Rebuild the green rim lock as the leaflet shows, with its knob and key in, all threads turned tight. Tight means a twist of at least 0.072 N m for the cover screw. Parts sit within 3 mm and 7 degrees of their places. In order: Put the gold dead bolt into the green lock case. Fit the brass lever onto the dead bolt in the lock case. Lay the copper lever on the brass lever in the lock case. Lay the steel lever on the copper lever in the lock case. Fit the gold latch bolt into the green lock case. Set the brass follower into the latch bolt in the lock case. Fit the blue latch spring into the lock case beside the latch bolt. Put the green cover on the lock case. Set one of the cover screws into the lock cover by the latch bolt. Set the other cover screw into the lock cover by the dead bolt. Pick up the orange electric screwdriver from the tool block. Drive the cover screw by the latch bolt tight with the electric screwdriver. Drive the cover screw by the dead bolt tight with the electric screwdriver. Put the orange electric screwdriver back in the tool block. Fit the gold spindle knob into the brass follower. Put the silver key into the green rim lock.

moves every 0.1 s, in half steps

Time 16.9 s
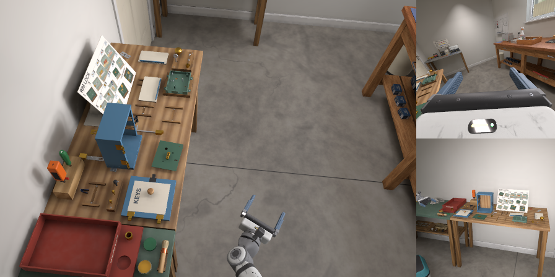C555 R562790378550508586586511449110e561748246

hold
R500496500
R500488500e500488500
R500474500e500474500
R500462500e500460500
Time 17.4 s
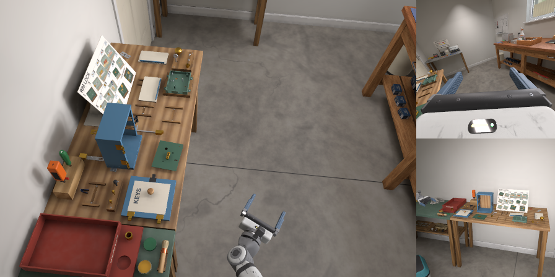C555 R562788378550508586586511449110e561746246

R500452500e501456499
R500444500e501454496
R500446500e501454496
R500452500e501454499
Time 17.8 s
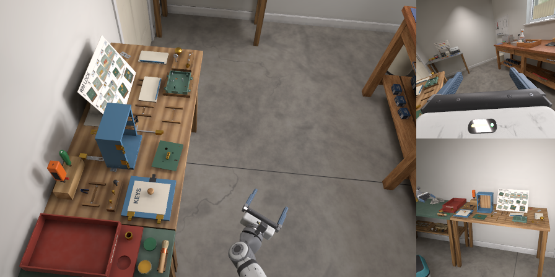C555 R562777378550508586586511449110e561737246

R500456500e500454500
R500454500e500454500
R500454500e500454500
R500454500e500454500
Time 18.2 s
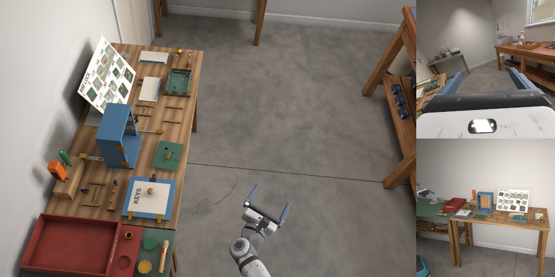C555 R562768378550508586586511449110e561728246

R500456500e499454501
R500454500e500454500
R500454500e500454500
R500454500e500454500
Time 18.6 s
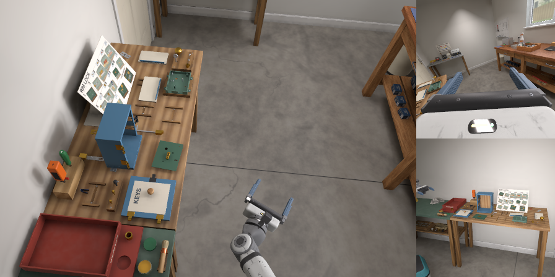C555 R562759378550508586586511449110e561719246

R500454500e500454500
R500456500e499454501
R500462500e499454504
R500474500e497460506
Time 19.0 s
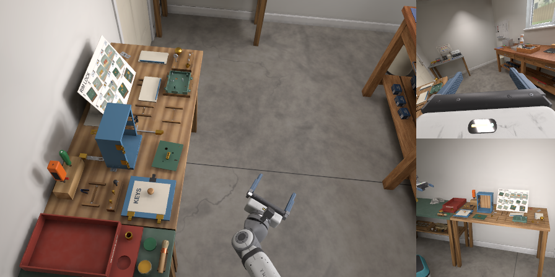C555 R562750378550508586586511449110e561709246

Re499476504
R500496500
hold
hold
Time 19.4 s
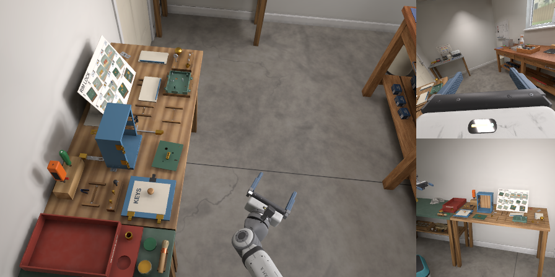C555 R562749378550508586586511449110e561706246

hold
B500500498
B503500492
B506500481
B510500466
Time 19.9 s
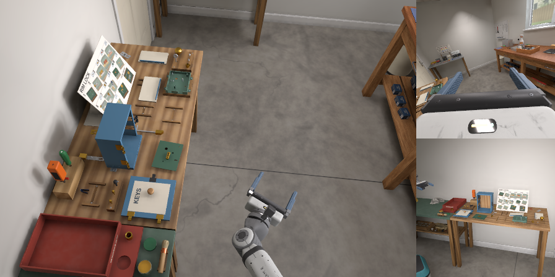C555 R562748378551508586585511449110e560706247

B513500451
R503500500 B516500437
B519499424
R502500501 B522499412
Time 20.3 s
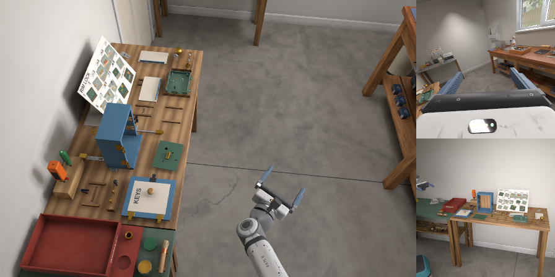C555 R572749383560508580579511440110e556706253

B524498401
R502500501 B525499392
R502500497500502500500 B526498384
B528496378
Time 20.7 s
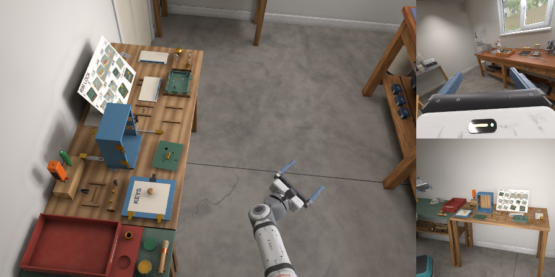C555 R590748387574507567566511426110e549706262

R504502506 B528497375
B525499376
B527495381
B526493389
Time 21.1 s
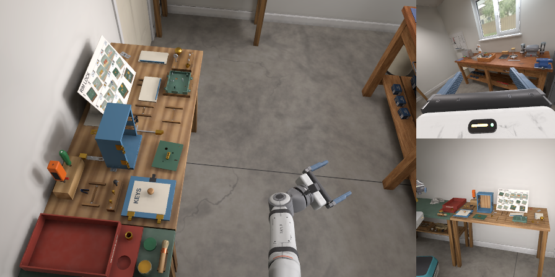C555 R616748384589507545544511411110e544706275

B521498402
R488492486 B520496411
B522491432
R514510516 B516496449
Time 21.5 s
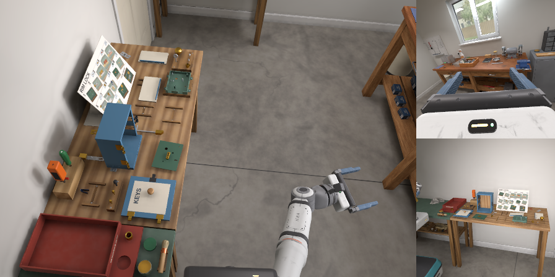C555 R638749378596508525524511404110e542706285

B512497457
R490494495 B508494472
B503494484
R498500500500498500500 B501495491
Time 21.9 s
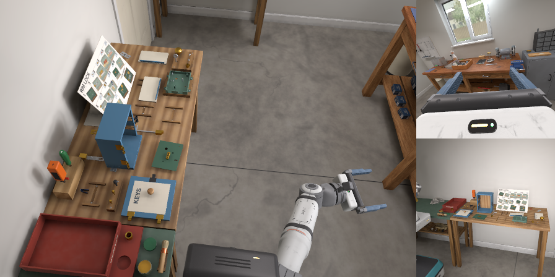C555 R643749375598508517516511402110e542706290

R491496495 B505494495
B510494496
B515495500
B520495504
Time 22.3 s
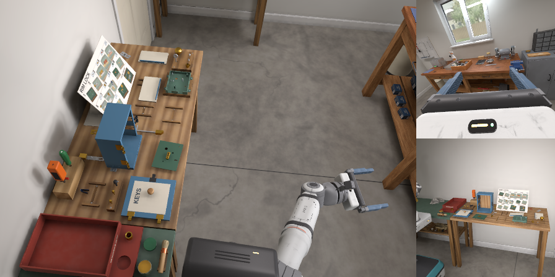C555 R645749376598508516515511402110e542706293

B526496507
B531496510
R501500504 B535497512
B539497512
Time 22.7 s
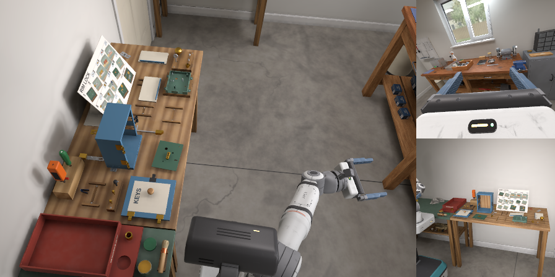C555 R647749387599508515514511402110e544706305

B544498513
B548498513
B551499513
B554499514
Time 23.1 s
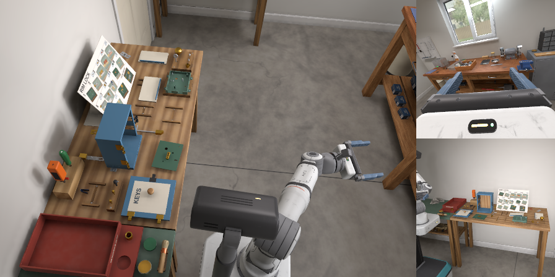C555 R649749405599508515514511402110e546706323

B557500514
B559500514
B560501514
B562501515
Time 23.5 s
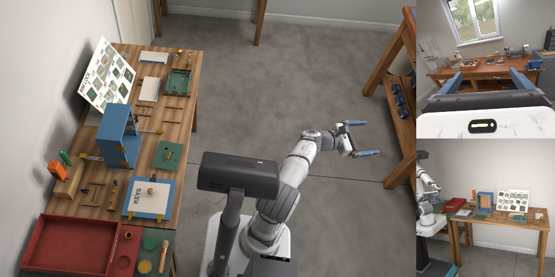C555 R653749429599508515514511402110e550706346

B563502515
B564503514
B563503513
B563503511
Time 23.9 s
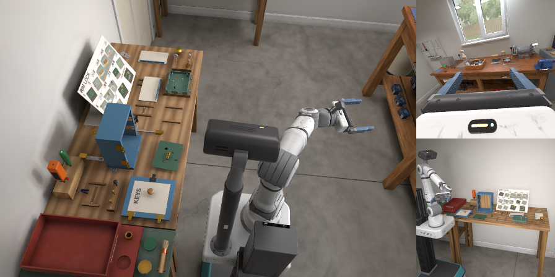C555 R655749455598508516516511402110e553706372

B562503509
B561504507
B559504505
B558503502
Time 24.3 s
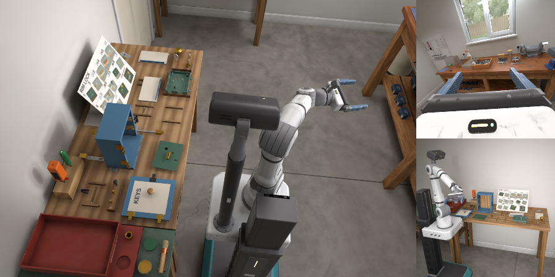C555 R656749481598508518517511402110e556706396

B555503499
B552503498
B548503497
B545503495
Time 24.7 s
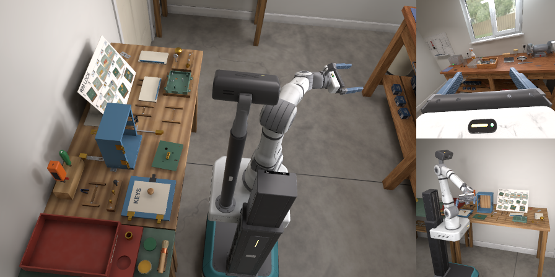C555 R658749503598508519518511402110e558706417

B540503494
B536503494
B532503493
B528503492
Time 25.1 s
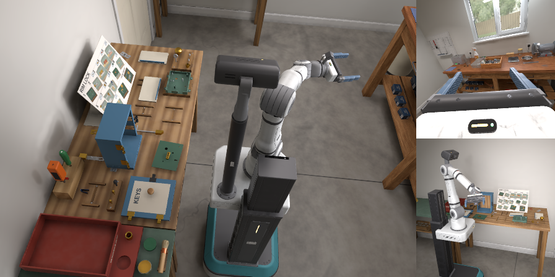C555 R659749519598508520519511402110e560706432

R500500498 B522503491
B517503491
B512503491
hold
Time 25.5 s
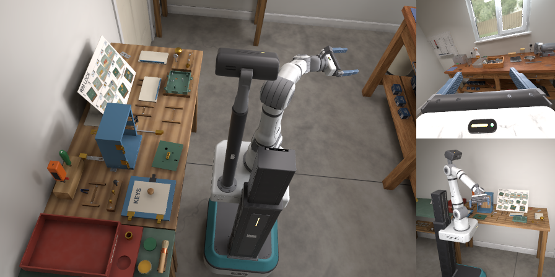C555 R659749526598508520519511402110e561706439

B502503492
B502502499
B504502508
B505502519
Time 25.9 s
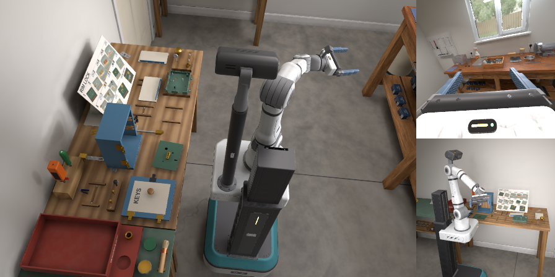C555 R660749527598508519519511402110e560706440

B507502532
R498500500 B509503544
B511503553
B513502559
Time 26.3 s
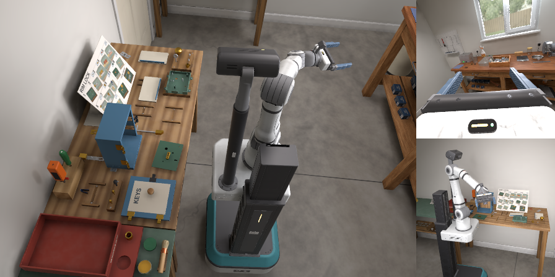C555 R652749538596508527526511404110e561706443

B515502566
B516502574
R498500502 B517502581
B518503589
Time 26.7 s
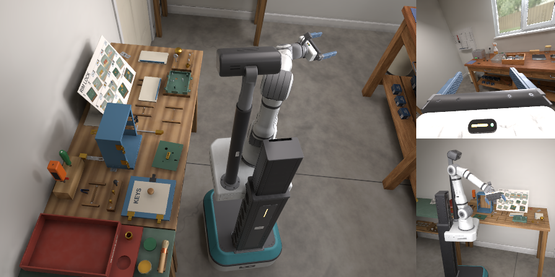C555 R637749556591508542541511409110e561706448

B520503595
R495500503 B521503600
B521502604
B522503611
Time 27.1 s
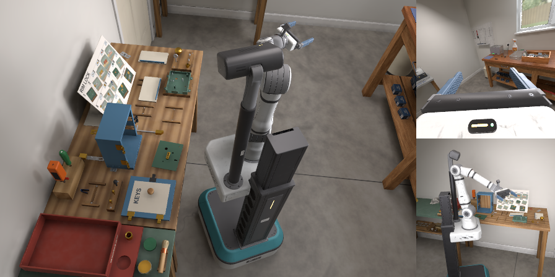C555 R612749576580508560559511420110e560706455

B523504613
B521501613
B523504616
B525507613
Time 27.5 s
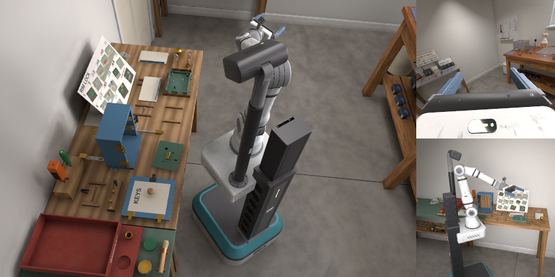C555 R576749592560508579578512439110e557706462

B521501603
B521501606
B524506600
B521502591
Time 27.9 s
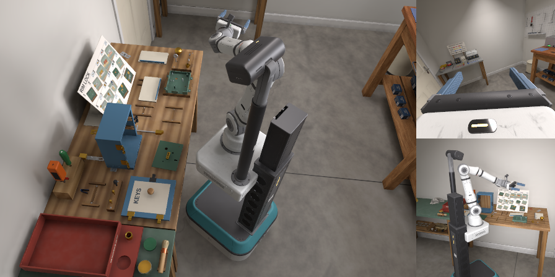C555 R533749597538507592592511461110e552706467

B520499593
B522504592
B520502585
R499500498 B517498580
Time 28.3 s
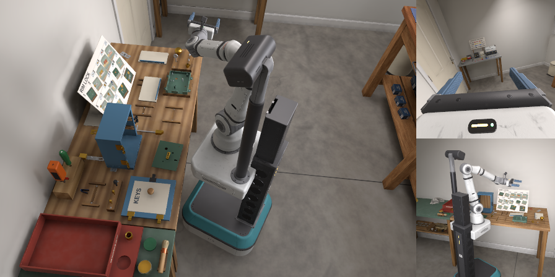C555 R500749594517507598598510482110e548706472

B517501580
B516503575
R489500494 B511499567
B511500565
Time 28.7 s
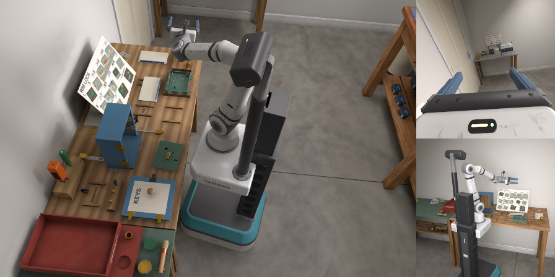C555 R477749588500508600599511499110e544706475

B511503556
R487500491 B509501548
B507500542
B506502533
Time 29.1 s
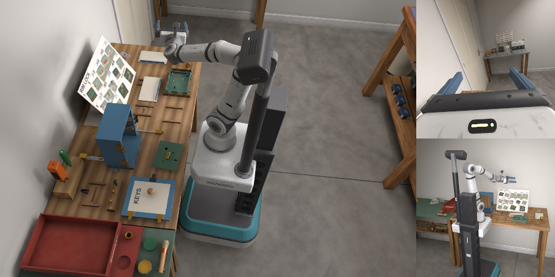C555 R463749582489508599599511511110e541706475

R493500493 B503501524
hold
R507500505
hold
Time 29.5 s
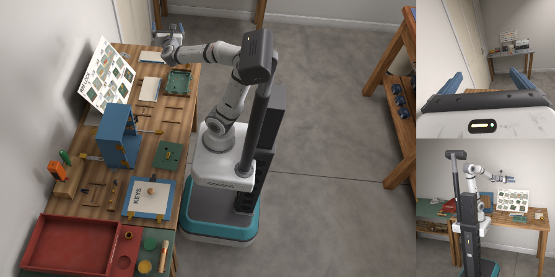C555 R458749579485508599598511514110e540706476

R498500500
hold
hold
hold
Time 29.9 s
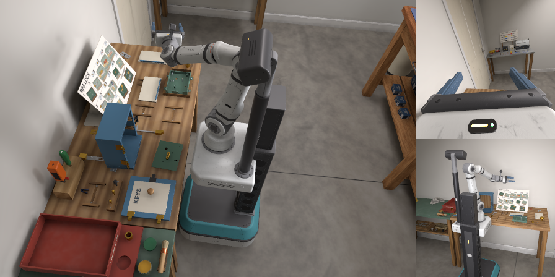C555 R458749578485508599598511514110e540706475

hold
B500500500 E499501
E484507
E455521
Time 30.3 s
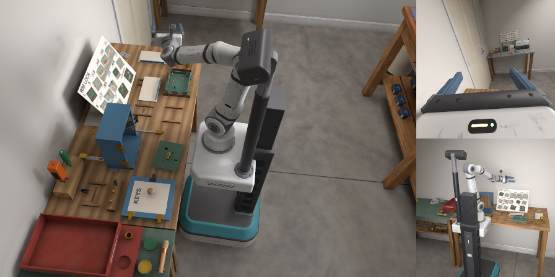C555 R458749578485508599598511514110e540706475

E420537
E389552
E373560
E375559
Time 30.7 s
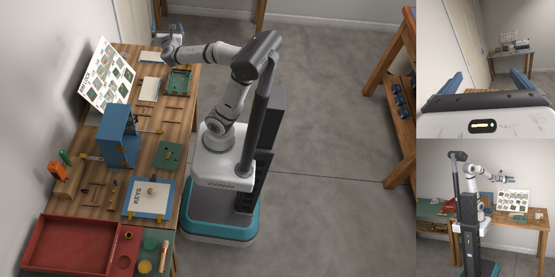C555 R458749578485508599598511514110e540706475

E396549
E432532
hold
hold
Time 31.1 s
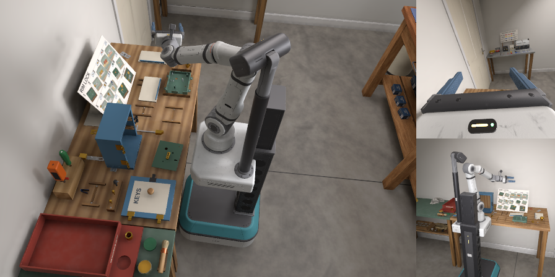C555 R458749578485508599598511514110e540706475

hold
hold
hold
hold
R489508489488502499460
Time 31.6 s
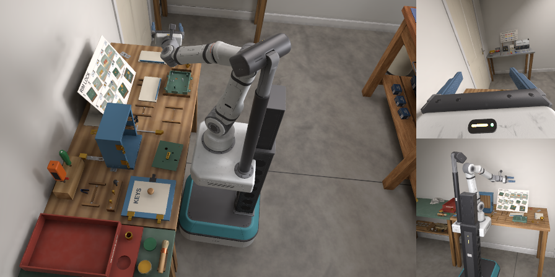C555 R458749578485508599598511514110e540706475

R475516473475504496460
R459524458461506495460
R453530450455508493460
R448532444451510492460
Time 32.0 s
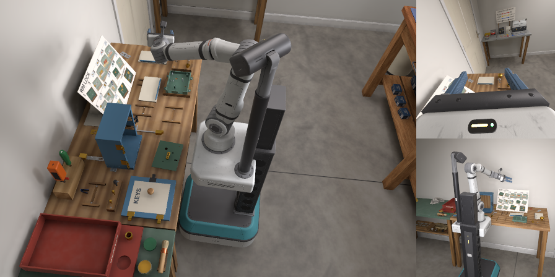C555 R450754570491534593599509506083e539706479

R444534438451510492461
R441536433448510492500
R438538430451510492500
R436538429453510491500
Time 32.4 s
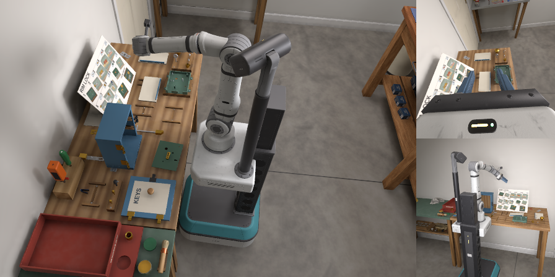C555 R438761556500564577600504497048e528704485

R435538428458510492500
R435536431464510494500
R435534434468510495500
R434532435474508497500
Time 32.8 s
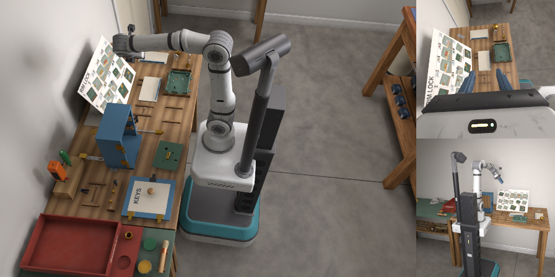C555 R425768541508581558599497490048e513704489

R433532437478506498500
R433532437483504499500
R431532438487502500500
R430532440492500501500
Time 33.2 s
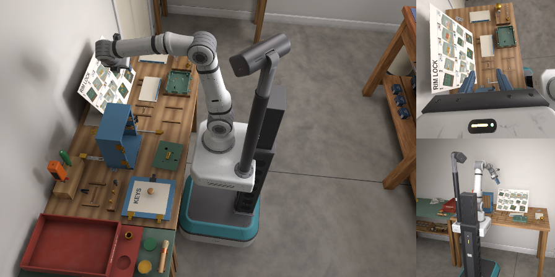C555 R411775529510586549599495488048e499707490

R429532441496500502500
R429534441498500503500
R431538443496498505500
R434542445496498505500
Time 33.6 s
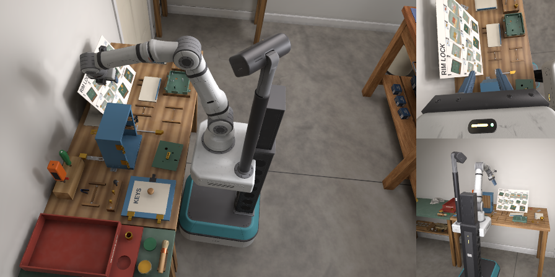C555 R397782517508588547599497488048e486711488

R435546446496498505500
R435552446493500505500
R438556449492500504500
R443560450489500504500
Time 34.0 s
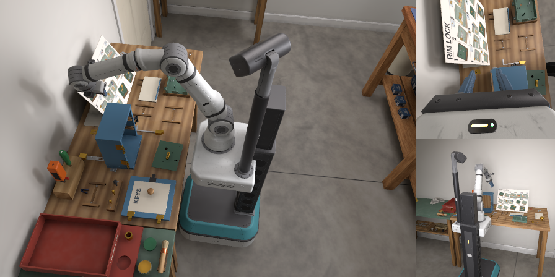C555 R385793506506590544599499488048e474716485

R446564452489498504500
R449570452486498504500
R452574454485500503500
R457578458485500503500
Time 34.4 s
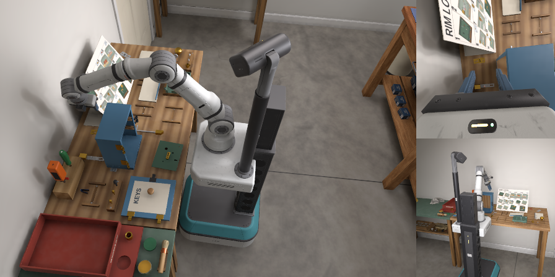C555 R375807497504593535599500488048e463723483

R460580461483500502500
R463582460482498504500
R463582463480498502500
R463584463480500502500
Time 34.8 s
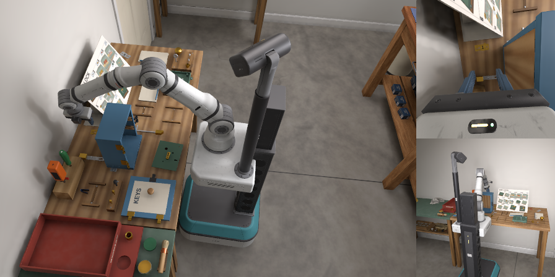C555 R367824489503597524599500489048e454731482

R464584464480500502500
R466584463480500502500
R466582463482500504500
R463582463482500504500
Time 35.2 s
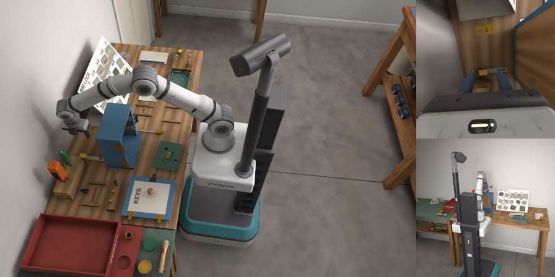C555 R360841481501599511599500489048e445740482

R464584464480500502500
R471586469483500502500
R477586477488500503500
R488576486
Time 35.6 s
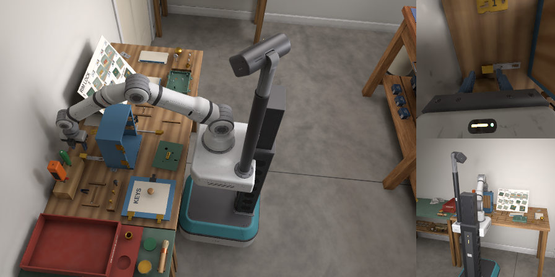C555 R355858475500600501599500489048e437752481

R495560493
R498534499
hold
hold
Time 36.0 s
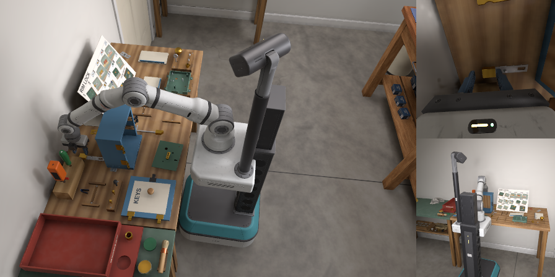C555 R354864475500600501599500489048e434756481

R502498501
hold
hold
R507496491498498499500
R514496483497498498500
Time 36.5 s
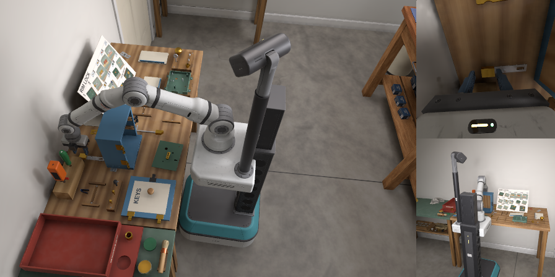C555 R355864474500600500599500489048e434756481

R512496484
hold
hold
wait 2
R500514500498500499500
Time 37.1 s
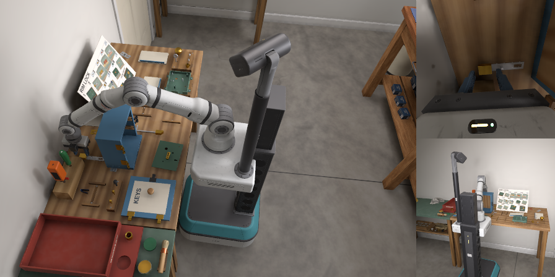C555 R356864473501600499599499489048e435755480

R500528500
R500536500
R500530500
R500518500
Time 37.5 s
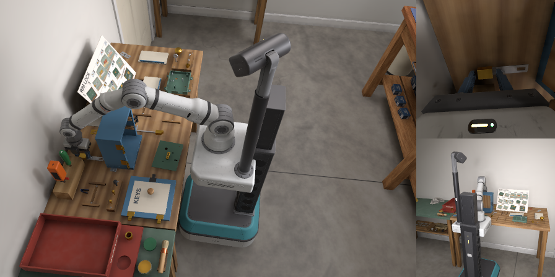C555 R356870473502600499599498489048e433759480

hold
hold
R502498501500500500460
R500500500500500500460
R500500500500500500460
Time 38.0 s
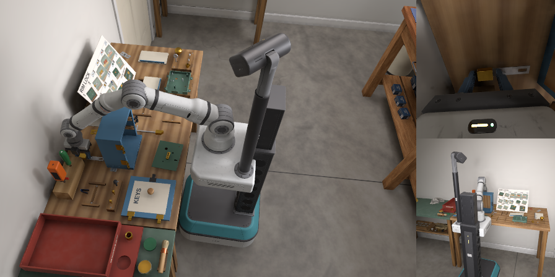C555 R356871473502600499599498489048e433759480

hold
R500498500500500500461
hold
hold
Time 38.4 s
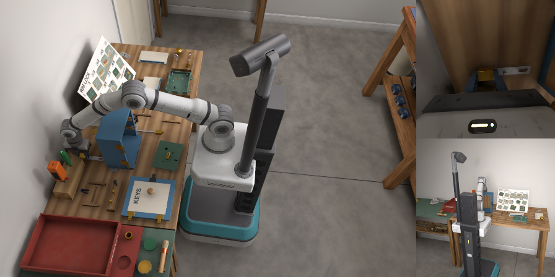C555 R356871473502600499599498489034e432759480

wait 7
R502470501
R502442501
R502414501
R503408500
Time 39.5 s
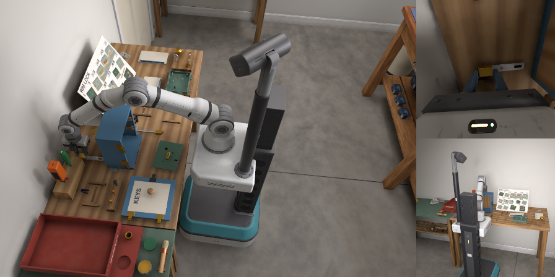C555 R356861473501600499599499489035e435754481

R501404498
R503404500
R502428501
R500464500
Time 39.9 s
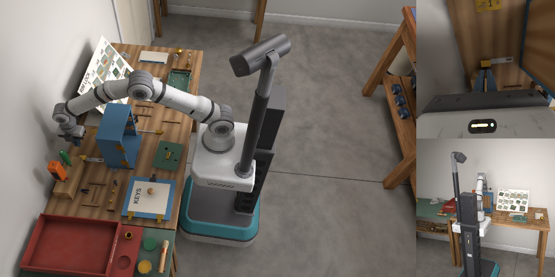C555 R356843473501600498599499490000e441746481

hold
R500502500
R501510496502498501540
R500534487502496501540
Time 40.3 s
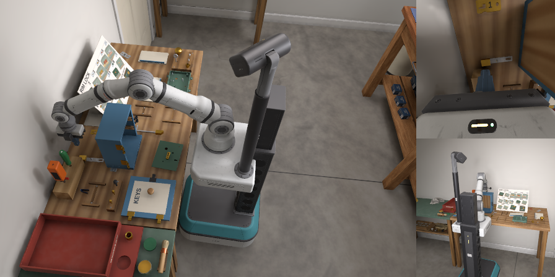C555 R356843473501600499599499490000e441746481

R499562482502494501540
R498582486502494501540
R499584492502496501540
R500572497
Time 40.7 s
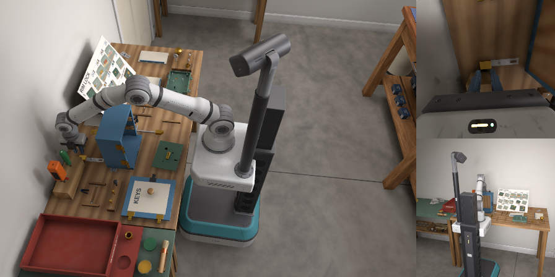C555 R356857470501600500600499494026e437752479

R500550500
R502524501
hold
hold
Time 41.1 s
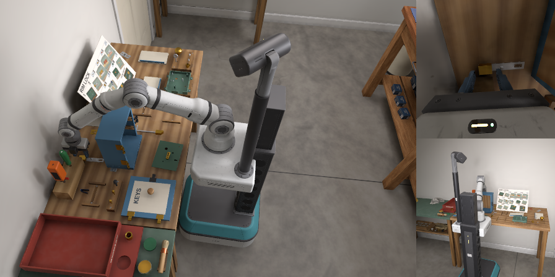C555 R356864470500600500600500494048e435755478

hold
hold
R499514502
R499528502498502499500
R500536503
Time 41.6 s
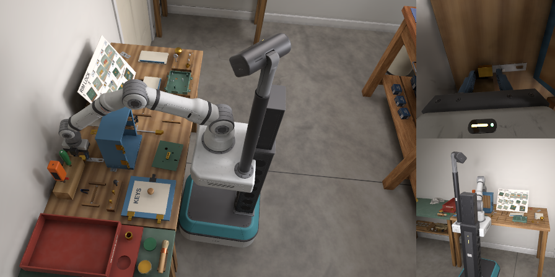C555 R356868470501600500600499493048e434757479

R499528502
R500516500
R500506500
hold
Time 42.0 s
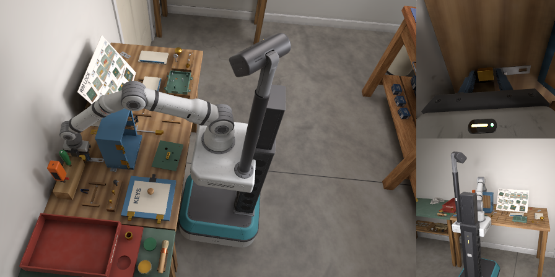C555 R356871470501600499600499493048e433759479

R500500500500500500460
R500498500500500500460
R500498500500500500460
R500498500500500500460
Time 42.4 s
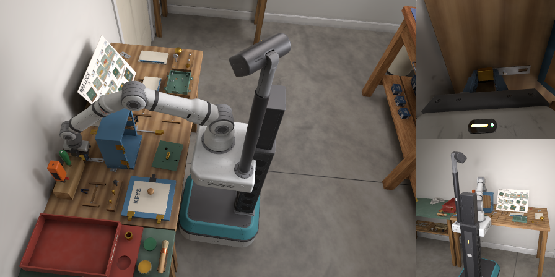C555 R356871470501600499600499493034e433759479

R500500500500500500466
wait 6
R500502500
hold
hold
R502474501499502502500
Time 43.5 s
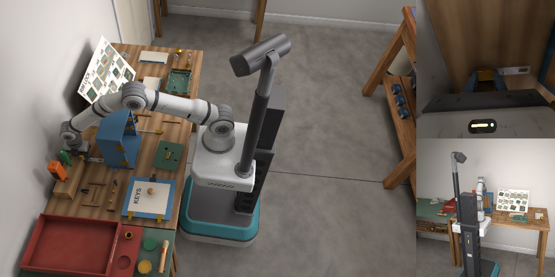C555 R356871470501600499600499493034e433759479

R503448505499506502500
R508430516496518502500
R515434527494528501500
R517440534493536499500
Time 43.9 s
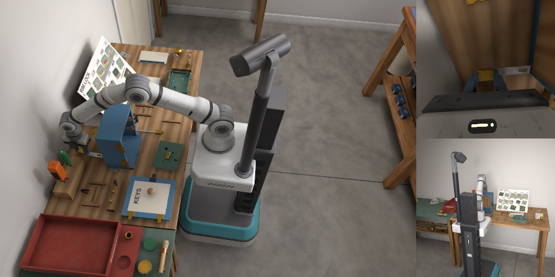C555 R357858474499600497598500479034e437751481

R518446535493538499500
R518450535493540499500
R517452536492540501500
R517450536493540499500
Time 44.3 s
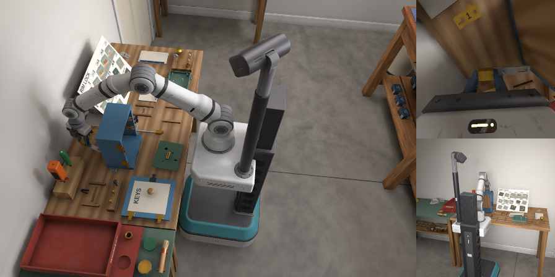C555 R361848481498600492588498453034e443743486

R518450535491538498500
R517452534491538498500
R516452535491540498500
R517452536491540498500
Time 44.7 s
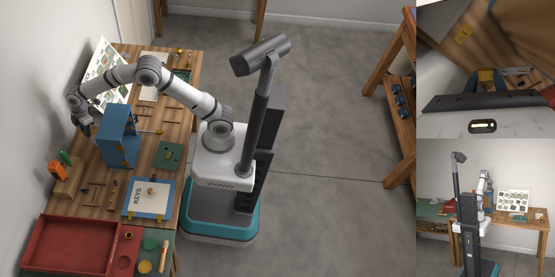C555 R364839488496599487572494431034e448736491

R518450535491538495500
R518450535491538495500
R517452534491538495500
R518452535490538497500
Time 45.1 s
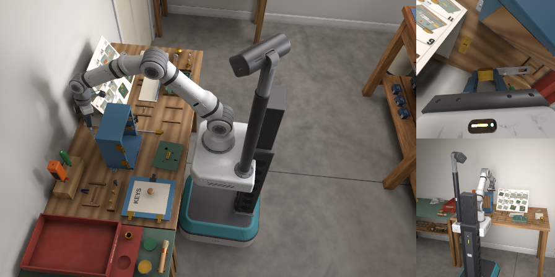C555 R367829495495598482550487415034e454731495

R517450536491538495500
R517450536489540494500
R516452535489540494500
R517452534489538494500
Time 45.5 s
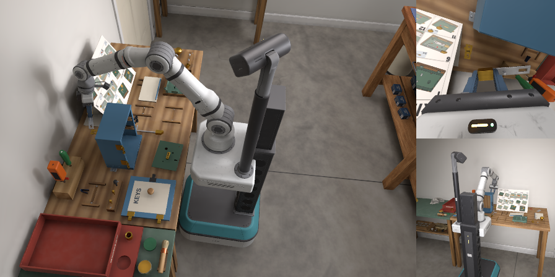C555 R371819502492597477525479405034e460727499

R518450535491536493500
R517452534489536491500
R515454532489536491500
R513462528492530494500
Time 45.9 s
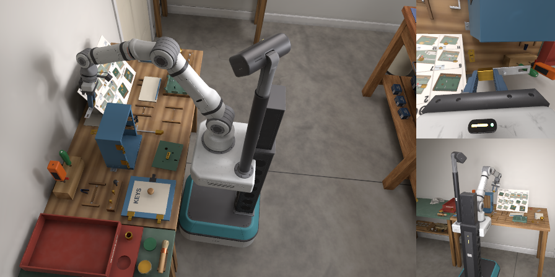C555 R374810509492596472499472404034e464724502

R511472519494522495500
R505484509497512498500
R502494504
hold
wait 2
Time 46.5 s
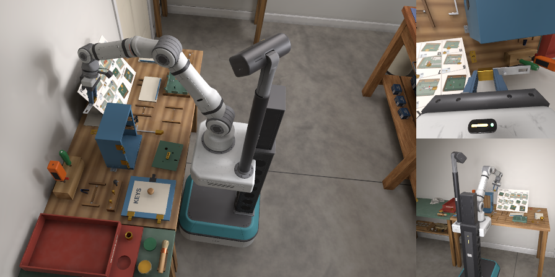C555 R375807511491595471491470405034e466723503

R517508514503516500500
R535516527505534497500
R555524543508550496500
R564530551510560497500
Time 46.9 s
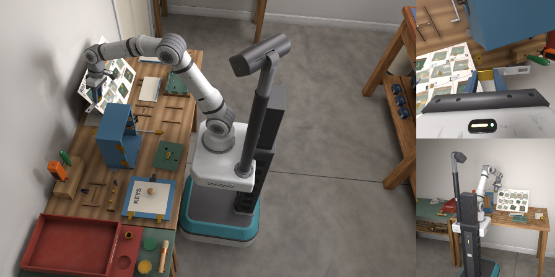C555 R380810516487596477472474408034e471719503

R571534556511566499500
R572534557510568500500
R571534556508568503500
R571534556506570505500
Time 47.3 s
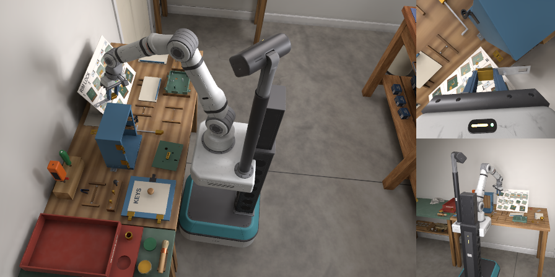C555 R394818527480598491433480429034e482714503

R572532557505570507500
R572534557504568508500
R574534558499568507500
R575534557497570508500
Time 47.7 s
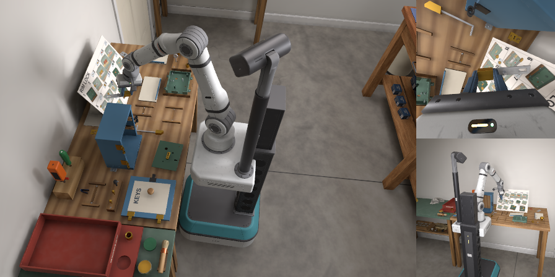C555 R409825539474597505408477468034e491710503

R576536555494570508500
R576536555491568508500
R578536556488568506500
R578536556486570504500
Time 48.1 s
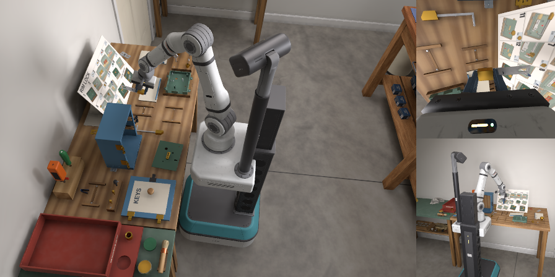C555 R424832550474596512405472516034e495710506

R579538555485570503500
R580538553483570502500
R580536553481568498500
R579536552480568497500
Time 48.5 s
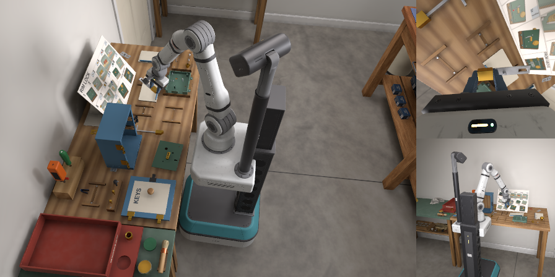C555 R440840561479597512425476561034e496711512

R579536552479568494500
R579538552481568492500
R580536550483568489500
R580536550486568489500
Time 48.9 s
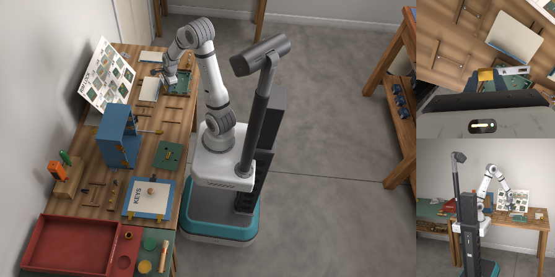C555 R456847571489599506461490592034e496714522

R577534551486568489500
R574536548489566489500
R557536537492550491500
R537534524495532493500
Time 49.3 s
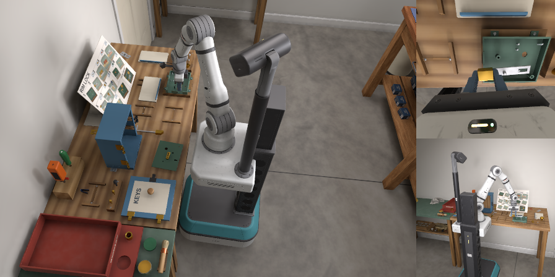C555 R471855580498600501504499600034e497719533

R517520511498514496500
hold
hold
hold
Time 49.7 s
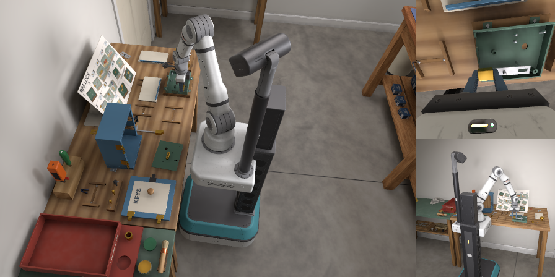C555 R473857582500600500510500599034e497720536

hold
R492496501
R483494502
R486496502
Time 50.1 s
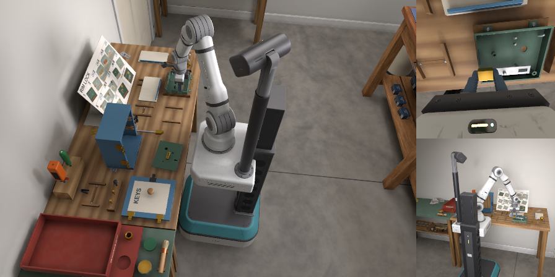C555 R471857582500600500510500600034e496720536

hold
hold
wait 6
R500500500
R502504501500498500500
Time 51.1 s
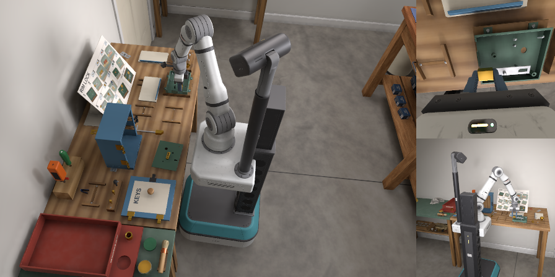C555 R471857582500600500510500600034e496721536

R500508503
R500510503
R500510500
R501510498
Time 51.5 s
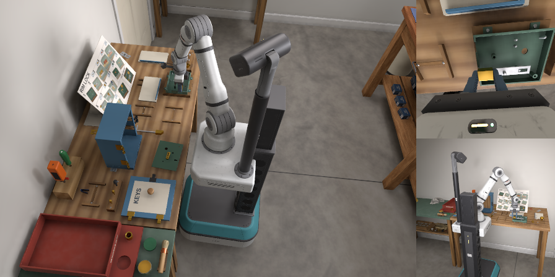C555 R471859582500600500509500600034e495722537

R500498500
hold
hold
hold
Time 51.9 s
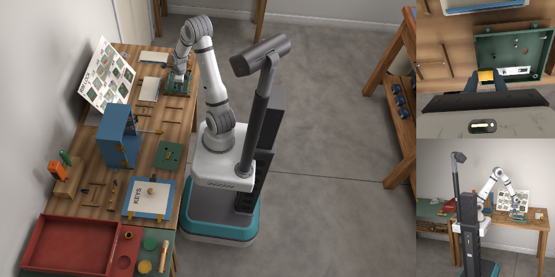C555 R471859582500600500509500600034e495722537

R500498500
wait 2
R501500498
R501502498
R501502498
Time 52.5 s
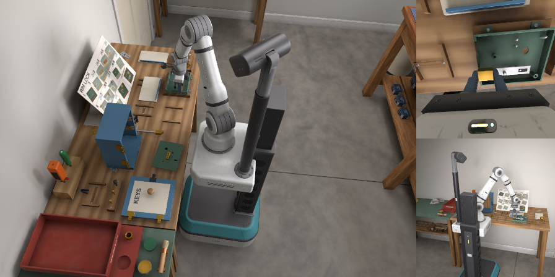C555 R471859582500600500509500600034e495722537

R501502498
R501502498
R500504500
hold
R497502500
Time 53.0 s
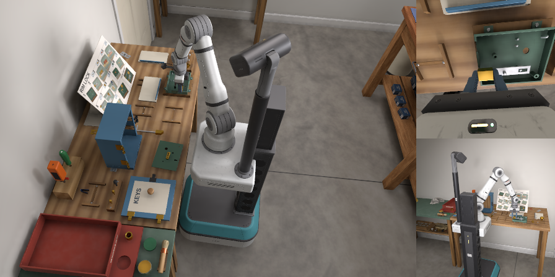C555 R471859582500600499509501600034e495722537

R499502502
hold
hold
hold
R500500500
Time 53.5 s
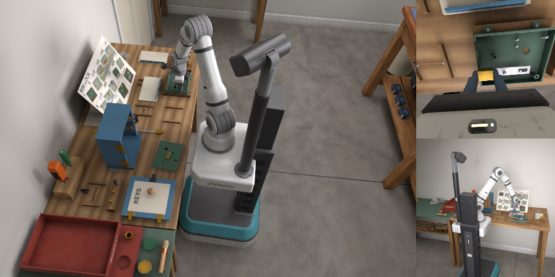C555 R471860582500600500509500600034e495722537

R500502500
hold
hold
hold
R500502500
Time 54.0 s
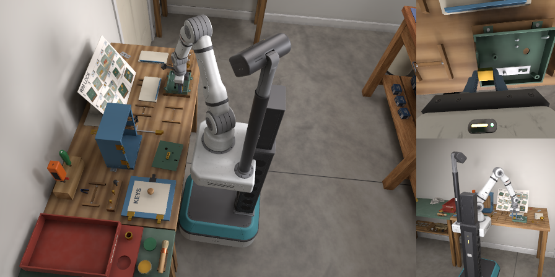C555 R471860582500600500509500600034e495722538

R500506500
R500510500
R500510500
R500510500
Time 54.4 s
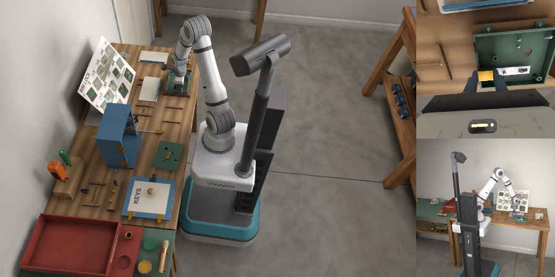C555 R471862582500600500509500600034e494723539

R500510500
hold
R500502500
hold
hold
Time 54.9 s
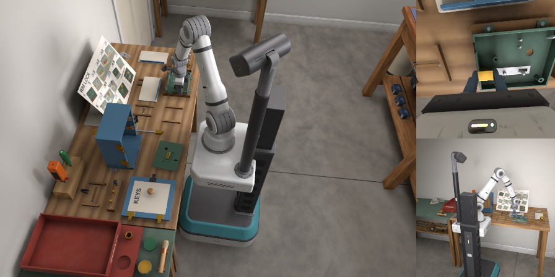C555 R471864582500600500509500600034e494724540

R500500500500500500510
R500500500500500500507
hold
hold
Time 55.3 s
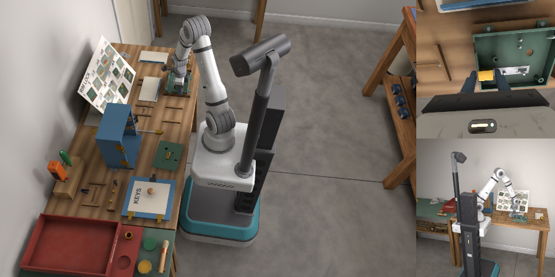C555 R471864582500600500509500600041e494724540

hold
hold
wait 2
R497472498
R491448493498496499540
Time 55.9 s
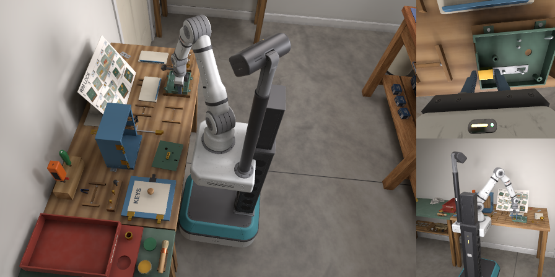C555 R470860582500600500509500600041e494723539

R467440477489488494540
R444456461480480490540
R425470453473476489532
R418476448472474491500
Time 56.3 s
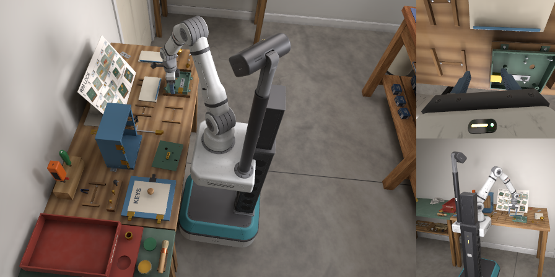C555 R459852574507599487496514599075e491721533

R420478447472474491500
R418478448471474492500
R418480448469476491500
R420478450472476493500
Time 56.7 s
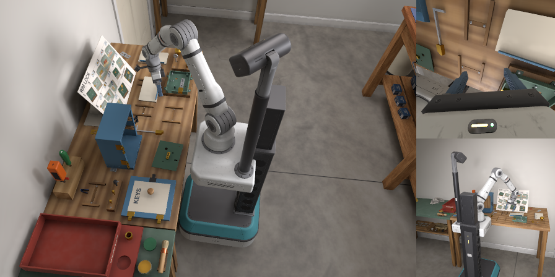C555 R442847564517594469480534592084e480726533

R422474457490474500500
R426470467511474506500
R437466476528476509500
R442464480534476512500
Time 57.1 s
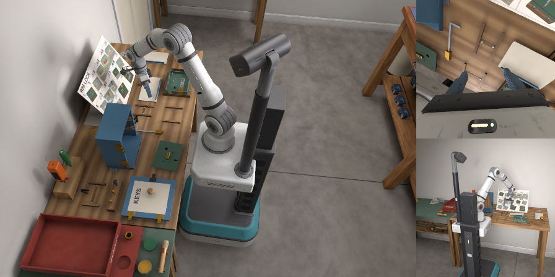C555 R428841557519596481463525589084e474725526

R440460473529472512500
R434456461518468509500
R430454453509466507500
R428454449507466508500
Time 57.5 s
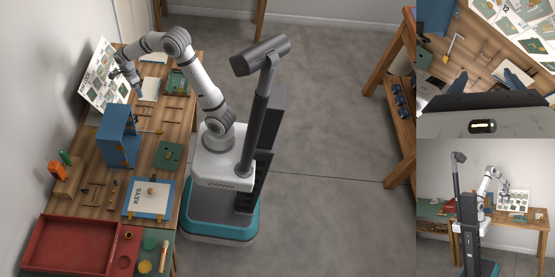C555 R415833550515599497442511581084e474721515

R431454448505466507500
R431454448503466505500
R431454448505466504500
R431454448506464505500
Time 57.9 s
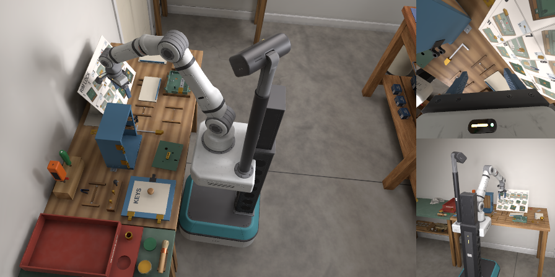C555 R401824539511599504424506565084e472720508

R431452448506464505500
R431452448505466504500
R430454450506466502500
R430456450507466501500
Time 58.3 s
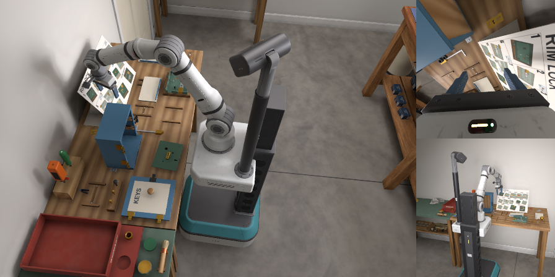C555 R387814529507599510410502544084e468721502

R431454448507466501500
R431452448509466502500
R431456448509466502500
R431464448508466499500
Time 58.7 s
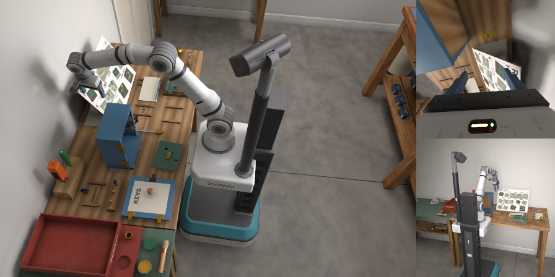C555 R373805518504598517402500522084e462724496

R436498455507468498500
R447538464506474499500
R469574478504484501500
R489590491
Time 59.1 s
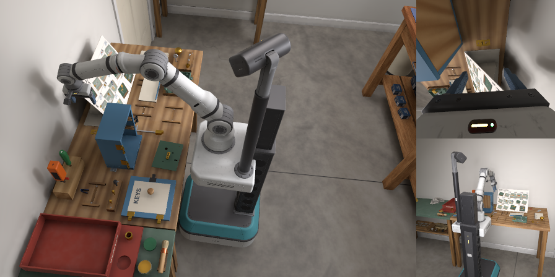C555 R364814512501598521400500507084e454731493

R500596500
R499596502
R499598502
R500598500
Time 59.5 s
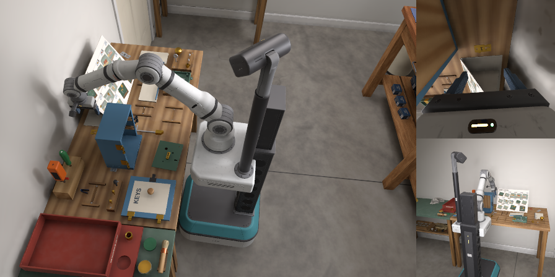C555 R364834512501598521400500507084e449736493

R500598500
R500598500
R500598500
R500594500
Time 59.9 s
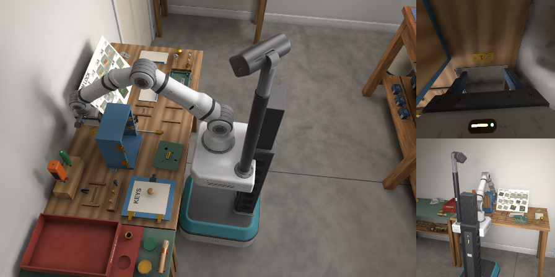C555 R364854512501598521400500507084e443743494

R498580499
R500564500
R500536500
hold
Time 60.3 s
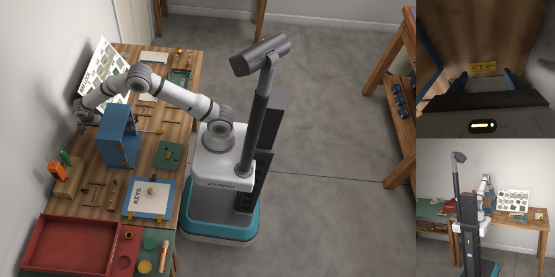C555 R364865512501598521400500507084e438750494

hold
hold
hold
R508512503498500499500
R512526507
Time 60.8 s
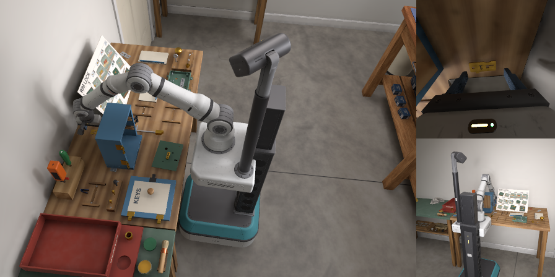C555 R365865512501598521400500507084e438750494

R511534506498502499500
R505530504
R502520501
hold
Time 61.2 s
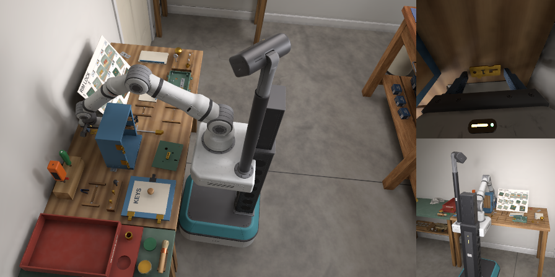C555 R366871513502598520400501508084e436753495

hold
R500502500500500500460
R500502500500500500460
R500502500500500500460
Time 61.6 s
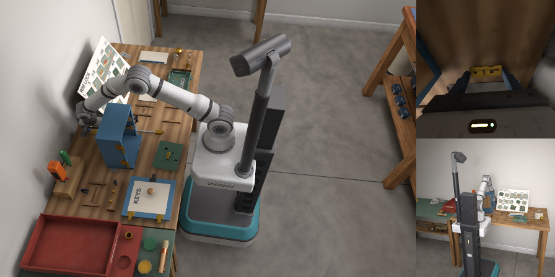C555 R366871513503598520400501508071e436753495

R497500500500500500460
R500500500500500500490
R500500500500500500490
R500500500500500500490
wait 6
R500474500
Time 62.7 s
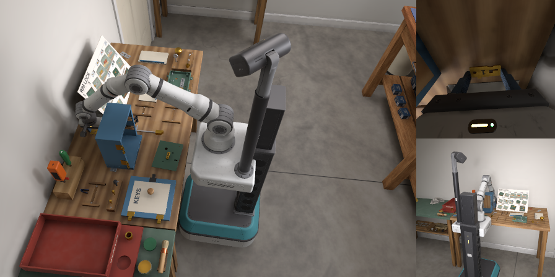C555 R366871513503598520400501508069e436753495

R502444501
R502416501
R503408500
R501404498
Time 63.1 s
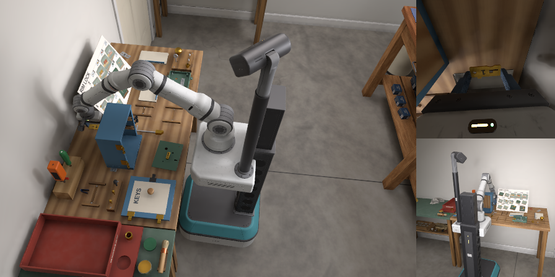C555 R366857513503598520400501508069e441745495

R501404498
R502402501
R502404501
R502404501
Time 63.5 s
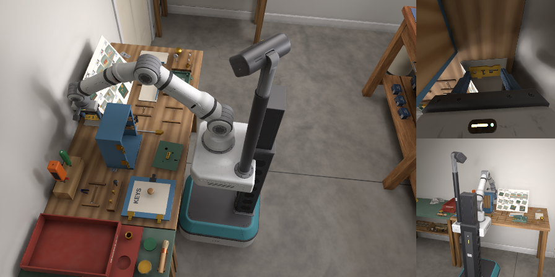C555 R366838513503598520400501508069e448737494

R503404500
R503404500
R508406503502500501500
R527418514
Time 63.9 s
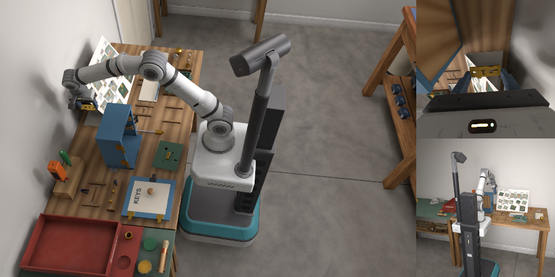C555 R367819513502598520400501508069e454731494

R550436524500498503500
R570468534502496504500
R579496539502496504500
R583514543502498504500
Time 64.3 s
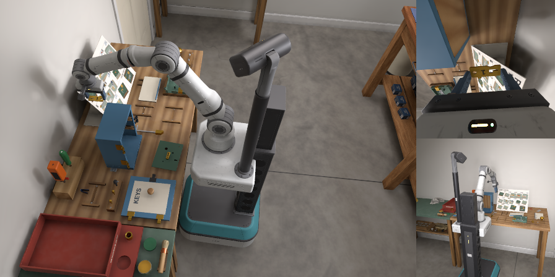C555 R379811519499598521400498506069e467721495

R583516543502498504500
R585518541502498504500
R583520540502498504500
R583526540500498503500
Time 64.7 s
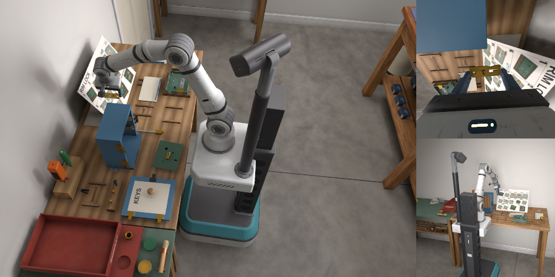C555 R395815528496597522400494504069e480714497

R581530539499496504500
R580536538498496503500
R577540535498498503500
R575546534496498502500
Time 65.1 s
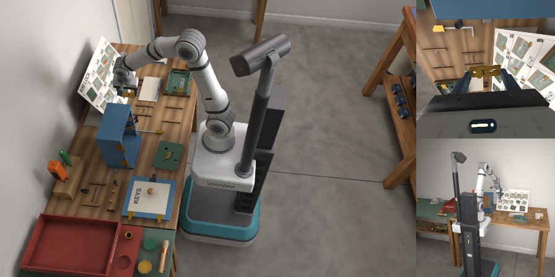C555 R412822536492598521400492502069e489710498

R573552530493498502500
R572556529492498501500
R567560528492498501500
R566562526492498501500
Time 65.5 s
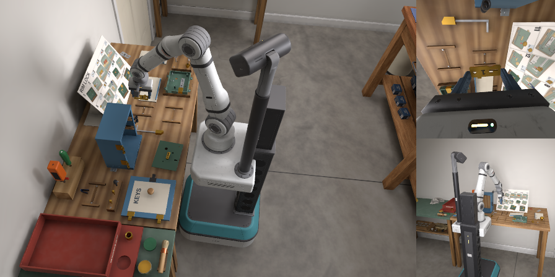C555 R426833541490598515400490501069e492710502

R567564525
R567566522496500499500
R563568517498502496500
R560572511505506491500
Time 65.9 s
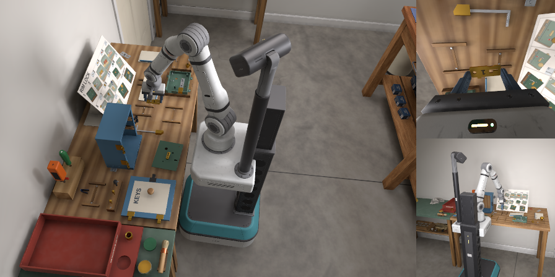C555 R439846546491599512400491501069e490712509

R556576506510508487500
R550576501513508487500
R540574498511508489500
R524564499
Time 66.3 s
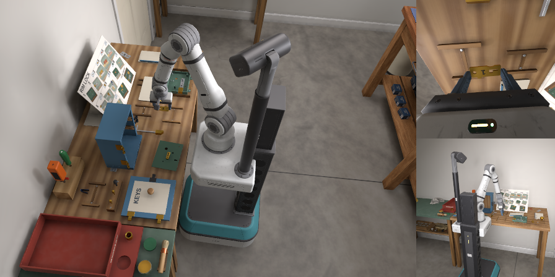C555 R450861547500598519400499506069e481717515

R511552499502502497500
R503532500
hold
hold
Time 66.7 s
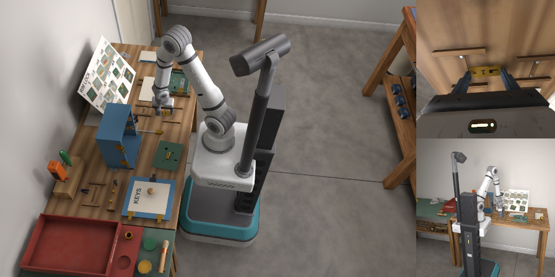C555 R451869547502598521400500507069e474722519

hold
hold
hold
R502502501
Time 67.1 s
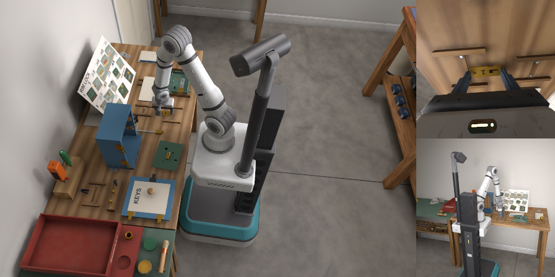C555 R451869547502598521400500507069e475722519

R502506501
R500510500
R500510500500500500511
R500500500
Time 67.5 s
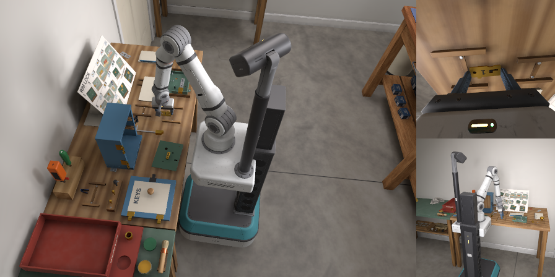C555 R451870547502598521400501507069e473723519

hold
hold
hold
hold
hold
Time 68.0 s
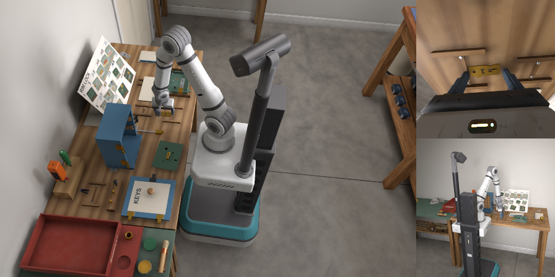C555 R451870547502598521400500507079e474723519

R502480501500508503500
R502464501499518504463
R500466500495538509500
R500484497493554512500
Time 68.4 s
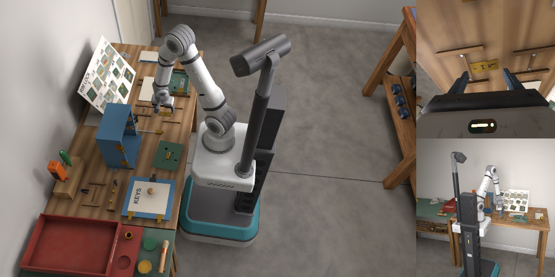C555 R451865547501598519402497520076e478719517

R497496500490564513500
R498498499491568511500
R498498499491568511500
R498498499493566509500
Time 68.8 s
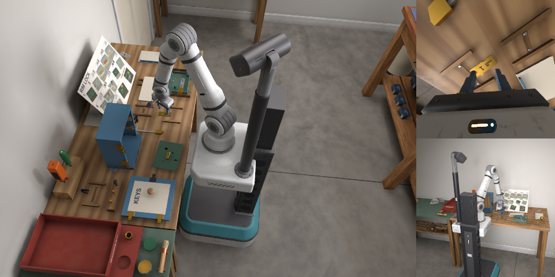C555 R451864546501599513422493562042e479719518

R500498500491566508500
R501498498491568508500
R500498497489568507500
R498496499491566505500
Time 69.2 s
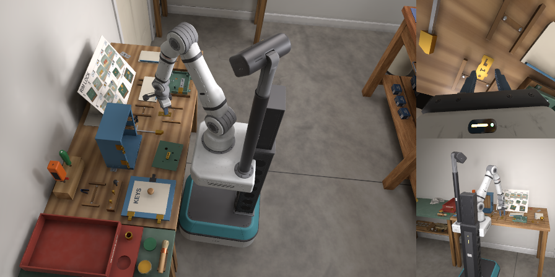C555 R451864546500600507459494591042e480719519

R498498499492566504500
R501500498492562504500
R500506497493548502500
R500512500496532502500
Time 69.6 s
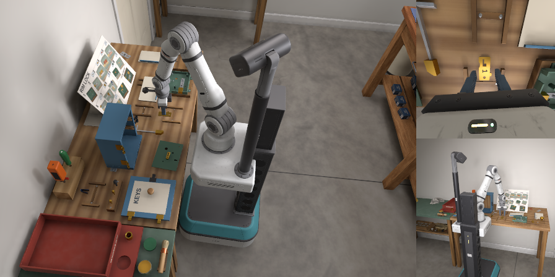C555 R450864545500600501500499600042e481719521

R500510500497516500500
R500504500
hold
hold
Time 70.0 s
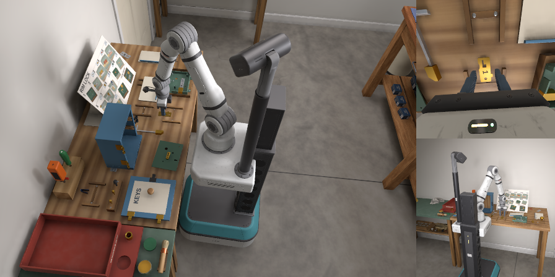C555 R450865545500600500507500600042e480720522

hold
R501512498
R500526497
R500532497
R501528498
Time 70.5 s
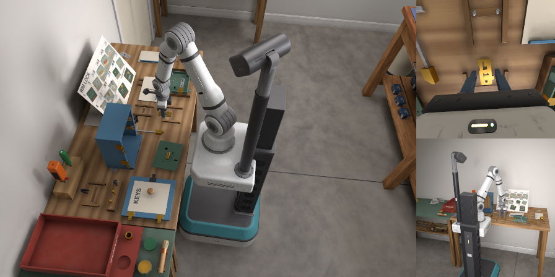C555 R450869545500600500507500600042e477723524

R501516498
hold
hold
R500502500500500500460
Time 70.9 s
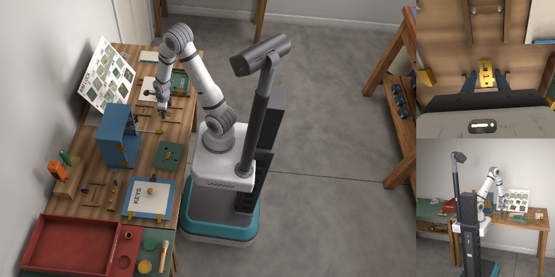C555 R451871545500600500507500600042e476724525

R500502500500500500460
R500502500500500500460
hold
hold
hold
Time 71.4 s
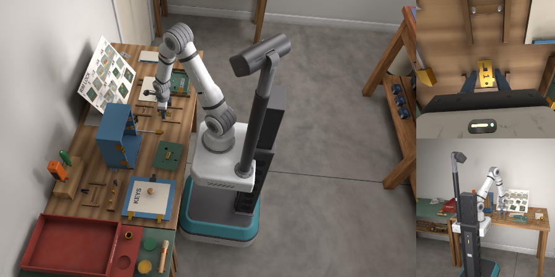C555 R451871545500600499507500600042e476724525

hold
R499502502501500498463
R500502503
hold
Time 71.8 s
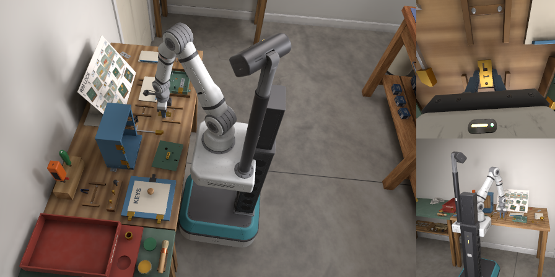C555 R450871545501600500507500600029e475724525

hold
R500502500500500500500
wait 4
R506484512502492501500
R510466526504480501500
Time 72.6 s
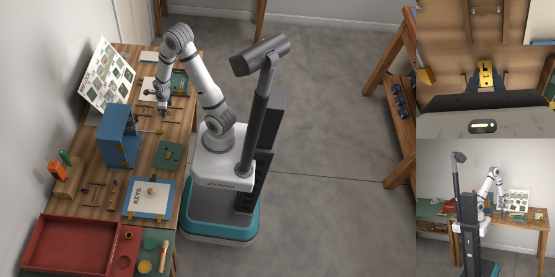C555 R451869546500600500504500600029e476724525

R521452547508460503500
R528450565512444504500
R531450578512436504500
R531452580512434501500
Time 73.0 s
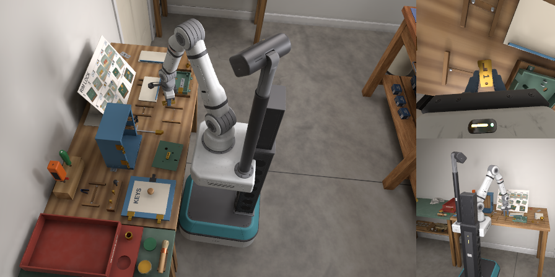C555 R456859559495600506466493594029e487718524

R532460579511432499500
R533468577511432496500
R533478577506432492500
R535488576502432491500
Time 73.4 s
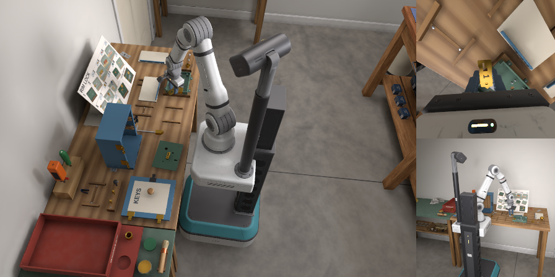C555 R462854575494599508427490568029e495716527

R535500576497432490500
R536506574494434488500
R534508573493434487500
R532510569493438489500
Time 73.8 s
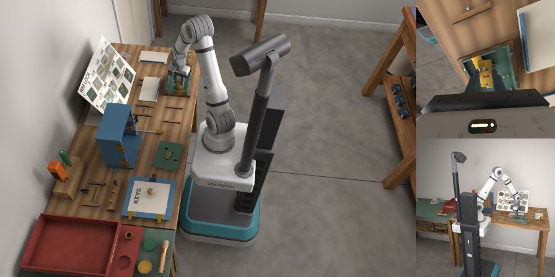C555 R469855590498600501404498528029e497721536

R526518551493452492500
R516522531497470495500
R506516515500486497500
hold
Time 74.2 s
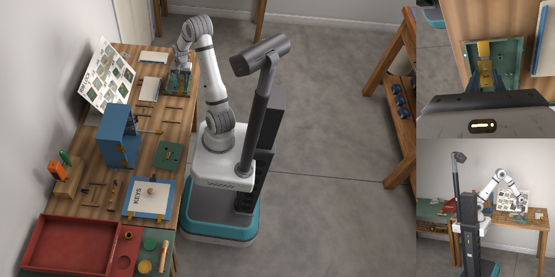C555 R472858596501600499400501510029e496726543

hold
hold
hold
R498502499
R498506499500498500500
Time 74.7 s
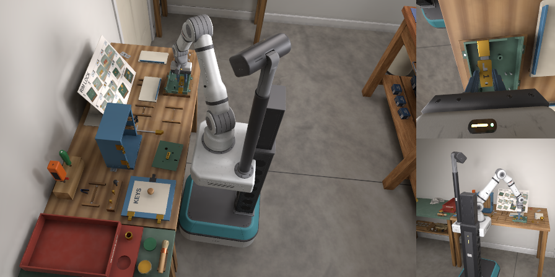C555 R472858596501600499400501510029e496726544

R499510502
R499510502
R500510500
R500498500
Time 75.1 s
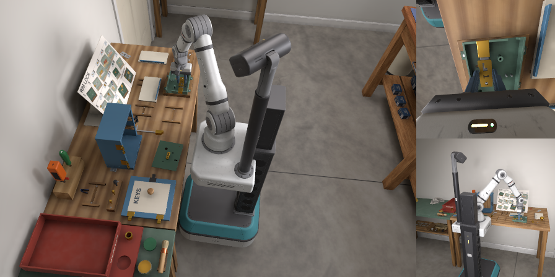C555 R472861596501600499400501509029e496727545

hold
hold
hold
hold
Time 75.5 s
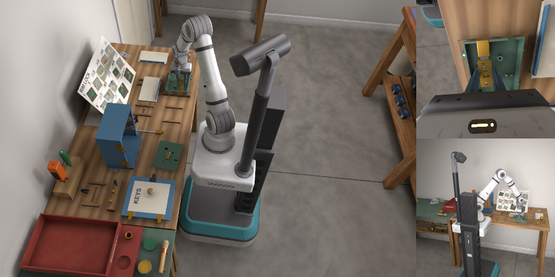C555 R472859596501600499400501509029e496726544

R500500500
hold
R500498500
R500496500
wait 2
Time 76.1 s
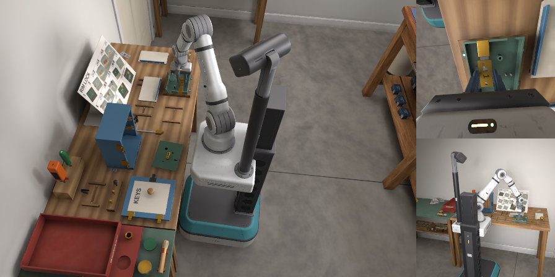C555 R472859596501600499400501509029e496726544

hold
R500502500
R500506500
R500510500
R500510500
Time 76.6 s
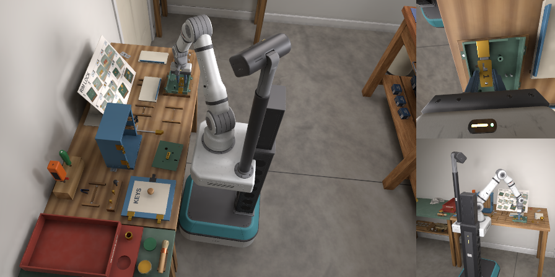C555 R472861596501600499400501509029e496727545

R500510500
R500508500
R500510500
R500510500
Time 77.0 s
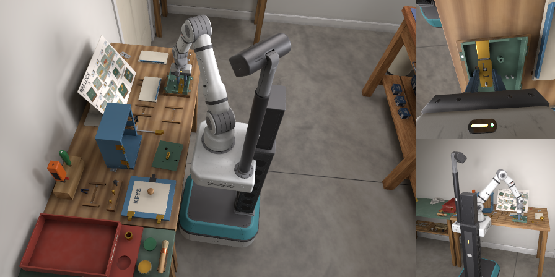C555 R472863596501600499400501509029e495728546

R500510500
R500510500
R500508500
hold
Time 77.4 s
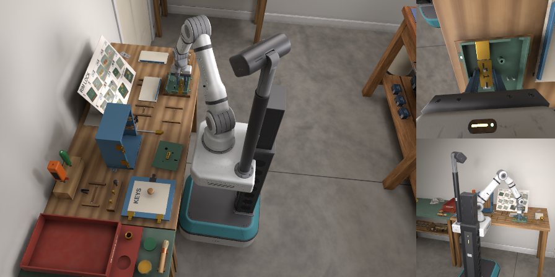C555 R472864596501600499400501509029e495729547

hold
R500502500500500500510
R500502500500500500507
hold
hold
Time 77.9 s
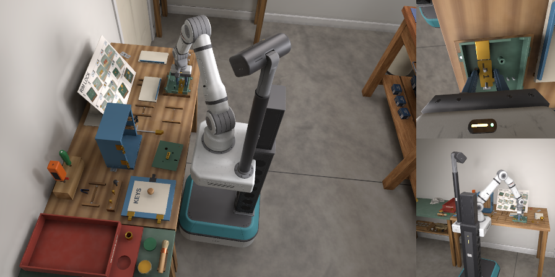C555 R472865596501600499400501509036e495729547

hold
hold
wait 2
R500474503
R497448510502496501500
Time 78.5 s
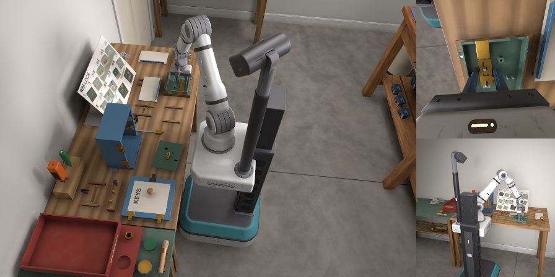C555 R472861596501600499400501509036e495728546

R489432537508488503500
R479432565515480504500
R472436587519474505500
R471438592522472505500
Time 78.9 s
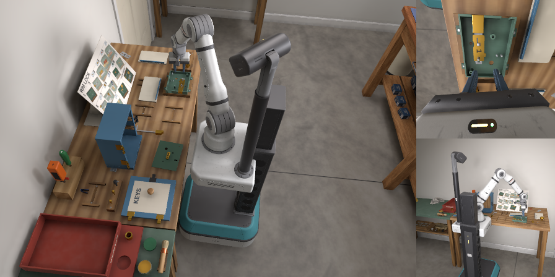C555 R467848610497600509400497494036e497725543

R473440593522472505500
R472442590522472505500
R477452574519478502500
R484464553514484501500
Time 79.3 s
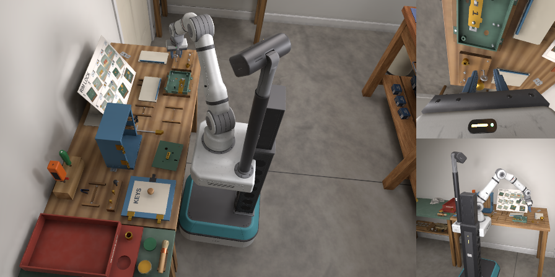C555 R462838626492597521403497476036e498725544

R491482528
hold
R500500500
hold
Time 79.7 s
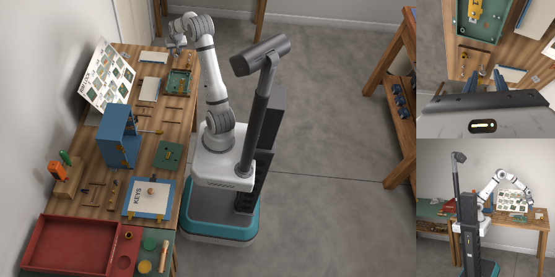C555 R461836628491597523403497474036e498726544

hold
hold
R509500479
R519500456
R529500431
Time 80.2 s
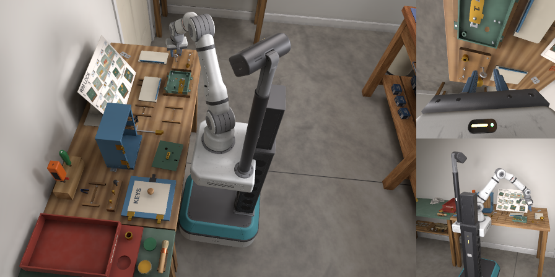C555 R463836624491597523403497474036e499724542

R534500418
R539502409
R540500407
R539500409
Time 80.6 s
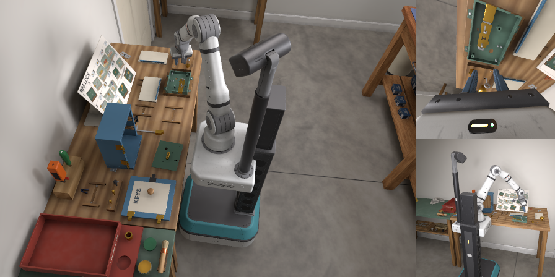C555 R470836607491597523403497474036e504716530

R535500413
R530502430
R521502450
R511502476
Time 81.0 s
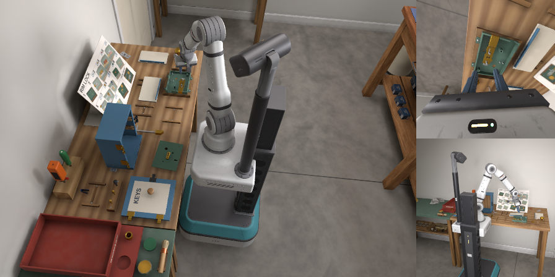C555 R477837593491597523403497474036e508711520

R503500492500498500500
hold
R500500500
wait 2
B500500498
B498500492
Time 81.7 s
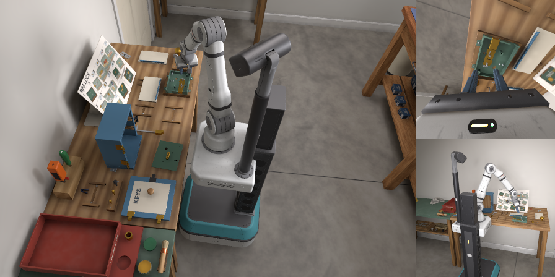C555 R477837592491597523404497474036e508711520

B496500483
B494500470
B493500458
R502500501500502500500 B491500447
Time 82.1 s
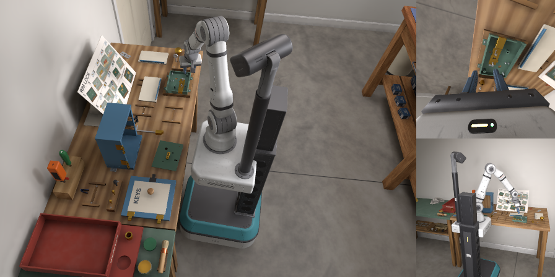C555 R484837594492597524403497478036e512711520

B488500435
B487500424
R502500501 B485500414
B485501403
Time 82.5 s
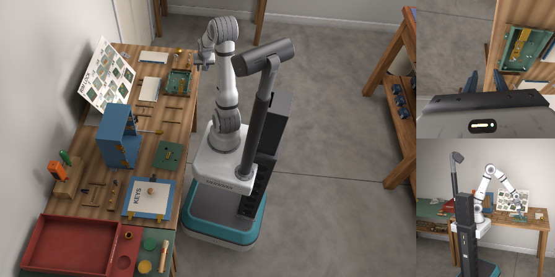C555 R504836598495597525400497492036e521711522

B483501394
R503498499 B482501388
B481501380
B480502372
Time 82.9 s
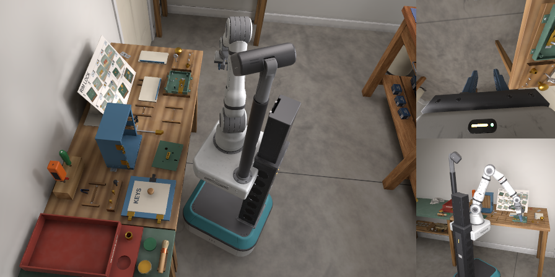C555 R535837601500597525401497512036e536711522

B482500370
B481501369
B479505372
R501494490 B480503374
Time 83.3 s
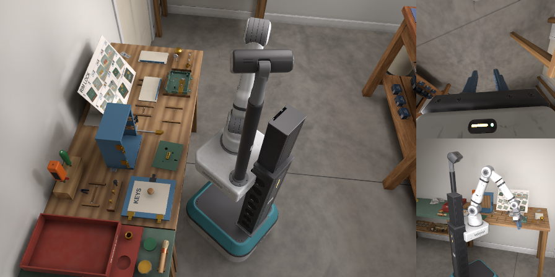C555 R573836594507597524407497537036e554711518

B483499381
B480506392
B480505399
R497496496 B483500409
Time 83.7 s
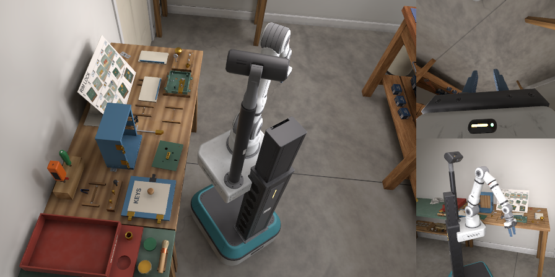C555 R608835580513597522420497560036e570710513

B482503413
R496498495 B484505420
B488501429
B490502437
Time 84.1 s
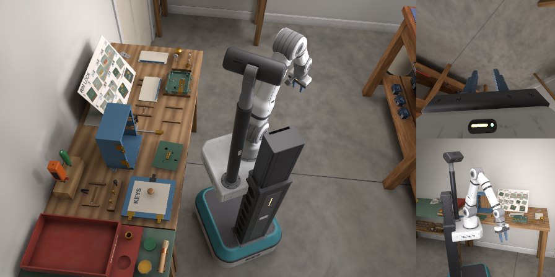C555 R631836565517597519432497574036e582711505

R499502503 B491505449
B494503458
R501502506 B495503467
R500504504 B496504478
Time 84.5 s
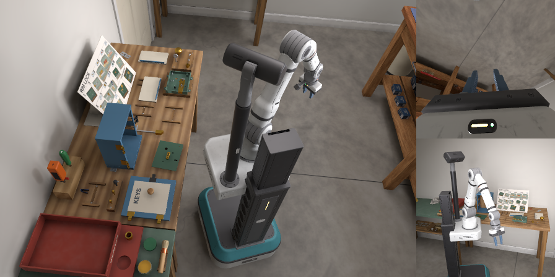C555 R642837556518597517440497580036e586711500

B501503485
R499500503 B508503485
B516503476
R498500501 B525502463
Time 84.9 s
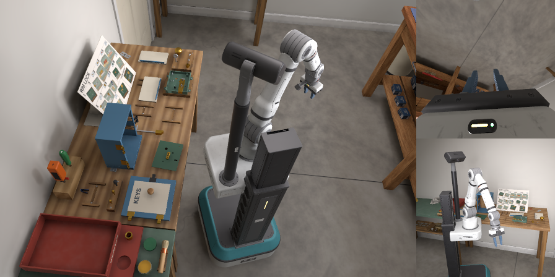C555 R642837557518597517441497581036e586711502

B533501447
B540500432
R503502501 B547499419
B553497409
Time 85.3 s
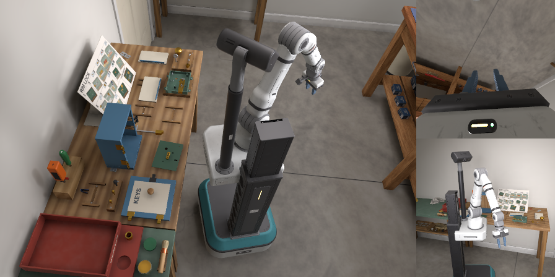C555 R647836564520597515448497585036e587711515

R503502500 B557495403
B558495400
B558493400
B557491404
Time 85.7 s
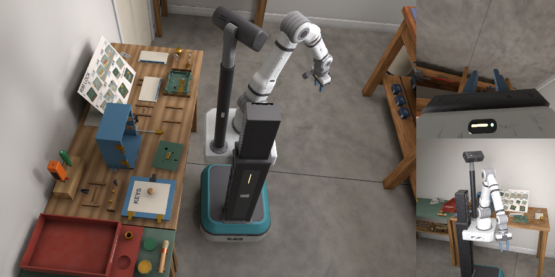C555 R660836570522597512464497593036e592711532

R503502503 B552492410
B547491419
B543488437
R505504503 B535488455
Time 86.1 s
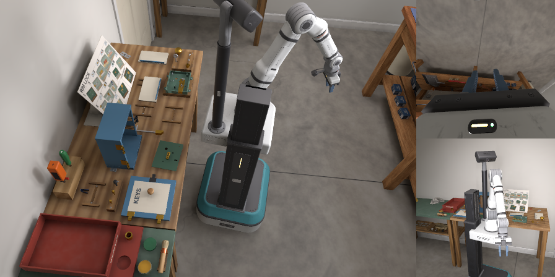C555 R674837569524597507484497599036e599711545

B526489471
B519487490
R503502504 B510486502
B504485508
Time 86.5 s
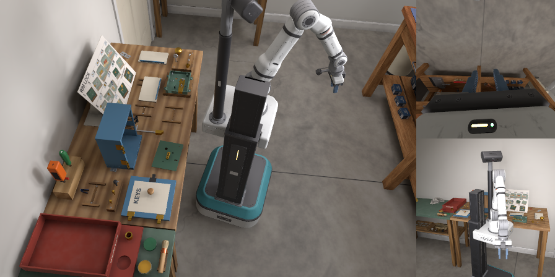C555 R679837569524597505491497600036e602711551

B502486512
B503486517
B505486525
R499500502500498500500 B507486534
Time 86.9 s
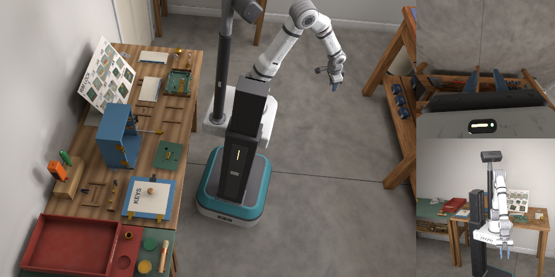C555 R678837572524597505489497599036e602711552

B508486545
B510486556
R501500503 B511486566
B512487576
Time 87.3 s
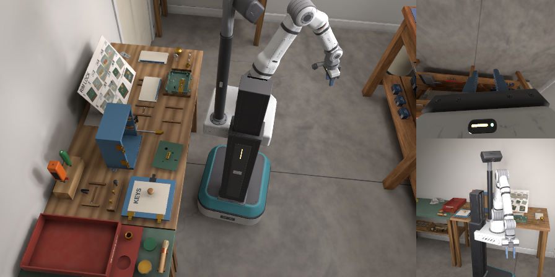C555 R675836583524597508481497598036e601711557

R499500502 B512487586
B513487596
R499500502 B514488604
B515489612
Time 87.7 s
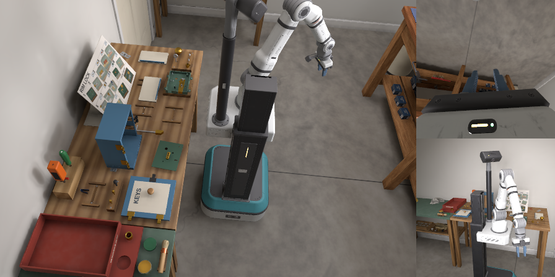C555 R667836602523597511467497594036e597711566

B515488620
B516489627
B516491630
R495500504 B515490637
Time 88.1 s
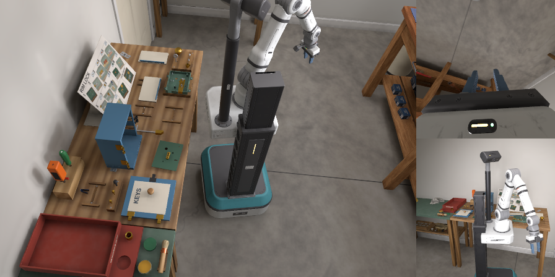C555 R650836628520597515448497586036e590711578

B515491640
B517496637
B516494640
B514493642
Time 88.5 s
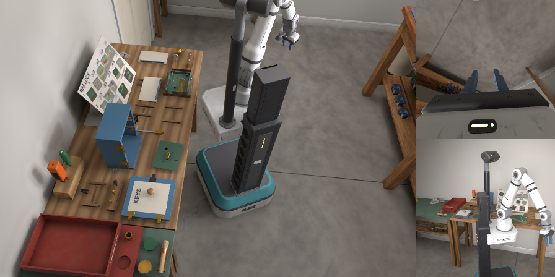C555 R623836654516597520428498569036e579711589

B517499635
B517500633
B514496633
B517501628
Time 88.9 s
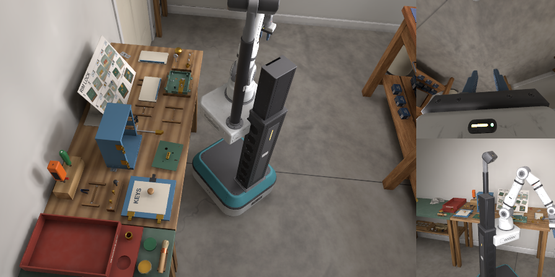C555 R591837672509597523412497547036e564711598

B518504622
B515499617
B517502616
R498500500 B519507607
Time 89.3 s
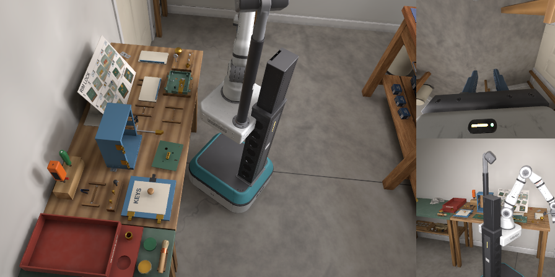C555 R554837680502597525402496522036e547711601

B515502601
B514502601
R506502502 B515508590
B513505586
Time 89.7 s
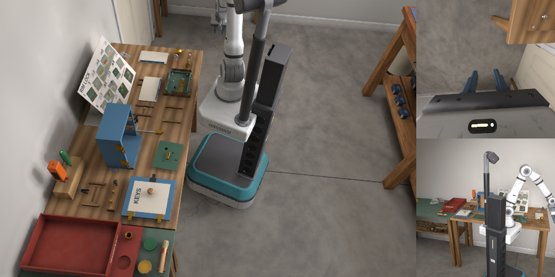C555 R521836679498597525400497500036e532711601

B511504585
B513509572
B511508564
R502500501 B508505556
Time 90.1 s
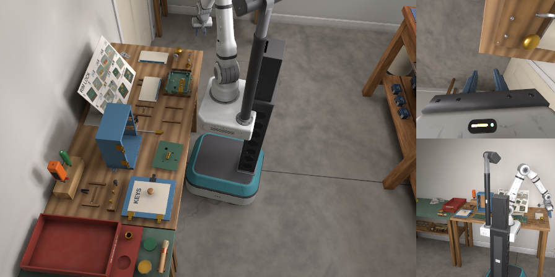C555 R494836673493597524402498481036e521711599

B507508547
B506509540
B504508535
R506500505 B503509529
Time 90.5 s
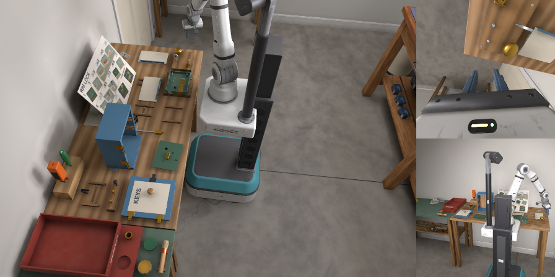C555 R482837669490597523404497472036e515711598

B502510521
B500509514
R505500504
hold
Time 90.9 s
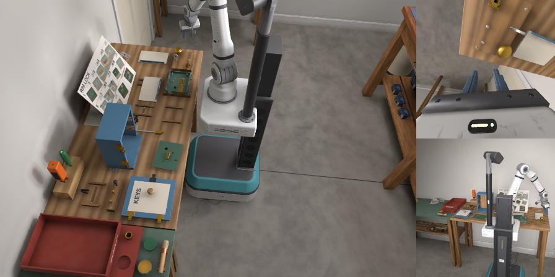C555 R479837667490597523405497469036e513711597

hold
hold
hold
B500500500
E510502
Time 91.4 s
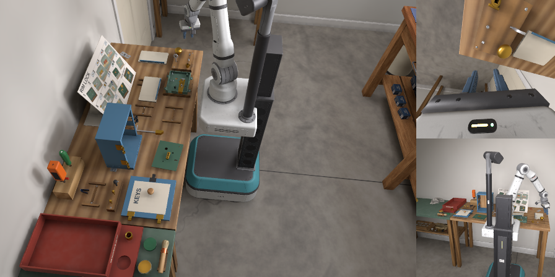C555 R479836667490597523405497469036e513711597

E535506
E568512
E597517
E611519
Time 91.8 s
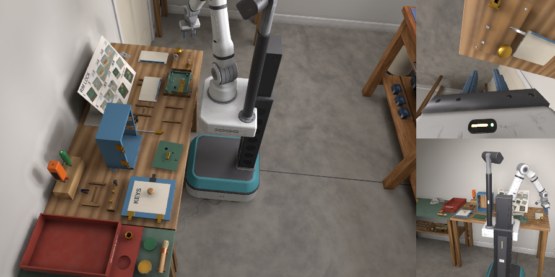C555 R479836667490597523405497469036e513711597

E604518
E577513
hold
hold
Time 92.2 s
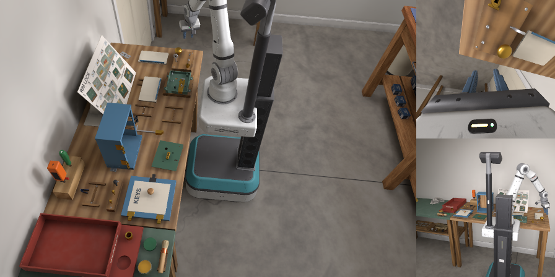C555 R479836667490597523405497469036e513711597

hold
hold
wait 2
R498500499500498500540
R482500496502488499540
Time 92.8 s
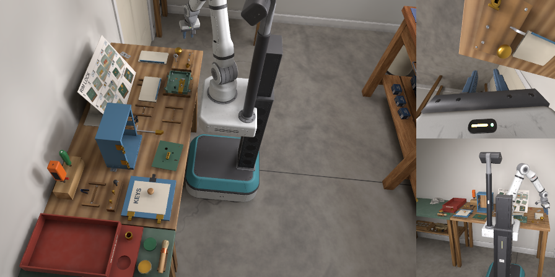C555 R478836667489597523405497468036e513711597

R465502493503476497540
R445502488507462496540
R434502484509454496535
R427502482510450497500
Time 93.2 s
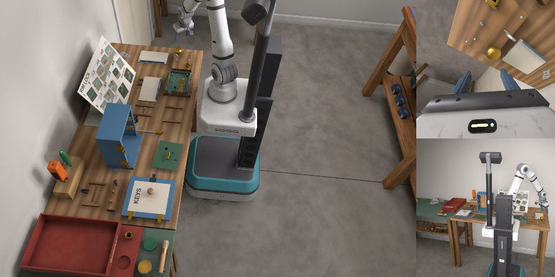C555 R467837665486596524417502444072e510711597

R427502482509448496500
R427502484511448495500
R427502484511448495500
R427504482511450495500
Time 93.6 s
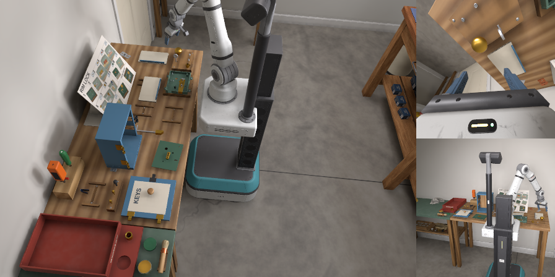C555 R453838661480595525443509418084e505712597

R427504482513450494500
R427506482513450494500
R427506482511450493500
R427508482510450491500
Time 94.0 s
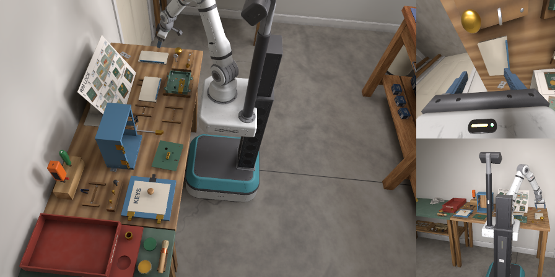C555 R438839658476594524475518405084e498715598

R427510482510450491500
R429512482510450489500
R429514482507450488500
R429516482507450488500
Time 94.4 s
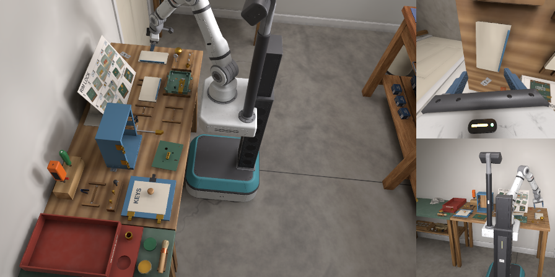C555 R423842654475595521511524404084e490718599

R429516482505450488500
R431518481503450487500
R431518481503450487500
R433522481501450487500
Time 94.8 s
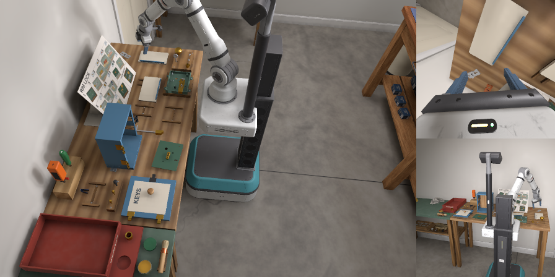C555 R409845650477596515546524415084e480724601

R435522480499450488500
R435524480496450486500
R435526480496450486500
R435526480494450487500
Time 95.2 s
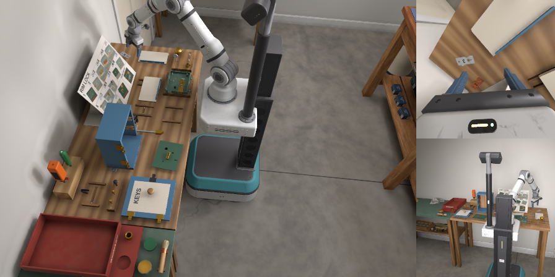C555 R396851646483598505575516436084e470733604

R437526480493450487500
R437526481491450488500
R437528480489450490500
R437528481487450491500
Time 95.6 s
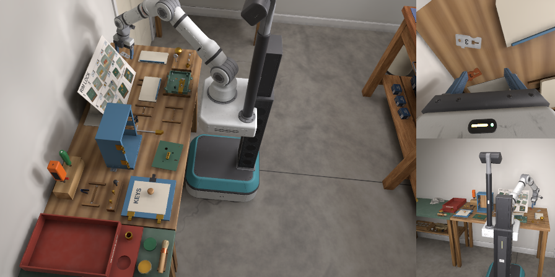C555 R384856642491599493594506465084e459745606

R439528479488450493500
R439526479488452495500
R441526480487454497500
R453526486489464497500
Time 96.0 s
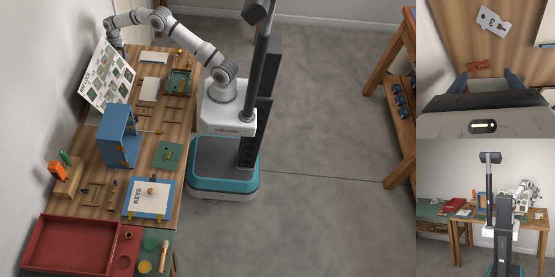C555 R371861638499598482600500497084e449762608

R469528492491476498500
R484518496496488501500
hold
hold
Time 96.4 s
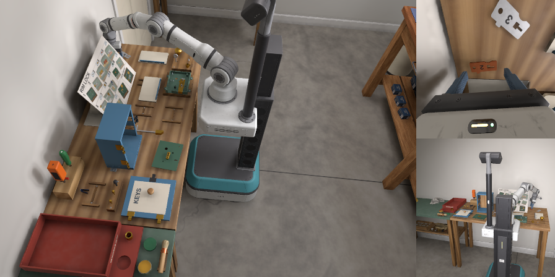C555 R369865637501598480600500506084e445771609

R500498500500500500500
hold
hold
hold
R497514497
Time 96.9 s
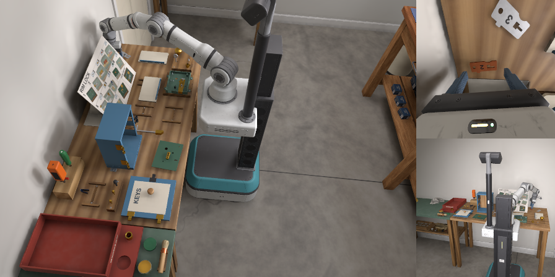C555 R368865637501598480600500506084e445771609

R492528494498500499500
R492536494
R495532497
R499518498
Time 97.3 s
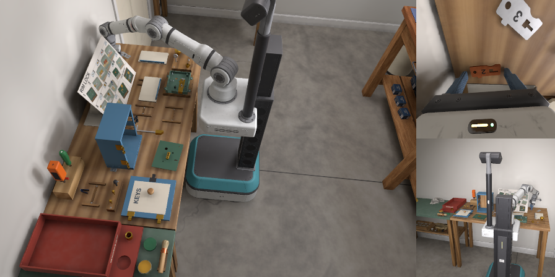C555 R367871636502598478600500506084e443777610

hold
hold
R500502500500500500460
R500502500498500501460
R500502500498500501460
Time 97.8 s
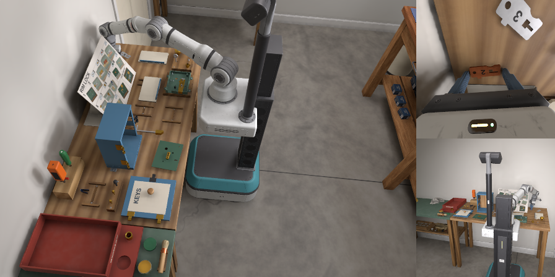C555 R367871636502598478600499506072e443777610

R500502500500500500460
R500502500501500502490
R500502500500500500490
R500502500500500500490
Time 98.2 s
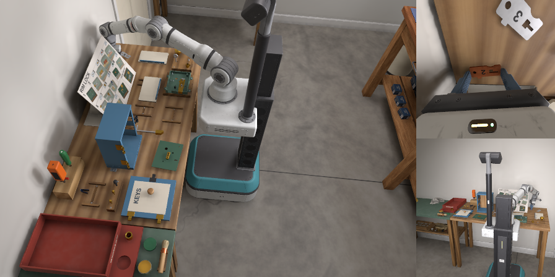C555 R367871636502598478600499506069e443777610

hold
hold
hold
hold
R516484500496500501500
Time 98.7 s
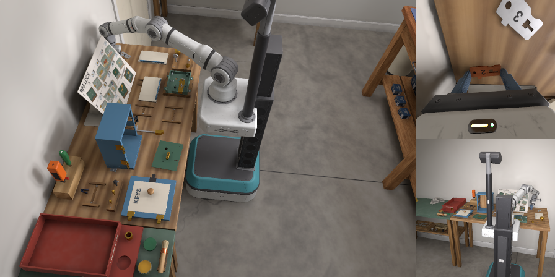C555 R367871636502598478600499506069e443777610

R535464501492498500500
R566444505487498499500
R590442505483498498500
R603444506479498499500
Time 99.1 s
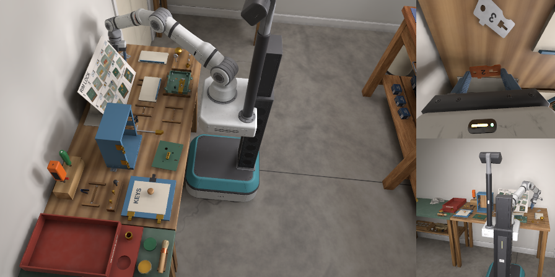C555 R379863636502596471600500507069e450764612

R607446505479498499500
R609460496480500503500
R607478482482502509500
R598508464488504518500
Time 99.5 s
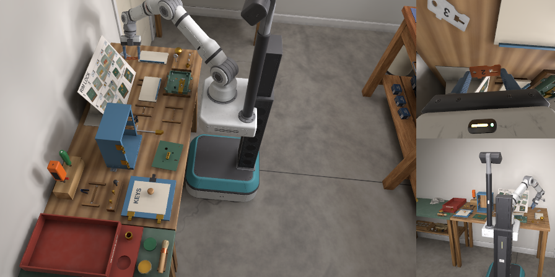C555 R400855636499591458600504506069e463748615

R584530451495506522500
R567538447511504510500
R552530453526502495500
R535526462533498483500
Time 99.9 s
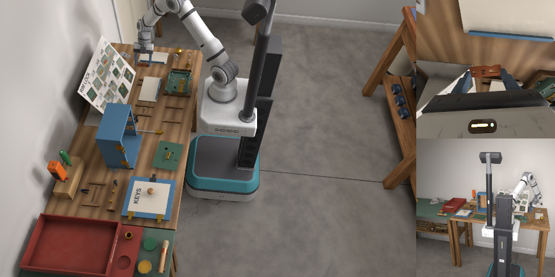C555 R414861626491593463599511504069e470737610

R525526471532498481500
R514534484523498486500
R506540490513498493500
R503530497
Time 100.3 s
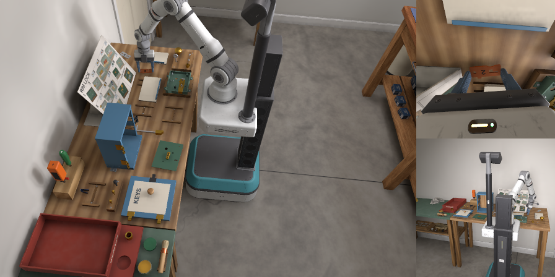C555 R418867622501598479600500506069e467736604

R500512500
hold
hold
hold
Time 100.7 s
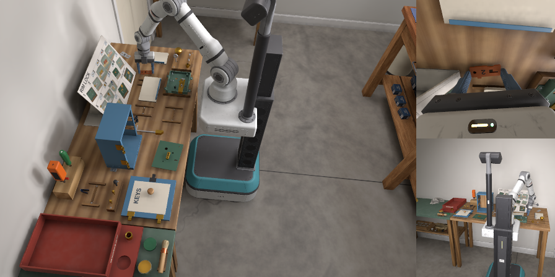C555 R418869622501598480600500507069e466737604

R500502500
R500504500
R500508500
R500510500
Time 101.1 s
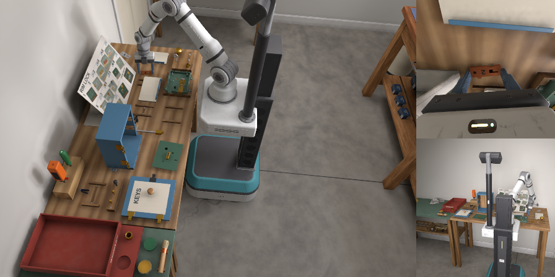C555 R418870622501598480600500507069e466737605

R500510500500500500511
R500508500
R500500500
hold
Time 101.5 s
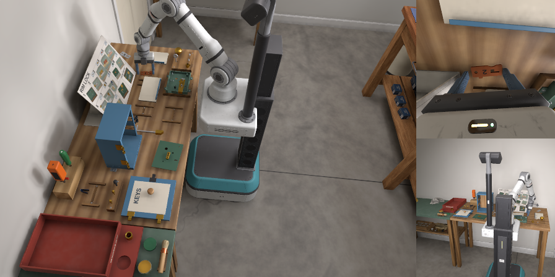C555 R417871622501598480600500507080e465738605

hold
hold
hold
hold
R500474500500502500500
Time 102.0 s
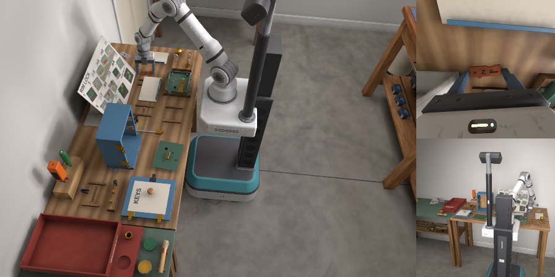C555 R418871622501598480600500506080e465738605

R500448500500506500500
R493436498504526499500
R488446495506548498500
R481466493506564498500
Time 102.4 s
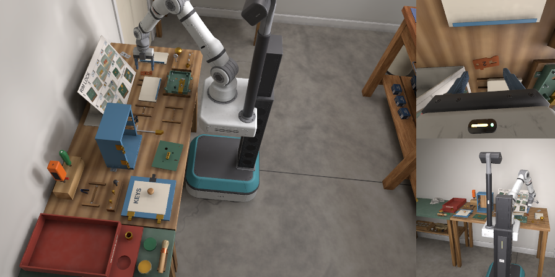C555 R417860621499598482599499490080e470731601

R481482493504568499500
R480490493504570499500
R478492494502570501500
R480492493503570503500
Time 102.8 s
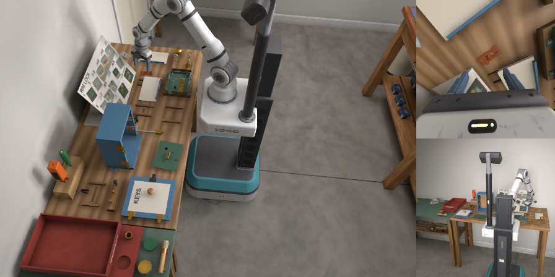C555 R412857620492599487583500445080e472729597

R482492494501570504500
R481490493499570504500
R480490493497570505500
R480492493496570507500
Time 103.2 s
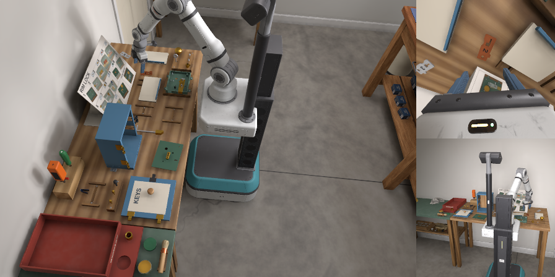C555 R409856619485599494547501412080e472727595

R482492494496566507500
R486494495495554505500
R489494497497540505500
R493498498499522502500
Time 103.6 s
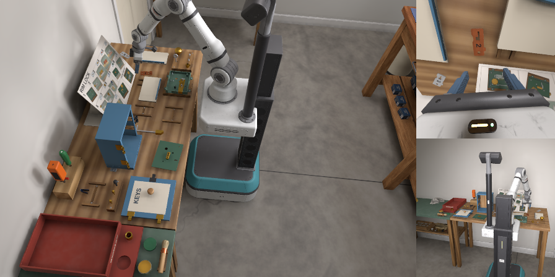C555 R405855618480598498510500401080e473726592

hold
hold
hold
hold
B497500500
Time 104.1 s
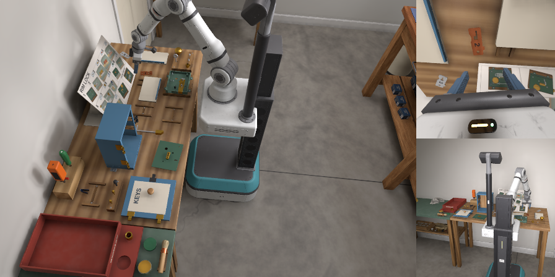C555 R405854618479598499507500400080e473726592

B486500500
B472500500
B460500500
B454500500
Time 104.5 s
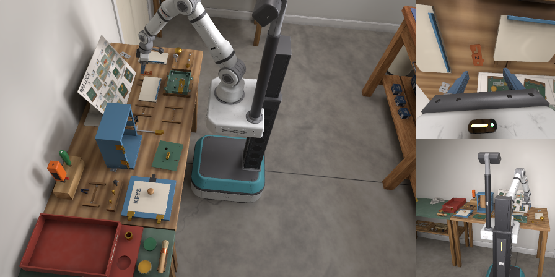C555 R417854617480598499507500400080e482726591

B452500501
B455500501
B464500501
B477500501
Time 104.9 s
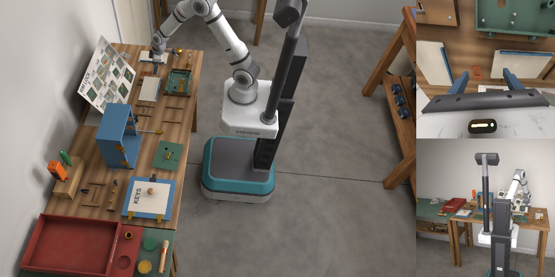C555 R434854615479598499507500400080e500726590

hold
hold
hold
hold
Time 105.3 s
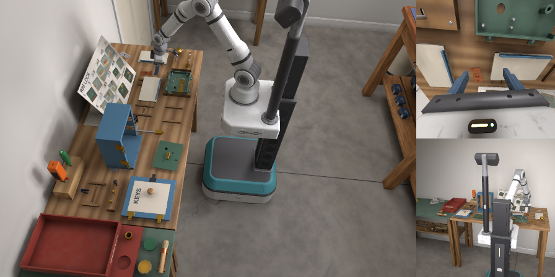C555 R435855615479598499507500400080e502726590

hold
hold
R500476500 B500500500
R500448500
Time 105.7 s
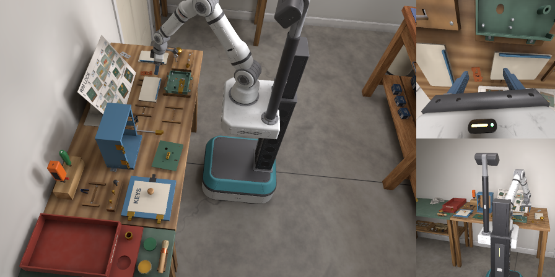C555 R435852615480598499507500400080e503725589

R500424500
R494420502
R471432514
R445454525500500500462
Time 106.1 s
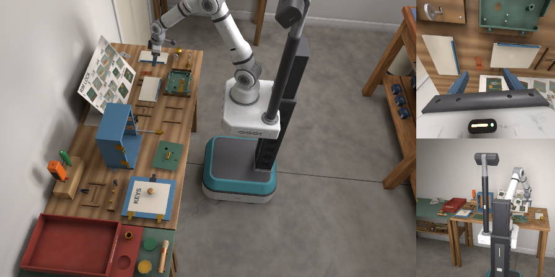C555 R431837617479598499507500400080e509720586

R426500534
R424540535
R443570526
R465582516
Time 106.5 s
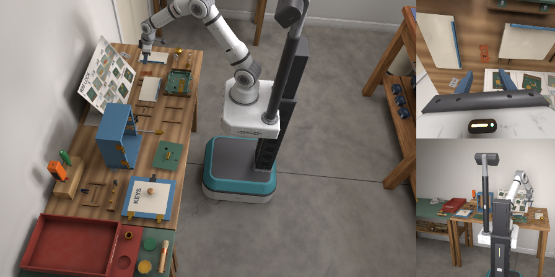C555 R418846622480598499507500400055e499729591

R485588506
R494586502
R500574500
R500556500
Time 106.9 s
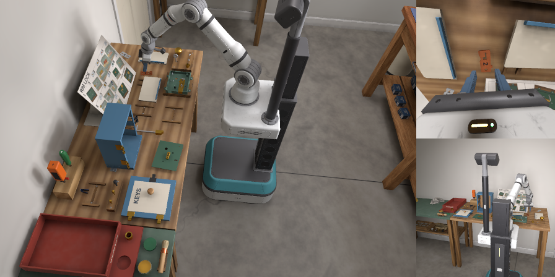C555 R417862623480598499507500400042e490738595

R502530499
hold
hold
R500498500
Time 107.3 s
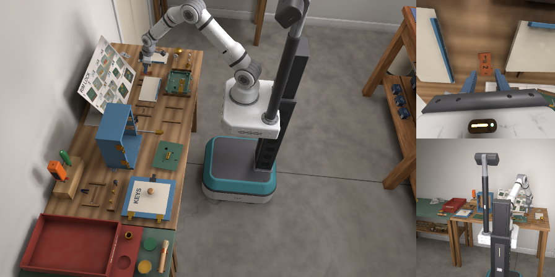C555 R417864623479598499507500400042e489740596

hold
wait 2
R500514500
R498530501498502499500
R498538501
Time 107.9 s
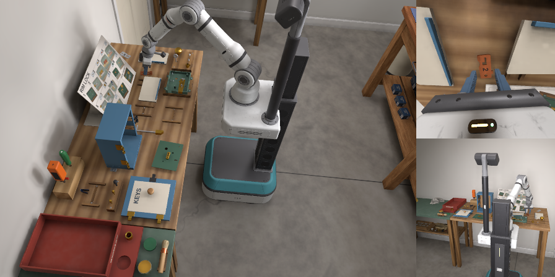C555 R416868623480598498506499400042e488742596

R499532502
R501518502
hold
hold
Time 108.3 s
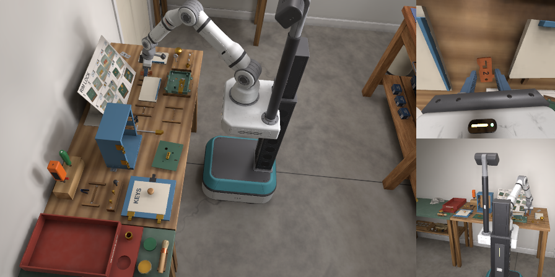C555 R416871623480598498506499400042e486744597

R500504500500500500460
R500504500500500500460
R501504502502500499460
hold
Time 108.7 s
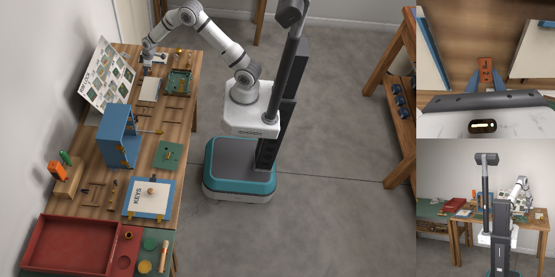C555 R416871623480598498506499400029e486744597

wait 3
R500504500
hold
hold
R502478499
R507452496500506500500
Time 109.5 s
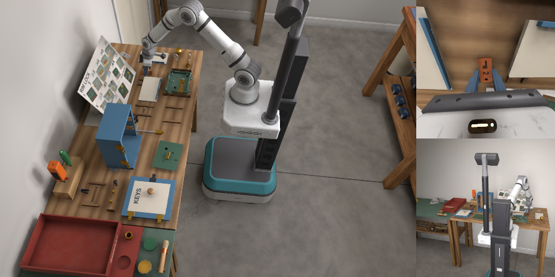C555 R417869623480598498506500400029e486744597

R529434484499526502500
R553436474497548503500
R567446466495562505500
R573456464495566505500
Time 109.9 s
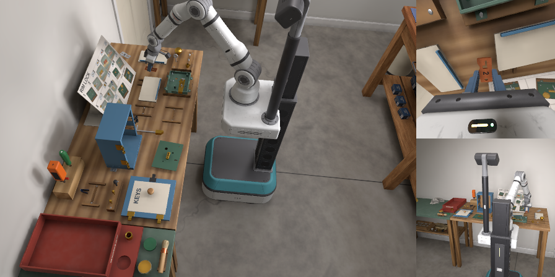C555 R427857618478597504473497404029e496731591

R577466461495568505500
R577472461493568504500
R579478461492568502500
R579486462492570500500
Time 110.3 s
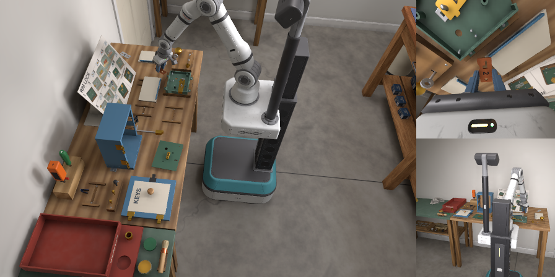C555 R443851610479597511432494427029e507721584

R579494462493570498500
R577502463495570495500
R577510461496568493500
R579514462496570491500
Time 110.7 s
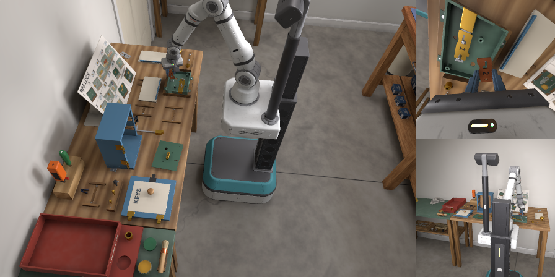C555 R459852603489598516406495466029e513716578

R579516462498568492500
R576518465500566492500
R557524473502550493500
R535526483501534496500
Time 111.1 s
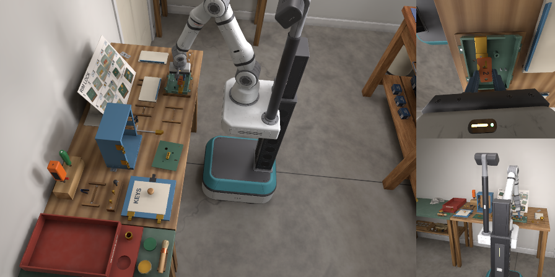C555 R472856597501598519400500505029e514715575

R516518492501516498500
hold
R502500499500500500500
hold
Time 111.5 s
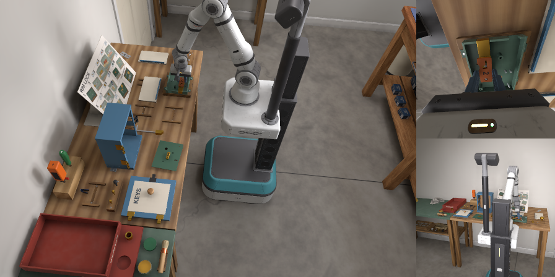C555 R473858596503598520400501510029e512716574

hold
hold
R500498508
R500498515500498500500
R499500513
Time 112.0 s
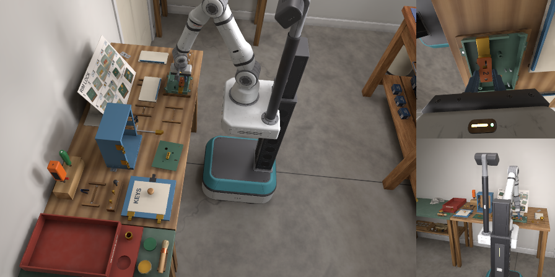C555 R473857597503598519400501509029e512716575

hold
R500500500
hold
hold
hold
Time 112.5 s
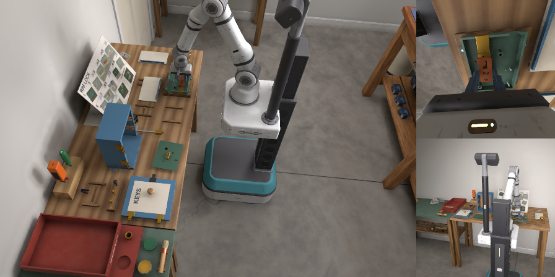C555 R473858598503598519400501509029e512716576

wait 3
R500502500
R500506500
R500510500
R500512500
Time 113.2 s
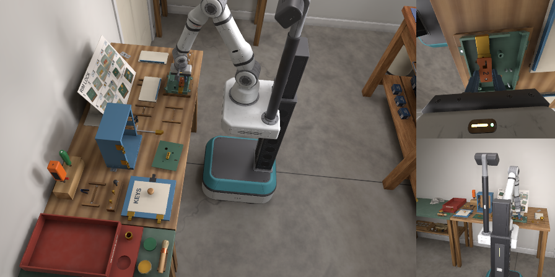C555 R473859598503598519400501509029e511717576

R500512500
R500512500
R500510500
R500510500
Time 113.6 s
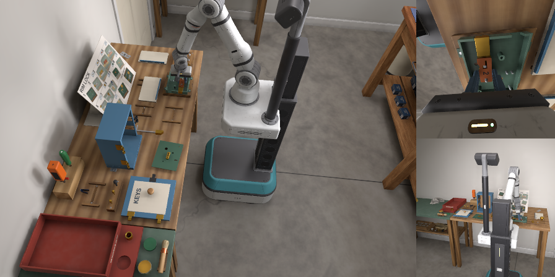C555 R473861598503598519400501509029e509718577

R500508500
hold
hold
hold
R502500499500500500510
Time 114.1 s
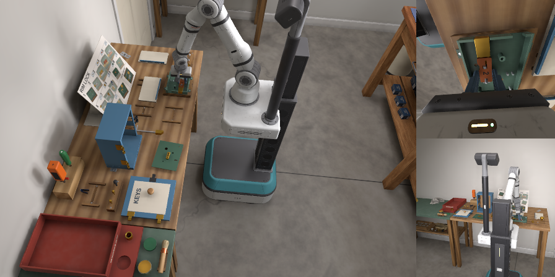C555 R473862598503598520400501509029e508719577

R500500500500500500507
R500500500
hold
hold
hold
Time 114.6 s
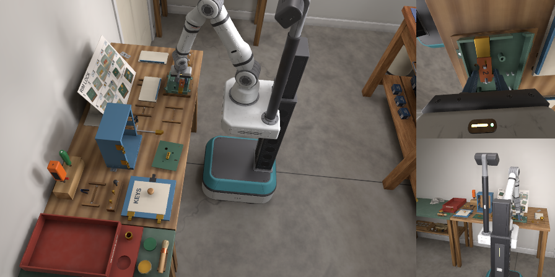C555 R473862598503598520400501509036e508719577

R495474503500498500500
R485450512500494500506
R453450533501484502500
R424468555503474503500
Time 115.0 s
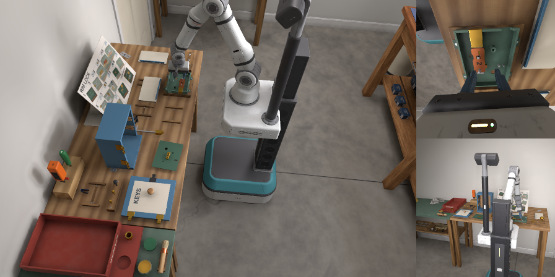C555 R467855602500598520400500502042e513716576

R403482569503470503500
R399484572503468505500
R401486570503468505500
R401488570505468505500
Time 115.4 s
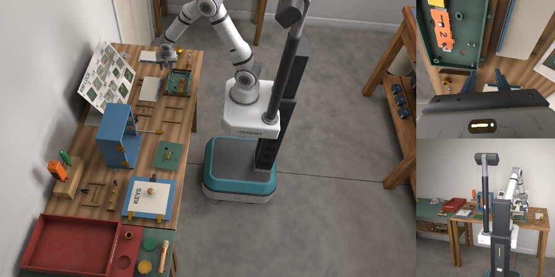C555 R447852616493598520402497480042e507721582

R401492570505468505500
R401494570507468504500
R401498572507468504500
R399502570508468506500
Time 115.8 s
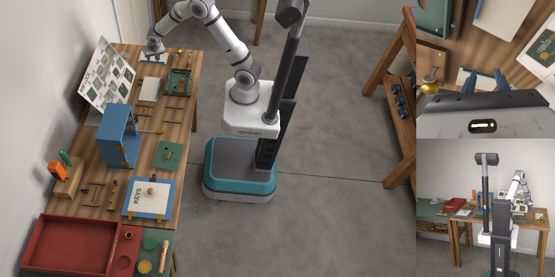C555 R427851630486597522409496458042e498728589

R401508570508468506500
R403512569507468504500
R403518569509468504500
R401522570510470506500
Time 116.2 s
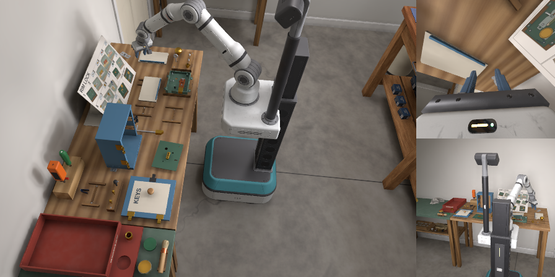C555 R407855644478595522421496439042e489741597

R403524569510470506500
R403524569512470505500
R403526569512470505500
R407526564511472503500
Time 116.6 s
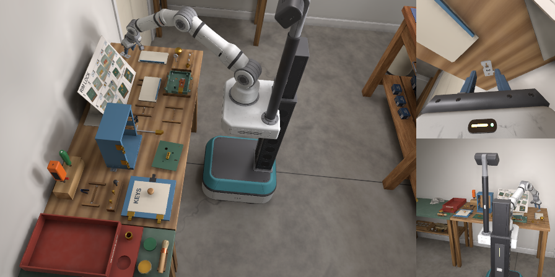C555 R387860658470593523435498424042e479759605

R428528550509478504500
R453526533507486502500
R477516514
R491506504502498501500
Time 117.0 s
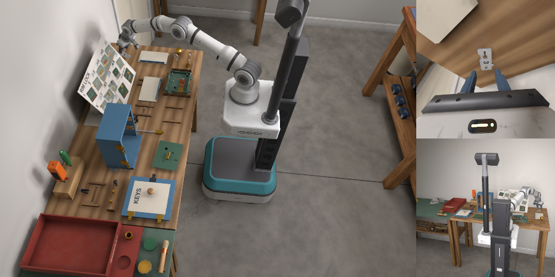C555 R378864664467592523442500418042e474775609

R500500500
hold
hold
hold
R501508498501500502500
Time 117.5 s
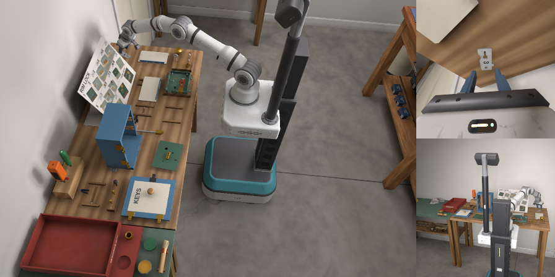C555 R379864664467591524442501418042e474775609

R503518495
R504526493499500502500
R505526495
R503524497501500502500
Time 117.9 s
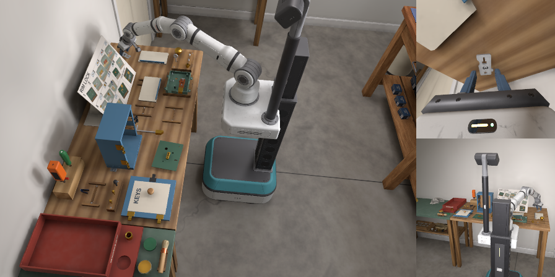C555 R379869663466591523442499418042e474775609

R500520500
R500512500
R500504500
hold
R500502500500500500460
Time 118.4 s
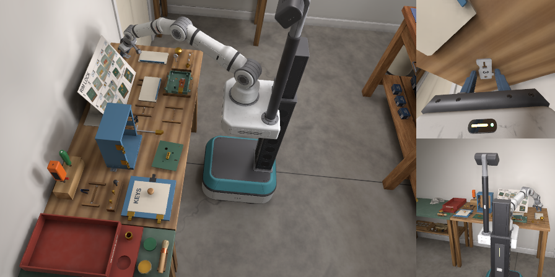C555 R379871663465591524442500418042e474777609

R500502500500500500460
R500502500500500500460
R500502500500500500460
hold
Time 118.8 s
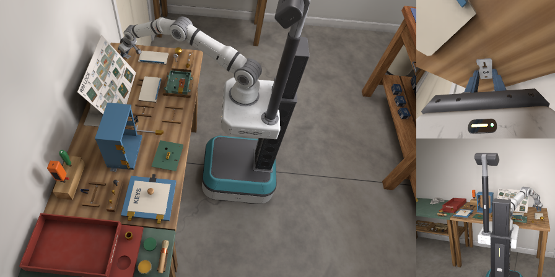C555 R379871663465591524443500418029e474776609

hold
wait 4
R502476499
R509452496498502501500
R531436477495510503500
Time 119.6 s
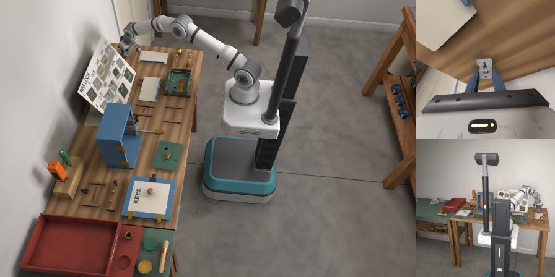C555 R380865662465591524442499419029e475773608

R559444457491516504500
R578456442487522507500
R586466436486524508500
R590474435486526508500
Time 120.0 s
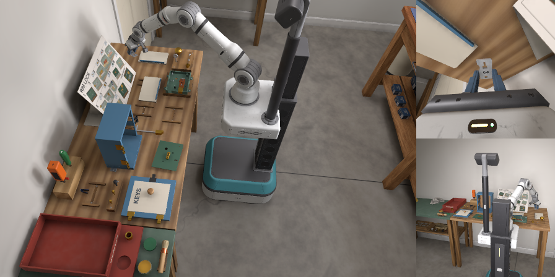C555 R396857651464590522430489429029e483751603

R590474435487526507500
R590476435487526507500
R590478435487526506500
R592484434488528501500
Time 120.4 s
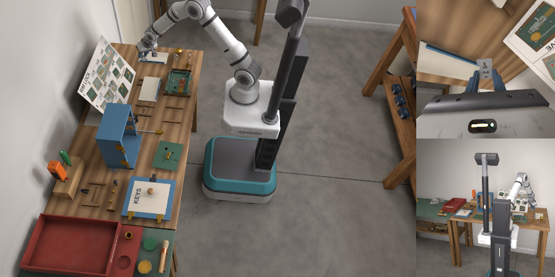C555 R414852638463590522419480445029e494735596

R592488434491528498500
R592492434493530496500
R594496434494530493500
R597502435497532490500
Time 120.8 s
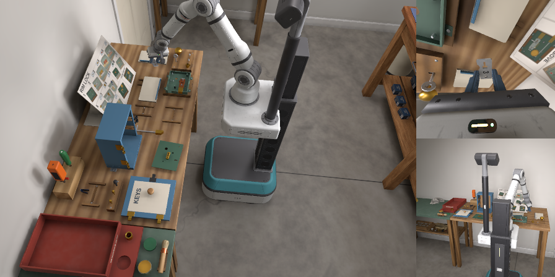C555 R433851625471592525409481463029e503724588

R597504435499532488500
R593508438501532487500
R592510440505532486500
R592514442507532486500
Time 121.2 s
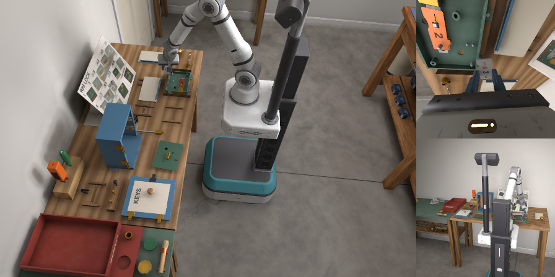C555 R452852612485594532402490484029e509719579

R590514443507532486500
R590512443507532486500
R585512444509530485500
R565518458508524490500
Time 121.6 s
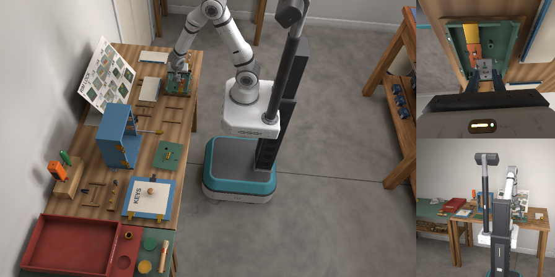C555 R470854601501592539400500504029e511716572

R541522475504516493500
R518518489
R505508497
hold
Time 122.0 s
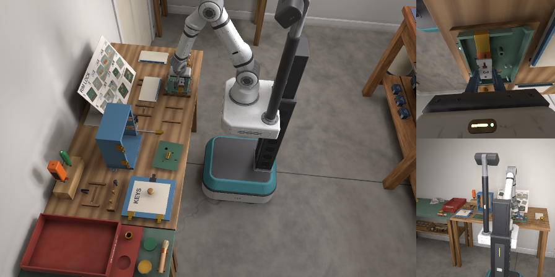C555 R473857599505591540400502509029e508718570

hold
hold
R499502498
R499506498
R500508500
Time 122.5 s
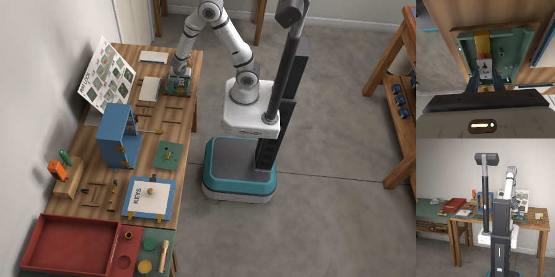C555 R473858599505591540400502509029e508718570

R500510500
R502512501
R502514501
R502512501
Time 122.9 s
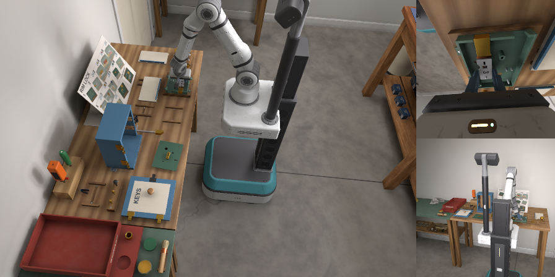C555 R473860599505591540400501509029e506719570

R502510501
R502508501
hold
R502502501
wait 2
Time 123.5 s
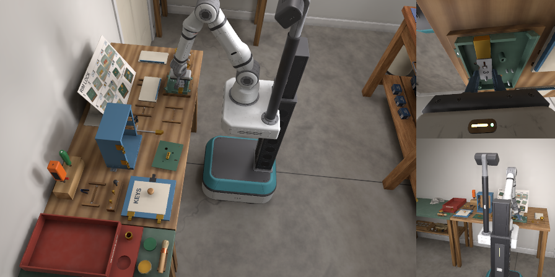C555 R473861599505591540400501509029e504720571

R502500501502500499510
R502500501502500499507
hold
hold
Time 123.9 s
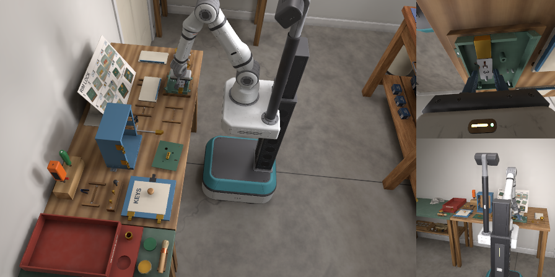C555 R473861599505591541400501509036e504720571

R500500500
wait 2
R496474493498496499500
R490450480495490497486
R477448446492472494500
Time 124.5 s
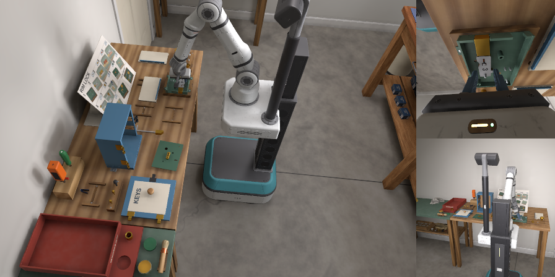C555 R472857597505592539400503506035e509717569

R464466412489456490500
R452480389485444490500
R453484384485442490500
R453488384485440491500
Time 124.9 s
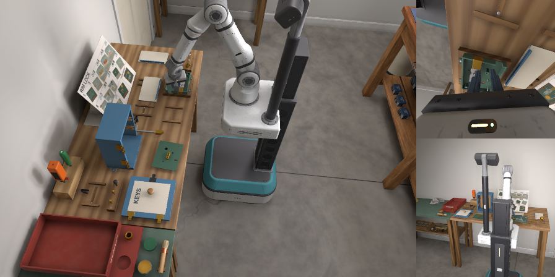C555 R465851578499595532405508471022e513715561

R450492383486438493500
R450500383488438495500
R452506382489438497500
R450514383489440499500
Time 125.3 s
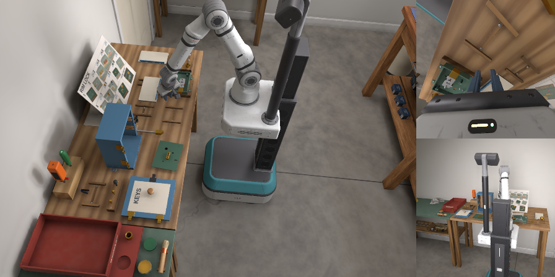C555 R455851554491597522425508434022e512716553

R451520385489440499500
R451526387492440500500
R453532386492438502500
R453534386495440505500
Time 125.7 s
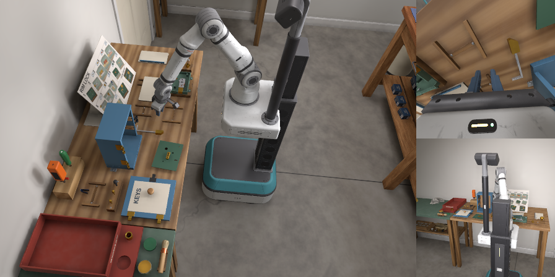C555 R446856531485598511459504409022e505721544

R455534392495444505500
R465534416497456505500
R477532446497470505500
R489520474499484502500
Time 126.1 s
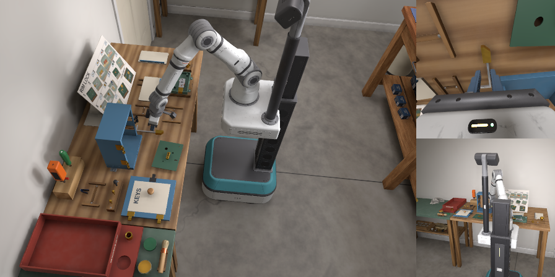C555 R439862514480598503489501401022e499728535

R496508491
R500502500498500501500
R501500502
hold
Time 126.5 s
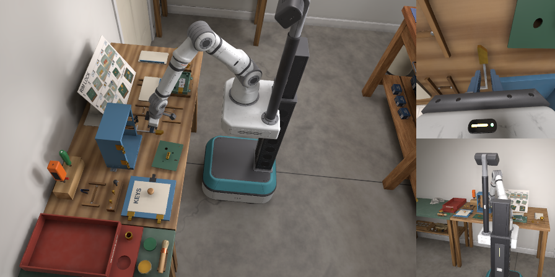C555 R438863513479598502491500400022e498729535

hold
hold
R499510502502500499500
R499520504501502498500
R499526504
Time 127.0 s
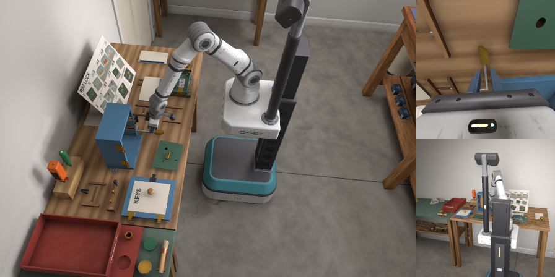C555 R438865514480598502491501400022e497730535

R499524502
R500522500
R500520500
R500514500
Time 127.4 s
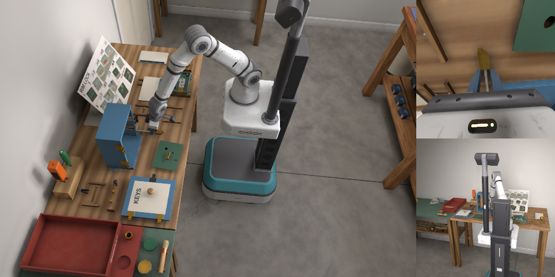C555 R438870514480598502490501400022e494733533

hold
hold
R500498500500500500478
hold
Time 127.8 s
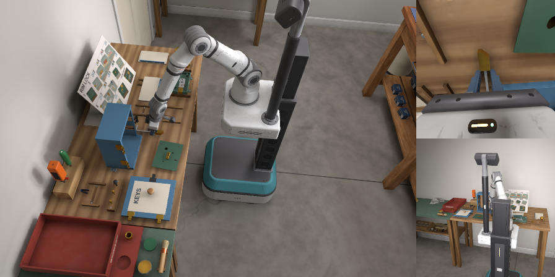C555 R438871514480598503490501400020e494733533

hold
hold
hold
hold
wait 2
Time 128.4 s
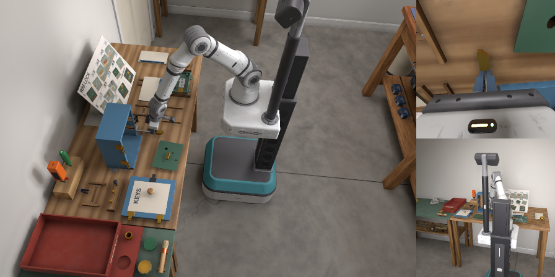C555 R438871514480598502490501400006e494733533

R501474502
R504448509500504500500
R517434539499514498500
R531440570499524496500
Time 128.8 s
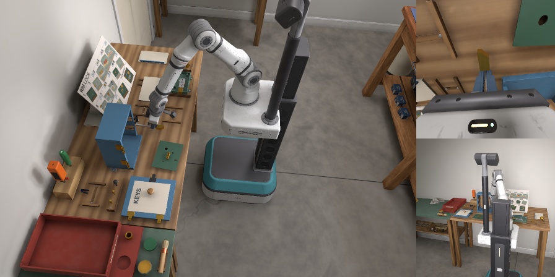C555 R440861519481598503484500401006e499728537

R537452594499532496500
R541460601499536496500
R544466604499538496500
R545466606499538496500
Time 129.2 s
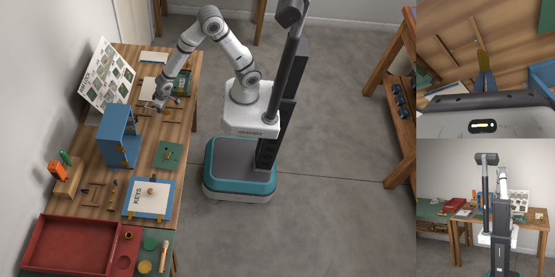C555 R448853539485599506460500408006e507719548

R545466606499538496500
R545466606499538498500
R546468604501538498500
R550472603501538498500
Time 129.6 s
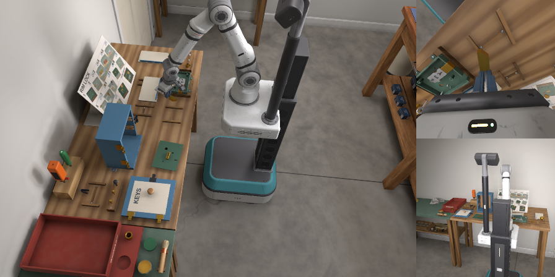C555 R457847560489599509438500422006e517713558

R554474604501538498500
R558478602501536498500
R562480601502536499500
R564484599504536499500
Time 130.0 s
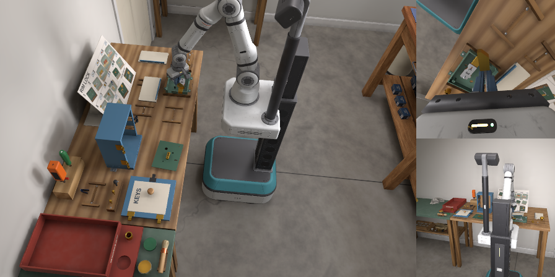C555 R469843580492599512420501440006e527709566

R567486598504536499500
R569488597503536497500
R571492595504536499500
R572494593504536499500
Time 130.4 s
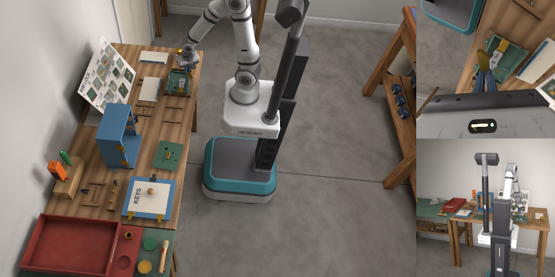C555 R483841599496599515408502462006e536707570

R576496592504534501500
R578496593504534501500
R578498593504534501500
R576498592506534498500
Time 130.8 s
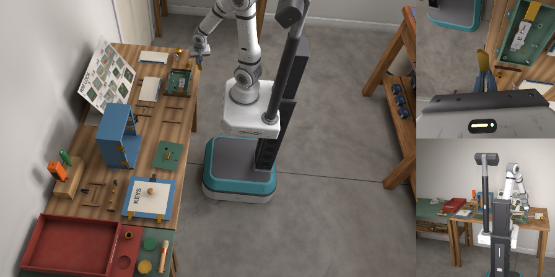C555 R498840617499598517401501485006e542706574

R576498590506534498500
R573498586506534500500
R561498573504528501500
R543498555504520499500
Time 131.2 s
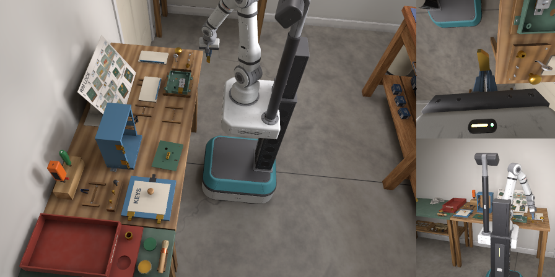C555 R511840632502598520400501506006e545706578

R523498531
hold
hold
hold
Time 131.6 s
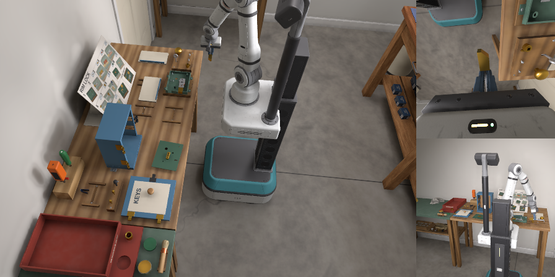C555 R513840635504598521400502508006e545706580

hold
R500494500
R500482500e501484498
R500466500e501466498
R500450500e503454495
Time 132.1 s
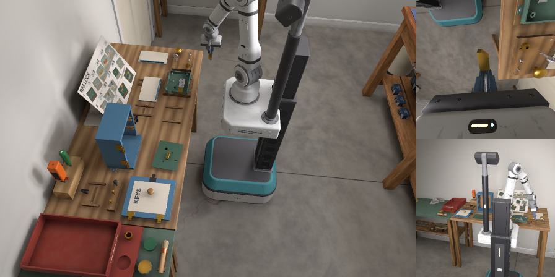C555 R513836635504598521400502508006e545704579

R500444500e506452492
R500448500e505452495
R500454500e500456500
R500458500e500456500
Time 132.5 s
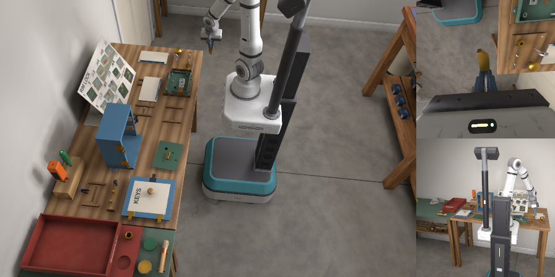C555 R513826635504598521400502508006e546694578

R500458500e500456500
R500464500e495458505
R500480500e492470510
Re494486508
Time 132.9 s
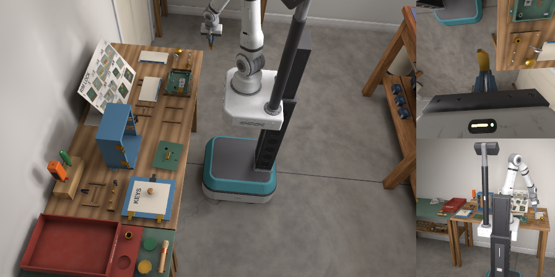C555 R513819635503598521400502508006e545686579

hold
hold
hold
hold
B500500501
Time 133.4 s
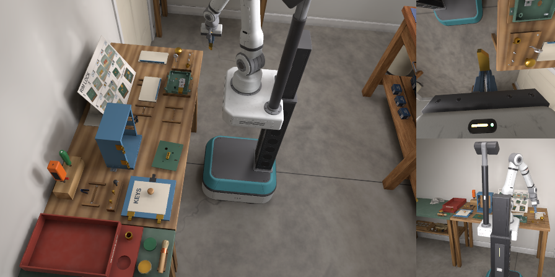C555 R513820635504598521400502508006e545686580

B500500505
B500500513
B500500524
B500500536
R500498498 B500500547
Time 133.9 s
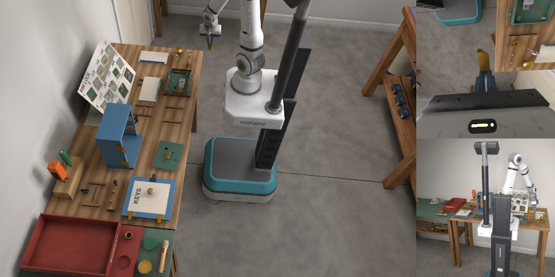C555 R511819633503598521400502505006e544686579

B500500558
R498500498 B500500567
B500500577
B500500586
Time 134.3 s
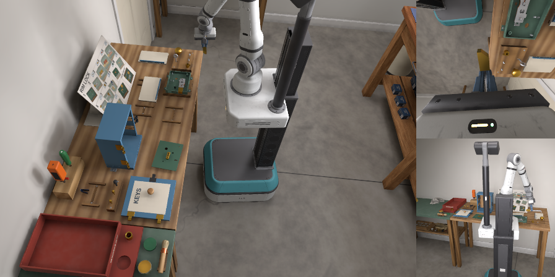C555 R502820625500598521400502493006e542686575

B500501595
R500498498 B500501604
B500501611
B501502615
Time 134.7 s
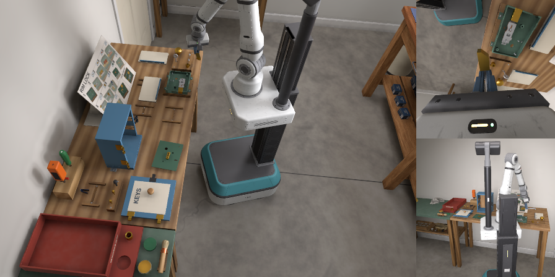C555 R492819611496598521403502475006e540686569

B501502621
R498500498 B499500626
B500502627
B502505625
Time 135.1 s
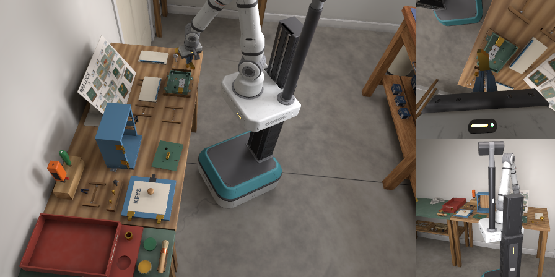C555 R482820590491598519413501451006e539686561

B500501624
R500498504 B496499621
B501507609
B501507605
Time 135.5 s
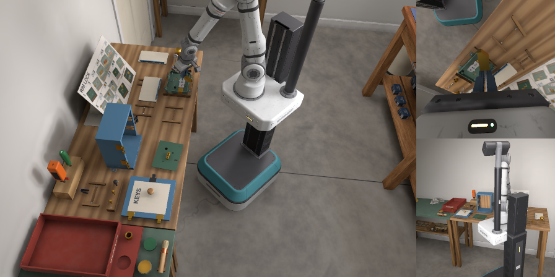C555 R477819563486598515430501429006e540686551

B498501599
B498504597
B500509589
B499506586
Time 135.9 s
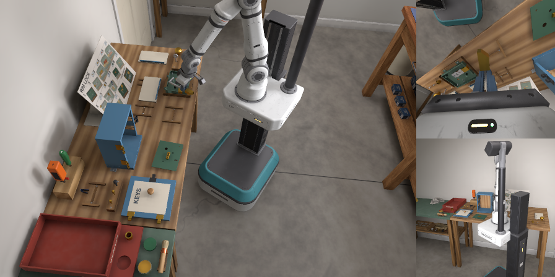C555 R479819541483598513447502416006e542686545

R498500507 B498504583
B499508574
B498508566
B496506560
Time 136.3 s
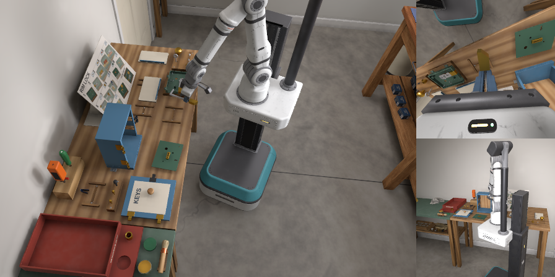C555 R483819525481598510462502408006e545686540

B497508553
B498510543
R503498494 B497508533
B497508524
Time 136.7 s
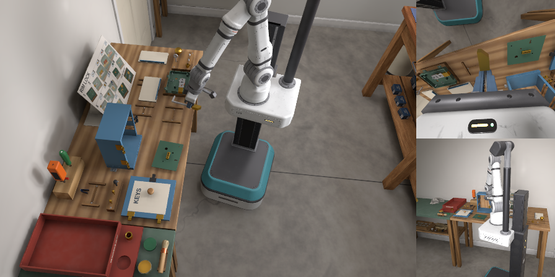C555 R486819517480598508471502404006e547686537

hold
R501500497 B503509510
R500500500 B511509507
B521509501
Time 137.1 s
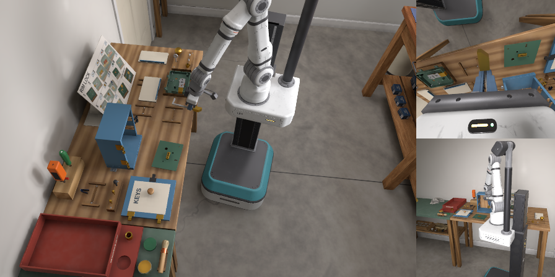C555 R487819513480598507475502403006e547686534

B529507490
B536506484
B542505483
B547505483
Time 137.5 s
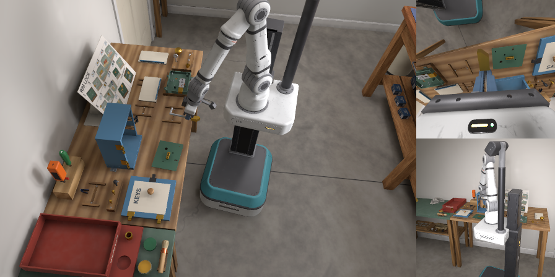C555 R484820497480598507476502403006e544686520

B551504483
B553503483
B554503483
B553502483
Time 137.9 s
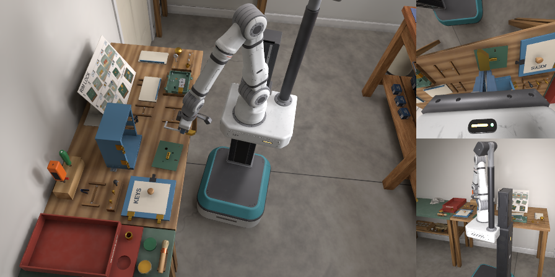C555 R479820477480598507476502403006e539686499

B551501483
B548501482
B543500482
B537500482
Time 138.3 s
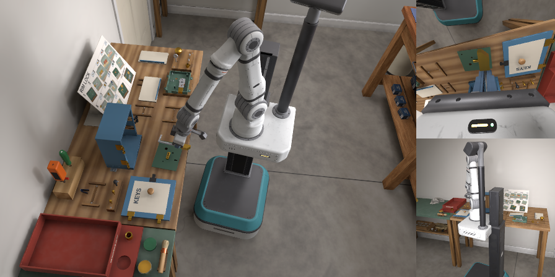C555 R474820457480598507476502403006e534686480

B529500483
B521499484
B513499485
B506499486
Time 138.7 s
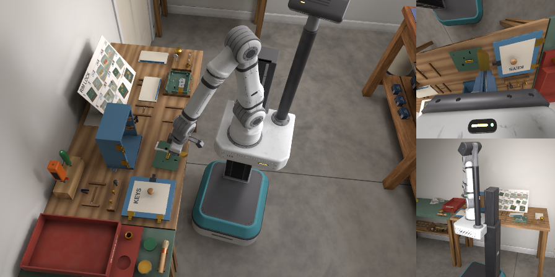C555 R472820449480598507475502403006e532686472

B502498485
B501498480
B502498472
B503498463
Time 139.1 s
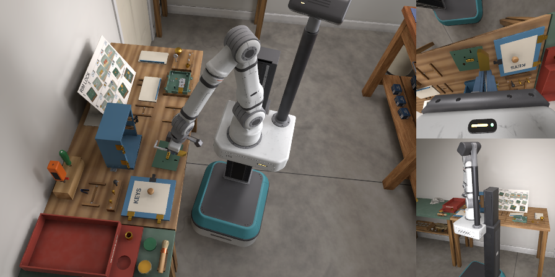C555 R470819451480598508472502404006e531686471

B504498454
R499498503 B505498444
R498498501500502500500 B505497434
B507497424
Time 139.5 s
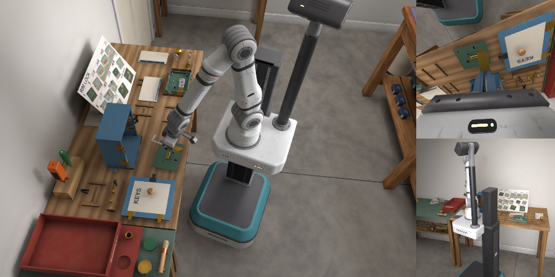C555 R466819458481598510462502407006e528686472

R500500500 B508497415
B509497408
B509497402
R501498502 B509496397
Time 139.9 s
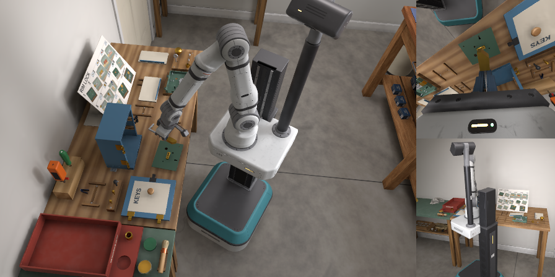C555 R459819472483598513446502416006e523686474

B509496390
R499500501 B509496386
B510495382
B512493379
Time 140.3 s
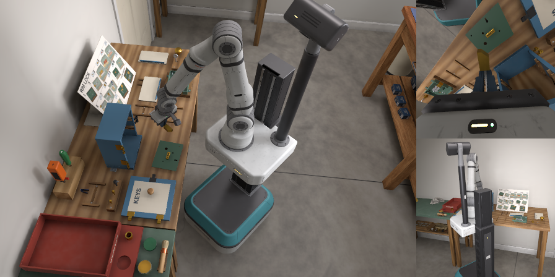C555 R456819491486598517428502431006e518686479

B510495382
B508496380
B513490388
B514490400
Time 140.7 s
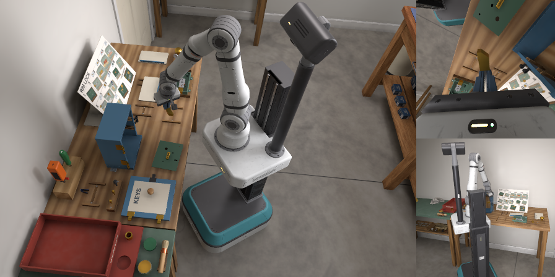C555 R458819517491598520410501456006e513686487

B509498413
B509495408
B510490416
B507494420
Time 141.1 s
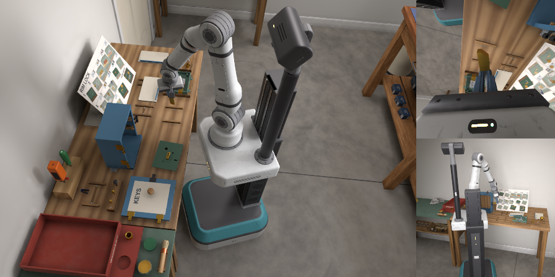C555 R461820536497598521403502477006e509686492

B505496420
B506492424
B506491430
B503494436
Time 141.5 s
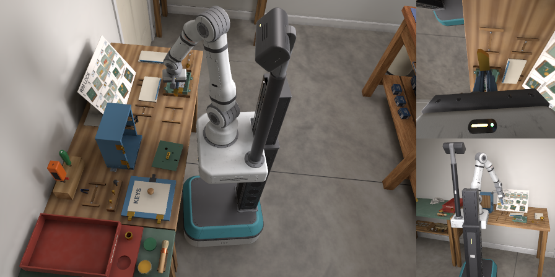C555 R468820549501598521400502496006e508686497

R509492489 B503492439
B503489450
R491504508 B501491456
B500491461
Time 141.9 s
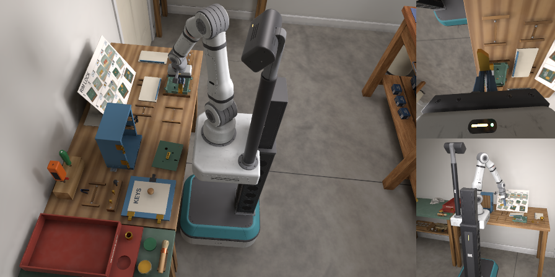C555 R475820556504598520400502508006e508686500

B500490470
B500489479
hold
R501498496
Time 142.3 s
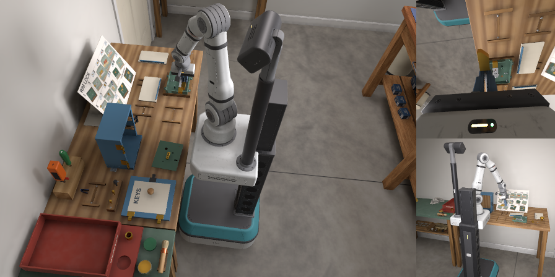C555 R479819558505598521401502513006e509686501

hold
R498500501500498500500
hold
hold
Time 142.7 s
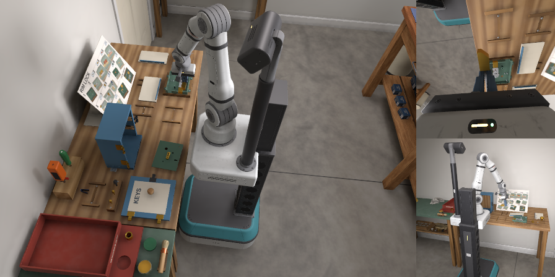C555 R479819558504598521401502512006e509686501

hold
hold
hold
hold
B500500500 E494500
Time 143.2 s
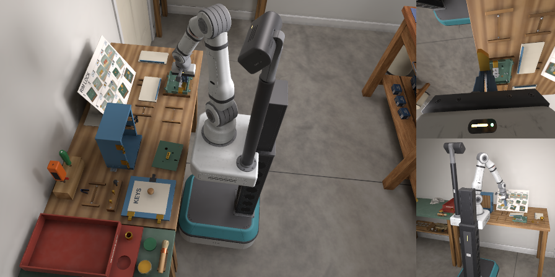C555 R479819558504598521401502512006e509686501

E473499
E442497
E410495
E391494
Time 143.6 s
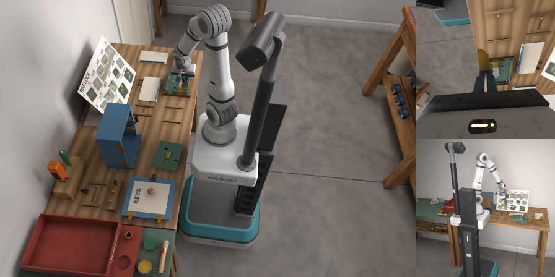C555 R479819558504598521401502512006e509686501

E391494
E413495
hold
hold
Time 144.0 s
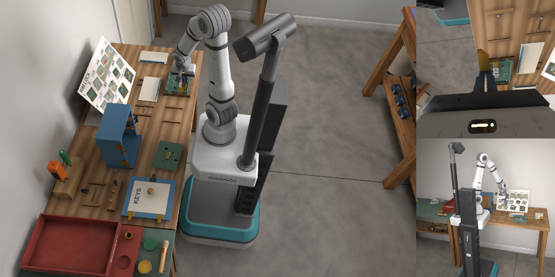C555 R479819558504598521401502512006e509686501

hold
hold
hold
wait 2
R490516515
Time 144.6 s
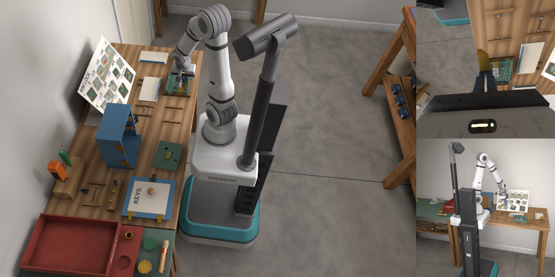C555 R479819558504598521401502512006e509686501

R478536534
R465558554
R457568566500498500500
R455572569
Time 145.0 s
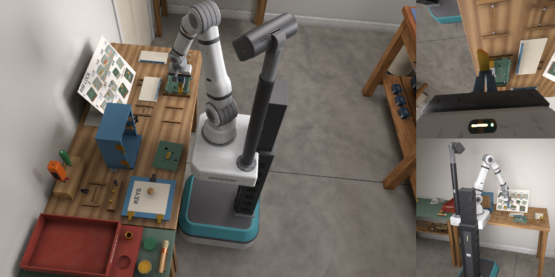C555 R473830567505598521401502512006e499692516

R455572572
R455574572
R455574572502498501500
R455572569
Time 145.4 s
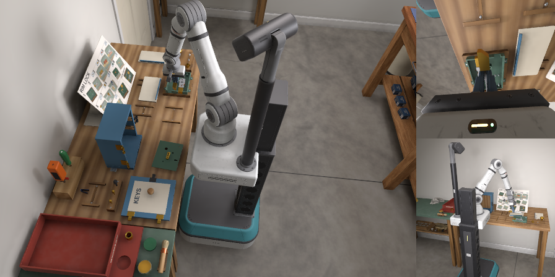C555 R464845581504598521401502511006e487704534

R457568566
R467560551500498500500
R481548531
R492524514
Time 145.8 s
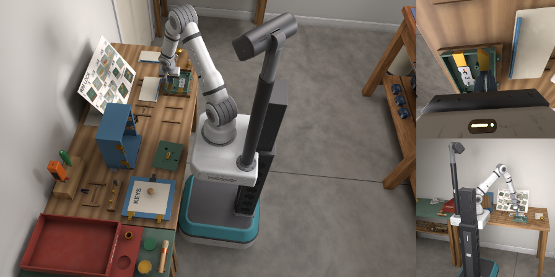C555 R457858592504598520401502510006e480716545

hold
R500498500
hold
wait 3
R500500497
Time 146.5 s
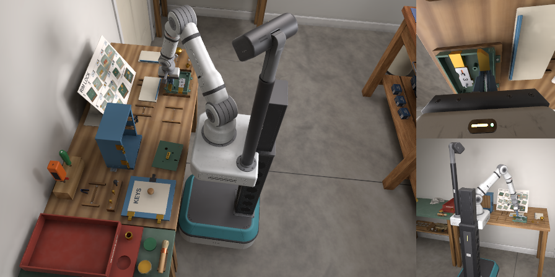C555 R457859592504598521400502510006e479717546

R498504493
R498508493
R500510497
R500510500
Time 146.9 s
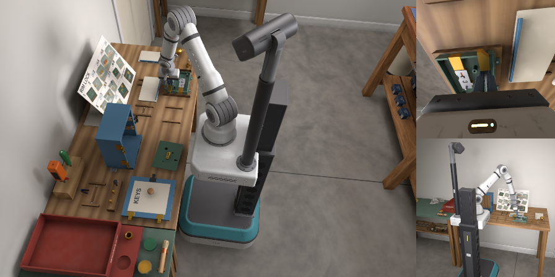C555 R457861591504598521400502510006e478718546

R502510501
R500512500
R500512500
R500512500
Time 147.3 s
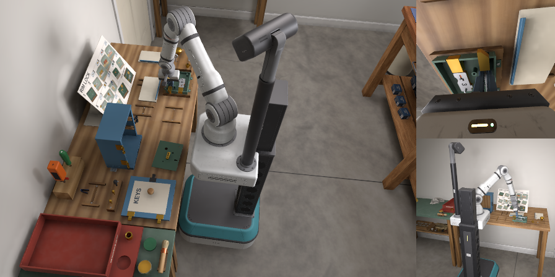C555 R457863591504598521401502510006e477720547

R500510500
hold
hold
R500498500
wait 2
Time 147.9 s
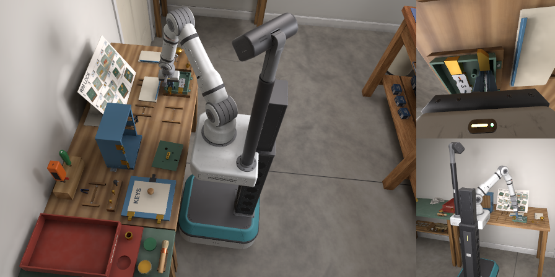C555 R457864591504598521401502510006e477721548

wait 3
R501500498500500500510
R501500498500500500509
hold
hold
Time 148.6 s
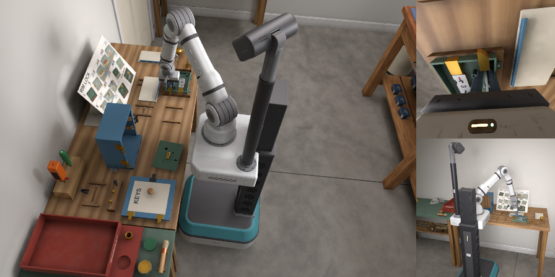C555 R457864591504598521401502510015e477721548

hold
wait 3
R503476505
R509454515499500502522
R525454546494500501500
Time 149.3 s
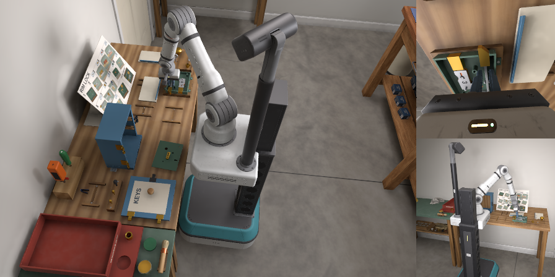C555 R458860592504598521400502510015e479718546

R539474575489500501500
R549488596486500502500
R552492598487498503500
R553492597487498503500
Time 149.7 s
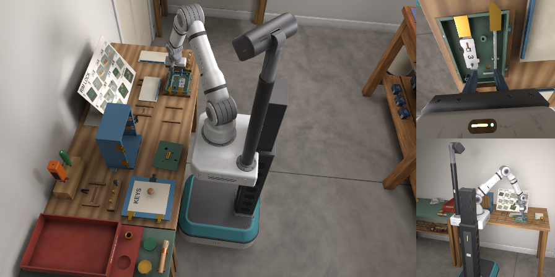C555 R466856609502599512400501510037e488720554

R552492598486500502500
R550494597487500500500
R548496590489500501500
R537502569492498501500
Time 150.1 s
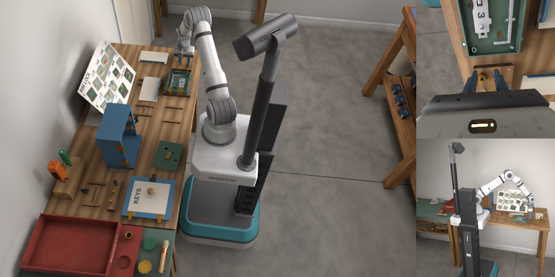C555 R476855628500600503400500509037e496729564

R525510546494500501500
R511510522
R502504507500500500500
hold
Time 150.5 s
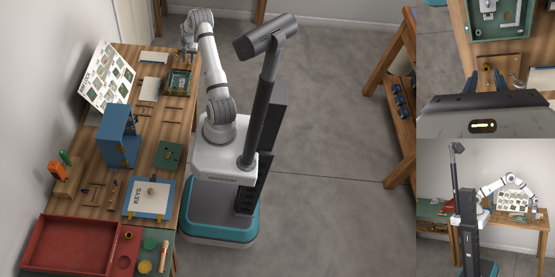C555 R479856634500600500400500509037e498734568

hold
hold
R498514496
R497526495
R497534495
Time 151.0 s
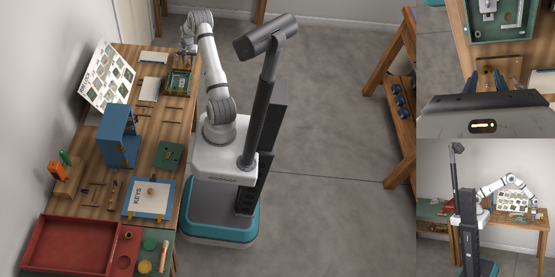C555 R479860634500600500400500509037e498736568

R498530499
R500518500
R500508500
hold
R500500500500500500464
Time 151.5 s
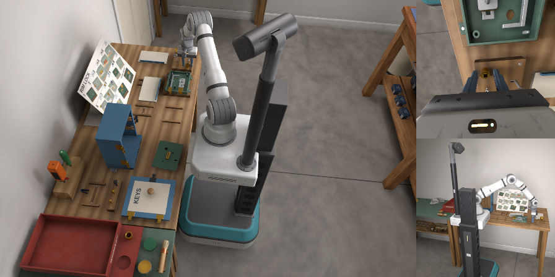C555 R479863633500600500400500509037e497738570

R500498500
hold
hold
hold
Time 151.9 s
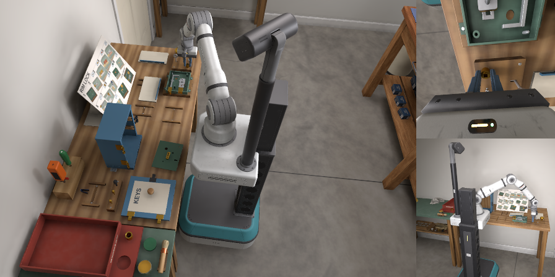C555 R479863633500600500400500509021e497738570

hold
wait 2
R500478497
R495458491
R479452465
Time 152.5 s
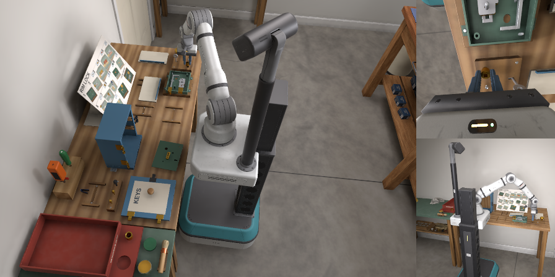C555 R478858632500600500400500509021e498735568

R463464437
R452476420498500499500
R450486416
R451496417
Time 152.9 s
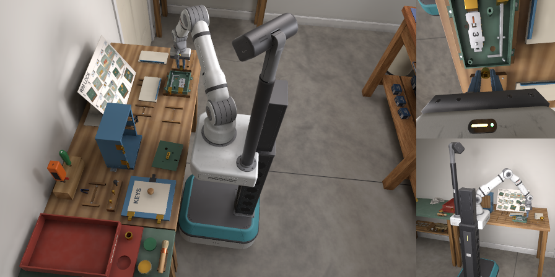C555 R469854617501600500400501509021e493726560

R455506425
R470520451
R488530477
R498524496
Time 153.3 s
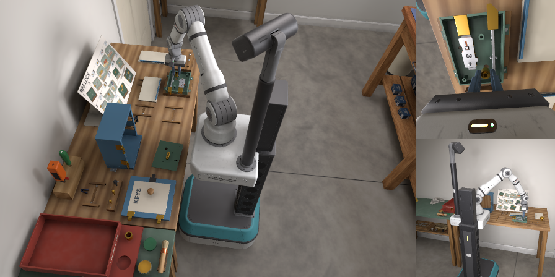C555 R464858608501600499400501509021e488724557

R500510500
hold
hold
hold
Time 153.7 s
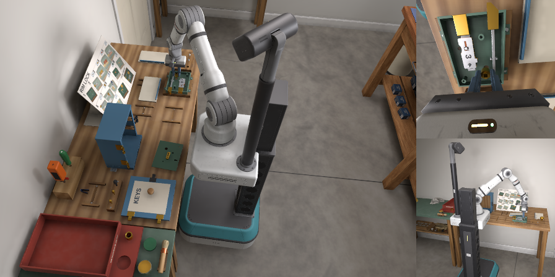C555 R464858608501600499400501509021e488725557

R500502500
R497504497
R496508499500498500500
R496510499
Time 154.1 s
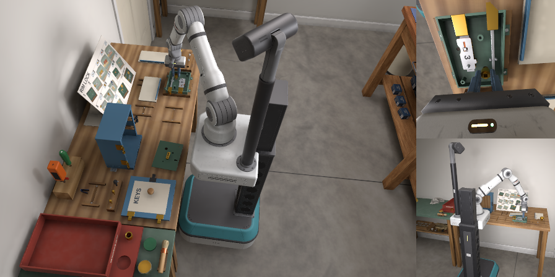C555 R463860608501600499400501508021e487725557

R500512500
R501512498
R501512498
R500512500
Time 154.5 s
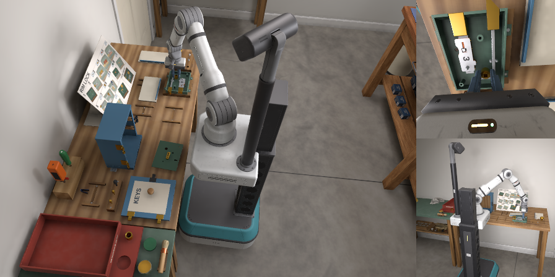C555 R463862608501600499400501508021e487727558

R500508500
R500504500
R500500500
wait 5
R500500500500500500510
R500500500500500500509
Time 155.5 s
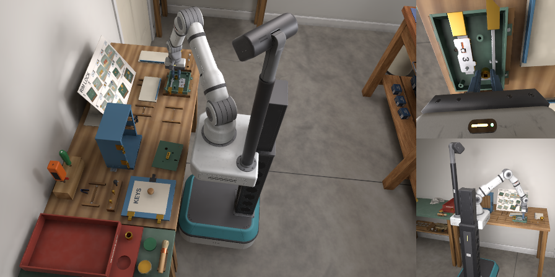C555 R463863608501600499400501508021e486728559

hold
hold
hold
hold
R495474496500498500500
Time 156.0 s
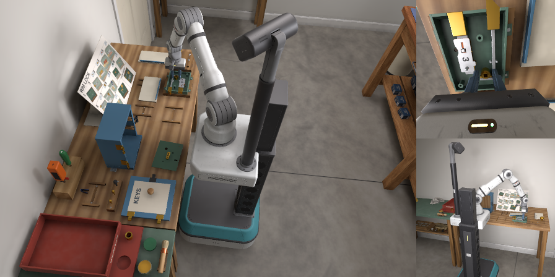C555 R463863608501600499400501508030e486728559

R488450490498492499500
R470446473498480499500
R453464457497466497500
R440478450497460497500
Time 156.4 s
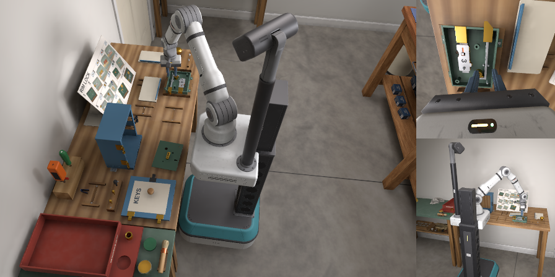C555 R456854602502600498400502491030e485722553

R439482448497458497500
R442482448497458497500
R442482448497458497500
R439482448496460499500
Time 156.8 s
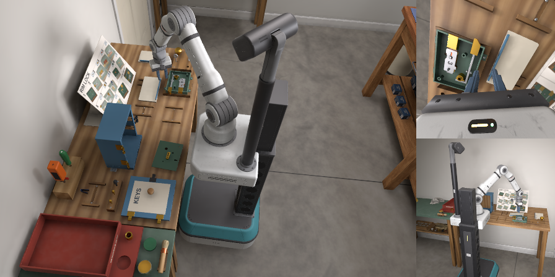C555 R444850591504600497407503463030e478719546

R439482445494460498500
R436480443496460499500
R432478440498458499500
R429476438500460500500
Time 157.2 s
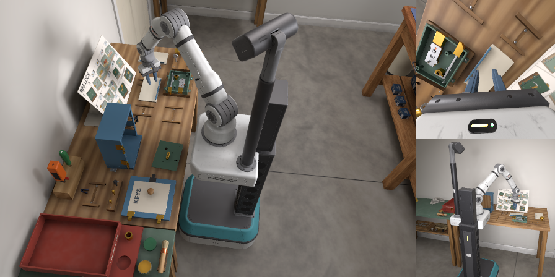C555 R431846580506600497422503438030e471717539

R428474437501464498500
R428472437504468498500
R431472436506472499500
R431472436510476500500
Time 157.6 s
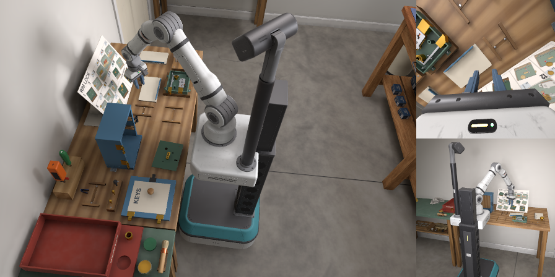C555 R417841567507600501437506423030e465714529

R433472436510480500500
R433470436513484500500
R435468437516488500500
R435468437517492501500
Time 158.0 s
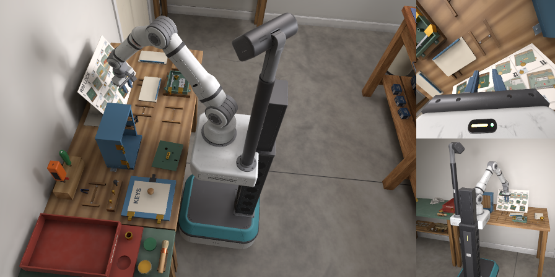C555 R404834554507599512446514417030e461712517

R436468436519496502500
R437468434519498502500
R440468431519498502500
R444472426516496503500
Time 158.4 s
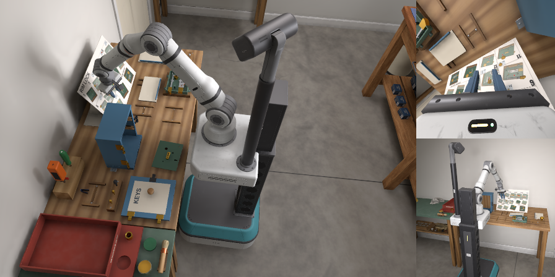C555 R391828541506596526447525419030e457711506

R446476423513494503500
R451482417510494503500
R455486415507494503500
R461490412505494504500
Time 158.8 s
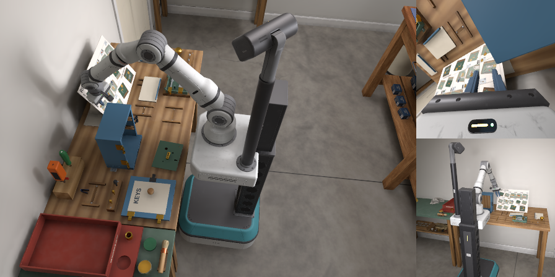C555 R381825524503594533450529419030e454711496

R466492408502492504500
R471496405497490503500
R475500403496490502500
R479504401493490502500
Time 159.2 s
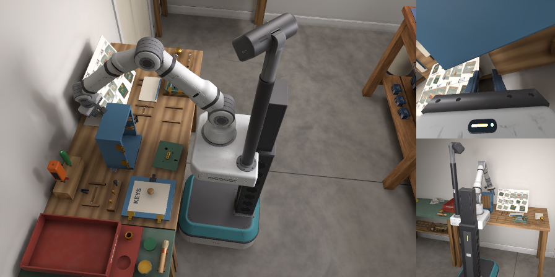C555 R376824505499595532455528415030e452712486

R482508401490488502500
R485508401489488504500
R485508401489488504500
R486508399489488504500
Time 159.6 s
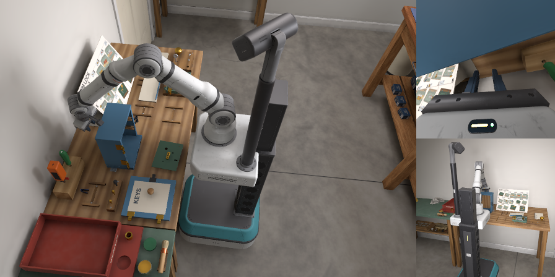C555 R373826485494597525461521410030e451713478

R486510399489488504500
R485508401491488505500
R485508401491488505500
R486508399491488505500
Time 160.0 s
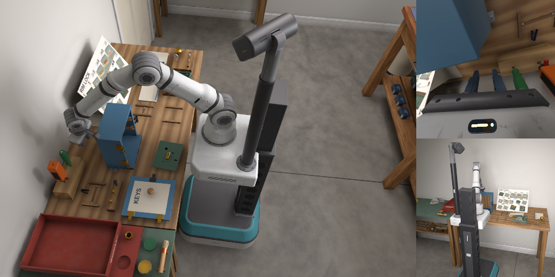C555 R370828465489598518468514406030e450714471

R486508399491488505500
R486508399491488505500
R485508401489486507500
R485510401489486507500
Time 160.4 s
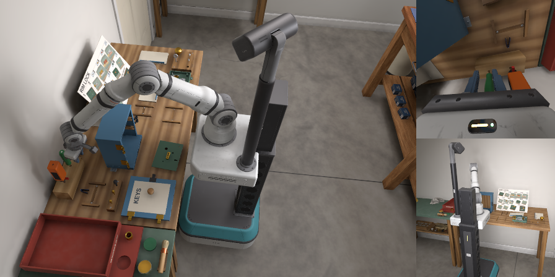C555 R367830444484598511477507403030e450717462

R485512401491488505500
R487528408491490505500
R489548422493490505500
R491572447495492503500
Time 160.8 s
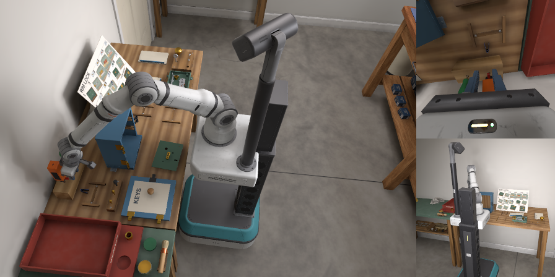C555 R364837427480598505484501401030e447723455

R495586471
R499596489
R500594497
R500584500
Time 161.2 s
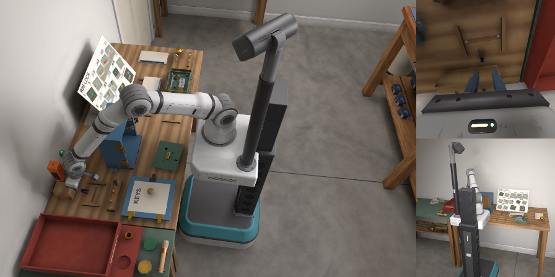C555 R364856424480598504484500401030e441734450

R500564500
R500536500
hold
hold
hold
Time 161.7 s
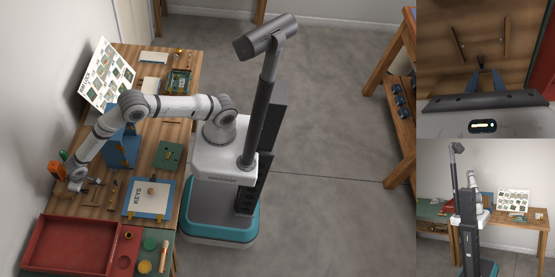C555 R364862424480598503484500401030e438740449

hold
R501512508
R503524515499500502500
R503534515
R501530508
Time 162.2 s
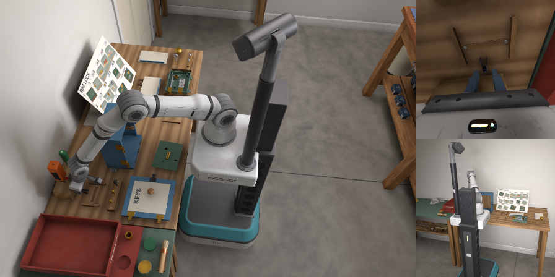C555 R364866427479598503484500401030e437741450

R500518503
R500506500
hold
R501500498500500500470
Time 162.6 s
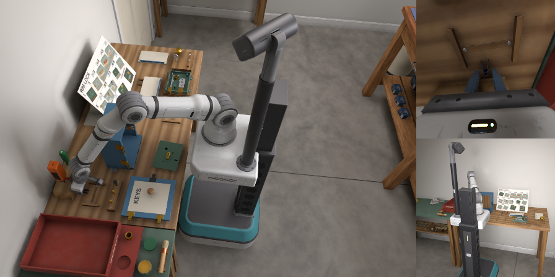C555 R364869427479598503484500401030e436743450

hold
hold
hold
hold
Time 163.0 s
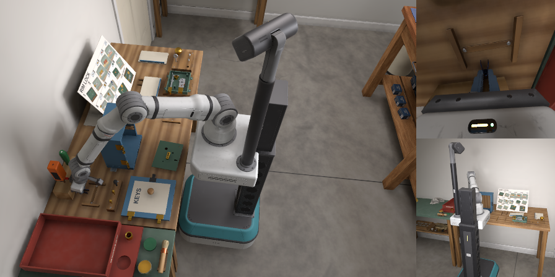C555 R365869427479598503484500401012e436743450

hold
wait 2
R500472500
R500442500
R500416500
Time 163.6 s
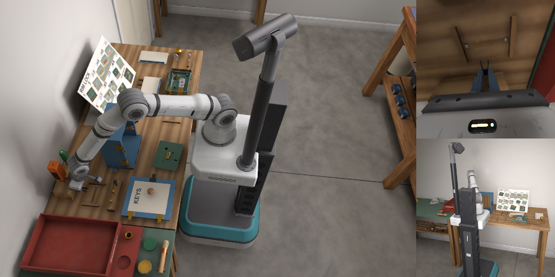C555 R364862427479598503484499401012e438739451

R503408503
R501404508
R503406518
R503416538
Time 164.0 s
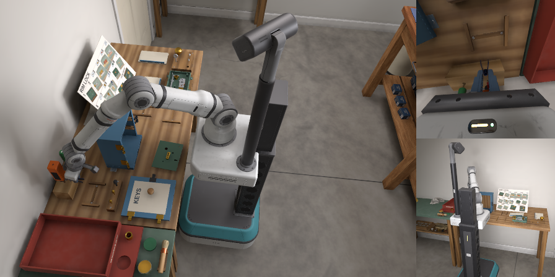C555 R365843429479598503484499401012e444727454

R505430558497502500500
R505448576496502502500
R508460586496500505500
R508468592497500503500
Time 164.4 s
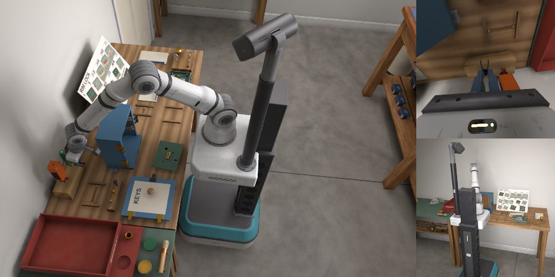C555 R366833444477597500484496401012e449717463

R508468592497500503500
R507470593496500502500
R507470590496500502500
R507470590497500503500
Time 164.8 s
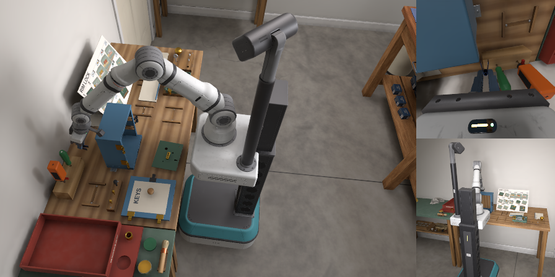C555 R367826463475597497484493402012e453711474

R508470592497500503500
R508468592497500503500
R507468593496500502500
R508472592496500502500
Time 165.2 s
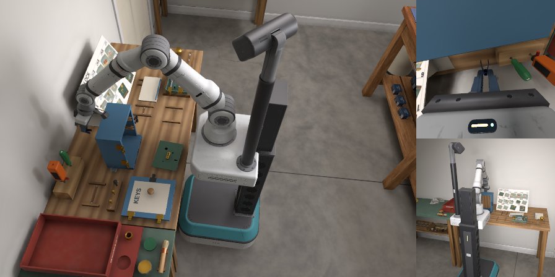C555 R368820481473596494485490402012e458706483

R511474591495500503500
R516478592496500505500
R518480592496500505500
R524488591497500503500
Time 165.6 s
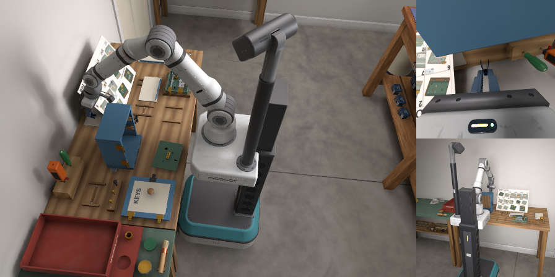C555 R371816499470595491485486402012e462703492

R530494591496500502500
R533498590495500503500
R537502589495498503500
R542510585495498503500
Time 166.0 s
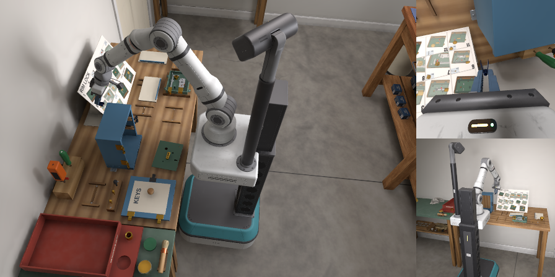C555 R378816517468594487486482403012e466702501

R544516582495500503500
R548520580495500503500
R551524577495498503500
R553526574495498503500
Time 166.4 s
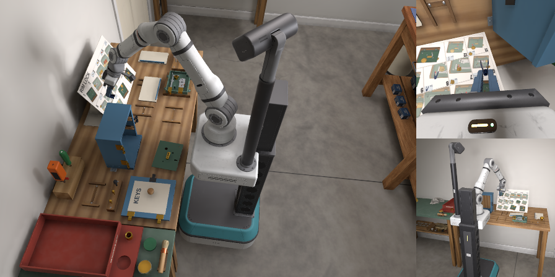C555 R388820533465592482488477403012e469702510

R555528575
R555526575499500502500
R556528574
R558530572498498499500
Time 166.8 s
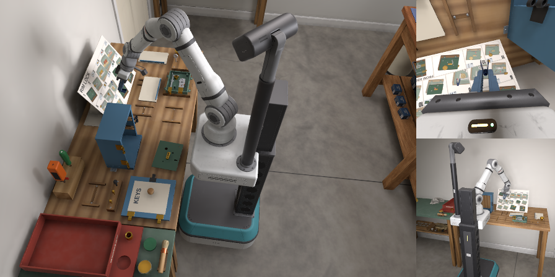C555 R399826548464591481488475404012e472704519

R558530572
R559528573503498497500
R560530572
R560530572505500497500
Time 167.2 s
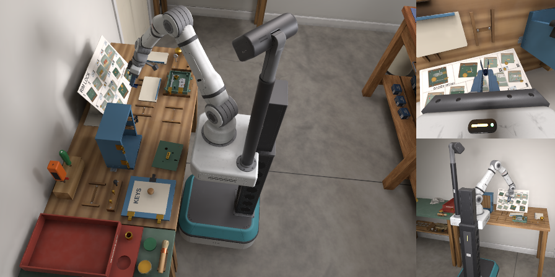C555 R411831563465592481489476404012e475707529

R560530572508500496500
R562530570509498495500
R562530570508498493500
R562532570508498493500
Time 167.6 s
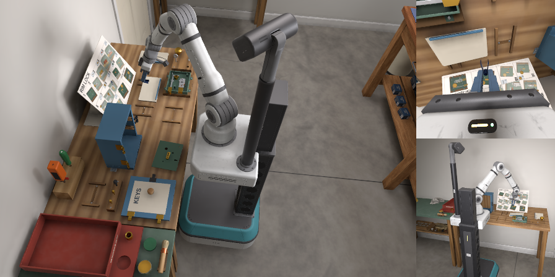C555 R423838577469594485490481402012e479710537

R563532571509500495500
R564530570511500493500
R564530570509498492500
R562530570508498493500
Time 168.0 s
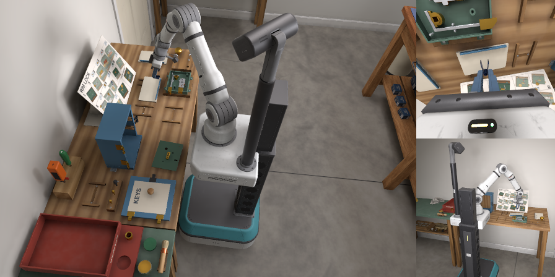C555 R436844591473596491490488401012e483715545

R560532572509498495500
R563530571509500495500
R563530571509500492500
R563530571509498492500
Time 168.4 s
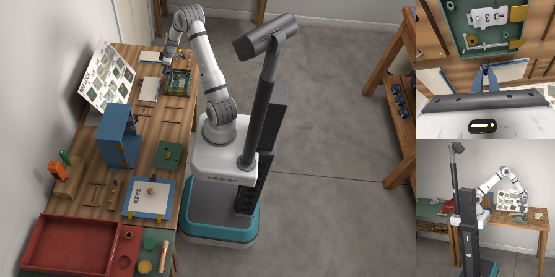C555 R448850606477597496490494401012e488720553

R560532566508498493500
R548534552507498495500
R532532536505500497500
R515522517
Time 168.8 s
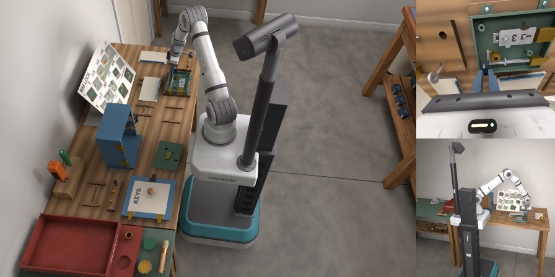C555 R457857615480598500491498400012e491726560

R505508507
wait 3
R498500499
R498504499500498500500
R498508499
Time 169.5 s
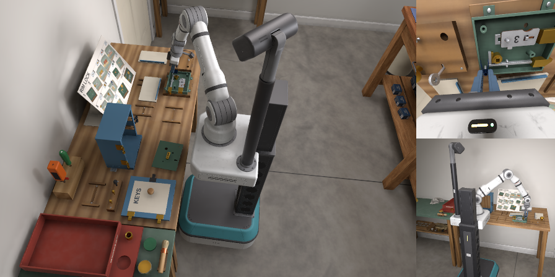C555 R457858616480598500492498400012e491727561

R499510502
R500510500
R500510500
R498510499
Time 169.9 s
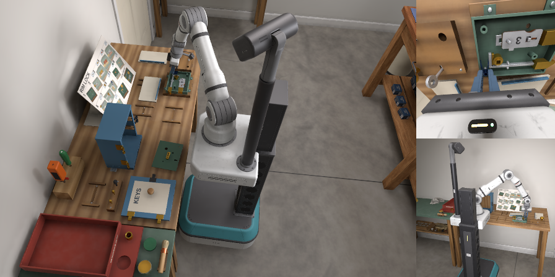C555 R457860616480598500492498400012e491729562

hold
hold
R500502500500500500510
R500502500500500500508
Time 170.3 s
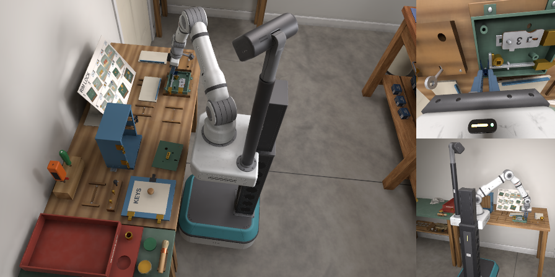C555 R457860616480598500492499400012e491729562

hold
hold
hold
hold
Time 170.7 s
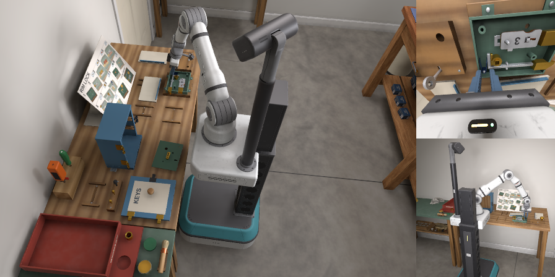C555 R457860615480598500492498400019e491729562

R500488487501500498537
R502476463501500496500
R502472424499502492500
R502478396497502487500
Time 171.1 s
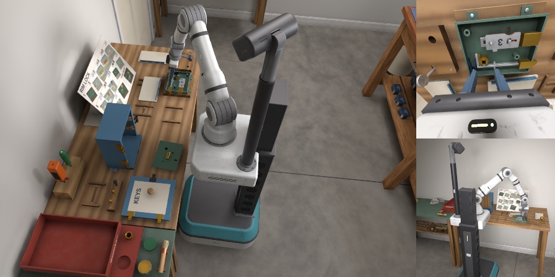C555 R457856605484599499491498400044e490723557

R500484382497502485500
R501486380497502485500
R503486379497502485500
R504488380497502485500
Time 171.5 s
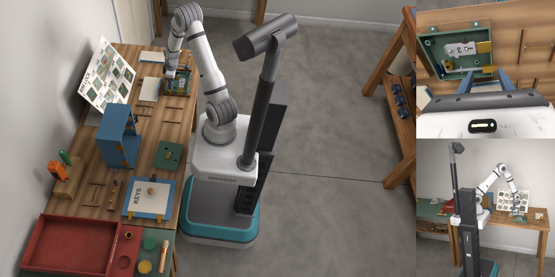C555 R458853581495600498489498401056e485713545

R501490380497502485500
R501490380497502485500
R501492380497502485500
R503496379497502485500
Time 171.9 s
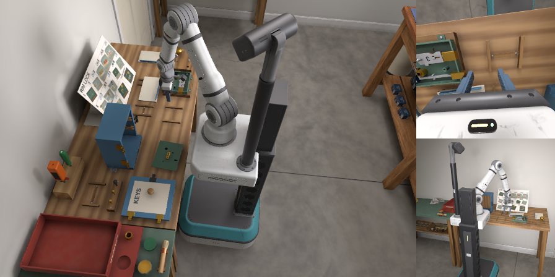C555 R458851557506600497488498401056e480707533

R503500379497502485500
R501502380497504485500
R501504380497504485500
R503506379497504485500
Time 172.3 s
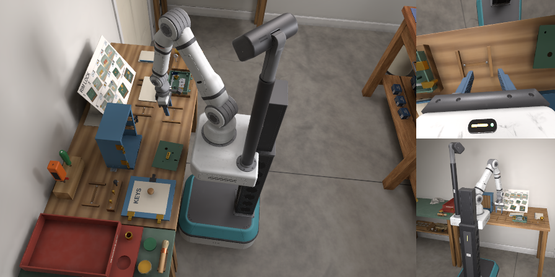C555 R459852533517598496486499401056e473704521

R503510379497502485500
R503514379496502486500
R501516380496502486500
R501516380497504485500
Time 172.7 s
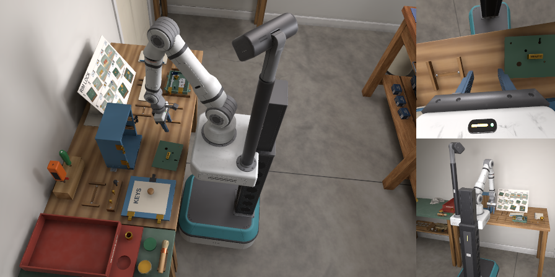C555 R460854509527596495485499401056e464706507

R501518380497504485500
R500518379497504485500
R501518380497502485500
R500518385496502486500
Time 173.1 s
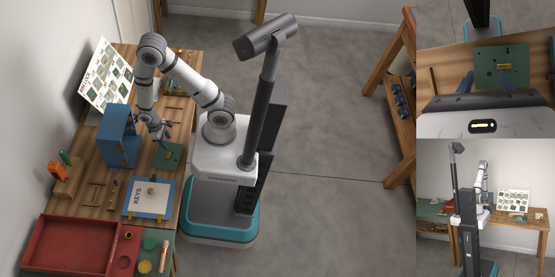C555 R460858485537593494483501401056e454710490

R500522410496502489500
R499524440498502493500
R497516472
R498506490
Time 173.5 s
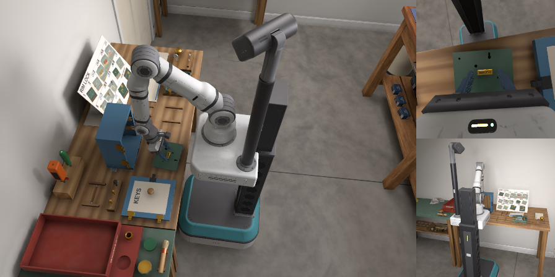C555 R460861474541591494482501402056e449715480

hold
R500500500
hold
hold
hold
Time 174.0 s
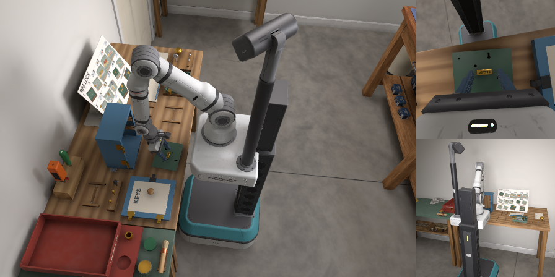C555 R460861474541591493482501402056e449715480

R503508503497502497500
R505518504498504496500
R503524505
R500524503
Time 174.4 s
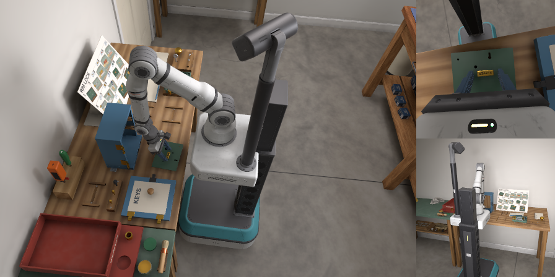C555 R461864475543590492480500402056e446718481

hold
R500506500
hold
R500500500500500500460
R500500500498500499460
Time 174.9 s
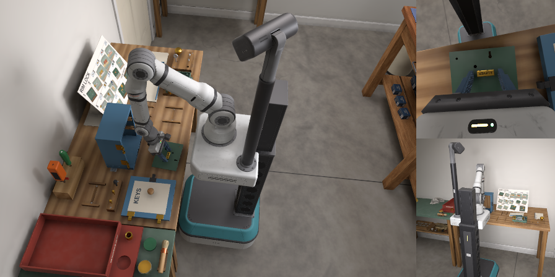C555 R461866475543590492480500402056e445720481

R500500500500500500460
hold
R501502498500500500460
R503500500498500499490
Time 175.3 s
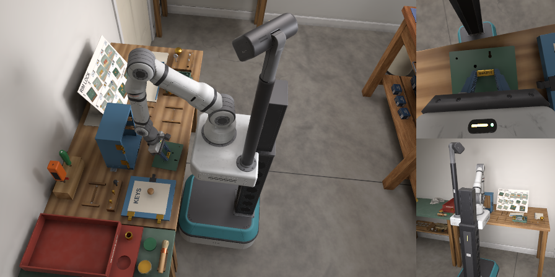C555 R461866475543590492480500402040e445720481

R503500500498500499490
R503500500500500500490
hold
R500500500
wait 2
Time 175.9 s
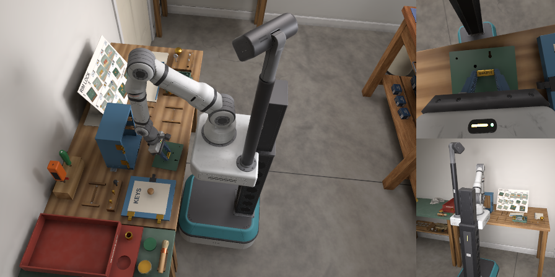C555 R461866475543590492481500402040e445720481

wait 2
R505484517
R510468539500498500500
R518460571
R523460596500496500500
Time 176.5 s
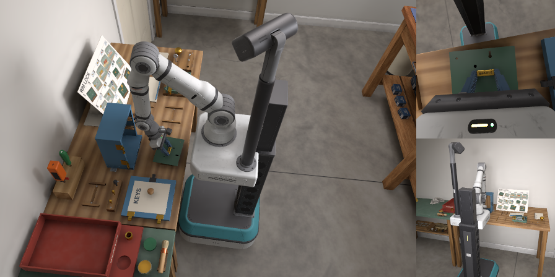C555 R463861482543590492481500402040e449715487

R526462611
R527464614500496500500
R527468614
R521470614502496501500
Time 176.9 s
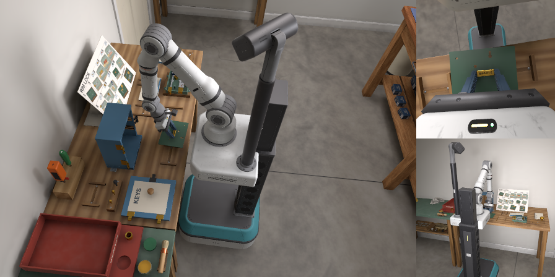C555 R468855504542590491483498401040e458709505

R517474616
R513478618503496500500
R507484619501496498500
R500490621500496500500
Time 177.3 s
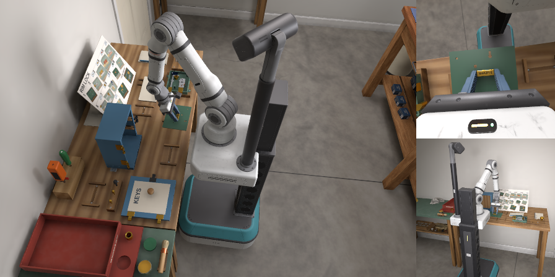C555 R470851527542590492485498401040e467707519

R496496620502496501500
R493500620503496500500
R489502619
R485504621500496500500
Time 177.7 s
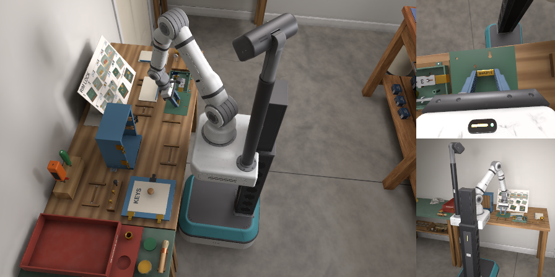C555 R469851551542591493487498401040e471711531

R483506620
R483508620502496501500
R483508620
R485508614503496500500
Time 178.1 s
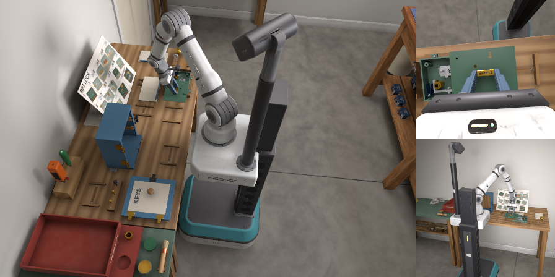C555 R466853575541591494490498401040e473718542

R488514588
R492518555
R496514525
hold
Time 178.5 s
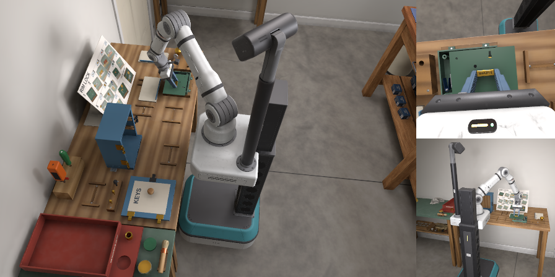C555 R464856588542591495491498400040e473725549

R499498502
hold
hold
hold
R506498518498500499500
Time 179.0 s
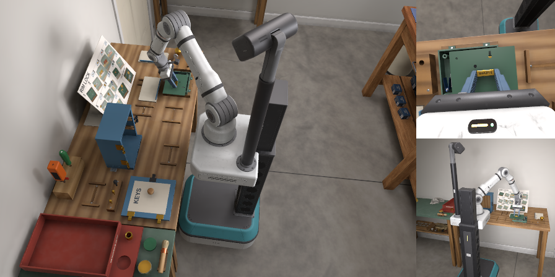C555 R464856588541591495491499400040e473725549

R513498538
R518498551500502497500
R516498547
R509498528
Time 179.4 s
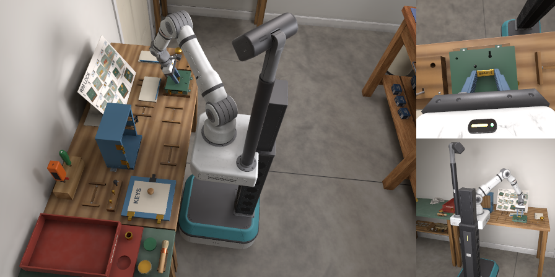C555 R467856597542590494490498401040e475729553

hold
R500498500
hold
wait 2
R501500498
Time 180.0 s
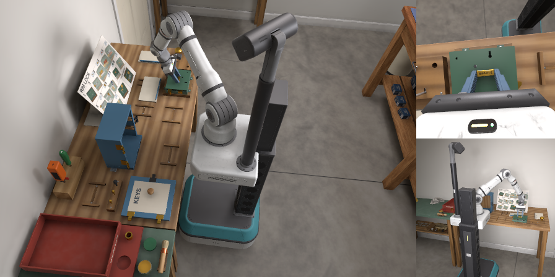C555 R467857597543590494490498401040e475729554

R500504497
R500506497
R498506499
R499506502
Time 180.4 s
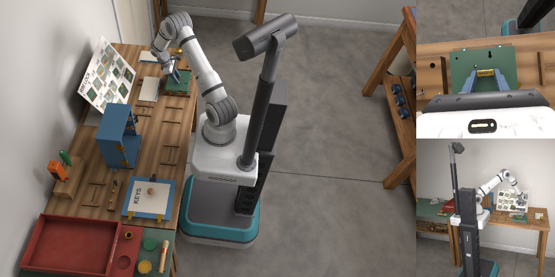C555 R467858597543590494490498401040e475730554

R500506503
R500504503
R500498500500500500500
hold
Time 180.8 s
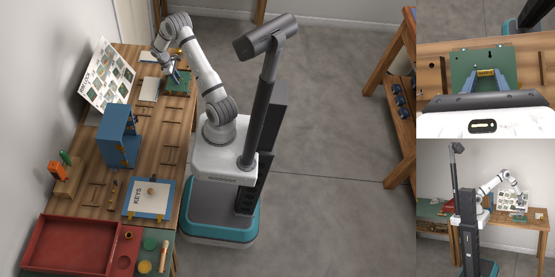C555 R467859597543590494490498401040e474730554

hold
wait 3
R500500503500500500510
hold
hold
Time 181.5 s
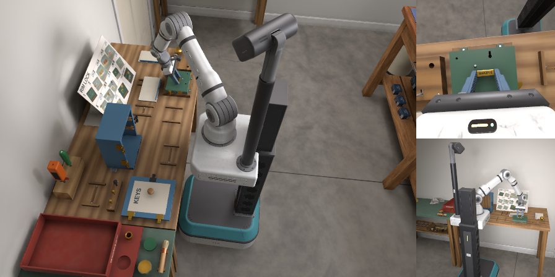C555 R467859597543590494489498401040e474731554

hold
hold
hold
hold
hold
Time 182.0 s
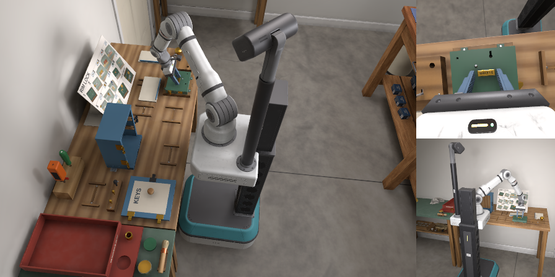C555 R467859597543590494489498401050e474731554

R502474501500498500500
R502452507500498503475
R508450532506494512500
R515468558510490523500
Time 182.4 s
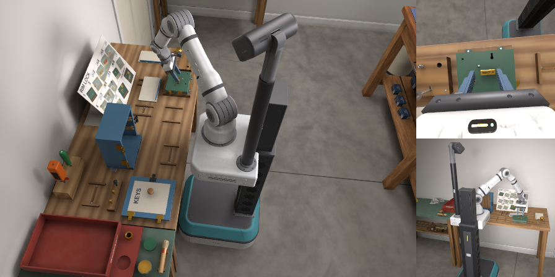C555 R468852599540592496492499400046e477726552

R520490578512488530500
R519502585513486531500
R521510592512484530500
R524510601509484528500
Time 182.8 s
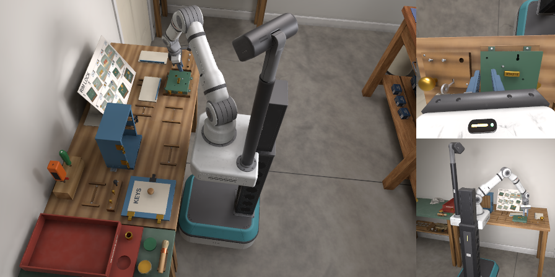C555 R471852616520598506501506400025e487724556

R528512605501484524500
R530512603497484520500
R529512601492484514500
R529512595488484511500
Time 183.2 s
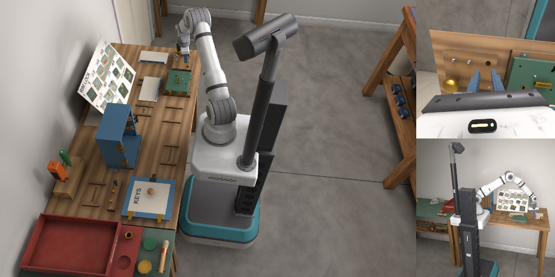C555 R477854637504600505510505401025e496734567

R524516573491488508500
R515520545493492505500
R508514519
R501506506
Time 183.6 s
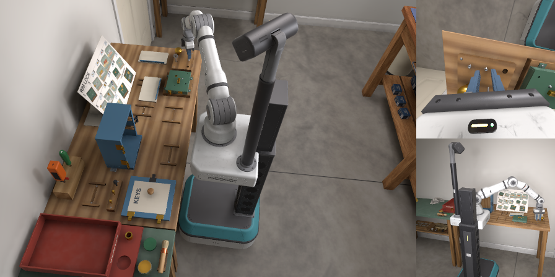C555 R480858648500600500517500401025e500745573

hold
hold
hold
R497514497
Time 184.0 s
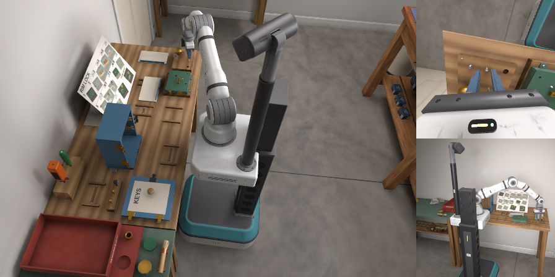C555 R480858648500600500516500401025e500745573

R495526496
R497534495
R498530499
R500518500
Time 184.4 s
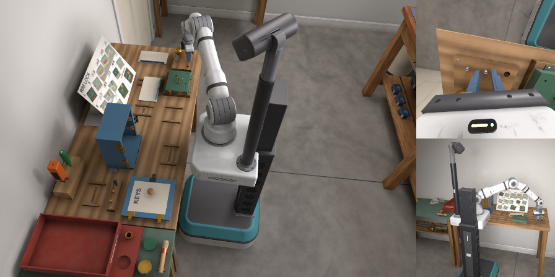C555 R480863647500600500516500401025e499748575

hold
R500500500
R500500500500500500475
hold
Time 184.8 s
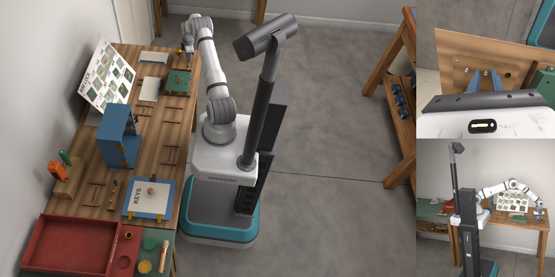C555 R480864647500600500516500401024e499749575

hold
hold
hold
hold
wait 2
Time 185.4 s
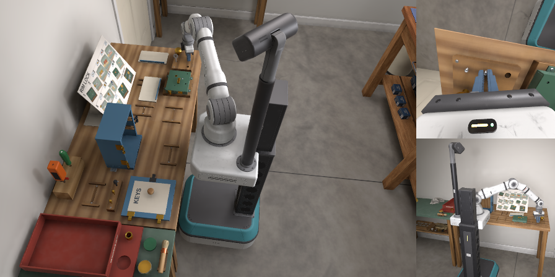C555 R480864647500600500516500401008e499749575

R501474498
R498448493502500501500
R491434472506500502500
R481442444512500504500
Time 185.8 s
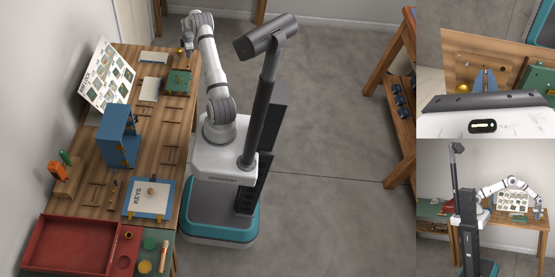C555 R479855644499600503516503401008e499741572

R473458419515500507500
R468472402518500507500
R466484396515500507500
R464486394509500505500
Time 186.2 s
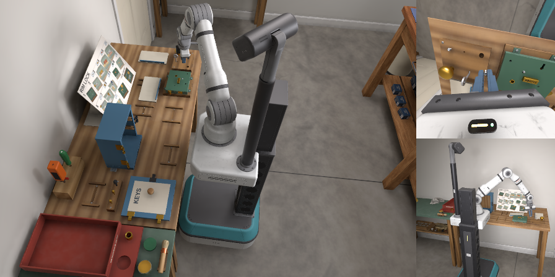C555 R472849625495599515516515402008e497723559

R467488394500500500500
R470488391493500497500
R469488388484500495500
R471490389479500494500
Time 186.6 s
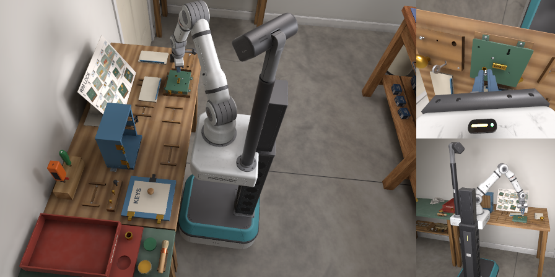C555 R466847603497600509516509402008e492713548

R474504402479500494500
R477522420482500493500
R486538453488500496500
R495542481
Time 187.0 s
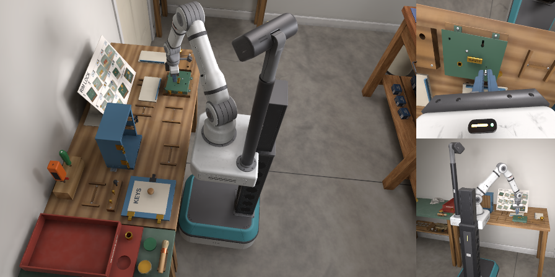C555 R462851589501600499516499401008e487713545

R500528497
R500510500
hold
hold
hold
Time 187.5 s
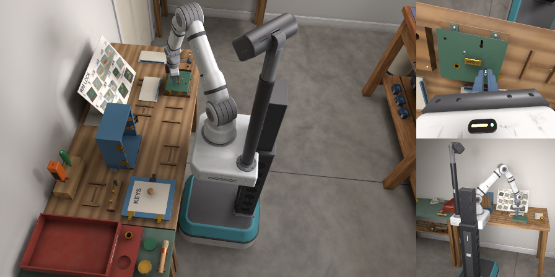C555 R462854589501600499516499401008e486715547

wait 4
R500502500
R500506500
R500510500
R500510500
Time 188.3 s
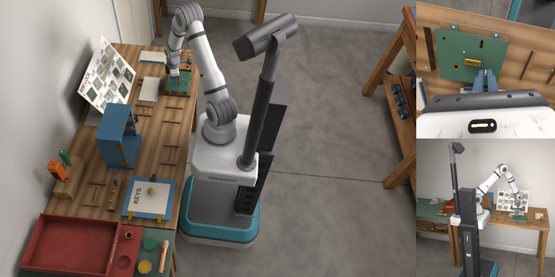C555 R462855589501600499516499401008e486715548

R500510500
R500510500
R500508500
hold
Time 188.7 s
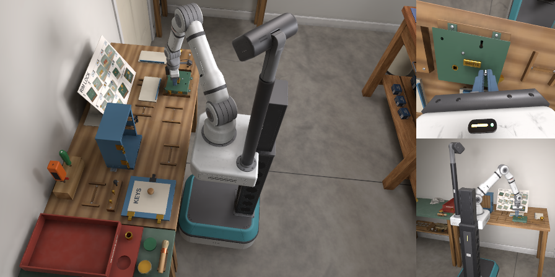C555 R462857589501600499516499401008e485717549

R501502498
R501506498
R500510500
R500512500
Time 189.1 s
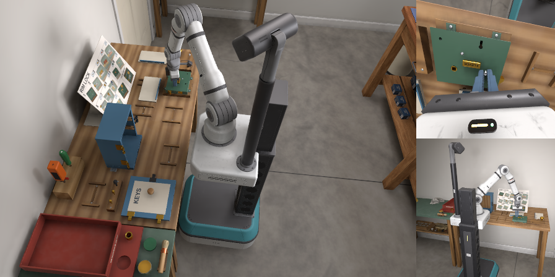C555 R462858589501600499516499401008e485718549

R500508500
R500504500
hold
hold
hold
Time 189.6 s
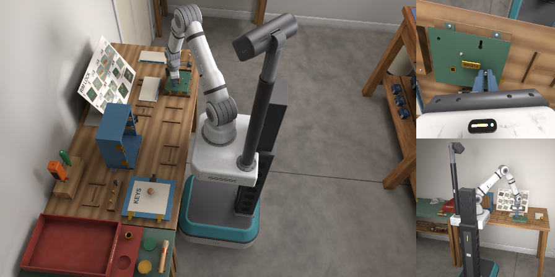C555 R462859589501600499516499401008e485718550

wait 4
R502500501500500500510
hold
hold
R500500500
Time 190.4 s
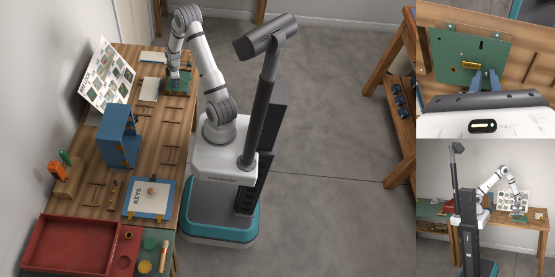C555 R463859589501600499516499401018e485718550

hold
hold
R502472501
R502448510502500501507
R510446542512500504500
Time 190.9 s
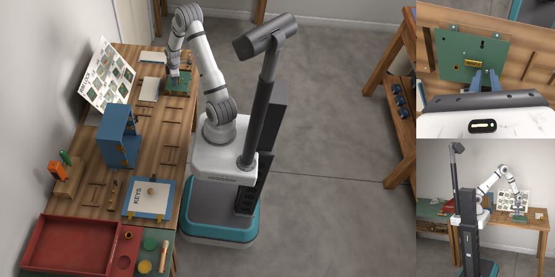C555 R463854590501600499516499401018e486715548

R520466578521500506500
R524488607527500509500
R527500617528500510500
R528506618524500509500
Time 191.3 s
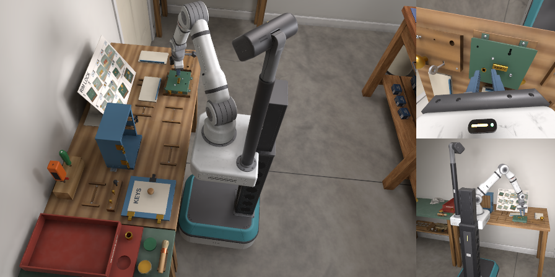C555 R467851608495599515516516403025e492715551

R531508618518500507500
R532510616
R532510613498500499500
R530510609488500496500
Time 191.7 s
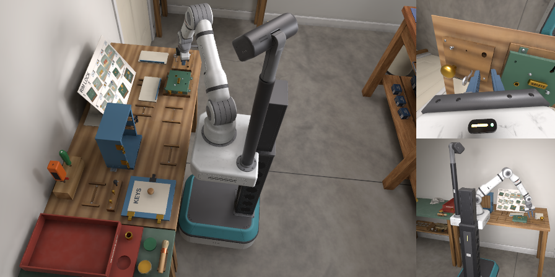C555 R473853631492597521515522404025e497724560

R532512608482500493500
R533512606476500491500
R532512600475500490500
R525514577481500492500
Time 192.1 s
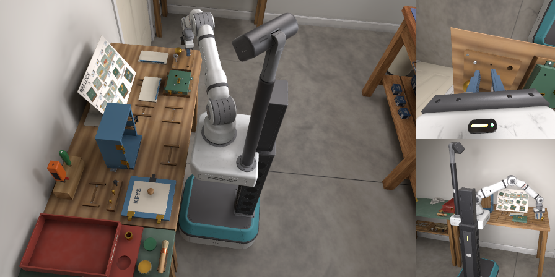C555 R479855652498600506516506402025e500745573

R517516549488500496500
R507510523
R502504510498500499500
hold
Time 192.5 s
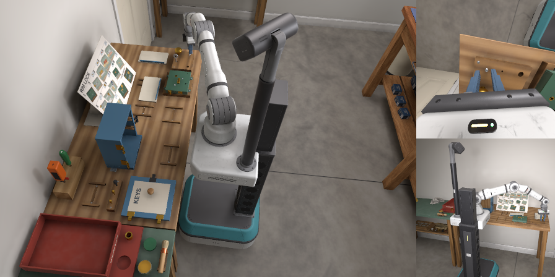C555 R481858659500600500517500401025e501757578

hold
hold
R497512497
R495526496503502500500
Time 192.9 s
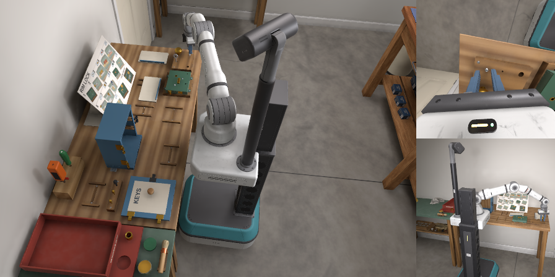C555 R481859659500600500517500401025e501757578

R495534496
R498530499
R501518498
hold
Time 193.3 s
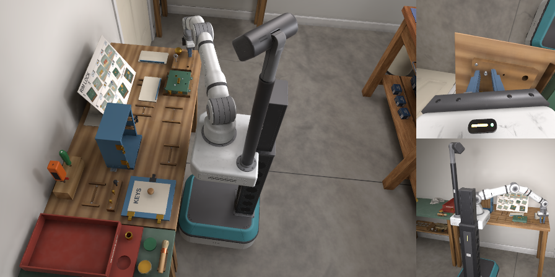C555 R481864658500600501516501401025e500759579

hold
R500498500500500500475
hold
hold
R500500500
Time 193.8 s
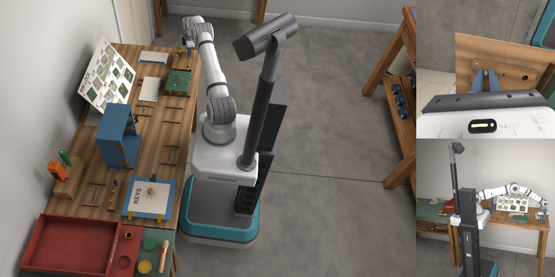C555 R481864658500600501516501401009e500759578

hold
hold
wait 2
R498478496
R495458483
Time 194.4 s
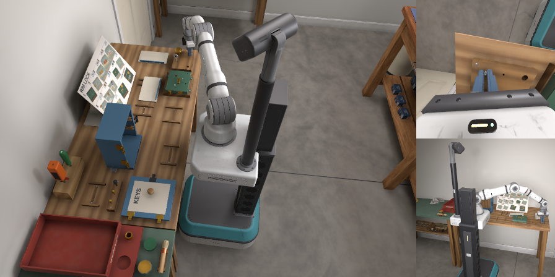C555 R481863658500600501516501401008e500758578

R484452453
R479464421497500500500
R482476401
R494482395
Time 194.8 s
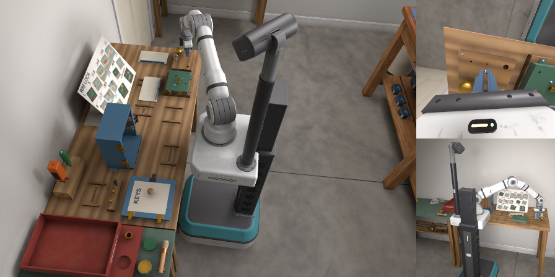C555 R477855645500600500516500401008e498742571

R504488393
R506490394
R507490395
R507492403
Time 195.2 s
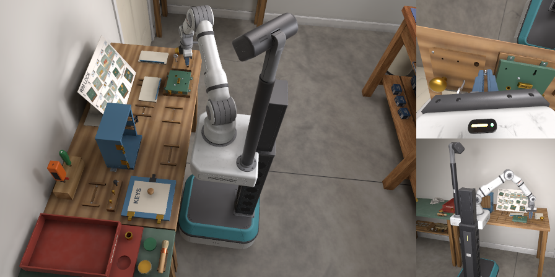C555 R478853624500600500516500401008e498726562

R506502425
R504514454
R501514480
R499506494498500499500
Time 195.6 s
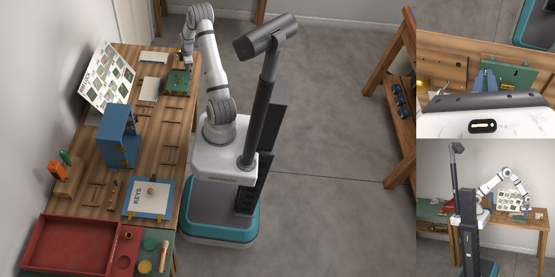C555 R479854613500600500516500401008e498721558

hold
hold
hold
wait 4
R500502500
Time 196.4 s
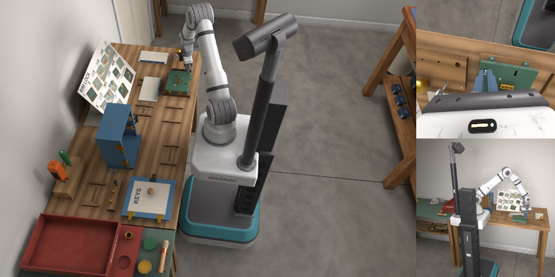C555 R479854613501600499516499401008e497721558

R498506499
R498510499
R500510497
R501510498
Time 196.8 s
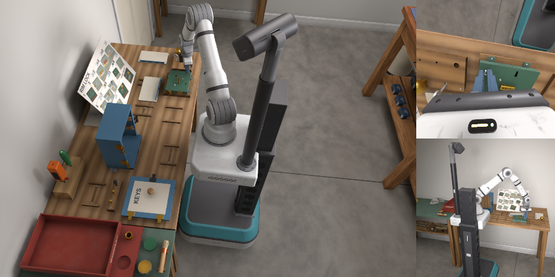C555 R479856613501600499516499401008e497722559

R500510500
R499510502
R499510502
R500510500
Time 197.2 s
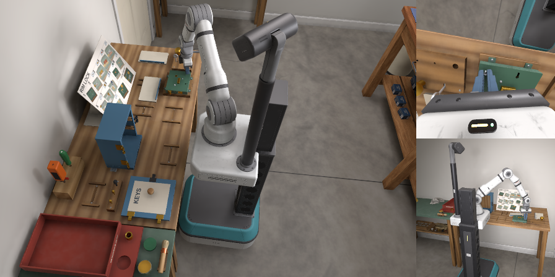C555 R479858613501600499516499401008e497724560

R501510498
R501508498
R500504500
R500500500
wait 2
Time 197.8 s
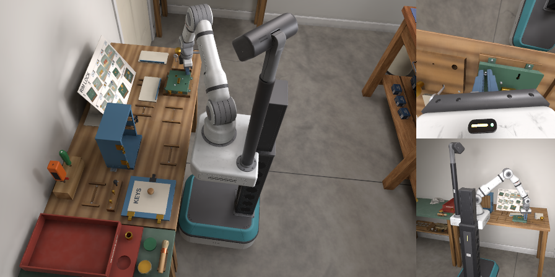C555 R479859613501600499516499401008e497724560

hold
hold
hold
R500500500500500500510
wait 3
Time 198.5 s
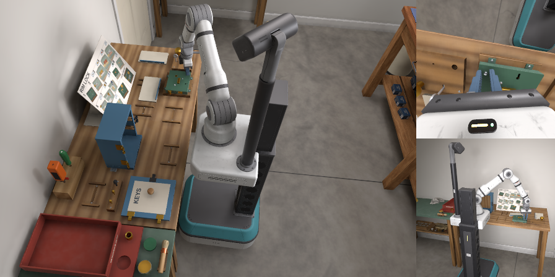C555 R479859613501600499516499401018e497724560

hold
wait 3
R496474492497500500500
R488452480496502499540
R471444459493504499540
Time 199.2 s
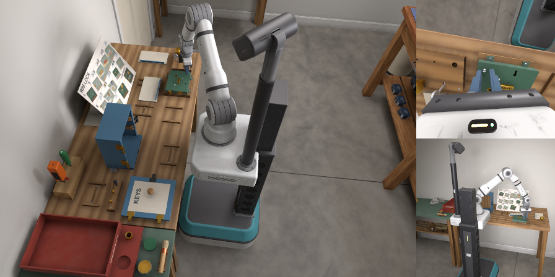C555 R478855611501600498515498401019e497721558

R458454438489508501540
R449458426484508500534
R449458423484508500500
R449458423486508499500
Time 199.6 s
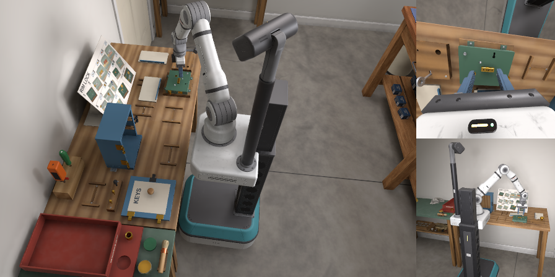C555 R469845597501599489510489401055e493714550

R448458425486508499500
R448458425484508500500
R448458425484508500500
R449460423483508499500
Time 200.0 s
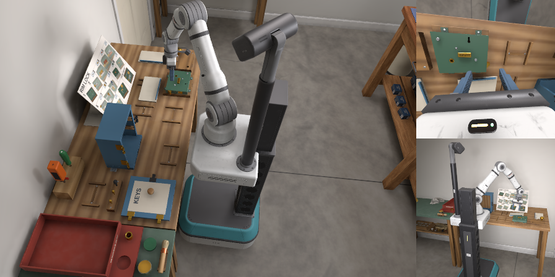C555 R459837582500598480504480402062e489708541

R449458423484508497500
R449458426484508497500
R449458426486508499500
R449458423486508499500
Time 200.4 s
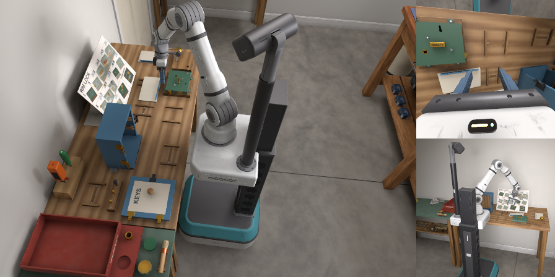C555 R448828567501595470498470405062e486704533

R449458423484508497500
R449458423484508497500
R449458426484508497500
R449458426486508499500
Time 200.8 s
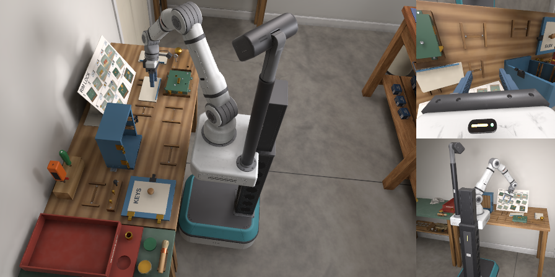C555 R438820552501592460493460408062e484701525

R449458426487508497500
R448460425491512495500
R447464426497514495500
R447466426502516494500
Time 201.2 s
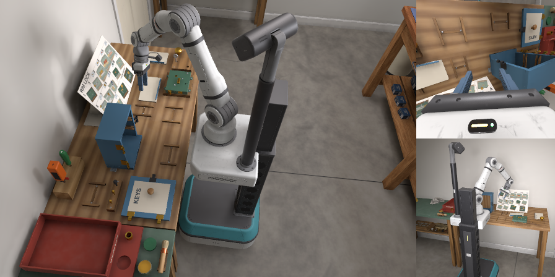C555 R427812537501589455484456412062e482698517

R445468428506518492500
R444470429512522492500
R444472429518526491500
R446474430522528492500
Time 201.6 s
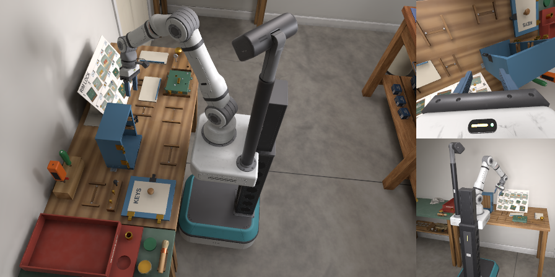C555 R416806522501593463469465412062e481695507

R444478432525530492500
R445480435529534493500
R445482438532536495500
R447484442535536498500
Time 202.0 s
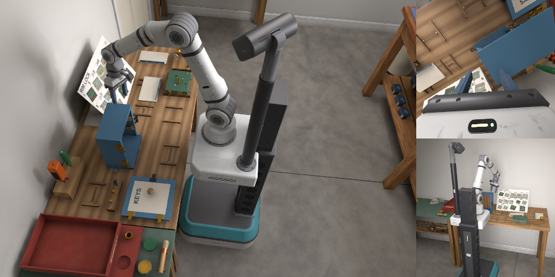C555 R405802509500598483448485416062e481693496

R451486445535536498500
R453488450536536500500
R452490448536536503500
R450490444535536505500
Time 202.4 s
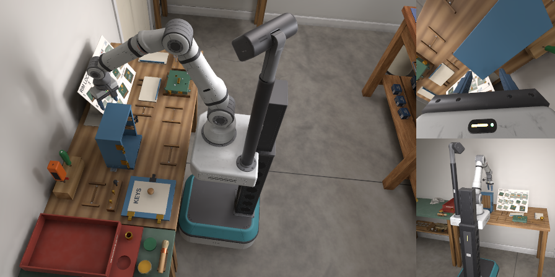C555 R396800498500600509429506430062e477694487

R448492437532538508500
R441494432530540511500
R442498428527540511500
R442500425521538512500
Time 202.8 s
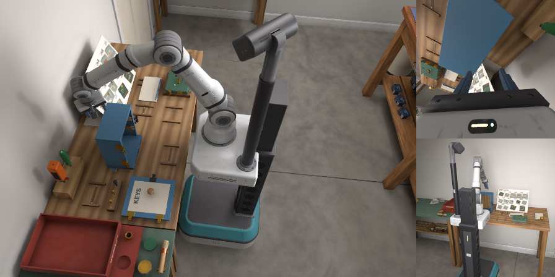C555 R385798485499595531413514453062e468699477

R441504424514536514500
R443506424507534513500
R445510422500532513500
R445514422494528511500
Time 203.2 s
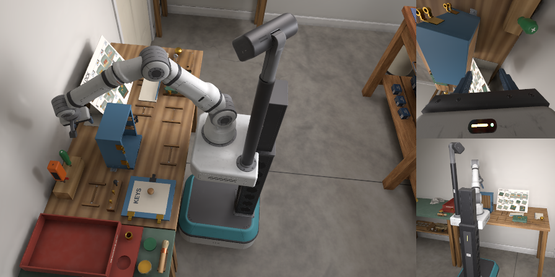C555 R373800469500593537403509477062e457708468

R443518421490526510500
R444522419484524510500
R446526418478524508500
R447526416474524507500
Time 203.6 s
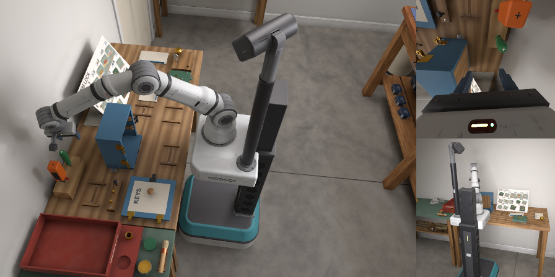C555 R362804453500596528400502494062e448719462

R446526418471522505500
R446528418471522505500
R449526420471522505500
R455522428475520503500
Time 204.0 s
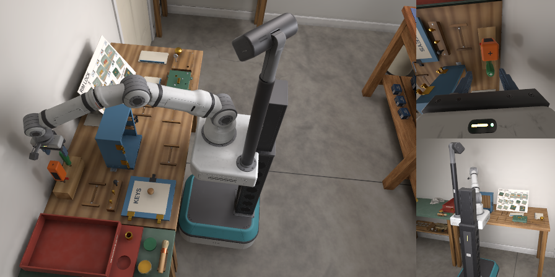C555 R351810436500600510401499510062e439733458

R465516444480514502500
R481510469487508500500
R493502489
R500498500499500502500
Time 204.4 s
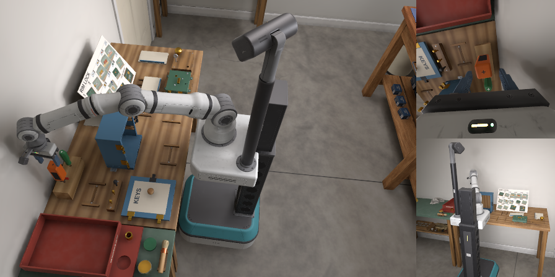C555 R347812429501600500402501517062e435741457

hold
hold
hold
R503508503500492500500
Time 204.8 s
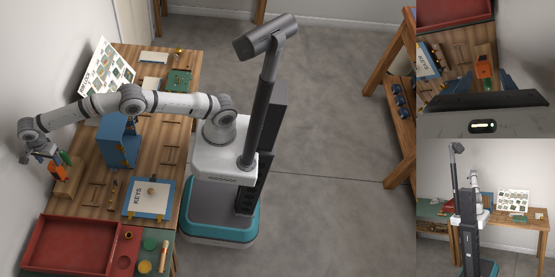C555 R347812429500600500401500517062e435740457

R509520505500486500500
R510538503500486500500
R506552502
R501562498
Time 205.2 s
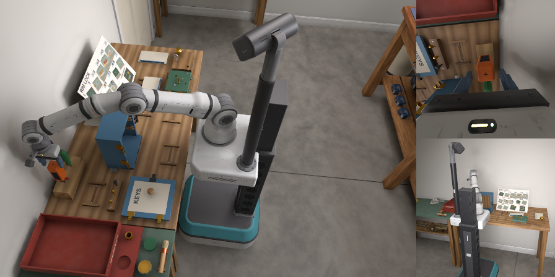C555 R348819429500600500400500509062e435740457

R500564500
R500556500
R500546500
R500528500
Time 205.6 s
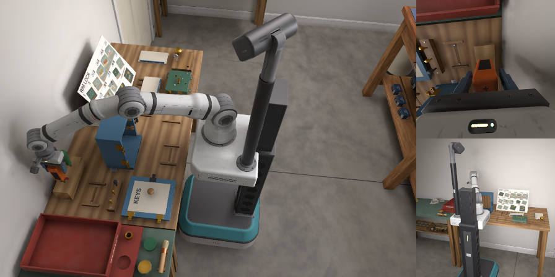C555 R348830429500600500400500509062e434744457

R500512500500498500500
hold
R502498501500500500460
R500498500500500500460
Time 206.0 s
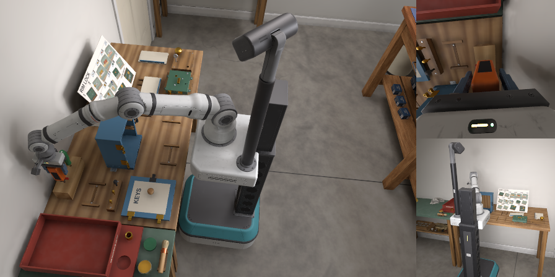C555 R348832429500600500400500509062e433745456

R500498500500500500460
R500500500500500500460
R500500500500500500460
R500500500500500500490
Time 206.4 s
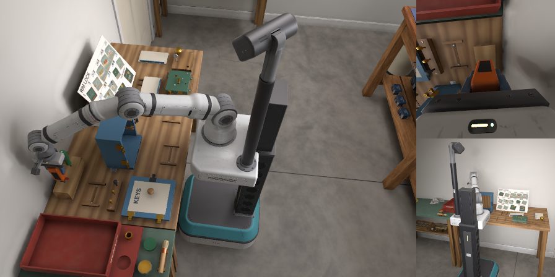C555 R348832429500600500400500509042e433745456

R500500500500500500490
R500500500499500502490
hold
hold
hold
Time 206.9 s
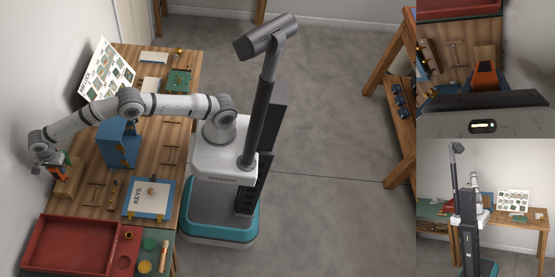C555 R348832429500600500400500509042e433745457

hold
hold
R500472500
R500444500
R500412500
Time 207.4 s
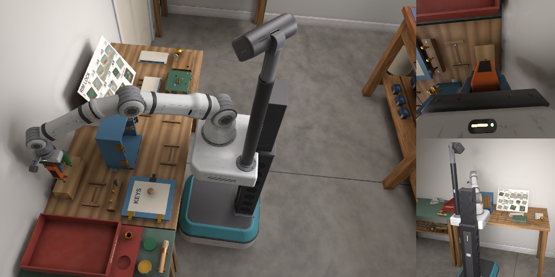C555 R348825429500600500400500509042e434742457

R503402503
R508400512498500499500
R518408525497502497500
R530420542493502497500
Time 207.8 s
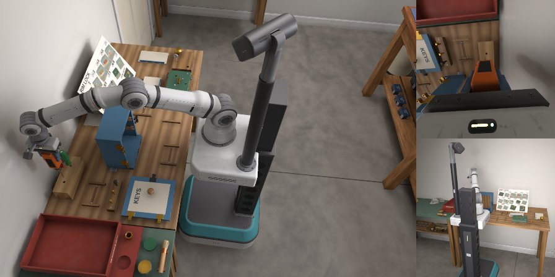C555 R350806432501600498400501509042e438734459

R539430554491502495500
R541434561491500495500
R542434562491500495500
R544434561489502494500
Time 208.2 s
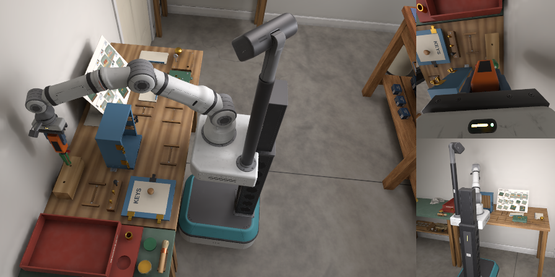C555 R358793444504600491401505509042e445720468

R544434561489502494500
R541436561489502494500
R541436561491502495500
R541436561491502495500
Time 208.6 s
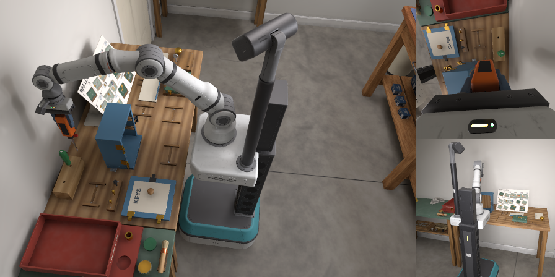C555 R366781456507598484401509511042e453711476

R542434562491500495500
R544438564491500495500
R544440564491502495500
R545444565493502497500
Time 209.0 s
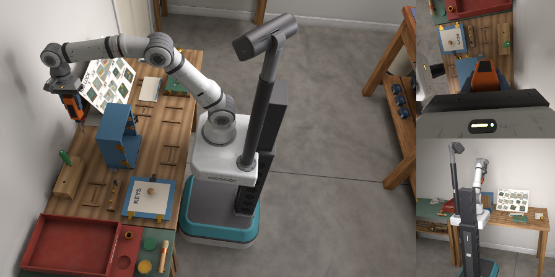C555 R375769469510597477401513511042e461704483

R549448567491502498500
R552454570493500499500
R553460571494500501500
R555468572497500503500
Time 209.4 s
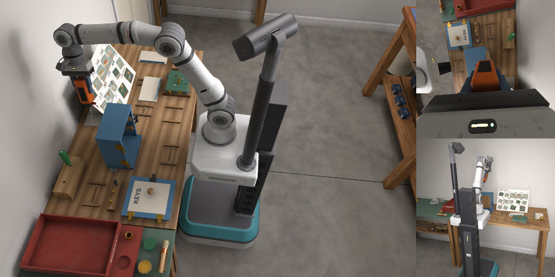C555 R385760483509596472401513511042e471697489

R556474574498502506500
R558480575498502506500
R559488576499502507500
R558498575501500508500
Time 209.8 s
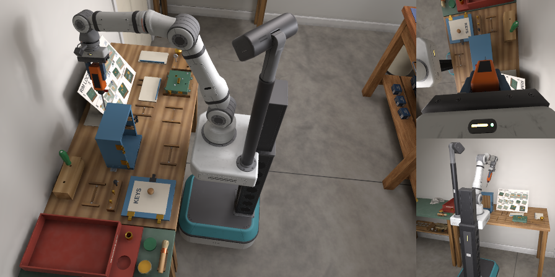C555 R396757498504596471401508512042e483692493

R558504575504500511500
R561510575506500512500
R559516573506502512500
R559522570506502515500
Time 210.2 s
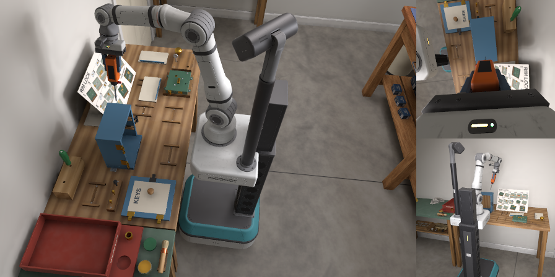C555 R408760513495596473401499513042e495688494

R557528569507500516500
R557534569509500515500
R556536568509500515500
R555540565509502518500
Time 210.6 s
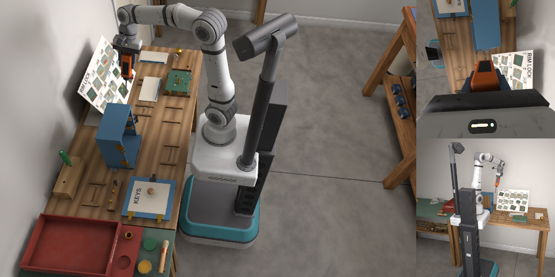C555 R419767527484596478402486512042e505686493

R555542565511502519500
R558542565511502519500
R555540565510500516500
R555542565510500516500
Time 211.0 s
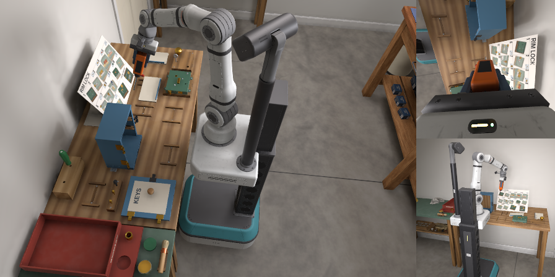C555 R430776540471595485405473512042e512684492

R554542564509502518500
R557542564509502518500
R557542564510502516500
R555542565510500513500
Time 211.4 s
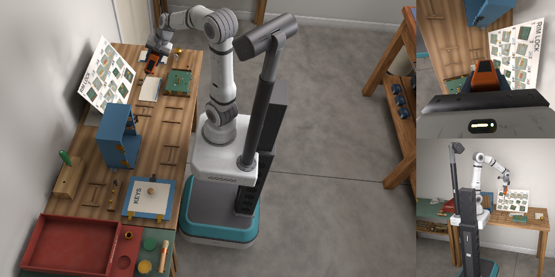C555 R441785553459591492409460511042e514684493

R553544565510500510500
R551546567507500503500
R549550570507502495500
R545552572507502485500
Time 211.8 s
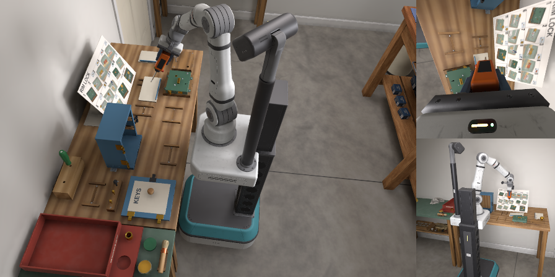C555 R451795567458591496410458510042e512686501

R540554571506500477500
R536552570504500467500
R530552568503500461500
R527550565503502458500
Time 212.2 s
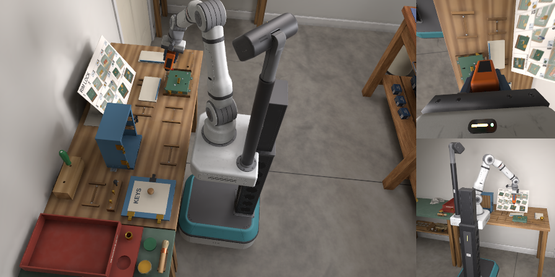C555 R459806581480598499402480508042e506690515

R525548561503502461500
R521540550502500468500
R514534534502500478500
R506518518
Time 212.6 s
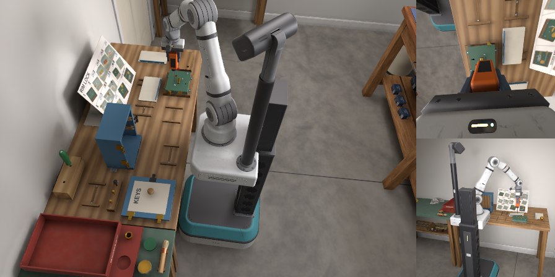C555 R463815590499600500400499509042e499696526

R502506504501500496500
R500496500
hold
hold
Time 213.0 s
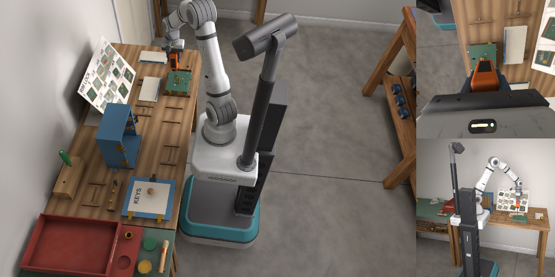C555 R463815590500600500400500509042e498697527

hold
hold
R499504494
R496512489
R496518489
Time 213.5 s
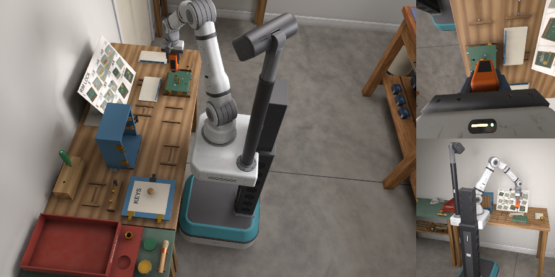C555 R462817589500600500400500509042e498697527

R498516493
R501510496
hold
hold
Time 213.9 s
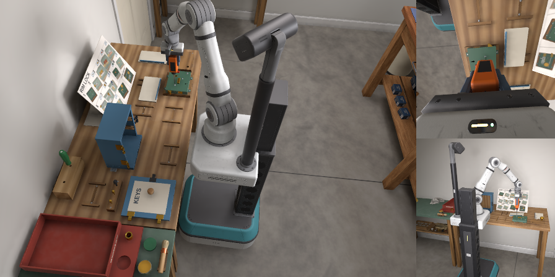C555 R462819588500600500400500509042e497697528

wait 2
R500502500
R500508500
R500514500
R500514500
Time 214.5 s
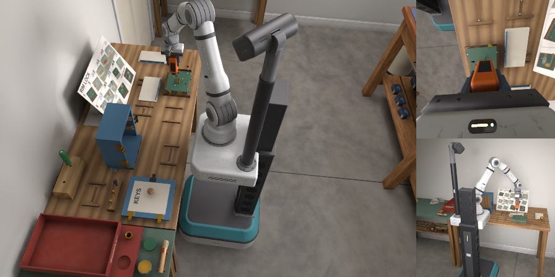C555 R462820588501600500400501509042e496698529

R500516500
hold
R500514500
hold
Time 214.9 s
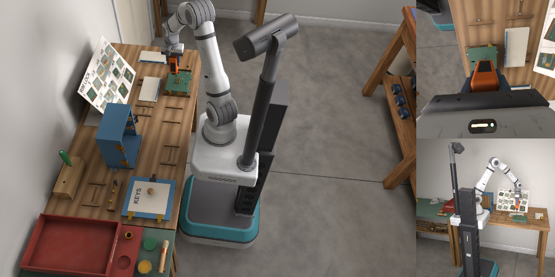C555 R462820588501600500400501509042e496698529

R498512499
hold
hold
R500512500
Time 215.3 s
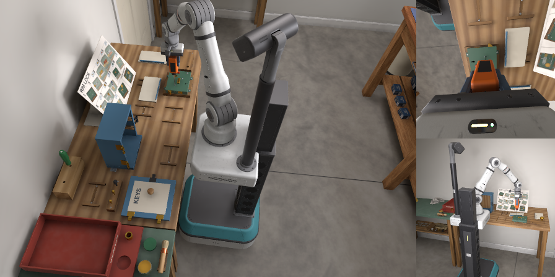C555 R462820588501600500400501509042e496698529

R500512500
hold
R500514500
hold
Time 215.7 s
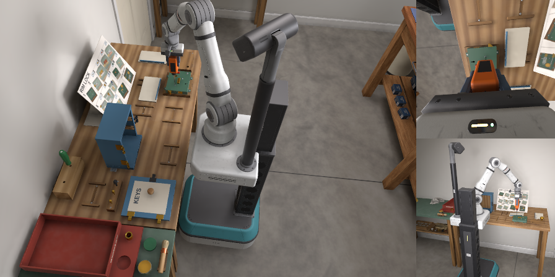C555 R462821588501600500400501509042e496698529

R500512500
hold
hold
R498512499
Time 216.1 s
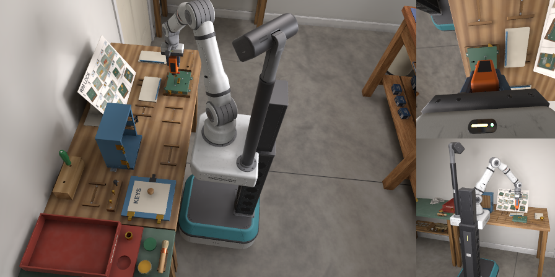C555 R462821588501600500400501509042e496698529

R500514500
hold
hold
hold
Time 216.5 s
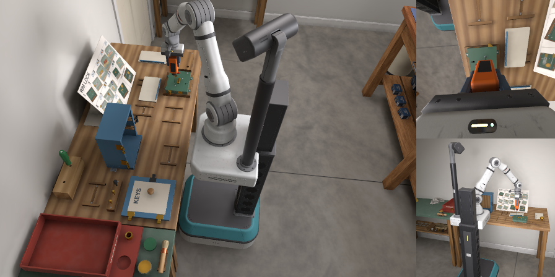C555 R462821588501600500400501509042e496698529

hold
hold
hold
R500514500
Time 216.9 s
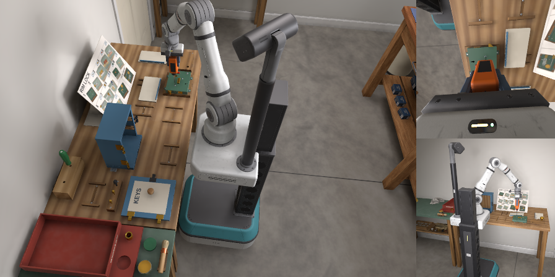C555 R462821588501600500400501506042e496698529

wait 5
R500512500
hold
R500514500
hold
hold
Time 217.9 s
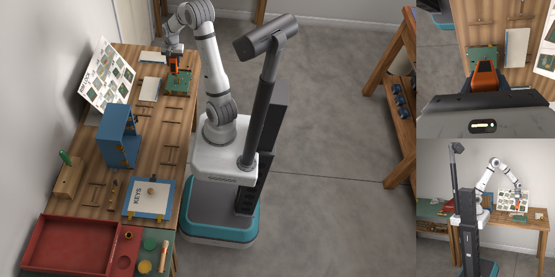C555 R462821588501600500400501507042e496698529

R498510499500500503500
R498504499500496503500
R500486500
R502464504499498502500
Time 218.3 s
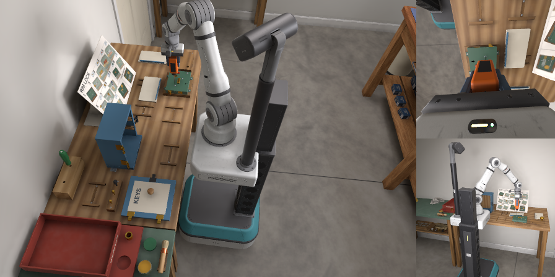C555 R462820588500600500400500505042e496698528

R514444521
R532446544500502500500
R547474566
R554498580501504498500
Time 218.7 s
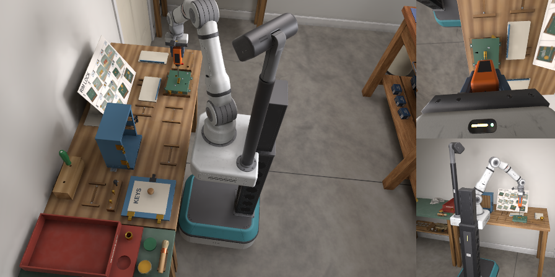C555 R469812598500600499400500506042e500697529

R557512582501504498500
R553512578501504498500
R542514559500504500500
R528514538
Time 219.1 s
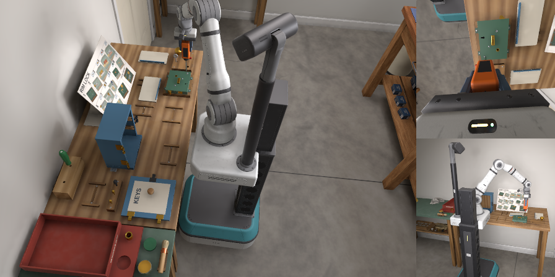C555 R478815612500600499400500509042e503702539

R512508517
hold
R498498499
hold
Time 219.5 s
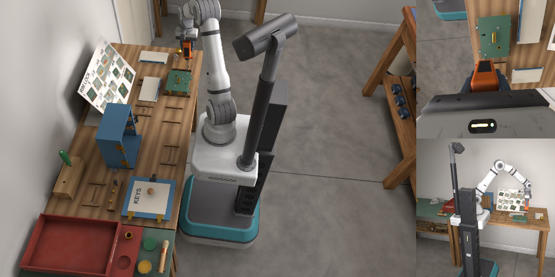C555 R479816613500600500400500509042e503703541

hold
R501504496
R499510492
R499514492
R499512494
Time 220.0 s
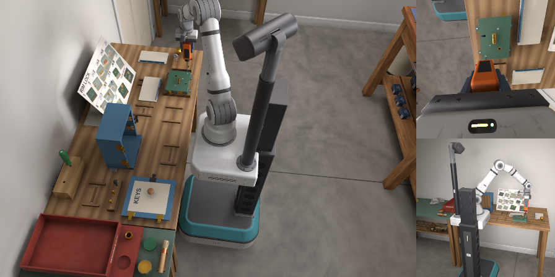C555 R479818612500600500400500509042e503704541

R501508498
R500502500
hold
hold
hold
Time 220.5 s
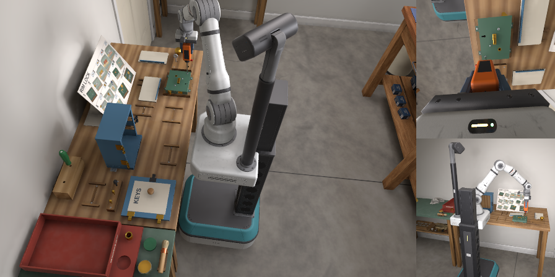C555 R479819612500600500400500509042e503704541

hold
R500504500
R500510500
R500514500
R501514498
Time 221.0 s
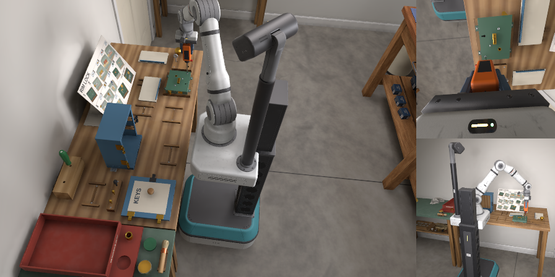C555 R479820612500600500400500509042e503704542

hold
hold
hold
hold
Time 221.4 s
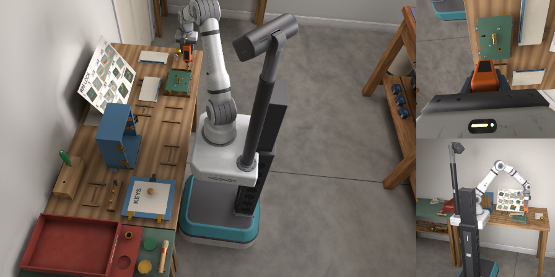C555 R479820612500600500400500509042e503704542

hold
R500514500
hold
hold
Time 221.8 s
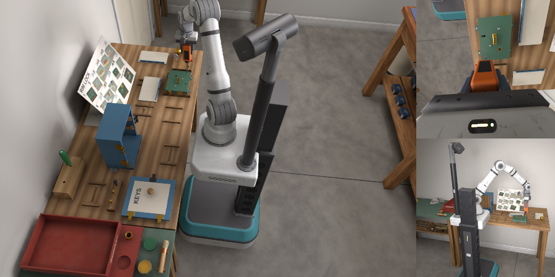C555 R479820612500600500400500509042e503705542

hold
R501514498
hold
hold
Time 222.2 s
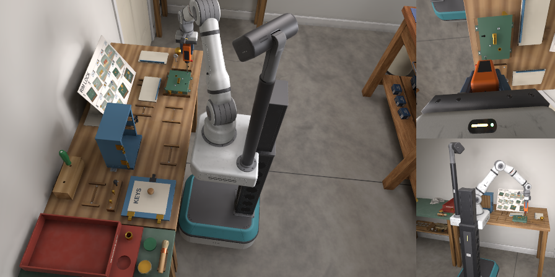C555 R479821612500600500400500509042e503705542

hold
hold
R500514500
hold
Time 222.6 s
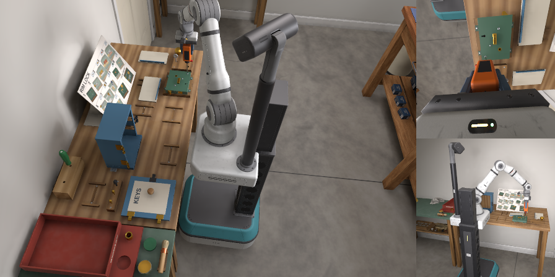C555 R479821612500600500400500509042e503705542

hold
hold
hold
R501514498
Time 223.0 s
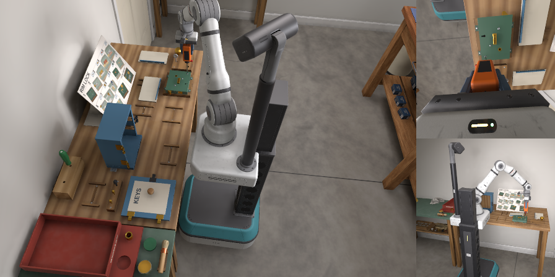C555 R479821612500600500400500509042e503705542

hold
hold
hold
R498514499
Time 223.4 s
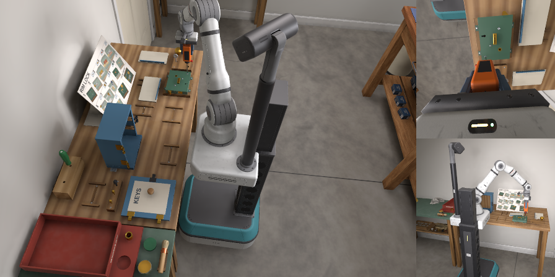C555 R479821612500600500400500508042e503705542

hold
hold
hold
hold
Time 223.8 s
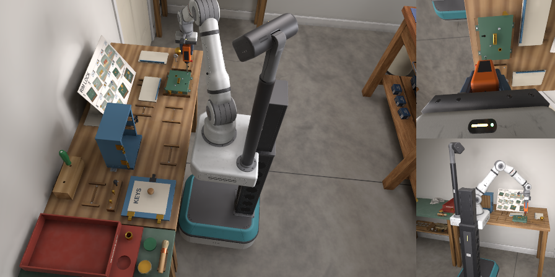C555 R479821612500600500400500507042e502705542

hold
hold
hold
hold
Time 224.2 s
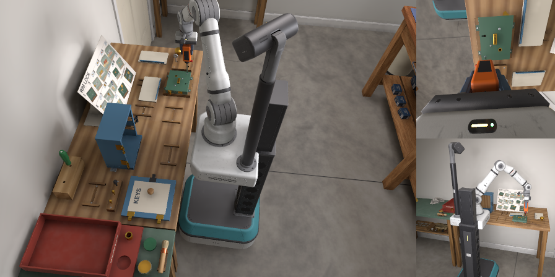C555 R479821612500600500400500507042e502705542

hold
R501510498499500502500
R501504498500496500500
R498480496498496499500
R493454489
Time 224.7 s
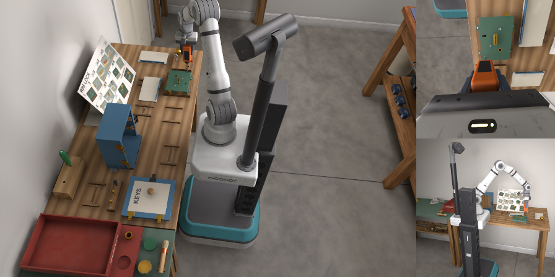C555 R479821612500600500400500505042e503704541

R475438467491500498500
R457448442488502496500
R443460431485502493500
R438466427485504493500
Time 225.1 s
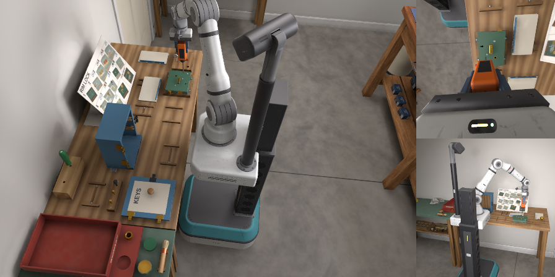C555 R471810603503600493400504505042e500700534

R441466424484504495500
R441466424484504495500
R439466425482504493500
R439468425482504493500
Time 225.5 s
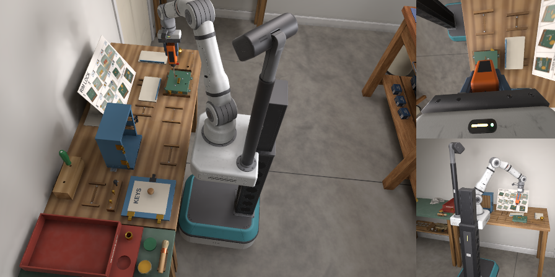C555 R459804588508598482401509507042e496698528

R439468425485504493500
R439466425487504494500
R439464425488502496500
R441462427490502497500
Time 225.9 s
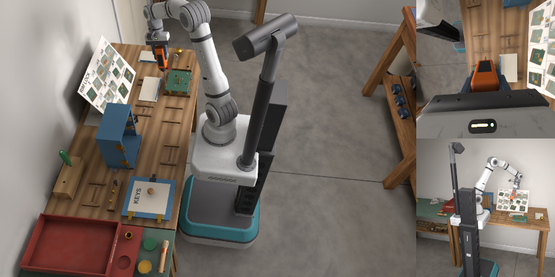C555 R447797573512596473401514508042e491697523

R442462428493502497500
R442462428494504498500
R442460428
R444460429500502503500
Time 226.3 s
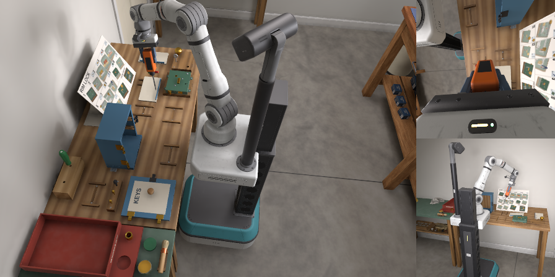C555 R435790558513594469402517509042e489695516

R446458430505502504500
R446458430506502505500
R444456432509502505500
R444456432512500507500
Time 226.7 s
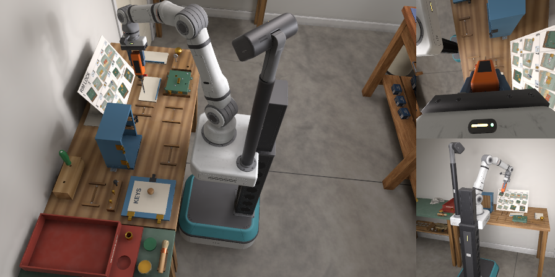C555 R424782544510596473402514511042e489692508

R446454433514500508500
R449452433515500510500
R447452435520502511500
R449454433520500511500
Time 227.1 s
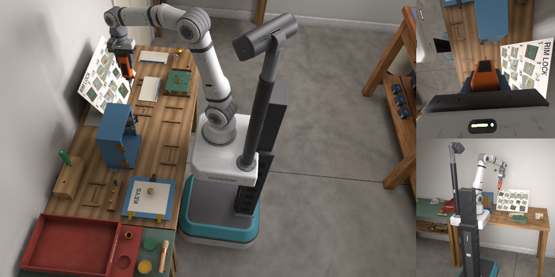C555 R413773531505599485401507513042e492689499

R448458430520500511500
R447462429517500511500
R445466428515500510500
R445472425514500508500
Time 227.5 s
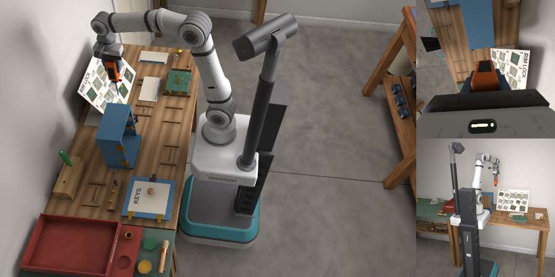C555 R403765517498600498401498513042e493688492

R446478423512500507500
R446484420511500506500
R446490420507498503500
R446496420506498502500
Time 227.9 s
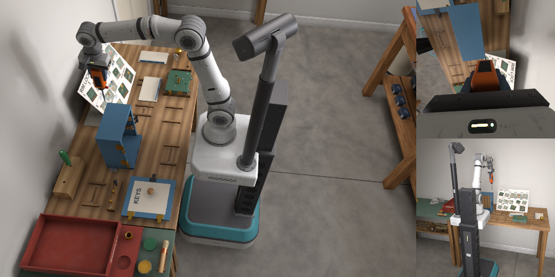C555 R392762501494600506401493512042e488690487

R447504419
R448508417502500501500
R450514419
R450518419498498499500
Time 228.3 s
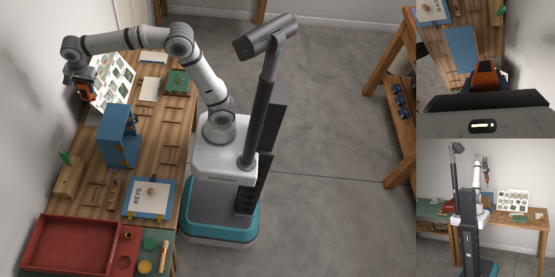C555 R381764484494599508401493512042e478694482

R450522419497498497500
R450524419496498499500
R452524420496498499500
R453524418496498499500
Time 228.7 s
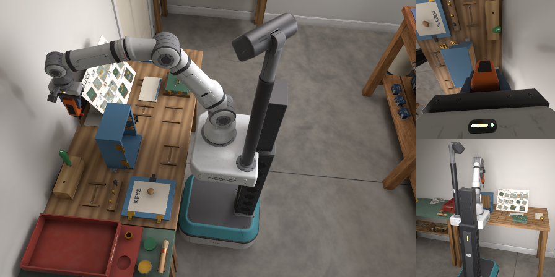C555 R371769468495600506401495511042e467700477

R453524418495498496500
R451524417
R452524420497500497500
R453524418496500499500
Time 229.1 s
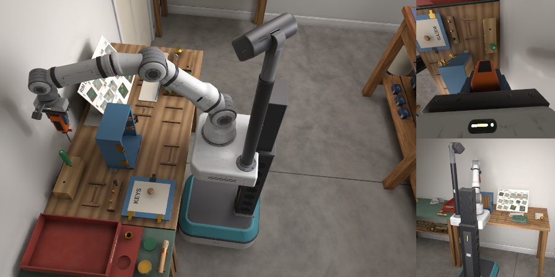C555 R362775451498600504401497510042e454711469

R452526420494498498500
R452528420
R455540428497498497500
R463556437497500497500
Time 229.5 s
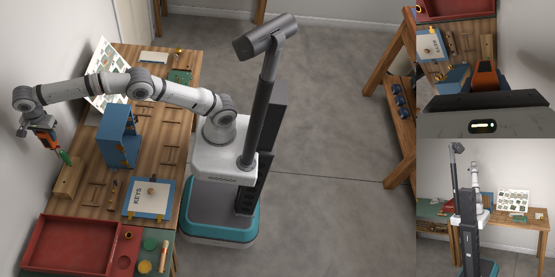C555 R352781435499600502400499509042e442727461

R475574457
R484586475497500500500
R495592491
R498590499
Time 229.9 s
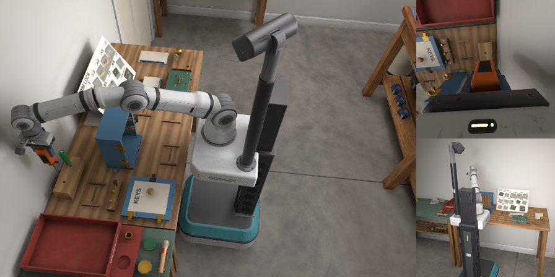C555 R348799429500600500400500509042e437736458

R500578500
R500560500
R502534501
hold
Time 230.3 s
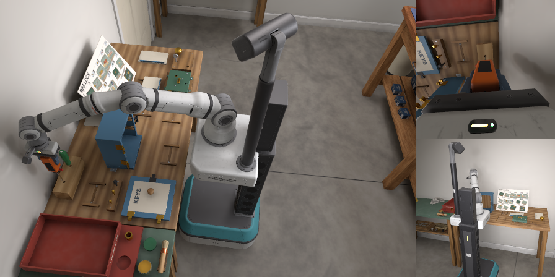C555 R348812429500600500400500509042e436738457

hold
hold
hold
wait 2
R503496500
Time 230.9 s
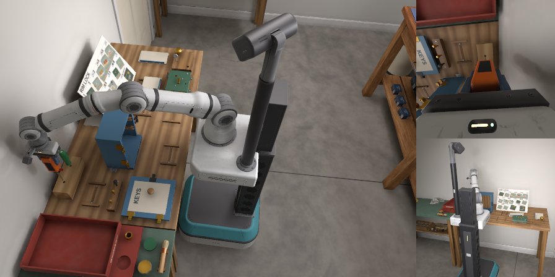C555 R348812429500600500400500509042e436738457

hold
hold
R500496500
hold
hold
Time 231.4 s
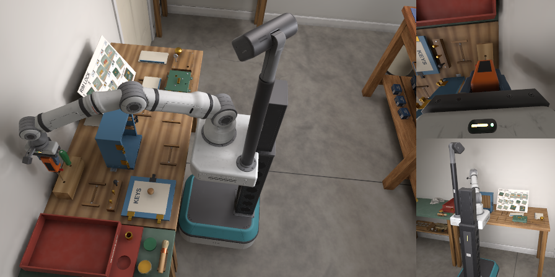C555 R348812429500600500400500509042e436738457

R502512501
R502528501
R500544500
R500546500
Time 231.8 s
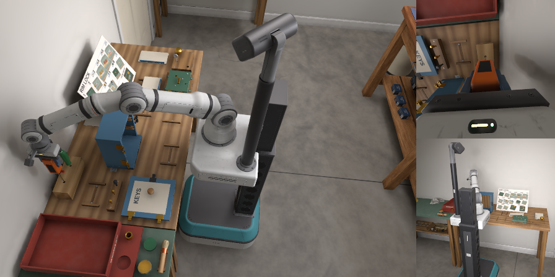C555 R348817429500600500400500509042e436739457

R500550500
R503550500
R500548500
R500542500
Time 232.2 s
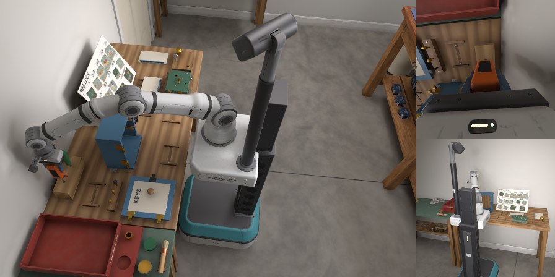C555 R348827429500600500400500509042e434743457

R501526498
hold
hold
hold
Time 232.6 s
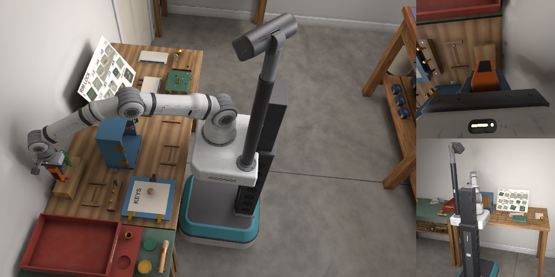C555 R348831429500600500400500509042e433744456

R500496500
R500498500500500500516
hold
hold
hold
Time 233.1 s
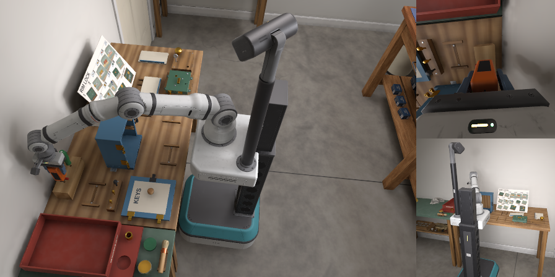C555 R348831429500600500400500509055e433744456

hold
hold
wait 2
R502472501
R502444501
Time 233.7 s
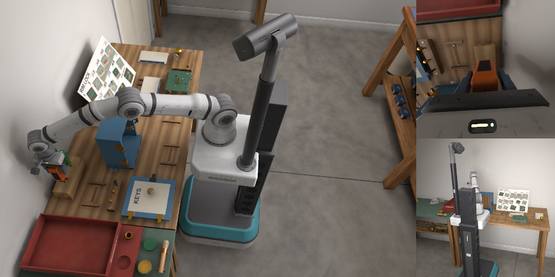C555 R348830429500600500400500509058e434744456

R502416501
R503412505500500500506
R507420523
R515438548501500498500
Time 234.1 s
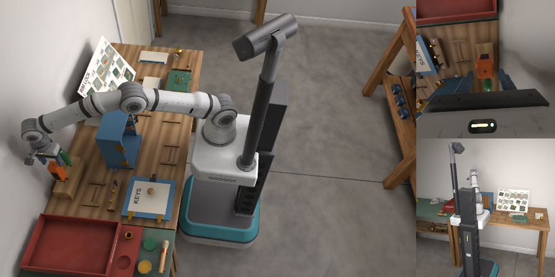C555 R349813431500600500400500509058e437737458

R522462574504500498500
R527480588
R527492594504500498500
R527494594504500498500
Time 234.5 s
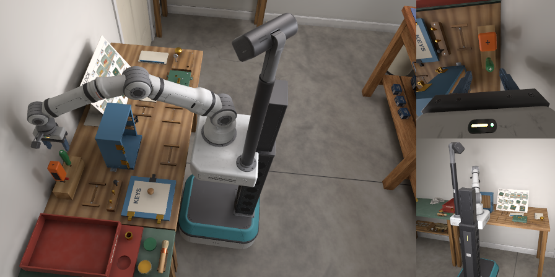C555 R353808447500600502400500509064e442726466

R527494594506500499500
R527494594506500499500
R529492595506500499500
R527494594504500498500
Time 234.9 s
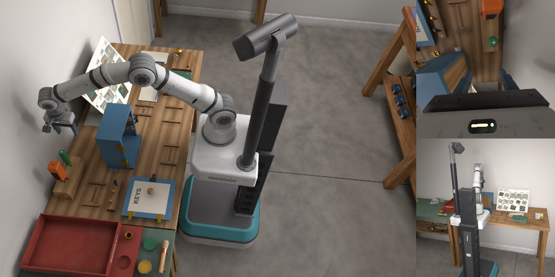C555 R359807466501600505400500509064e446718475

R528494592504500498500
R528496592504500498500
R530496593506500499500
R531498592504500498500
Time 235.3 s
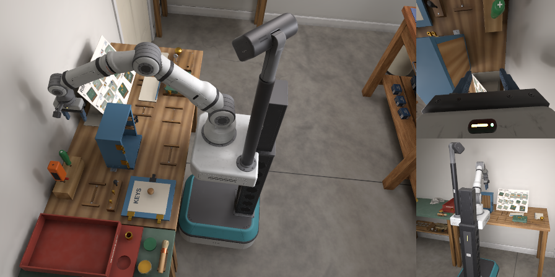C555 R364806485502600508400501509064e451713482

R533500590504500498500
R534502592503502497500
R537504591503502497500
R537504591503500497500
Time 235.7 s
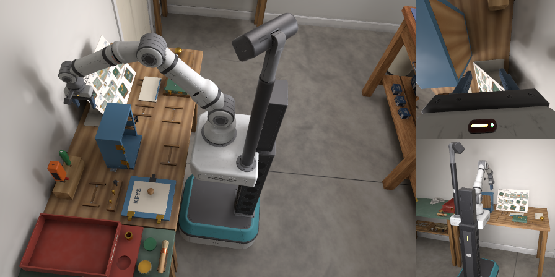C555 R371806503503600509401502510064e455709490

R538508590504500495500
R539508588
R541512587503500497500
R542512585503500497500
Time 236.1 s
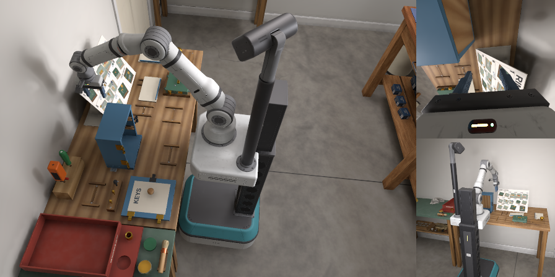C555 R379808521505599511401504510064e458708498

R543516586502500494500
R543516586
R546520583501500496500
R547520582499500494500
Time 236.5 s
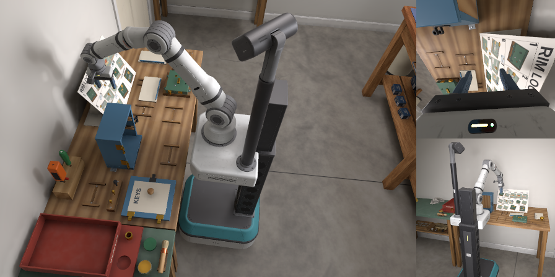C555 R387812538508599511401507510064e460707505

R548522580499500494500
R547524582499500494500
R548524580499500494500
R550524579501502493500
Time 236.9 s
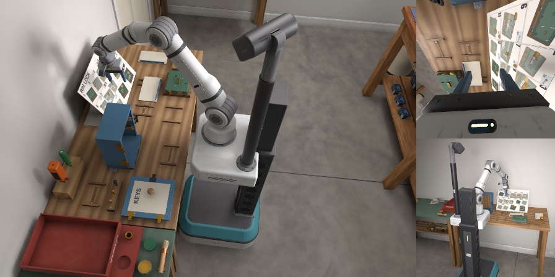C555 R397816554512599510401511510064e462709513

R550524579501502493500
R550524579499500494500
R551524580499500494500
R551524580499500494500
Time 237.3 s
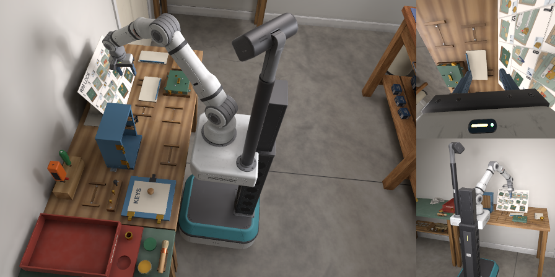C555 R407821570516598509402515510064e464712522

R550526579501500496500
R550526579501500496500
R550524579503500497500
R551524580504500498500
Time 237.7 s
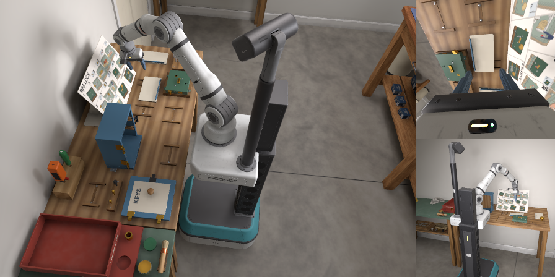C555 R417827586519598510402518510064e466716531

R548522580504500498500
R550522579506500499500
R550524581507498501500
R551524580507498501500
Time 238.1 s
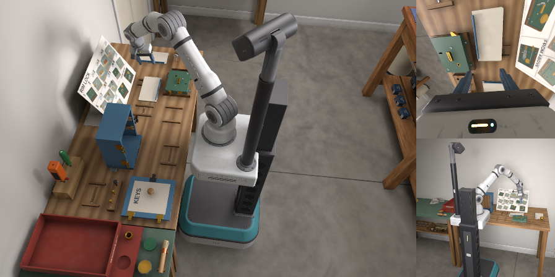C555 R427831602519597513402518510064e469719540

R551522580509500502500
R548522580510500503500
R550522581510498503500
R550522581512498504500
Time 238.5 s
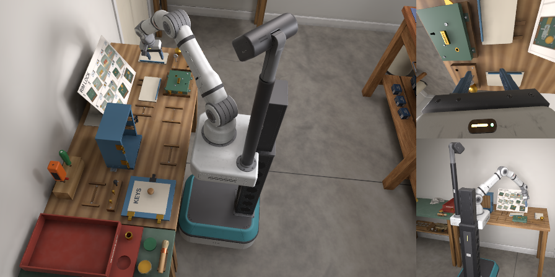C555 R437836619517597519402515511064e473724548

R550522581513498506500
R548522580513498506500
R550520581513498506500
R550520581515498507500
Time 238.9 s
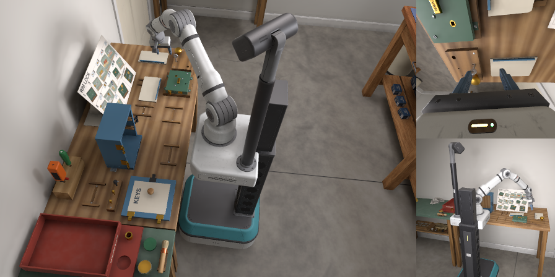C555 R447841635513595527401511510064e479728555

R550520581514498508500
R550520581514498508500
R550520581515498507500
R548522577515498507500
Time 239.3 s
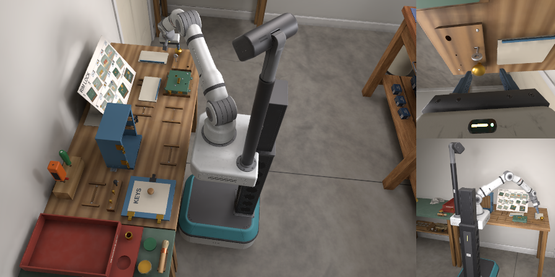C555 R457845652507593536401504510064e485734563

R538522561512500507500
R526524544509500505500
R514516521
hold
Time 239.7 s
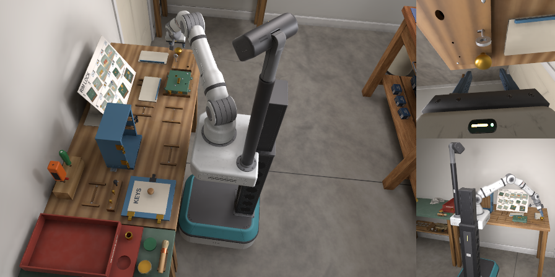C555 R463850661504591542400500510064e489740567

hold
hold
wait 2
R500500500
hold
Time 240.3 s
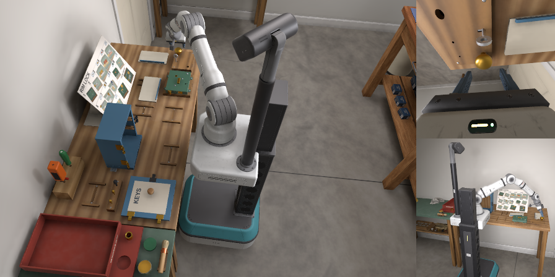C555 R463850661504591542400500510064e489739567

R499502502
hold
hold
hold
R503510500
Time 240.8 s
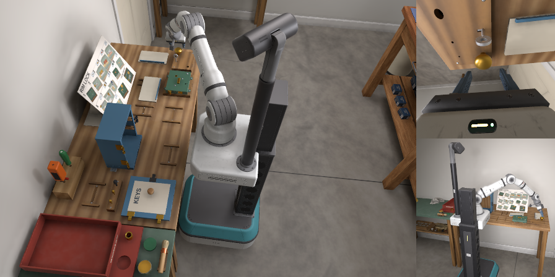C555 R463850661504591542400500510064e489740568

R506522499
R504530498
R501528498
R500526500
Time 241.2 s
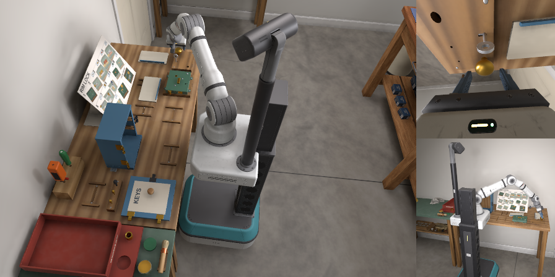C555 R463855661504591542400500510064e488743569

R500526500
R500526500
R500522500
R500514500
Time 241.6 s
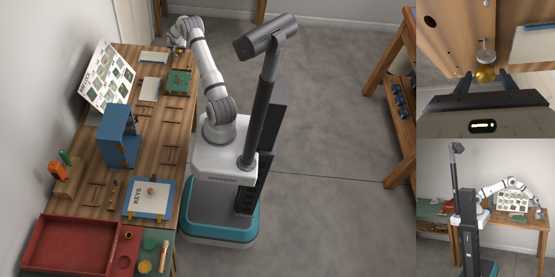C555 R464861661504591542400500510064e488746570

hold
hold
R500500500500500500460
R500500500500500500460
R500500500500500500460
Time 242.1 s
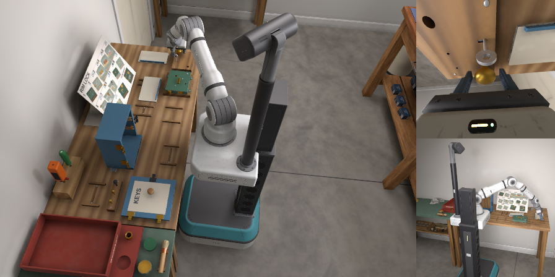C555 R464861661504591542400500510058e488747570

R500498500500500500460
R500500500500500500460
R500500500500500500460
R500500500500500500490
R500500500500500500490
R500500500500500500490
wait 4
R500474500
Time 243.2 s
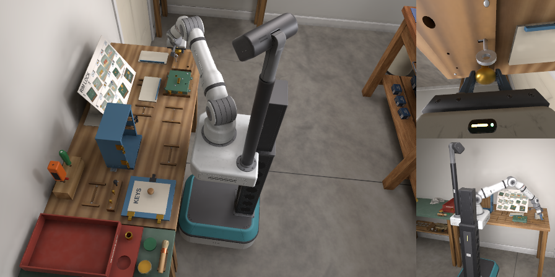C555 R464861661504591542400500510045e488747570

R500448500
R501420496
R501414486
R499414466500500503500
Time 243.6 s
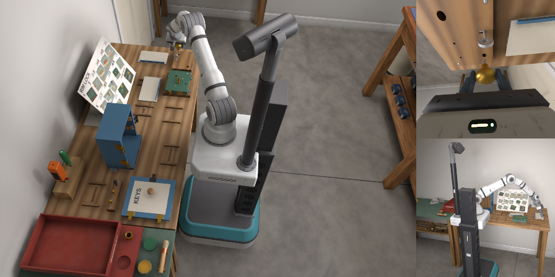C555 R464848660504591542400500510045e489737566

R496424441499498504500
R497442415498498506500
R495462401498498506500
R497484392498500506500
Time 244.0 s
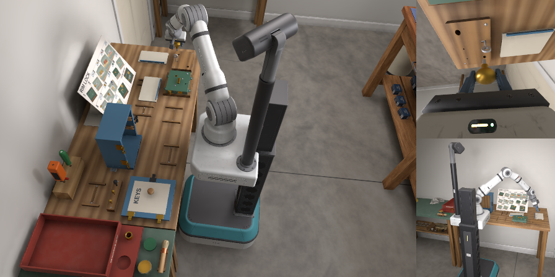C555 R463836645500591542400496509045e491721556

R497500389
R498518391497500500500
R497534395498500496500
R498544398498500493500
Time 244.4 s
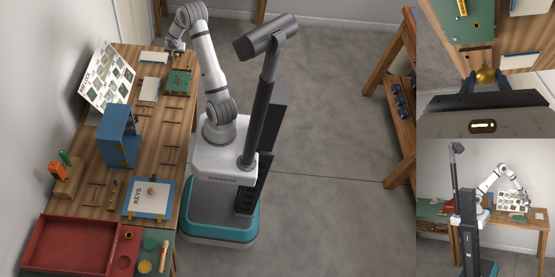C555 R463838624500591541400496509045e490712546

R498546403498502493500
R499544428497502495500
R500538456
R501524483
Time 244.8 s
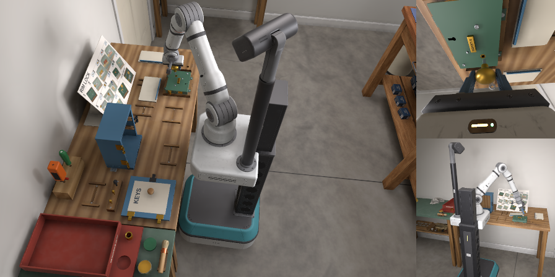C555 R462847609504591540400500509045e486712544

hold
R501500498
hold
hold
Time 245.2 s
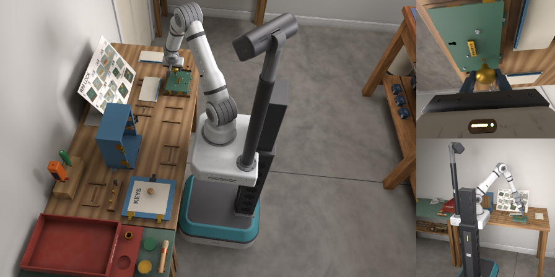C555 R462848608504592540400500510045e485713544

hold
hold
R503498503503498500500
R505500507507494501500
R505502504509494502500
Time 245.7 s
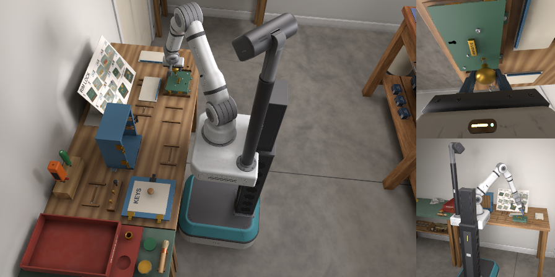C555 R463848609503591542400500508045e485713545

R503506503506496502500
R500508500
R500510500
R501510498
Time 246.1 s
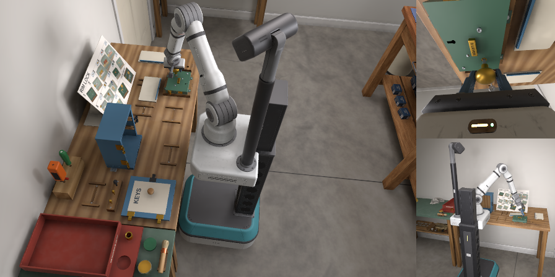C555 R463850609502590544400499506045e485714546

R501512498
R501512498
R500512500
R500510500
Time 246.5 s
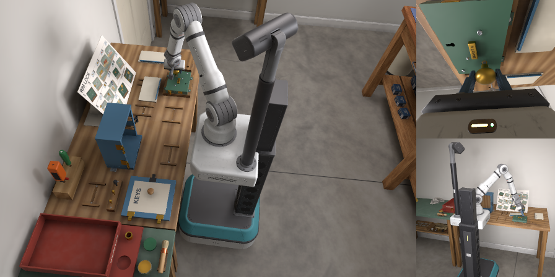C555 R463852609502590545400499506045e484716547

R500510500
R501510498
R501510498
R501508498
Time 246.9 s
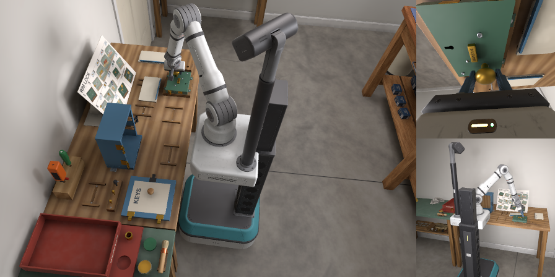C555 R463854609502589545400499506045e484717548

hold
hold
R498502499500500500513
hold
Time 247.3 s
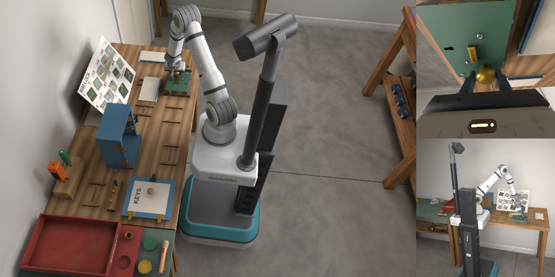C555 R463855609502589545400499506045e483718548

hold
hold
hold
hold
R502472501498498499500
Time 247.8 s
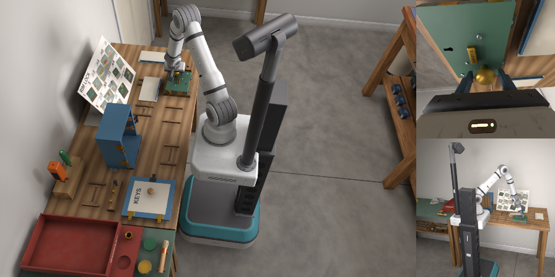C555 R463855609502589545400499506058e483718549

R502446504498496499466
R500442513497486497500
R499462520493476492500
R497472529492472491500
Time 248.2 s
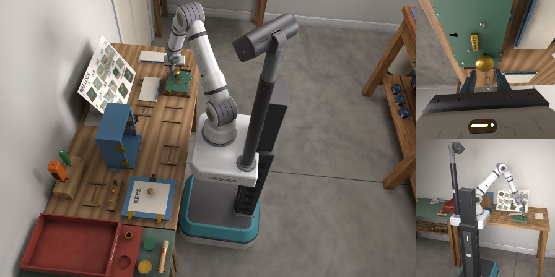C555 R463846611500591542400501497039e487712545

R497474529492470491500
R497476529492466491500
R499480530490464490500
R499482533490462490500
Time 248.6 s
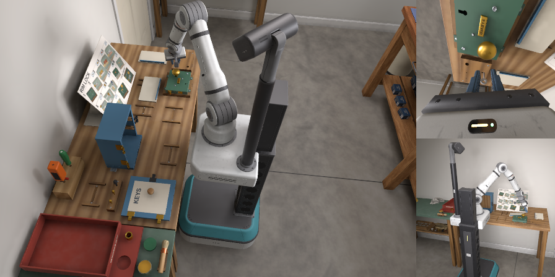C555 R463841617497593536403507475024e490712546

R498484534491458492500
R497486539489452491500
R498490544489446491500
R495494550489440491500
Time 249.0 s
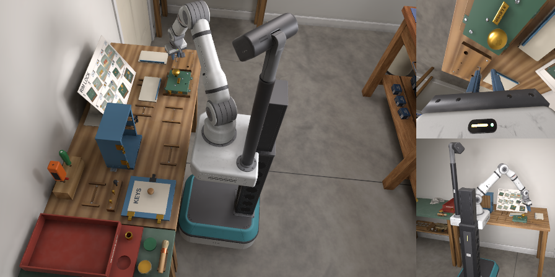C555 R462839625492596527417508445024e493714550

R496502553488434493500
R496512556489430494500
R495520557490428497500
R496524556492430501500
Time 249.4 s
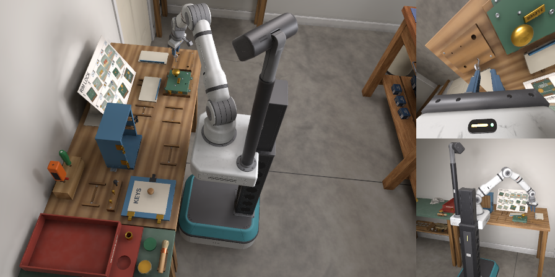C555 R461841636485598513451505413024e495724559

R497528554493432502500
R498530544496444502500
R496530530497462503500
R497518513499480502500
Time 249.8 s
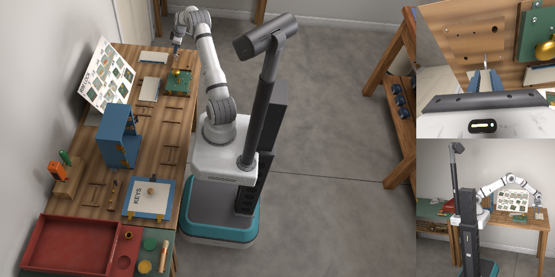C555 R460846645480598502487500401024e496737568

R502508504
hold
R500500500
hold
hold
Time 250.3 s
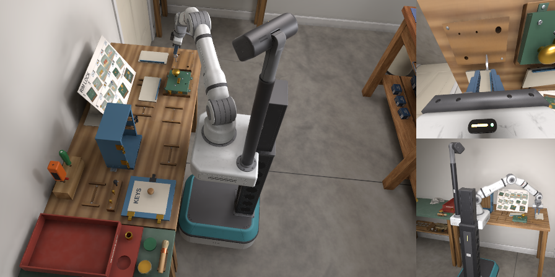C555 R460847645480598502491500400024e496739569

hold
R498508496499498502500
R493518492
R495526493
R497526497
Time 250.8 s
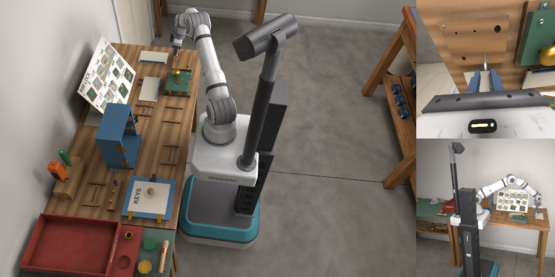C555 R459850644479598501491499400024e495740570

R501528498
R500526500
R500526500
R500522500
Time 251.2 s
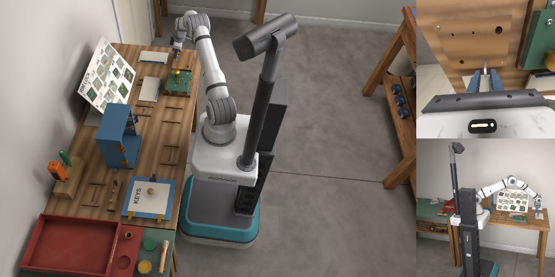C555 R459856644479598501491499400024e495743571

R501516498
hold
hold
R500498500500500500476
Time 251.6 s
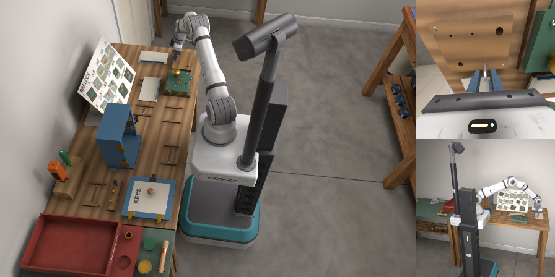C555 R459858644479598501491499400024e495744572

hold
hold
hold
hold
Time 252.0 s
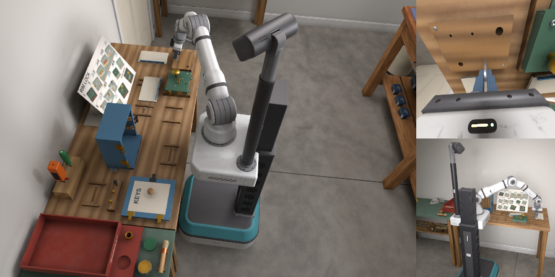C555 R459858644479598501491499400006e495744572

hold
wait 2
R500474500
R501448496
R508430471498500499500
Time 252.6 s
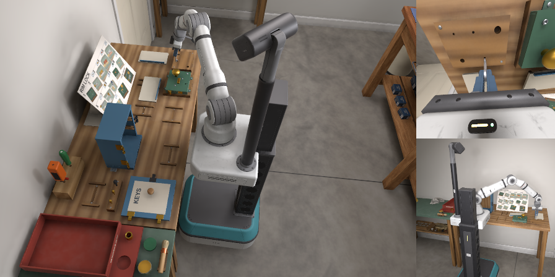C555 R459851643479598501491499400006e495741570

R519430441497500495500
R526432420495500493500
R527436412
R532438413499500504500
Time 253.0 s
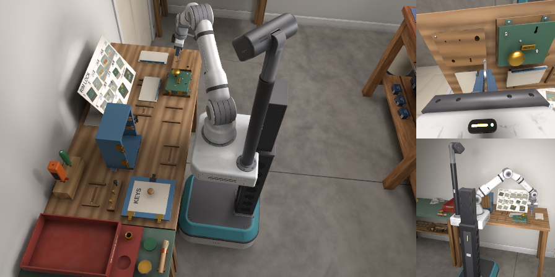C555 R464838628482598499491497400006e497724560

R538442415502500514500
R539460410502502517500
R539486403502502510500
R532512397501500498500
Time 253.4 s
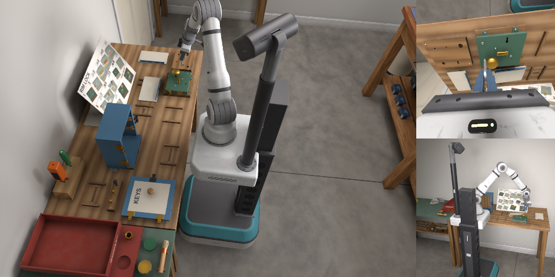C555 R472831610473596502490499400005e505708547

R527528399499500492500
R522544415499500489500
R516554439498500490500
R508556465
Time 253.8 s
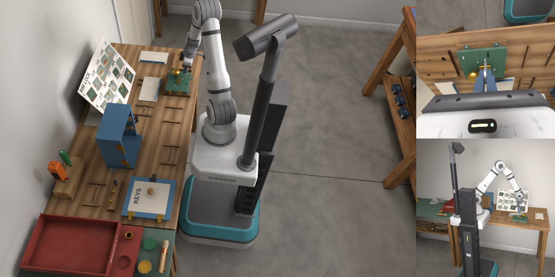C555 R476840594480598501490499400005e504705543

R503546487
R501528498
hold
hold
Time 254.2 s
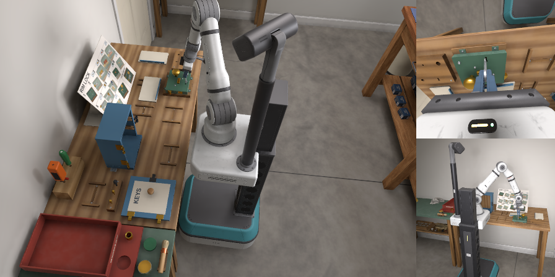C555 R476845593480598501490499400005e503708546

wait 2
R498500499
R495502496
R495506496
R497510497
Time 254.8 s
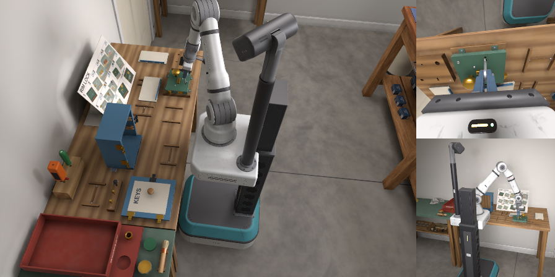C555 R476846593480598501490499400005e502708546

R498510499
R500510500
R500510500
R500510500
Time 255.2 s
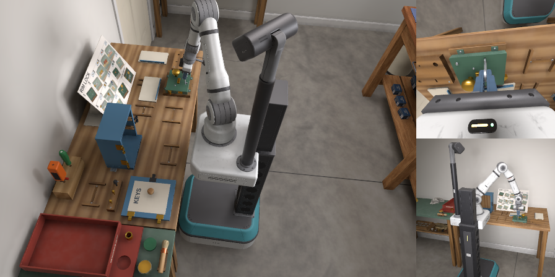C555 R476848593480598501490499400005e502709548

R500510500
R500512500
R500512500
R500510500
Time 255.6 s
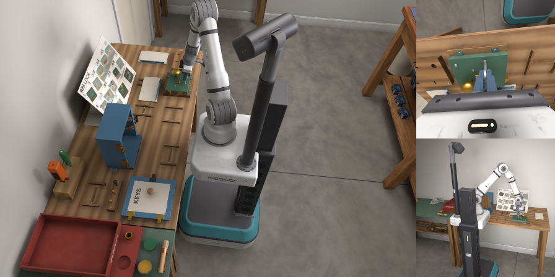C555 R475851593480598501490499400005e501711549

R500510500
R500510500
R500508500
R500504500
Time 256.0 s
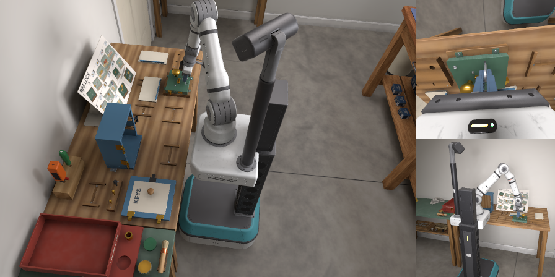C555 R476852593480598501490499400005e501712550

hold
hold
R500502500500500500513
hold
hold
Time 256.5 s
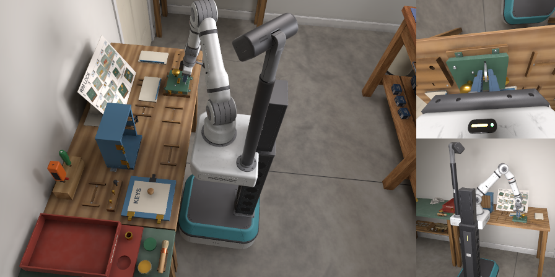C555 R476853593480598501490499400017e501712550

hold
hold
hold
hold
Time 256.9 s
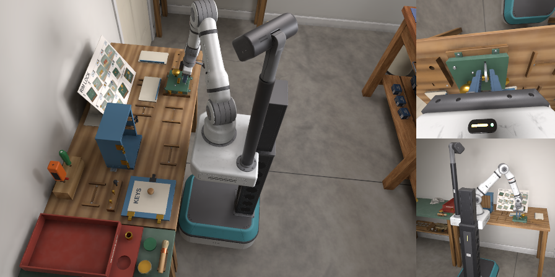C555 R476853593480598501490499400018e501712550

hold
hold
hold
hold
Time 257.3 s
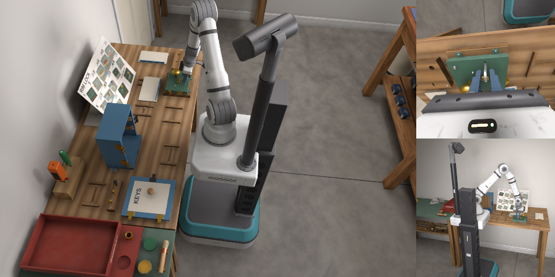C555 R476853593480598501490499400018e501712550

hold
hold
hold
hold
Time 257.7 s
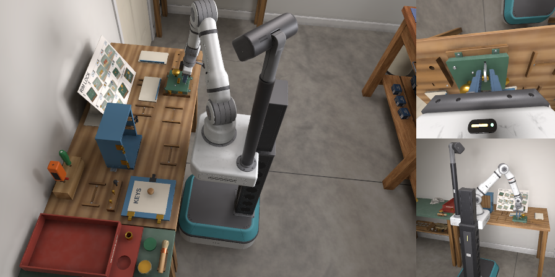C555 R476853593480598501490499400018e501712550

hold
hold
hold
R500478500
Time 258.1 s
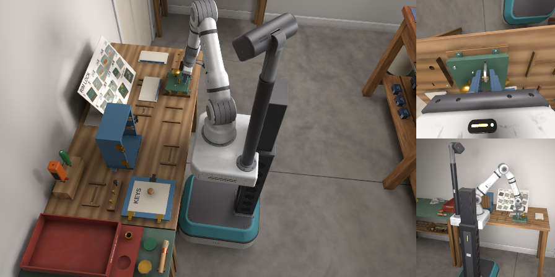C555 R476853593480598501490499400018e501712550

R501454498
R505432491504500498500
R509422482507502495540
R514418467512502492540
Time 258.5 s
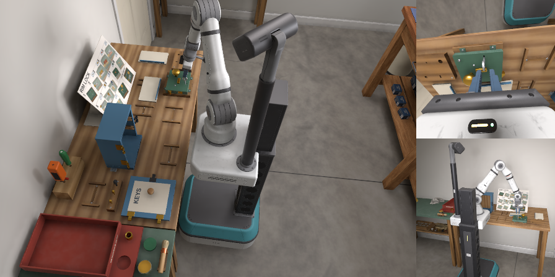C555 R477839591482598504489502401018e503704541

R522420454516502490540
R525424446517502488539
R525428450516502490500
R519444461513500490500
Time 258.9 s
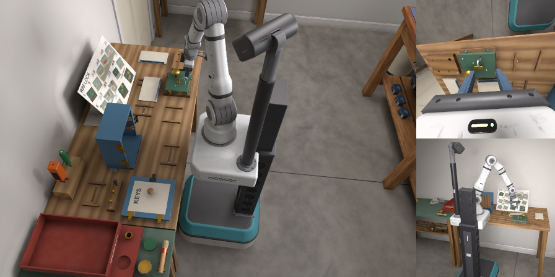C555 R482824581490598516489515402053e508692521

R514462473511500493500
R507480485
hold
hold
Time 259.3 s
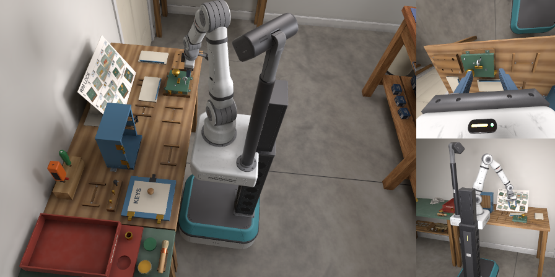C555 R483820578492598519490519402060e510689513

hold
hold
hold
hold
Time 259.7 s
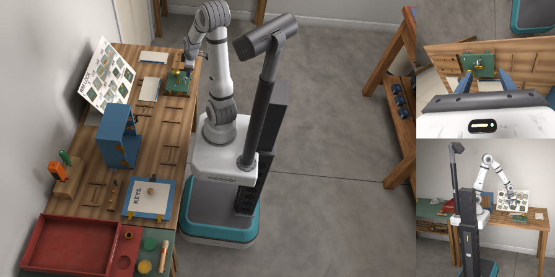C555 R483820578492598519490518402060e510689513

hold
hold
hold
hold
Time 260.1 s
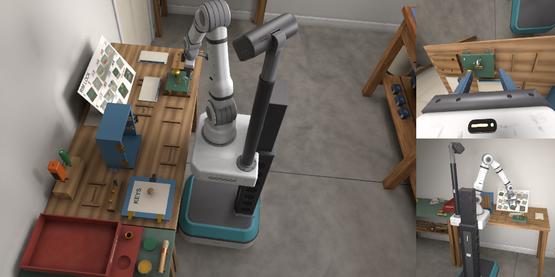C555 R483820578492598519490518402060e510689513

done
